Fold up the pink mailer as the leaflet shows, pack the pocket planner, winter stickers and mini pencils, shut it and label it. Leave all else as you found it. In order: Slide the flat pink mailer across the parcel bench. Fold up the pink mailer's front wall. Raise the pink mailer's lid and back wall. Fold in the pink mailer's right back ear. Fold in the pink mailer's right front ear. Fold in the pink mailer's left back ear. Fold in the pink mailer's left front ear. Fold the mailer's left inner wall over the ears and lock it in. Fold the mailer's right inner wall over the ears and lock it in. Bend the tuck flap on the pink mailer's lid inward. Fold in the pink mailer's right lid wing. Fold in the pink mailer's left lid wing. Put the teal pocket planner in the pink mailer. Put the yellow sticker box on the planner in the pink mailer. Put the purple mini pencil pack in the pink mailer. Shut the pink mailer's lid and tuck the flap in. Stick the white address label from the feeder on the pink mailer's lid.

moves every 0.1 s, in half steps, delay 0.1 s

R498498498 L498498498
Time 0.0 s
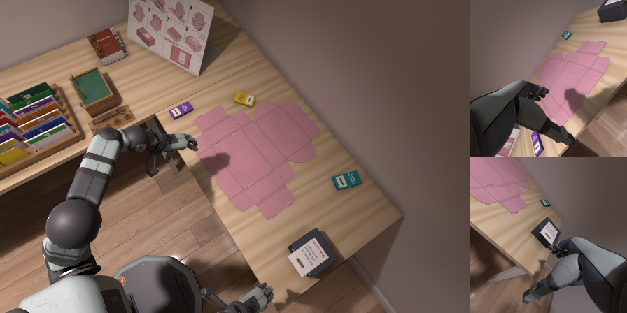C567 R515721237501600500588499547081t513490603i518589604m503590605r489590602e486643165 L461712340500600500412500453081t513510603i518411604m503411605r489410602e426636272

B501503501
B505512503
R498500502 L498500502 B510525505
B515537507
B519546510
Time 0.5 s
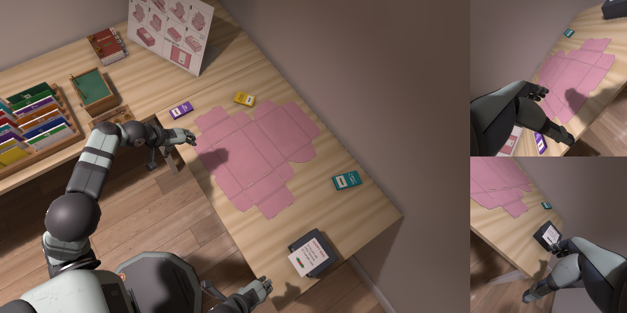C567 R514721241500600501588499548081t513490603i518589604m503590605r489590602e486643171 L460711344500600501412500452081t513510603i518411604m503411605r489410602e425636277

L495504510 B521553511
B523558512
B523559512
B523557513
B521552512
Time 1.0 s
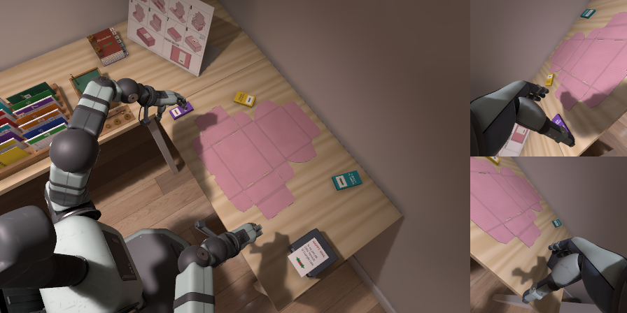C567 R509721278500600500586499551081t513490603i518589604m503590605r489590602e484643205 L451712379500600500414500449081t513510603i518411604m503411605r489410602e419636309

B518546510
B515537507
B511526505
B506514503
hold
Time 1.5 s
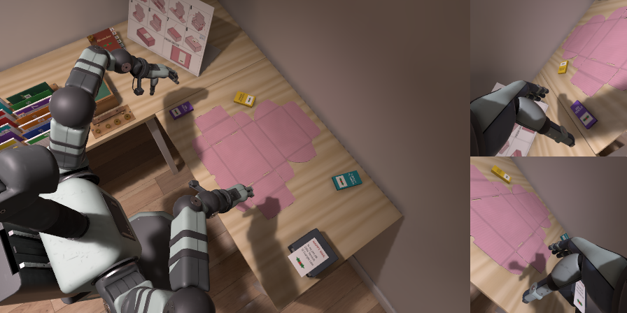C567 R503721308501600500584499554081t513490603i518589604m503590605r489590602e481643232 L441713407500600499416500446081t513510603i518411604m503411605r489410602e413636333

hold
hold
hold
hold
hold
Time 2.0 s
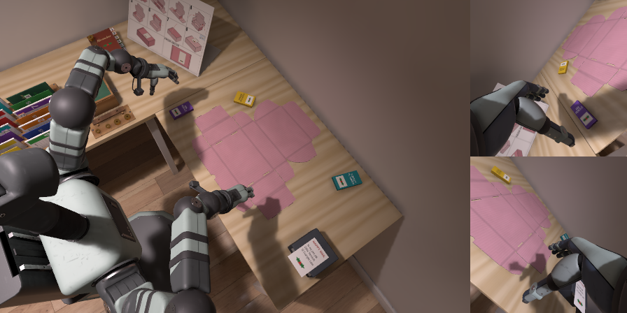C567 R504721307500600501584499554081t513490603i518589604m503590605r489590602e481643233 L442712406500600500416500446081t513510603i518411604m503411605r489410602e413636335

hold
hold
R531524507498498502500 L532528499500502502500
R566548519498494504500 L568560505497502506500
R586562525495492506500 L586576508495502508500
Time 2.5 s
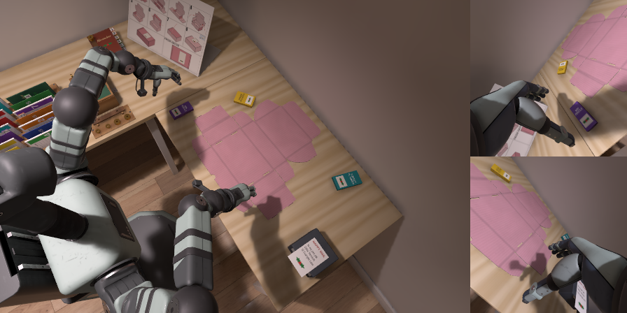C567 R508724308500600499583501555081t513490603i518589604m503590605r489590602e483644234 L446716406499600499416499446081t513510603i518411604m503411605r489410602e415637336

R586562523495492506500 L586576508497504506500e547542533
R578556520497494506500 L578572506498504504500e537540536
R574552519498494504500 L576570504498502504500e541546534
R576554522496492504500 L578570504497502506500
R580558522495492506500 L582572506497504506500
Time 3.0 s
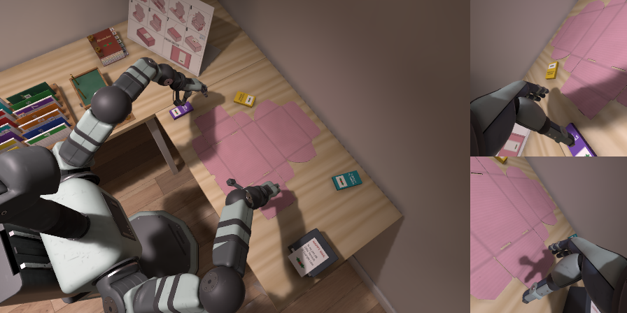C567 R530740315494600495579508561081t513490603i518589604m503590605r489590602e495657242 L468737408493600496414492449081t513510603i518411604m503411605r489410602e427649344

R580560522497494506500 L582574508497504506500
R576556522498494504500 L578572506497502506500
R561542518498494502500 L562556502
R543530510498496502500 L542538502500502502500
R520512504 L520518500
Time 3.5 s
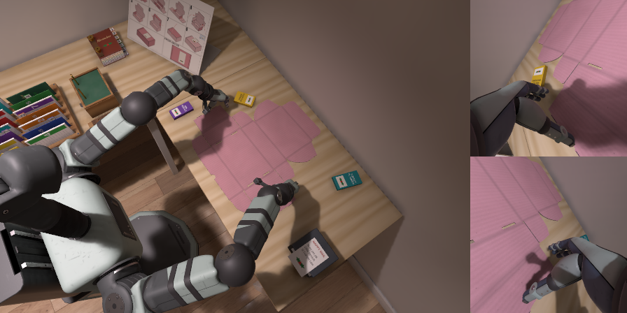C567 R549754320490599491575513565081t513490603i518589604m503590605r489590602e501671254 L487754409488599493414486451081t513510603i518411604m503411605r489410602e437665353

R504502500
hold
hold
hold
hold
L496498500
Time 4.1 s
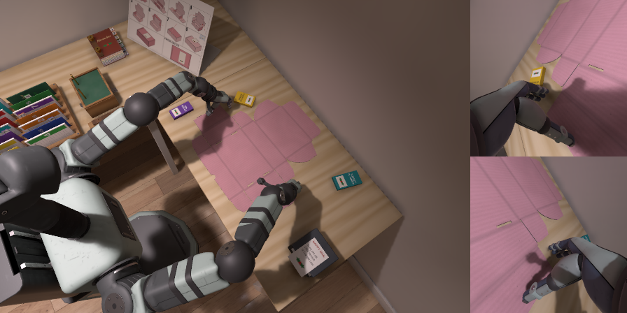C567 R552756321490599491575514565081t513490603i518589604m503590605r489590602e502674257 L490756409488599493414486452081t513510603i518411604m503411605r489410602e438668354

hold
hold
hold
R498516498 L496520498
R495532493 L494540497
R485528484 L485534488
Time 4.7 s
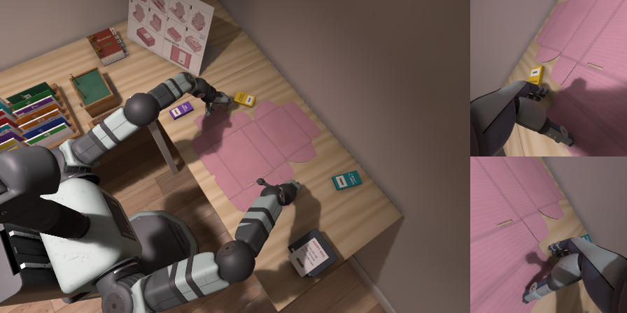C567 R551758321489599491575514565081t513490603i518589604m503590605r489590602e502675257 L489759409488599493414486452081t513510603i518411604m503411605r489410602e438669354

R474510475 L478512480
R461504464 L469502469500502500500
R456504457500502502500m500496501e504488460 L465500464
R454504455m500495501e504490456 L464500460498502502500m500503501e491474485
R449504451498504502500e501486454 L460502458498504502500e483466492
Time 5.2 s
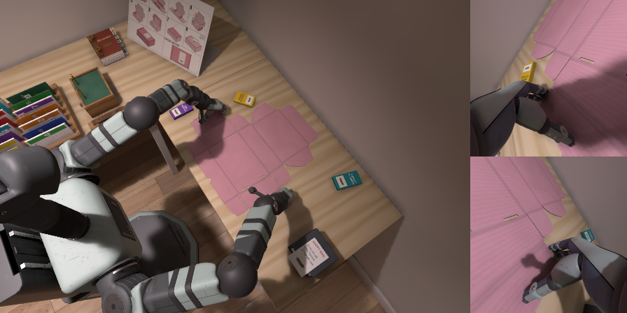C567 R544760314490599492575512564081t513490603i518590604m503593604r489590602e503672249 L483762403488599494413487452081t513510603i518410604m503409605r489410602e439667350

R445502446m500494502 L456502455m500503501e478462496
R443502446498504504500m500494502 L454502455500502500500m501504501e476464498
R443504446 L452502453500504500500e481470492
R443504446498502502500m500495501 L454502453498504502500e481474492
R445504446498502502500 L456502455e478474498
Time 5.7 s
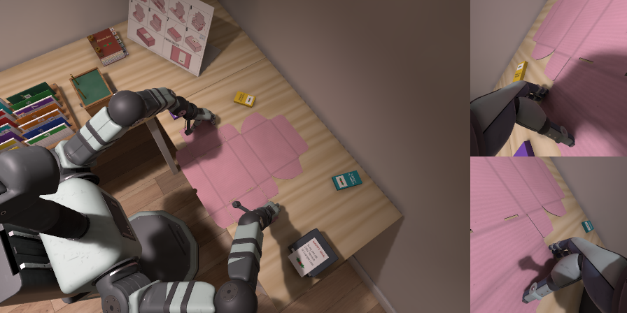C567 R532760302490599492577512563081t513490603i518590604m503590605r489590602e502668236 L473762393489599495412488455081t513510603i518410604m504410605r489410602e434657347

R447504449498504504500 L458502458498502502500e482478494
R448504453i500499500 L460504460498504502500i500501501
R452504457 L464504462
R461504464498502502500 L469504469e488488499
R469504471 L474504475m500504501e483488510
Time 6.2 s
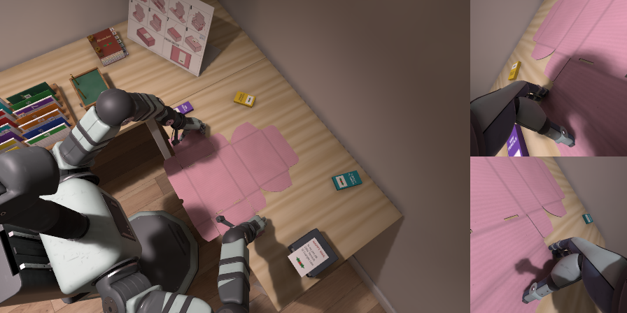C567 R519760290490599493578512561081t513490603i518589604m503589605r489590602e500665224 L462762382489599495411487457081t513510603i517412604m504410605r489410602e429651344

L485504486498502502500e489494513
R496502496 L496504498e499502508
L502504502i501499500e504504504
Le504504504
Rm500499501 Li501498499
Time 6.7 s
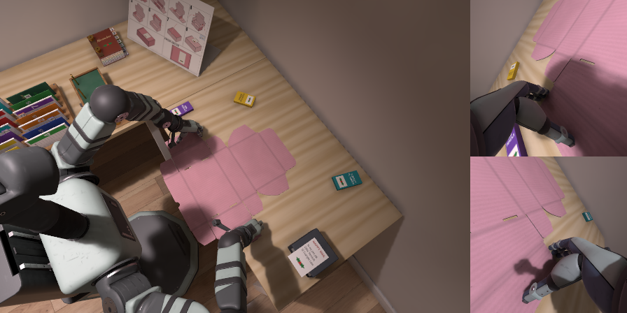C567 R516760286490599493579512560081t513490603i518589604m504588605r489590602e499665222 L460762379489599495410487458081t513510603i518412605m503412605r489410602e426649346

Lm500501500
Li500499500
R498498498m499500500 L498498500m500500501
R498486498e502486504 L498486500i499500500m500500501e504486502
R498472498m499500500e504470504 L498472500e504472502
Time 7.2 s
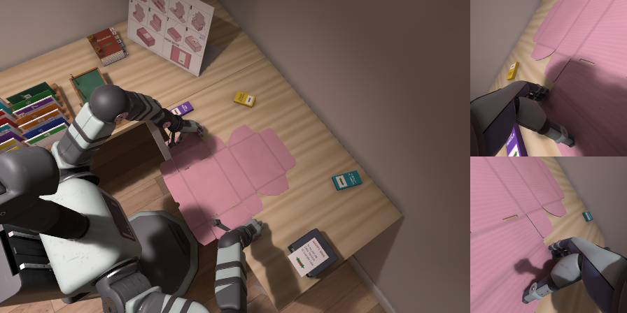C567 R516760286490599492579513560081t513489603i518589604m503588606r489590602e499665222 L460761379488599494410487458081t513511603i518410604m503412606r489410602e426649346

R498458500m500502500e502460504 L498458502m500499499e502460502
R496450500e498456502 L498450500e498456498
R498444500e498454500 L498446500e496454496
R498452500e500458502 L498452500m500499500e500458500
R498458500e502460504 L498458502e502460502
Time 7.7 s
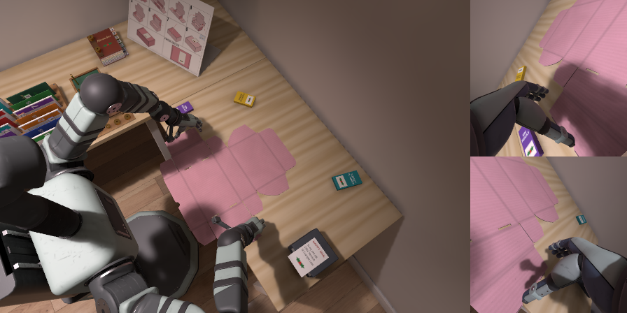C567 R516748286489599492579513560081t513489603i518589604m503589606r489590602e498654221 L460749379488599494410486458081t513511603i517411604m503411605r489410602e426638345

R498458500e502460504 L498460502e502462502
R498460502e504462504 L498462500e502462502
R498458500e504462504 L498458500e502460502
R498458500e502460504 L498458500e502460502
R498458500e502460504 L498458500e502460500
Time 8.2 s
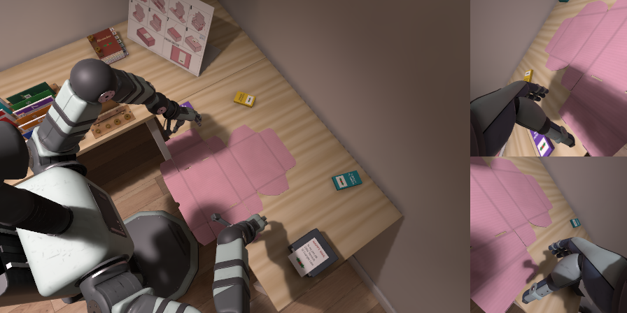C567 R516737286489599492579513560081t513489603i518589604m503590606r489590602e498643221 L460738379488599494410486458081t513511603i517411604m503410605r489410602e426627345

R496458500e502460504 L498458500e502462500
R498456500e502460502 L498456500e502460500
R498456500e502460502 L498458500e502460502
R498458500e502460504 L498458500e502460502
R496458500e502460504 L498460500e502462502
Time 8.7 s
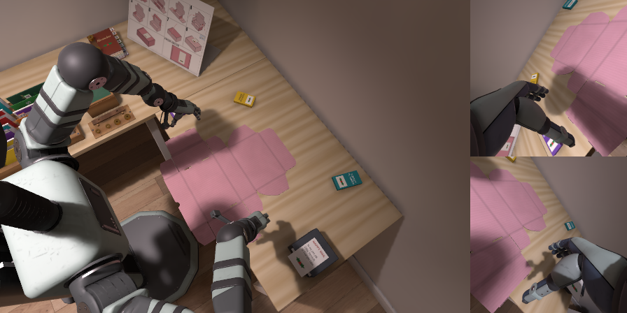C567 R516725286489599492579513560081t513489603i518589604m503590606r489590602e498632221 L460727379488599494410486458081t513511603i517411604m503410605r489410602e426615345

R498462500e504464504 L498462500e504464502
R498470500e507468507 L496470500e509468507
R498482500e507480507 L496482500e507480507
L498494500
hold
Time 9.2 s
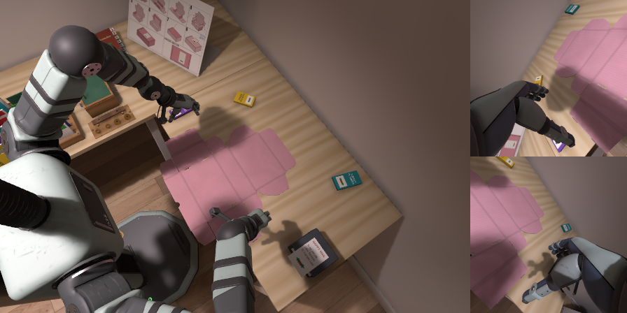C567 R516718286489599492579513560081t513489603i518589604m503590606r489590602e499622222 L460719379488599494410486458081t513511603i517411604m503410605r489410602e427606346

hold
hold
hold
R474522503509492493500t500503501i500493502m500497500r500497500 L509508493500514498500
R451546509519484488500t500506501i500489501m500494499r500494500 L521520486500530498500
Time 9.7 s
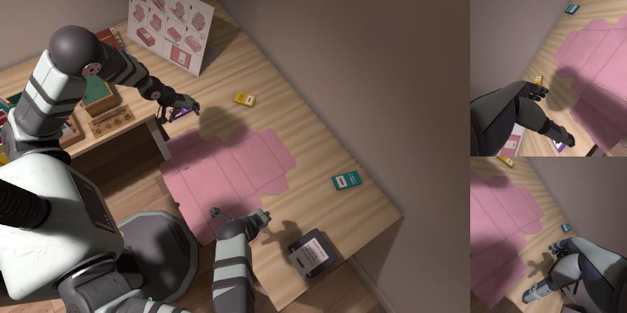C567 R516718286490599493578512561081t513489603i518589604m503589606r489590602e499622222 L460719379488599494410486459081t513511603i517411604m503410605r489410602e427606346

R441556510525480486500t500509501i500487501m500491499r500491500 L528526485498536498500
R441552510526480484500t500510501i500489500m500490500r500490500 L526524484498536496500
R441548510524482484500t500510500i500490500m500489500r500490500 L524522484498534496500
R443544508521484486500t500511500i500489500m500489500r500489500 L520520484498530496500
R445540505521484488500t500510500i500495500m500489500r500489500 L519518486498528498500
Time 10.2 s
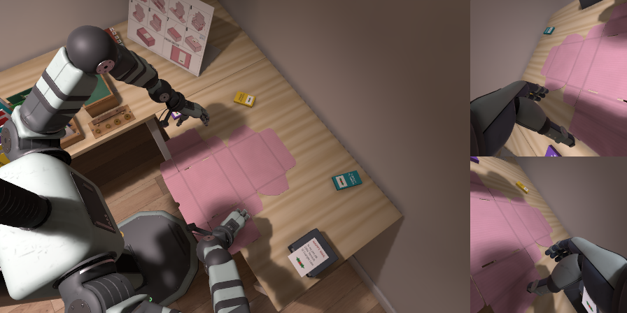C567 R501733290503599513566488574057t513503605i518570605m503575605r490576602e505641214 L468726375489599497401489489081t513511603i517411604m503410605r489410602e429612353

R449534503521486488500t500510500i500495500r500490500 L517516488498528498500
R451532503519486486500t500503500m500495500r500495500 L517518488498526498500
R445534503519484486500t500503500m500496500r500497500 L519520488498528496500
R440532502524482484500t500500499m500499500 L521522488498530496500
R434532501526482482500t501513498i500492499m500496499 L521524486498534496500
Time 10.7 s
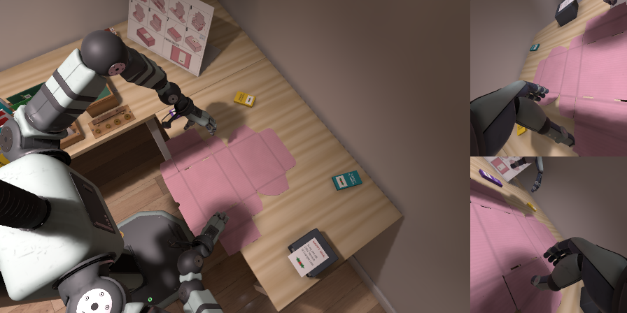C567 R488742291510595529555471578039t513512605i518564605m503565605r490565602e502671205 L473731372490600498401491513081t513511603i517411604m503410605r489410602e432619358

R428534499526482482500t500501500i500499500m500499500 L524524484498536498500
R426534501526480482500t500500501i500502500e463586508 L524524484498534498500
R426536501526480482500e452578495 L524526484498534496500
R431538503524482482500t500499500e449570491 L524526484498536496500
R435540508524482484500e450562495 L524526484498536496500
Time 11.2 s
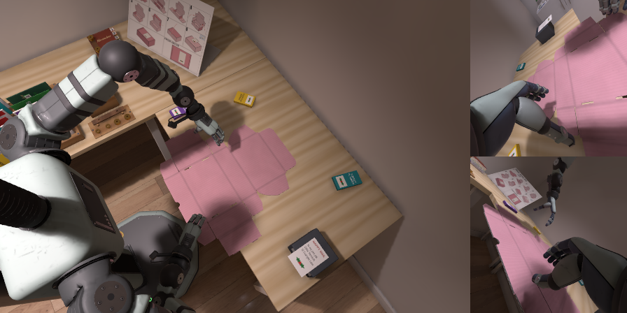C567 R469752292517582555533443575035t513515605i518563605m503563605r490564602e493696207 L480739367493600500412494546081t513511603i517411604m503410605r489410602e436629361

R444550517521482486500e456558514 L524526484498534496500
R451560527519486490500e453560524 L526526484498534496500
R480548538511492493500e469542525 L526528484498536498500
R516524544e498514524 L524528484498536498500
R527506535500498500500e512498517 L524528484498536496500
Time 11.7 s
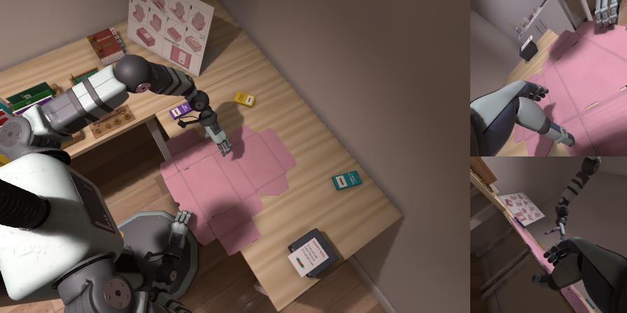C567 R459764300518571568517429569035t513516604i518563605m503563605r490564602e481712211 L488746363496600500432497573081t513511603i517411604m503410605r489410602e440643363

L526528484498536496500
L526528484498534496500
R498498498 L524526482498534496500
L524530480498534496500
L528534481498534496500
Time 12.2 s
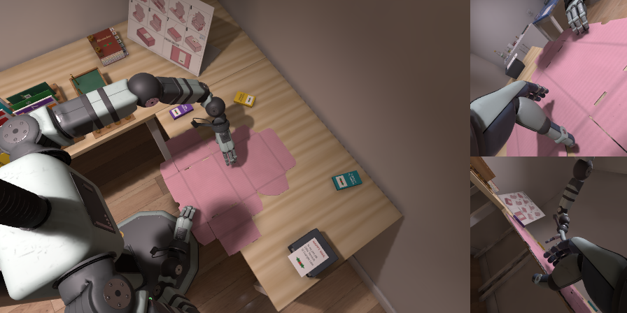C567 R462764303517571568517429569035t513516604i518563605m503563605r490564602e482711213 L495754359499600499459501591081t513511603i517411604m503410605r489410602e441661365

L521534490500522498500e479608492
L506530501e485564490
L500526500e491538491
L498528498e491540487
L498518498
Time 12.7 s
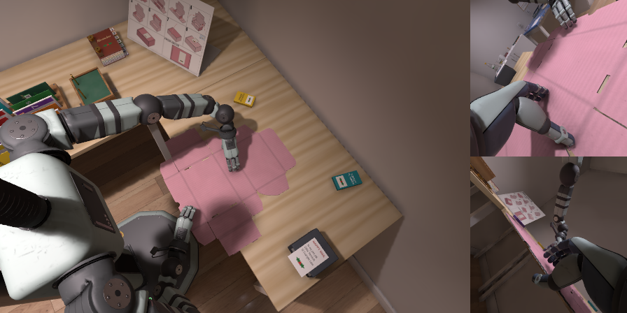C567 R462765303517571568517430569035t513516604i518563605m503563605r490564602e482711213 L499763357500600499471501596081t513511603i517411604m503410605r489410602e437683363

hold
L496516498502500502500
hold
Lm498501502
hold
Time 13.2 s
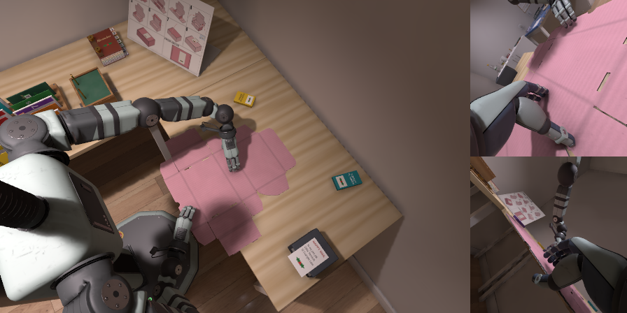C567 R462764303517571568517429569035t513516604i518563605m503563605r490564602e482711213 L499763357502600497471503596081t513511603i517411604m505410604r489410602e436686363

R502474502498496500500
R506438505496492502500 L496514498
R511416507496488502500 Lm497501502
R515414512496486502500 Lt500499500
R523412516494486501500t498501500
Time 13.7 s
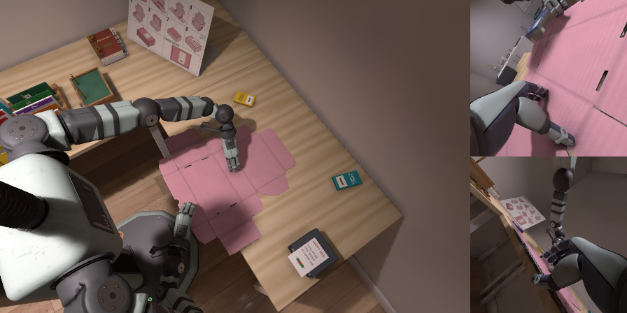C567 R463752304512573567513431572036t514514605i518563605m503563605r490564602e489704210 L499763357502600497471503596081t513511603i517411604m504410605r489410602e436686363

R528414519494486501500
R534418521496486500500t498502500e532422477 L496514496
R540422526496486500500e528422483
R545426531494486501500t498503500e525420488
R553430535494486501500t497503500 Lm498501502
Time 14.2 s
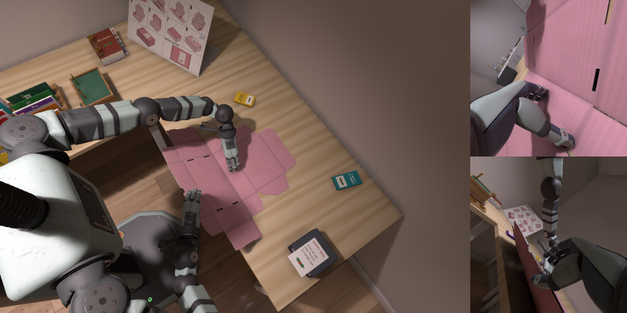C567 R469732308505576565505435576037t514514605i518563605m503563605r490564602e498684205 L499763357502600497471504596081t512511603i517411604m503410605r489410602e436686363

R559440536494486501500
R563444538496486500500 Lt501498500
R557456536496492500500t499502499
R544472526
R506498505 Lt501497501
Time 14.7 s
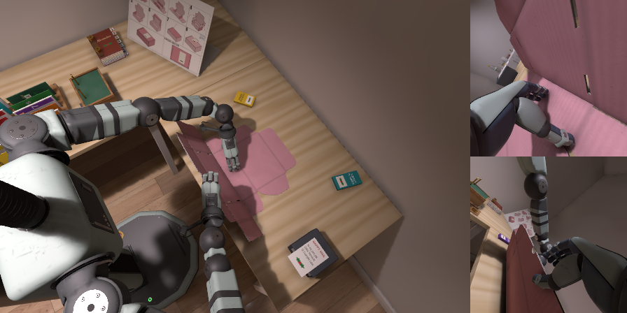C567 R483717317497579561496439579035t512515605i518563605m503563605r490564602e503666206 L499763357502600496471504596081t513510603i517411604m503410606r489410602e436686363

R460526476502504500500 Lt501496501
R438548460504508500500 Lt501495502
R436560457506512501500 Lt501495502
R441570462506514499500 Lt501494502
R447576467506516499500t500501500e472590503 L496514496t501495501
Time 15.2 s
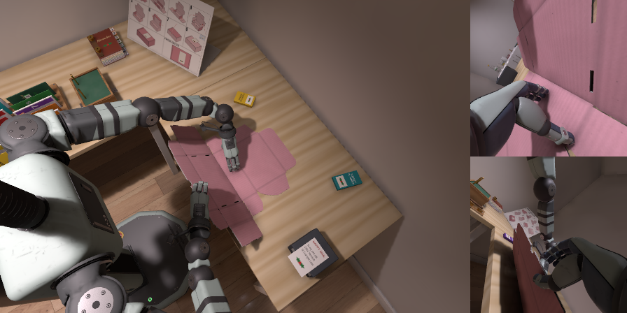C567 R474726311501577564502436577034t512516604i518563605m503563605r490564602e501674205 L499763357502600497471504596081t513509604i517411604m503410606r489410602e436686363

R457578472506514499500 L491498491506496503500t500496500m497502501e514462505
R464578476506514499500t500500501 L479474486504490504500t500497500e527406511
R474562483504510498500t501499501 L465458485502486504500t500501500e534372501
R483528490502506500500 L450458481502486500500t499505499m502499499e532374485
R488518495502504500500t501499500e496508504 L434468471502486500500t499505499e523394474
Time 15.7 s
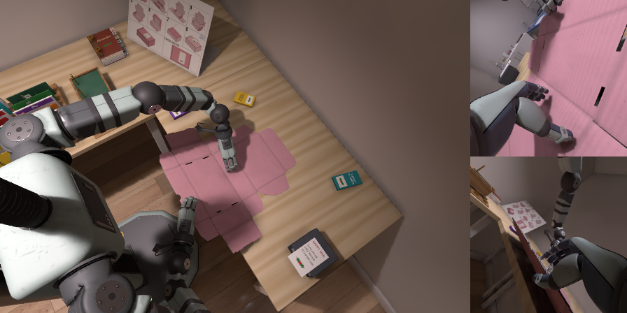C567 R465745305509574567510433573034t512516605i518563605m503563605r490564602e494695207 L495758354500600498465502594081t513506604i517411604m501412607r489410602e441669364

R486538495502506498500e485532513 L429478467500486500500m502499499
R485564492504510498500 L431492467500486500500
R487574493504512498500 L437512470500486502500t500501500
R489568493504510498500 L450528477500488502500
R492552495502508498500 L473540487498492500500
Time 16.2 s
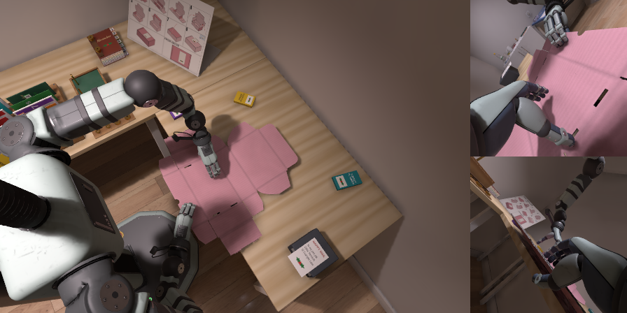C567 R462758303515572568515430570035t513516605i518563605m503563605r490564602e487706211 L478756346501600499453501588081t513511603i517411604m503411605r489410602e445648357

R496536498502506500500 L488544495
R498516502 L498542500
L500534500
R498500500 L496526500502500502500
hold
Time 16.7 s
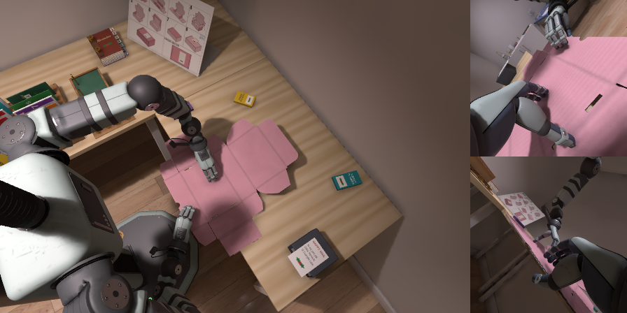C567 R461764303517571569517429569035t513515605i518563605m503563605r490564602e483711214 L476763345503600497451504587081t513512603i517411604m504412604r489410602e444655359

Lt500498501m499498502
hold
Lt500497501
Lm498497502
R502500500 Lt500497501
R504502500 Lm498496502
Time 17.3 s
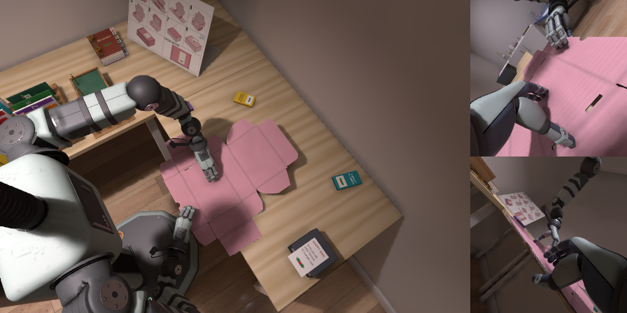C567 R462764303517571569517429569035t513515605i518563605m503563605r490564602e483711214 L476763345503600497451504587081t513512603i517411604m504412604r489410602e444656359

Lt500496501
hold
hold
L496524500m497496501
Lt500496501
hold
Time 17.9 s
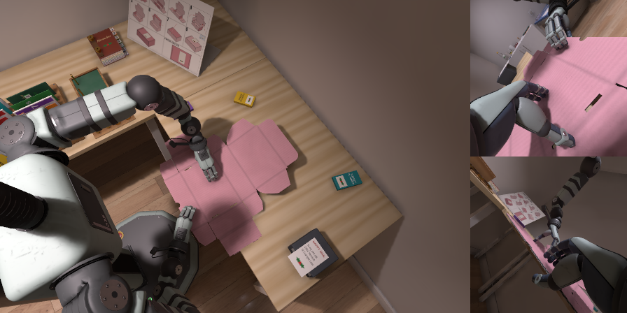C567 R462765303517571569517429569035t513515605i518563605m503563605r490564602e483711214 L476763345503600497451504587081t513512603i517411604m504411605r489410602e444656359

Lt501495501
Lm497495501
hold
Lt501495501
hold
Lt501495501m497497501
hold
Lm496497501
Lt501497500
Lm496498501
R502500500
hold
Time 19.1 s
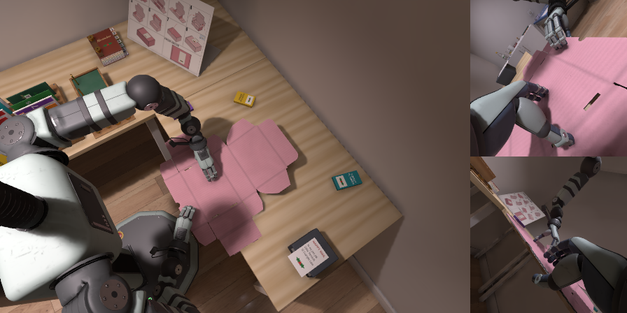C567 R462765303517571569517429569035t513515605i518563605m503563605r490564602e483711214 L476763346503600497452504588081t512510603i517411604m504409605r489410602e444656359

hold
hold
Lm496499501
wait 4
Lt502496501
hold
hold
hold
R502500498 Lm496499501
R509500489
R514496481498498500500 L498524498
R513472487492494501500
R510448501483490504500
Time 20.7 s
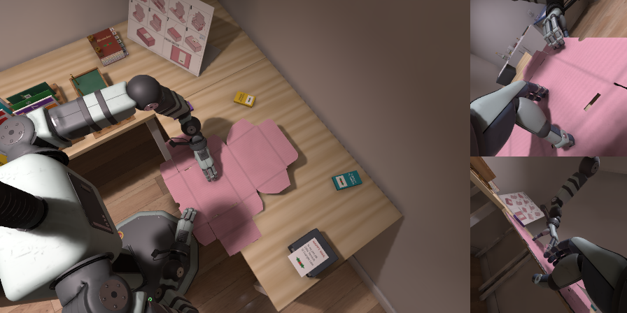C567 R464764300516572568516430570035t513515605i518563605m503563605r490564602e484709212 L476763346503600497452504588081t512511602i517411604m503410605r489410602e444656359

R517438514479488506500e548430479
R528440525475486506500e548424485 Lm497500501
R537448534471484505500t499505499
R544460539470484503500t499507499 Lm499500501
R552476541470488503500t498509499 Lm499500502
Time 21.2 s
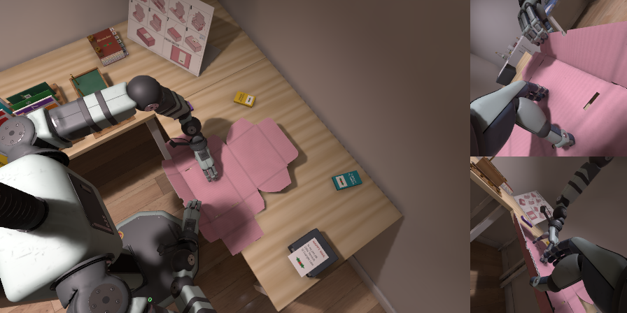C567 R469750305505586551509448585041t514510605i518563605m503563605r490564602e496691208 L476763346503600498452503587081t513510602i517411604m502410605r489410602e444656359

R558494544468492503500t498509499
R558512544468496501500t497510499 Lm500500502
R556526540470500501500
R545530531476502502500t496508500 Lm501500501
R534526521482502500500 Lm501501501
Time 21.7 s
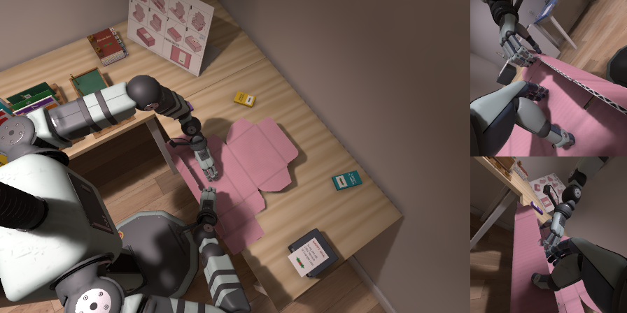C567 R482751314501597526506474596035t515516604i518563605m503563605r490564602e507675221 L476763346503600498451504587081t514510603i517411604m502410605r489410602e444656359

R519518512490500499500t494506500
R506508505498500498500i501498500 Lt500496500
R485490488514500497500t491506499e491516465 Lm501501502
R464472474528500499500t491505499i501497500e481530432 L492518501t499496501
R447474463536500500500t491505498e469546423 L477498514502498504500m501502502
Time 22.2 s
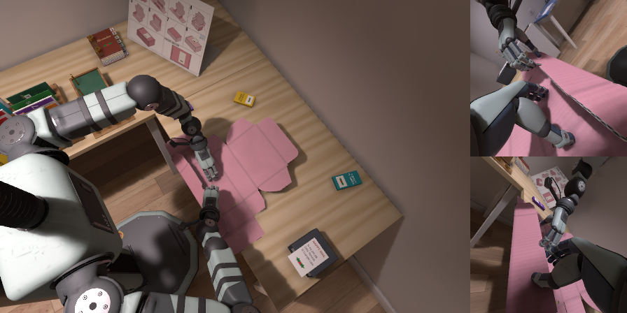C567 R482751313501597526506474596034t514517605i518564606m503563605r490564602e507674224 L477763346503600498451503587081t514509602i517411604m503409605r489410602e444655359

R442486458536502498500e462558434 L461474532502494504500m501503502
R442504458535508495500t497501499i499500500 L451460549502492502500t500500501m502505501
R450512461532514497500t503497501i500501500 L444462557500490500500t500503500m500501499
R476492461527520507500t505492501i500504500m500503500r500503500 L442480563500490500500t500504500
R505464466521522516500t505489501i500507500m500507500r500506500 L442494563500490500500
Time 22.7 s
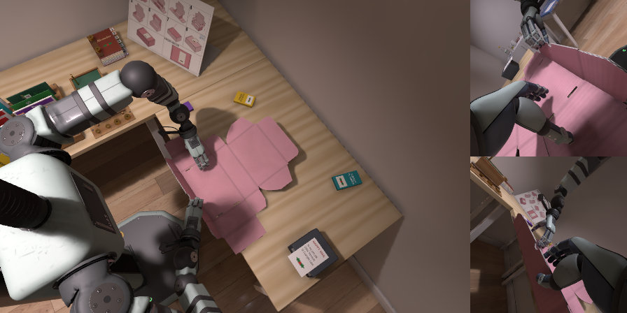C567 R469749304505584553512446584031t509519604i518563606m503563605r490564602e498689208 L466756357501600499445502584081t513508604i517411604m504412606r489410602e441648364

R529454475518524522500t503487500i500510500m500510500r500509500 L444506563500490500500
R540460480518524526500t501487500i500511500m500511500r500511500 L448514559500490502500
R552474487518524526500t500488500i500511500m500511500r500511500 L466520537
R563486494518524524500t500488500i500511500m500511500r500511500 L487522513500498500500
R572498501518524524500t500489499i500508500m500511500r500510500 L498524500
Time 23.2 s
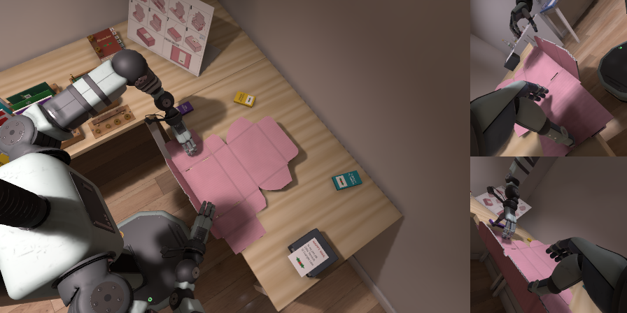C567 R479739299501575566542440568065t512501605i518579606m503578605r490579603e494686199 L454759370501600499439501580081t513511603i517411604m503411606r489410602e434650374

R580506506518524524500t500491499i500508499m500510500r500508500 L500524498
R582512508516524524500r500506500 L500524500
R581514510516524524500i500503499e502514516 L498522500
R581518514518524524500 L496520500m499499500
R585522516518524524500 Lm499499501
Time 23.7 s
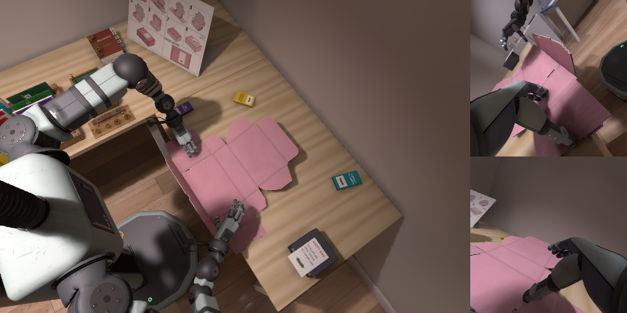C567 R499740300501565576565442549081t512490603i518587605m503590605r489590603e495686201 L454763370502600498439503579081t513511603i517411604m504411604r489410602e433655376

R587522519516524526500
R585522518516524526500
R585522518516524524500 Lm499498501
R582522520516524524500 Lt500498501m499497502
R582522520516524524500e498528536
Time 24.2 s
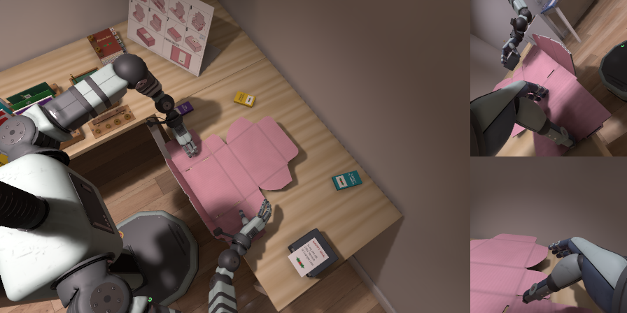C567 R524746306505551586587455521081t512490603i518589604m503590605r489590603e497692210 L454763370503600498439504579081t513512603i517411604m504412604r489410602e433655376

R580524522516524524500
R580530522516524526500
R580532526516524524500 Lm499497501
R584540528512518517500
R579542532509512511500 Lm498496501
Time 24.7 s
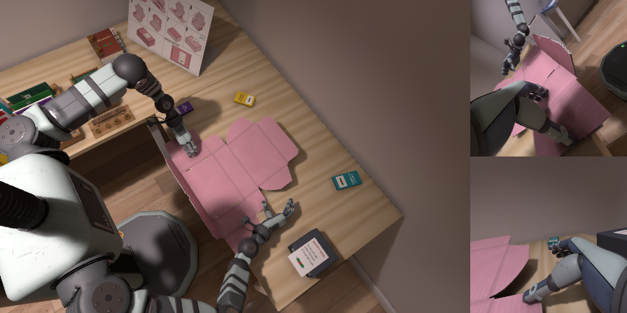C567 R547754312514540591597475496081t512490603i518589604m503590605r489590603e496699221 L454763370503600497439504579081t513511603i517411604m504411605r489410602e432655376

R547526535503508506500 Lt500498500
R510510541 Lt500498501
R493500546
R491494545500498500500 Lm498496501
R495468532506488505500
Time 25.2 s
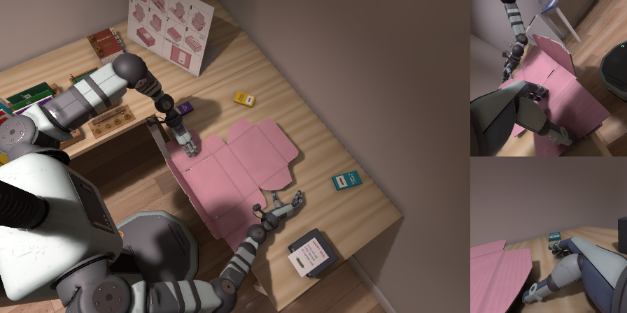C567 R554758323516538591597479492081t512489603i518589604m503590605r489590603e493705237 L454763370503600497439504579081t513511603i517411604m504411605r489410602e432655376

R494440520513478511500e527466471
R489430513513470513500t501500500e530458459 Lm498496501
R483434514511466513500
R472442515505464511500 Lt499499500
R460448514501464508500t504501501
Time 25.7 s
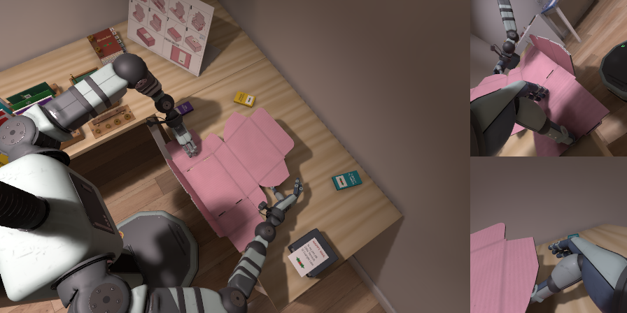C567 R550743328490530595598488514081t510489603i518589604m503590605r489590603e499697232 L454763370503600497439504579081t514510604i517411604m502410606r489410602e432655376

R451452511500462504500
R443454504498462502500t505500500
R436458498496462498500
R430464493497464494500t503498500 Lm499498500
R427474489497466492500t503497499 Lm498499500
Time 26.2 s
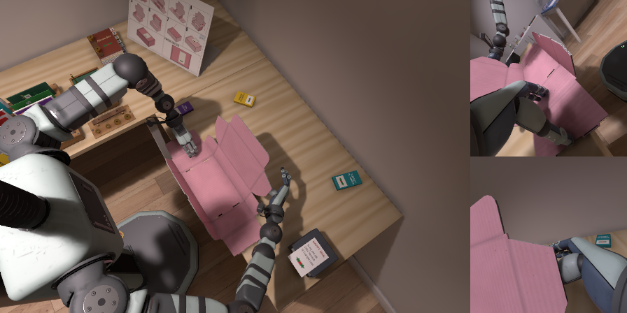C567 R534731329458531585588489547081t513492604i518589604m503590605r489590603e504685225 L455763370503600497440504580081t511509603i517411604m504409606r489410602e432655376

R421484482497466490500t502496499 Lt502500500
R415504469498474484500t502495499e495490465
R411526461498484480500 Lt503499500m498500501
R416552459500488476500t501495498
R431566467503490472500t499496498 Lt503499500m498501501
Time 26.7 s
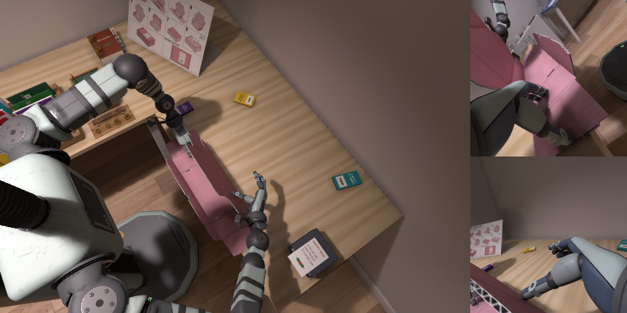C567 R512732321445541573572479566081t516490604i518589604m503590605r489590603e504680216 L455763370503600498440504580081t511509603i517411604m504408605r489410602e433655376

R454566479503492474500t497496499 Lt504498500
R477550492502494482500 Lm498502501
R502502502500500500500 Lt504498500
R519460510496504518500t492499500 Lm498503502
R540440520498508524500t491499499 Lt505498501m498504502
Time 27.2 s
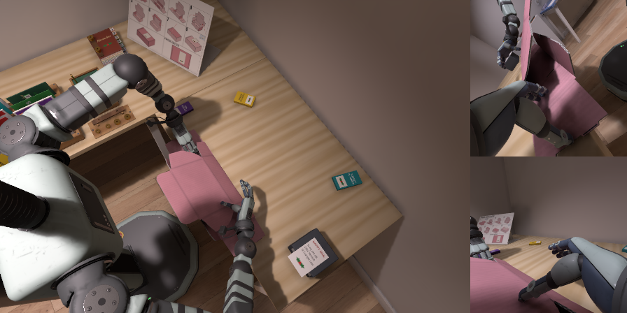C567 R505741317447546571567470568081t517488603i518589604m503590605r489590603e502685216 L454763370503600498440503580081t512509602i517411604m504408604r489410602e433656376

R554444525498508522500t494499499
R561456530500510520500t496499499 Lm497505502
R565468533500510516500t498500500
R567482533501512514500e505510531 Lm497505502
R566496529501516512500t501500500
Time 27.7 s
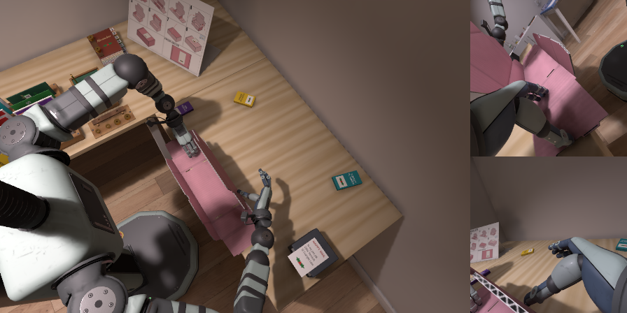C567 R520729325445537575576484563081t509488602i518589604m503590605r489590603e505679218 L455763370503600498440504580081t512509603i517411604m504409604r489410602e433656376

R563510518501524510500t502500500 Lt506497500m497506502
R561518510503532508500t503500500
R560528508503534506500 Lm497506503
R558534506501534506500t502501501 Lm497507503
R546530505502528504500 Lt506498501m497508503
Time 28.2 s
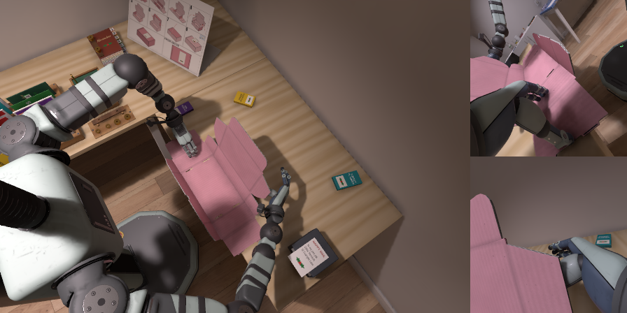C567 R538733329463530588590491542081t512489603i518589604m503590605r489590603e504685225 L454763370503600498440504580081t512509602i517411604m504408605r489410602e433656376

R532522501502520500500
R516512500500510498500 Lm497509503
hold
hold
Lm497508502
hold
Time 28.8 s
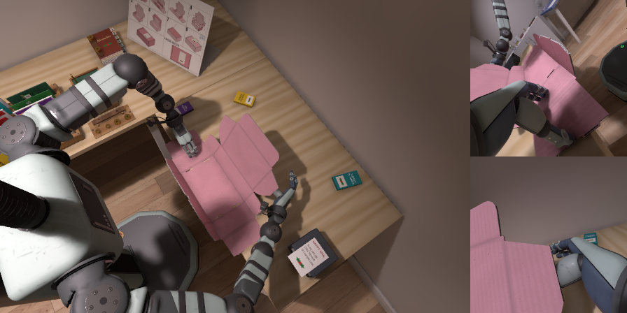C567 R544737329474529592595491530081t513490603i518589604m503590605r489590603e503690228 L455763370503600497440504580081t513510603i517411604m504409605r489410602e432656376

Lm497509502
hold
hold
Lt505497501m497509502
hold
hold
Lm497509502
Lt504496501
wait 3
Lm497510501
hold
Lm498510502
hold
hold
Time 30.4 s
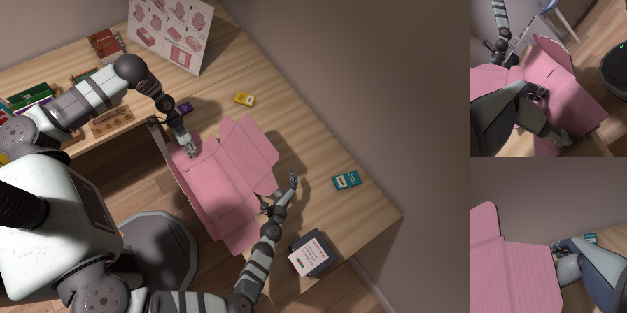C567 R544737329474529592595491530081t513490603i518589604m503590605r489590603e503690228 L455763370503600498440504580081t513510603i517411604m503409604r489410602e433656376

Lm498511503
hold
hold
hold
hold
hold
Lm498512503
hold
hold
hold
hold
hold
Lt504497500
hold
Lm498513502
hold
hold
Lt503496501
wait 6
Lm498514502
hold
hold
hold
hold
Lm498514503
hold
hold
hold
hold
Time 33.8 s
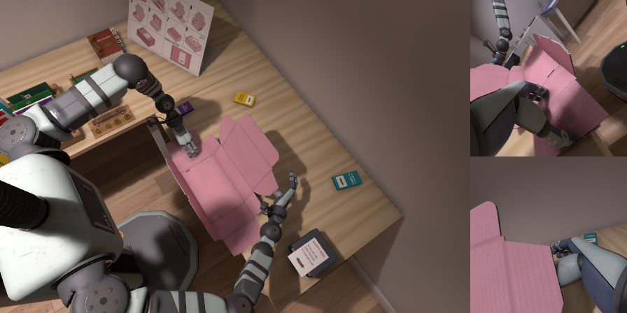C567 R544737329474529592595491530081t513490603i518589604m503590605r489590603e503690228 L455763370503600497440504580081t513510602i517411604m503410605r489410602e432656376

hold
Re494512495
R498500502e491518491 Lm498515502
Re489520491
Re489518493
R500502498498496498500
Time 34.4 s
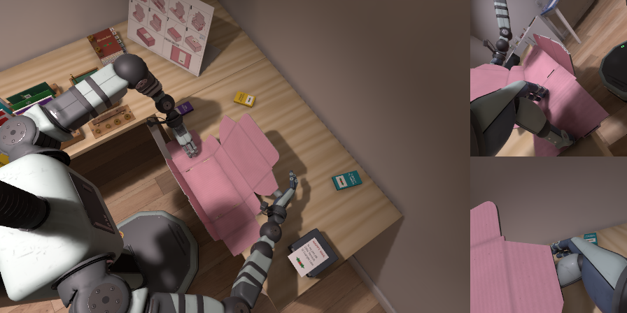C567 R544737329474529592595491530081t513490603i518589604m503590605r489590603e501693226 L455763370503600497440504580081t513510602i517411604m503410605r489410602e432656376

R503506486495486489500e498504498
R506508477492478479500 L494520501
R507512473490474477500
R507508475490472477500
R505508474490472477500
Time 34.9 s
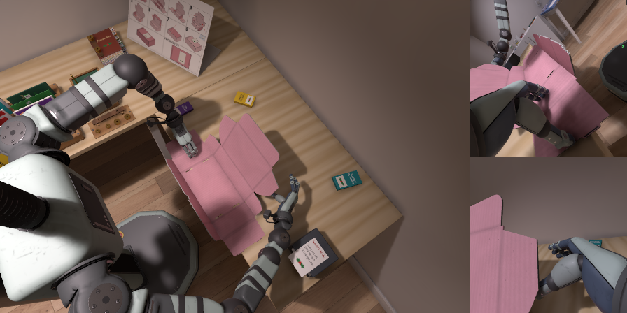C567 R545739324464539585587480546081t513490603i518589604m503590605r489590603e501693226 L455763370504600497440505580081t513511602i517411604m503410605r489410602e432656376

R503508474490472477500
R501508474490472477500 Lm499515502
R501508474490474477500
R500508476490474477500
R498506476490472475500
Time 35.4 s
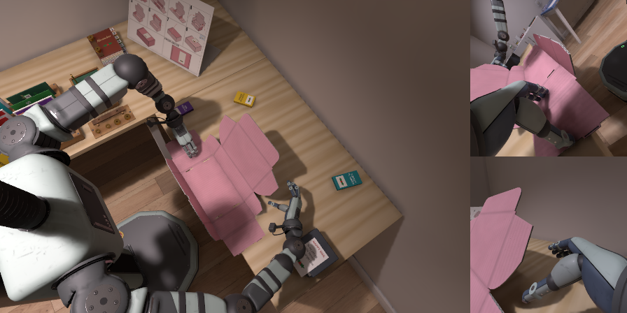C567 R546742316455555570566468568081t513490603i518589604m503590605r489590603e503689228 L455763370503600497440504580081t513511602i517411604m503410605r489410602e432656376

R498506476490472475500 L494520503t502496500
R496508478492472477500
R496508480490472477500 Lt502496501
R496508480490474477500
R496508480490474477500 Lt502495501m498515503
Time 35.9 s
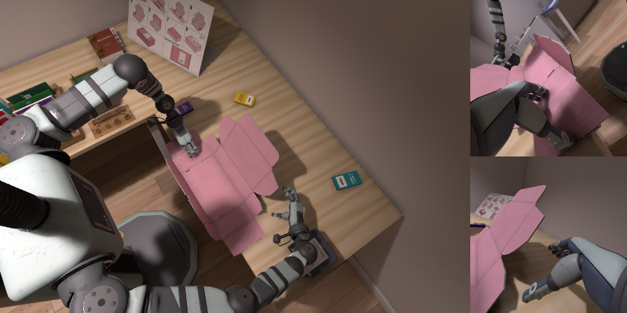C567 R545745309453571553538463584081t513490603i518589604m503590605r489590603e504687233 L455763370504600497440505580081t513511602i517411604m504410605r489410602e432656376

R494510479490472477500
R494508483490472477500 Lt502494501
R494510483490472477500
R494510483490474477500
R493510485490474477500
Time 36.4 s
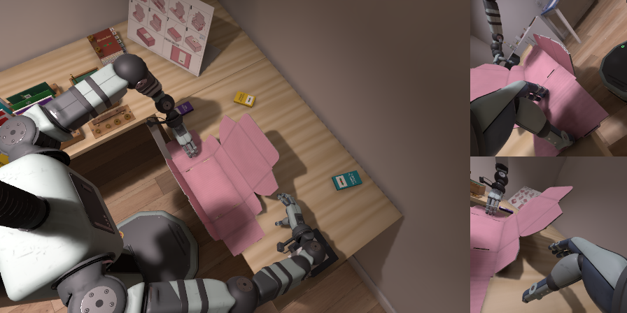C567 R544748303459585534508466594081t513490603i518589604m503590605r489590603e505685238 L455763370504600497440505580081t513510602i517411604m503410605r489410602e432656376

R493510485490472477500 Lm498516503
R493512485490472477500
R493514487490472477500
R495514485490474475500
R495514487490474475500 Lm498517502
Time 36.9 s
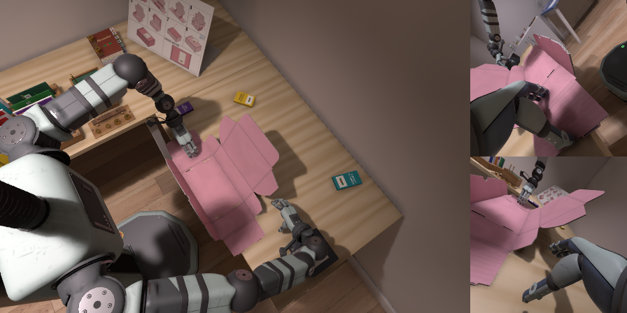C567 R543752298471594519480474595081t513490603i518589604m503590605r489590603e506683242 L455763370504600497440505580081t513510602i517411604m503409605r489410602e432656376

R495514489490474477500
R493516491490472477500
R495516489490472477500
R493516489490472477500 Lt502494501
R490512497492476479500
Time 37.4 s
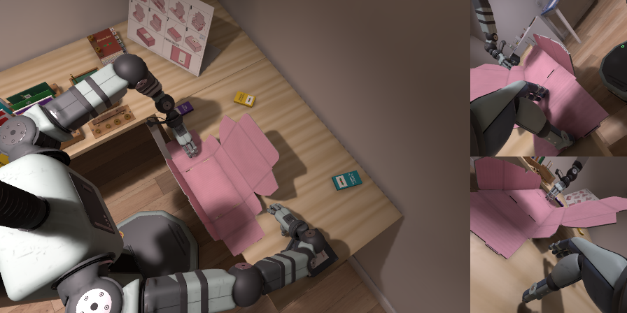C567 R543757294492600504450492586081t513490603i518589604m503590605r489590603e507677245 L455763370504600497440505580081t513510602i517411604m503410605r489410602e432656376

R478510524
R464506535 Lm499518502
R454504501498504500500e508442501
R445500466500506500500
R434498457500510500500
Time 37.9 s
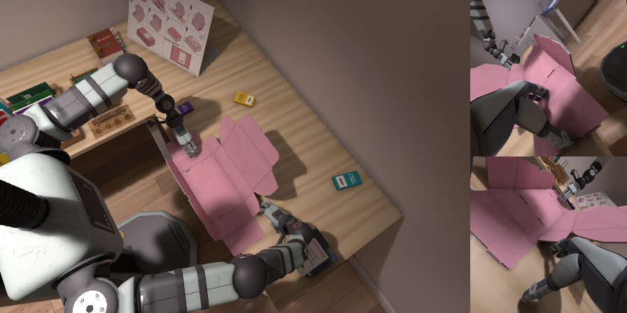C567 R535759296499600501444499583081t513490603i518589604m503590605r489590603e508667249 L455763370503600497440505580081t513510602i517411604m504410605r489410602e432656376

R425498470500512500500 Lt502494502
R422498494500516500500m501500500 Lm498518503
R421500508500520502500 Lt502493502
R428500521498526502500
R435500532498532500500
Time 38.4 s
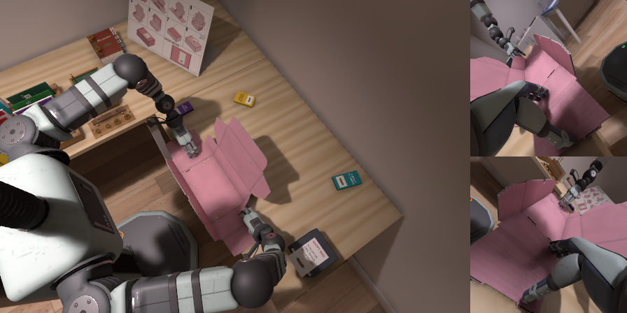C567 R516759292499600502458498591081t513490603i518589604m503590605r489590603e509651247 L455763370504600497440505580081t513511602i517411604m503411605r489410602e432656376

R448498539500534500500
R455500546500534500500
R462500557500534500500
R474500560500530500500 Lt502494501
R491500553500520500500m500501499
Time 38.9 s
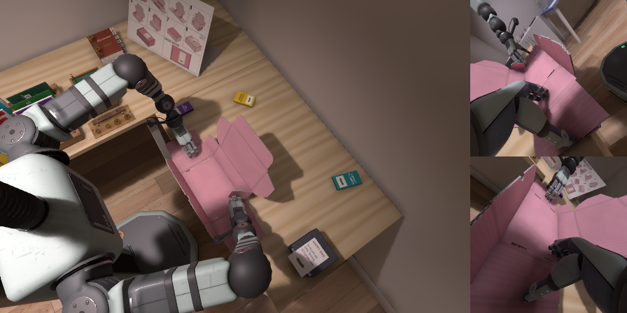C567 R504759304499600501488499599081t513490603i518589604m504589606r489588603e508648251 L455763370504600497440505580081t513511602i517411604m503410605r489410602e432656376

R502500540500508500500r500502499 Lm499517502
R504500522r500503499 Lt503495501
R502500496500498500500
R504500458500488500500r500503499 Lt503496500
R511500433500476500500e511500455
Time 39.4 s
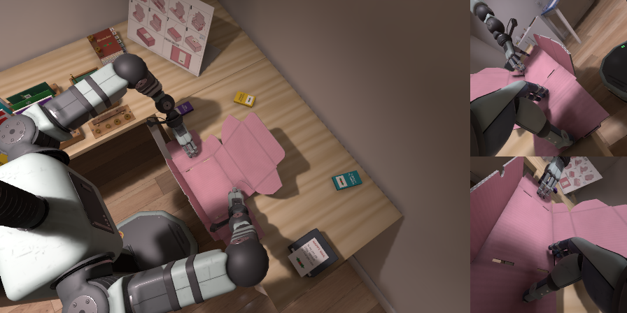C567 R503759309499600502493498600081t513490603i518589604m503590605r490590602e507649256 L455763370504600497440505580081t513511602i517411604m503410605r489410602e432656376

R525500434500468500500
R540500446500464500500
R551500457500462500500r500499500
R545500454500466500500m500500501 Lt503495501m498518502
R506498434
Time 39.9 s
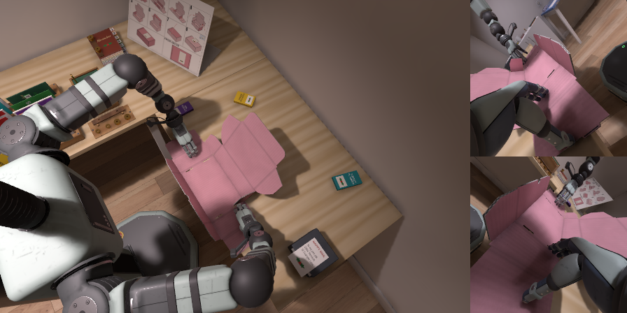C567 R513759293499600502463498593081t513490603i518589604m503590605r490591602e509649247 L455763370504600497440505580081t513511602i517411604m504410605r489410602e432656376

R475496423
R475496451 Lt503494502
R491500487498502500500
hold
Lt503493502m499517502
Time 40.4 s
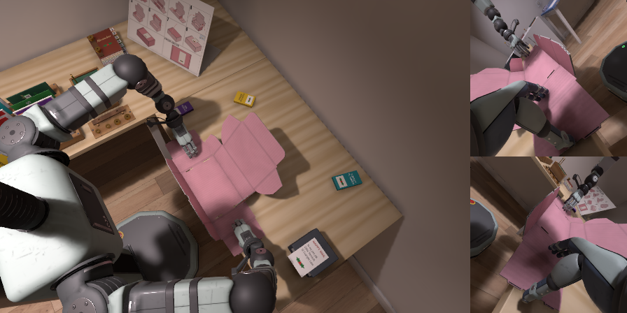C567 R510758281500600502459498591081t513490603i518589604m503590606r490590602e509647241 L455763370504600497440505580081t513512602i517411604m503411605r489410602e432656376

hold
R498498502
hold
R498500504
Lm499516502
R498500502 Lt503494501
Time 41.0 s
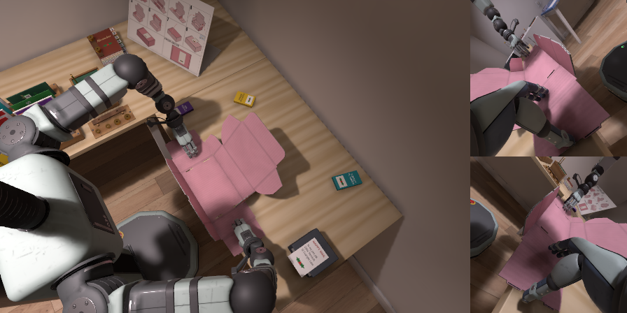C567 R510758282499600501459499591081t513490603i518589604m503590606r490590602e509647241 L455763370504600497440505580081t513511602i517411604m503411605r489410602e432656376

hold
hold
Lt503495501
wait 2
R478498462500502500500
R453496423500504500500
R438496412500504500500 Lt503496500
R430496419500504500500
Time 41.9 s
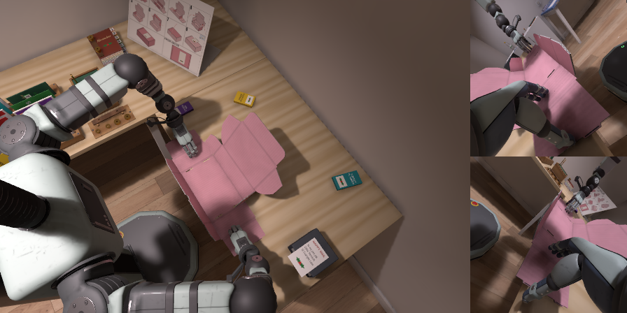C567 R505758273499600501461499592081t513490603i518589604m503590606r490590602e509645237 L455763370503600497440505580081t513511602i517411604m504410605r489410602e432656376

R418498436500506500500
R410500457 Lm498517503
R428502499e501512492 Lt503495501
R456506536
R508504543498494500500 Lt503494502
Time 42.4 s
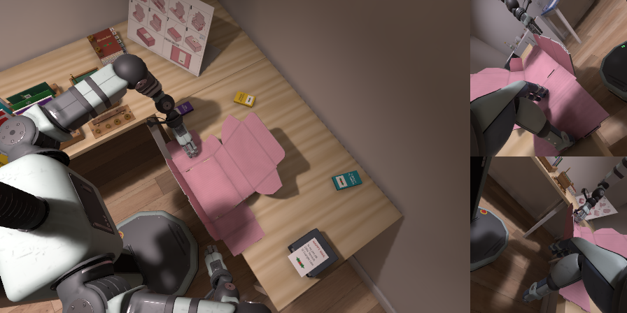C567 R487758259500600502464498593081t513490603i518589604m503590606r490590602e508645228 L455763370504600497440505580081t513511601i517411604m503410605r489410602e432656376

R549502535500488502500
R566500541500486502500
R559500550500484500500
R546500561500480500500
R531500569500476500500
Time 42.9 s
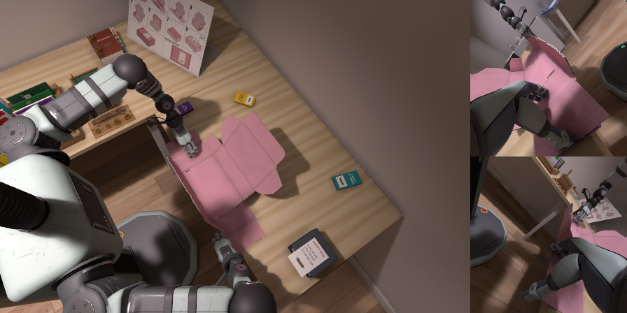C567 R494759270499600501456498590081t513490603i518589604m503590606r490590602e509645237 L455763370504600497440505580081t513511602i517411604m503410605r489410602e432656376

R517500570500472500500r499499501
R505500567500468500500
R494502560500466500500 Lm499516502
R484500557500466500500
R473500552500468500500r500501499
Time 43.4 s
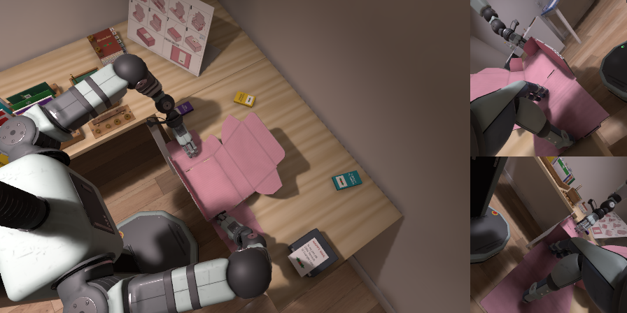C567 R499759288498600501432498573081t513490603i518589604m504589606r489590603e507647253 L455763370504600497440505580081t513511602i517411604m503410605r489410602e432656376

R461500546500472500500m499501499 Lt503495501
R457500532500482500500m500500499
R462500516500492500500i500503499
R477500506i500503499
R498500500i500503499
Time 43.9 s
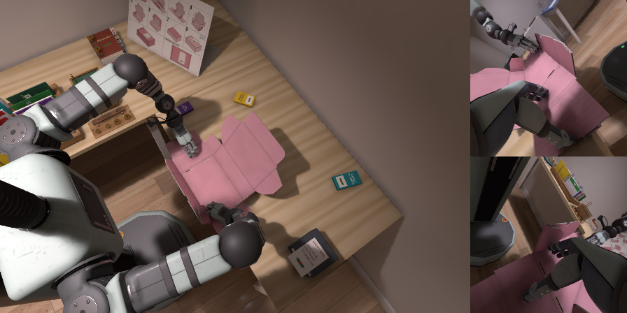C567 R490759298498600501418498558081t513490603i518588605m503589605r489590602e504648264 L455763370504600497440505580081t513511602i517411604m504410605r489410602e432656376

R528500485500508500500
R553500469498516500500
R551500457498526500500i501501500 Lt503496500
R531500449500534500500i501500500
R514500441500538498500i500499500
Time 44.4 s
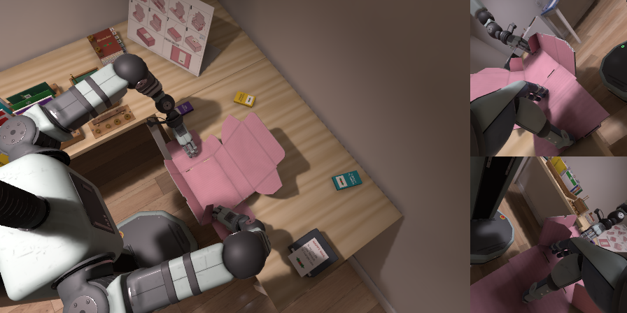C567 R498759293498600500425498566081t513490603i518590604m504589605r489590602e506648258 L455763370504600497440505580081t513511602i517411604m504410605r489410602e432656376

R506496442500538500500t500501500i500498501m500497500r500497500 Lm498517502
R509480473502536504500t500504501i500496501m500494500r500494500
R511466507503536510500t500507501i500494500m500491500r500491500 Lt503495501
R512458525503536512500t500508500i500491500m500494500r500494500e500480460
R509458529503534514500t500506500i500495500m500494500r500494500
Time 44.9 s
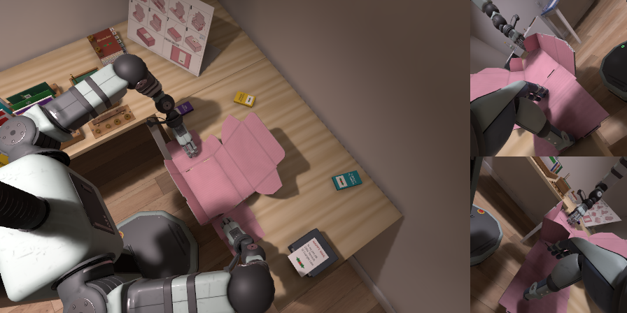C567 R501755283495600503452495588077t513494604i518584605m504584605r489584602e508644243 L455763370504600497440505580081t513511601i517411604m503410605r489410602e432656376

R503460534505534515500t500505500i500496500m500495500r500495500 Lt503494502
R498462538505536513500t500511501i500493500m500495500
R494466542505536513500t500502500i500499500m500499500
R491470545505536513500i500501500 Lt503493502
R493478548503536514500i500502500
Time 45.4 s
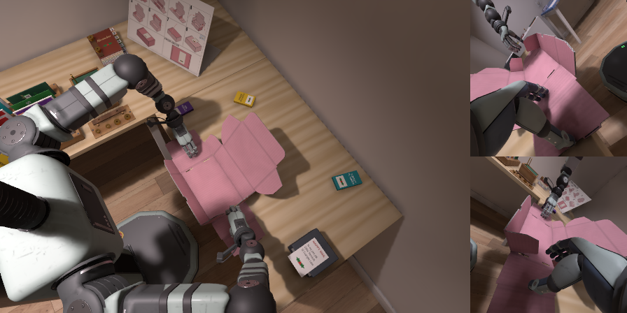C567 R501744293485598510485487598057t513505605i518574605m504576605r489577602e507639236 L455763370504600497440505580081t513511602i517411604m503411605r489410602e432656376

R495486552503534514500
R495498552505534513500
R495506552505536513500
R493516550505536513500 Lt503494501
R489522549505536513500
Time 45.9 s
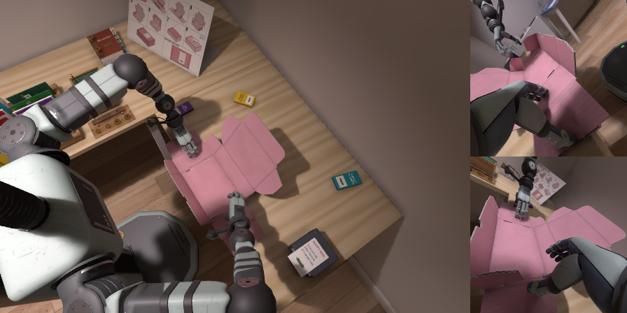C567 R500742306477595520519484597062t513502604i518576605m504577605r489577602e508641238 L455763370503600497440505580081t513511602i517411604m503411605r489410602e432656376

R484528545503536512500
R478532540503536512500
R474534538505536513500 Lt503495501
R472538539505534513500
R468544541503532512500
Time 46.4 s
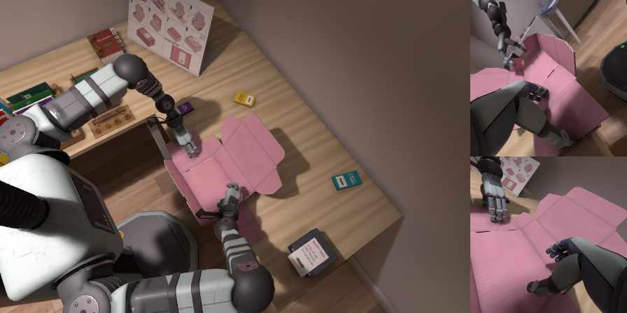C567 R495749318474591532552485584062t513502604i518576605m504577605r489577602e509653245 L455763370503600497440504580081t513511602i517411604m503410605r489410602e432656376

R466548543503526510500
R477542528502516504500 Lt503496501
R491534509
R498528502
R500526500 Lt503496500m499517503
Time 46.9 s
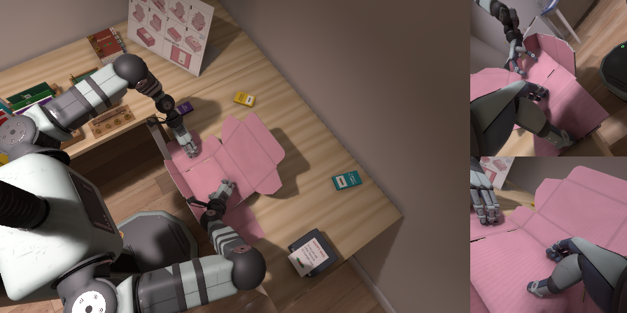C567 R489760326475589539568488572062t513502604i518576605m504577605r489577602e507666254 L455763370503600497440505580081t513511602i517411604m503410605r489410602e433656376

R496526498t498502501
R494526499 Lm499516503
Rt495503501
R494526499500500498500r499500501
R492526499t494504500 Lt504495501
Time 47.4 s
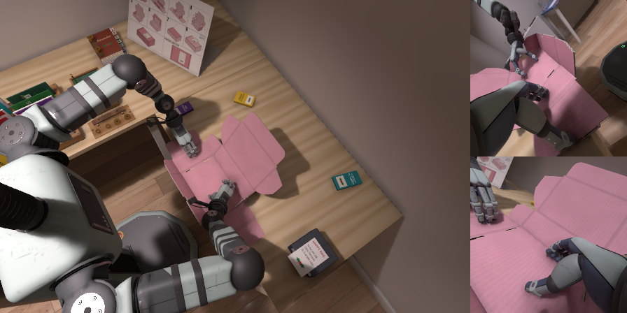C567 R490760326474588539568489572064t516500605i518576605m504577605r490577602e507666254 L455763370504600497440505580081t513511601i517411604m503410605r489410602e432656376

hold
Rt496507500i500497500m500498500
Rt497514500i500493500m500496500 Lt504494502
Rt498515500i500493500m500496500
Rt497511500i500497500m500498500
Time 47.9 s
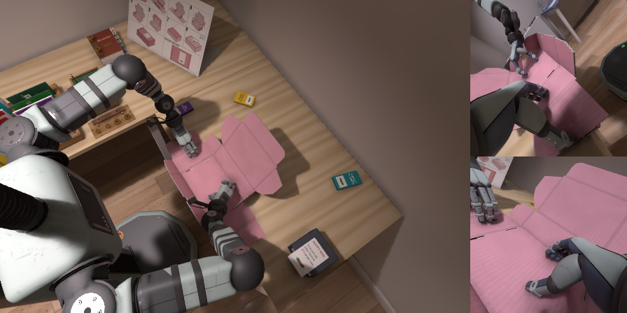C567 R489760325474588539568488572059t516502604i518572605m504574605r490578602e507667254 L455763370504600497440505580081t513511602i517411604m503410605r489410602e432656376

Rt497508500i500502500m500501500 Lt504493502
Rt497506500i500503500 Lm500516502
Rt497504501i500503500
Ri500503500m500501500
Rt497503501
hold
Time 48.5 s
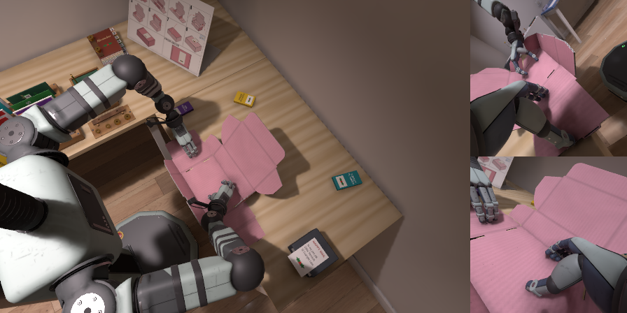C567 R489760326474588539568488572060t516501604i518573605m504575605r490578602e507667254 L455763370504600497440505580081t513511602i517411604m503411605r489410602e432656376

Rt497503500i500501500m500501500
Lt503494501
hold
hold
hold
Lt503495501
Rt497503501
Lm500516502
Ri500501500
hold
Rt497503500 Lt503496500
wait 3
Lt503495501
hold
hold
Lt503494502
hold
hold
Lt503493502
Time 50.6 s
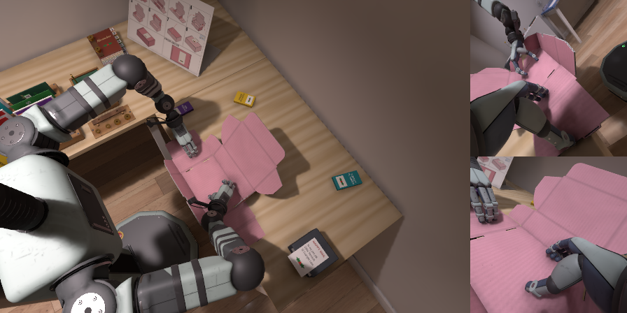C567 R490760326474588539568488572063t516500604i518576605m504576605r490577602e507667254 L455763370504600497440505580081t513511602i517411604m504411605r489410602e432656376

hold
hold
hold
L494520503
hold
Lm499515501
Lt503494501m499515502
hold
hold
Lt503495501
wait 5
Lt503496500
hold
L502504520
R494524501 L514478546503502506500
L527464569504504504500t501498501
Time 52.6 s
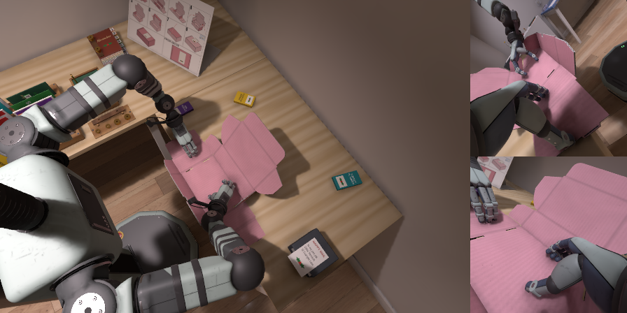C567 R490760326474588539568488572063t516501604i518576605m504576605r490577602e507667254 L455763371503600497440504580081t515509602i517411604m503413606r489410602e432656376

Rr499500500 L537462576502506502500t498502501m500494499
L545478575502508502500t497503501m501487498
L555498572502508502500m501488498
L557512558500508500500m501493499e457588530
L554516542500506498500m500497500e460592518
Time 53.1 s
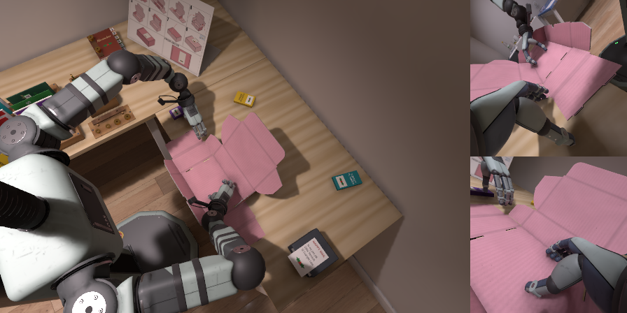C567 R490761326474588539568488572063t516500604i518576605m504576605r490577601e507667254 L466757390500600498445501583081t513511603i517411604m503413606r489410602e426661382

L553514529502506498500e476594496
L549512511e494582479
L542510478
L522508456
L480504462500496500500e524434504
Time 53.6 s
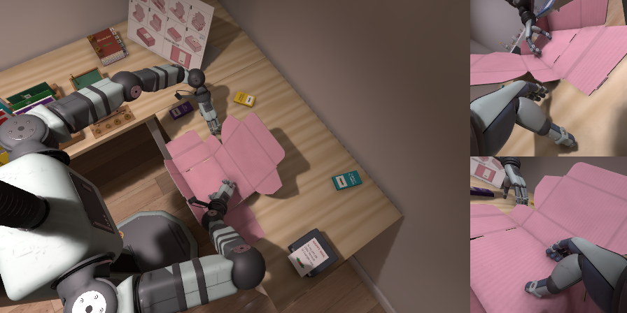C567 R490761326474588539568488572063t516500604i518576605m504576605r490577601e507666254 L479760394501600499448501586081t513511603i517411604m503410605r489410602e421681382

L444500472498492500500e520406506
L435498465500490500500
L441500450500488500500i501500500
L458500436500484500500
L475502427498480500500
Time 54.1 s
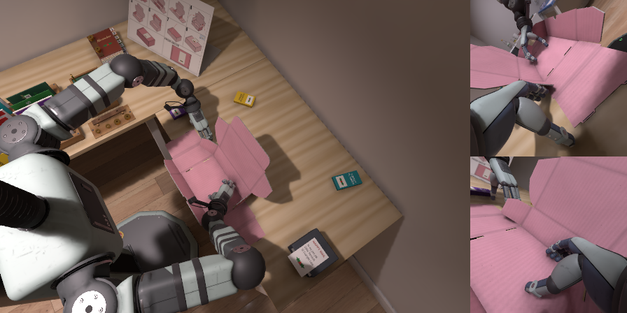C567 R490761326474588539568488572063t516500604i518576605m504576605r490577601e507666254 L468760383501600499442501582081t513511603i517411604m503410605r489410602e428660380

L491502427498474500500
L501502430500468500500
L508502437500466502500
L516502443500466502500
L529500447500466500500m501499499
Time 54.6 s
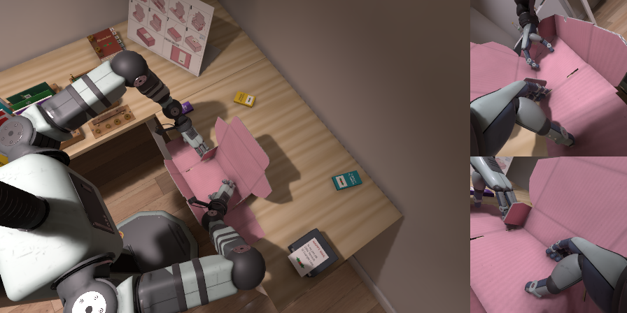C567 R490761326474588539568488572063t516500604i518576605m504576605r490577601e507666254 L466760364501600499423501564081t513510603i518411604m503411606r489410602e435649373

L539500450500470500500m501498499
L544500466500480500500
L538502484500490500500r500497499
L522502498r500497499
L502502504m500501500r499497499
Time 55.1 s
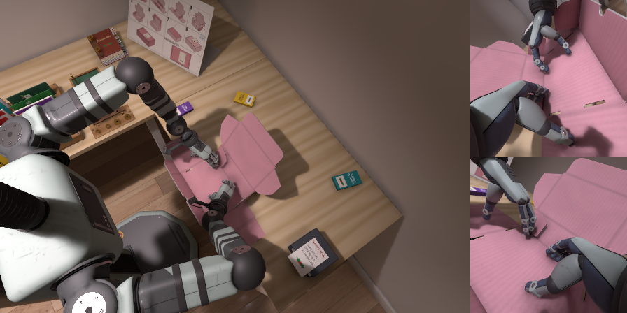C567 R490761326474588539568488572063t516500604i518576605m504576605r490577601e507667254 L475760354501600500411501546081t513510603i518411604m504410605r490412603e440647365

L474502516500506500500r499496499
L453502526500514500500r499497499
L452500537498522500500
L463500547498528500500
L477500550500530500500
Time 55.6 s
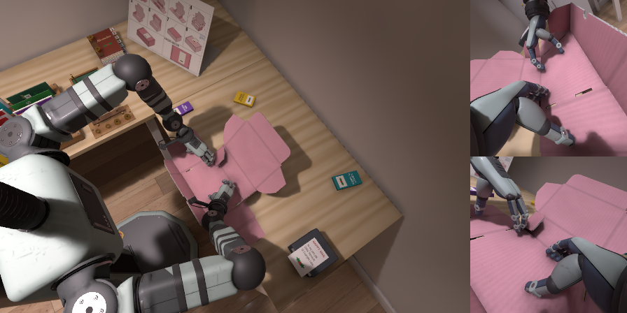C567 R490761326474588539568488572063t516500604i518576605m504576605r490577601e507667254 L469760358501600499415501553081t513510603i518411604m504411605r489408601e437647369

L485502549500530500500r500501501
L489502551500528500500r500502501
L483500549500526500500
L453498530
L423498506
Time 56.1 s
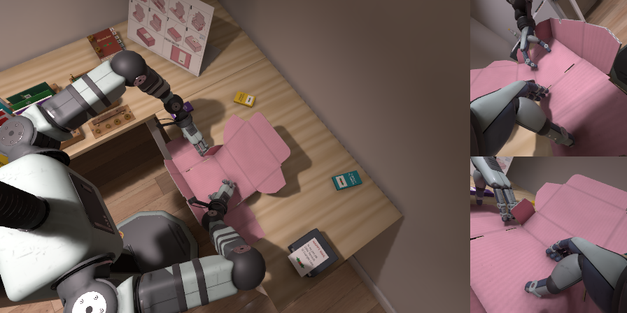C567 R490761326474588539568488572063t516500604i518576605m504576605r490577601e507666254 L465760370501600499431501572081t513510603i518411604m504411605r489409602e433652375

L410498493498496500500
L408498491
L409498489500496500500
L409500485500494500500
L412500475
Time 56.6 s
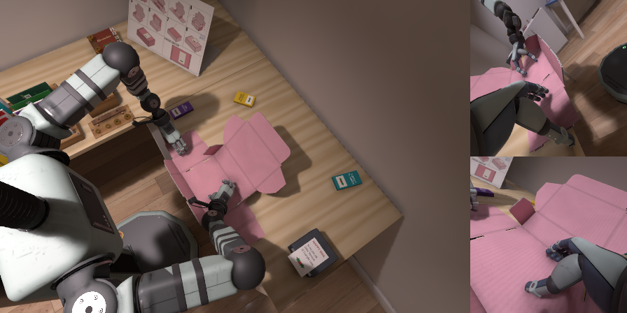C567 R490761326474588539568488572063t516500604i518576605m504576605r490577601e507666254 L442760370501600499432501573081t513510603i518411604m504411605r489410602e427649380

L415500465500496500500
L424500452500496500500
L441502442
L482506440498498502500
L521508452498500502500
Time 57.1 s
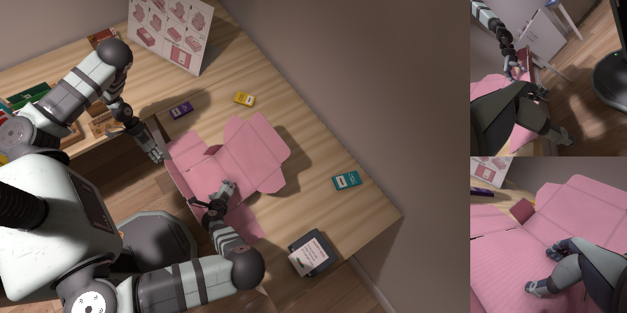C567 R490761326474588539568488572063t516500604i518576605m504576605r490577601e507666254 L421759359502600500429501571081t513510603i518411604m504411605r489410602e423651384

L543504496500506500500
L545500535500510500500
L527500535500508500500
hold
hold
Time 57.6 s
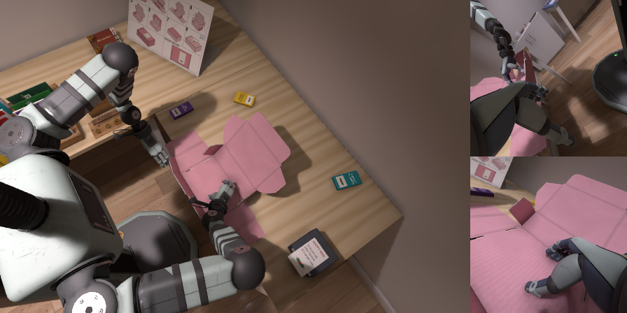C567 R490761326474588539568488572063t516500604i518576605m504576605r490577601e507666254 L428760358501600499433501574081t513510603i518411604m504411605r490410602e427650381

L500500502
hold
hold
L502502502
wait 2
L500502502
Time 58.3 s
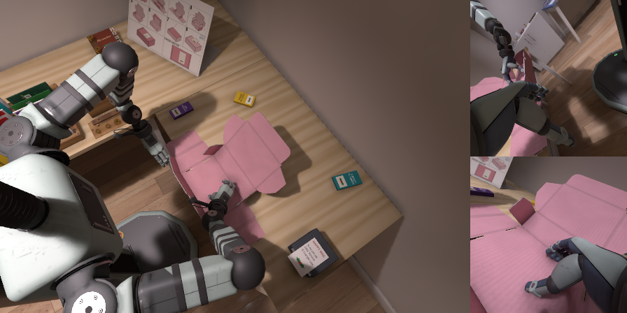C567 R490761326474588539568488572063t516500604i518576605m504576605r490577601e507666254 L429760359501600499433501574081t513510603i518411604m504411605r490410602e427650381

hold
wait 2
L531500515500506502500
L562500526500514502500
L576500520500520500500r500499499
L576500504500524500500
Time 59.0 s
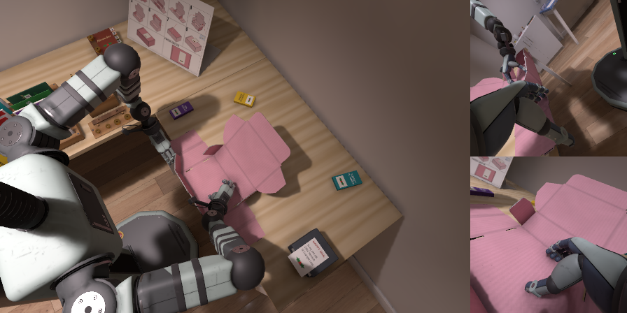C567 R490761326474588539568489572063t516500604i518576605m504576605r490577601e507666254 L437761362501600499438501578081t513510603i518411604m504411605r490410602e429649379

L571500491500528500500
L562502480500532500500
L553502473500536500500r499499500
L545500468500536500500
L536500459500532500500m499498500r500500501
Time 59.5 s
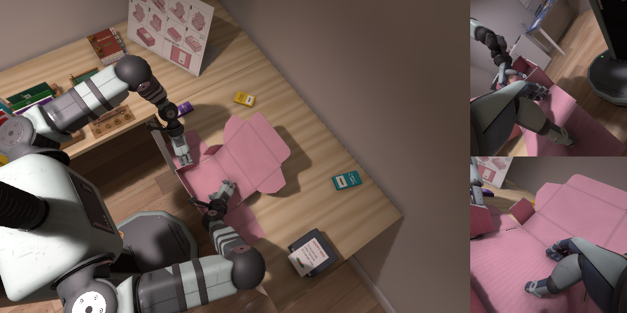C567 R490761326474588539568489572063t516500604i518576605m504576605r490577601e507666254 L454761357501600499463501593081t513510603i518411604m504412605r489409601e437650370

L529502451500528500500
L513502453500518500500r500501500
L500500462500508500500i500497499r500501500
L496500480
L496500500
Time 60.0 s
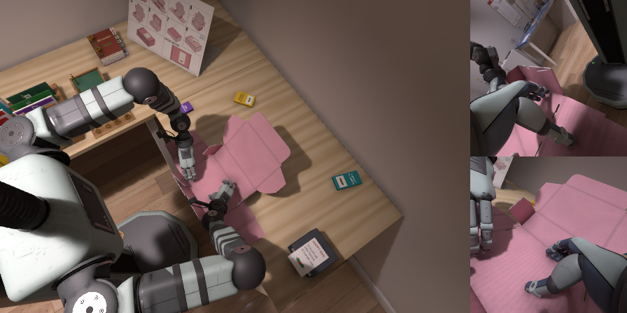C567 R490761326474588539568488572063t516500604i518576605m504576605r490577601e507667254 L459761346500600499480501598081t513510603i518412604m503410605r489410602e443650361

L493502533500492500500i501497499
L488502563500484500500
L475500566498474500500
L463500551498466500500
L452500537500462500500i500501500
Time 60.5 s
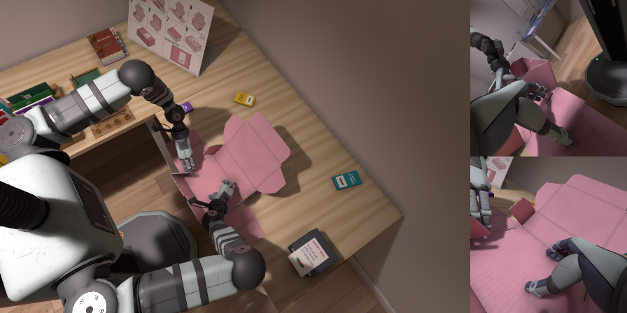C567 R490761326474588539568488572063t516500604i518576605m504576605r490577601e507666254 L456761355500600498470502595081t513510603i518410604m503410605r489410602e439651367

L447500527500464498500i500501501
L454496514497466490500
L466494501492470479500
L474496495490474475500
L475500493490474475500
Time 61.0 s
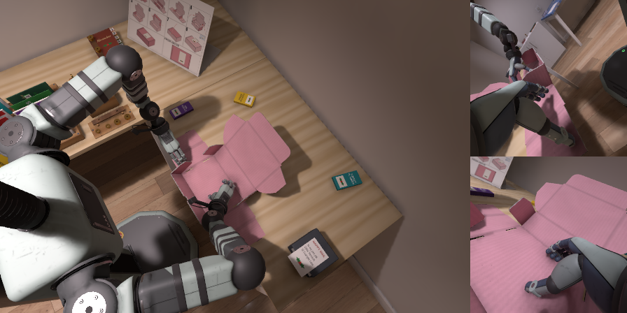C567 R490761326474588539568488572063t516500604i518576605m504576605r490577601e507666254 L445760360509600497441508580081t513510603i518410604m503410605r489410602e430650378

L477506492490474475500
L479510494491474473500
L479514494491474473500e423566545
L480516494490474475500e403564545
L480516496488474475500e394570536
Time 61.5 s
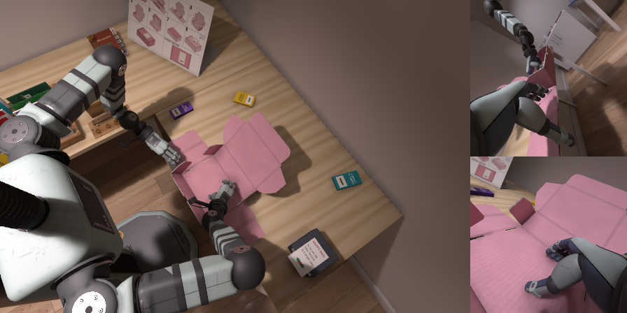C567 R490761326474588539568488572063t516500604i518576605m504576605r490577601e507666254 L439761358533594494428530563081t513510603i518411604m503410605r489410602e414663390

L480518496491474473500e395574522
L482520494491474473500e401578506
L482520494490474475500e406582493
L482520496490474475500e418582480
L482522496491474473500e431584467
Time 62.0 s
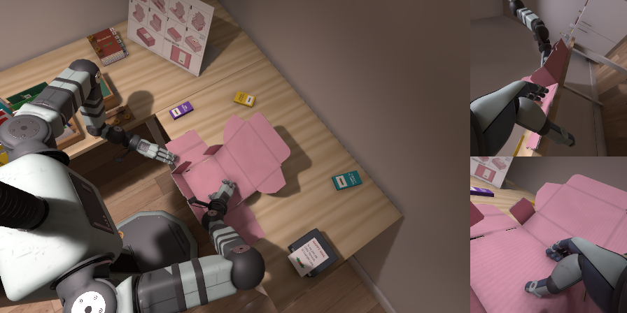C567 R490761326474588539568488572063t516500604i518576605m504576605r490577601e507666254 L435766357558582498425554538081t513510603i518411604m503410605r489410602e386683395

L484524494491474473500e436584455
L485524490490474475500e429582445
L487524493490474475500e420576436
L486526495490474475500e421574424
L488528497490474475500e430572411
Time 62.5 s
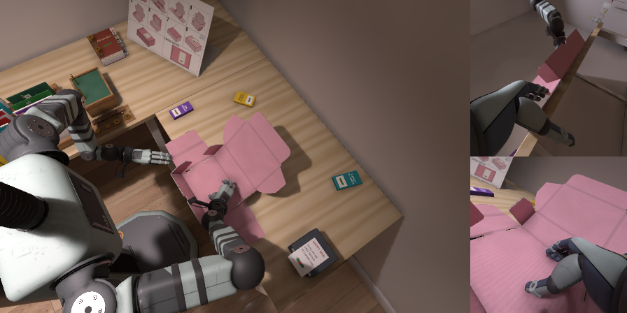C567 R490761326474588539568488572063t516500604i518576605m504576605r490577601e507666254 L431771356574567506433572518081t513510603i518411604m503410605r489410602e367704383

L492530499490472475500e442572394
L496532502491472473500e460572375
L498532504490472475500e483568366
L500530504492476479500e505556372
L499524506494480483500e525544388
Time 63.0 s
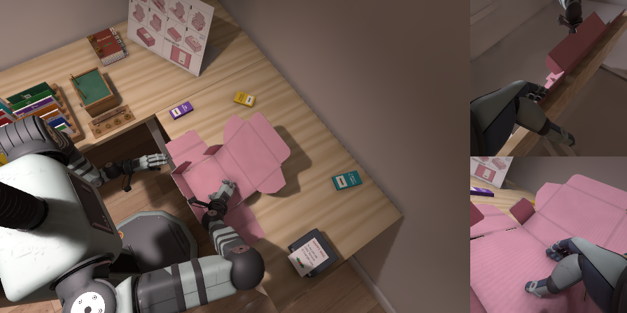C567 R490761326474588539568488572063t516500604i518576605m504576605r490577601e507667254 L429779356585548522452587495081t513510603i518411604m503410605r489410602e355723353

L503520510496482483500e549536394
L509518511497486490500e552524423
L522512518e533510473
L535504528e515502512
L539500530e508500521
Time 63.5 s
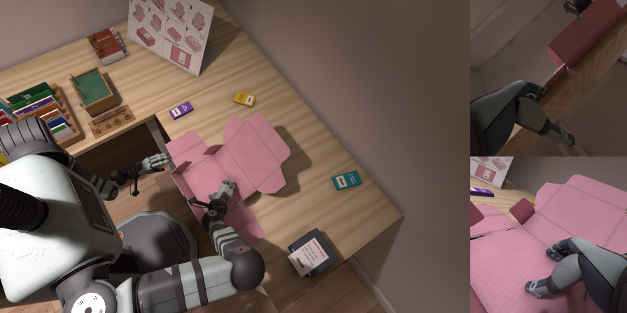C567 R490761326474588539568488572063t516500604i518576605m504576605r490577601e507667254 L432783359586541530461591487081t513510603i518411604m503410605r489410602e364731331

L530500523498500500500e504500517
L515500514
hold
hold
hold
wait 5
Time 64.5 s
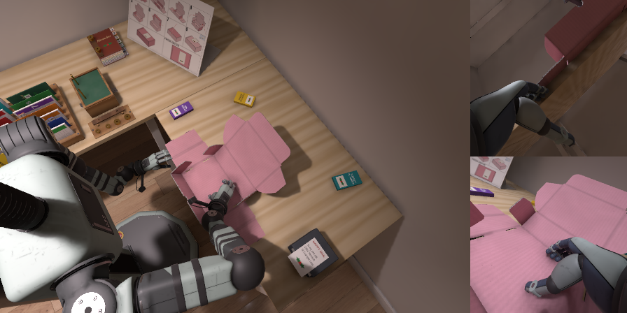C567 R490761326474588539568488572063t516500604i518576605m504576605r490577601e507667254 L437783363586541530461591487081t513510603i518411604m503410605r489410602e365731334

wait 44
L499472508500500502500e455482546
R492522499 L497444512500502504500e419462586
L493432505497502508500e420448595
L502424496495502508500m501500500e441444589
L509418491495508508500t500498501i500502501m500503500r500502500e455440586
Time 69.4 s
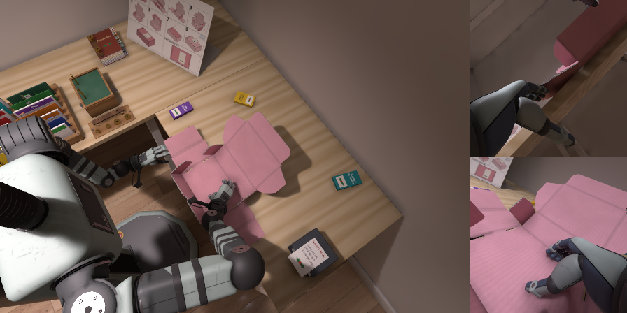C567 R490761326474588539568488572063t516500604i518576605m504576605r490577601e507667254 L437772364585545529457589486081t513510603i518411604m503411605r489410602e353724349

R494522499 L515420487495514514500
L521424486494520518500t500496501i500504501r500503500
L526430482494526520500m500501500r500503500
L530434479496528522500t500485503i500507501m500505500r500506500
L535440471498528524500t501469503i500515502m500510501
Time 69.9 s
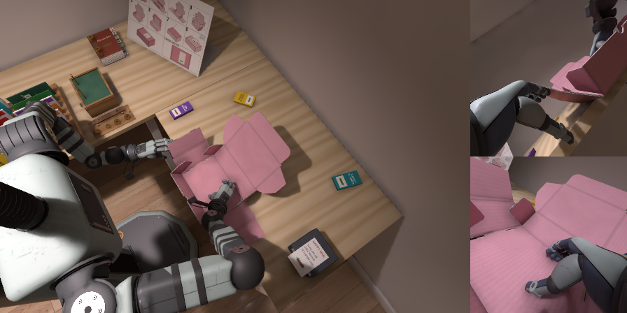C567 R490761326474588539568489572063t516500604i518576605m504576605r490577601e507667254 L442752359580559513442581491078t513507604i518418606m503414605r489414602e345705372

L537448470498528522500t501468501i500516501m500510500r500505500
L537460472498530520500t502461493i500521498m500513499
L533472475500534516500t499512498i501504498m500510500r500514500e511462529
L530480481501534514500t499516498i501498497m500509500r500514500
L517490492499522510500t499510500i501503498m500513500r500517500
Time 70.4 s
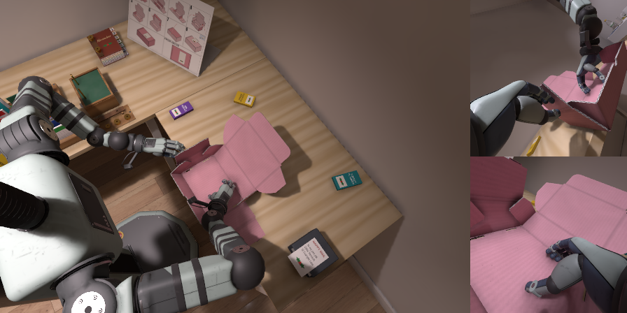C567 R490761326474588539568489572063t516500604i518576605m504576605r490577601e507666254 L451742351568573492428568509028t513476606i517440606m503431605r490427602e347691384

L495502506498496498500t499500499i500502499m500507500r500509500
L479512514499478490500t500504500i500496500m500499500r500499500
L470520519499470486500t500509500i500488501m500491500r500493500
L468528523500470482500t500503500i500494501m500498500r500499500
L465542529500470480500t500503500i500494501m500498500r500498500
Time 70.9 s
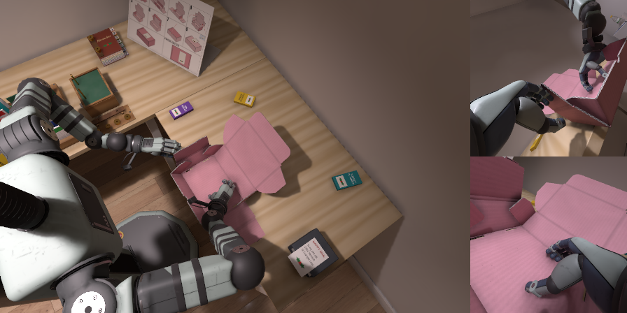C567 R490761326474588539568489572063t516500604i518576605m504576605r490577601e507667254 L448744354572569499431572501041t513487605i518434605m503433606r489433602e346692384

L465552529502472478500i500497500m500499500
L469558525502474476500t500505500i501493500m500495500r500494500e496568437
L474564522504474476500t500502500i501497500m500498500r500498500e501576426
L478568516506474479500t500504500i500497500m500496500r500496500e512582415
L470558499506478482500t500507500i500496500m500494500r500494500e508566418
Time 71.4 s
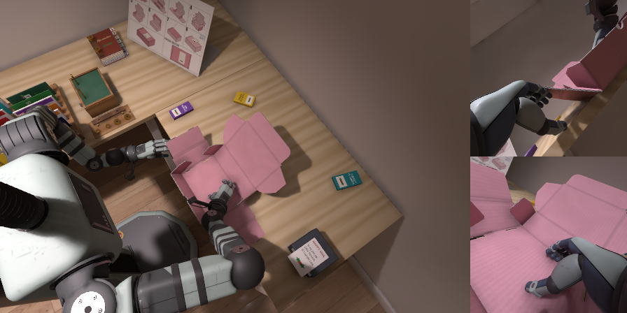C567 R490761326474588539568488572063t516500604i518576605m504576605r490577601e507667254 L440758362583552519449585488049t512491605i518428605m503431605r489430602e345708369

L446536477t500510500i499493500m500491500r500491500e481530432
L443510462500496504500t500511500i500491500m500489500r500489500e461494468
L474482461494502520500t500511499i500490500m500489500r500489500e464466519
L506464464491504529500t500510498i500492499m500489499r500489499e479452552
L518458464491506533500i500494499e492452558
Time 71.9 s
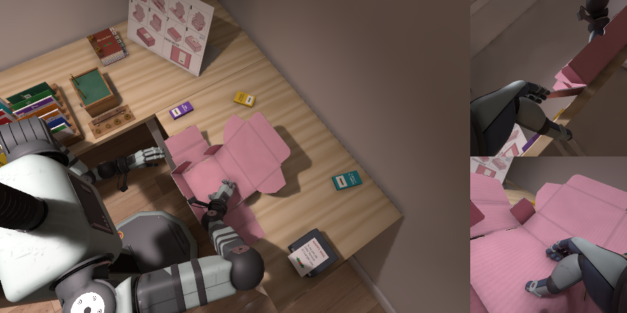C567 R489761326474588539568488572062t516501604i518576605m504576605r490578601e507667254 L430762355581552525450585485074t512504605i518417605m503418606r489417603e340713358

L523460466490508535500m500496500e499460550
L529462471490508535500r500499500
L533464475493510533500
L534466477495514532500
L536470479495516530500
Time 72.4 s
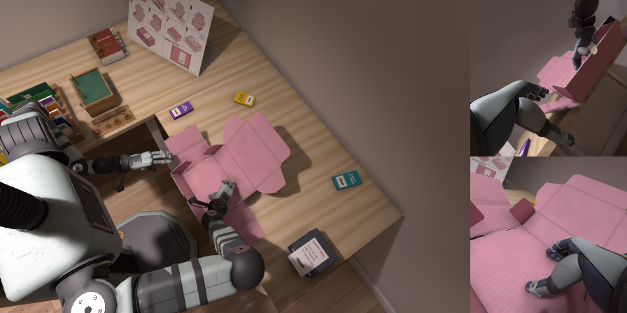C567 R490761326474588539568488572063t516500604i518576605m504576605r490577601e507667254 L437752345560579514423561484081t512510603i518412605m503410605r489410602e340703371

L538474482495518530500
L538480482497520530500
L538488484499522530500
L534496481497522530500
L530504483497520530500
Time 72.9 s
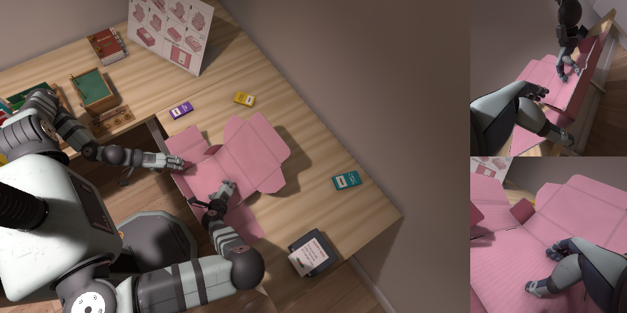C567 R490761326474588539568488572063t516500604i518576605m504576605r490577601e507667254 L445747340540592504408540497081t512510603i518412605m503410605r489410602e349699380

L524510482497518530500e557488532
L522514482497514532500
L518518484497504534500
L516520485499492534500
L514522483499482530500
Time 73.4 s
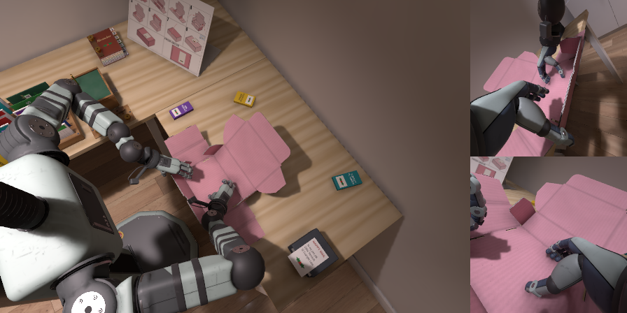C567 R490761326474588539568489572063t516500604i518576605m504576605r490577601e507667254 L452750335511599499401511507081t512510603i518412605m503410605r489410602e367697387

L514522483499474526500
L513526489500476520500e604510480
L512536501e541500492
L513540511e494500499
L522532522e490500501
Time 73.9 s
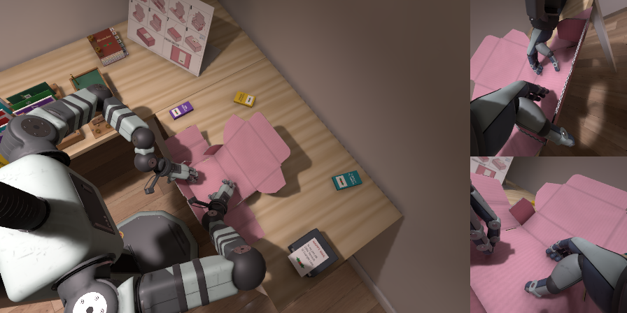C567 R490761326474588539568488572063t516500604i518576605m504576605r491577601e507667254 L456757333495600500401495490081t512510603i518412605m503410605r489410602e391700385

L528528521500500500500
L523536514
L511540509
L499528506
Lm500495501
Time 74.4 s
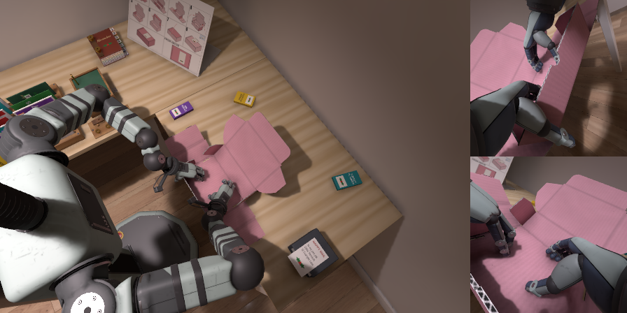C567 R489761326474588539568488572062t516501604i518576605m504576605r490578602e507667254 L461762336497600500401497490081t513511603i518412605m503415605r489410602e390701385

Lm500494501
Lt500499500m500492501
hold
Lt500499500m500491501
Lm500490501
Lt500499500m500489501
Lt500499500m500488501
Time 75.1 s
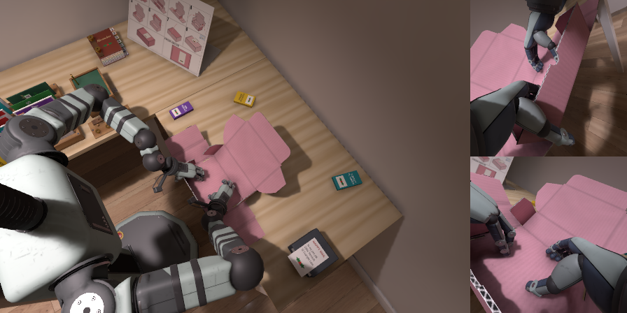C567 R489761326474588539568488572062t516501604i518576605m504576605r490578602e507667254 L461762336498600500400498490081t513510603i518412605m504415605r489410602e389701385

Lt500499500m500487500
Lt500498500m500486500
Lm500485499
Lt500498500m500485498
Lm500484497
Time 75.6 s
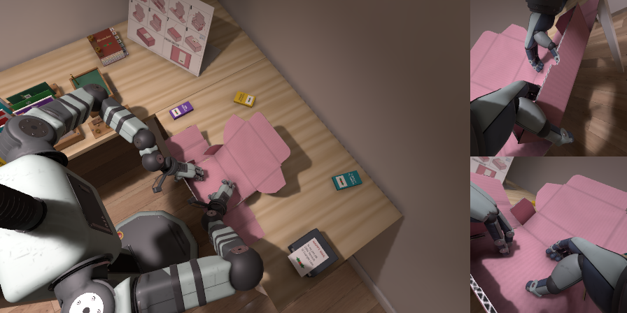C567 R489760326474588539568488572062t516501604i518576605m504576605r490578602e507667254 L461762336499600501401499490081t513507603i518412605m504414606r489410602e388701386

Lm499484497
Lm499485497
hold
Lm500495500
L498520504m500500501
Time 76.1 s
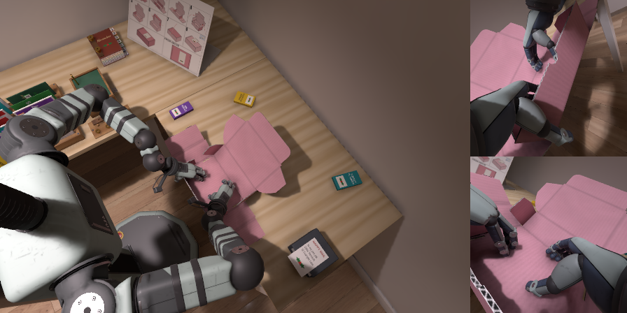C567 R489761326474588539568488572062t516501604i518576605m504576605r490578601e507667254 L461763336498600500401498490081t513506603i518412605m503399603r489410602e389701385

Lm500504502
Lm500507502
Li500498499m500509503
Lm500512503
Lm500514504
Lm500516504
Li500495498m500518504
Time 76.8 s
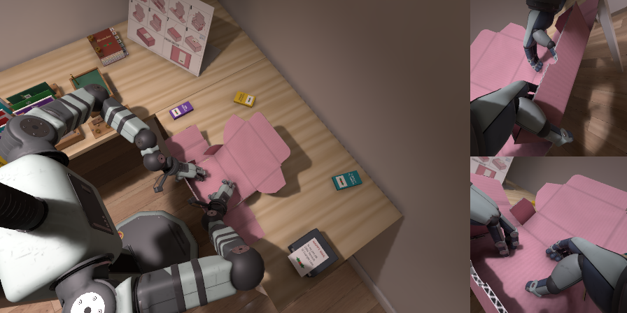C567 R489761326474588539568488572062t516501604i518576605m504576605r490578601e507667254 L462763336498600500400498490081t513506603i518413605m503399603r489410602e389701385

Lm500519504
Li500494498m500520504
Lm500521503
Li500495498m500521503
Li500499499m500521503
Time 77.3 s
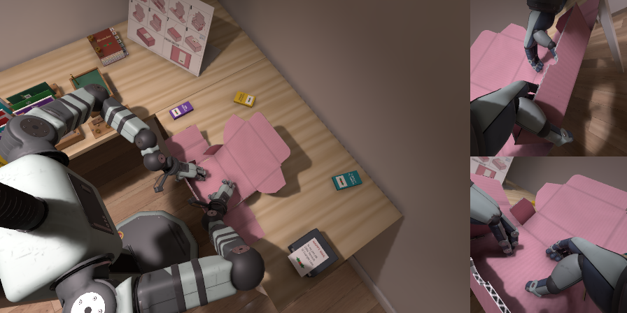C567 R489761326474588539568488572062t516501604i518576605m504576605r490578601e507667254 L462763336499600500400499490081t513506603i518410604m504405603r489410602e389701386

Li500502500
Lm499519503
Lm499518503
hold
Lm499518503
Lm499518503
Li500497499m499518504
hold
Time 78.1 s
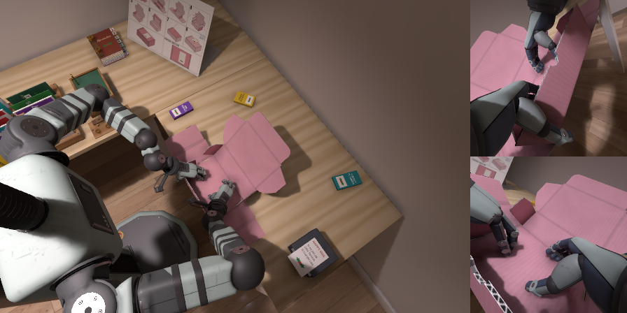C567 R490761326474588539568488572062t516501604i518576605m504576605r490578601e507667254 L462762336499600500400499490081t513506603i518414605m504410605r489410602e389701386

hold
hold
hold
Lm499517502
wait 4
Lm499516502
hold
hold
hold
Lm499516501
hold
R496516500502500500500 Lm499515501
R507486495511502509500t497499501i500503500m500504501r499502501
R519452490520504518500t497493500i500509500m500510501r499507501
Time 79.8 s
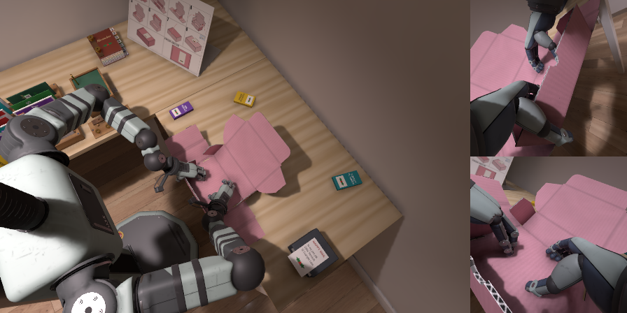C567 R489760326472587540568489572062t515501604i518576605m504576605r490578602e507667254 L463762336499600500400499491081t513506603i518411604m504411605r489410602e389701385

R529436489528504523500t498488499i500512499m500513500r500509500 Lm498515503
R530442485528504525500r500508500e509494433
R529456487527504527500t500495499i500504499r500506500
R529464489527504527500
R527474489527504527500
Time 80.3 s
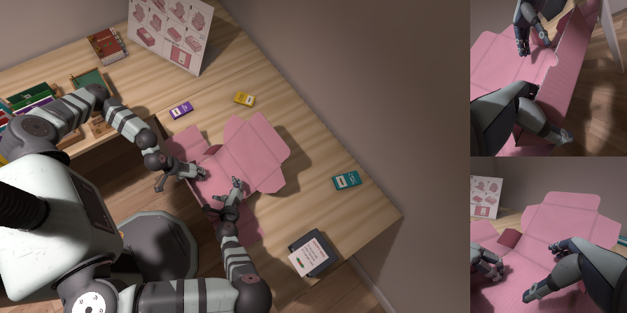C567 R496747323458570558573488567081t512490603i518589604m504589605r489589602e510665239 L463762336499600500400499491081t513506603i518411604m503411605r489410602e389701386

R527480487527506527500
R527484487526506527500
R527486487526504525500
R524492484526504525500
R522496484527504527500 Lm499514503
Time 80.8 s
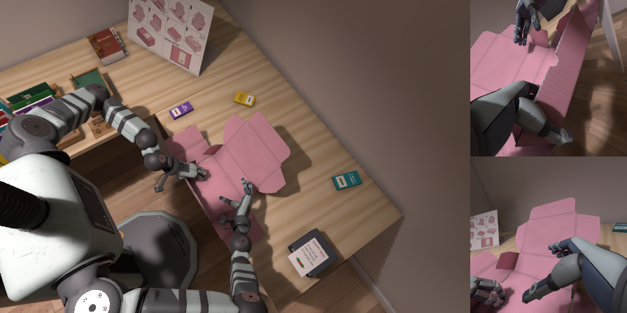C567 R504741320447542574578491561081t513489603i518589604m504589605r489590602e508672230 L463762336499600500400499491081t513506603i518411604m503411605r489410602e389700386

R520504480526504527500
R518510478524504524500
R506516482512504517500
R491520491501504510500
R477514492500502502500
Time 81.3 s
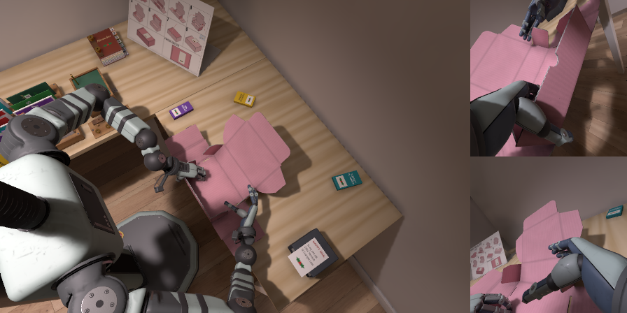C567 R508741314444514581582496557081t513489603i518589604m504589605r490590602e504685226 L463762336499600500400499491081t513506603i518411604m503411605r489410602e389700386

R467510485501500494500
R464508480501500494500r498497501
R462510480500500496500
R462514482500500498500r497496501
R465516485500500498500r494496501 Lm499513503
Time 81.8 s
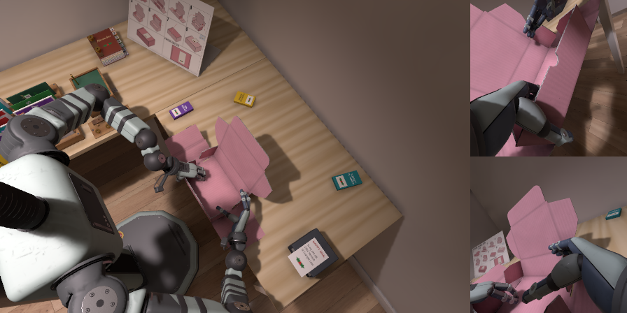C567 R501742310445514583582491556081t513489603i518589604m504590605r494592601e503687224 L463762336499600500400499491081t513506603i518411604m503411605r489410602e389700386

R475518489505500492500m499500500
R488520495507498487500r493497501 Lm499513502
R494522501510498483500r495499501e480542502
R493522505510498483500r494500501e476544498
R491522509507498489500e478536502
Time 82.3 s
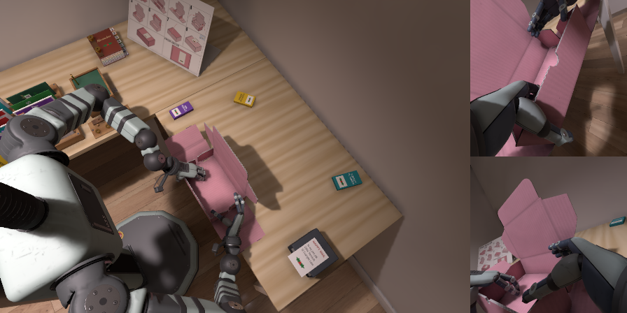C567 R497745308447513584580476555081t514490603i518589604m504590605r493588602e500694224 L462762336499600500400499491081t513506603i518411604m503410605r489410602e389701385

R489520513501498494500r493500500e485524507
R489518511498498498500t492498499e491514505 Lt499503501
Rt489498499r493499500 Lt499504501
Rt487497499r492499500 Lt500504500
Rt486497498
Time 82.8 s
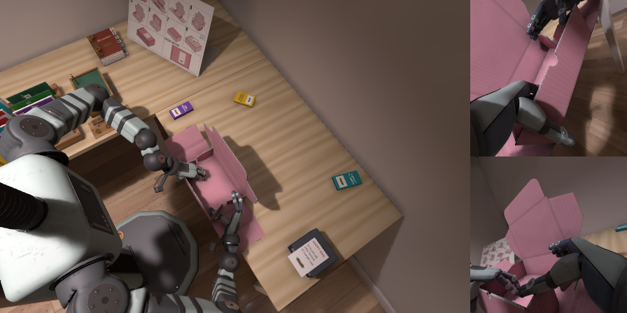C567 R495746310446514583578469555081t521491604i518589604m503590605r491590602e497698224 L462762336499600500400499491081t513510603i518411604m503410605r489410602e389700385

Rt484497498r492499501
R500518502t483498498
R500522502498500500500t482499498r493498501 L488520503m498515503
Rt481498497 L486494501t499499500
Rt479498497 L484462498
Rt477498497 L487424493m500505500e560468508
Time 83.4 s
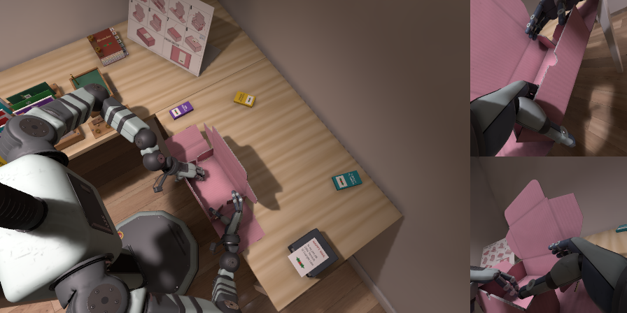C567 R495746310446513583577469555081t520490604i518589604m503590605r489590602e497698224 L461761336497600500400497491081t513511603i518411604m502416607r489410602e389700386

L482410496m501491498e575438515
Rt475499496e488518497 L470440521502498496500m502488498
Rt474499496 L460480542501498490500m501490498
Rt473500496 L463502532500498484500
Rt473500495 L478500522502498482500e387508503
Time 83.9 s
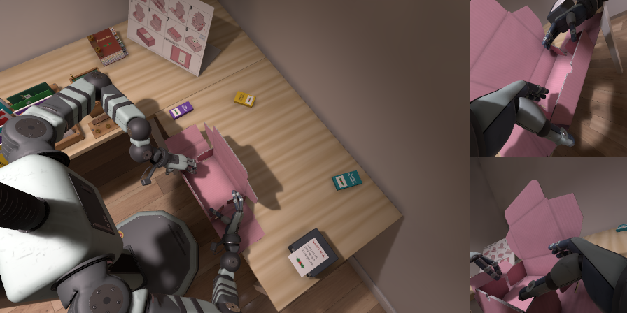C567 R496745310446513583578469555081t519489603i518589604m503590605r489590602e497698223 L455746339500600500401500490081t512510603i518411604m503412606r489410602e390691391

Rt474500496r494499500 L489500509502498484500e404514491
Rt474500495r495499500 L493500509504498484500t501500500e411514483
Rt473501495 L493500513504498482500e418518478
R498526500r496499500 L486502519504496478500
L484504521506494479500
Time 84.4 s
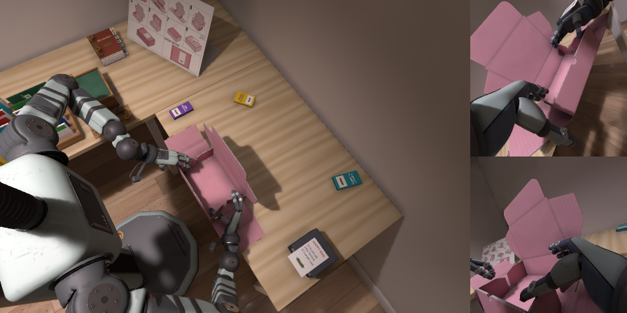C567 R495745310446514583578470555081t517489603i518589604m503590605r488590602e497698223 L450747342512599502401512488081t512510603i518411604m503410605r489410602e364694389

L482506522508494479500
Rr496500500 L474512520507494473500
L464516519507492467500
Rr497500500 L458518516510492463500
Rt474499494 L459520512510492465500
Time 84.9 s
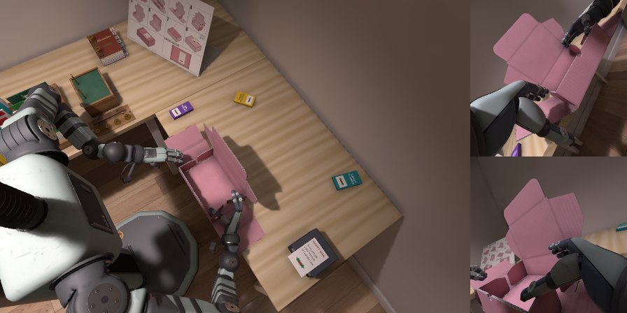C567 R495745310446514583578470555081t516490603i518589604m503590605r489590602e498698223 L443749346533594507407534485081t513510603i518411604m503410605r489410602e350698381

L461524510508494465500
L465526511508494465500
Rt475498494 L469528513508494465500
L472532517508494465500
Rt476498495 L478534522508494465500e494540455
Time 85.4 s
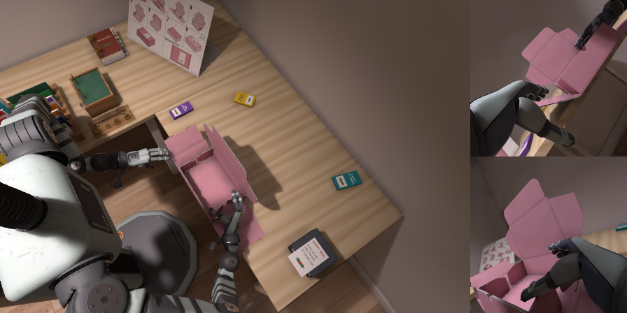C567 R495745310446514583578471555081t516490603i518589604m503590605r489590602e498697223 L433754350561578517424563484081t513510603i518411604m503410605r489410602e343701374

Rt477498495 L483536526508496465500e493546445
Rr497499501 L487538529508496465500e499552434
Rt475498495 L497536532507496469500e509554429
L534520540504496482500e516536457
Rt475498495 L568502543e524518496
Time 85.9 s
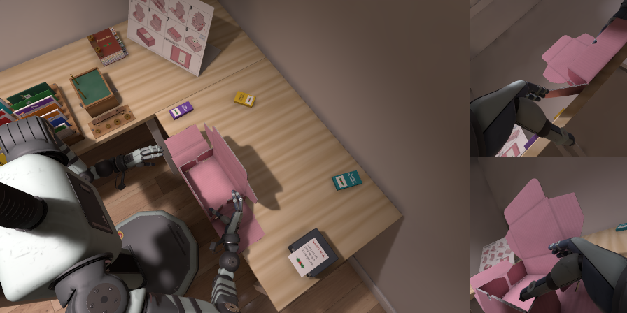C567 R495745310446514583578470555081t517489603i518589604m503590605r489591602e497697223 L428763357582552525450586486081t513510603i518411604m503410605r489410602e342714359

Rt474498494 L557494532500500500500
L523498512
Rt473498494
hold
hold
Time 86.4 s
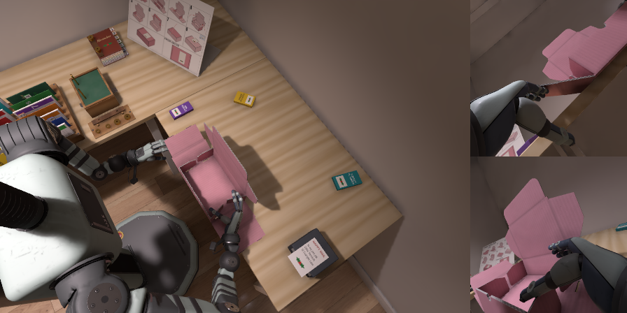C567 R495745310446514583578471555081t516489603i518589604m503590605r490590602e497698223 L437763364584547526455588486081t513510603i518411604m503410605r489410602e346716359

Rt475498494r496498500
Rt476498495 L504502500
L506502501
Rt477497495r496499500
hold
Rt475497495
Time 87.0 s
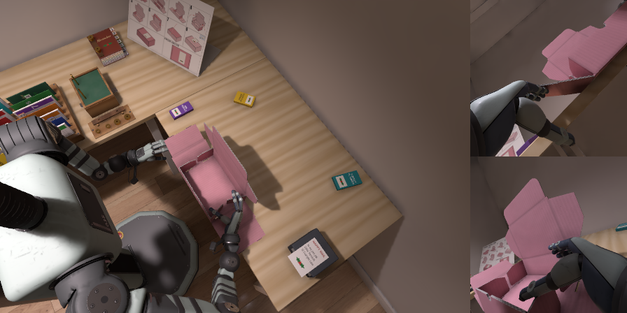C567 R495745310446514583578471555081t518489603i518589604m503590605r490589602e497698223 L437763364584547526455588487081t513510603i518411604m503410605r489410602e346716359

Rt474498495r496500500
hold
hold
Rt473498494
hold
Rt471498493r495500501
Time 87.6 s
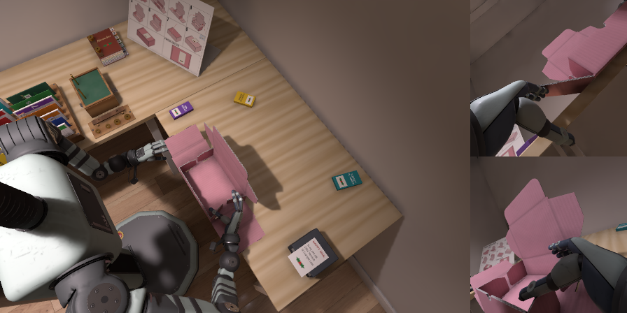C567 R495745310446514583578470555081t518489603i518589604m503590605r490590602e497698223 L437763364584547526455588487081t513510603i518411604m503410605r489410602e346716359

hold
Rt474498494
Rt475498494r496498500
Rt475498494
Rt476498494
hold
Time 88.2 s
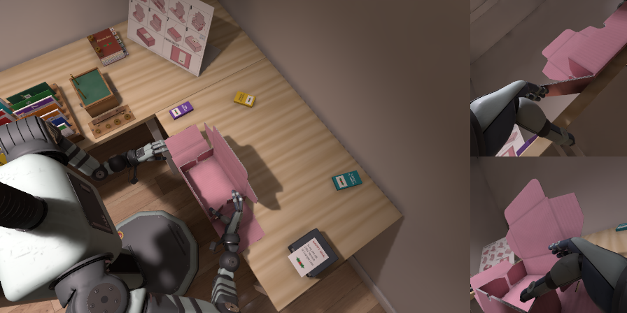C567 R495745310446514583578470555081t516489603i518589604m503590605r489590602e498698223 L437763364584547526455588487081t513510603i518411604m503410605r489410602e346716359

Rt477498495
Rt478497495
Rt479497495r496499501
Rt479497495
hold
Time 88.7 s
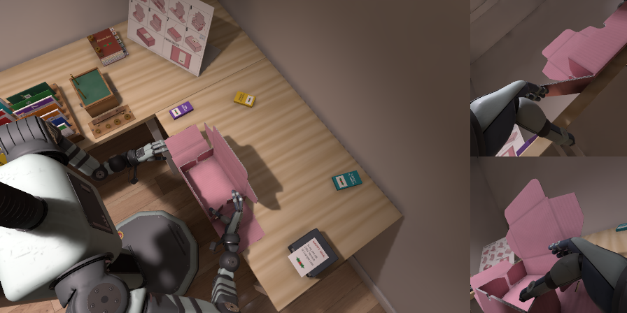C567 R495745310446514583578470555081t517489603i518589604m503590605r489590602e497698223 L437763364584547526455588487081t513510603i518411604m503410605r489410602e346716359

Rt480497496
Rt482497496
Rt479497496
Rt481497496
Rr495498500
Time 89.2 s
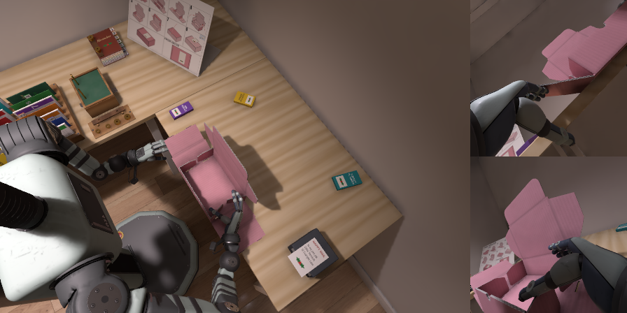C567 R495745310446514583578470555081t519489603i518589604m503590605r490591602e497698223 L438763364584547526455588487081t513510603i518411604m503410605r489410602e346716359

Rt479497496
Rt482497497
Rt483497497
hold
Rt479497496
hold
Rt480497496
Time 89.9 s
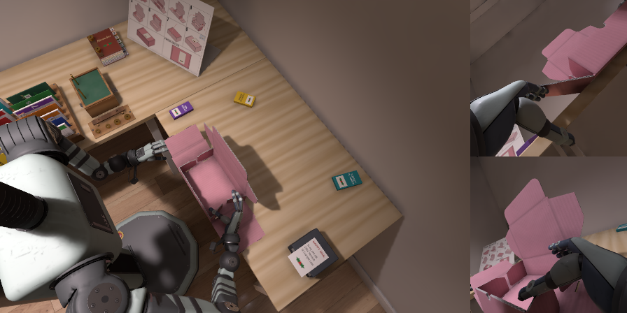C567 R495746310446514583578469555081t520489603i518589604m503590605r490590602e497698223 L438763364584547526455588487081t513510603i518411604m503410605r489410602e346716359

Rt483497497r495499501
Rt481497496
hold
Rt482497497
Rt483497497
hold
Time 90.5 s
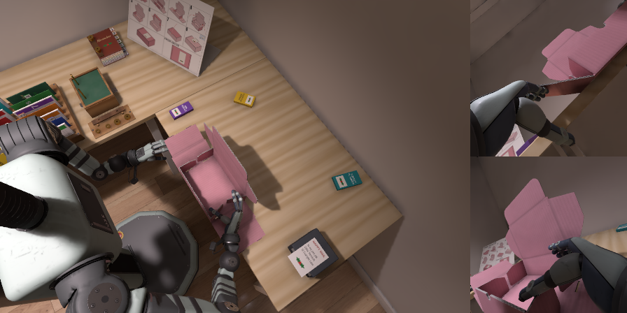C567 R495746310446514583578469555081t519489603i518589604m503590605r490590602e497698223 L438763364584547526455588487081t513510603i518411604m503410605r489410602e346716359

Rt485496497
Rr494498500 L502500500t500498501i500502501m500503500r500503500
R496520498496500504500 L509478495497506506500
R494518495493500507500t483497497 L515450489496516516500t500496501i500501500m500501500r500501500
R496516496t485497497 L522436484496524522500i500503500m500503500r500503500
Rt488496497 L526436480496526524500t500492502i500503501r500506500
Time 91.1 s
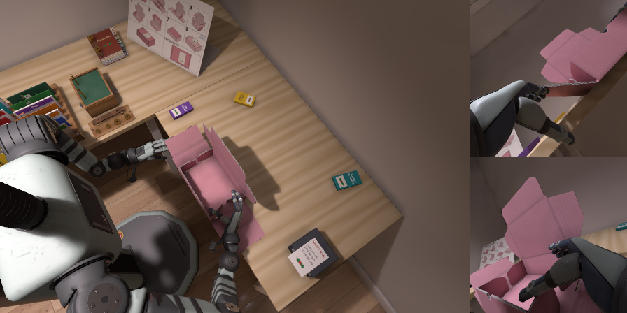C567 R495746310446514583578472556081t517489603i518589604m503590605r490589602e498697223 L439759363583552521450586488081t513508604i517414605m503413605r489413602e345711366

R498518498498500504500t489497497r494500500 L533440473496528524500t500480502i500510502m500507500
L537444468498528524500t501470500i500515502m500509500r500505500e503438549
Rt492498498 L537456468500530522500t501468497i500517501m500510500
Rt494498498 L535468473500532518500t502470492i500517499m500510500r500503500
Rt496498498r493500501 L532478479500532516500t499514499i501498497m500506500r500509500
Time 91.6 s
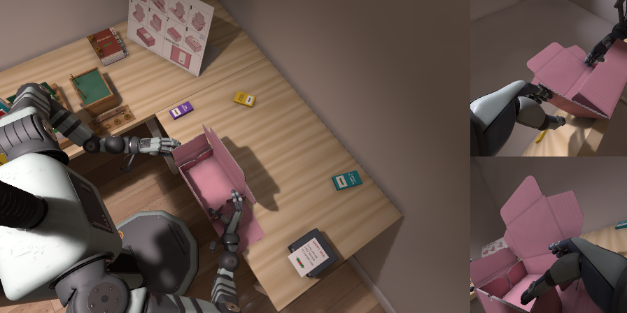C567 R495745310446514583578473556081t515488602i518589604m503590605r490590602e498697223 L447744355572569500431572501039t514478605i517430607m503423605r489420602e345693382

Rt498497498 L528484485501532514500t498513501i501500497m500509500r500515500
Rt495497498 L525488488503534512500t498516502m500508500
Rt493497498 L525490490503534512500t499508500i501497499m500503500r500504500
R498516496r492499500 L525496492505534515500t500510500i501491500m500496500r500495500
L523498492505534515500t500511500i501486500m500491500r500491500
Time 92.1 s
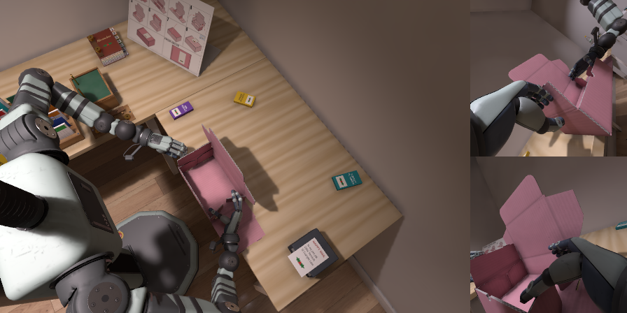C567 R495746310446514583578472556081t516488602i518589604m503590605r491591603e497697223 L454740351560578481426563524037t512485604i518436604m503434605r490434602e350685388

Rr491498500 L523500492507534513500t500510500i500483500m500491500r500491500
L525502494507534513500i500485500e541512510
L525506492509534515500i500488499e547516509
L525508490511532515500i500493499
Rr491499500 L527514489513530515500i500497500
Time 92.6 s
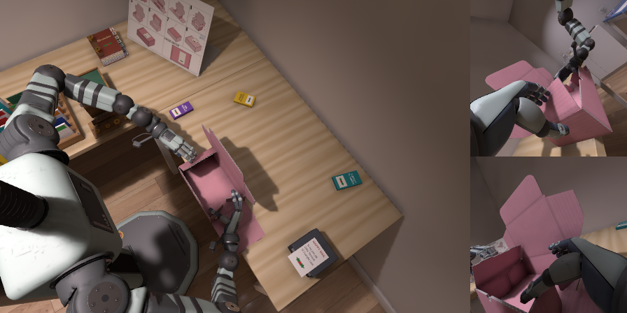C567 R495746311446514583578472556081t516488602i518589604m503590605r490590602e498698223 L459741349542586470430551550063t512497604i518419604m503424605r489424602e361686392

L525520486516528518500i500500501
L525524488518528518500i500503501
L523526492519526516500t500498500i500502500m500501500r500501500
L519530492522520518500t500496500i500506500m500503500r500504500
Rt493498499 L515532491526514521500t500496500i500507500m500504500
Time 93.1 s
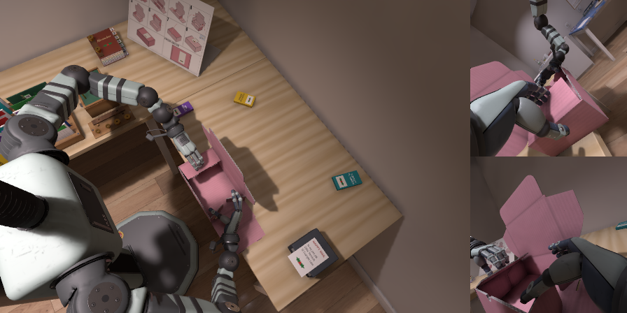C567 R495746311446514583578472556081t516488602i518589604m503590605r490590602e498697223 L465746347521594474441534573063t512497604i518418605m503425605r489423602e379688393

Rr491500499 L508538497528508521500t500495500i500510500m500505500r500507500
L502544502528502519500t500495500i500510500m500505500r500505500e545508488
R498512496t493498498 L502540504521500514500t500495500m500502500r500505500
R498506496t493498498 L504532504511502509500t500495500i500506501m500499501r500505500
R498504496 L507528507508504505500t500495500i500500501r500505500
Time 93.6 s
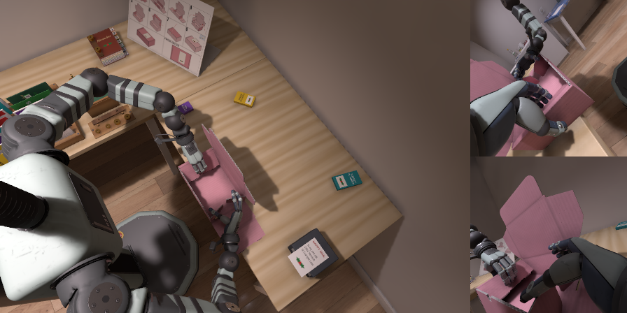C567 R495746310446513583578472556081t516488602i518589604m503590605r490589602e498697223 L466755347504600494443508582048t512491604i518430605m503430605r489431602e393689391

Rt497498499r492501500 L505526507506504505500r500499500
Rt501499500r493501500 L504524504506502503500t500496500i500499500r500498500
Rt500501502r494501500 L501520506504502502500t500496500
Rt500502502 L499510506t500496500i500499500
R500508500t501502502 L497502506t500496500
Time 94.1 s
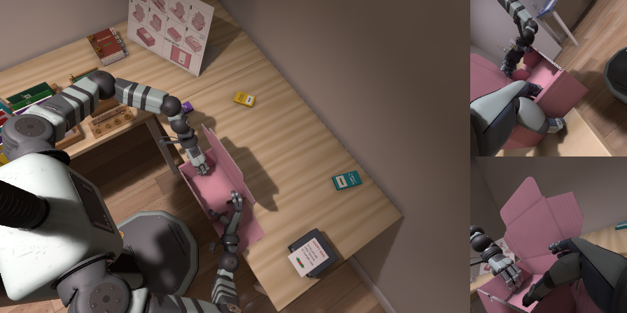C567 R495745310446514583578472556081t512487602i518589604m503590605r488590602e498696222 L468762349500600500445500584042t512484604i518430606m503429606r490432602e398690390

R500512500r495500500 L495500508t500497500
R500516500t500502501 L495498510t500497500i500499500
R498518500r495501500 L493498509t500497500r500501500
Rt497500500r495501500 L493498511t500497500i500499500r500501500
Rt496500500r494500500 L495498508t500497500r500501500
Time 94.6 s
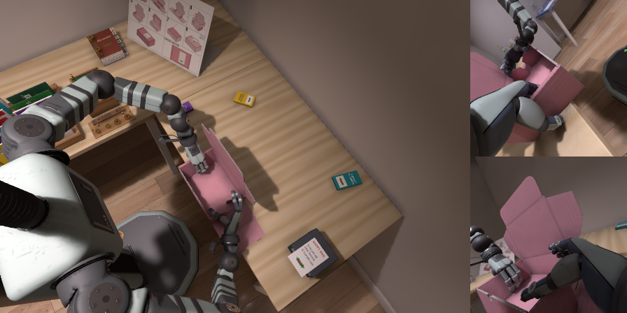C567 R495746310446513583578472556081t516490604i518589604m503590605r490591602e498697222 L467762351499600500445500584039t513479604i518428606m503428606r489430602e397689390

Rt495499499 L497496506t500497500i500499500r500500499
Rt494499499r493499500 Li500499500r500500499
Rt493499499r493499500 L498496502t500497500m500501500
Rt492497499r493499500 L498496502i500499500m500501500r500501500
L498496502m500501500r500501501
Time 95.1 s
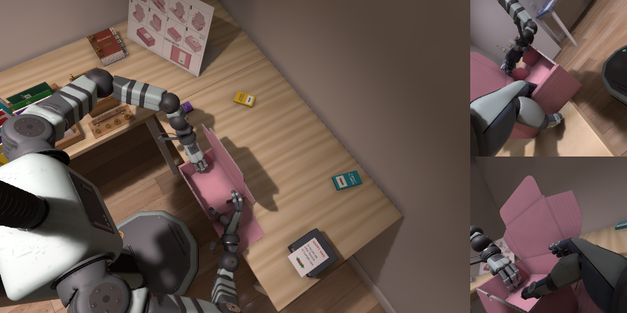C567 R495746310446514583578472556081t516492604i518589604m503590605r490590602e498697223 L466761352499600500445500584037t513475604i518426606m503426606r489428602e396689391

Rt492498498 Lt500499500i500499500m500500499r500501501
Lt500499500r500501500
Rt493499499 L500504502i500499500r501500500
Rt494500499r492498501 L500508500t500499500
L500512500t500498500
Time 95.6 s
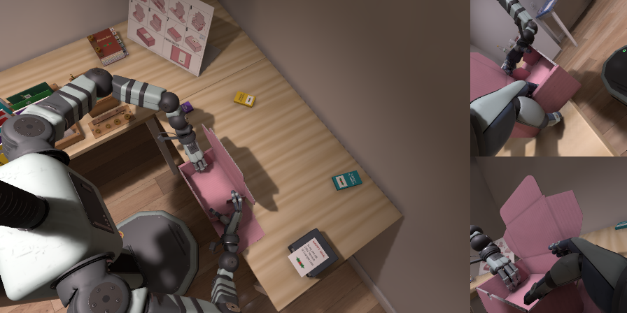C567 R495746310446514583578472556081t509489603i518589604m503590605r491591602e497697223 L466761353499600500445500584036t513473604i518424606m503425605r489426602e396688391

L498514500i500499500r499500500
Rt500499500 L498510500m500500501r499500500
Rt501499500 Lt499498500
Rt502500500r491498500 Lm500500501
Rt502500500 Lt500498500i500499499
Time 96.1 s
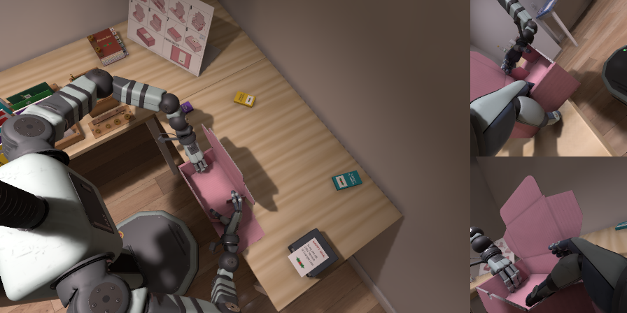C567 R495746310446514583578471555081t507489602i518589604m503590605r490591602e497698223 L466763353500600499445501584035t513471604i518423606m503425605r489425602e396689391

Rt504500500 Lt500498500i500499500
Rt504500501 Lt500498500
Rr491498501 Lt500498500
Rt502500501 Lt500498500
Rr490498501 Lt500497500i500499500
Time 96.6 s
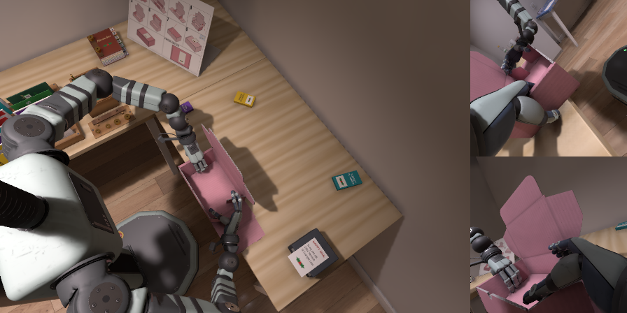C567 R495746310446514583578471555081t512489603i518589604m503590605r490590602e497698223 L466763353500600499445501584033t513468604i518422606m503425605r489425602e396689391

hold
Rr490497500 Lt500497500
Lt500499499i499501500m500501500
Lt502484493i499511501m500506500r500503500
Rr491499500 Lt504471483i499520500m500511499r501505500
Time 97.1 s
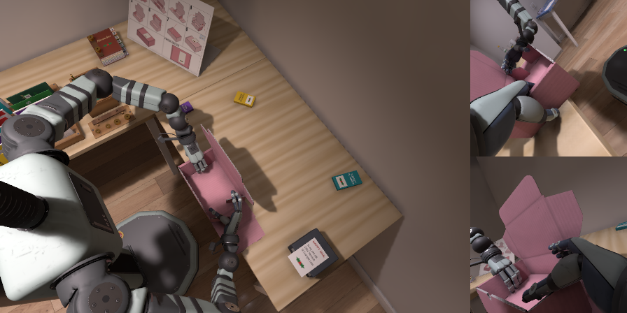C567 R495746310446513583578471555081t513490603i518589604m503590605r489589602e497698223 L466763353500600499445501584031t513466605i518421606m503424605r489425602e396689391

R500512498 Lt505466477i500524498m500515498r501507500
R502510500 L502500498
R504510500r491500500 L505494492r500507499
R504510500 L505492490t505468479m501512498r500507499
R502510498 L505492492t505469479i499519497m501511498r500507499
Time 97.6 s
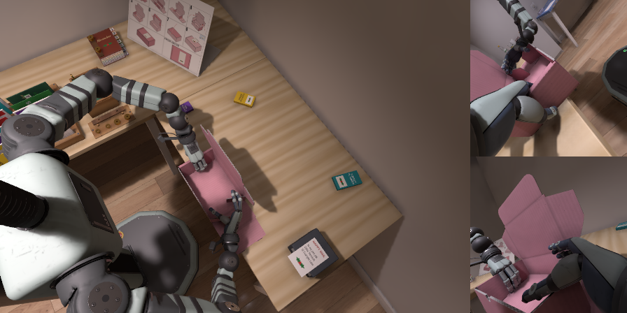C567 R495746310446514583578471556081t513490603i518589604m503590605r489590602e497697223 L465762353500600499445501584019t513461602i518429606m503430605r490430602e396689391

Rt499499500 Lt505469479i499519497m500511498r500507500
Rr493498501 Lt504470480i500519497m500511498
Lt504469480i500518497m500511498r500506499
Rt499500500r494497501 Lt504468480r500506499
L505500494t504466479i500516496m500510497r500506499
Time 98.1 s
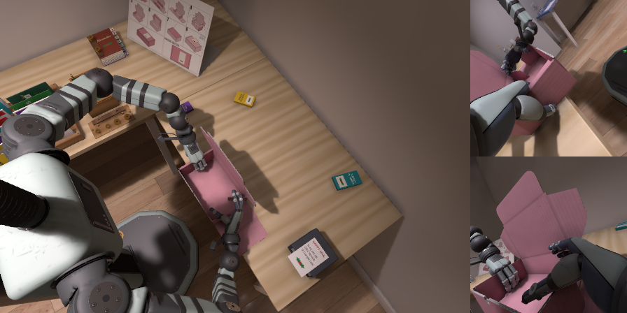C567 R495746310446514583578472555081t513489603i518589604m503590605r488592602e498697223 L466762353499600499445500584008t514456602i518436605m504436604r490436602e396688391

Rt499500500r494496501 L504504496
Rr495496501 L504506496t505467477i499515496m500509497r500504500e503512494
Rt498501500 L502508496
Rr495496501 L502510496
hold
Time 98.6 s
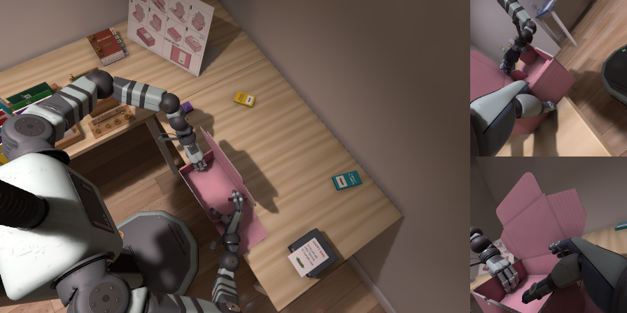C567 R495746310446514583578472555081t513489603i518589604m503590605r488591602e498697223 L465763353499600500445500584003t514454603i518438605m503439604r489439602e396690390

Rr496496501
hold
Rt500499499
Rr496497501
Rr496497501
Rr496497501
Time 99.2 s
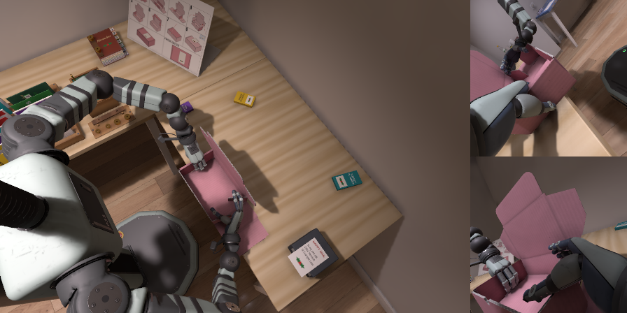C567 R496746310446514583578472555081t513491603i518589604m503590605r489590602e498697223 L465763353499600499446500584003t514455603i517439604m503439604r489439602e396690390

Rt499500500
Rt499501500
Rt499502501 Lt504467477r501504499
hold
Rt499502500
Rr496497501
Lt503467477i500514497m500508498r500505499
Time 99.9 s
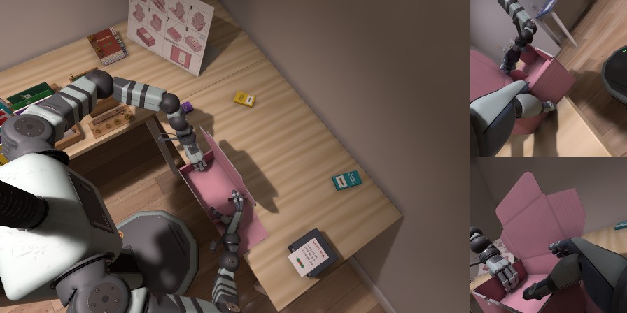C567 R496746310446514583578472555081t514492604i518589604m503590605r489590602e498697223 L465763353499600499446500584003t514455603i517439604m503439604r490439602e396690390

Rt498500500r497497501
Rt498500500
Rt498501500
hold
Rt497499499
hold
Rt498499500r496496501
Rt498499500
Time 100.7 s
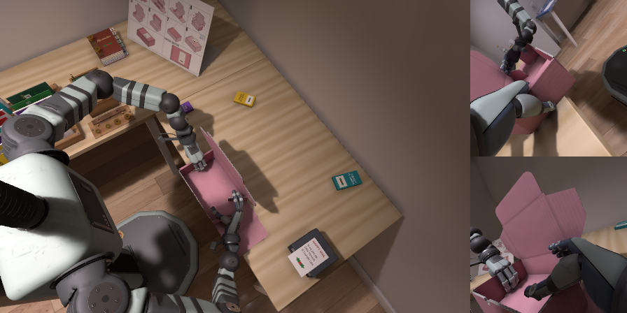C567 R496746310446514583579473555081t513495603i518589604m503590605r490590602e498697223 L466763353499600499445500584003t514455603i518439605m503439604r490439602e396690390

hold
Rr496497501 Lt503468478
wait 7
Rr496498501
Lt502468479
hold
Rt498499499
hold
hold
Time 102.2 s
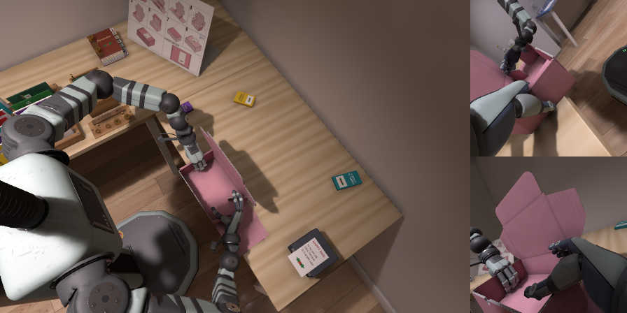C567 R496746310446514583579473555081t513495604i518589604m503590605r490591602e498697223 L466763353499600499445500584003t513455603i518439605m503439604r490439602e396690390

hold
Rr496497502
hold
Rr496496501
hold
R494510497 L502504498
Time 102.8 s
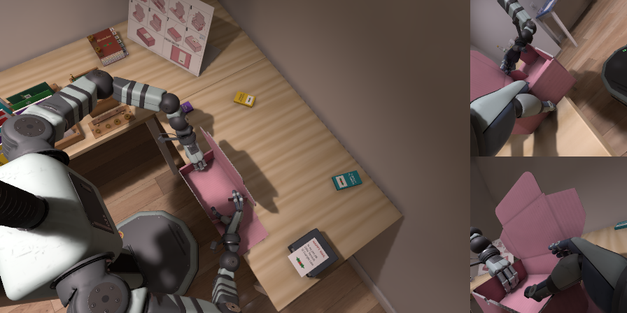C567 R496746310446514583579473556081t513495603i518589604m503590605r490590602e498697223 L466763353499600499445500584003t513455603i518439605m503439604r490439602e396690390

R492512497 L500500500
R488512495498500502500 L500498500t502469479m501509497r500506498
R487512493498502502500 L500498500502502498500
R485512492498504504500 L500498500500504498500
R482510494498506504500 L500500500500506498500
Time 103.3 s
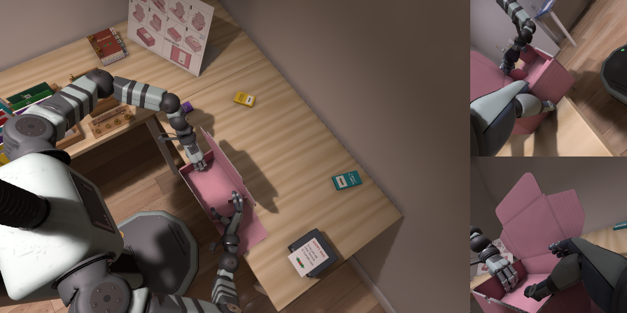C567 R495746310447515584579472555081t514495603i518589604m503590605r489591602e498697222 L465763353499600500447499585003t513454603i518438605m504438604r489439601e396689390

L500506500t501470480r501507498
R488512497r496495502 L500512500
R490512497
L498512500
Rr498494501
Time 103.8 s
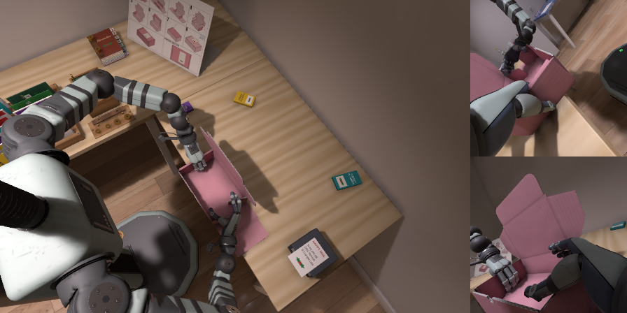C567 R494746309449515585580473553081t513495603i518589604m503590605r488591602e498697221 L466763353500600500448500586003t514454603i518438605m504439604r490440601e397689390

hold
hold
hold
hold
Rr498496502
hold
hold
Rt497499499
hold
hold
hold
hold
hold
Rr498496501 Lt500471480
hold
hold
hold
Rr497497501
hold
hold
hold
hold
hold
Rt497499500
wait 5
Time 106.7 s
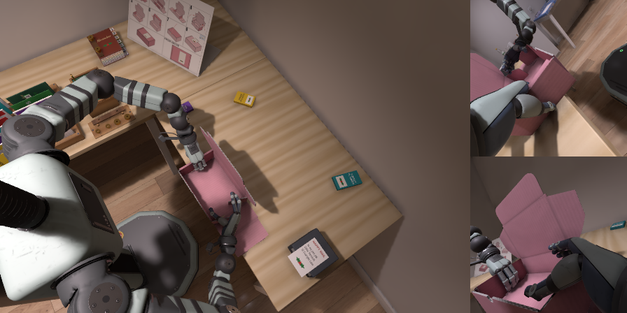C567 R494746309449515585580473553081t513496603i518589604m503590605r490590602e498697221 L466763353500600500448500586003t513455603i518439605m504439604r490440601e397689390

hold
hold
Rt496498499
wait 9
Rr497497502
hold
hold
hold
Rr497495501
hold
Rr497495501
hold
hold
Rr497496501
L500500500500500500500t500471481m500509497r500507497
hold
hold
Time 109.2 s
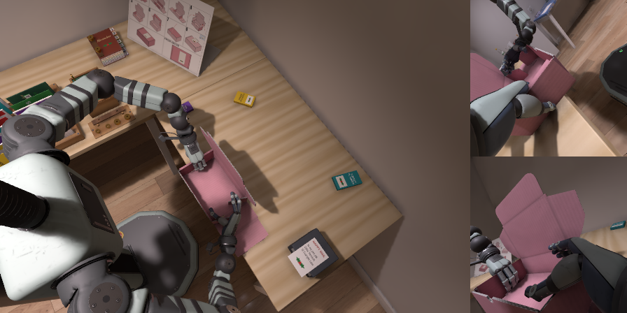C567 R494746309449515585580473553081t513495603i518589604m503590605r490590602e498697221 L466763353500600499449500586003t513455603i518439605m504439604r490440601e397689390

Rt497499499
L498500500500500500500
Rr497497501
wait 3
R498512502 Lt500484492i500507499m500505499r501503499
R503512506 Lt501500500i500501500m500501500r500501500
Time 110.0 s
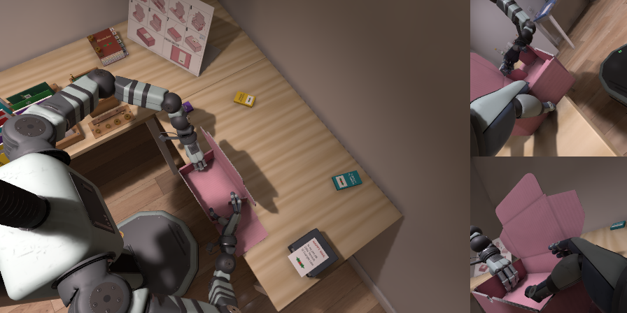C567 R494746309449515585580473553081t513495603i518589604m503590605r490590602e498696221 L466763353499600499449500586003t513455603i517438605m504439604r490440600e397689390

R507510509 L500506498t500501500i500499500m500499500r500499500
R509510509r496498501 L500514498502498498500
R509508507r496500500 L500514498t499500499i500498500m500499500r500499500
R510502505r495502500 L500516496m500498500r500498500
R508472505r495503499 Lt499504499i500493501m500495500r500495500
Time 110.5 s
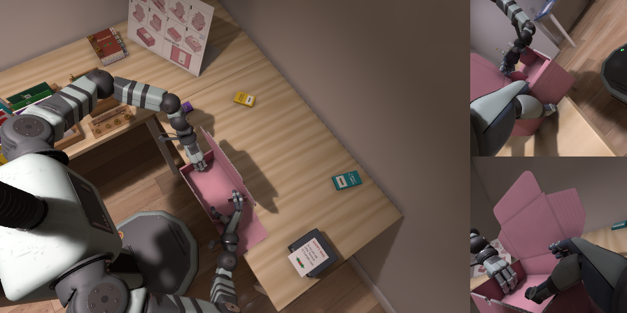C567 R496746311449515585580473553081t512494602i518589604m503590605r491586603e498697223 L466763352501600500448501585007t513458604i518438604m503438604r490439601e397689390

R499444506498500504500t499499500r495503499 L501516494t499512499i500489501m500491500r500494501
R465450525491500509500t502496501r499502499 L501516494t499518499i499487501m500490501
R427474543483502514500r503501500 L499518494t500517501i499486501m500492501r500498501
R411488551478502518500t502497501 Li499487501m500495502r500501501
R408490553478502520500 Li500489500m500497501
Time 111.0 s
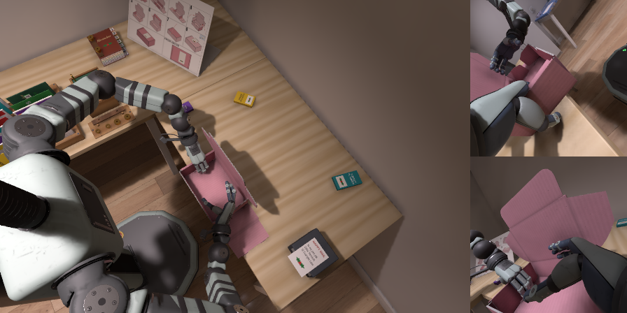C567 R486737318449518584583485554081t512490603i518589604m503590605r488590602e502688222 L467763352501600499448502585034t513476603i517430605m504428605r490433602e397690390

R408492555476502520500 Lt500502501i500493500r500502500
R410492553476502518500 Lr500503500
R410492555478502518500e494518558 Lm500499501r500503500
R412496556480502516500 Li501496500r500503500
R412500554487500511500 Li501497501m500500502r500503500
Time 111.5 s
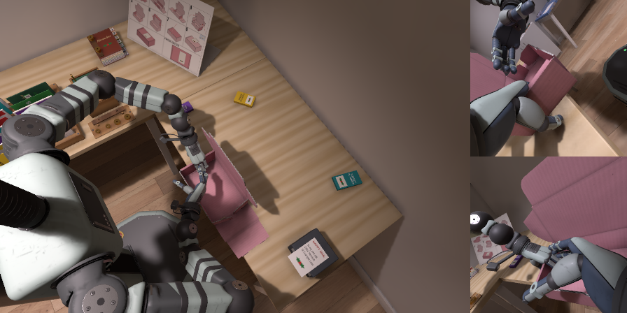C567 R462735332447526580584511553081t512490603i518589604m503590605r489590603e503690235 L467763352502600499448502585040t513479604i517426605m504428605r490437602e397689390

R417504550493500505500 Lr500503500
R449504531 Li501498501m499500502r500503500
R481500510498500500500 Li501498500m499501501r500503500
Li501499500m499501501
Li501499499m499501501
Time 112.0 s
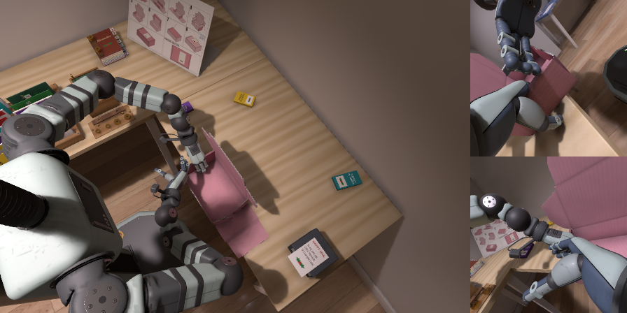C567 R448735341446528579584517552081t512490603i518589604m503590605r489590603e498697249 L467763352502600499448502585039t513479605i517427606m504428605r490440602e397689390

Lm499501501r500502500
Li501499500
R502500498
Li500501500
hold
hold
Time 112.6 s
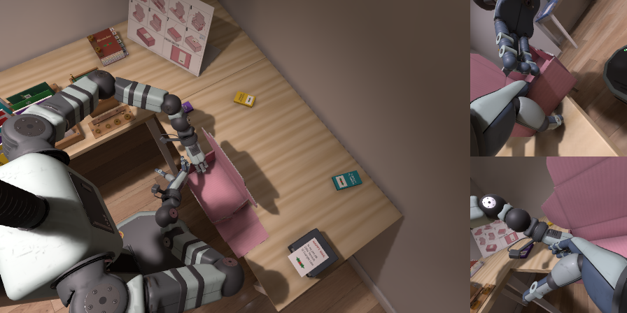C567 R448735341446528579584517552081t512490603i518589604m503590605r489590603e498697249 L467763351502600498448502585038t513479605i518427605m503429605r490441602e397690390

Li500502500m499501502r500501499
hold
Lr500501499
Li500503500
hold
Lr500501500
Li500503500m500501502
hold
hold
Lr500501500
hold
hold
Lm500500502
hold
Lr500501501
hold
hold
Li500502501
Lr500500499
hold
hold
Li500501500
hold
Lr501501500
Li500501499
Lm500500501
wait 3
Lr499500499
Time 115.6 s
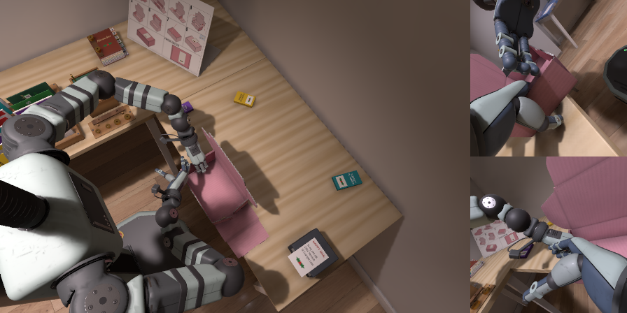C567 R448735341446528579584517552081t512490603i518589604m503590605r489590603e498697249 L468763351502600498448502585037t513479605i518431605m503430605r490441602e397690390

Li500500501
Li500499501
Lr500501500
Li500499500
hold
R502500496
R521498474499498492500 Lr500501501
R546494444496494481500 Li500498500
R572498447492492477500
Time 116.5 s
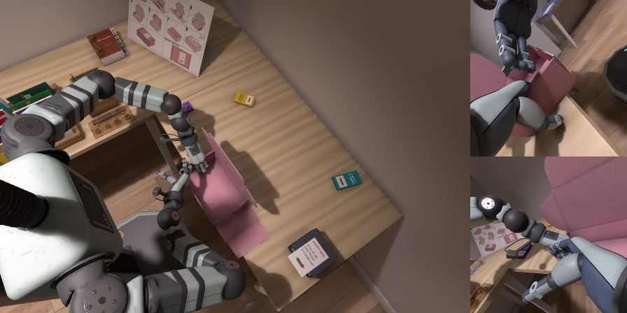C567 R451735337446531578584513553081t512490603i518589604m503590605r489590603e499696247 L467763351502600498448503585037t513479605i518430605m503429605r489441602e397690390

R585506472492492475500
R593516497493492473500e525442474
R591522511492492475500 Lr501501499
R576542522492492475500
R552562527492492475500
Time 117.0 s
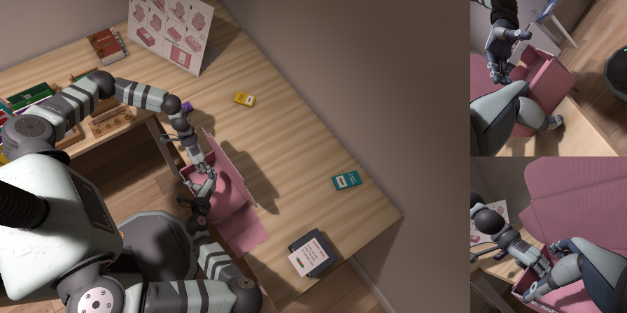C567 R474739333450548572581498558081t512490603i518589604m503590605r489590603e507680237 L467763351502600498448502585037t513479605i518430605m503430605r490441602e397690390

R530552525494496481500 Lm499501502
R520524518 Li500497501
R515506512498500498500 Lr500501500
R513500507 Li500497500
R495480491502502504500 Lr499501500
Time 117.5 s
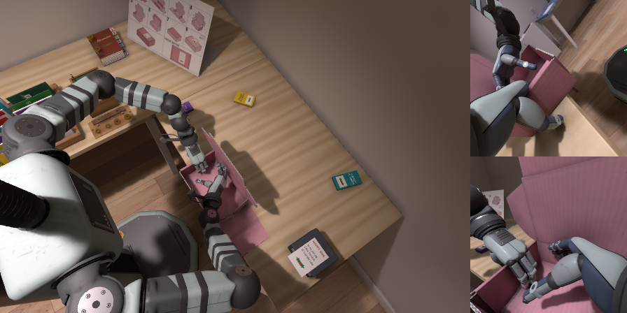C567 R482748338453556568579492561081t512490603i518589604m503589605r489590603e506681243 L467763351502600498448502585037t513479605i517431606m503430606r490441602e397690390

R469456473505504513500 Lm500501501
R447446465506506519500 Li500497500
R433450471506508523500 Lr500501499
R422464480508508525500e491530485
R413476487508508525500e482552496
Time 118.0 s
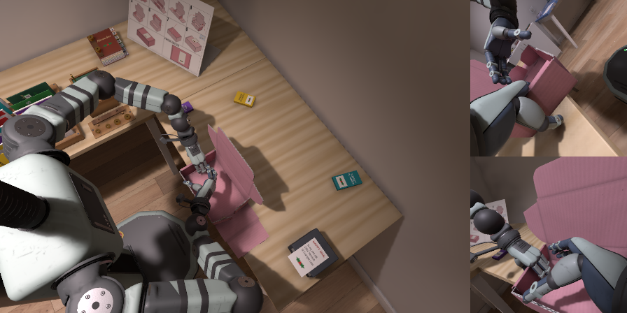C567 R470737332450546573582501557081t512490603i518589604m503589605r489590603e507680238 L467763351502600499448502585037t513479605i517429605m503430605r489442602e397690390

R415490510508508525500 Li501499500
R422500535508506525500
R439506546508506521500
R462506542505506515500
R479504526503502508500 Lr501500500
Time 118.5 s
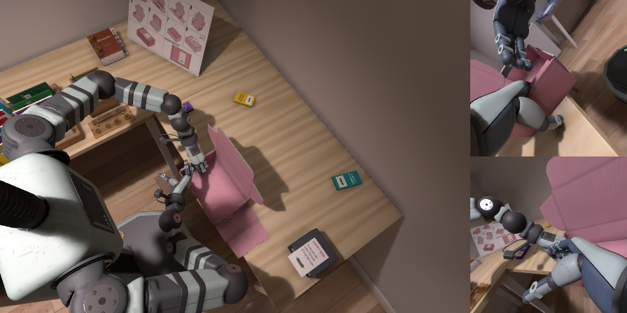C567 R450735338446530579584515552081t512490603i518589604m503589605r489590603e500695245 L468763351502600498448502585038t513479605i518429605m503430605r489442602e397690390

R491502507502500504500
Li500501500r500501501
hold
hold
hold
Lr500500499
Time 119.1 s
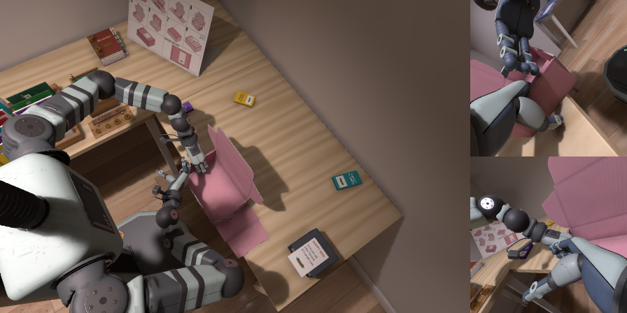C567 R449736340446527580584517551081t512490603i518589604m503589605r489590603e498697248 L468763351502600499448502585037t513479605i518429605m503430605r489442603e397690390

hold
Li500501500
hold
hold
Li500502500m500500502
hold
hold
hold
hold
hold
hold
Li500503500
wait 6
Lm500499502
hold
hold
hold
hold
Li500503501
Lm499499502
hold
hold
Li500503500
hold
hold
Li500503499m500498501
hold
hold
R502512500
R504524500
R502528500
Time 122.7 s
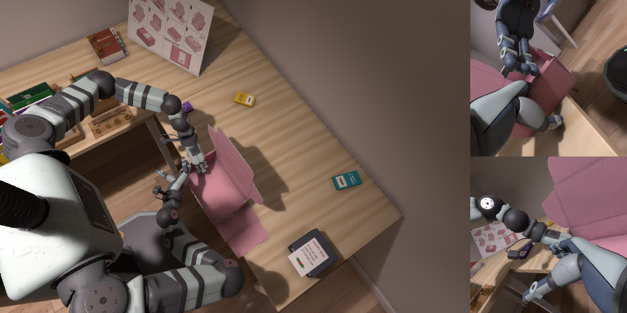C567 R449736340446527580584517551081t512490603i518589604m503589605r489590603e498697248 L467763351502600498448502585037t513479605i517430605m503430605r489441602e397690390

R500528498
R500534498r498501499
R498538500r497502499 Li501503500m500498502
R498534500r494503499
R496530500m498500500r491505499 Li501503501
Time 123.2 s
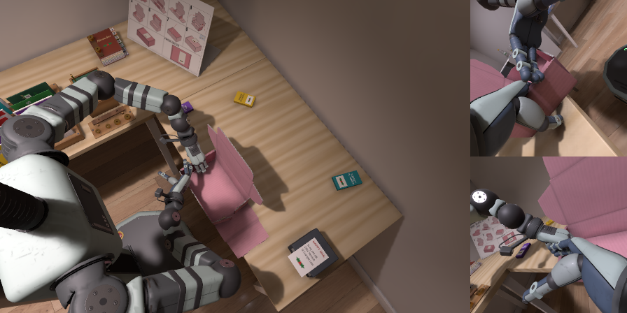C567 R450741340447526581585514551081t512490603i518589604m506589605r498587602e496700248 L467763351502600499448502585037t513479605i517430605m503430605r489441602e397690390

Rr490506499
Rm498500500r488506499
Rr487506499 Li500502500
Rr486507499 Lm501497502
Rr485507499 Li500501500
Rr484507499
Rr482506499
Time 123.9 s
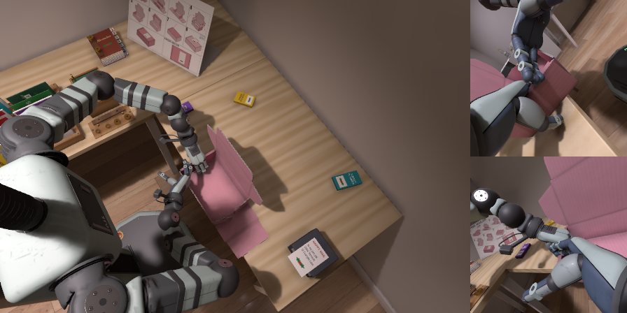C567 R450741340448527581585512551081t512490603i518589604m507590605r498588602e495701249 L467763351502600499448502585036t513479605i518431605m503430605r489441602e397690390

Rr481506499
Rr480506499
Rr479506498
Rr478506498 Li500501500m502497502
Rr476505498 Li501500500
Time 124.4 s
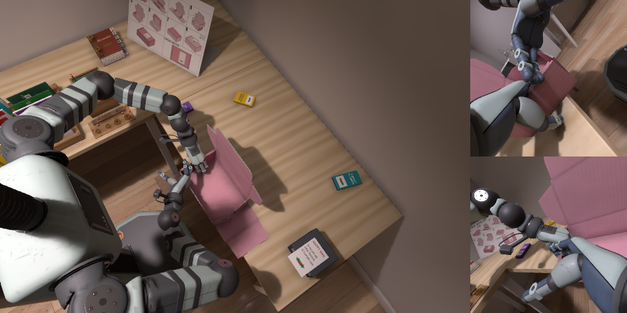C567 R449741340448527581585512551081t512490603i518589604m507591605r498589602e495701249 L467763351502600499448502585036t513479605i518431605m503430605r489441602e397690390

Rr475505498 Li500499500
Rr474505498 Lm501497501
Rr473505497 Li499500500
hold
hold
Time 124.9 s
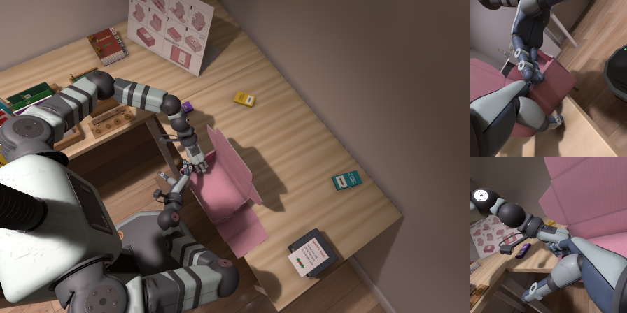C567 R449741340448527581585512551081t512490603i518589604m507591605r498589602e495701249 L467763351502600499448502585037t513479605i518430605m503430605r489441602e397690390

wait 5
Rr473505497 Li499500500m502498502
hold
Rr473506497
hold
hold
hold
hold
Lm502499501
hold
hold
Rr473506498 Lm501499502
Li501500501
Lm500499502
hold
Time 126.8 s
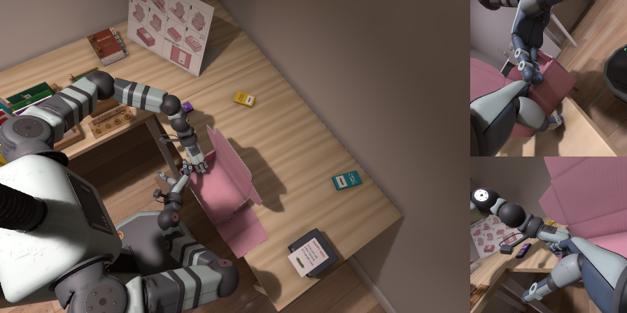C567 R449742340447527581585512551081t512490603i518589604m507592604r498591602e495701249 L467763351502600499448502585037t513479605i517430606m504429605r489441602e397690390

Li501499500
Rr473504497 Lm499499501
hold
Rr473504497 Li502499500
Rr473504497
Lm499500501
hold
hold
Li501500499
Li500500499
Rr473504498
hold
L496518504
Li500500501
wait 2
Li499500501
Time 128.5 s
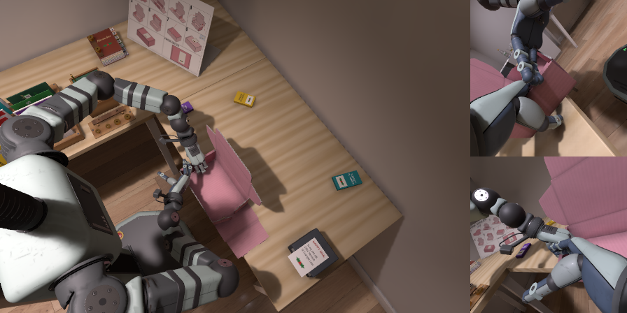C567 R449742340447527581585512551081t512490603i518589604m507591604r498590601e495701249 L467763351502600499448502585037t513479605i518429605m503430605r489441602e397690390

hold
Rr473503498
Li499500500m501500501
hold
hold
hold
hold
Li499500499m502500501
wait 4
Li500500501
hold
hold
hold
Lm500500502
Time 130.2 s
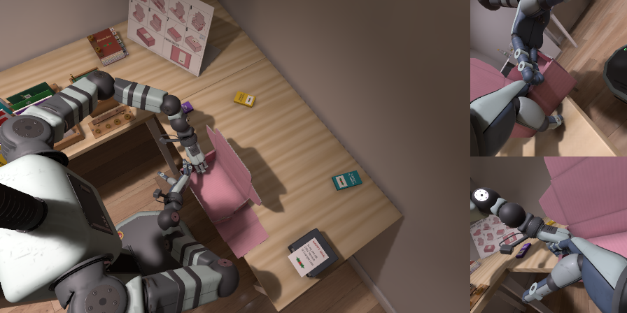C567 R449742340447527581585512551081t512490603i518589604m507591604r498590601e495701249 L467763351502600499448502585037t513479605i518430605m504430605r489441602e397690390

Li501500500
hold
hold
hold
Lm500499501
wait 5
Lm499499502
hold
hold
hold
R502508500 L496510504t500509500i500490500m500488501r500491500
R502488500 L496502504t500513500i500485500m500482501r500487500
R502472500m498499501 Lt500515500i500485499m500477499r500486500
R505470492496498504500m498500500r481502497e517476488 L498502498t500512500i500491499m500476498r500489500
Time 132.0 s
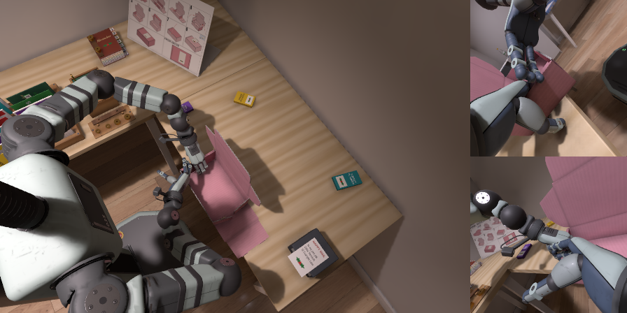C567 R449738341447528580585514551081t512490603i518589604m505590605r485590602e497699249 L467762352501600500448501585057t513488605i518417606m503420606r489432602e397689390

R519480474497490494500e529460471 Lm500482497
R537492455496480483500r495502498e539438456 L498494496m500495499
R547496448496476478500r500504499 L498464498m500508501
R549500449496474476500r502507499 L497432494i500501500m500512501
R543500452499472474500r510502501 L499414494m500510501e499468514
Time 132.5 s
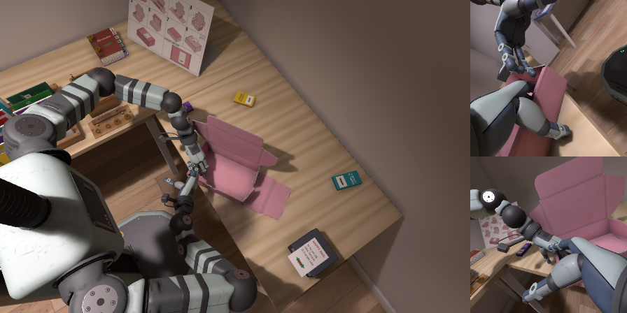C567 R456735334440536572579507561081t512490603i518589604m503590605r473590601e504687241 L467760351499600501448499585077t513498605i518412605m503404604r489423602e397688391

R541500454499474474500r514498502 L498418496498500500500i500501500m500506500e501472510
R541500454498474476500r512497501 L505448492494488501500m500504501e497486506
R543502454497472474500 L513476487490474501500i500499500m500504500e490504501
R541502456497472474500r503499500 L514494483488468503500i500499499e488518497
R541502456499474474500r502500500 L514496483486468501500i500500499m500503500
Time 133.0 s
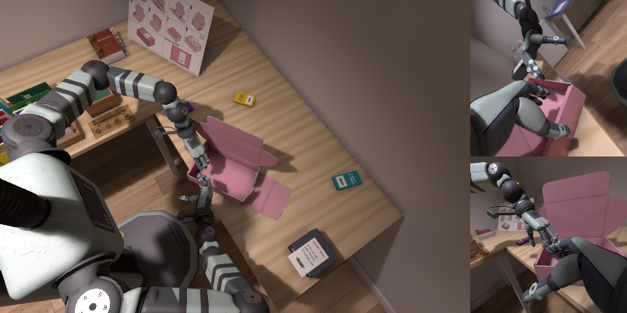C567 R468736320435554554558490581081t512490603i518589604m503590605r488590602e509671230 L469743349500600495438503578069t513498605i517417606m503416605r489423602e395683393

R541504456499474474500 L514496483486466501500m500503500
R539504456498472476500 L514496483488466501500i500501500m500503500
R538504458498472476500 L514496483488468501500i500502500m500503500
R538506458499474474500 L514500483486468501500i500503500m500503500
R538506458499474474500 L514502483486468501500i500503500m500503500
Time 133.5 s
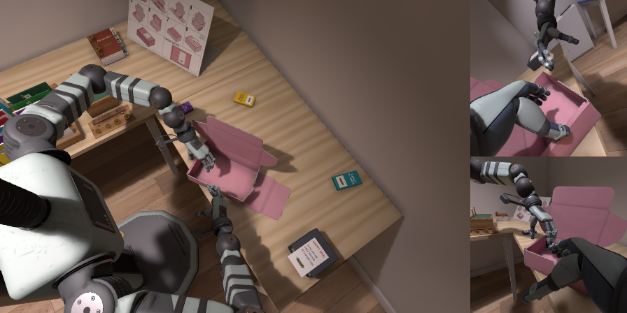C567 R478737309437568538536481591081t512490603i518589604m503590605r490590602e509659223 L473742345501599485419510557066t513498605i517418605m503420605r489423602e392687393

R538506458497474474500 L512506485488468501500i500502500
R538508460497472474500 L512508485488466501500i500502500e491528487
R536510459499472474500 L512514485488466501500i500503500
R534510459498474476500 L512518485486468501500
R534510461498474476500 L511518487486468501500
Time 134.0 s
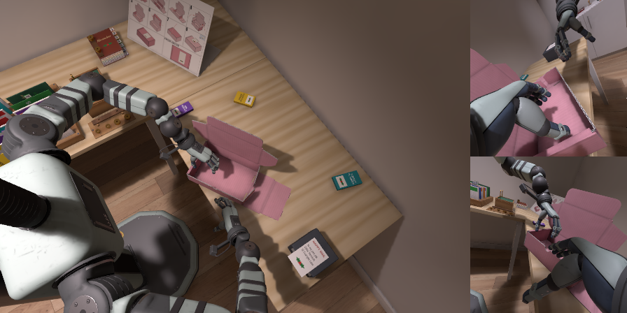C567 R490740297449583523507477597081t512490603i518589604m503590605r490590602e508651222 L477744341507596474405514528063t513498605i517422605m503423605r489423602e389693390

R534510461499472474500e499484508 L509522487488468501500
R534512461499472474500e499484510 L509524487488468501500
R530516463497474474500e500486516 L511524487488468501500
R530518465497474474500e500488516 L511524487488466501500
R527522467499474474500e502494520 L511526487488466499500
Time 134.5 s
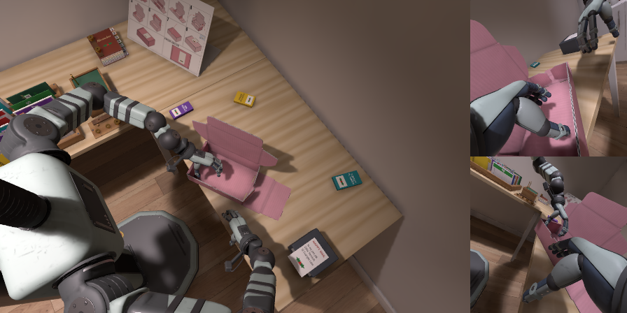C567 R500744285468594509475482595081t512490603i518589604m503590605r490590602e508645224 L481751337516592465401515493062t513498605i517424605m503423605r489423602e387700386

R523526468498474476500 L514526485488468499500
R521532472497472474500 L518532484488472501500
R519534474497474474500 L520538482490476501500
R516538476499474474500 L513538487494484499500e505532468
R514536477498476476500 L503532494
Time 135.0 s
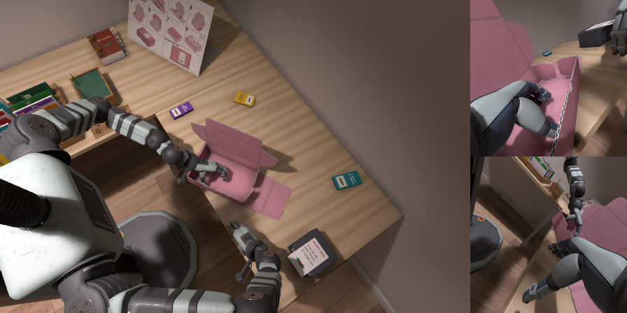C567 R507751278488599503451492587081t512490603i518589604m503590605r490590602e509645231 L485758333525589461406512468062t512498605i517424605m503423605r489423602e387709379

R507522487499484486500 L498530500
L496532500t500499500
L494532495
Lt496497500
Lt494497500
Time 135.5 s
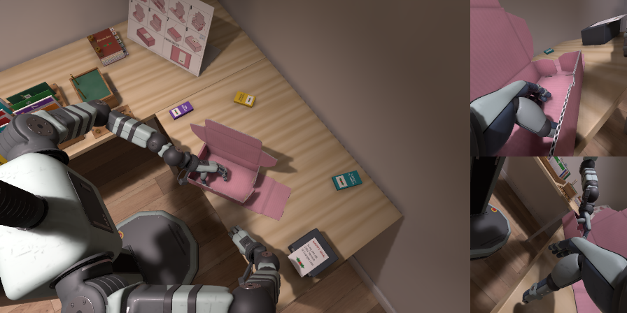C567 R509756275499600501441498581081t512490603i518589604m503590605r490590602e509646235 L486762334526588460407512465064t517500604i517424605m503423605r490423602e388711377

R502500498 Lt493496500
Lt492496500
Lt491495500r500501501
R502500498 Lt490495500
Lt490495500
R502500498 Lt489495500
hold
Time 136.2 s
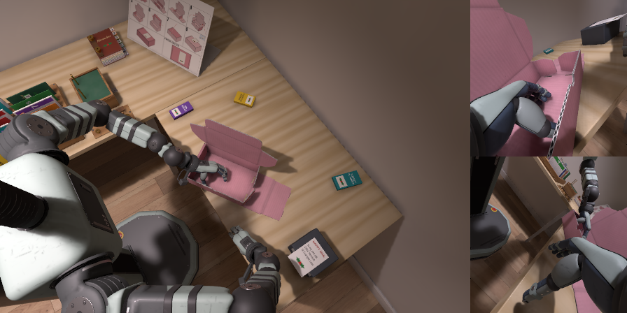C567 R510756275499600501441498581081t512490603i518589604m503590605r490590602e509646234 L486762333526588460407511465063t516499604i517424605m503423605r490422602e388711377

Lt488494500
Lr499502501
R515500516498504498500 L495530493t488493500
R538500544494510495500 Lt488493500
R554498566490516495500 Lt487492500r500502500
R559498574490516495500
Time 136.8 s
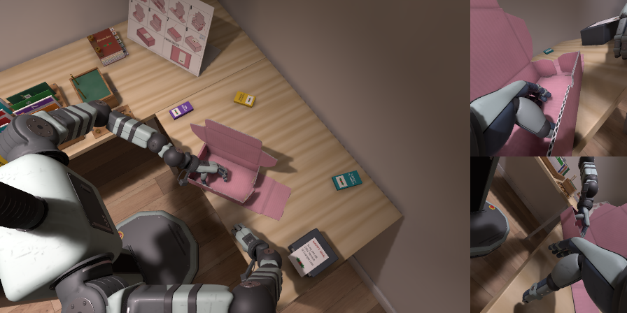C567 R513756279500600500444500583081t512490603i518589604m503590605r490590602e509647237 L486762333526588460407511465063t514499604i517424605m503423605r489423603e388711377

R561500574490516495500 Lt487492500
R559500572491516493500 Lt487491500
R559502570493516493500 Lt491494500
R559504572494512495500 Lt497489500i500505500m500503500r500500499
R545508555496508498500 Lt499480499i500510500m500506500
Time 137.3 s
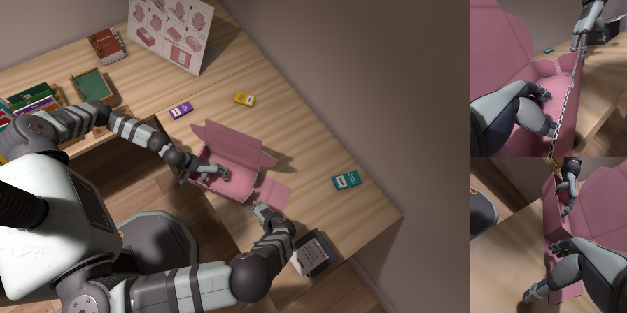C567 R529756298504599491457510590081t512490603i518589604m503590605r490590602e508653250 L487762333526588460407511465063t514499605i517424605m503423605r489423602e388711377

R522514526 Lt499471497i500514499m500508499
R506518505 L497524492t498478499i500507500m500504500
R502520496 L499510494t495490499i500499500m500499500r499502501
R502516498 L499496494t495505501i500494501
L498482496t496510501i500493500m500496500
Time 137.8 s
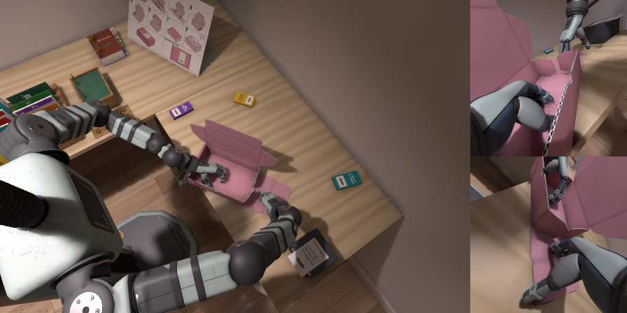C567 R535760306505599489461512591081t512490603i518589604m503590605r490590602e507661256 L486763333526588461407512465034t517479604i517435605m503430605r490421601e387711376

Rm499500501 L500480502500494500500t498511501i500494500e498502500
L507486513500478500500i500500499m500503501r500507500e497512490
L510496519500466500500t499507500i500498500m500500501r500504500e500516482
Rm498501501 L512500521500464500500t499508500i500495500m500497500r500499500e504516480
L512502521500464500500
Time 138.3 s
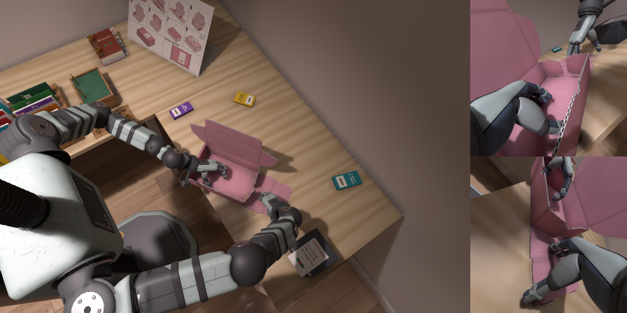C567 R535760306505599490460511591081t512490603i518589604m504589605r490590602e507661255 L488760335531588465413512452050t513492605i517429605m503428606r489427602e387713375

Rm498501501 L512502521500462498500
L512500523502464498500
Rm498502501 L514500523502464500500
Rm497502501 L510508517500470500500
L503520508
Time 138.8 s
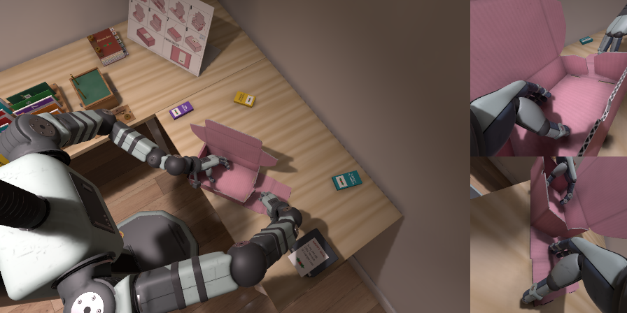C567 R535760306505599490460511591081t512490603i518589604m504589605r490590602e507661255 L491760341540588477431513429061t512498605i517424605m503424605r489424602e392716370

L500522502
hold
hold
Lt499499499
Rm498503500
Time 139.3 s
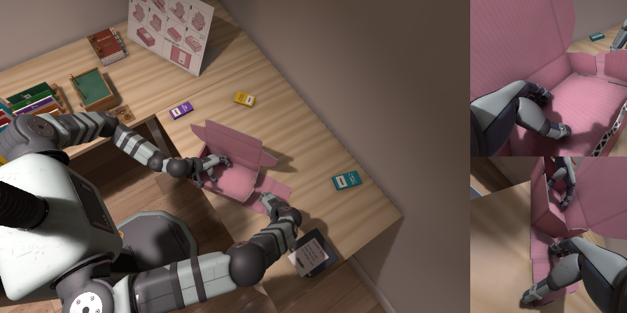C567 R535760306505599490460511591081t512490603i518589604m503589606r490590602e507661255 L492762343543588480439512422062t514499605i517424605m503424605r489424602e393716369

R495510489496500500500 L498512496502502500500t498498500e497506494
R488510479 L494510495502508500500e490504497
R475508467496498500500 L489510491502516500500t497499500
R464508458m501500500 L485510488502520500500t496500500
R457508451494494501500m502497501 L481508486502524500500t495502500
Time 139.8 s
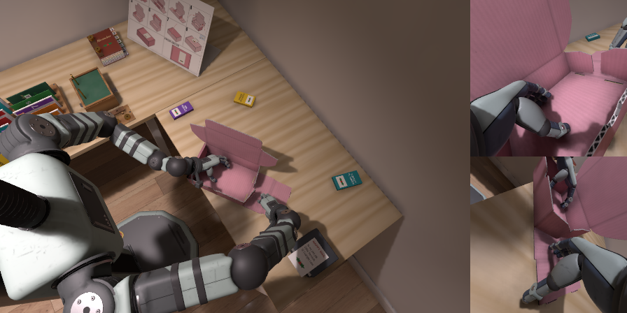C567 R534760303505599491460510591081t512489603i518589604m499594605r489590602e508658253 L491762342541588477434511425059t516495604i517424605m503424605r489424602e391717370

R453506447494494501500m502494501e504478476 L477508486502526500500t494505500
R447506445496494500500m505492502 L477508486502528500500t493507500
R445506444496494500500m505491502 L477508484502530500500t492509499
R445504446496494502500m504491502 L476508484502532500500t491511499e483488514
R448500455496494500500m502496501 L476510484502530502500t491512499
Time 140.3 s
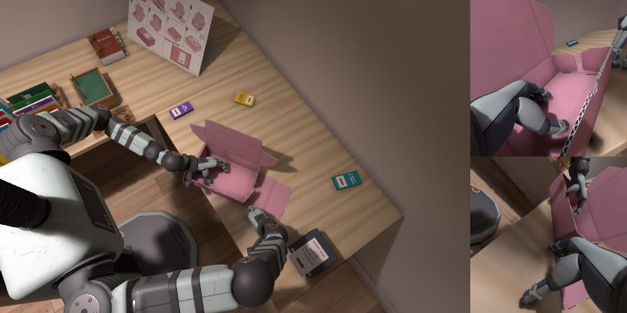C567 R522761291506599490456511589081t512490603i518589604m502591605r490590602e509651246 L487762339536588469419513442055t516491605i517424605m503424605r489423602e386713375

R448500459498494500500 L476510484502528502500t491512498
R449500463m502500500 L475512485502526502500t491512498
R455500467498496500500 L477512486502524502500t491512497
R462500474498496500500m501501500 L479512488502520500500t491513497
R474500483 L483512490500514500500
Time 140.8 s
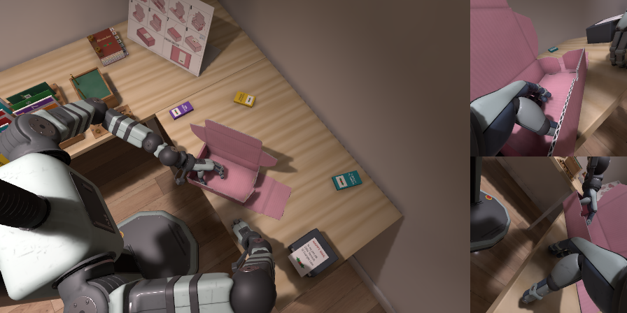C567 R509761281506599490453512587081t512490603i518589604m504588605r490590602e509646242 L483761335528588462408512462058t513495605i517424605m503424605r489423602e384710379

Lt493511498
R494500497m500501500 L490514497502504502500
hold
L492514497502502500500t494504499
Rm500501500 Lt495501499
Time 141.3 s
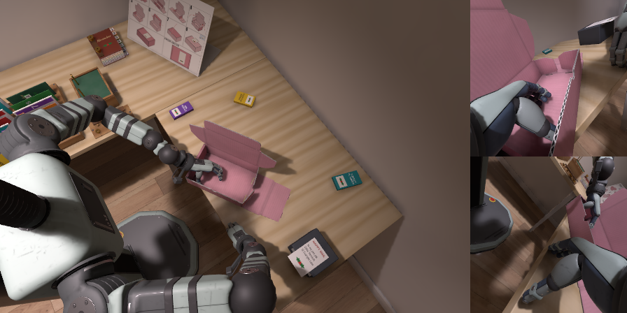C567 R506761278506599490452512587081t512490603i518589604m504589605r490590602e509645241 L482761334525588460406512467068t511504604i517424605m503424605r489423602e384708380

Lt495499499
R500490500 Lt495498499
R500470500 Lt496496500
R514464517500508500500m499501500 Lt496495500
R538480544498522498500m499500500 Lt497494500
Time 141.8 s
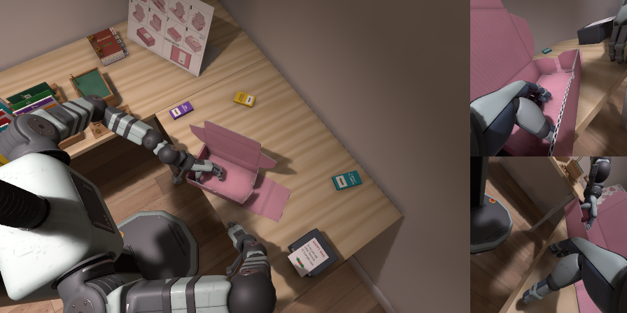C567 R506757279506599489452512587081t512490603i518589604m504590605r490590602e508642241 L481762334524588460406511468066t511503603i517424605m503424605r489423602e384708380

R558496562498534498500 Lt497494500
R564500569500538498500 L498512500t497494500
R564500569500536496500
R562500568498536496500 Lt496494500
R562500568498538496500
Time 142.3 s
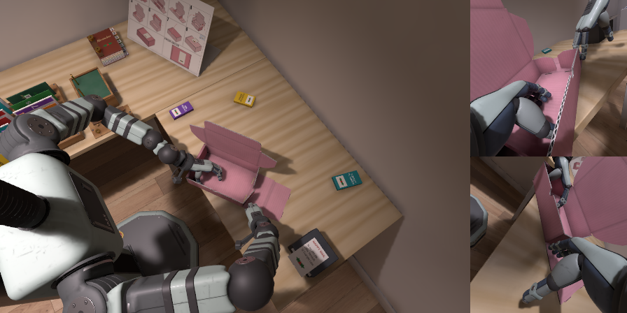C567 R522755296504599487481514597081t512490603i518589604m503590605r490590602e508644246 L481762334524588460406511468061t513498604i517424605m503424605r489423602e384708380

R561498570500538496500
R560500568500538496500
R559500570500538496500
R561500570500532496500
R567500575500526496500
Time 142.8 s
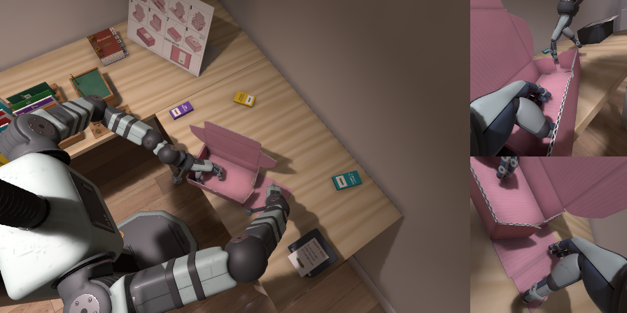C567 R538755315502599485516514598081t512490603i518589604m503590605r490590602e507651257 L481762334525588460406512468059t513495604i517424605m503424605r489423602e384708380

R552506559500516498500 L494504497t495499501
R522516526 L496494498t495500501
R502522500500502498500 L498484498e498500500
R497524492 L500476498t497501500
R494518483 L500478498t503502500
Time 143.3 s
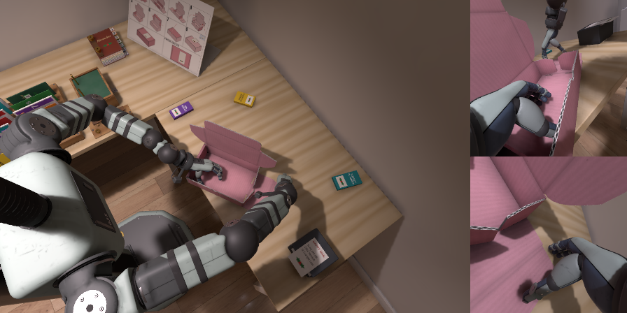C567 R547759324501599485527514595081t512490603i518589604m503590605r490590602e503663267 L481760334524589460406512468059t509495605i517424605m503424605r489423602e384708380

R489508471 L498488500t504502500
R486506456 L496498498
R485506448m501496501e515486465 L496500496t502501500
R482506442m501495501 L494500495
R478504436 L493500493
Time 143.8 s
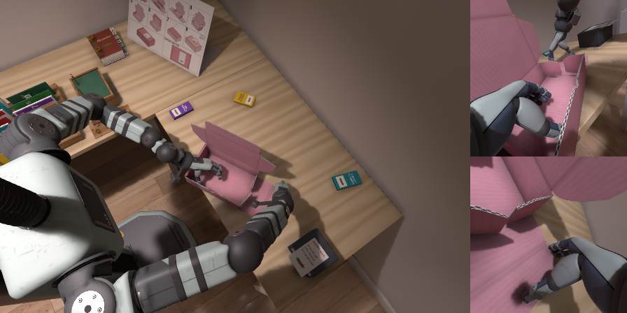C567 R545760318502599486527513596081t512490603i518589604m503593604r490590602e506660261 L481758334525588460406512468061t512497605i517424605m503424605r489423602e384708381

R473504431m501493502 L493500493
R471504431 L495500493
R469504431m501494502 L495498491
R466504432 L493498489
R464504434m500495501 L493500487
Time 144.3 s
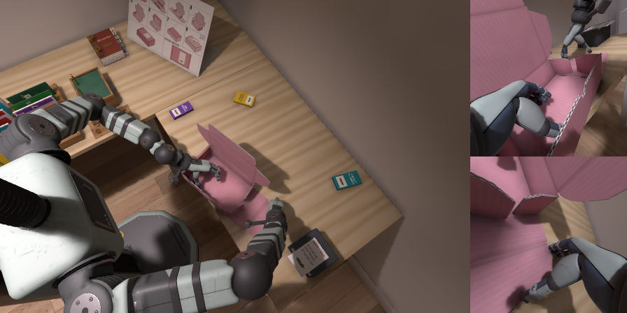C567 R538760300502599486527512596081t512490603i518589604m504590605r490590602e509653249 L480758332525589461406512468061t513497605i517424605m503424605r489423602e383708381

R462504436m500495501 L493500487
R464504442 L493498487
R463504444e502494462 L493498487
R469504453 L493500485
R473504463 L494500483
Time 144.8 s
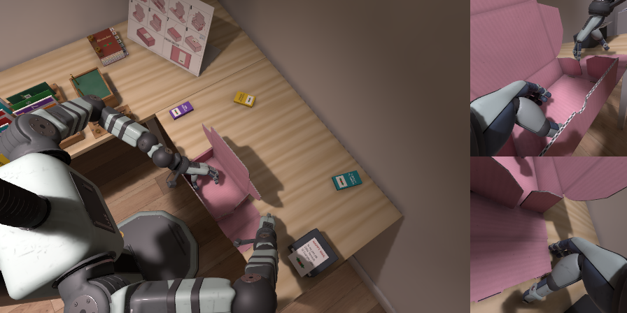C567 R530760286502599486527513596081t512490603i518589604m503589605r490590602e509648238 L478758329525589461406512468061t513497605i517424605m503424605r489423602e382709380

R480504474 L496500483
R484504478 L495500485
R489504485m500497501 L497500490
R497504492
R500504496
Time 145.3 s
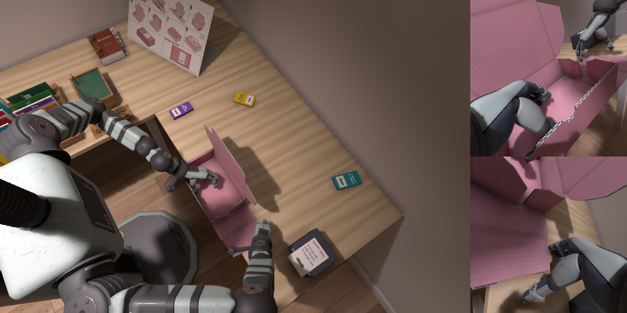C567 R526760282502599486526513596081t512490603i518589604m503589605r490590602e509647234 L477758326525588460406512468061t513497605i517424605m503424605r489423602e383710379

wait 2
Rm500498500
hold
Rm500499500
Rm499499501 L498498500
L496496500
Rm499499501
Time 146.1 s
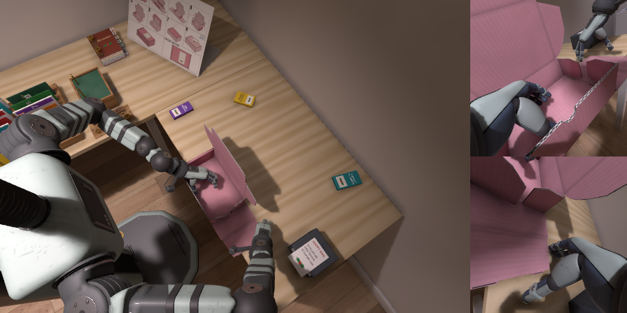C567 R527760282502599486526513596081t512490603i518589604m504589605r490590602e509647234 L477758326525589461406512468061t513497605i517424605m503424605r489423602e383710379

hold
Rm499500501 L498500498
hold
R498502496 L500500500
R500488496m499500500 L509502513e502500498
R500470498498500502500m499500500 L521506528e508498501
R490472497502488502500m500501499 L527508537
R477488494504474502500 L527508537
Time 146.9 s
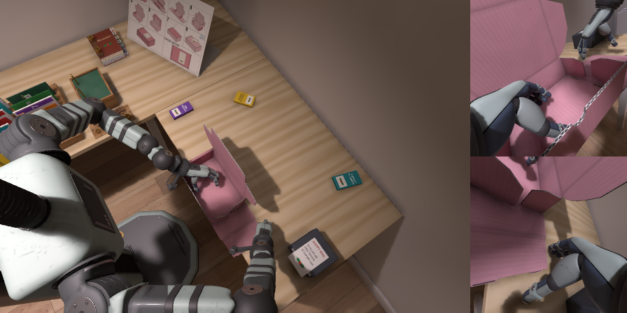C567 R527758282501599485526514596081t512490603i518589604m503589606r490590602e509645234 L479758328524589461406512468061t513497605i517424605m503424605r489423602e383710379

R471498491506468503500 L516514524
R471502491506468505500 L505522507
R471502491506466505500 L498528500
R471502491506466503500 L496528500
R473502491506466503500 L494528497
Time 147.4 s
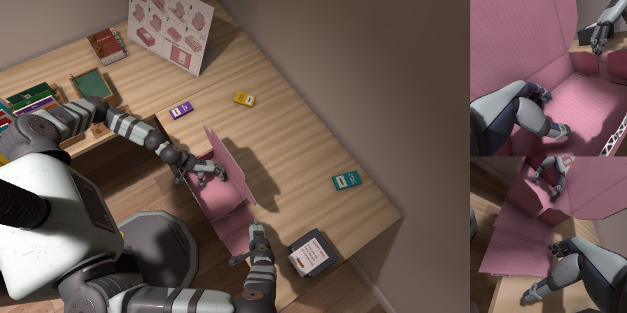C567 R520757280502600490499510600081t512490603i518589604m503590605r490590602e509644231 L484762334525588460406512468062t515498605i517424605m503424605r489423602e386709379

R473504491506466505500 L494528495502500500500t495499500
R475504489506468505500 L495526493t493499500
R475504491506468505500 Lt492498500
R475502491506468503500 Lt491498500
R475502491506468503500 Lt490497500r500499501
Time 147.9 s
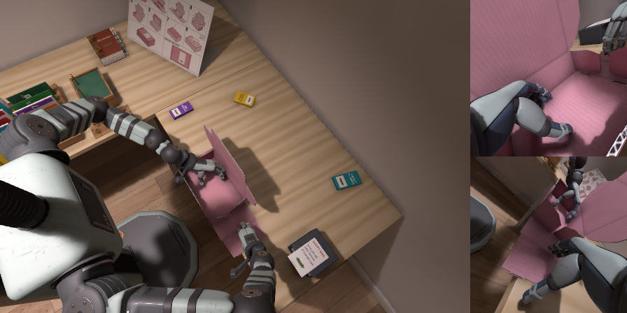C567 R513758278501600496468504595081t512490603i518589604m503590605r490590602e509646232 L484762335525588460406512468063t517499604i517424605m503424605r490424602e386709379

R473502491506466505500
R475504493506468505500e501508506 Lt489497500
R470504515504480502500 Lt488497500
R468506543502492500500 Lt488496500
R476504558500488500500 Lt487496500r499500500
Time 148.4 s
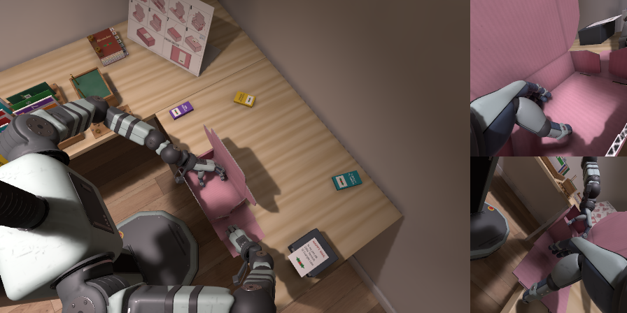C567 R506758277499600501444499583081t512490603i518589604m503590605r490590602e509647235 L484762334525588460406512468063t516499604i517424605m503424605r490423603e386709379

R488502561500480500500
R490500559500474500500 Lt487496499
R483500555500470502500 Lt486496499
R471498547500470500500 Lt486495499r500501499
R460498542500472500500 Lt486495499
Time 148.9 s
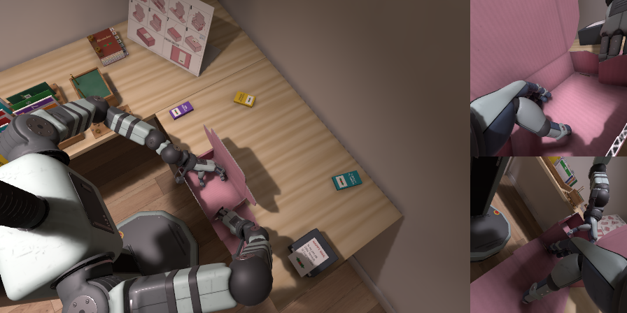C567 R501759291499600501431499572081t512490603i518589604m503590605r490590602e508650249 L484762334524588459406511468062t515499605i517424605m503424605r489422602e387709379

R455500526500480500500 Lt486495499
R461500512500490500500 Lt485495499
R478498504i500502499 Lt485495499
R496500500 Lt484494499r500500501
R527500487500508500500
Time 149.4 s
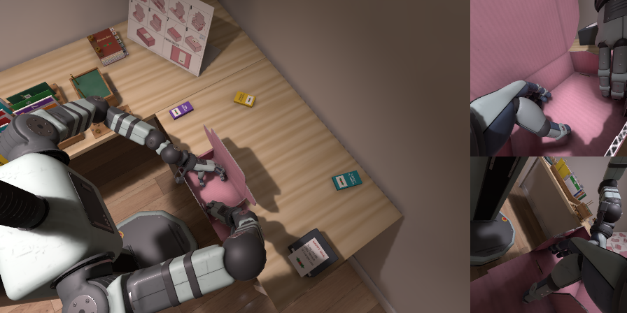C567 R491759299499600501419499558081t512490603i517587605m503590605r490590602e506649258 L484762334524588459406511468062t515498605i517424605m503424605r489424602e387709379

R557500473500516500500i501504498 Lt484494498
R558500460500526500500i501505498
R539502450500532500500i501504499
R520500444500536500500i500503499 Lt483494498
R506498442502536500500
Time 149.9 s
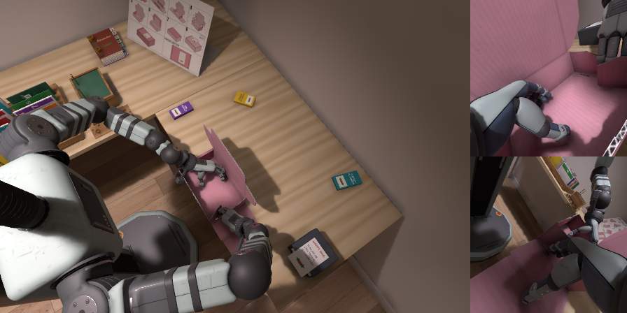C567 R501759291499600501430499572081t512490603i518588605m503590605r490590602e508649249 L484762334524588459406511468062t514498604i517424605m503424605r489423602e387709379

R493494451510534499500e504496416 Lr500500499
R483492466520530498500i500499500e501506412
R478492476526526499500e496514415
R476494478526526499500e494526423
R478496478526526499500 Lt484494499r500500501
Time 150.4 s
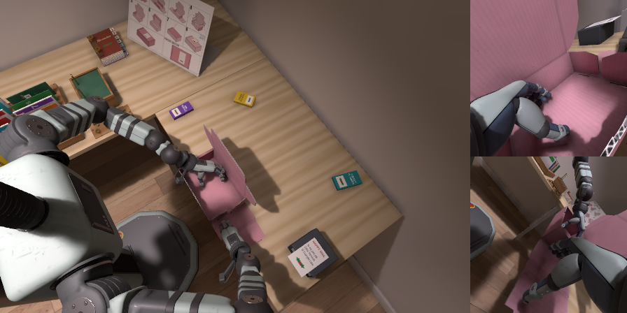C567 R499758280501599514454488588081t512490603i518588604m503590605r490590602e509650227 L484762333524588459406511468061t513498604i517424605m503424605r489423602e387709379

R480502480528526497500
R480508482528526497500
R482512482526528499500 Lt483493498
R484516482526528499500
R483520484526526497500
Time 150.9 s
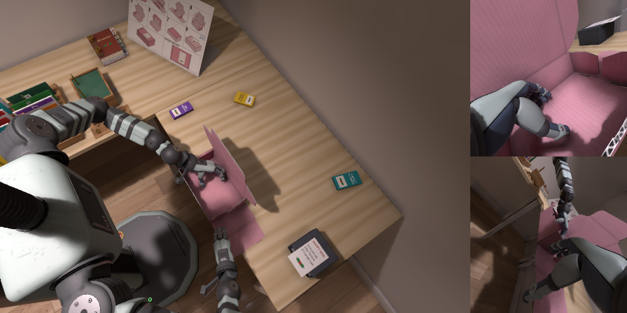C567 R494758275509592537476466591081t512490603i518589604m503590605r490590602e505661209 L484762333524588459406511468061t513498605i517424605m503424605r489423603e387709379

R485522484526526497500
R485522486526526499500 Lt484494498
R485524486528528499500
R485524486528528497500e455590486 Lt485494498
R485526486526526497500e444590480
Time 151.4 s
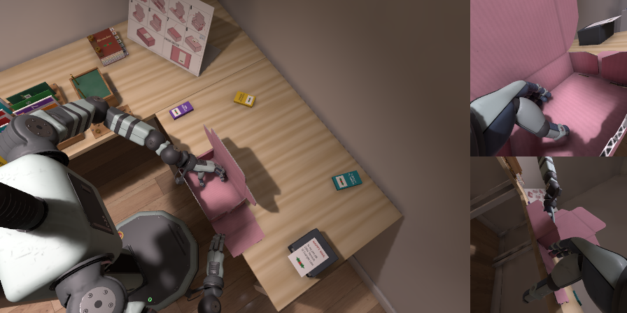C567 R491763271523580555498444583081t512490603i518589604m503590605r490590602e498682203 L484762333524588459406511467061t512498604i517424605m503424605r489423603e387709379

R485526486526526497500e437586486 Lt485494499
R483526488526526499500e429582487 Lt486494499
R485528490526526499500e414576477
R489528493524526498500e400572476
R491530493524526498500e387570485
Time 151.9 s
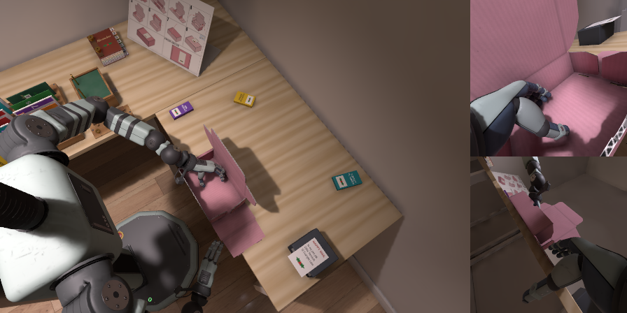C567 R488770268539564566514425565081t512490603i518589604m503590605r490590602e480705198 L484762333524588459406511467061t512498605i517424605m503424605r489423603e387709379

R496530496526526499500e381568504 Lt487495499
R500534496526526499500e373572528
R502534496524526496500e376566550
R504530498520524498500e391560570
R508526501518522498500e409548591 Lt488496499
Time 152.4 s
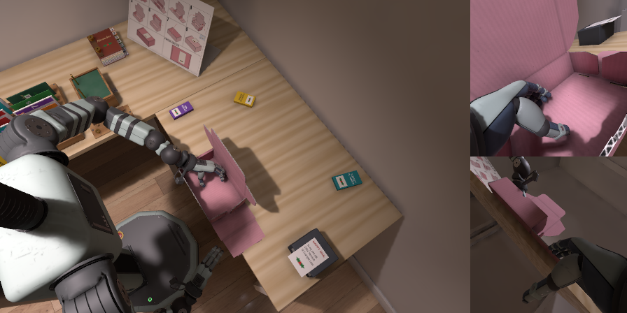C567 R487778266556547569525412540081t512490603i518589604m503590605r490590602e448723202 L484762333525588459406511467061t513497605i517424605m503424605r489423603e387709379

R518520506512514499500e449530573
R531512515e493510531
R544504524500502500500e518500506
R544502524e522498500
R528500517e514500499
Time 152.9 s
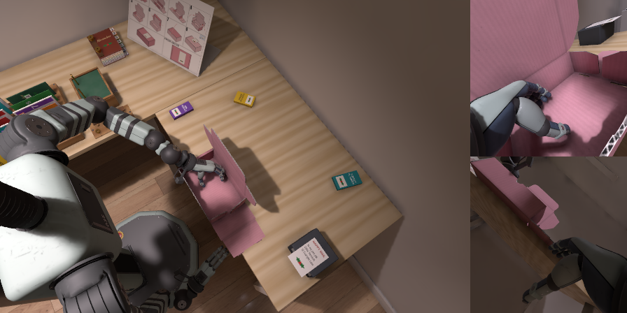C567 R492781269563540566528409529081t512490603i518589604m503590605r490590602e437730216 L484762334525588459406511467061t514497605i517424605m503424605r489423603e387709379

hold
Lt487496499
hold
R502502500 Lt488497499
hold
R506488501
R509458495498498502500
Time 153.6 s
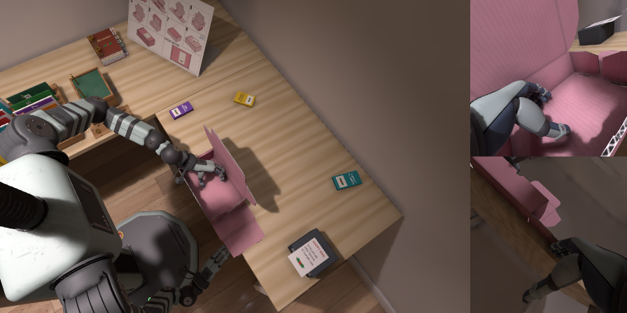C567 R496781271563541566528409529081t512490603i518589604m503590605r490590602e439730216 L484762334525588459406511468061t514498605i517424605m503424605r489423603e387709379

R507434491493496505500
R500424496493496507500e557434393
R497418510493496507500t500502501i500498501m500498500r500498500e547434414
R496418522491488509500e557430431
R495424526487480513500i500497501m500498500r500498500e568422442
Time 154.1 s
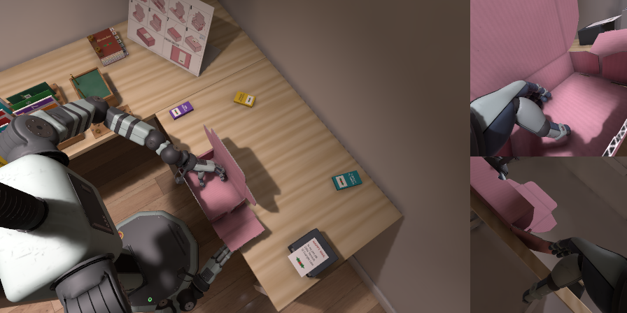C567 R497765271560547565531411535081t512490603i518588604m503588605r490589602e452716193 L484762334524588459406511468062t514498605i517424605m503424605r489423603e387709379

R497430532484476515500t500503501m500497500r500497500e569420455
R494432538483472514500t500509502i500495501r500494500e564420464
R490440543481472512500t500524503i500488502m500493501
R487446547481472512500t501526502i500486501m500492500r500495500
R489458547483470510500t502535497i500482499m500489500
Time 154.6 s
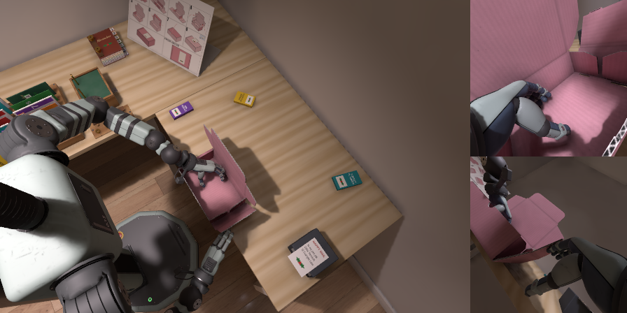C567 R494747279539563567531423555067t513501606i517578607m503584605r490583602e469696181 L484762334524588459406511468062t514498604i517424605m503424605r489423603e387709379

R492468543485468507500t502525495i500486498m500491499r500496500
R494478538485466505500t502522491i500487497m500488499
R499486532485466505500t498488500i501498499m500486500r499484500
R501490528485466505500t498479502i501506499m500493500r500486500
R503492526488466503500t498476503i502513500m500501500r500493500 Lt487496499
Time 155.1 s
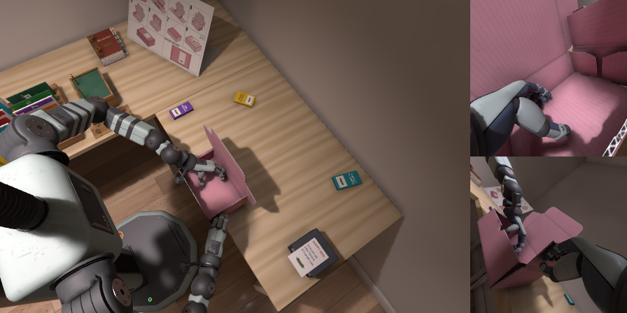C567 R491740290515575564516434573012t515536601i517556605m503566605r490575602e479685181 L484762334524588459406511468062t514498604i517424605m503424605r489423603e387709379

R506496525488466503500t499483501i501517500m500508500r500504500
R506498523486466501500t500486500i501519499m500510500r500509500
R506500523486466501500t500489500i501520499m500510500r500509500
R506504525484466498500i501517499
R505506527484468498500i501512499e526522541
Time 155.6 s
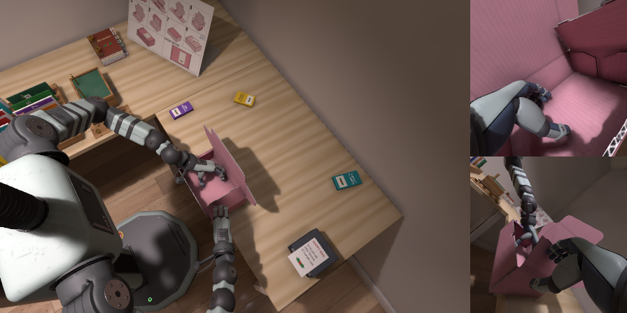C567 R492739294497582557495443582052t512507604i518573604m503572605r489573602e486683186 L484762334524588459406511468062t514498604i517424605m503424605r489423603e387709379

R503510528482468496500i500506499
R501516530479470494500i500501500
R501522530477472492500i499496501
R501526526477472492500t500502500i499494502m500499500
R504528522477474490500t500503500i499493501m500498500r500498500
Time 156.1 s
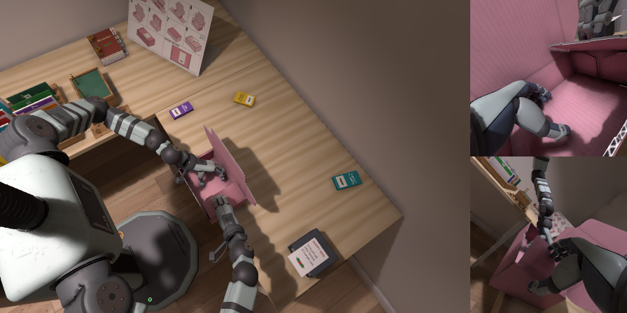C567 R493742302486591538467459585066t512502604i518585604m503576605r489577602e494687200 L484762334524588459406511468062t514498604i517424605m503424605r489423603e387709379

R502530518475480487500t500503500i500492501m500497501r500497500
R501534514471488485500t500504500i500493500m500496500r500495500
R501540506470494483500t500505500i500492500m500495500r500495500 Lt487495499
R502544500470498483500t500505500i500491500m500495500r500495500 Lr500500499
R502538500479498488500t500505500i500495500m500500501r500495500e504512537
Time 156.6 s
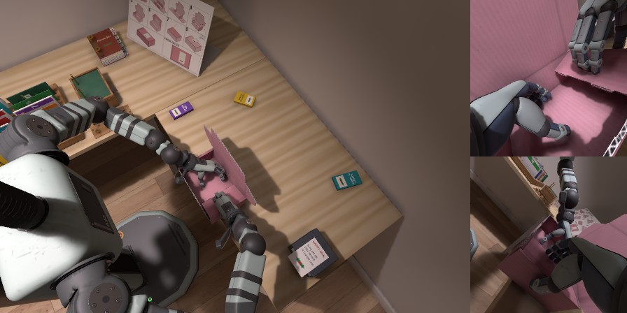C567 R493749305491598516451482585054t513506604i518574605m504572605r489573602e501688216 L484762334524588459406511468062t514498604i517424605m503424605r489423603e387709379

R504530504488498495500t500505500i500499500r500495500
R505528507494496497500t500504500i500501500r500495500
R508526505494496495500t500504500r500501500
R508522503t500504500r500501500
R506518501496498498500t500506499i500495500m500497499r500499500
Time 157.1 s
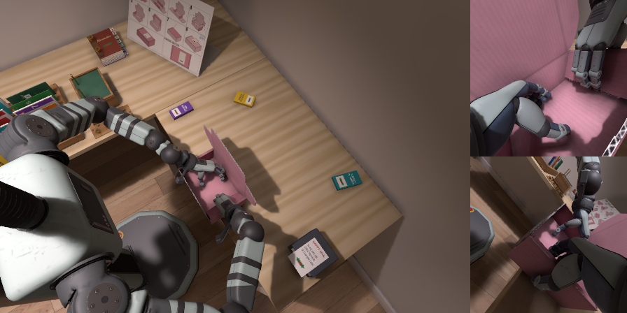C567 R495759306499600501447498585045t513513604i518570605m504571606r490566602e502690224 L484762334524588459406511468062t514498604i517424605m503424605r489423602e387709379

R504510496r500498500
R507502493t500506499i500494499m500496499
R507500491t500507499i500494499m500497500r500497500
R509498489t500508499i500493499m500497500r500499500
R509496489t500507499i500493500m500497500r500498500
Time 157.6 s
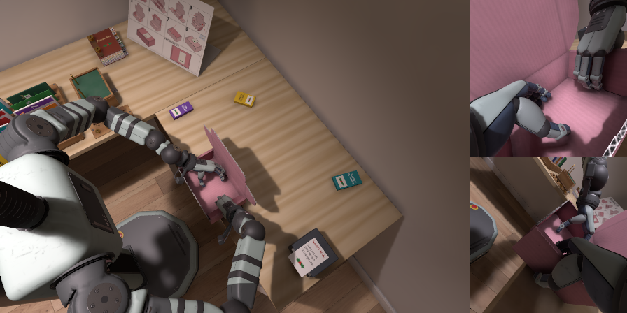C567 R496761305500600499446501584036t513519604i518567605m504568605r490566602e502690224 L484762334524588459406511468062t514498604i517424605m503424605r489423602e387709379

R507496489t501507499i500492500m500496500
R507498489t501506499i500491499m500495500r500498500
Rt501506498i499490498m500495499
R507498491t500506498i499488498m500493499r500497499
R507498489t500507498i499487498
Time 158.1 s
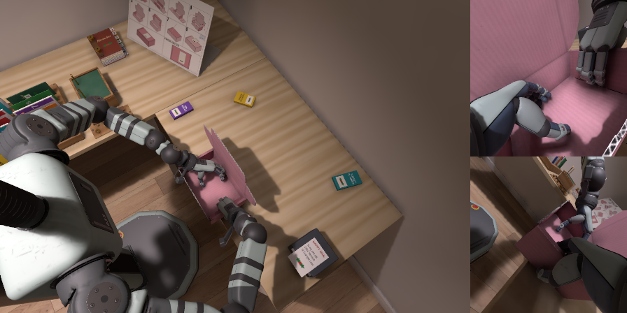C567 R497760303500600500446500584025t513528602i518565605m504566605r490565602e502689223 L484762334525588459406511467061t515498604i517424605m503424605r489423602e387709379

Rt500507498i500486498m500492499 Lr500500501
R505496490t501508497m500492498r500497500
R505496492t501510497i500486497 Lt484497499
Rt501512497i500484497m500492498 Lt484498499
R502500496t501511496m500492498r500497500
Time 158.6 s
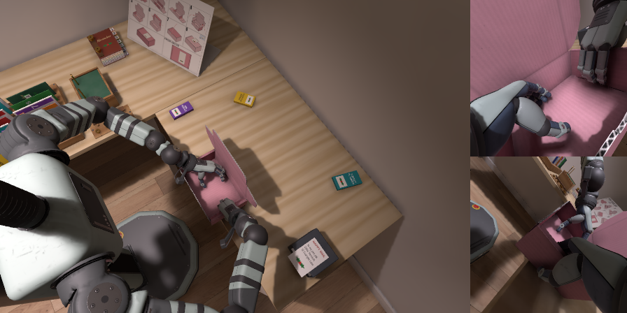C567 R498760302500600500446500584020t513530602i518563606m503563605r489563602e502689222 L484762333525588459406512467059t516496605i517424605m503424605r490423602e386709379

R502506498t501513495i499484496m500492498 Lt483499499
R500510498t501514494i499484496m500492498r500497500
R500512498t501514494r500497500 Lt483500498
R500512498t502516493i500485495m500493498r500497499
Rt502516493i500485495r500497499 Lt483501498
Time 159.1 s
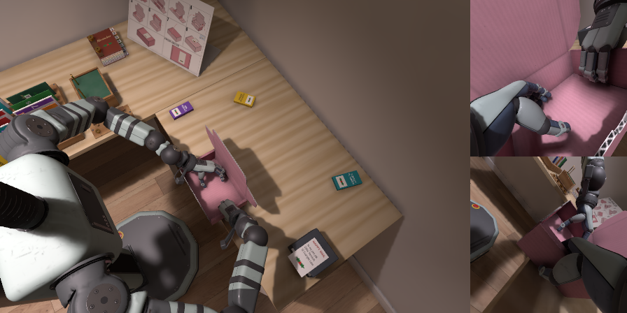C567 R498760301500600500446500584013t513533602i518558605m503558604r490559602e502689222 L484762333525588459406512467059t516495605i517424605m503424605r489423603e387709379

Rt502517493m501494499r500497499 Lt482502498
Rt502517492i499486496r500498500
Rt502517492i499487496m500495499r500498500 Lt482502498
Rt502518492i499486496 Lt483502497
Rt502519491i499485495m500494498r500498500
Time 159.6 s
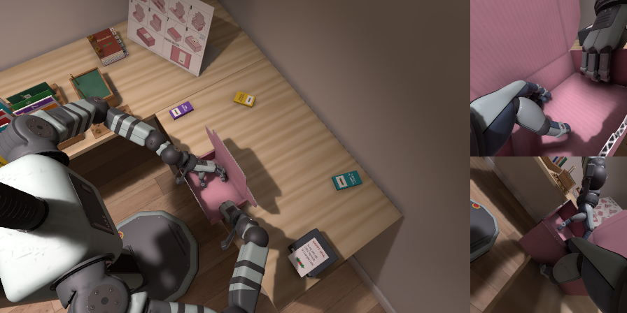C567 R499761301500600500446500584004t514537600i518553604m504554604r490555601e502689222 L484762333525588459406511467060t515496605i517424605m503424605r489423603e387709379

Rt502521489i499484494m500494498r500498500 Lt483503497
R498510502i499483494m500493498r500498500
R498514500t502516492i499488496m500495498
R500514500t500505498i499497499m500499499r500499500 Lt482503498r500500499
R502516500t500499500i499500500m500501500r500501500
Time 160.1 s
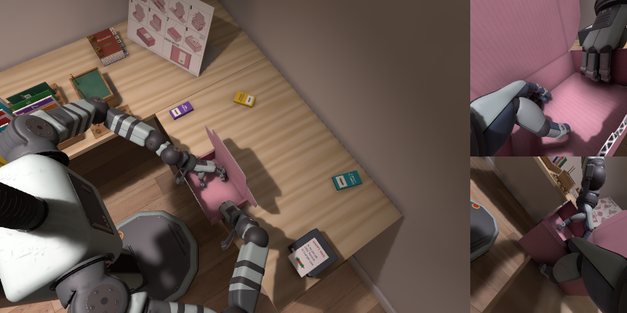C567 R499761301500600500446500584004t514537601i518553605m503553604r489554601e502689222 L484762333525588459406512467060t515497604i517424605m503424605r489423603e387709379

Ri500501500 Lt482504497
R504516500t500499500m500501500r500502500
R504518500i500502501m500502500r500502500 Lt482505497
Ri500503501
Ri500504501 Lt482506497
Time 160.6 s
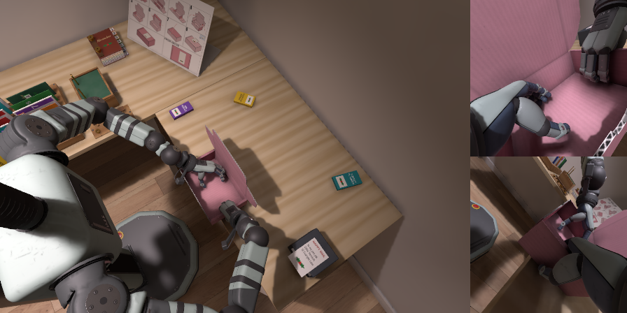C567 R499762301499600501446499584008t514533601i519552604m503555604r489556601e502689222 L484762333526588459406512467060t515496604i517424605m503424605r489423602e387709379

Ri499505501m500502500r500499500
Ri499505502
Ri499506502 Lt482506497
R504514500t500498499i499508502m501504501r500502500
R502506498t499488502i499515503m501509502r500506500 Lt482506497
R498498498t499482503i498520502m501514502r500510501
Rt499484503i498521501m500514502
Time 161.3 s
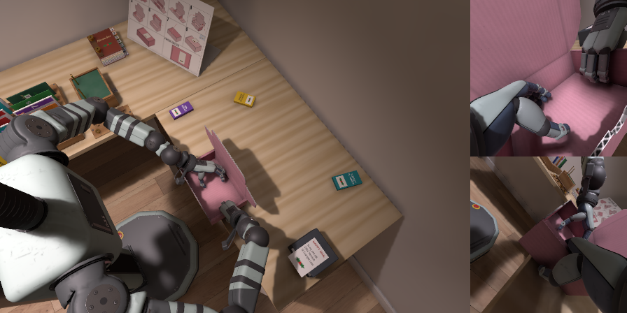C567 R499761301500600500446500584014t513530601i518556604m504559604r489558601e502689222 L484762333526588459406512467060t514497604i517424605m503424605r489423602e387709379

Ri499517499m499506500
Rt500495500m499501500
R496492502t500498500i501496500e498504498 Lt481503497
R498456504i501489501e503490492
R497418506t500499500i501489500m500499500e509470489 L488524503
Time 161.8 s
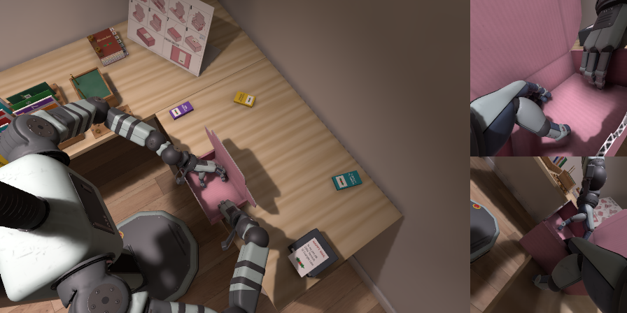C567 R499761300500600500446500584046t512514604i517577605m503569605r489565602e502689221 L484762333525588459406512467062t514498604i517424605m503424605r489423602e387709379

R500400504i500493500m500497500e513458489 L488504503t481503497e490502497
R500406504502502502500t500495500i500502500m500501500r500505500e511462491 L492488499504504498500t481503497e494500501
R501424508511506511500t500492500i500507500m500506500r500508500 L507488489t485502497e511504495
R505444513518512520500t500489500i500510500m500510500r500511500 L520494476t495500499e526510484
R509452511522514524500t500489500i500511500m500511500r500511500 L531496473t511499502e534510481
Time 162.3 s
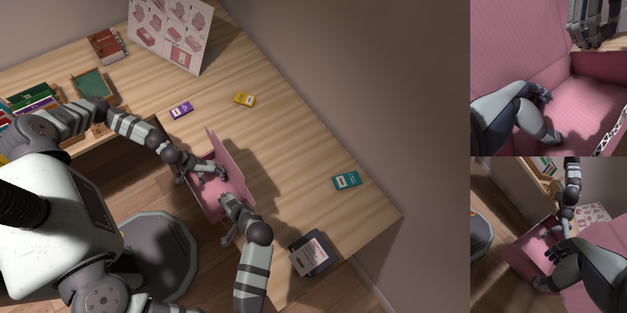C567 R499738302497600503448496585047t512510604i517570605m503570605r489570602e504681217 L484760333524588460406511469063t497500602i517424605m503424605r489423602e387709379

R509454509522514524500t500491500r500508500 L536498485t515499503e536506483
R507454513522514524500 L538500504t513499502e535500489
R509456515522514522500 L536500518e533496493
R507456515522512522500 L536500524t503499500e531494495
R507456513522512522500 L529498527e524494498
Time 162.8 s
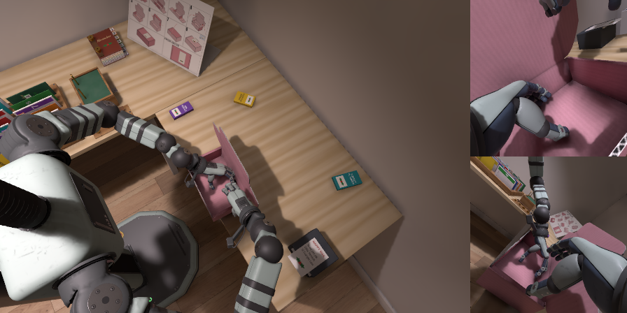C567 R501726305479595522462471588070t512498604i517580605m503580605r489581603e502681211 L493760330525588460406512469062t511499604i517424605m503424605r489423602e395710375

R507456513522514522500 L499500526e499494508
R507456513522514524500 L473506527e477494514
R505456513524514524500e491502485 L470522521e475500508
R505458515522514522500e493498485 L481530514e486506497
R507458515522514522500e493506489 L487526505
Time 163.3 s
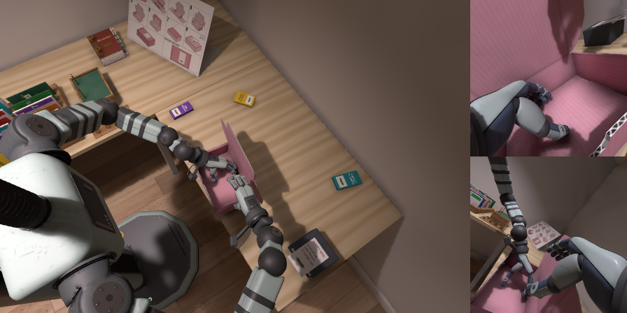C567 R503713310462580546483445582070t512497604i517580605m503581605r489581603e499683206 L495762338525588460406513469062t513498604i517424605m503424605r489423602e394709377

R511460515522514524500e491516493 L492524499t496501500
R513462515522514524500e492514495 L494522497t493502500
R514462517524514524500e494512497 Lt491502500r500500501
R514466519524514522500e496516504 Lt490502500r500499501
R516472522522512522500e495520508 Lt489502500
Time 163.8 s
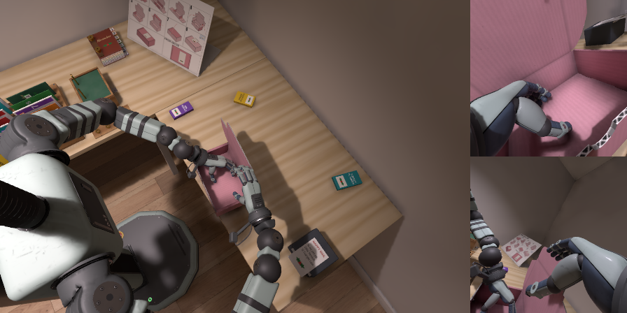C567 R506701315454559566507428569070t512497604i517580605m503581605r489581603e497685203 L494762339525588459406512469060t518497604i517424605m503424605r490424602e393709377

R522476526522514524500 Lt488502500
R524484524520512522500 Lt487502500
R515492516513508511500 Lt486503499
Lt485503499
hold
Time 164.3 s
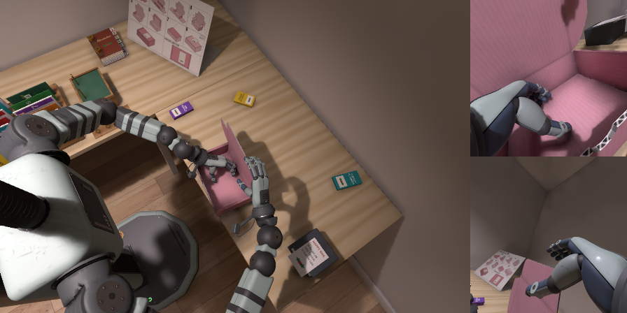C567 R510695320452538579526420554070t512497604i517580605m503581605r489581603e496691207 L494762339525588459406512468060t517497605i517424605m503424605r490423602e394709377

R498498500 Lt484502498
Lt484503498
Lt483503498
R498500504 Lt483503498
R496500504
Lt482503497
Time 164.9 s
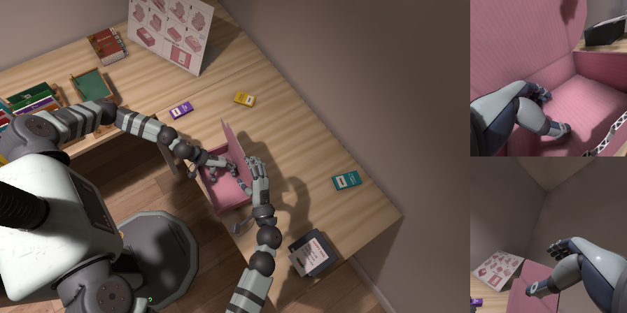C567 R511695320453538580527420553070t512497604i517580605m503581605r489581603e496691207 L494762338525588459406512468061t515497605i517424605m503424605r490423602e394709377

hold
Lt482503497
Lt482503497
R513496511500504502500
R539490528500514500500 L490528501t481503497
R551500537500518500500
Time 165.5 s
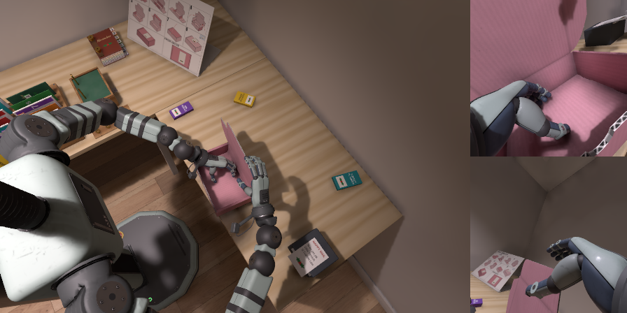C567 R511695321454537580528420553070t512497604i517580605m503581605r489581603e496692207 L494762338525588459406512468061t514497604i517424605m503424605r490423602e394709377

R545524537498516500500 L490528503t481503497
R526550527498512500500
R507566515
R495560506503498492500 Lt480503496
R494530501510492481500
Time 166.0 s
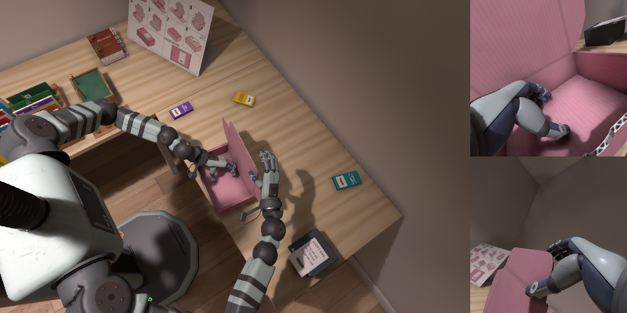C567 R521703329464538585534420550071t512497604i517580605m503581605r489581603e497696215 L494762338525588458406512468061t514498604i517424605m503424605r490423602e394709377

R496510500513488471500e502506520
R496502498513488467500t500501500
R494500499513488467500
R494500499513488467500
R494500497511488467500
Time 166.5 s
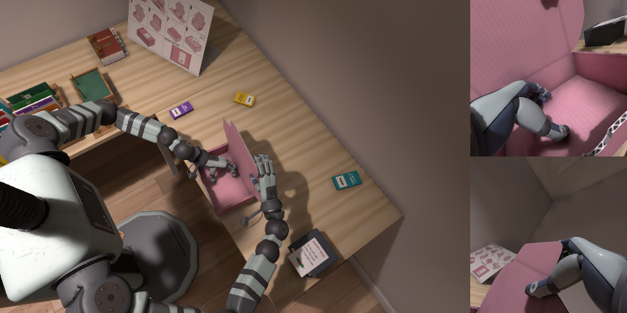C567 R519707328465537586509410543070t514498604i517580605m503581605r489581603e497697220 L494762338525587458406512468061t513498604i517424605m503424605r490423602e394709377

R492500497512490465500t497500500
R492502497513490465500t495499500i501501500m500501500 Lt480502497
R492504497513490465500t493499500 Lt480501497
R492506497513492465500t491497499i502502500m500502500r500503500
R490510495512492463500t490496499m500502500
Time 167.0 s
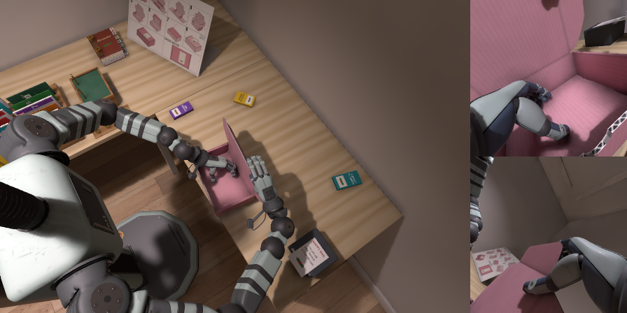C567 R517707327468538587477408531070t518499605i517582605m503581605r489581603e500693223 L494762338525587458406512468061t513497604i517424605m503424605r490423602e394709377

R491516493512494461500t489494498i502503500m500503500r500503500
R489524493512494463500t488490497i502504500m500504500r500503500
R489540491512496465500t487489497i502502500m500502500r500502500 Lt480502497
R491558489509502467500t487485495i503503499m500504500r500504500
R493566491504508482500t487483493i503503499m500504500r500504499
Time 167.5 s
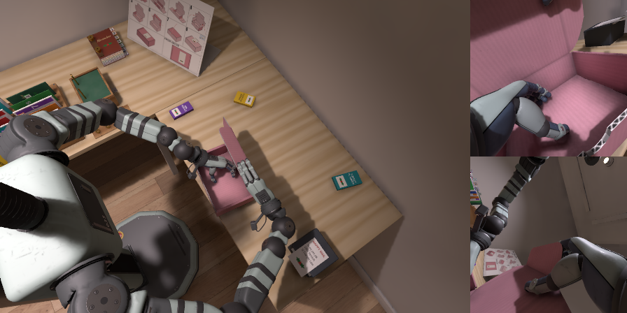C567 R514712325475537589447417520074t516500605i516588604m503585605r489586603e502690224 L494762338525587458406512468060t513497604i517424605m503424605r490423602e394709377

R497562492497516506500t489483492i504501499
R496550496494520521500t490484492 Lt480502496
R496538498493520527500i503496501
R494530497495518532500t496494497i502493503e470538479
R490524497495516534500t501501501i500491503m500496501e468538477 Lt480502496
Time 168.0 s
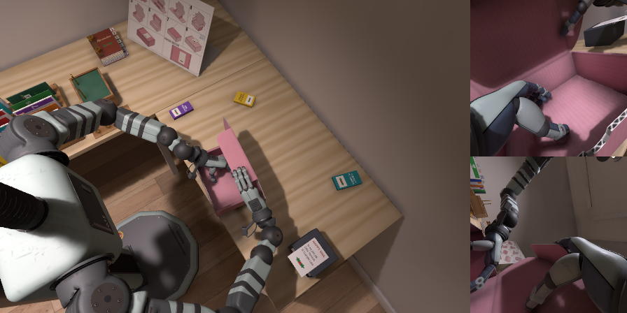C567 R512724323485537591453416526081t507485600i519593602m503592604r489590602e498697221 L494762338525587458406512468060t513497604i517424605m503424605r490423602e394709377

R490522497493514531500t507506505i500491503m500495501r501496502
R492520497493510525500t507507504i499491502m500494501 Lt480501497
R498510500495504512500t506508504i498495502m500496501
R502496502499496492500i498501500m500492501r499490503 Lt480501497
R508486505502492478500t501505502m500492501r499487503 Lt480501497
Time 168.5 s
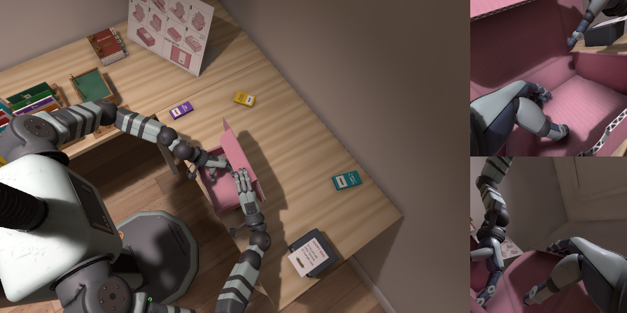C567 R510728322485537592477408533081t511489603i519582606m503592605r490597600e492703217 L494762337525587458406512468060t513497604i517424605m503424605r490423602e394709377

R510482505503490472500m500492500r500487502
R508480505503488472500t500507501i500499500m500498500r500496501
R504476504503486472500t501519503i499490502m500496501r500496501 Lt480500497
R503462506502484478500t501529501i499483502m500494501r500496501
R503440508501484488500t502540496i499476502m500490501r500494501
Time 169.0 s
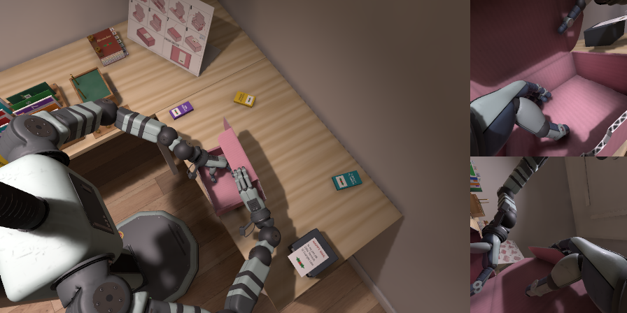C567 R512722323485537592452416526072t513500606i518584606m504585605r489586602e498696220 L494762338525587458406512468061t513497604i517424605m503424605r490423602e394709377

R509442489498488498500t502533493i499479500m500491500r500495501 Lt481500497
R519466454t499484499i501500498m500488499r500486499
R523488426500498500500t498473501i501508497m500495499r500492499 Lt481501497
R524494418t498471501i501515497m500502500r500499499
R523500428496504504500t500506499i500501499m500499500 Lt482501497
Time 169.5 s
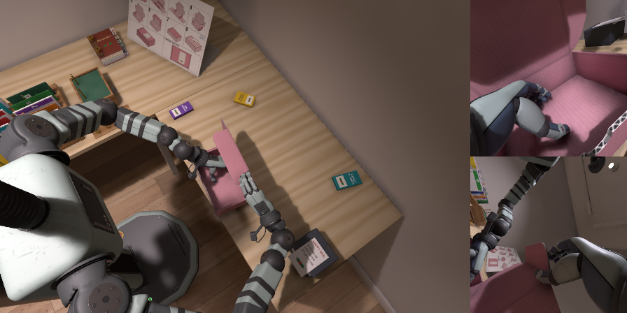C567 R515712315479538590446419522039t513517605i518568606m504571605r489572603e501688214 L494762338525587458406512468061t513497604i517424605m503424605r490423602e394709377

R521510450487510509500t500510499i500499500m500494500r500499500
R521516468481514510500t500511500m500489500r500494500 Lt483501497
R523520474477516512500t500507500m500489500r500491500
R522520478477516512500t500503500m500489500r500490500e490490475 Lt483501498
R524520480477516512500t500503500m500492500r500489500 Lt483501498
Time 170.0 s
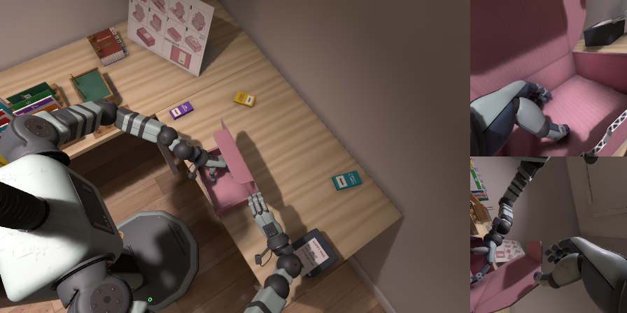C567 R522715301485547587454419536033t513521605i518571605m504563606r489569602e498683204 L494762338525588459406512468061t513497604i517424605m503424605r490423602e394709377

R524522482477516512500t500503500m500494500r500489500
R523524488479516512500t500503500m500496500r500494500
R520526496479516512500t500499500i500498501m500499500 Lt484500498
R518528500477516512500t501509497i500491500m500496499r500499500
R516530506477516512500t500501500i500498500m500499500r500498500
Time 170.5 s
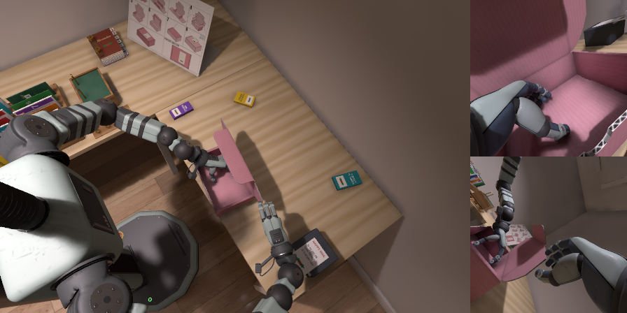C567 R528721296490563577471424558025t513525605i518571605m504553606r489557602e497681200 L494762338525588459406512468061t514497604i517424605m503424605r490423602e394709377

R515534512477516512500t500501500i500497500r500496500
R515534516477516512500i500496500
R512534519479516510500i500492500
R507532527483512508500i500490500
R500526536t500501500m500499500
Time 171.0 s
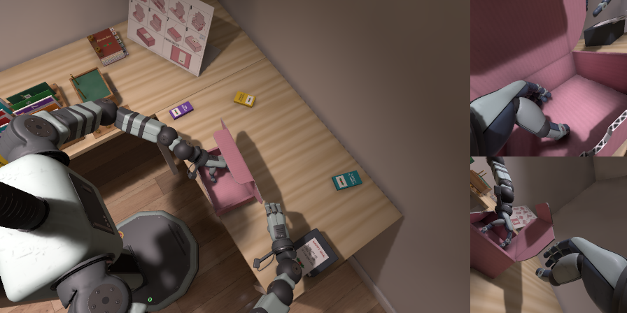C567 R532730298493576565487435575018t513527604i518564605m504552605r489553602e498680202 L494762338525588459406512468061t514497604i517424605m503424605r490423602e394709377

R494518542498502500500t502517494i500492498m500495498 Lt484501498
R486516541t500499500i500499500m499500500
R469512525i500498500m500502500
R448506499500496500500t499491503i500499501
R435502488500492500500m500501500e485500468
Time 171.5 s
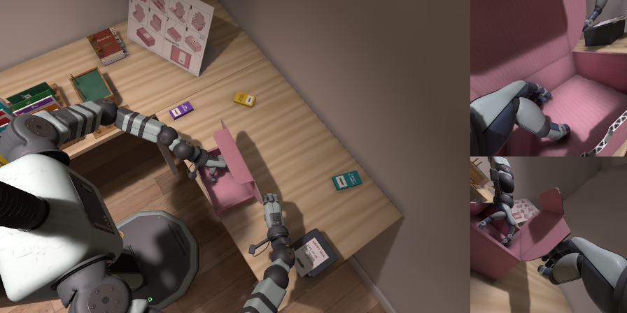C567 R531736307494579561492439578007t513533603i518554605m503550605r489553602e500684208 L494762338525588458406511468061t514497604i517424605m503424605r490423602e394709377

R430494501500490500500e488502477
R428490521500498500500
R430488539500510500500
R438490554500518502500 Lt484499499
R457494566500522500500i501505502
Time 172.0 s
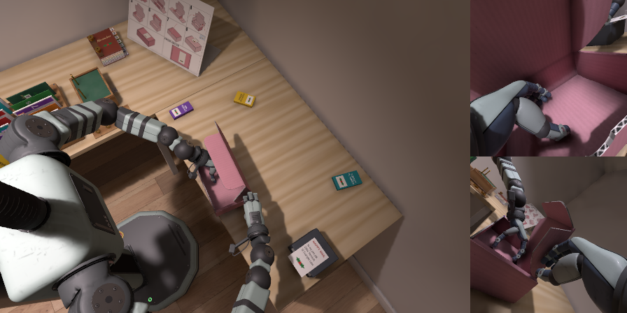C567 R514735309494579561491439579011t513526605i517548604m503550604r489553602e497684202 L494762338524588459406511468062t514499604i517424605m503424605r490423602e394709377

R479500572500524500500i500502501m500506502 Lt487498499
R505506567500528500500m501506502
R521508550500528500500i500499499e497534534 Lt490499499
R525508533500522500500m501500500r500503500
R507506511m500499500r500504500 Lt490499499
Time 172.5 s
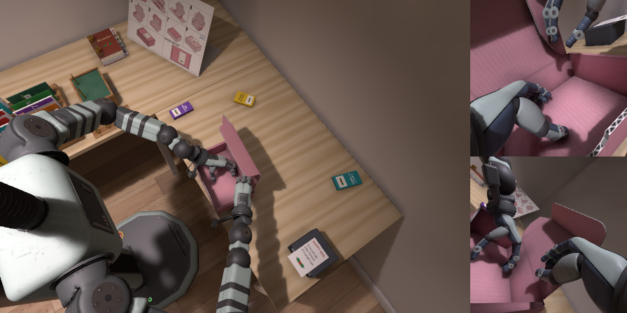C567 R511735324508579561511438578014t513526605i518552606m504554606r490550602e497691209 L494761339524588459406511468062t510498605i517424605m503424605r490423602e394709377

R479502486500496498500 Lt490499499
R467498467500482500500r500503501 Lt491498499
R474496455500474500500 Lt491498499
R493494451500472500500 Lt491498499
R511496445500474500500 Lt492498499
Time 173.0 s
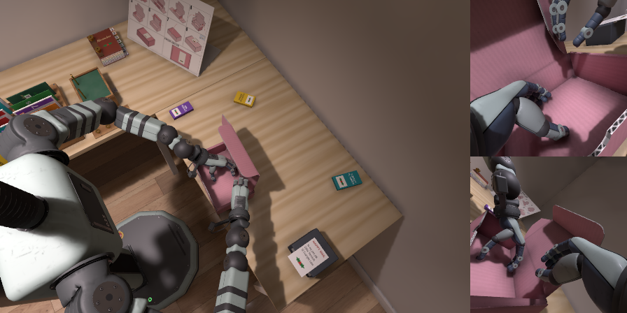C567 R507736319504579561505438579014t513526605i518552605m504553606r490554602e496689205 L494761339524588459406511469062t511498604i517424605m503424605r490423602e394708377

R531498447500478502500r500499500
R549498455500480502500
R543500468500484500500 Lt492498500
R523500486r500499500
Re498506500
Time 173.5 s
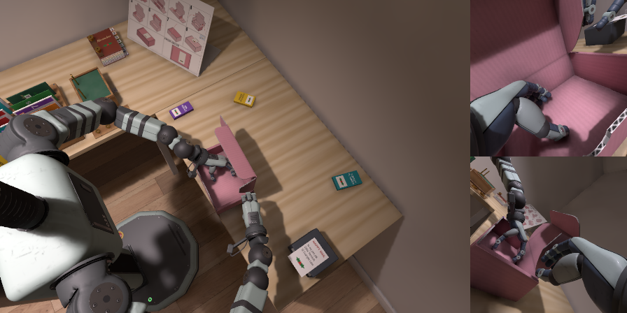C567 R514735307493579561491438578014t513526605i518552605m504552606r490553602e497682201 L494762339524588459406511469062t512498604i517424605m503424605r490423602e394708378

Lt493498500
hold
Lt493498500
hold
hold
R500502500
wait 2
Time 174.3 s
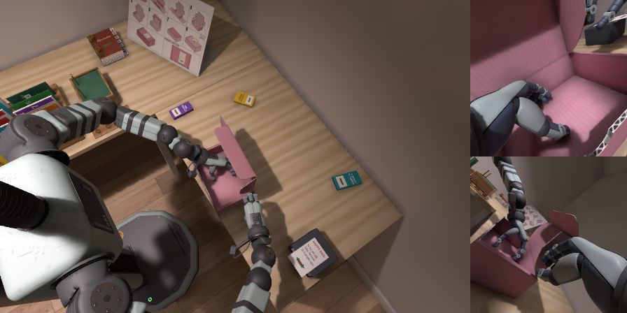C567 R515735307492579561489438578014t513526605i518552605m504552606r490553602e496683201 L494762339524588459406511469062t513498605i517424605m503424605r490423602e394709378

Lt493497500
hold
R498498496 L493526493
R488488479 L492514495t494497500
R475478463498500500500t500499500i500502501m500501500r500502500 L490494495
R458486476490500499500t500495500i500505501m500505500r500505500 L488456495t494499499
R445500503482502498500t500492500i500508500m500508500r500508500 L486420499503502494500t499501500i500502500m500502500r500501500e490476523
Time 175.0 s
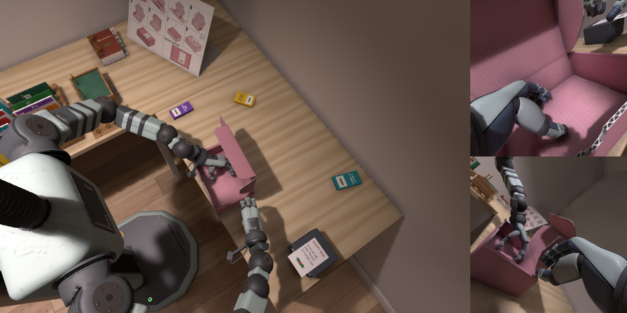C567 R513733302492579561489439578014t513526605i518553605m504553606r490553602e495680196 L493761339523588459405510469059t511495605i517424605m503424605r490423602e394708378

R444506519478502498500t500490500i500510500m500510500r500510500 L477426526505512488500t504498500i500505500m500505500r500505500e475470530
R447510525478502498500t500489500i500511500m500511500r500511500 L473452554508522483500t505495500i500508500m500508500r500508500e456464536
R453512530478502498500t500489500i500511500m500511500r500511500 L471466567510528479500t503491500i500510500m500510500r500510500e450462535
R461514532478502498500t500488500i500511500m500511500r500511500 L471470569510530477500t501490500i500511500m500511500r500511500e453462530
R468514535478500498500t500488500i500511500m500511500r500511500 L469474567510530477500t501490500i500511500m500511500r500511500e457464524
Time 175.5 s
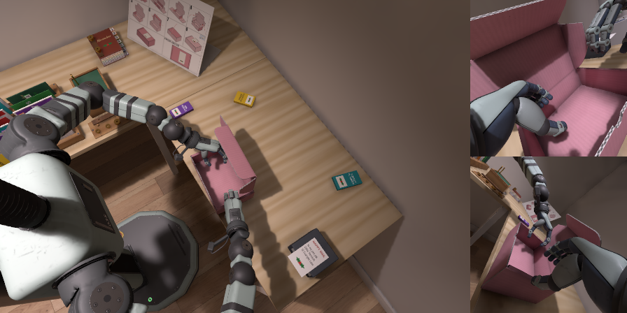C567 R500735306494589545490454588042t512512605i518567606m504567606r490568602e496679198 L488746348528588461404523483047t512491605i517432605m503432605r490430602e385700387

R472516539478500496500t500488500i500511500m500511500r500511500 L471476567510528479500t500490500i500511500m500511500r500511500e464466521
R476520542476502496500t500491499i500509499m500509499r500509500 L473480568510528479500t500490500i500505500m500505500r500506500e472472515
R482522542476502498500 L475484570510528479500t500496500i500506500m500505500r500506500
R486526543478502498500 L477488568510528479500t500496500
R486530541478502498500t500499500m500501500 L481488566510530479500t500496499i500503499m500502499
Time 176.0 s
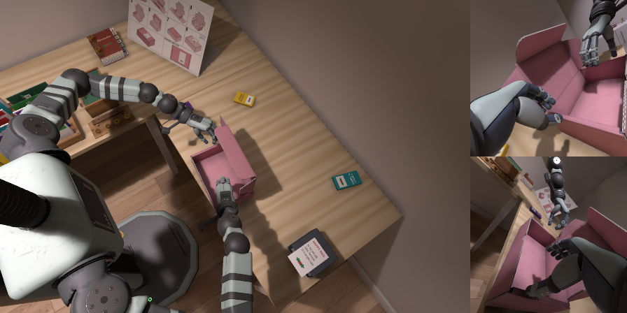C567 R493741317497597523490476597073t512496604i518583605m504583605r490583603e502682213 L481740368536585461411544514019t513477605i517446606m503446606r490445603e376691392

R490534539478502498500 L492490563512530479500t502483495i500509497m500505498
R492534539478502496500e506516579 L504490559512528479500t500499500i500501500m500501500
R492538541482502496500 L519490550510528479500t501492498i500504499m500502500
R494542544486502499500 L532490543510528479500t499506502i500496501m500498501
R496544542490500499500 L547488537510528479500
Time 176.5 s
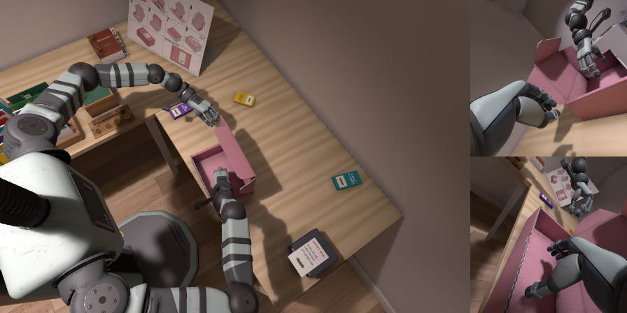C567 R491751328499600505492495600075t512496604i518583605m504583605r490583603e505686233 L482737385541581459429557542005t513468603i517452604m503449605r490447602e383686394

R496544538 L554490527510526481500
R496540522 L548498503507518489500
R497536506 L534508479
R496532496 L522514464
R497530494 L514512463
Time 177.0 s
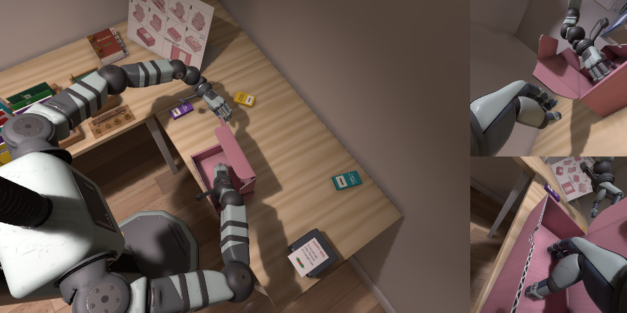C567 R490761336499600502492498600075t512495604i518583605m504582604r490583603e502690245 L494737386543579457444561555013t513473605i517448605m503448605r490447602e407683389

R499532492 L509508475
R499532490m500503501 L507504491
Rt502504501
Rm500505502
Rt502506501m500506502
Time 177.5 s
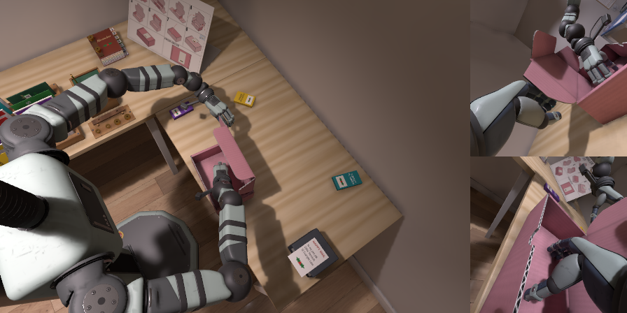C567 R490762337500600503492497600077t512492603i518583605m503580604r490583603e502690246 L496739382543579457443561555013t513473605i517448605m503447605r490447602e408685388

Rt502506502m500507502
Rt502507502
Rt502507502m500508502
Rt502508502m499509502 L502500502
hold
Rt502508501m499510501
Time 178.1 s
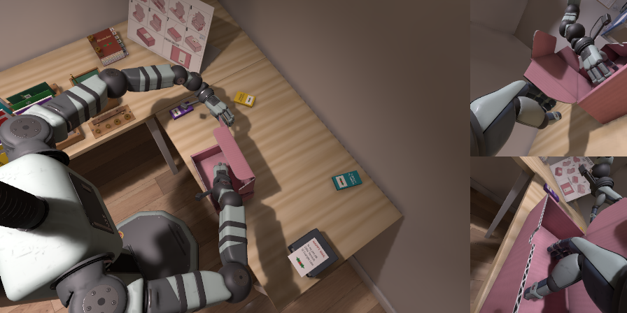C567 R490761336500600503492497600076t512494604i518583605m504580605r490583603e502690246 L496739382544579457443561555013t513473605i517448605m503447605r490447602e408685388

Rt502508501
L487502493500502500500
R497530490t502509502m499510501 L460500482500504500500
Rm499511501 L445498466500508500500
R497528492t502509502 L453494449500510500500
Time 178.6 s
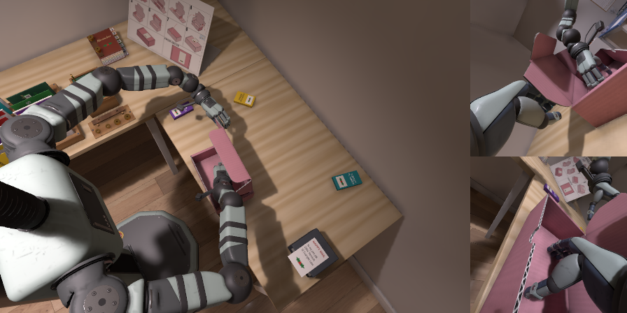C567 R490761336500600503492497600075t512495604i518583605m504581605r490583603e502690245 L490739380543579456444561556013t513473605i517448605m503447605r490447602e403685390

Rm499511500e490518499 L470492433498504500500i501499501
L487490424498490500500
Rt502509501m499512499 L505492424500480500500i501496502
Rm499510500 L525494428498476500500i501495501
Rt502510501m499507500 L544500440498474498500i500499500
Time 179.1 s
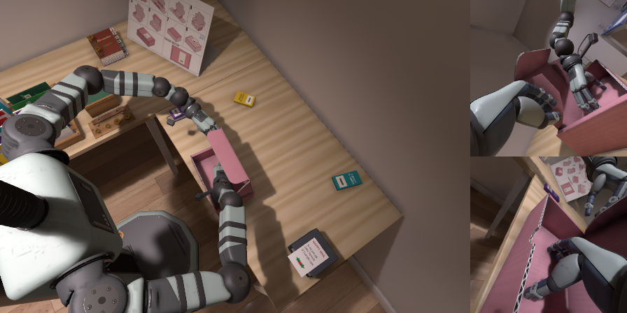C567 R490761336501600503492497600078t512494604i518583605m503587605r490583603e502691245 L486737363546579460440561552011t513473605i518448606m503451604r490448602e387688393

R499528490t503511502 L556506463500472500500m500497501e512536481
Rm500502500 L554508483500472500500m500499500
Rt503511502m500499501 L542508498500478500500r499497501
Rt502509502i500499501m500502501 L512504501m500501500r499496501
Rt501512502i500495501m500497501 L475502493500504500500
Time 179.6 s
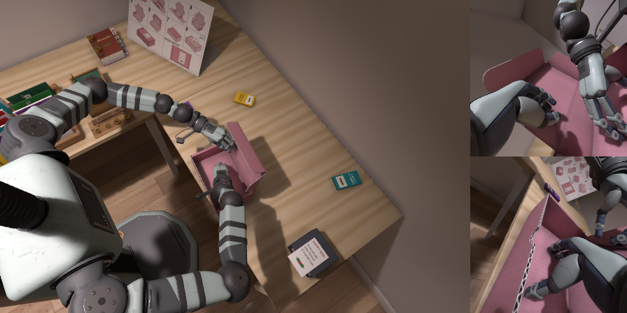C567 R490761336500600502492498600080t512494604i518583605m503591605r490583603e502691246 L498738357554579471431561538014t513473605i518447606m503447605r490449602e389695389

Rt501519502i499490502m500494501 L452500495500518500500
Rt501529501i499486501m500491501 L451498507500526500500
Rt502534500i499484501m500489501 L457496528500528500500
L465496545500526500500r500499500
Rt502526500i500490501 L478498560500524502500
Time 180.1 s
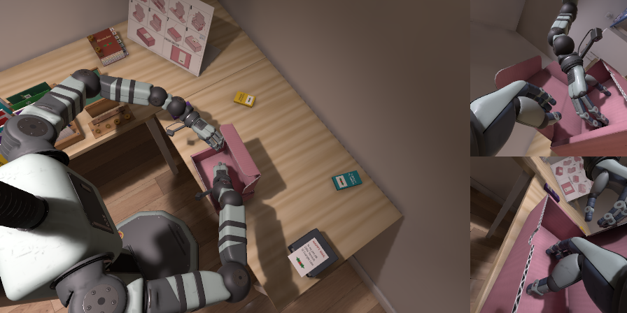C567 R490761336500600502492498600069t512499605i517576606m503585605r490583603e502691246 L487737358549579463438561548013t513473605i518447606m503448605r489446603e384691392

Rt501514500i500497500m500499500 L495500566500520502500r500501500
Rt501505500i500502500m500502500 L507498555500514500500
Rt501500500i500505500m500503500 L505500527500508500500
Rt500497500i500507500
Rt500495500i500509499m500502500
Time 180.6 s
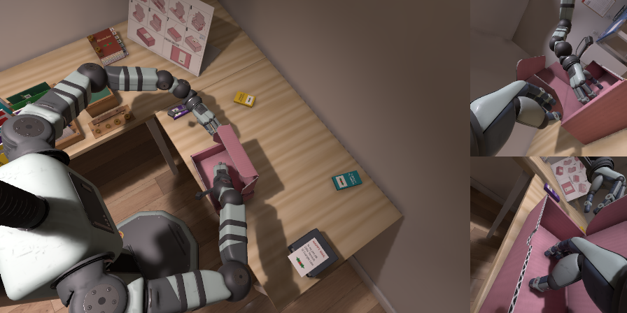C567 R490761336500600502492498600056t513507606i517570607m503582606r490583603e502691246 L484737372542579455446562557013t513473605i518447606m503448605r489447603e391685393

Rt500494500i501508499
Rt500494500i501504499m500502500
Rt500494499i500503499
R500522482t500494499 L493496507
R500506482t501493499 L475490532
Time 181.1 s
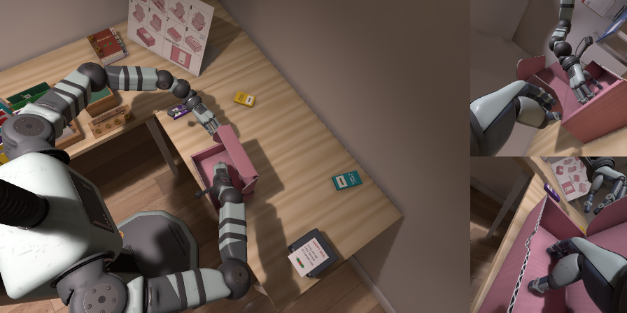C567 R490761337500600501492499600065t512505606i518580606m503583606r490583603e502691247 L484737372542579455446562557013t513473605i518447606m503448605r489447603e391685393

R499476474i500501500m500501500 L466482539500492504500t500503500i500498500m500497500r500498500e465490509
R498436458t500493499i500502500r500501500 L472470523501478510500t500507500i500494500m500493500r500494500
R500408444502504500500t500495499i500503500r500502500 L477464508502470516500t500510500i500491500m500490500r500491500
R503408432502510500500i500503500e517456433 L480462504502466516500t500511500i500489500m500489500r500490499
R510420423500516500500t500497500e509462425 L481464506502466516500t500511500i500489500m500489500r500489499
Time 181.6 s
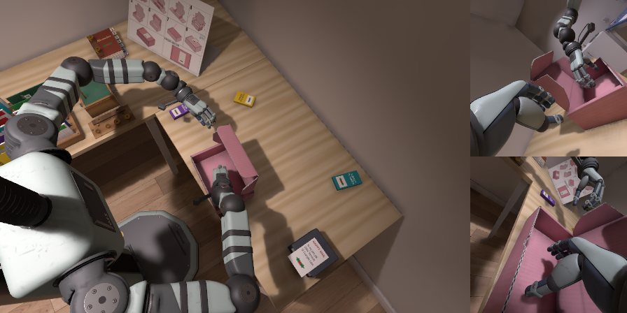C567 R490747327500600501494499600076t513496605i517584605m503585606r490585603e505684238 L478730379542583463432556548028t512481605i518440606m503440605r489440603e379682396

R519438413500518500500 L483466506502466516500t500511500i500489500m500489500r500489500
R527454406500516500500 L485466509502466516500t500512500i500489500m500489500r500489500
R532464401500516502500 L483464508502466516500t500512500i500489500m500489500r500489500
R540468401500516502500 L483462506502466516500t500512500i500489500m500489500r500489500
R546472404500514500500e465474406 L483464506502466516500t500509500i500491500m500491500r500491500
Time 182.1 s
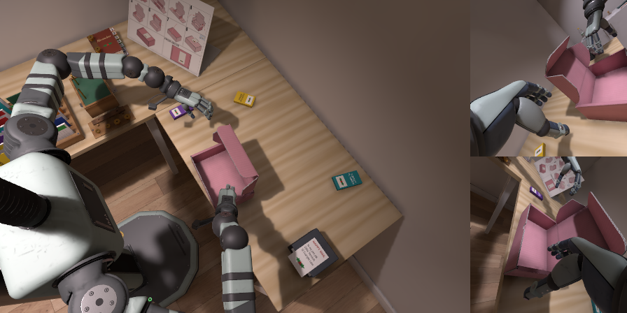C567 R497733303500600502510498599079t512493604i517585605m503585606r490585603e505674213 L473721383538590478413543523064t512499605i518422606m503423605r489422602e366675397

R555474407498514500500 L483466508502466518500
R561476410498516500500 L483466510502466518500
R565474414500516500500 L485466511502466516500
R565476416500514500500 L483466508502466516500
R564476418500514500500 L483466508500468518500e516490506
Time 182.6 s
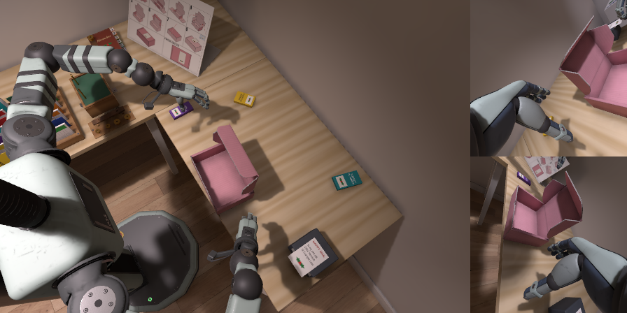C567 R513726279500600502524498597079t512493604i517585605m503585606r490585603e494665190 L468712386529595491404529494077t512506605i518416606m503416605r489415602e362669397

R567474416500514500500 L485464509500466518500e529492507
R569474416500514500500 L485466509502466518500
R566474418498514500500 L483466508502466518500
R568474418498514500500 L483466510502466518500e553472509
R568472418500514498500 L483466512502466518500e556454508
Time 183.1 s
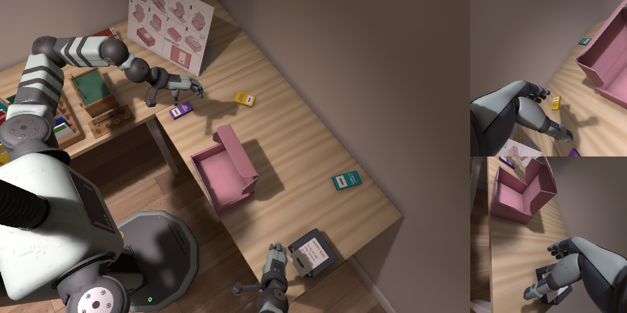C567 R531719257500600501536499593079t512493604i517585605m503585606r490585603e484659180 L464703389515599499408514465077t512506605i518416606m503416605r489415602e369665399

R566472420500514498500 L483470510502470516500e550448503
R568470418500514500500 L485476509503476512500e538446498
R568472420498514500500 L489486505501484508500e520458498
R568470420498514500500 L494492503e512476497
R568468422498514500500
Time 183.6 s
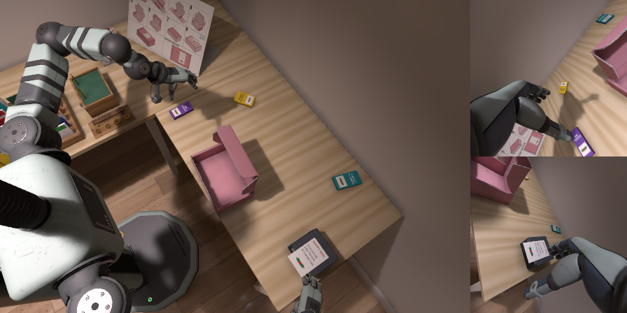C567 R550712235501600501548498588079t512493604i517585605m503585606r490585603e482658178 L461696391504600503416505446077t512506605i518416606m503416605r489415602e379652399

R568470422498514498500 L496502502500500500500
R559472429500512498500
R546478444500510500500 L498500500
R528486465
R510492485498504500500
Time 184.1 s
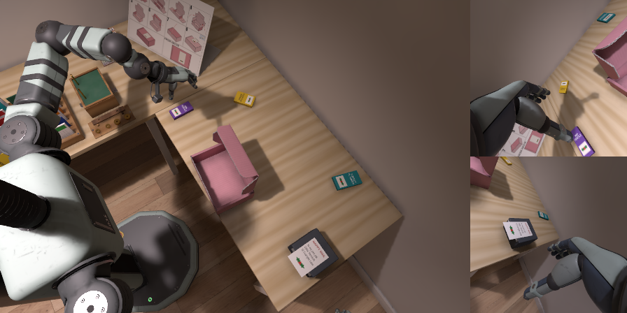C567 R566705217501600502557498582079t512493604i517585605m503585606r490585603e490657185 L461696391504600503416505446077t512506605i518416606m503416605r489415602e379651399

hold
hold
hold
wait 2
R496498502 L496500500
L494500499
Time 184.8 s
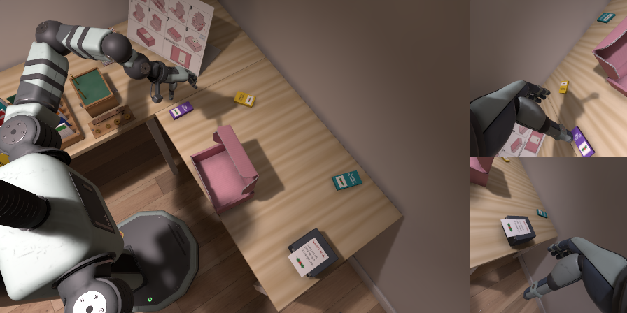C567 R566705216501600501558499582079t512493604i517585605m503585606r490585603e491656187 L461696391504600503416505446077t512506605i518416606m503416605r489415602e380651399

hold
hold
R496498500
hold
B500497505
B500493515
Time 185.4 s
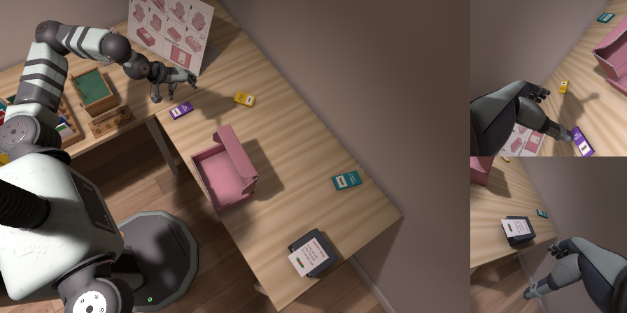C567 R566705216501600501558499582079t512493604i517585605m503585606r490585603e491656187 L461697391504600503416505446077t512506605i518416606m503416605r489415602e379651399

L498498500 B501488526
B502483536
B502478546
B502474555
B503471562
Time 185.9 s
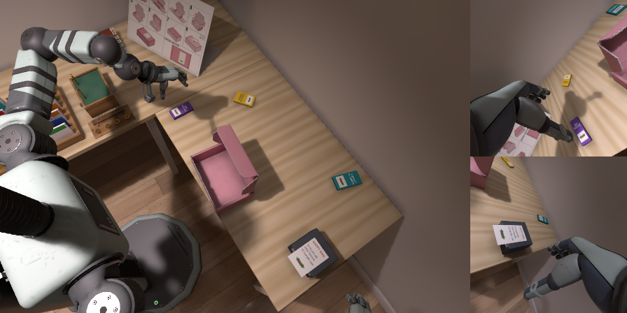C567 R575704229501600501549499587079t512493604i517585605m503585606r490585603e504656192 L452697392504600503423505437077t512506605i518416606m503416605r489415602e370651391

B503468568
B504465574
B504464577
B504463579
R498498500 B504462580
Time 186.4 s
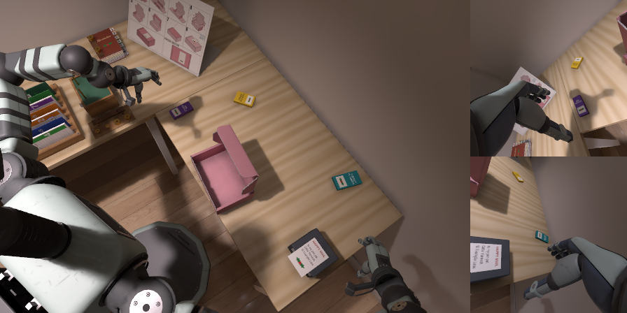C567 R592705265500600501524499597079t512493604i517585605m503585606r490585603e533656211 L430696390503600504442505419077t512506605i518416606m503416605r489415602e352651368

B505462581
B505464577
B504466573
B503468568
B503471563
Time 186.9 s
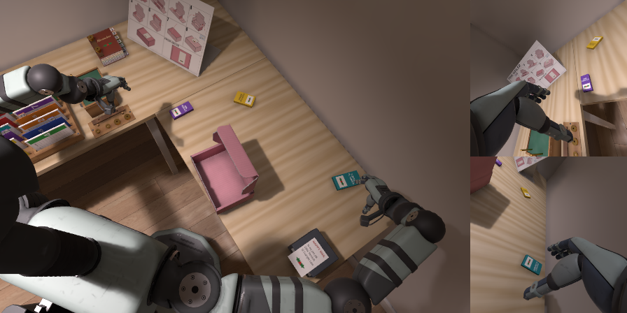C567 R600705308499600501495499600079t512493604i517585605m503585606r490585603e558656240 L409696382501600505467505406077t512506605i518416606m503416605r489415602e339651338

B502474555
B502478546
B501483535
B501488526
B500493516
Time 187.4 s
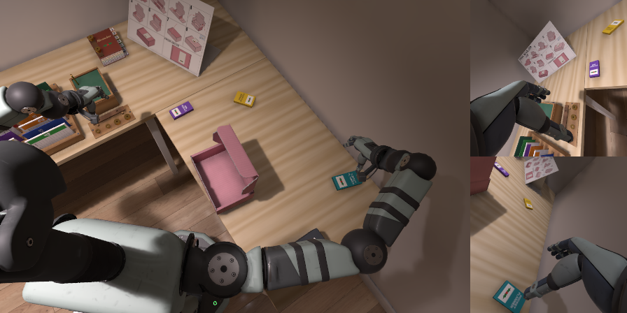C567 R597705338499600501476499597079t512493604i517585605m503585606r490585603e570656262 L396696373500600505486505401077t512506605i518416606m503416605r489415602e336652317

hold
hold
hold
hold
hold
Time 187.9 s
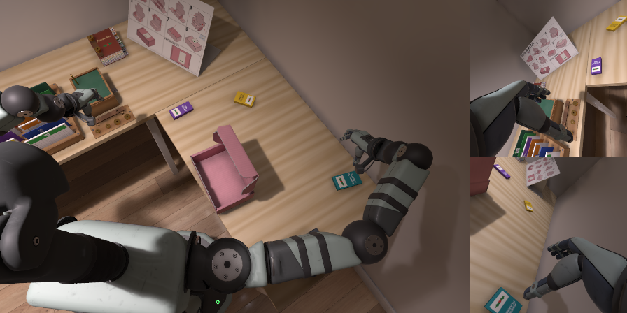C567 R596704342500600501473499596079t512493604i517585605m503585606r490585603e571656265 L393697371501600505489505401077t512506605i518416606m503416605r489415602e335651313

L500500498
R498506498e500508504 L498508498e500508500
R496518498e500520504 L496520498e500522500
R496530498e500534504 L496530498e502534502
R498540498e500542502 L498540498e502542502
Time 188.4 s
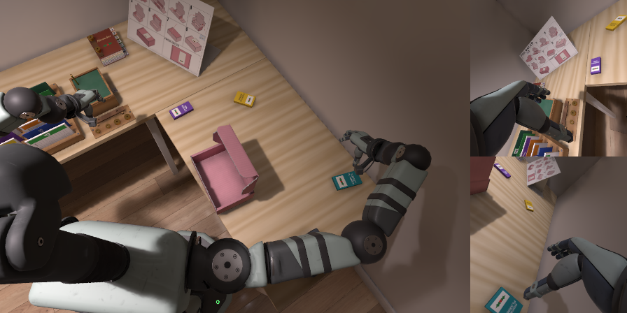C567 R596706342499600501473499596079t512493604i517585605m503585606r490585603e571658265 L394698371500600505489505401077t512506605i518416606m503416605r489415602e335653313

R498550498e500546502 L498550498e500548500
R498550498e500548500 L498554498e500550500
R496548498e500548502 L498550498e500548500
R496546498e500546502 L498546498e500546502
R498536498e500540504 L498538498e502540502
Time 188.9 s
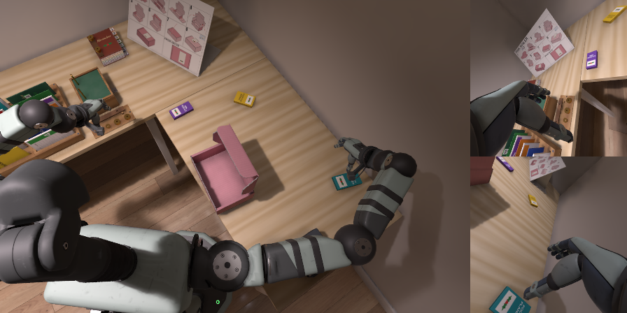C567 R596719342499600501473499596079t512493604i517585605m503585606r490585603e571671265 L393711371500600505489505401077t512506605i518416606m503416605r489415602e335666313

R498538498e500540504 L498538498e500540500
R498540498e500544504 L498542498e500544502
R498538498e500542504 L498540498e502542502
R496538498e500542504 L498540498e502542502
R496538500e500540502 L498540498e500542500
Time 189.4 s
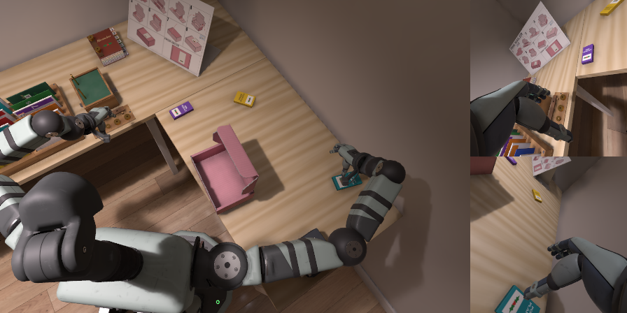C567 R596731342499600501473499596079t512493604i517585605m503585606r490585603e571682265 L393723371500600505489505401077t512506605i518416606m503416605r489415602e335677313

R498540498e500540504 L498540498e500542500
R498540498e500544504 L498542498e502544502
R498542498e500544504 L498542498e502544502
R498536498e500542504 L498536500e502542502
R498526498e499538506 L498526500e502536502
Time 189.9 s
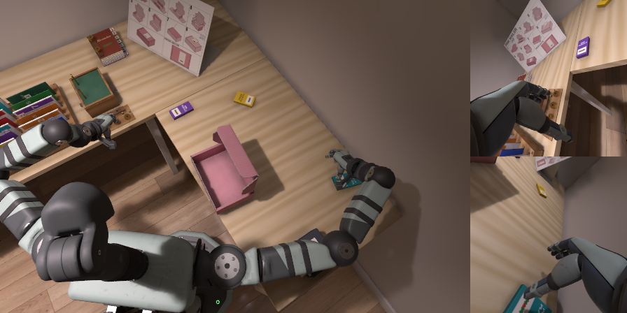C567 R596743342499600501473499596079t512493604i517585605m503585606r490585603e571693265 L393735371500600505489505401077t512506605i518416606m503416605r489415602e335689313

R498512498e499524506 L498514498e504522504
hold
hold
hold
hold
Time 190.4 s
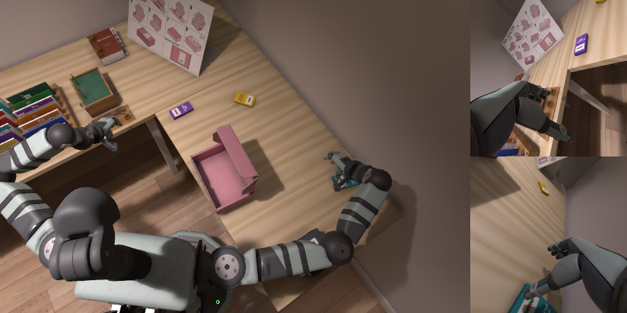C567 R596746342499600501473499596079t512493604i517585605m503585606r490585603e571699265 L393738371500600505489505401077t512506605i518416606m503416605r489415602e336694314

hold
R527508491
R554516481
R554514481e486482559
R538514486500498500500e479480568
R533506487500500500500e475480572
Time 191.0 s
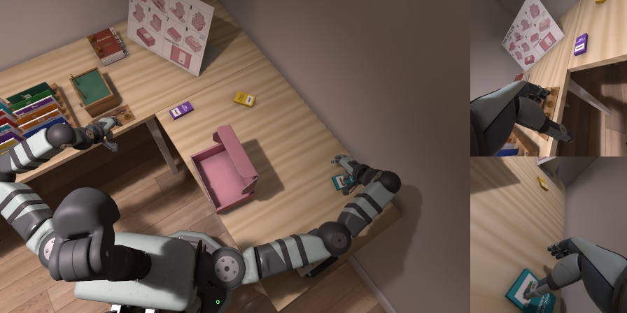C567 R604749339499600501473498596079t513493604i517585605m503585606r490585603e569697273 L394739371500600505489505401077t512506605i518416606m503416605r489415602e335694314

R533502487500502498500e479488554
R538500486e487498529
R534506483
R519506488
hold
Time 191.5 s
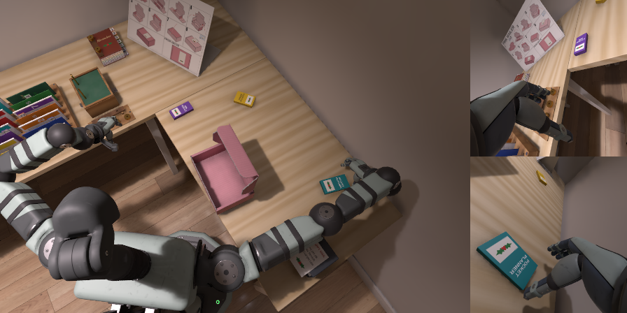C567 R614751336499600502474498596079t513493604i517585605m503585606r490585603e565694284 L393739371500600505489505401077t512506605i518416606m503416605r489415602e335694314

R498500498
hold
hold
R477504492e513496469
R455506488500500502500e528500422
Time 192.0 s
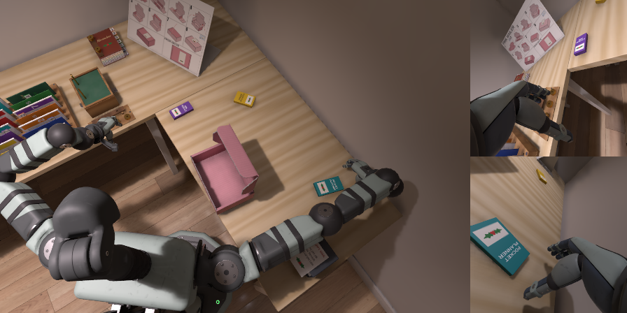C567 R615752336499600502474498596079t513493604i517585605m503585606r490585603e565695284 L393739371500600505489505401077t512506605i518416606m503416605r489415602e335694314

R447496485500498500500e533510391
R443492482e525522392
R439494484
R459498492
R480498498
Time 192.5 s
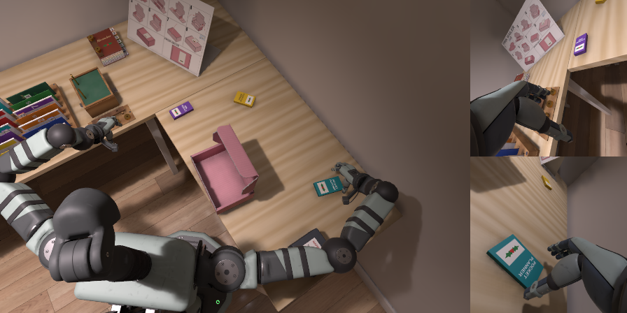C567 R602752332500600501474499596079t513493604i517585605m503585606r490585603e572698259 L393738371500600505489505401077t512506605i518416606m503416605r489415602e335694313

hold
hold
R484500496502498500500
R472502495
R479502494
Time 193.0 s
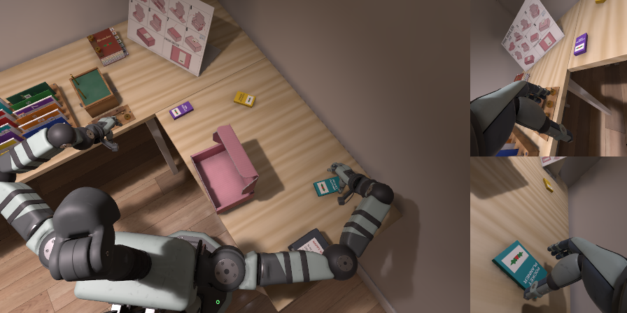C567 R599752332499600502473498596079t513493604i517585605m503585606r490585603e572699256 L394739371500600505489505401077t512506605i518416606m503416605r489415602e336694314

hold
hold
hold
R502518498
R506540499500498500500
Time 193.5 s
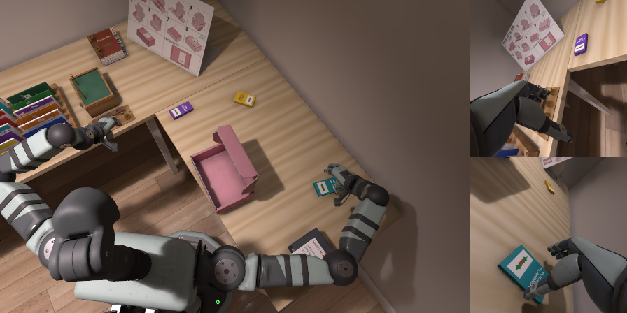C567 R597753332499600502473498596079t513493604i517585605m503585606r490585603e572699253 L393739371500600505489505401077t512506605i518416606m503416605r489415602e335694314

R504548498
R500546498
R498528496
hold
R498510496t500504500i500498500m500496500r500498500
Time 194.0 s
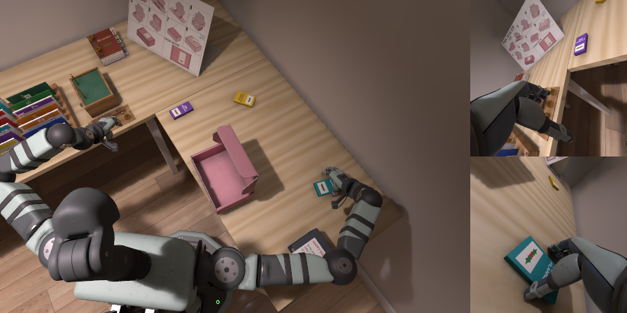C567 R598762332499600503472497596079t512493604i517585605m503585605r490585603e572701254 L393739371501600505489505401077t512506605i518416606m503416605r489415602e336694314

Rt501505500i500497500m501495500r500496500
Rt501506500i500496499m501494500
Rt501508501i500496500r500496500
Rt500508501i500495500m500493501r500496500
Rt501508501i500494500m500493501
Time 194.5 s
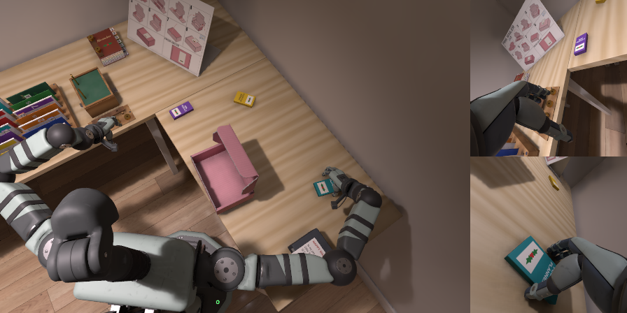C567 R598762332500600503472497596074t512495604i517580605m503583604r490580603e572701254 L393739371501600505489505401077t512506605i518416606m503416605r489415602e336694314

Rr500496500
Rt501508501i500495500r500496500
Ri500494500r500496500
Ri500494500m500494500r500496500
Ri500494500r500496500
Ri500494500m500494500r500496500
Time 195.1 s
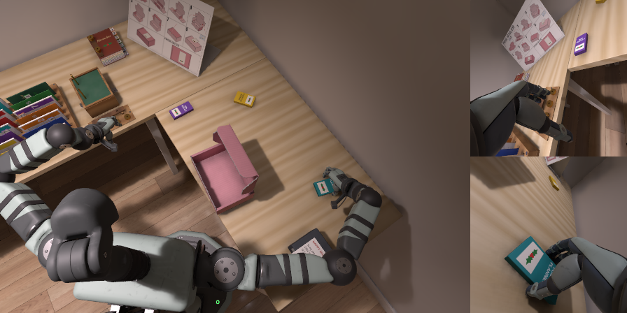C567 R597762332500600503472497596066t512497604i517572605m503579605r490573603e572701254 L393739371501600505489505401077t512506605i518416606m503416605r489415602e336694314

Rt501507500m500495500r500496500
Rm500495500r500495500
Rt501508500i500494500m500495500r500495500
Rt501507500m500495500r500495500
Rt500503500m500495500r500500499
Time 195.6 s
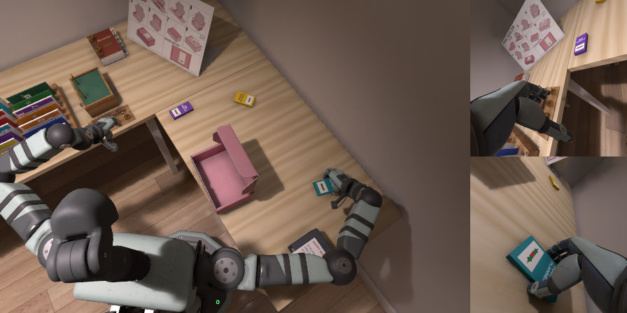C567 R597762332500600502472498596058t512501604i517570605m503572605r490567603e572701254 L393739371501600505489505401077t512506605i518416606m503416605r489415602e336694314

Ri500495500m500495500
Rm500495500
hold
Rm500501500
Ri500495500
hold
Rt500506500i500498500m500499500
Rt500511501i500496500m500497500
Rt501515500i500493500m500496500r500499500
R500500496
R502482496t501515500
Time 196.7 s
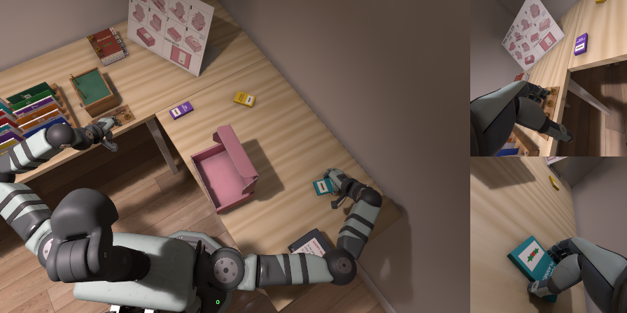C567 R597762332499600502472498596053t512502604i517568605m503568605r490567602e572701254 L393739371501600505489505401077t512506605i518416606m503416605r489415602e336694314

R502462498t500513500i500493499m500495499r500498500
R498450500
R496458498
R496476498
hold
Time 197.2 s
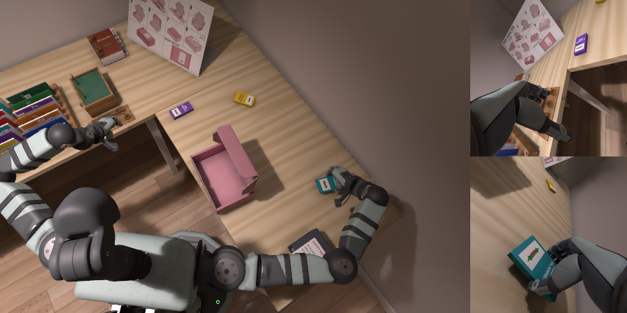C567 R598754332499600502472498596051t513503604i517568605m503567605r490567602e572699254 L393739371500600505489505401077t512506605i518416606m503416605r489415602e335694314

hold
hold
R465482511
R431466523
R415458530
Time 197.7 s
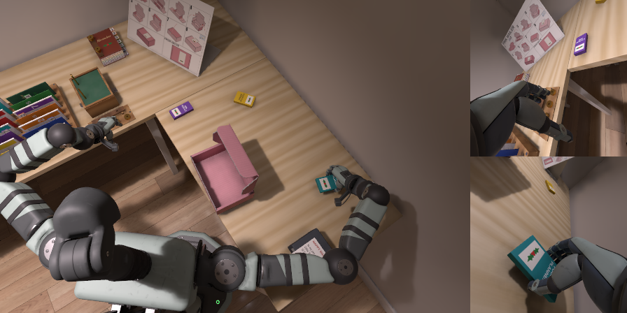C567 R595752333499600502472498596051t513503604i517568605m503567605r490567602e572699254 L394739371500600505489505401077t512506605i518416606m503416605r489415602e335694314

R415458530500498500500
R419460528
R419460528
R419460528
R417460528
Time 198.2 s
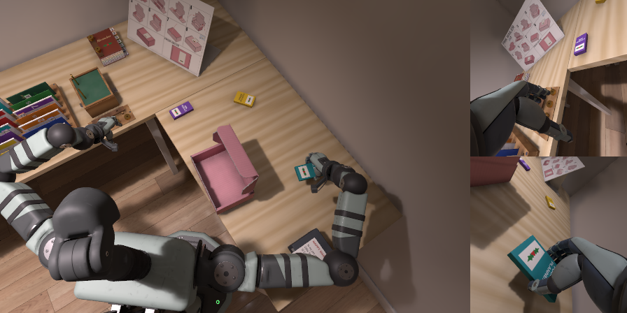C567 R576743340500600502471498596051t513503604i517568605m503567605r490567602e572698254 L393739371500600505489505401077t512506605i518416606m503416605r489415602e336694314

R417460528t499513500
R421462526500498500500
R436468522
R454476516
R475486508
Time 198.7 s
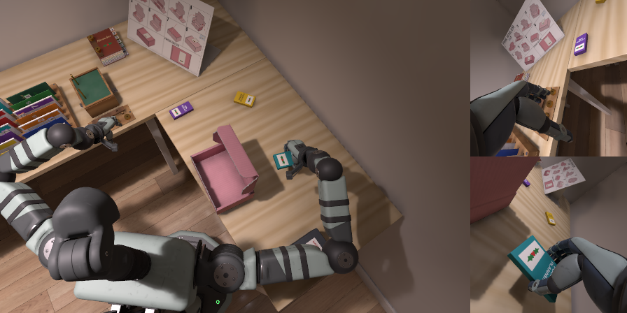C567 R553732348500600501470499595051t512503604i517568605m503567605r490567602e571694261 L393739371500600505489505401077t512506605i518416606m503416605r489415602e336694314

hold
R498498496
hold
hold
B500502495
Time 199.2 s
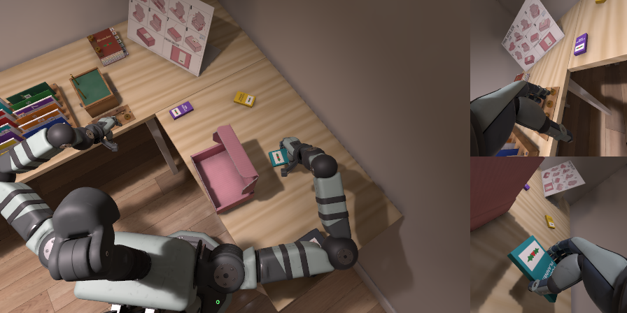C567 R550731349500600501470498595051t512503604i517568605m503567605r490567602e571693263 L393739371500600505489505401077t512506605i518416606m503416605r489415602e335694314

B501507486
B502512476
R496498500 B502516467
B503520458
B504524449
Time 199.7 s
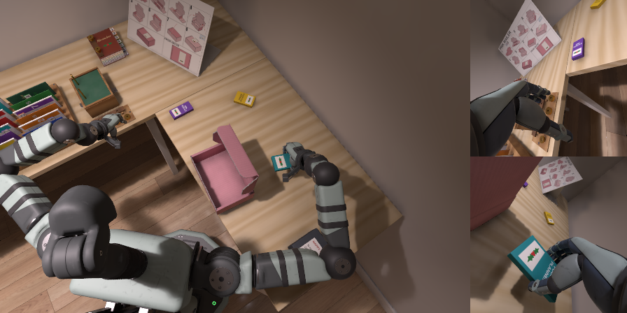C567 R552731344500600501475498597051t512503604i517568605m503567605r490567602e568693256 L397739374501600505484505401077t512506605i518416606m503416605r489415602e336694321

B505528441
B505531435
B506533429
B506535425
B506536422
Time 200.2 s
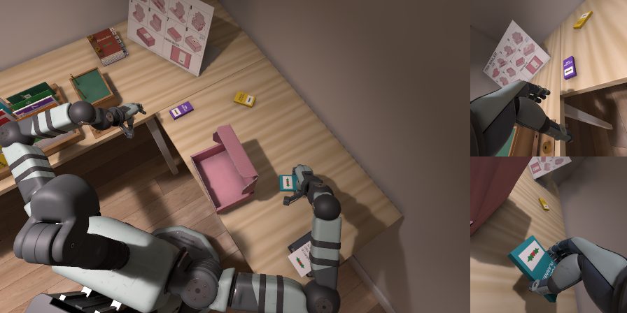C567 R558731321500600502499498600051t512503604i517568605m503567605r490567602e553693233 L414739387502600504461505408077t512506605i518416606m503416605r489415602e342694349

B507538418
B508539418
B507539418
B507537421
B507536423
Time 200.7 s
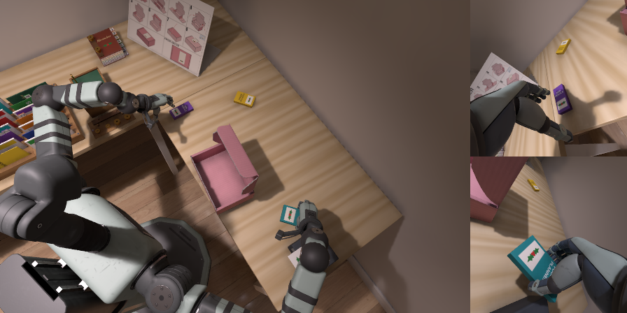C567 R557731291500600501528498596051t512503604i517568605m503567605r490567602e526693208 L439739397503600504435505424077t512506605i518416606m503416605r489415602e359694381

B506534427
B505531432
B505529438
B504526446
B503521455
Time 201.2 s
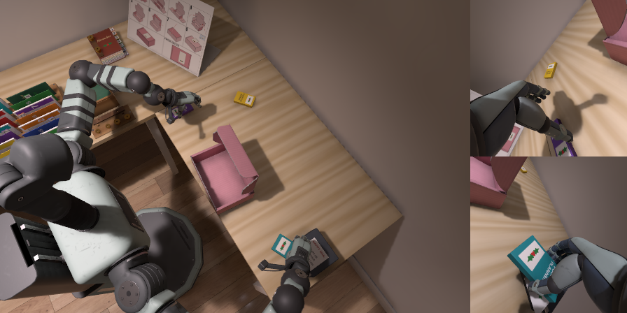C567 R548731265501600501553498585051t512503604i517568605m503567605r490567602e497693193 L463739399504600503418505444077t512506605i518416606m503416605r489415602e381694405

B503517463
B502514472
B501509482
B500504491
hold
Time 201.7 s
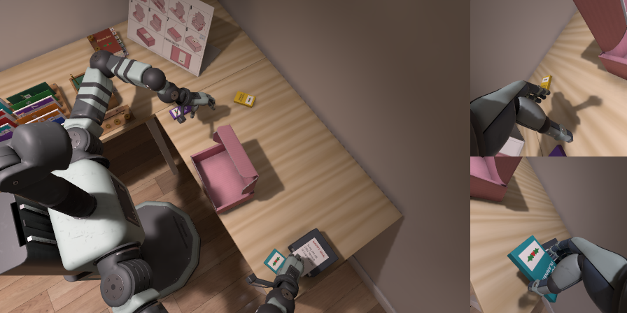C567 R542731255501600501563499578051t512503604i517568605m503567605r490567602e482693190 L474739398504600502411505454077t512506605i518416606m503416605r489415602e394694414

hold
hold
hold
hold
R469496533
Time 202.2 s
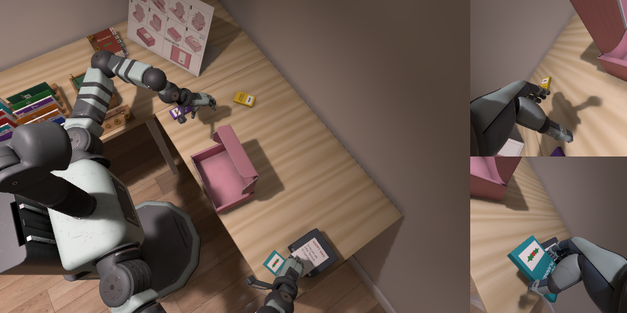C567 R542731254501600501563498577051t512503604i517568605m503567605r490567602e481693189 L474739397504600502411505455077t512506605i518416606m503416605r489415602e394694414

R439494566500502500500
R425492583
R425490583
R429488583
R431486584500502500500
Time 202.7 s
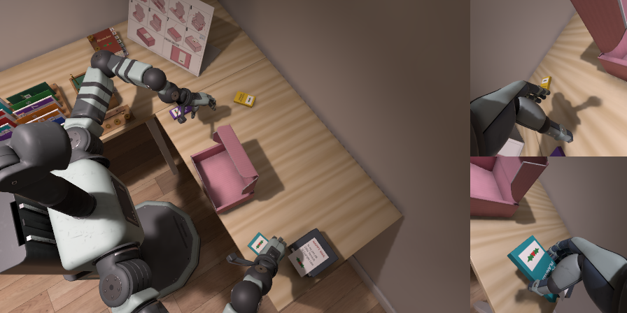C567 R528730270501600501564499577051t512503604i517568605m503567605r490567602e484690192 L474739397504600502411505455077t512506605i518416606m503416605r489415602e394694414

R433484584
R435482584502502500500e534444566
R435480584502504500500e527428575
R435480584500506500500e520418586
R435484584500512500500e510410603
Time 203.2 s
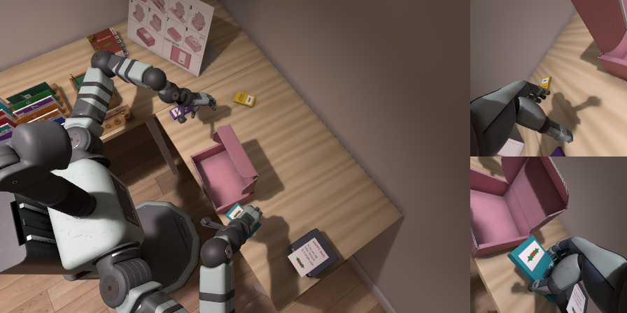C567 R511726293502600501566498575051t512503604i517568605m503567605r490567602e493677208 L474739397504600502411505455077t512506605i518416606m503416605r489415602e394694414

R437494584502518500500e498410618
R439510584502524500500e485412635
R448526583500526500500e479436651
R457538586500528500500e470456658
R467548589502528500500e462476657
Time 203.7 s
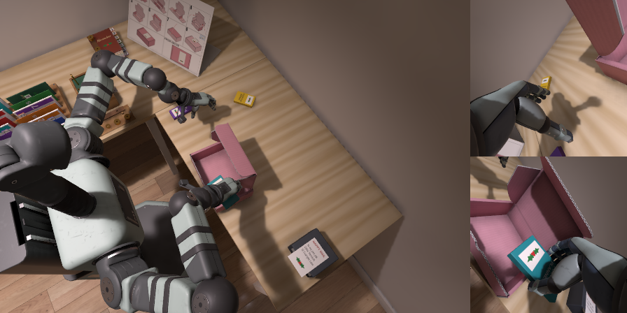C567 R495727315502600501578498563051t512503604i517568605m503567605r490567602e491654242 L474739397504600502411505455077t512506605i518416606m503416605r489415602e395694414

R477552590502526500500
R488552583500522500500
R507546555500514500500
R524536526
R525538509
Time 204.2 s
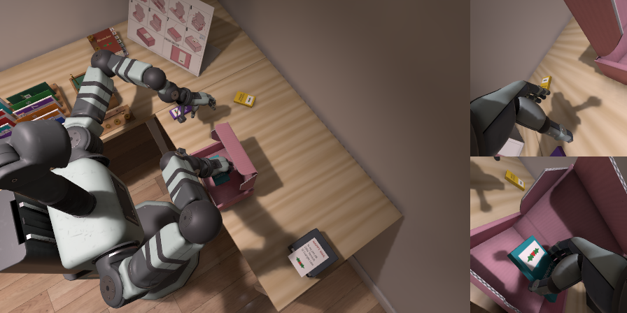C567 R491740338502600500589499545051t512503604i517568605m503567605r490567602e484655276 L474739398504600502411505455077t512506605i518416606m503416605r489415602e395694414

R518546504
R506550503
R500550500
R498552498
R498550496e512540517
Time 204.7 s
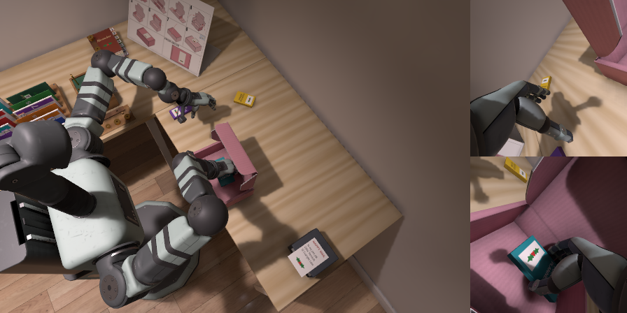C567 R495753340501600500589499545051t512503604i517568605m503567605r490567602e487663281 L474739398504600502411505455077t512506605i518416606m503416605r489415602e394694414

R498542496
R498530496t499510500i500495500m501497500
R498514498t500503500i500498500m500499500r500499500
R498510496t501500500i500501500m500501500r500501500
hold
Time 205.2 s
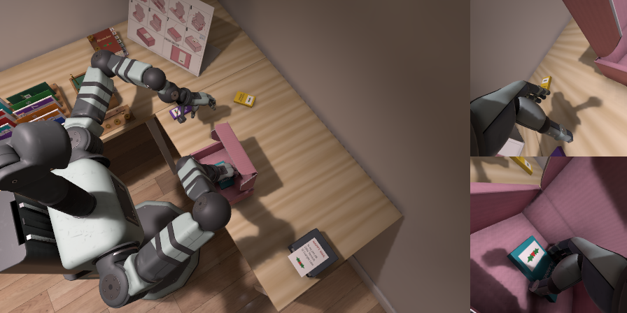C567 R495761340502600501589498545052t512503604i517567605m503567605r490567602e488669284 L474739397504600502411505455077t512506605i518416606m503416605r489415602e395694414

Rt500499500i500502500m500501500r500501500
Rt500499500m500502500r500502500
Rt500496500i500504500m500504500r500504500
Rt501492500i500511500m500511500r500509500
Rt501491500i500514500m500513500r500509500
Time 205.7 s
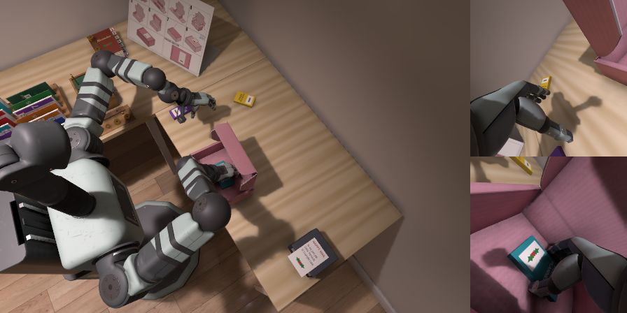C567 R495761340501600501589498545056t512502604i517570605m503571605r489571602e489669284 L474739398504600502411505455077t512506605i518416606m503416605r489415602e395694414

Rt501491500m500512500r500507500
Rt501492499i500502500m500508500
Rt501498499i500498500m500504501
Rt500503500i500497500m500500501
Rt500505500
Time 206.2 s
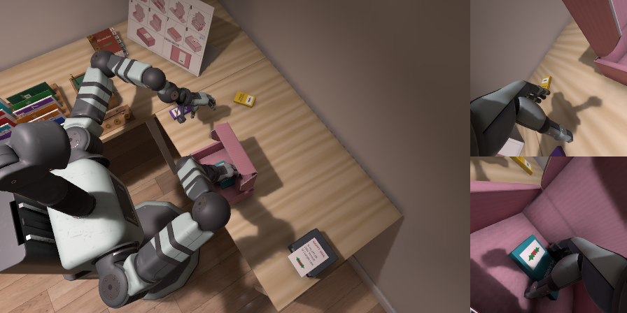C567 R495762340502600501589498545074t512494604i517580605m503580604r489579602e488669284 L474739398504600502411505455077t512506605i518416606m503416605r489415602e395694414

Rt500506501i500497500m500498501
R498504496t501511502i500495501m500496501 L506500501500498500500
R498488496t501515502i500493501m501495501 L530508519500486500500e527486495
R498466496 L558516540500472502500e549472489
R496442496t500498499i500504499m500501500 L571518551500464502500e564466482
R491430493 L569518553500464500500e567464476
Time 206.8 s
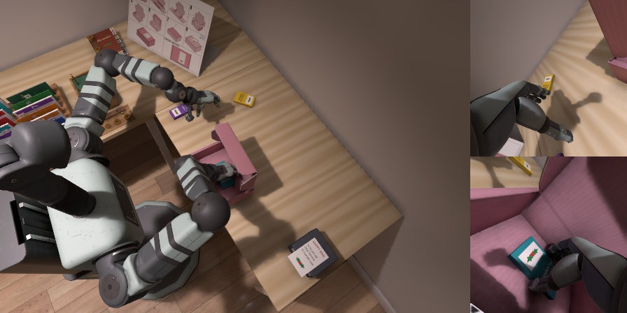C567 R495758340502600501589498545056t513506606i517573606m504576605r489579602e488667283 L481741402503600502416504446077t512506605i518416606m503416605r489415602e400691413

R489438493 L554514544500472500500e559468476
R492468495 L526506521500486500500
L506500503
hold
R500500498
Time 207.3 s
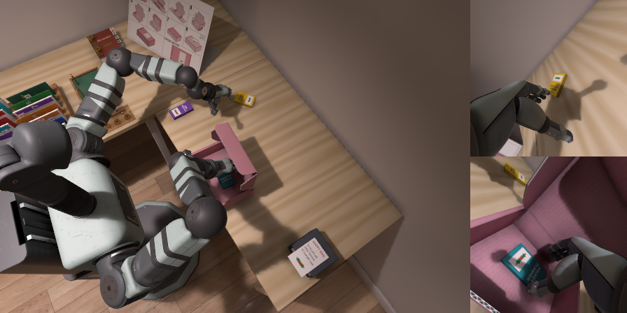C567 R493747339502600501589498545066t513500604i517579605m503579605r489579602e486660279 L492744411502600502428503430077t512506605i518416606m503416605r489415602e411685409

hold
R498492496 L506500501500496500500
R497472494 L527504515500488500500e534488483
R492452481502496500500 L547510529502478500500
R478436458502486500500 L562512540502470500500
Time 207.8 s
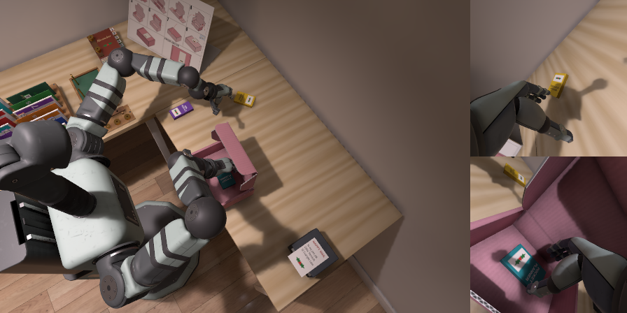C567 R493746339502600500589498545066t513500604i517579605m503579605r489579602e485658278 L493745412502600501430503429077t512506605i518416606m503416605r489415602e414684407

R468432437500474500500 L568516547500466500500
R473434431500470500500 L566516547500468500500
R482440434500470500500 L562516544500470500500
R497442433502466500500e517502371 L552514539500474500500
R509442429502464500500e519522353 L541510530500480500500
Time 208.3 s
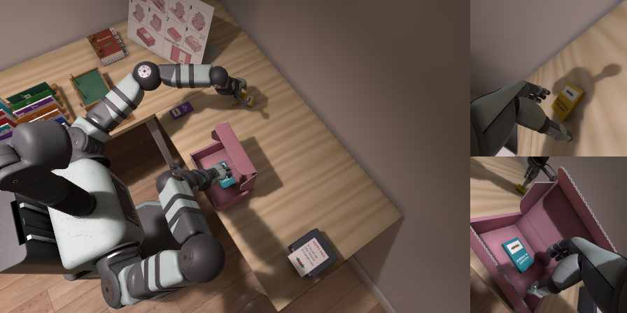C567 R488730326502600502579497561066t513500604i517579605m503579605r489579602e485648254 L510749423501600501451502413077t512506605i518416606m503416605r489415602e436686393

R520450422502464498500e513542349 L525502515502488498500
R528460416502462498500
R538484419502462498500 L496496502
R547510428502462498500
R556530441502462500500
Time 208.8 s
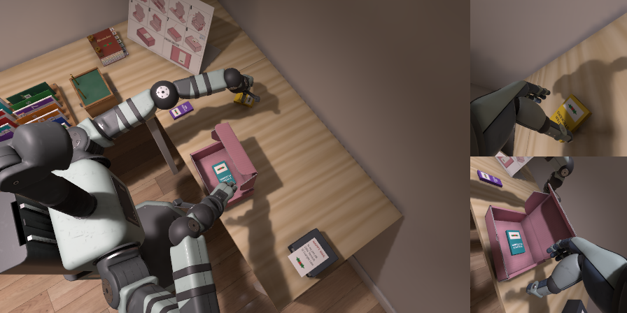C567 R493717306502600505555495584066t513500604i517579605m503579605r489579602e487661214 L517751429500600502463502407077t512506605i518416606m503416605r489415602e447691382

R559540454502464498500
R560544464504464498500
R559542472504462498500
R563538476504462498500
R562532480502462496500
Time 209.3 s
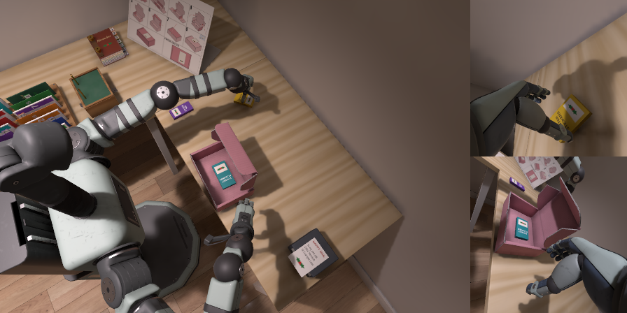C567 R510727292500600509520492598066t513500604i517579605m503579605r489579602e487680198 L518751429500600502463502407077t512506605i518416606m503416605r489415602e447691382

R552524485502468496500
R537516490502478498500
R519508494502488498500
R504502498
hold
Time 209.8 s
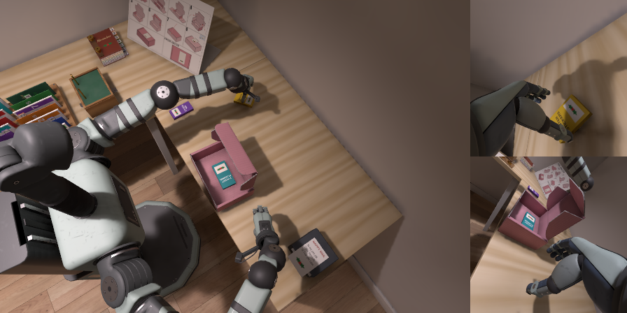C567 R523734288499599511495489599066t513500604i517579605m503579605r489579602e489682201 L518751429500600502463502407077t512506605i518416606m503416605r489415602e447691382

hold
hold
hold
hold
L492500497
Le500498500
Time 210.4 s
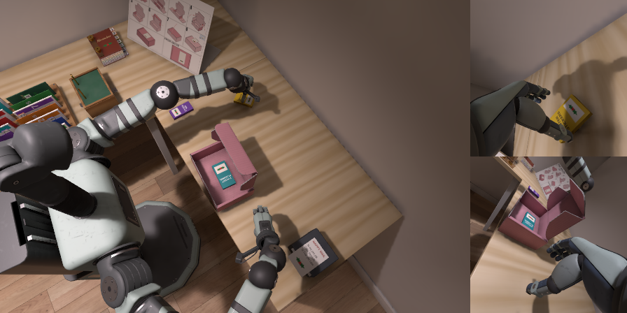C567 R523734288500599511495489599066t513500604i517579605m503579605r489579602e490682201 L518751429500600502463502407077t512506605i518416606m503416605r489415602e447691382

hold
L496498500
hold
L496508500
L494528497500496500500
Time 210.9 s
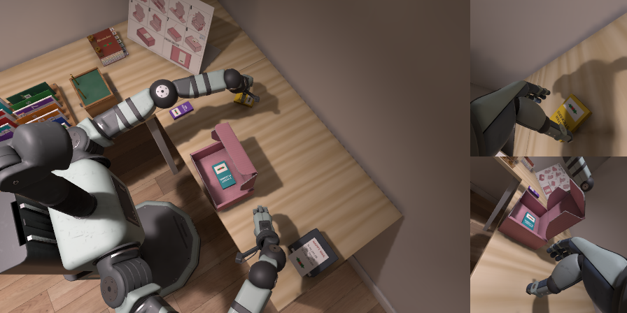C567 R523733288500599511495489599066t513500604i517579605m503579605r489579602e490682201 L517751429501600502463502407077t512506605i518416606m503416605r489415602e446690383

L492546495500494500500
L494554495
L494544497
L494524499
hold
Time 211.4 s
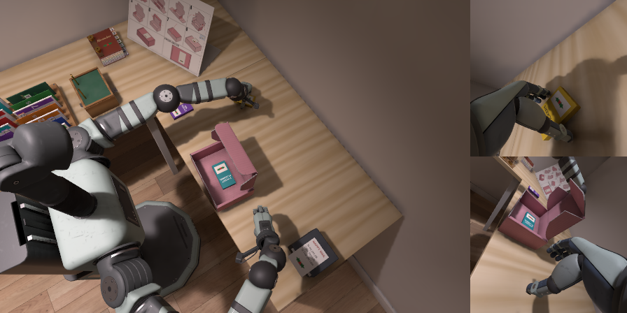C567 R523734288500599511495489599066t513500604i517579605m503579605r489579602e490682201 L517762428500600502465502406077t512506605i518416606m503416605r489415602e447696382

hold
R498498500 Lt500498500m500502500r500503500
Lt500496500i500501499m500505500r500505500
Lt500496500
Lt500497500i500500499m500505500r500505500
Lt500497500i500498499m500505500r500505500
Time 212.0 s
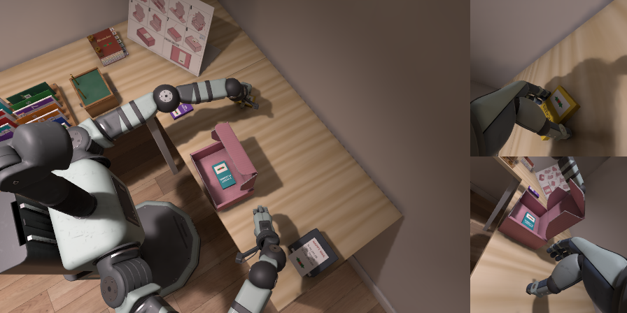C567 R523733288500599511495489599066t513500604i517579605m503579605r489579602e490682201 L517763428500600502465502406069t512502605i518420607m503420605r489420602e447697383

Lt500497500m500505500r500505500
Lt500497500i500492498m500505500r500505500
Lt500497500m500505500r500505500
Lt500497500m500505500r500505500
Lt500497500m500505500r500505500
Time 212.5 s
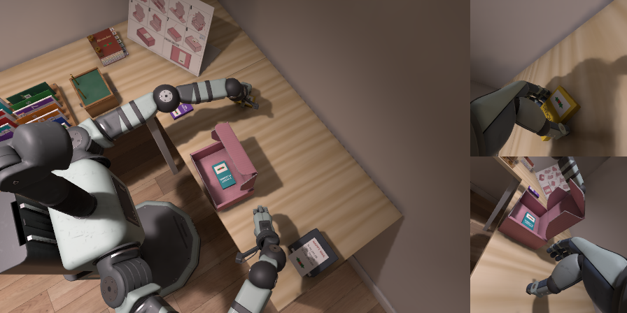C567 R523733288500599511495489599066t513500604i517579605m503579605r489579602e490682201 L517763428500600502465502406064t512497605i518414605m503428605r489428602e447697383

Lt500497500m500505500r500505500
Lt500500499m500505500r500505500
Lt500498500i500502501m500500499r500495500
Lt500492500i500504501m500500499
Lt500487500i500506501m500501499r500495500
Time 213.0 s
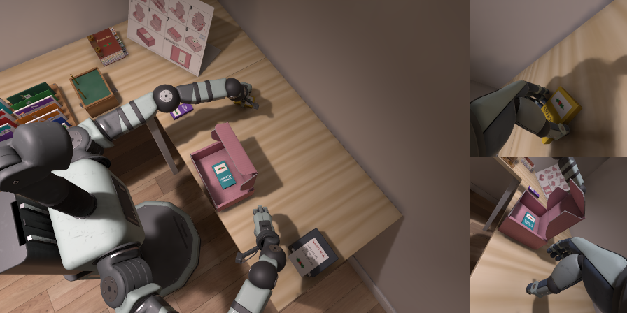C567 R523733288500599511495489599066t513500604i517579605m503579605r489579602e490682201 L517763428500600502465502406061t513496604i518414605m503431605r489430602e447697383

Lt500490500i500505501m500504500
L496490500t500491500i500505501m500508500r501502500
L496474500m500510499
L496458498t499492499
L494452497i500501500r500502500
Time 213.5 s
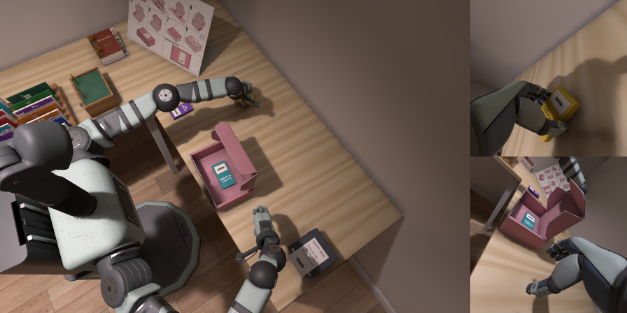C567 R523733288500599511495489599066t513500604i517579605m503579605r489579602e490682201 L517759428500600502465502406054t513492605i518422607m503429606r490429602e447695382

L494458499
L494476499
Lt499490500i500501500r500502500
hold
hold
L483486490500510500500
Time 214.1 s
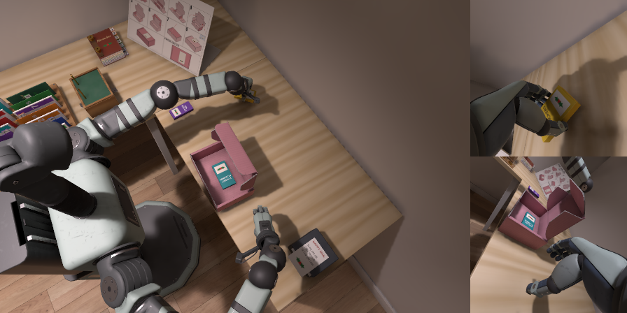C567 R523733288500599511495489599066t513500604i517579605m503579605r489579602e490682201 L517753428500600502465502406053t513492605i518423607m503430606r490430602e446691382

L470470479500524500500
L459462472498532500500t498490499m501510498
L453466463498534500500
L448472455500536500500
L447476451500538500500
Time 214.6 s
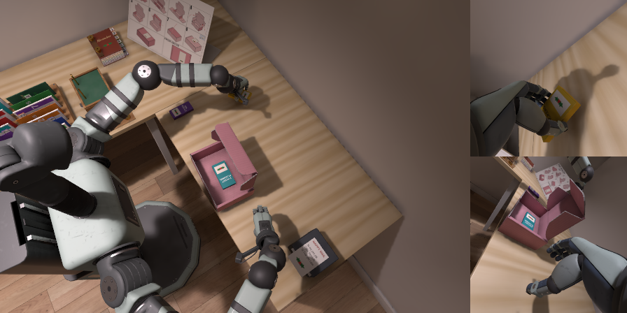C567 R523733288500599511495489599066t513500604i517579605m503579605r489579602e489682201 L510746422501600502447502416053t513492605i518424607m503430606r490430602e432682396

L445480448498538502500
L445482448498538502500e432498535
L443484446500538500500
L443486444500538500500
L441486442498538502500
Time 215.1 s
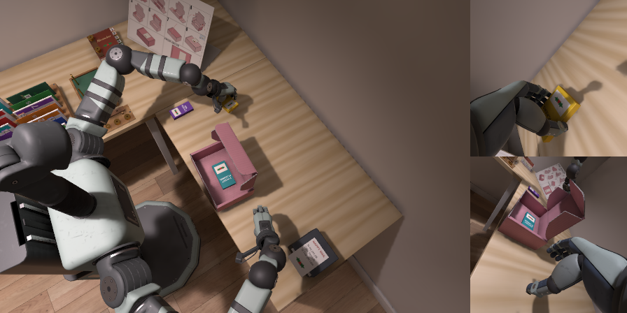C567 R523733288500599511495489599066t513500604i517579605m503579605r489579602e490682201 L496740409502600502421502439053t513492605i518424607m503430606r490430602e412679407

L441484444498538502500
L441482444500538500500
L443480444500538500500
L443478442498538500500
L447474445498538502500e455510508
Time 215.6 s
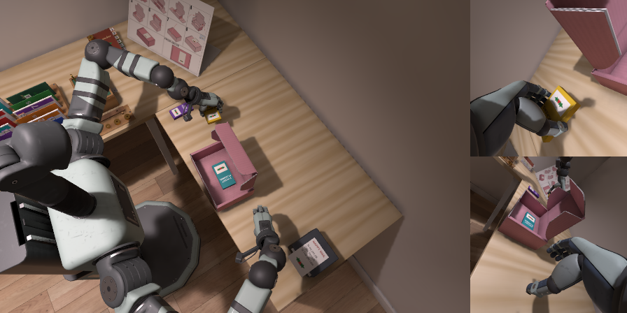C567 R523733288500599511495489599066t513500604i517579605m503579605r489579602e490682201 L481736394502600501404502471053t513492605i518424607m503430606r490430602e395679411

L449470443500538502500t497489499
L452466441500538500500
L458460436500536500500
L467458426500534502500
L484464414500524502500
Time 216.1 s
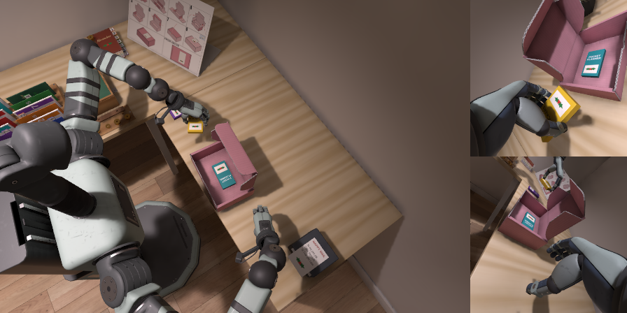C567 R523733288500599511495489599066t513500604i517579605m503579605r489579602e490682201 L468728378502600500400502505053t511492605i518424607m503430606r490430602e385679412

L503474404500504500500
L524490400500488500500
L540508403500478500500t500489500e616440449
L547524410500472500500e629450432
L548536416498468500500e627454414
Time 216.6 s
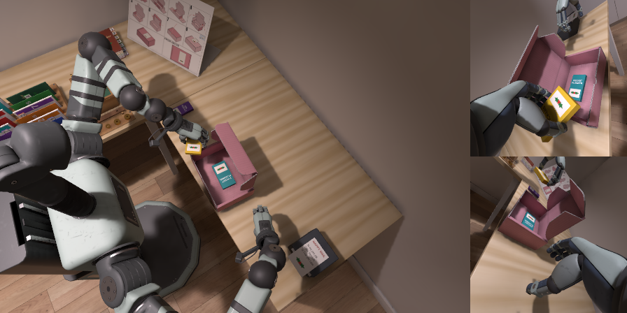C567 R523733288500599511495489599066t513500604i517579605m503579605r489579602e490682201 L470722356502600501400502509053t511492605i518424607m503430606r490430602e403665404

L547542430500466500500e612458403
L541542452500464500500e588464400
L535540471500462498500e569474408
L534536485500462498500e553480413
L534534499500470498500e541494436
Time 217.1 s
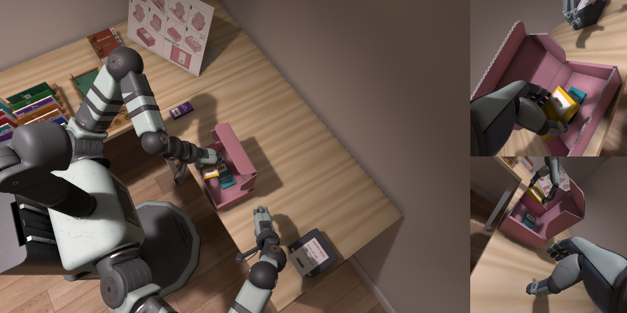C567 R523733288500599511495489599066t513500604i517579605m503579605r489579602e490682201 L483734336501600501403501476053t512492605i518424607m503430606r490430602e430654379

L539532512e529514475
L534538517
L526550517
L515560510
L504566502
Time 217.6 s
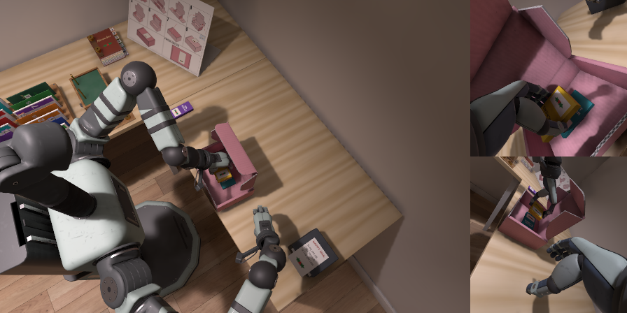C567 R523733288500599511495489599066t513500604i517579605m503579605r489579602e490682201 L493745338501600501407502463053t512492605i518424607m503430606r490430602e438658371

L498558500
L498540500
L498522502t500495500m501505500r500501500
L496508502t500499500m500501500r500501500
Lt500501500i500499500m500499500r500499500
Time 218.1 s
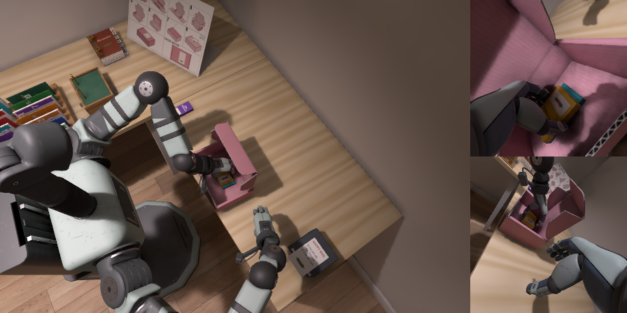C567 R523733288500599511495489599066t513500604i517579605m503579605r489579602e490682201 L494758339502600501407502463053t512493605i518424607m503430606r490430602e444666370

hold
Lt500501500i500498500m500499500r500498500
L498500500t500501500i500498500m500499500r500498500
Lt500503500i500498500m500497500r500497500
L498500500500498500500m500497500
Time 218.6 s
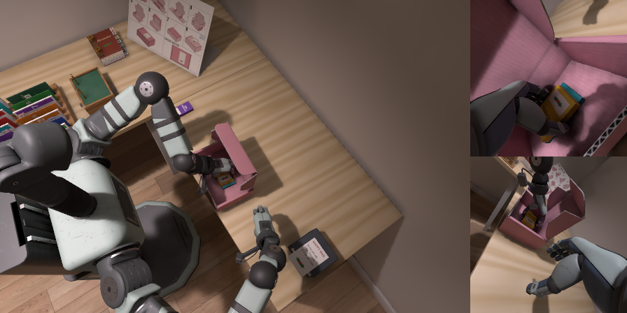C567 R523733288500599511495489599066t513500604i517579605m503579605r489579602e490682201 L494758339502600501407502463058t512495605i518421607m503428606r490427602e444666370

Li500501500m500497500
L498498502t500503500i500499500m500496500r500496500
Lt500503500i500497499m500494500r500494500
Lt500503500m500496500
Li500500499
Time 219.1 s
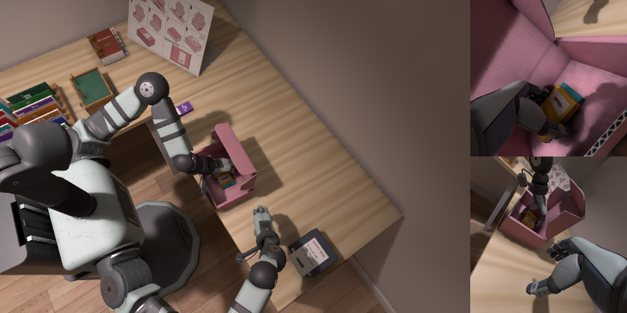C567 R523733288500599511495489599066t513500604i517579605m503579605r489579602e490682201 L494758339501600501407502463066t512499605i518419607m503422606r490423602e445666370

Li500499499
Li500498498
Li500496498
Li500498498
L500498502i500500499
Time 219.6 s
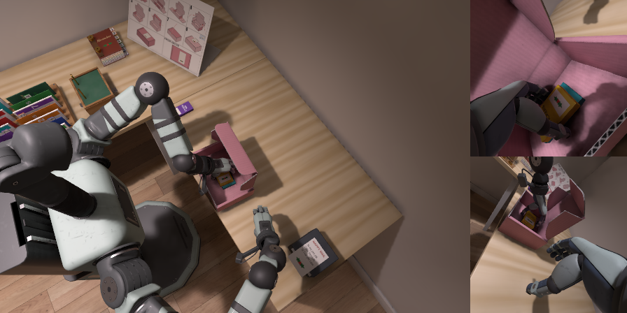C567 R523733288500599511495489599066t513500604i517579605m503579605r489579602e490682201 L494758339501600501407502463068t512501605i518419606m503421606r490420602e444666370

hold
hold
hold
L496478502
L494452499e481476510
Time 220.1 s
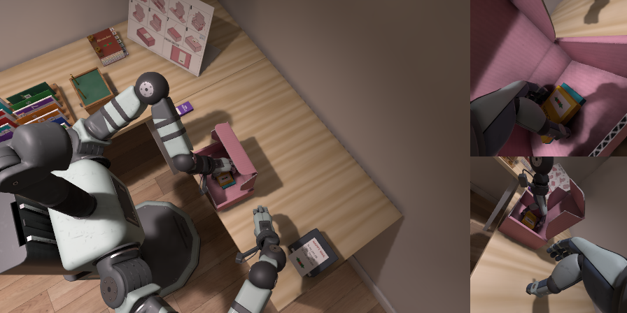C567 R523733288500599511495489599066t513500604i517579605m503579605r489579602e490682201 L494758339501600501407502463068t512501605i518420605m503421606r490420602e444666370

L484424494
L473408489500502500500
L452410495500516500500
L435420506500530500500
L434430522498534500500
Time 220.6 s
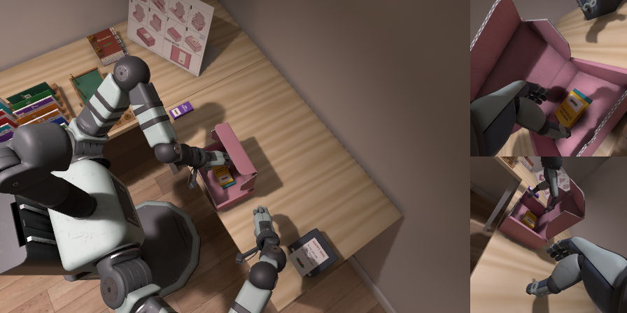C567 R523734288500599511495489599066t513500604i517579605m503579605r489579602e490682201 L487737338502600501405502470068t512501605i518420605m503421606r490420602e434654373

L441436532498536502500e403498585
L446440539500538502500e397516588
L447442547500538500500
L444452561500536500500
L441464571500534500500
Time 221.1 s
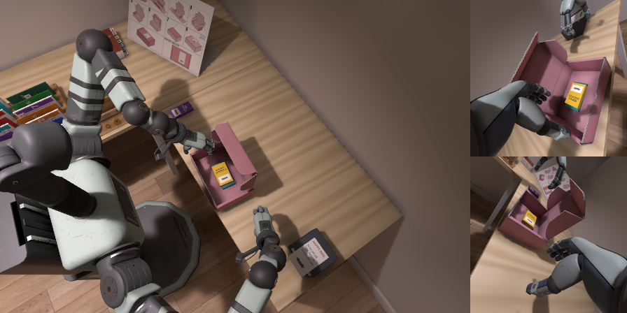C567 R523734288500599511495489599066t513500604i517579605m503579605r489579602e490682201 L472721348502600500400502503068t512501605i518420605m503421606r490420602e406654395

L446488581500534500500
L453512586498534500500
L461534587498534502500
L466548583500534500500
L468554581502534500500
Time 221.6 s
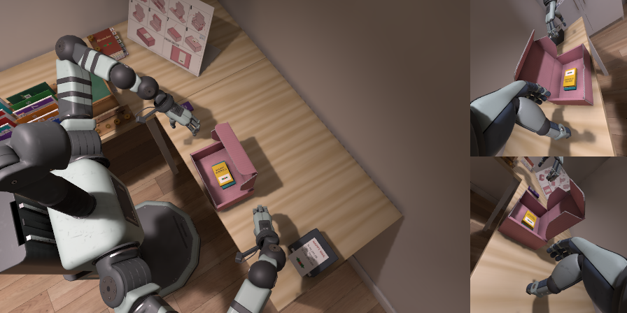C567 R523733288500599511495489599066t513500604i517579605m503579605r489579602e490682201 L460723371501600499406502534068t512501605i518420605m503421606r490420602e378674410

L470554581502534498500
L474554582502536498500
L474552582500536500500
L476548582500536500500
L478542580502536498500
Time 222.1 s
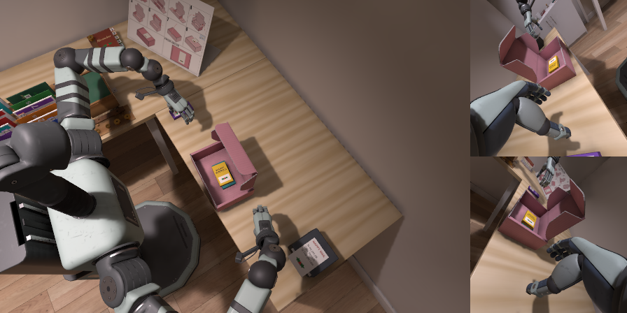C567 R523733288500599511495489599066t513500604i517579605m503579605r489579602e490682201 L452738393501600498421502562068t512501605i518420605m503421606r490420602e368689412

L478540576502536498500
L481540572502534500500
L484540559502524500500
L490536537502512498500
L494522518e512508503
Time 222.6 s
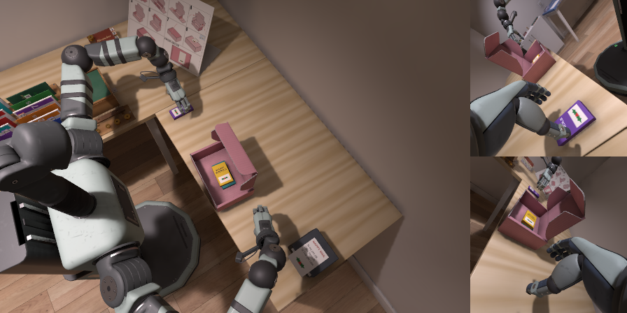C567 R523733288500599511495489599066t513500604i517579605m503579605r489579602e490682201 L447749411501600498441502581068t512501605i518420605m503421606r490420602e374687413

hold
hold
hold
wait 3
L498498496
hold
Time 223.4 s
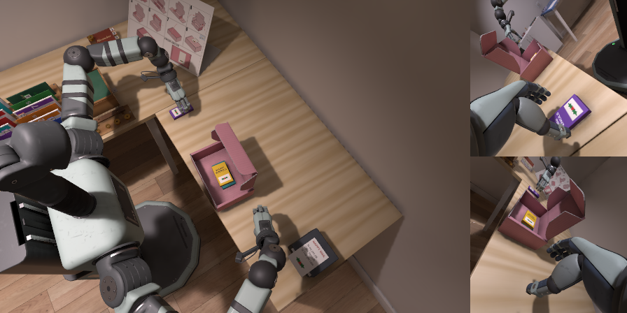C567 R523733288500599511495489599066t513500604i517579605m503579605r489579602e490682201 L447751413501600499442502581068t512501605i518420605m503421606r490420602e375688413

hold
L500498498
hold
L500508500500502500500
L500528502500504500500
L500544502500504500500
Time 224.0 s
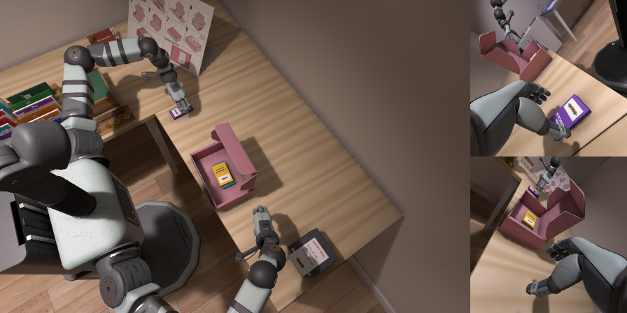C567 R523733288500599511495489599066t513500604i517579605m503579605r489579602e490682201 L447752412501600499442502582068t512501605i518420605m503421606r490420602e375688413

L498548502
L498536500
L498516498
hold
hold
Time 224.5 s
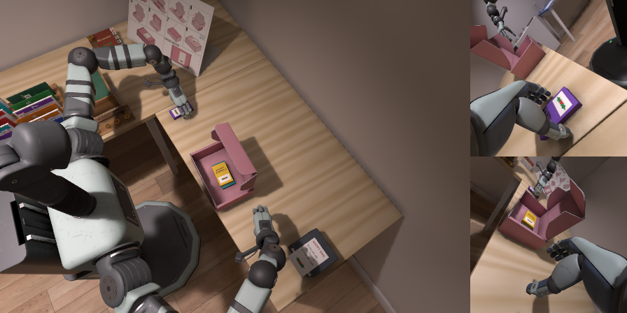C567 R523733288500599511495489599066t513500604i517579605m503579605r489579602e490682201 L447761413501600498443502582068t512501605i518420605m503421606r490420602e377690414

Lt500499499i500504500m500503499r500503500
L498498500t500498499i500505500m500504499r500504500
Lt500497500i500505500m500505500r500504500
Lt500495500i500506500m500505500r500504500
Lt500495500i500506500m500505500r500504500
Lt500496500i500505500m500505500r500505500
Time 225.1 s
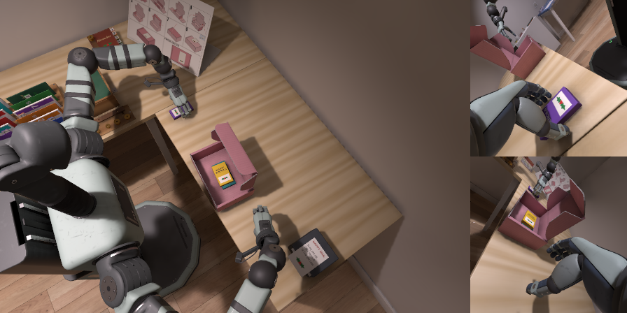C567 R523733288500599511495489599066t513500604i517579605m503579605r489579602e490682201 L447761413501600498443502582058t512497605i518427605m503426605r490425602e377691414

Lt500495500i500505500m500505500r500505500
Lt500495500i500505500m500505500r500505500
Li500505500m500505500r500505500
Lt500496500i500505500m500505500r500505500
Lt501500500i501500500m500505500r500505500
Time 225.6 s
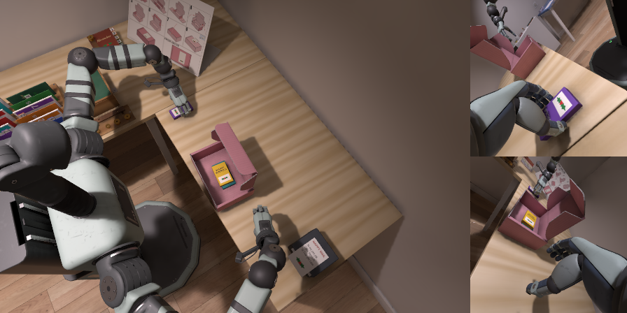C567 R523733288500599511495489599066t513500604i517579605m503579605r489579602e490682201 L447761413501600498443502582045t512491604i518434605m503433605r490431602e377690414

Lt500498500i500501500m501500500r500506500
Lt500493500i500503500
Lt500488499i499506499m500501499r500501500
L498488498t500487498m500503499r500502499
L498470498t500487498i500507499
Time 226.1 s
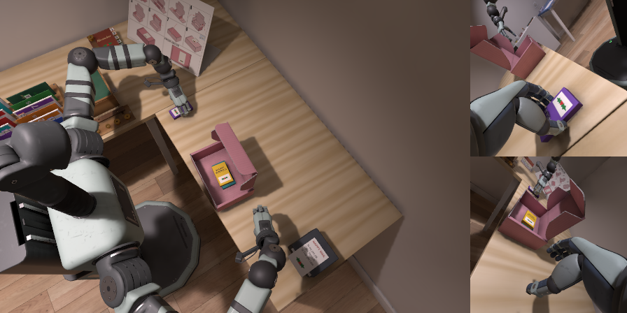C567 R523733288500599511495489599066t513500604i517579605m503579605r489579602e490682201 L447761413501600498443502582042t513490605i518436605m504435605r490437603e377690414

L500456498m500504500
L498452498i500508499r500501500
L498460500
hold
hold
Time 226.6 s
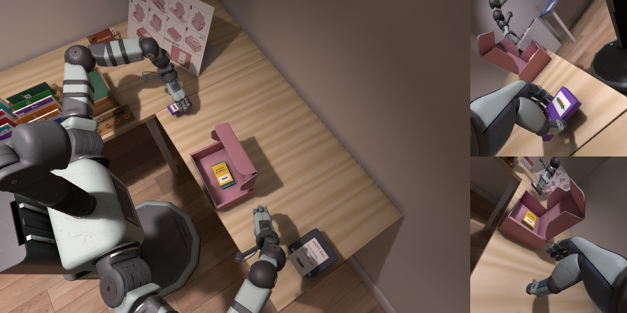C567 R523733288500599511495489599066t513500604i517579605m503579605r489579602e490682201 L447752413501600499443502582040t513489604i518436605m503435606r490438602e376688413

hold
L500498498
L501494494500498500500
L505470470500484500500
L511448445500470500500
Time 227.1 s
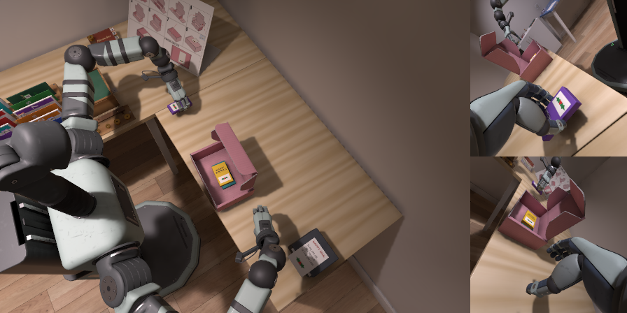C567 R523733288500599511495489599066t513500604i517579605m503579605r489579602e490682201 L448750412501600498442502581040t513489604i518436605m503435606r490438602e376687413

L517442427500464500500
L522446418500464500500
L527450412500462502500
L529452412500462502500
L533450411500462500500
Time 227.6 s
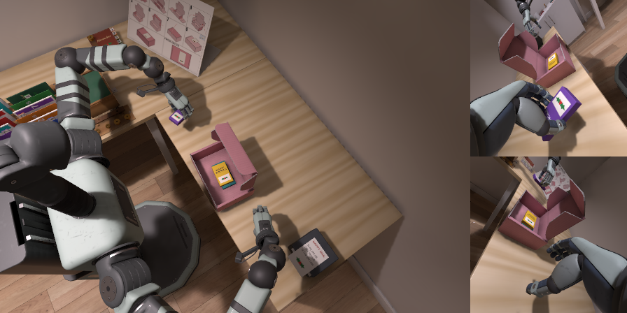C567 R523733288500599511495489599066t513500604i517579605m503579605r489579602e490682201 L454736392501600500418501558040t513489604i518436605m503435606r490438602e368689412

L535448409500462500500t499488499
L537448409498462500500e557442494
L539452411498464500500
L541462410498464502500
L543470406500466500500
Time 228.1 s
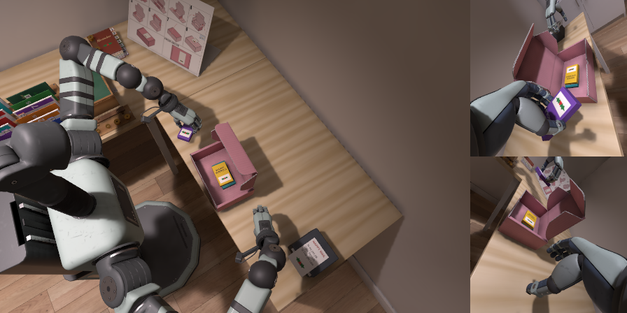C567 R523733288500599511495489599066t513500604i517579605m503579605r489579602e490682201 L464723368502600500404502527040t511489604i518436605m503435606r490438602e380675410

L544488404500466500500
L543508406500466500500
L546528416500466500500e621444417
L545540426500464500500e621462410
L542546444500462498500
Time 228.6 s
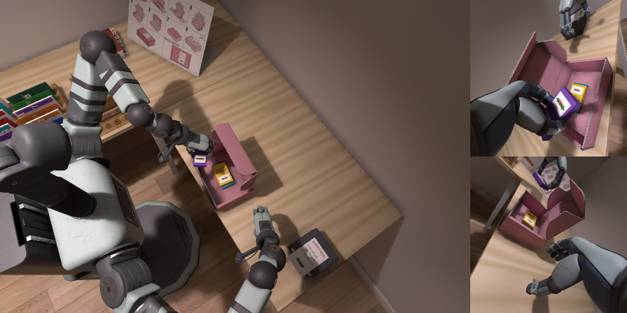C567 R523734288500599511495489599066t513500604i517579605m503579605r489579602e490682201 L477724344501600501400501497040t511489604i518436605m503435606r490438602e409653393

L540548462500460498500
L538546478500462498500t502488499m500505499
L539542490500464498500
L540536504498478498500
L537534514
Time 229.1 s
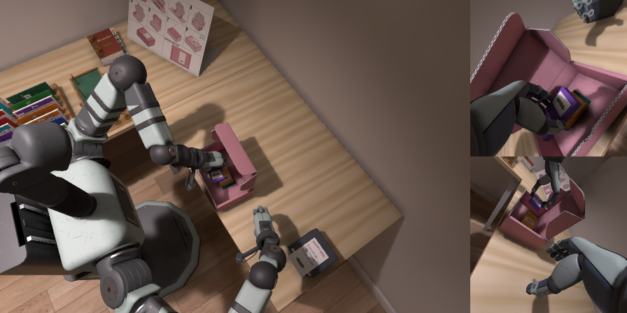C567 R523733288500599511495489599066t513500604i517579605m503579605r489579602e490682201 L488736335502600501406502466040t512489605i518436605m503436606r490439602e432651371

L528536517
L517542512500500500500
L508544505
L502546500e526534501
L498538500e520530504
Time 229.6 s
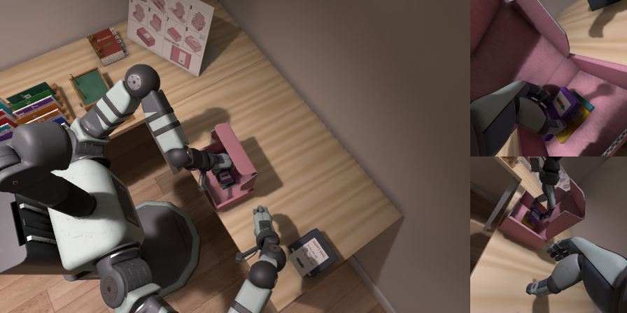C567 R523733288500599511495489599066t513500604i517579605m503579605r489579602e490682201 L495748338501600501407502463040t512489605i518436605m503436606r490439602e440659370

L498530502t500491499i500506499m500503499
L496516502t500497500i500502500m500501500
Lt499500500i500499500m500499500
Lt500501500r500498501
Li500499500m500499500
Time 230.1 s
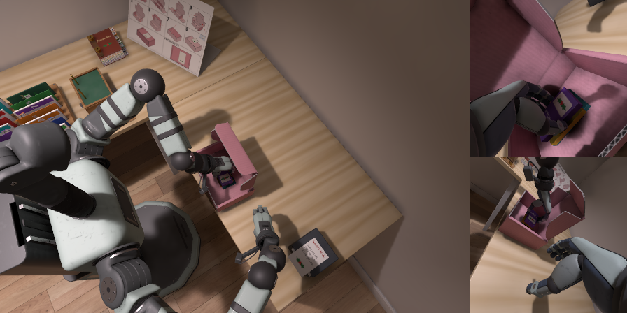C567 R523733288500599511495489599066t513500604i517579605m503579605r489579602e490682201 L495752338503600501407503463043t512491605i518435605m503435606r490439601e443663370

Li500498500m500498500r500497501
Lt500502500i500496500m500496500r500494501
Lt500506500i500492500m500492500r500488501
Lt500508500i500491500m500491500r500484501
Lt500505500
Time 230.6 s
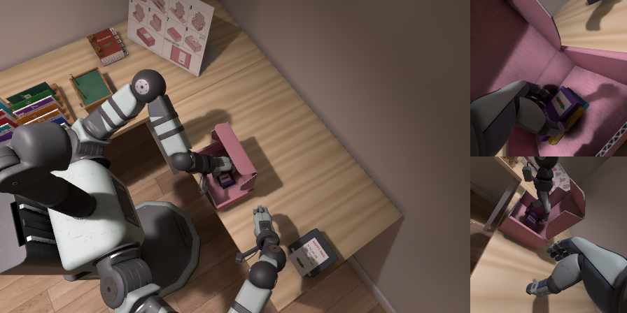C567 R523734288500599511495489599066t513500604i517579605m503579605r489579602e490682201 L495754338502600501407502463053t512495605i518429605m503429606r490430602e443663370

Lt500501500r500495500
Lr499500500
Lr500501500
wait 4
L498498504
hold
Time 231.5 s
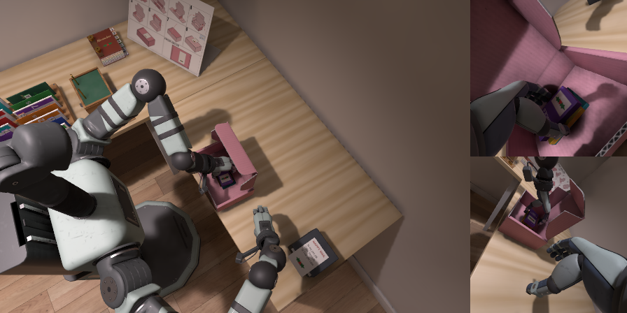C567 R523733288500599511495489599066t513500604i517579605m503579605r489579602e490682201 L495753338502600501407502463060t512498605i518425605m503424606r490423602e443663370

L496500502
hold
hold
R512508525500486500500 L496474500
R527516549502472502500 L492450497
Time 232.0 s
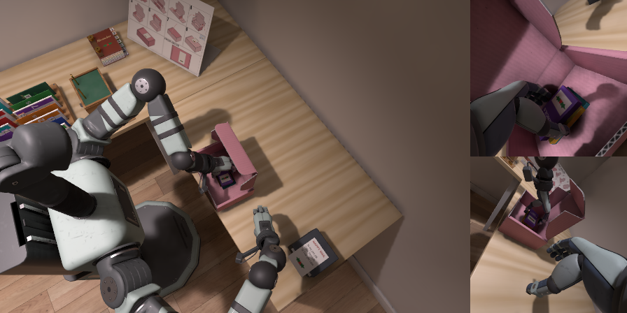C567 R523734289500599511494489599066t513500604i517579605m503579605r489579602e490682201 L495753338501600501407502463060t512497605i518425605m503424606r490423602e443663371

R532520561502466502500 L486442497
R532522561502466500500 L477442492t500502500i500497500m500497500r500498500
R530520559504466500500 L468432481500502502500
R529518557504466500500 L464420474500506504500t500502500r500498500e460458500
R525520557504468500500 L464412474499508506500
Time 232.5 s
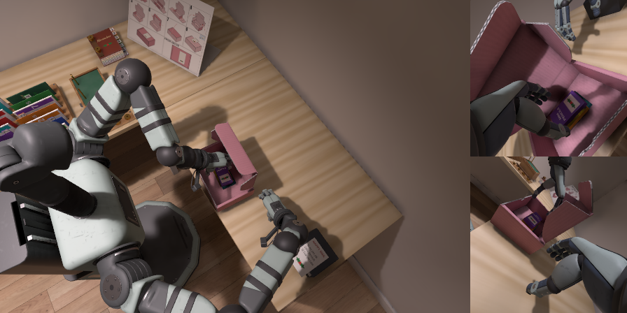C567 R532739305494599512464486592066t513500604i517579605m503579605r489579602e501679223 L490736335501600500407501464065t512499605i518422605m503422606r490422602e435653370

R523522556502468500500 L466410477497508508500
R519524556502466500500 L470408479497506508500e442454494
R513524556504466500500 L478406482497508508500e441454486
R503528553504468500500 L493406487497508508500
R493532550502470500500 L511408495497510508500
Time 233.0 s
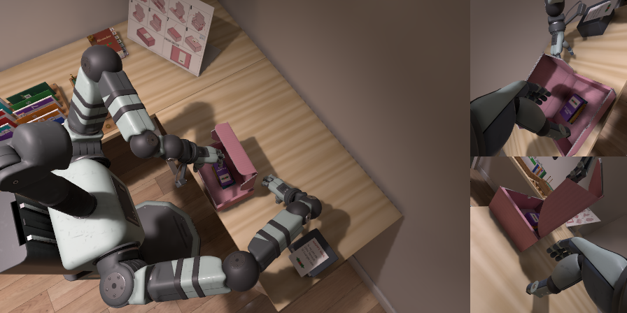C567 R537746320489599513437483576066t513500604i517579605m503579605r489579602e505683252 L483712330494600499405494471066t512500605i518422605m503422606r490421602e420641369

R475544552502478500500 L539422510497510508500
R461550552502488498500 L562442522497510508500
R462536538 L578472528497508506500
R470514523500500500500 L585494533500506504500
R471500511500500500500 L589508537
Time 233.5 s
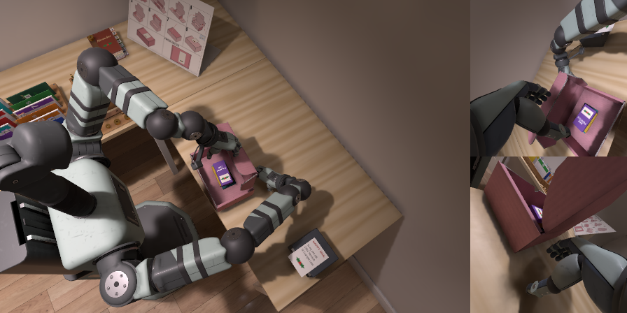C567 R530756332487598512427483566066t513500604i517579605m503579605r489579602e504692267 L497697334487599497403487479066t512500605i518422605m503422606r490421602e419639364

R469498505 L581514536
R480498500 L550510523
R490498499
hold
hold
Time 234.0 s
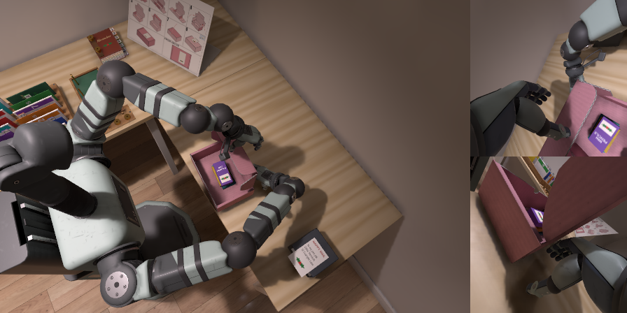C567 R526757333487598512427482566066t513500604i517579605m503579605r489579602e504690264 L511699340486599498403486479066t512500605i518422605m503422606r490421602e429643360

hold
hold
hold
R498500498 L498500500
hold
hold
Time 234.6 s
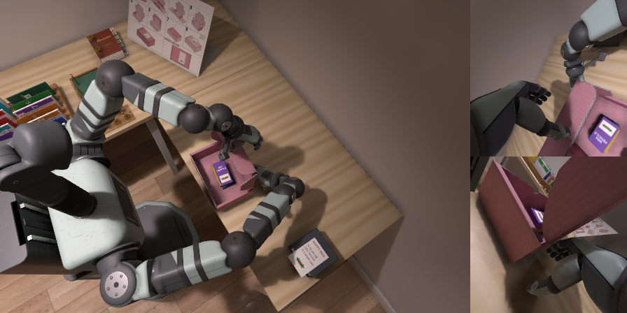C567 R526757333487598512427483566066t513500604i517579605m503579605r489579602e504690265 L511699340487599498403486479066t512500605i518422605m503422606r490421602e429643360

hold
L506518505
L509534507
L486540495
L458536480e493508529
L442534472
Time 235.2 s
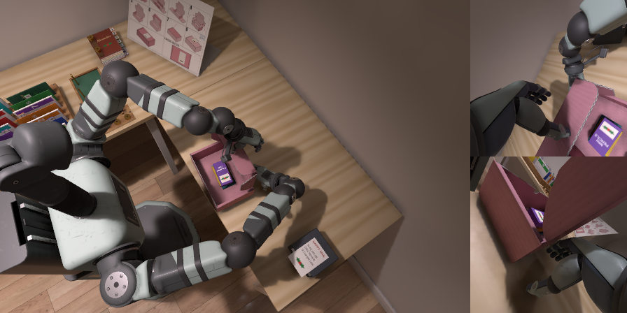C567 R526757333487598512427482566066t513500604i517579605m503579605r489579602e504690265 L512704341486599498403486479066t512500605i518422605m503422606r490421602e431645362

L438534472t501500500
L442538472
L448546473
L452554475
L458556480
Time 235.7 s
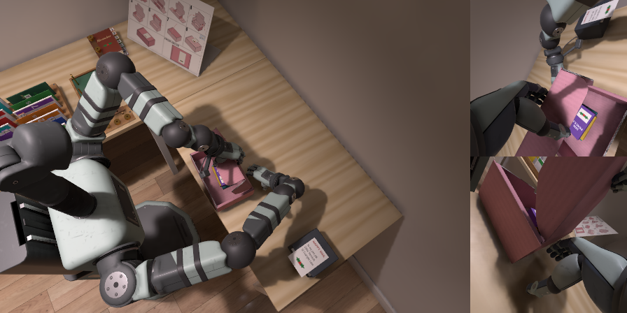C567 R526757333487598512427483566066t513500604i517579605m503579605r489579602e504690264 L497716333487599498403487479066t512500605i518421605m503422606r490421602e427645368

L467548485503500488500t501499500
L477542490504500476500
L484540494507500473500i500503501
L490542499507500473500t500497500
L498542504505500474500t499496500
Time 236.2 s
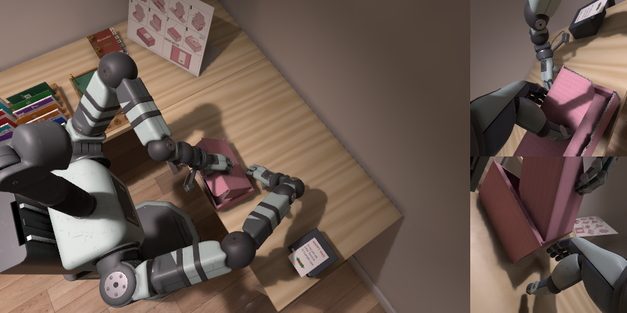C567 R526757333487598512427483566066t513500604i517579605m503579605r489579602e504690265 L490726329499600500402499479070t513503604i518420605m503421605r490421602e428647368

L503542506504500478500i500502500r500501500
L503542506506500479500t499492501i500503500m500502500r500504500e536522479
L498540504506500477500t499491502i500504501r500505500e540522464
L492540501509498471500t499490501i500505501m500503500e547518436
L490536499507498471500t499494500i500503500m500502500e543516410
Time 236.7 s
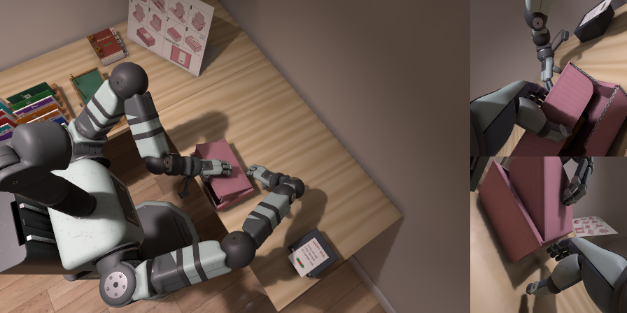C567 R526757333487598512427483566066t513500604i517579605m503579605r489579602e504690265 L490738330524597505405524480066t514500605i518421605m503422605r490425602e436650362

R498498500 L492524497503500490500t500500499i500501500m500501500r500499500e521508454
L496510498499500514500t501504499i500499499m500499500r500497500
L496504496496500524500i500498500m500499500r500496500
L494506495493500525500t500500501i500501500m500501500r500499500
L493508491495502526500i500501500r500499500
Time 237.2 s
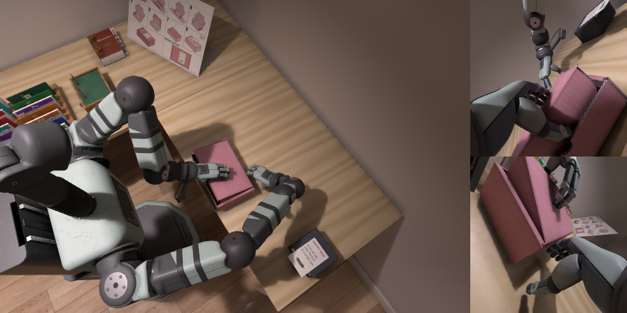C567 R526756333487598512427482566066t513500604i517579605m503579605r489579602e504690265 L489742329529595506407530480069t514501604i517420605m503420605r490424602e439651355

L495510491496502524500t499500501i500500501m501501501r500498500
L495510491496500520500t500504500i500495501m501497501r500494500
R500494496 L495510493497500514500t499508499i500492499m501493501r500491500
R524476484 L496512496497500508500t499507498i500493498m502491500r500492500
R547456469 L498516498m502492500r500493500
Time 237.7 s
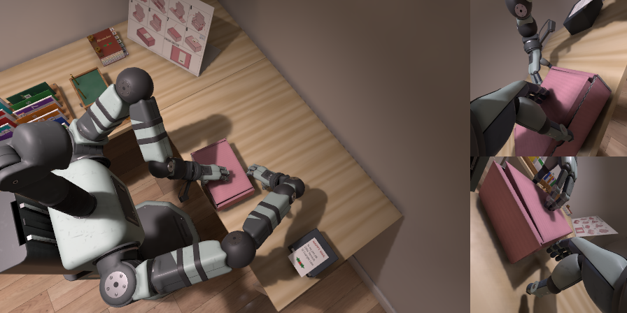C567 R526756333487598512427483566066t513500604i517579605m503579605r489579602e504690265 L487745327510599502403511479080t513507604i517414605m503415606r490417603e438652361

R551444453e499492510 L500516500i500499500m501494500
R544440442e498484496 L500514500
R540438440
R540444444 L500506502t500499500m501499500
R523466466 L502476502m501500500
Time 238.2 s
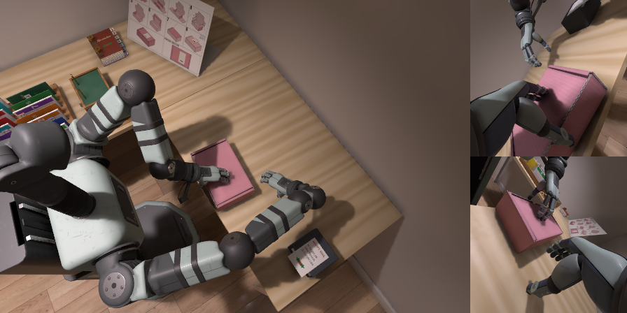C567 R538742320487598512427482566066t513500604i517579605m503579605r489579602e504686263 L486747326511599502403511479081t513511603i517410604m503407605r489410602e439653361

R507488489 L502448502m501501500
L500452500m500503500
Lm499503500
hold
hold
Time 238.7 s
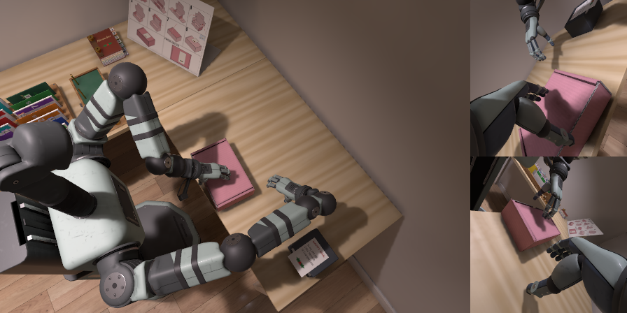C567 R542738316487598512427482566066t513500604i517579605m503579605r489579602e504685262 L487739327509600502403509479081t512510603i517411604m504409605r489410602e434649363

hold
hold
R494498499 L496498502
R492496499
L498498502
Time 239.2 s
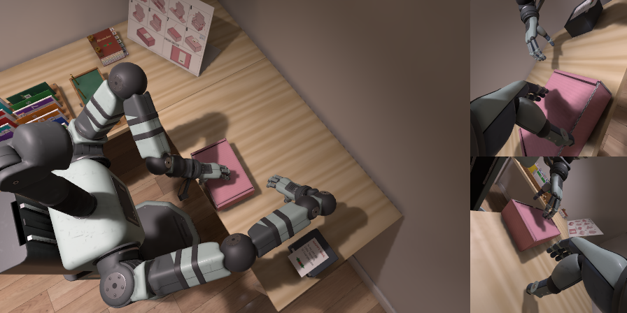C567 R542738316487598512427482566066t513500604i517579605m503579605r489579602e504685262 L487739327509600502403509479081t512510603i517411604m503410605r489410602e434649363

R496498500
hold
hold
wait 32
B499500500
B490499500
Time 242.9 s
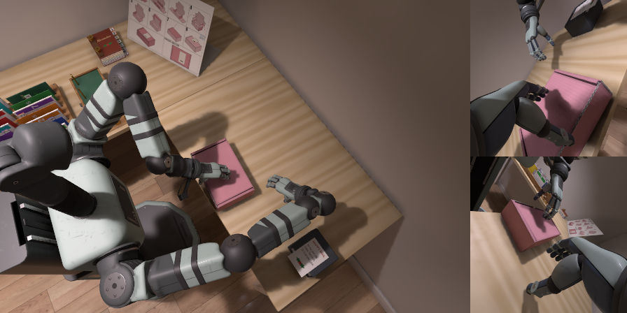C567 R541738316487598512427482566066t513500604i517579605m503579605r489579602e504684262 L487739327509600502403509479081t512510603i517411604m503410605r489410602e434649363

B476497500
B465496500
B464496500
B473497500
hold
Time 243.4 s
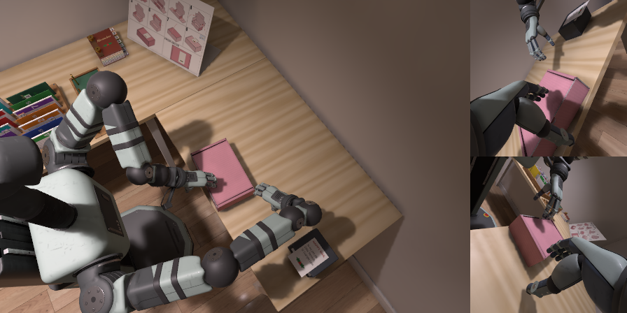C567 R530737309488598512427483566066t513500604i517579605m503579605r489579602e493684255 L476739319509600502403509479081t512510603i517411604m503410605r489410602e423648356

L511508509500500502500
hold
hold
hold
hold
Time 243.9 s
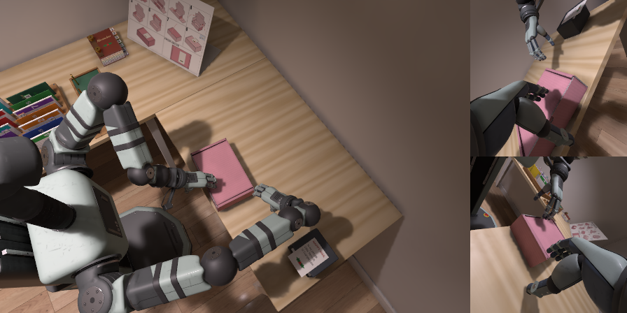C567 R529739308487598512427482566066t513500604i517579605m503579605r489579602e491685254 L475740319508600502402508479081t512510603i517411604m503410605r489410602e421649354

hold
hold
hold
hold
hold
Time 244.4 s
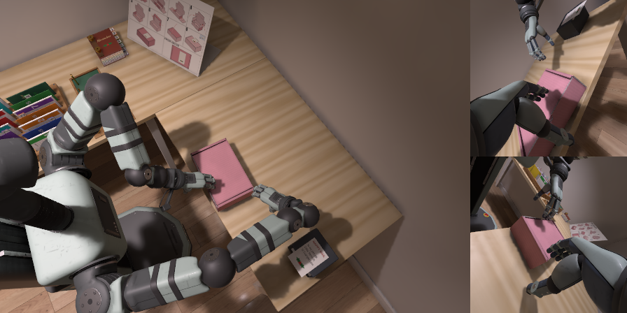C567 R529738308487598512427482566066t513500604i517579605m503579605r489579602e491685254 L474740319508600502402509480081t512510603i517411604m503410605r489410602e421649354

hold
hold
hold
Rt500499500i501502500m500501500r500499500
Rt500496500i501504501m501504500r500486498
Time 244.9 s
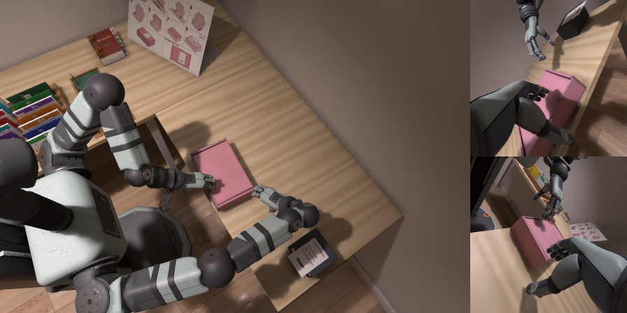C567 R529738308487598512427482566066t513500604i517579605m503579605r489579602e491684254 L474739318509600502403509480081t512510603i517411604m503410605r489410602e421649354

Rt500493500i502508500m501507500r501462484
Rt500493499i502508499m502509500r502457463
Rt500494499m501507500r502473459
Rm501504500r501491474
hold
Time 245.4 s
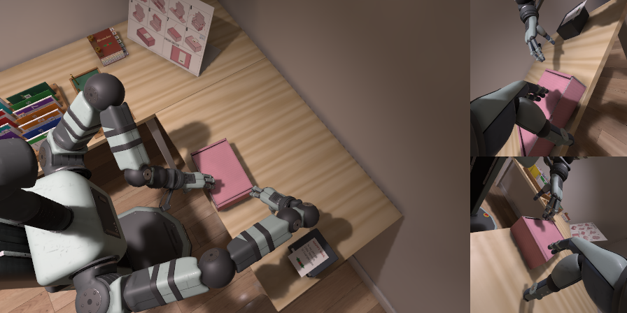C567 R529738308487598512427482566081t512490604i520589604m505589605r491534563e491684254 L474739318509600502403509480081t512510603i517411604m503410605r489410602e421649354

Rr500500495
hold
hold
hold
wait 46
R500500482508514499500t500503501i500495501m500498500 L494496523498516496500
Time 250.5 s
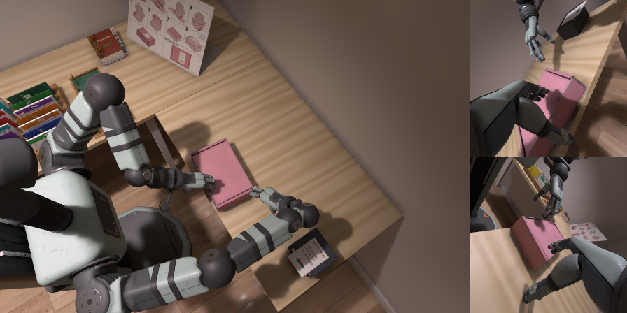C567 R529738308487598512427482566081t512489603i520589604m505589605r491534556e491684254 L474739318509600502403509480081t512510603i517411604m503410605r489410602e421649354

R504502464516526500500t500506501i500491501m500494500 L491494547497530494500
R502500458520530498500t500509501i500489501m500491500 L489494555495534491500
R502502460520532498500t500510500i500490500m500489500 L489496555495536491500
R504500460520532498500t500510500i500490500m500489500 L488494557495536489500
R504502460520532498500t500511500i500489500m500489500 L490494557495536489500
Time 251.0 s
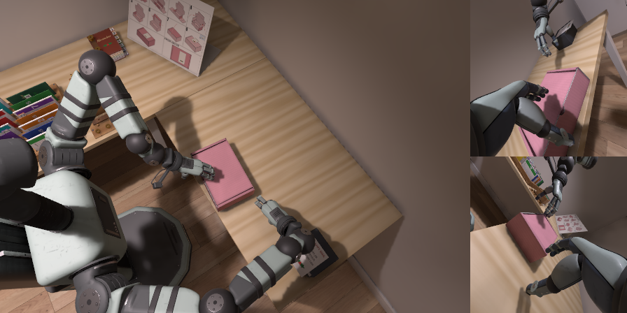C567 R530738299493595529444472578064t513500604i520575605m505578605r491534555e492683231 L473738331515599496401515505081t513510603i517411604m503410605r489410602e410655378

R504502460520530498500t500511500i500489500m500489500 L490494557497536490500
R504502460520530498500t500511500i500490500m500489500 L492494556497536490500
R504502460520532498500t500510500i500496500m500495500 L492496558497538490500
R506504460520532498500t500503500i500497500m500495500 L494496558497538490500
R506504462520530498500t500503500 L494498556497536490500
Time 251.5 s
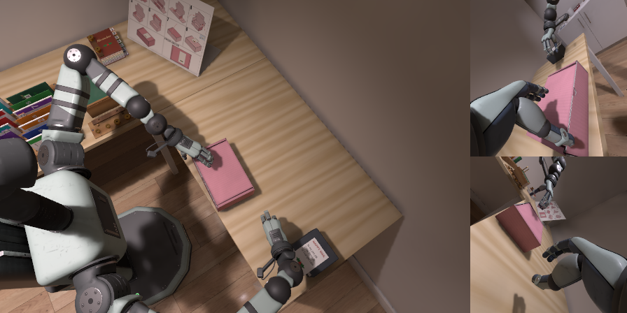C567 R533739289506588547468458585034t513516605i520562606m505564605r491534555e487692205 L471737346521597487410524536081t513510603i517411604m503410605r489410602e386673400

R506504462520530500500i500497500 L496502556497534490500
R506502462520532500500t500507499i500496499m500496499r500500498 L496504558497534490500
R506502462518532498500t500500499i500500499m500499500r501500500 L498506556497536490500
R506504462518530498500t500499500i500502500r500500501 L498508556497536492500
R506506462520530498500r500500501 L499508554497534492500
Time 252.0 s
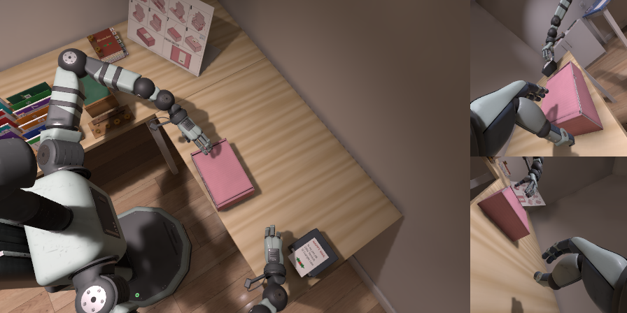C567 R535740279523579557491443582027t513519604i520559605m505560605r492534555e476700189 L471738361524594477429533562081t513510603i517411604m503410605r490410602e376682404

R506504464520530498500t500500501 L500506542497528494500
R508504465520532498500 L499504530496520496500e518512502
R508504465520532498500 L498502516498510496500
R505506466520532498500
R505506466520530498500
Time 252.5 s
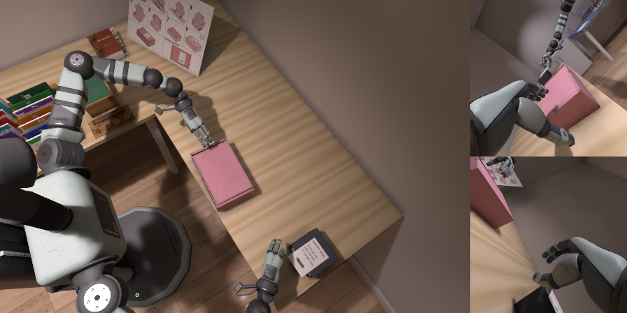C567 R538741270542567562513429569030t512518605i520561605m505560605r492534556e467704180 L471740370523592470444538573081t513510603i517411604m503410605r489410602e379685405

R507506467520530496500
R509506469518532498500
R509506469518532498500
R509506469520530498500
R511508469520530498500
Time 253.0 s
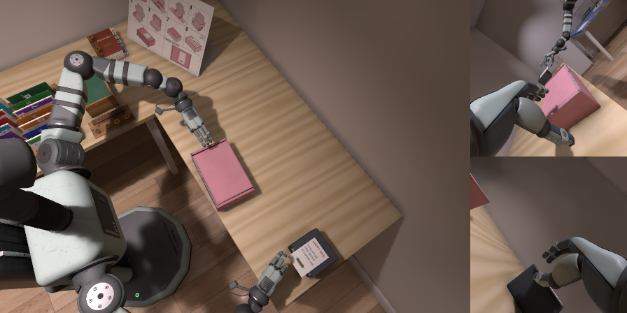C567 R542743261560555558528417549029t512518605i520561605m505560605r492534556e464706178 L471740370523593470443538573081t513510603i517411604m503410605r489410602e379685405

R513512471520532498500
R513512473519532496500e515528516
R510510479514526497500
R508510483510518499500
R503502492506510499500
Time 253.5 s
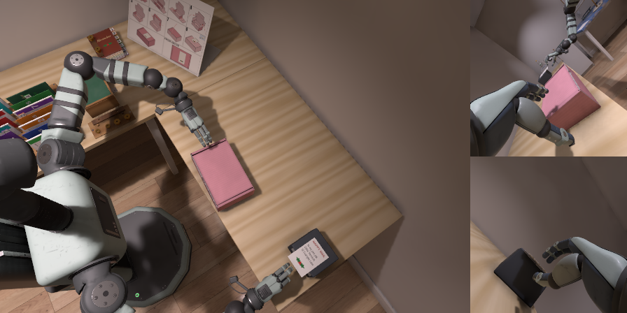C567 R546746253575545549537411526029t512518605i520561605m505560605r492534556e467711180 L471740370523593470443538573081t513510603i517411604m503410605r489410602e379685405

hold
hold
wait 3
R500498500
hold
hold
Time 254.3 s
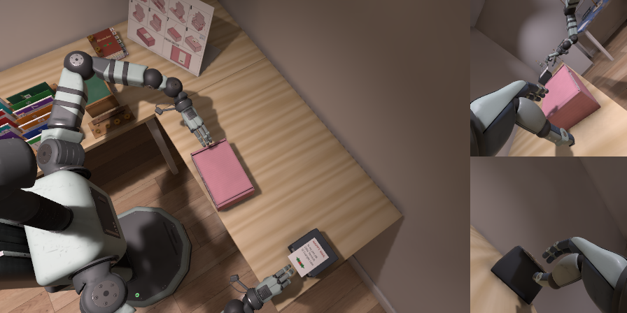C567 R546746253576544547537410523029t512518605i520561605m505560605r492534556e468712181 L471740370523593470443538573081t513510603i517411604m503410605r489410602e379685405

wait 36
R519498510500498500500t500502500i500499500m500499500
R538498522500496500500
R545498529t500507499i500498500m500497499r500500499
R541498528500498500500t500501500i500499500m500498500r500500499
R524496516i500498500r500500501
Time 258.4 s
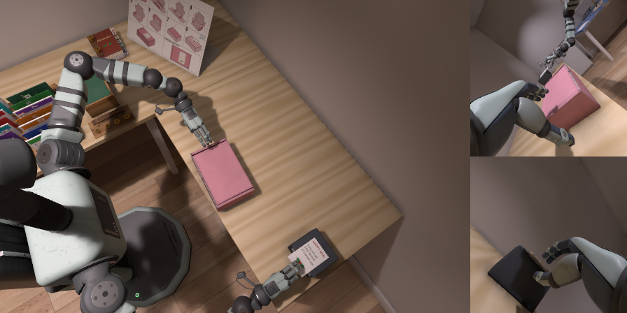C567 R553746257575544549537410524025t513521605i520560605m505559605r492534555e471714185 L471740370523593470443538573081t513510603i517411604m503410605r489410602e379685405

R506498505t500498500r500500501 L496498498
hold
Rt500502500i500499500m500498500
Rt500505500i500495500m500495500
Rt500505500m500495500
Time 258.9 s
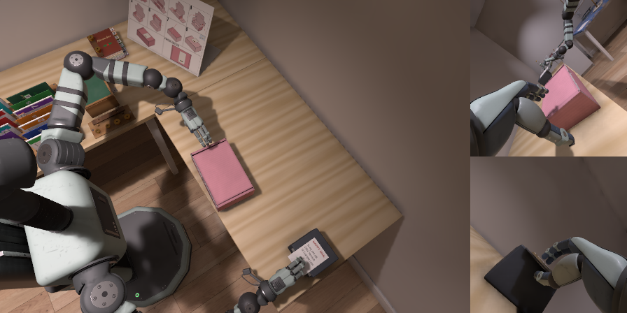C567 R556746259575544549537410524023t512521605i520558605m505557605r492534556e473714187 L471740369524593470443538573081t513510603i517411604m503410605r489410602e379685405

R498498500t500505500i500495500m500495500
Rt500505500i500495500m500495500
Rt500505500i500495500m500495500
Rt500502499i500498499m500498499
Rt501507498i500497499m500496498r500500498
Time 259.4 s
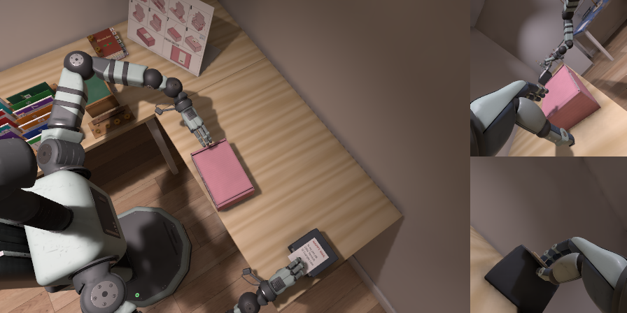C567 R556746259575544549537410524008t513529605i520550605m505550606r492534556e473714187 L471740370523593470443538573081t513510603i517411604m503410605r489410602e379685405

hold
Rr500500497
Rt500503499i499498499
Rt500503499i499497499m500497499r500500498
Rm500496499r500500498
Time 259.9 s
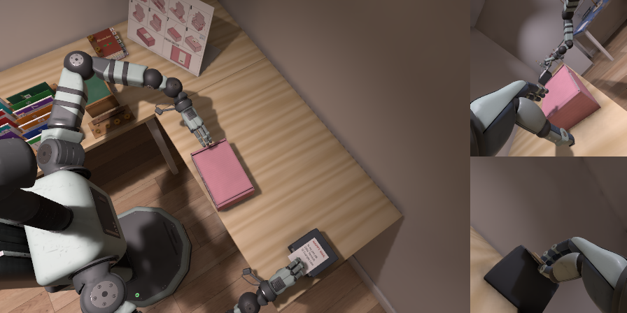C567 R557746259575544549537410524001t513535603i520548605m505548605r492534553e473714187 L471740370523593470443538573081t513510603i517411604m503410605r489410602e379685405

Rr500500498
Rt500503499r500500498
Rr500500498
Rr500501498
R498500500500500500500r500501498
hold
Rr500501499
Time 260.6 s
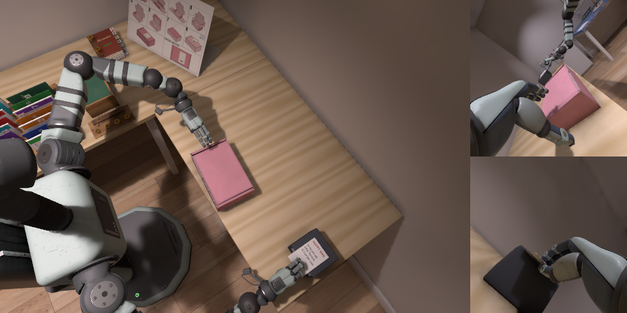C567 R557745259575544549537410524000t513535603i519547604m505547605r492535548e473714187 L471740370523593470443538573081t513510603i517411604m503410605r489410602e379685405

Rr500501499
hold
R498492500r500501499
R496480500
R496468498
R494462497i500499500
R490456495495500506500t500503499
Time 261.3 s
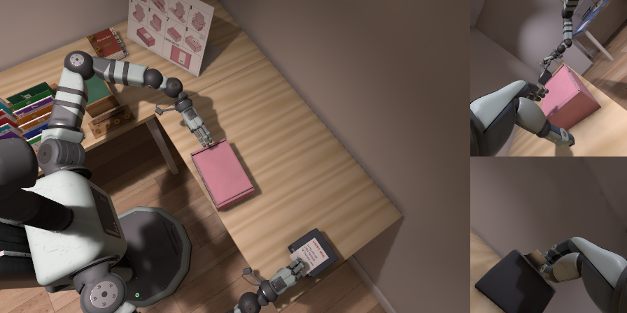C567 R556742259575544549537410524000t513535603i519546604m505545604r492536547e473713186 L471740370523593470443538573081t513510603i517411604m503410605r489410602e379685405

R487450491488500519500
R481446488485500527500i500498500
R477446488483500528500m500498499
R473450485481498526500t500503499
R470450483481498528500
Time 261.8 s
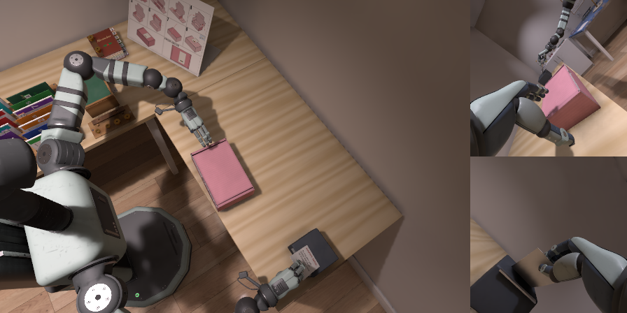C567 R552729256565563543553422534000t513535603i519546605m505545604r492536547e463704176 L471740369523593470443538573081t513510603i517411604m503410605r489410602e379685405

R468454481481500528500t500504499m499497499
R466456479481500528500
R470464479484500524500i500498499
R476472484486500521500
R483484488491500513500
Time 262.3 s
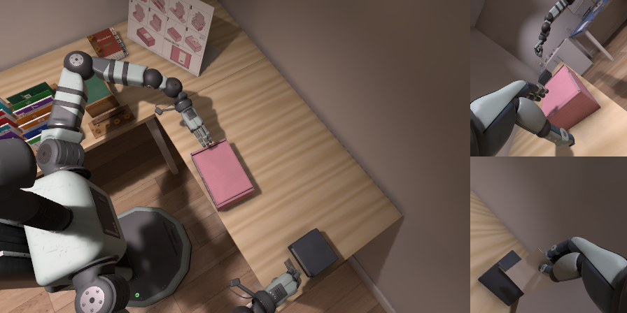C567 R544719251550580533568441544000t513535603i520546605m505545604r492536547e456700172 L471740370523593470443538573081t513510603i517411604m503410605r489410602e379685405

hold
R498500500498500502500
hold
R498498500
hold
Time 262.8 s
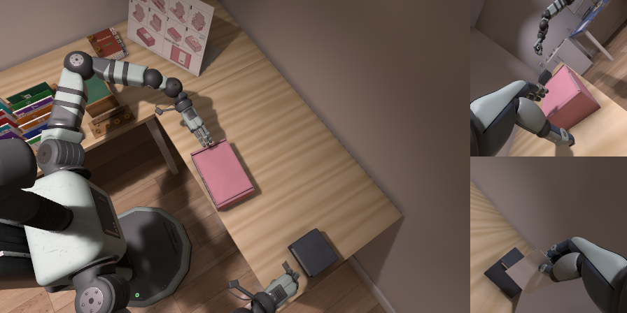C567 R542717249544585529571447546000t513535603i520546605m505545604r492536547e457699173 L471740369523593470443538573081t513510603i517411604m503410605r489410602e379685405

hold
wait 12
Ri499497499
hold
hold
hold
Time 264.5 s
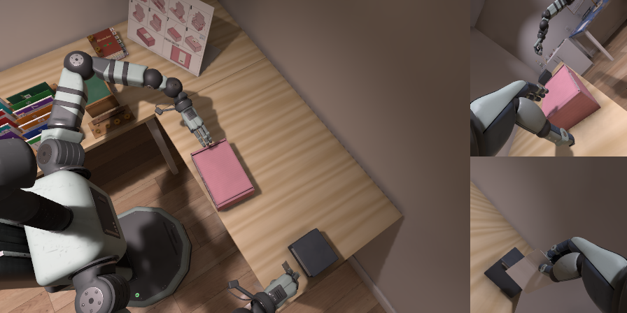C567 R542717249545585529571447546000t513535603i520546605m505545604r492536547e456699172 L471740370523593470443538573081t513510603i517411604m503410605r489410602e379685405

Ri500498499
hold
hold
hold
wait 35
R478498540 L514524483
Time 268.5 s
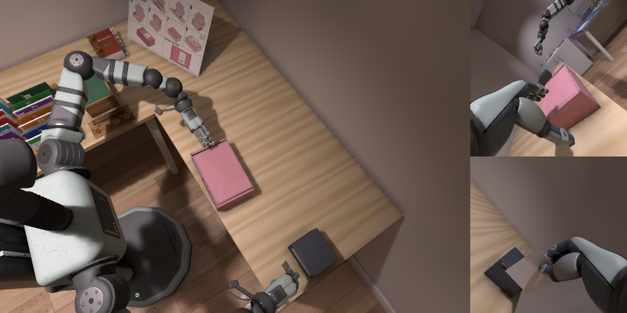C567 R542717249545585529571447546000t513535603i520546604m505545604r492536547e456699172 L471740370523593470443538573081t513510603i517411604m503410605r489410602e379685405

R458498580500502498500 L525546470
R452498600500504498500 L520548478
R452498600 L507534493500500500500
R448496597500502500500 L496526500
R448496595500504500500e577480576 L496522500
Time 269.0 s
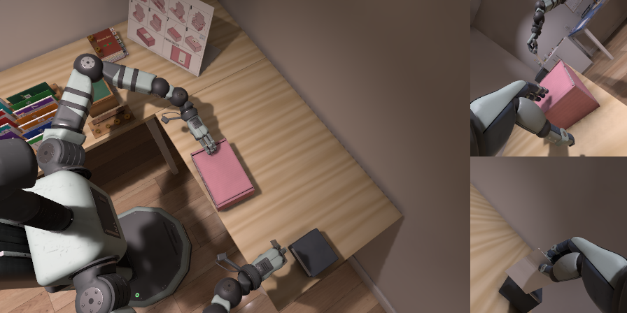C567 R533717268546584528571446545000t513535603i520546604m505545604r492536547e466697179 L475749365523593470443538573081t513510603i517411604m503410605r489410602e386688404

R450496596 L498512500
R452498596502502498500
R452496596502502498500 L498504500
R452498596500504500500e550422642
R452498598500504500500e525396655 Lm500502501
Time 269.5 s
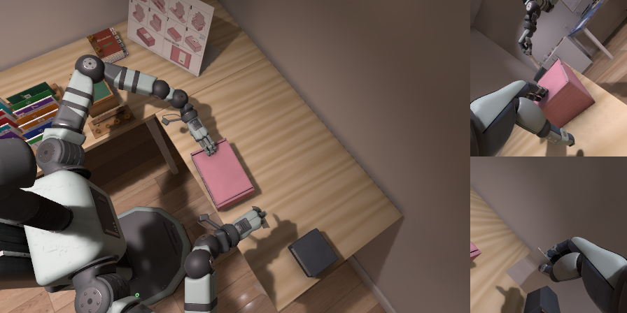C567 R520716294547584528572445543000t513535603i520546604m505545604r492536547e486688204 L475751365524592470444538573081t513510603i517411604m504409605r489410602e386689404

R452496596500504498500e497392656
R451496594500504498500e473400656 Li501501500
R451496594502504500500e449412650 Lm499503501
R453498594502504500500e434428638
R453498592i499497499e423444627
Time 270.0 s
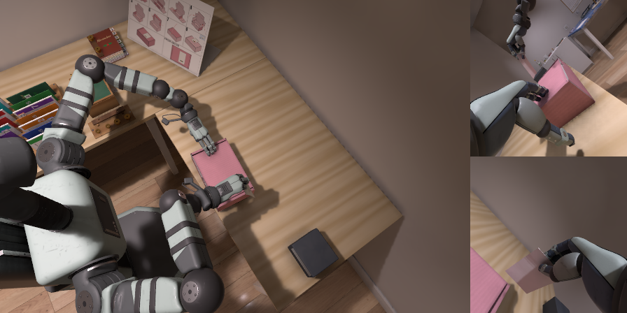C567 R508716320549583527573444540000t513535603i520546604m505545604r492536547e483661245 L475751366524592470444539573081t513510603i518411604m504409605r489410602e386689404

R461498572500502500500e432464596 Lm499504501
R471498551e445480567
R485500527502500500500e473492533 Li499501500
Re493500511 Lm500505501
R500500498500500500500
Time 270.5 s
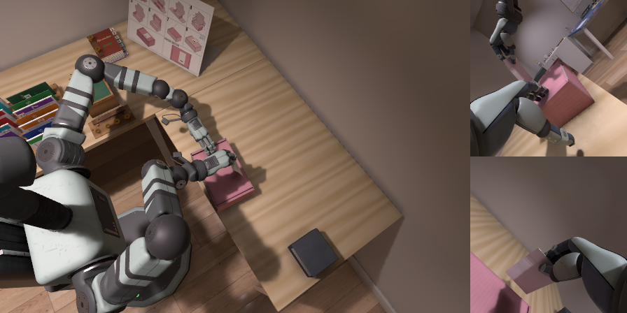C567 R499716338550583526573444538000t513535603i519546604m505545604r492536547e467652268 L475751366524592470444539573081t513510603i518411604m503409605r489410602e386689404

Lm500505501
Lm500505502
Li500500501
hold
R501500494
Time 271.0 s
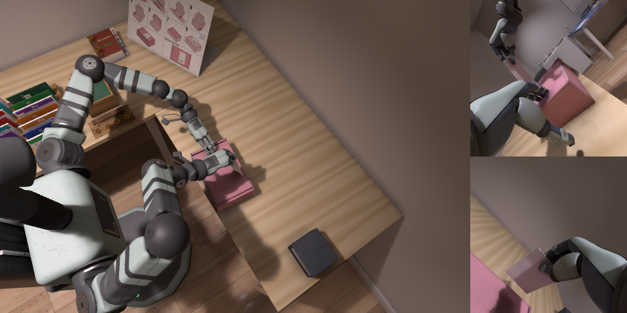C567 R499716338550583526573444538000t513535603i519546604m505545604r492536547e467651268 L475751365524592470444539573081t513510603i517411604m503409605r489410602e386689404

Lm499506501
hold
hold
hold
Lm500506501
hold
hold
hold
hold
Li500499500
hold
Lm500507500
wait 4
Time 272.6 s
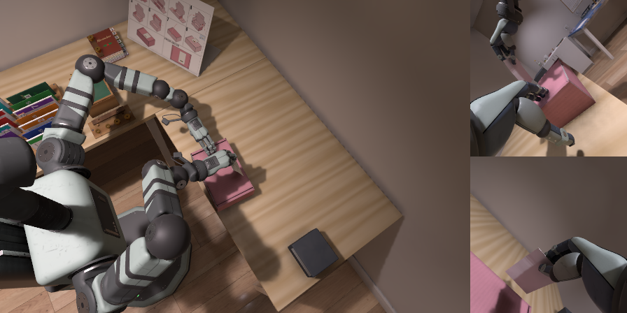C567 R499716337550583526573444538000t513535603i519546604m505545604r492536547e467651268 L475751365524592470444539573081t513510603i517411604m503410605r489410602e386689404

Lm500507502
hold
hold
hold
hold
hold
hold
hold
Lm499507501
hold
hold
hold
hold
hold
hold
hold
hold
hold
hold
hold
Lm500506502
hold
Lm500506501
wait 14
Lm500507501
hold
hold
hold
hold
hold
hold
hold
hold
R498516502e492504515 L498508500
R497534508e481506532 L498510500
R495542508t500505499i500498500e476506538 Lm500506501
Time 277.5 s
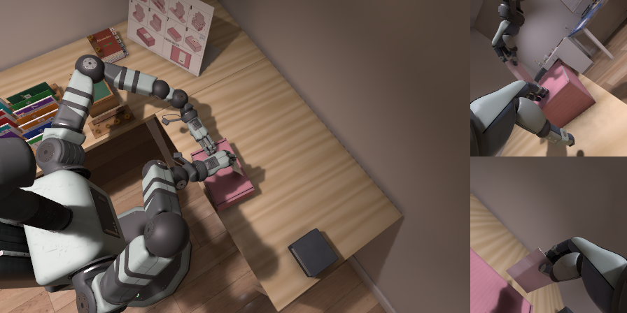C567 R499718338550583526573444539000t513535603i519546604m505545604r492536547e467652269 L475751365525592470444539573081t513510603i517411604m504410605r489410602e386689404

R492540501e474504536
R483534492498500502500e471498531
R475530487495500506500t500505498i499496499m500497499e470492523 L498508498m499508502
R473530485493500513500t500506498e487494507
R475530485490500521500m500496499
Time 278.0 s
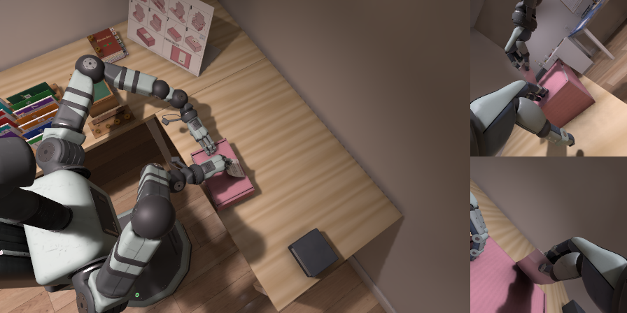C567 R495728338547585524575447540000t513535604i519546605m505545605r492536547e459651278 L475751365525592469444540573081t513510603i518411604m503409605r489410602e386689404

R483530488487500529500
R489530491485500533500
R494526495485500533500t500507497 Li501500500
R496524498483500532500 Lm500508502
R500522498483500532500
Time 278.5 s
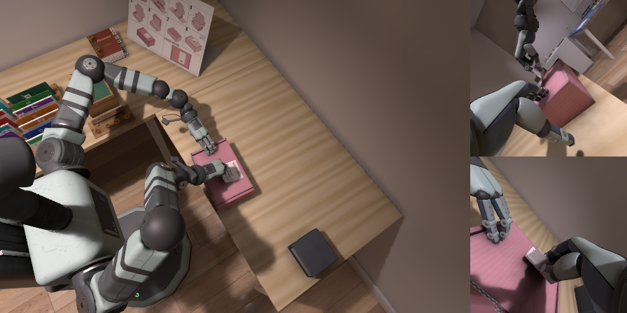C567 R491737335522597512586475545000t513535604i519545605m505544605r492536547e465652272 L475751365525592469445540573081t513510603i518411604m503410605r489410602e386689404

R502520500485500533500
R504518500485500535500
R506514501485500531500 Li500499499
R504508500490500519500 Lm499508501
hold
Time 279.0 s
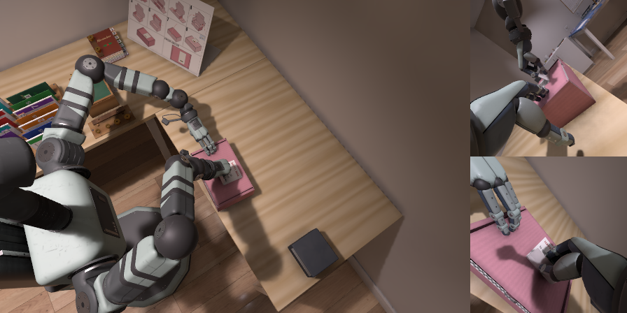C567 R491742336494600497588507546000t513535603i519545605m505544605r492536547e471656268 L475751365525592469445540573081t513510603i518412605m504410605r489410602e386689404

Li500498499
Li500497499
R500500498
hold
hold
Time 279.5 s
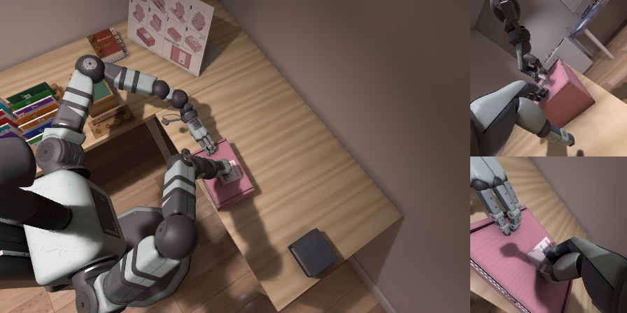C567 R491742336492600497588508546000t512535603i519545605m505544605r492536547e471656268 L475751365525592469445540573081t513510603i518410604m503410605r489410602e386689404

Li500501500
hold
hold
Lm499509502
hold
hold
hold
hold
hold
hold
Lm500509502
hold
hold
hold
hold
hold
hold
hold
hold
Rt501506498m500496498
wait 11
Lm499510501
hold
Rt501505499m500497499
R500502498498500504500t500501500i500499500m500499500
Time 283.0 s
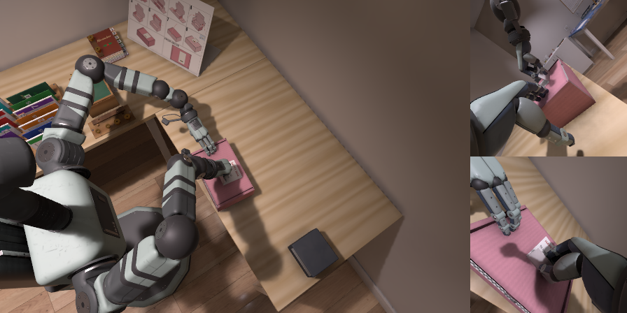C567 R491742336492600497588508546000t513535603i519545605m505544605r492536547e471656268 L475751365525592469445540573081t513510603i518411604m503410605r489410602e386689404

R502502500497500506500t500499500i500501500m500501500
R504504500497500506500
R506504501497500508500t500501500i500499500m500499500
R506504501497500508500t501500500i500499500m500499500
R506502503497500506500t500498500i500502500m500502500 Lm500509502
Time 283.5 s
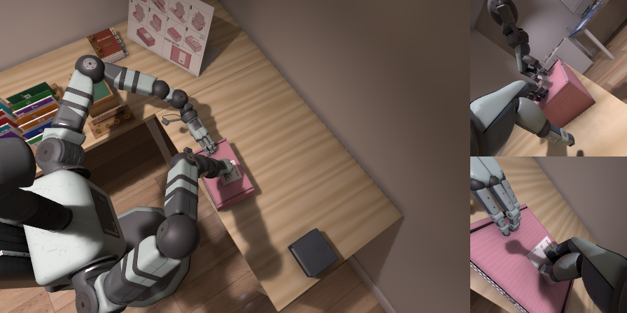C567 R491742336488599495588513546000t512535604i519546605m505545605r492536547e472657268 L475751365525592469445540573081t513510603i518411604m503411605r489410602e386689404

R506504503495500506500t500493500i500506499m500506499
R506504503495500506500t500497500i500502499m500503499r500499502
R506504501497500506500t501494500i500503500m500504500
R506504501497500508500t501493501i500502501r500499503
R506502501497500508500t501488501i500506501m500506501r500499504
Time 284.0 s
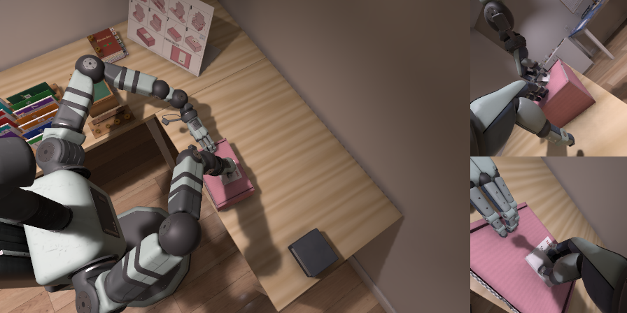C567 R493743337482598491587520545005t512531603i519549605m505549605r492536548e473659270 L475751365525592469445540573081t513510603i518411604m503410605r489410602e386689404

R506504503497500506500i500503500m500503500r500499504
R504506500497500506500t501487501i500505500m500505500r500499504
R504506500497500506500t501485501i501507500m500507500r500499503
R502508498t502482500i501510500m500510500
R500510498498500502500t501491500i501506500m500503500r500500502
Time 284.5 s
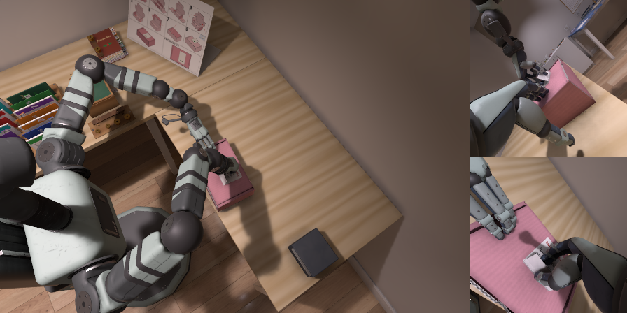C567 R494743338476596489585526545025t512518604i519555605m505556605r492534554e473660271 L475751365525592469445540573081t513510603i518411604m503410605r489410602e386689404

R500510498498500502500t501494500i501510501m500506501r500500501
R498508496498500504500t500494499i501515501m500510501
R496506496498500504500t501492499i501521501m500516501
R496506496497500506500t500496499m501514502
R496506496497500506500t499498500i501524500m501517502
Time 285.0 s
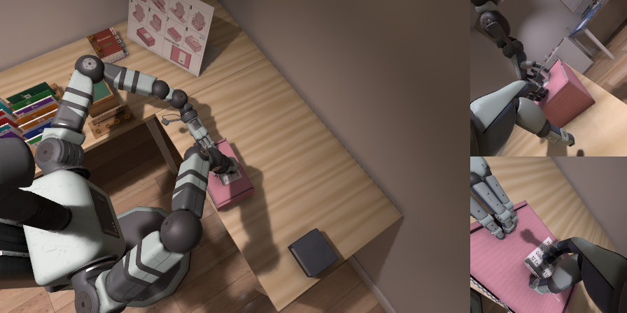C567 R494743337475596488585528545041t514506604i519558604m505561603r492534555e473661272 L475751365525592469444540573081t513510603i518411604m503410605r489410602e386689404

R498508496497500506500t499502501i501524499m501517501
R498508496t499499501i501528498m501521501
R498508496495500506500t500502501i501524498m501517501
R499510494t500498500i501525496m501518500 Lm501510502
R501514494495500506500t500499500i502521496
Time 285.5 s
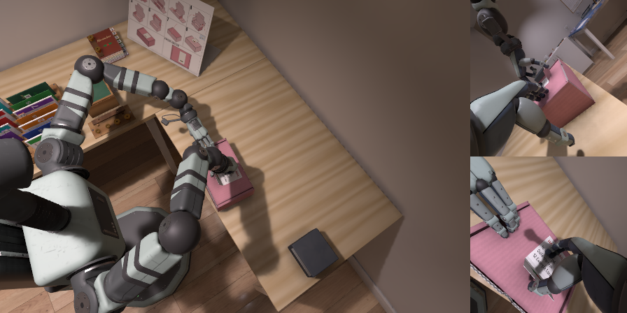C567 R492742337471595486584532545058t512503604i519574605m505575604r492534555e473660271 L475751365525592469444539573081t513510603i518411604m502410605r489410602e386689404

R501514494t500495500i502523495m500516499
R501514494495500508500t500497500i502519495
R499514494t500495500i502520493m500514499
R501514494495502508500t500496500m500512499 Lm501510501
R499514494495502510500t500493500i501515494m500515499 Lm501510501
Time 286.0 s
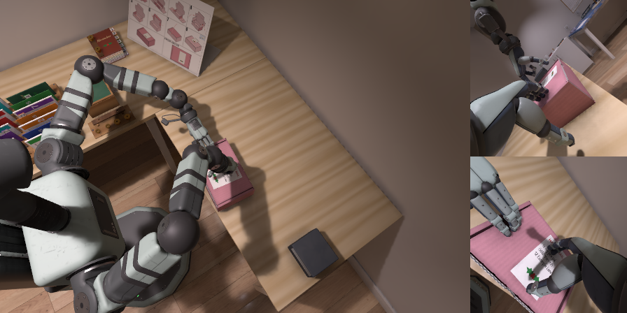C567 R491741336470594485583534545073t513500604i520587604m505585604r492534555e472660271 L475751365525592470444540573081t513510603i518411604m503410606r489410602e386689404

R497512492t500494499i500501500m500517498
Ri499489505m500518498
R499514494495500506500i499486507
R501516494m500516498
Rm500516498
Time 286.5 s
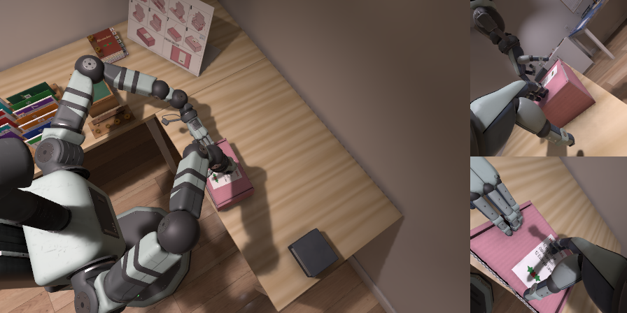C567 R491740336467593484582536544081t512492604i520592603m505587604r492534555e472660272 L475751365525592469444540573081t513510603i518411604m503410605r489410602e386689404

hold
hold
Ri500499500
hold
hold
hold
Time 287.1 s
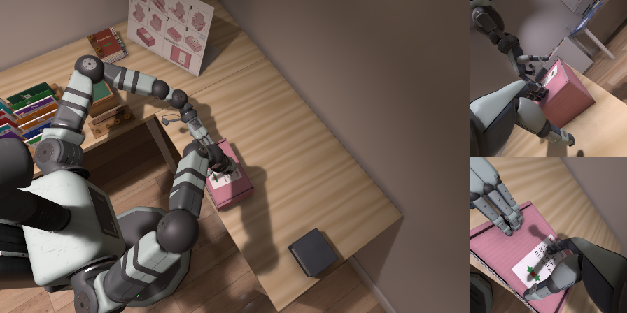C567 R491740336468593484582536544081t513491604i520587605m506587605r492534555e472659272 L475751365525592469444540573081t513510603i518411604m503410605r489410602e387689404

Lm501511501
hold
Rm499517497
hold
Lm501511502
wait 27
R501512494 L498512500
R499508492 L498514500
R485508484
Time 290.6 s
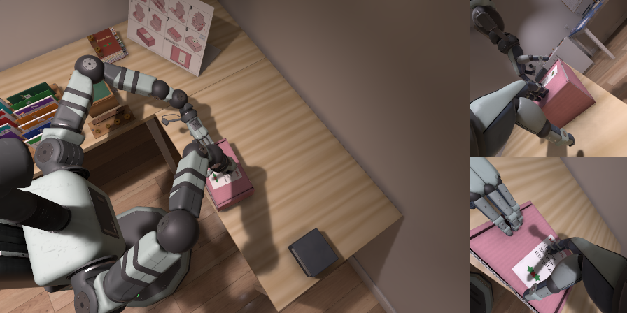C567 R490740336467593484582537544081t513491604i520587605m505588605r492534555e472659272 L475751365525592469444540573081t513510603i518411604m503410605r489410602e386689404

R472508477
R463510470m499510497e510498481
R459512470m498502499e510500481
R459510470m498492503e508498485
R457508470m498485506 Lm499512501
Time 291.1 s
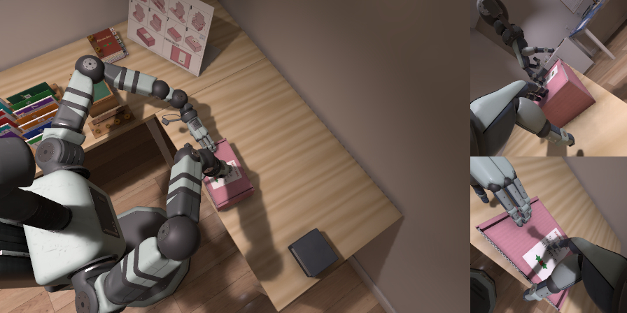C567 R484739332467593484582536544081t512491603i520587605m506609599r492534555e473657267 L475751366526592469445540573081t513510603i518411604m504410605r489410602e386690405

R457508470m499480506
R461508472496500504500m500480505 Lm499512502
R474506481m500482504
R493506493m500487503
R516504506m500491502 Lm499512502
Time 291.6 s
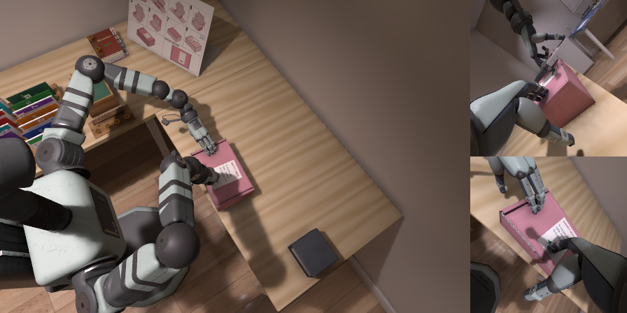C567 R474740326467593483582537543081t512491603i520587605m504588605r492534555e473655264 L475751365526592469445540573081t513510603i518411604m504410605r489410602e386689405

R533502513
R542502518m501501500
R544502518m501506499
R544502518i500502500m501507499
R544502520m500506499
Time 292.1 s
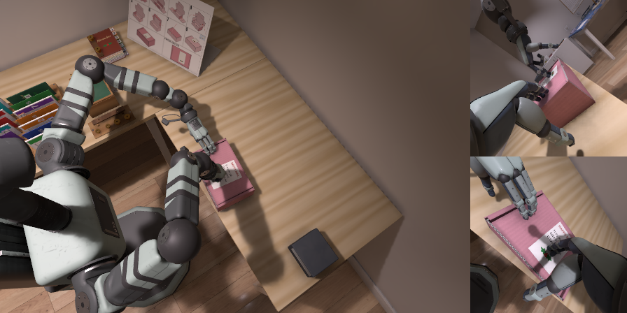C567 R482740330466592482582538543079t513491603i520585605m505582606r492534555e473657267 L475751365525592469445540573081t513510603i518411604m503410605r489410602e386689405

R544502520i499503499m500506499
R544504520m500507499
R544504518
R542502518m500507499
R529494511m500508499
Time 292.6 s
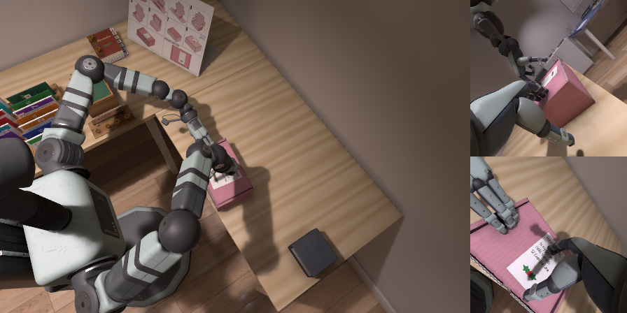C567 R494740335466592482582538543081t513491603i519587605m505584605r492534555e472660272 L475751365526592469445540573081t513510603i518411604m503410605r489410602e386689404

R514480503i501502499
R504456500i501500500
R500442498i500499501m500498501
R498458498m500496501
Lm499513502
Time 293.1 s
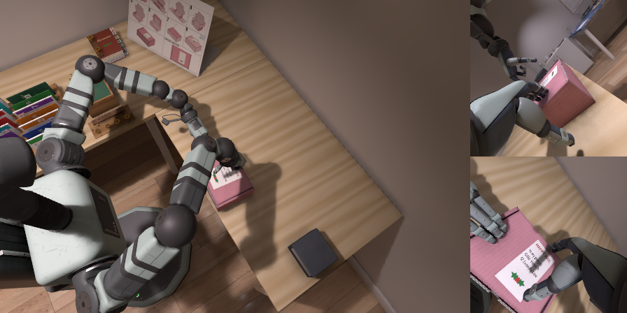C567 R498732337466592482582539543081t512491603i520588604m505592605r492534555e469658274 L475751365526591469445540573081t513510603i518411604m503410605r489410602e386689405

Rm500498500
Rm500499500 Lm500513503
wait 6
Lm500513501
hold
hold
R500500498
hold
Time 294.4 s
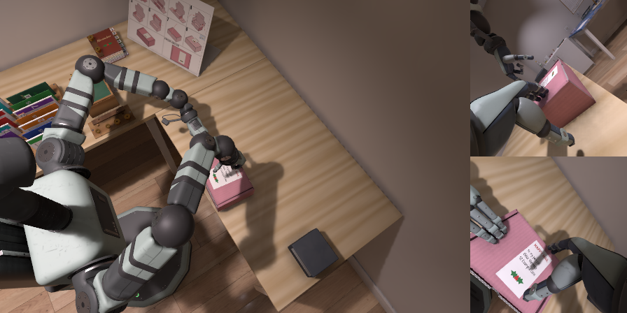C567 R498730337466592482582539543081t512491603i520587605m505588605r492534555e469657274 L475751365526591469445540573081t513510603i518411604m503410605r489410602e386689405

hold
hold
Lm499512501
hold
hold
Lm499512502
hold
hold
Lm500512502
hold
hold
hold
hold
hold
hold
hold
Lm500513503
hold
hold
hold
hold
hold
hold
hold
Lm499513501
hold
hold
hold
hold
hold
hold
hold
Lm500512502
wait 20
R500496464507488493500 L498494500
R499492432513476487500e538474395 L496476500503496506500
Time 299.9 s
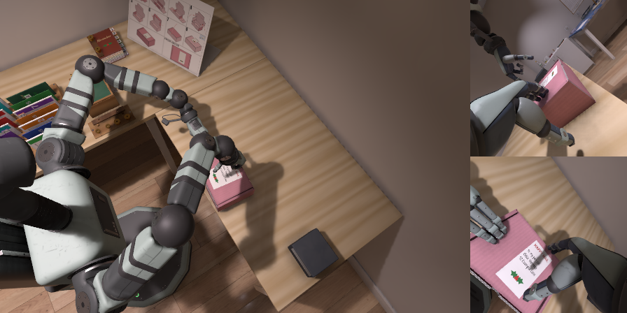C567 R498730337466592482582539543081t512491603i520587605m505588605r492534555e469657274 L475751365526591469445540573081t513510603i518411604m503410605r489410602e386689405

R499488413518472484500 L486464501505486509500
R496488415518472484500 L476460504507476511500m500499499
R492488419518472484500 L469462509507470513500m500491498
R492490419518470484500 L469466511507468513500m500490498
R496492417518470484500 L471466511507468511500m500493499
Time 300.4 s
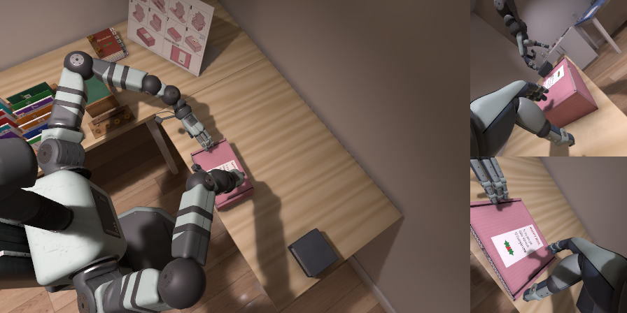C567 R498728318483598490573519566081t512491603i520587605m505588605r492534555e476651243 L471743367523594476431533565081t513510603i518411604m503418606r489410602e377685405

R498492417516472483500 L473466509507468511500
R498492415516472483500 L473466509507468513500
R496492419516472485500 L473466509507470513500
R496494435513478487500e488554398 L473466509507470511500
R499494454509484491500 L471466509507468511500
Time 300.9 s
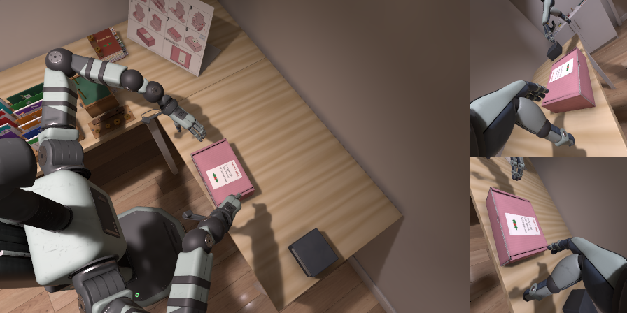C567 R498726296500600503554497584081t512491603i520587605m505588605r492534555e474658208 L463735371518598488412521543081t513510603i518411604m503411605r489410602e366682404

R500496476504492496500 L471466513507468511500
L473468513507470511500
R498500500500500500500 L479474510505476509500
L483480506503482506500
L490490503502490504500
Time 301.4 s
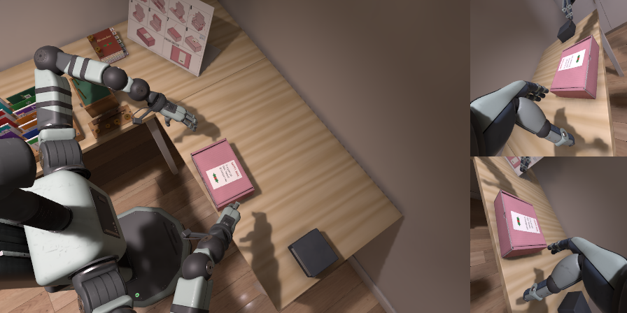C567 R498725291504600508547491588081t512491603i520587605m505588605r492534555e472665198 L456726375511599497402511518081t512510603i518411604m503411605r489410602e362677402

L496496500
hold
hold
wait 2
R496498500 L498500496
hold
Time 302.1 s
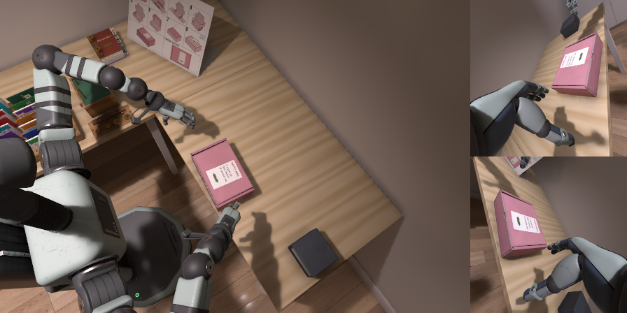C567 R498725290504600508547491588081t512491603i520587605m505588605r492534555e472665198 L455725375509600498401509513081t512510603i518411604m503411605r489410602e362676401

R498498500
L498498498
hold
hold
hold
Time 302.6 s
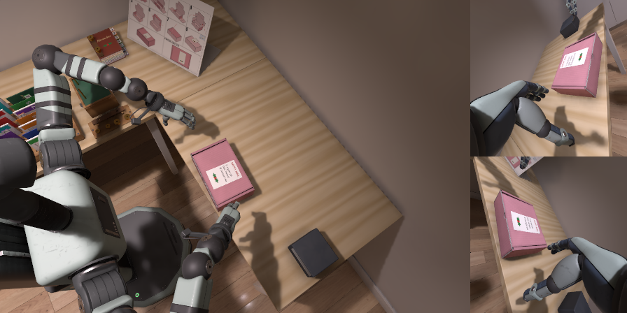C567 R498725291504600508547491588081t512491603i520587605m505588605r492534555e472664198 L455725375509600498401509514081t512510603i518411604m503411605r489410602e362676401

hold
hold
hold
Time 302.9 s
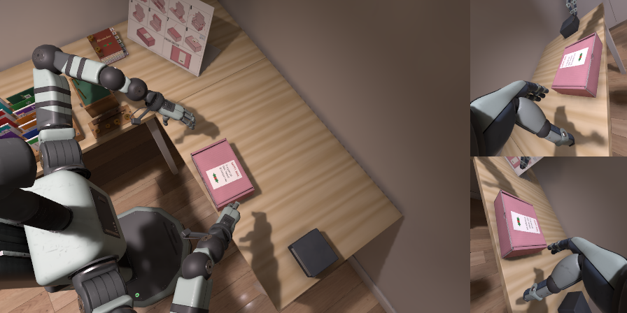C567 R498725291504600508547491588081t512491603i520587605m505588605r492534555e472664198 L455725375509600498401509514081t512510603i518411604m503411605r489410602e362676401

hold
hold
hold
hold
hold
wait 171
done
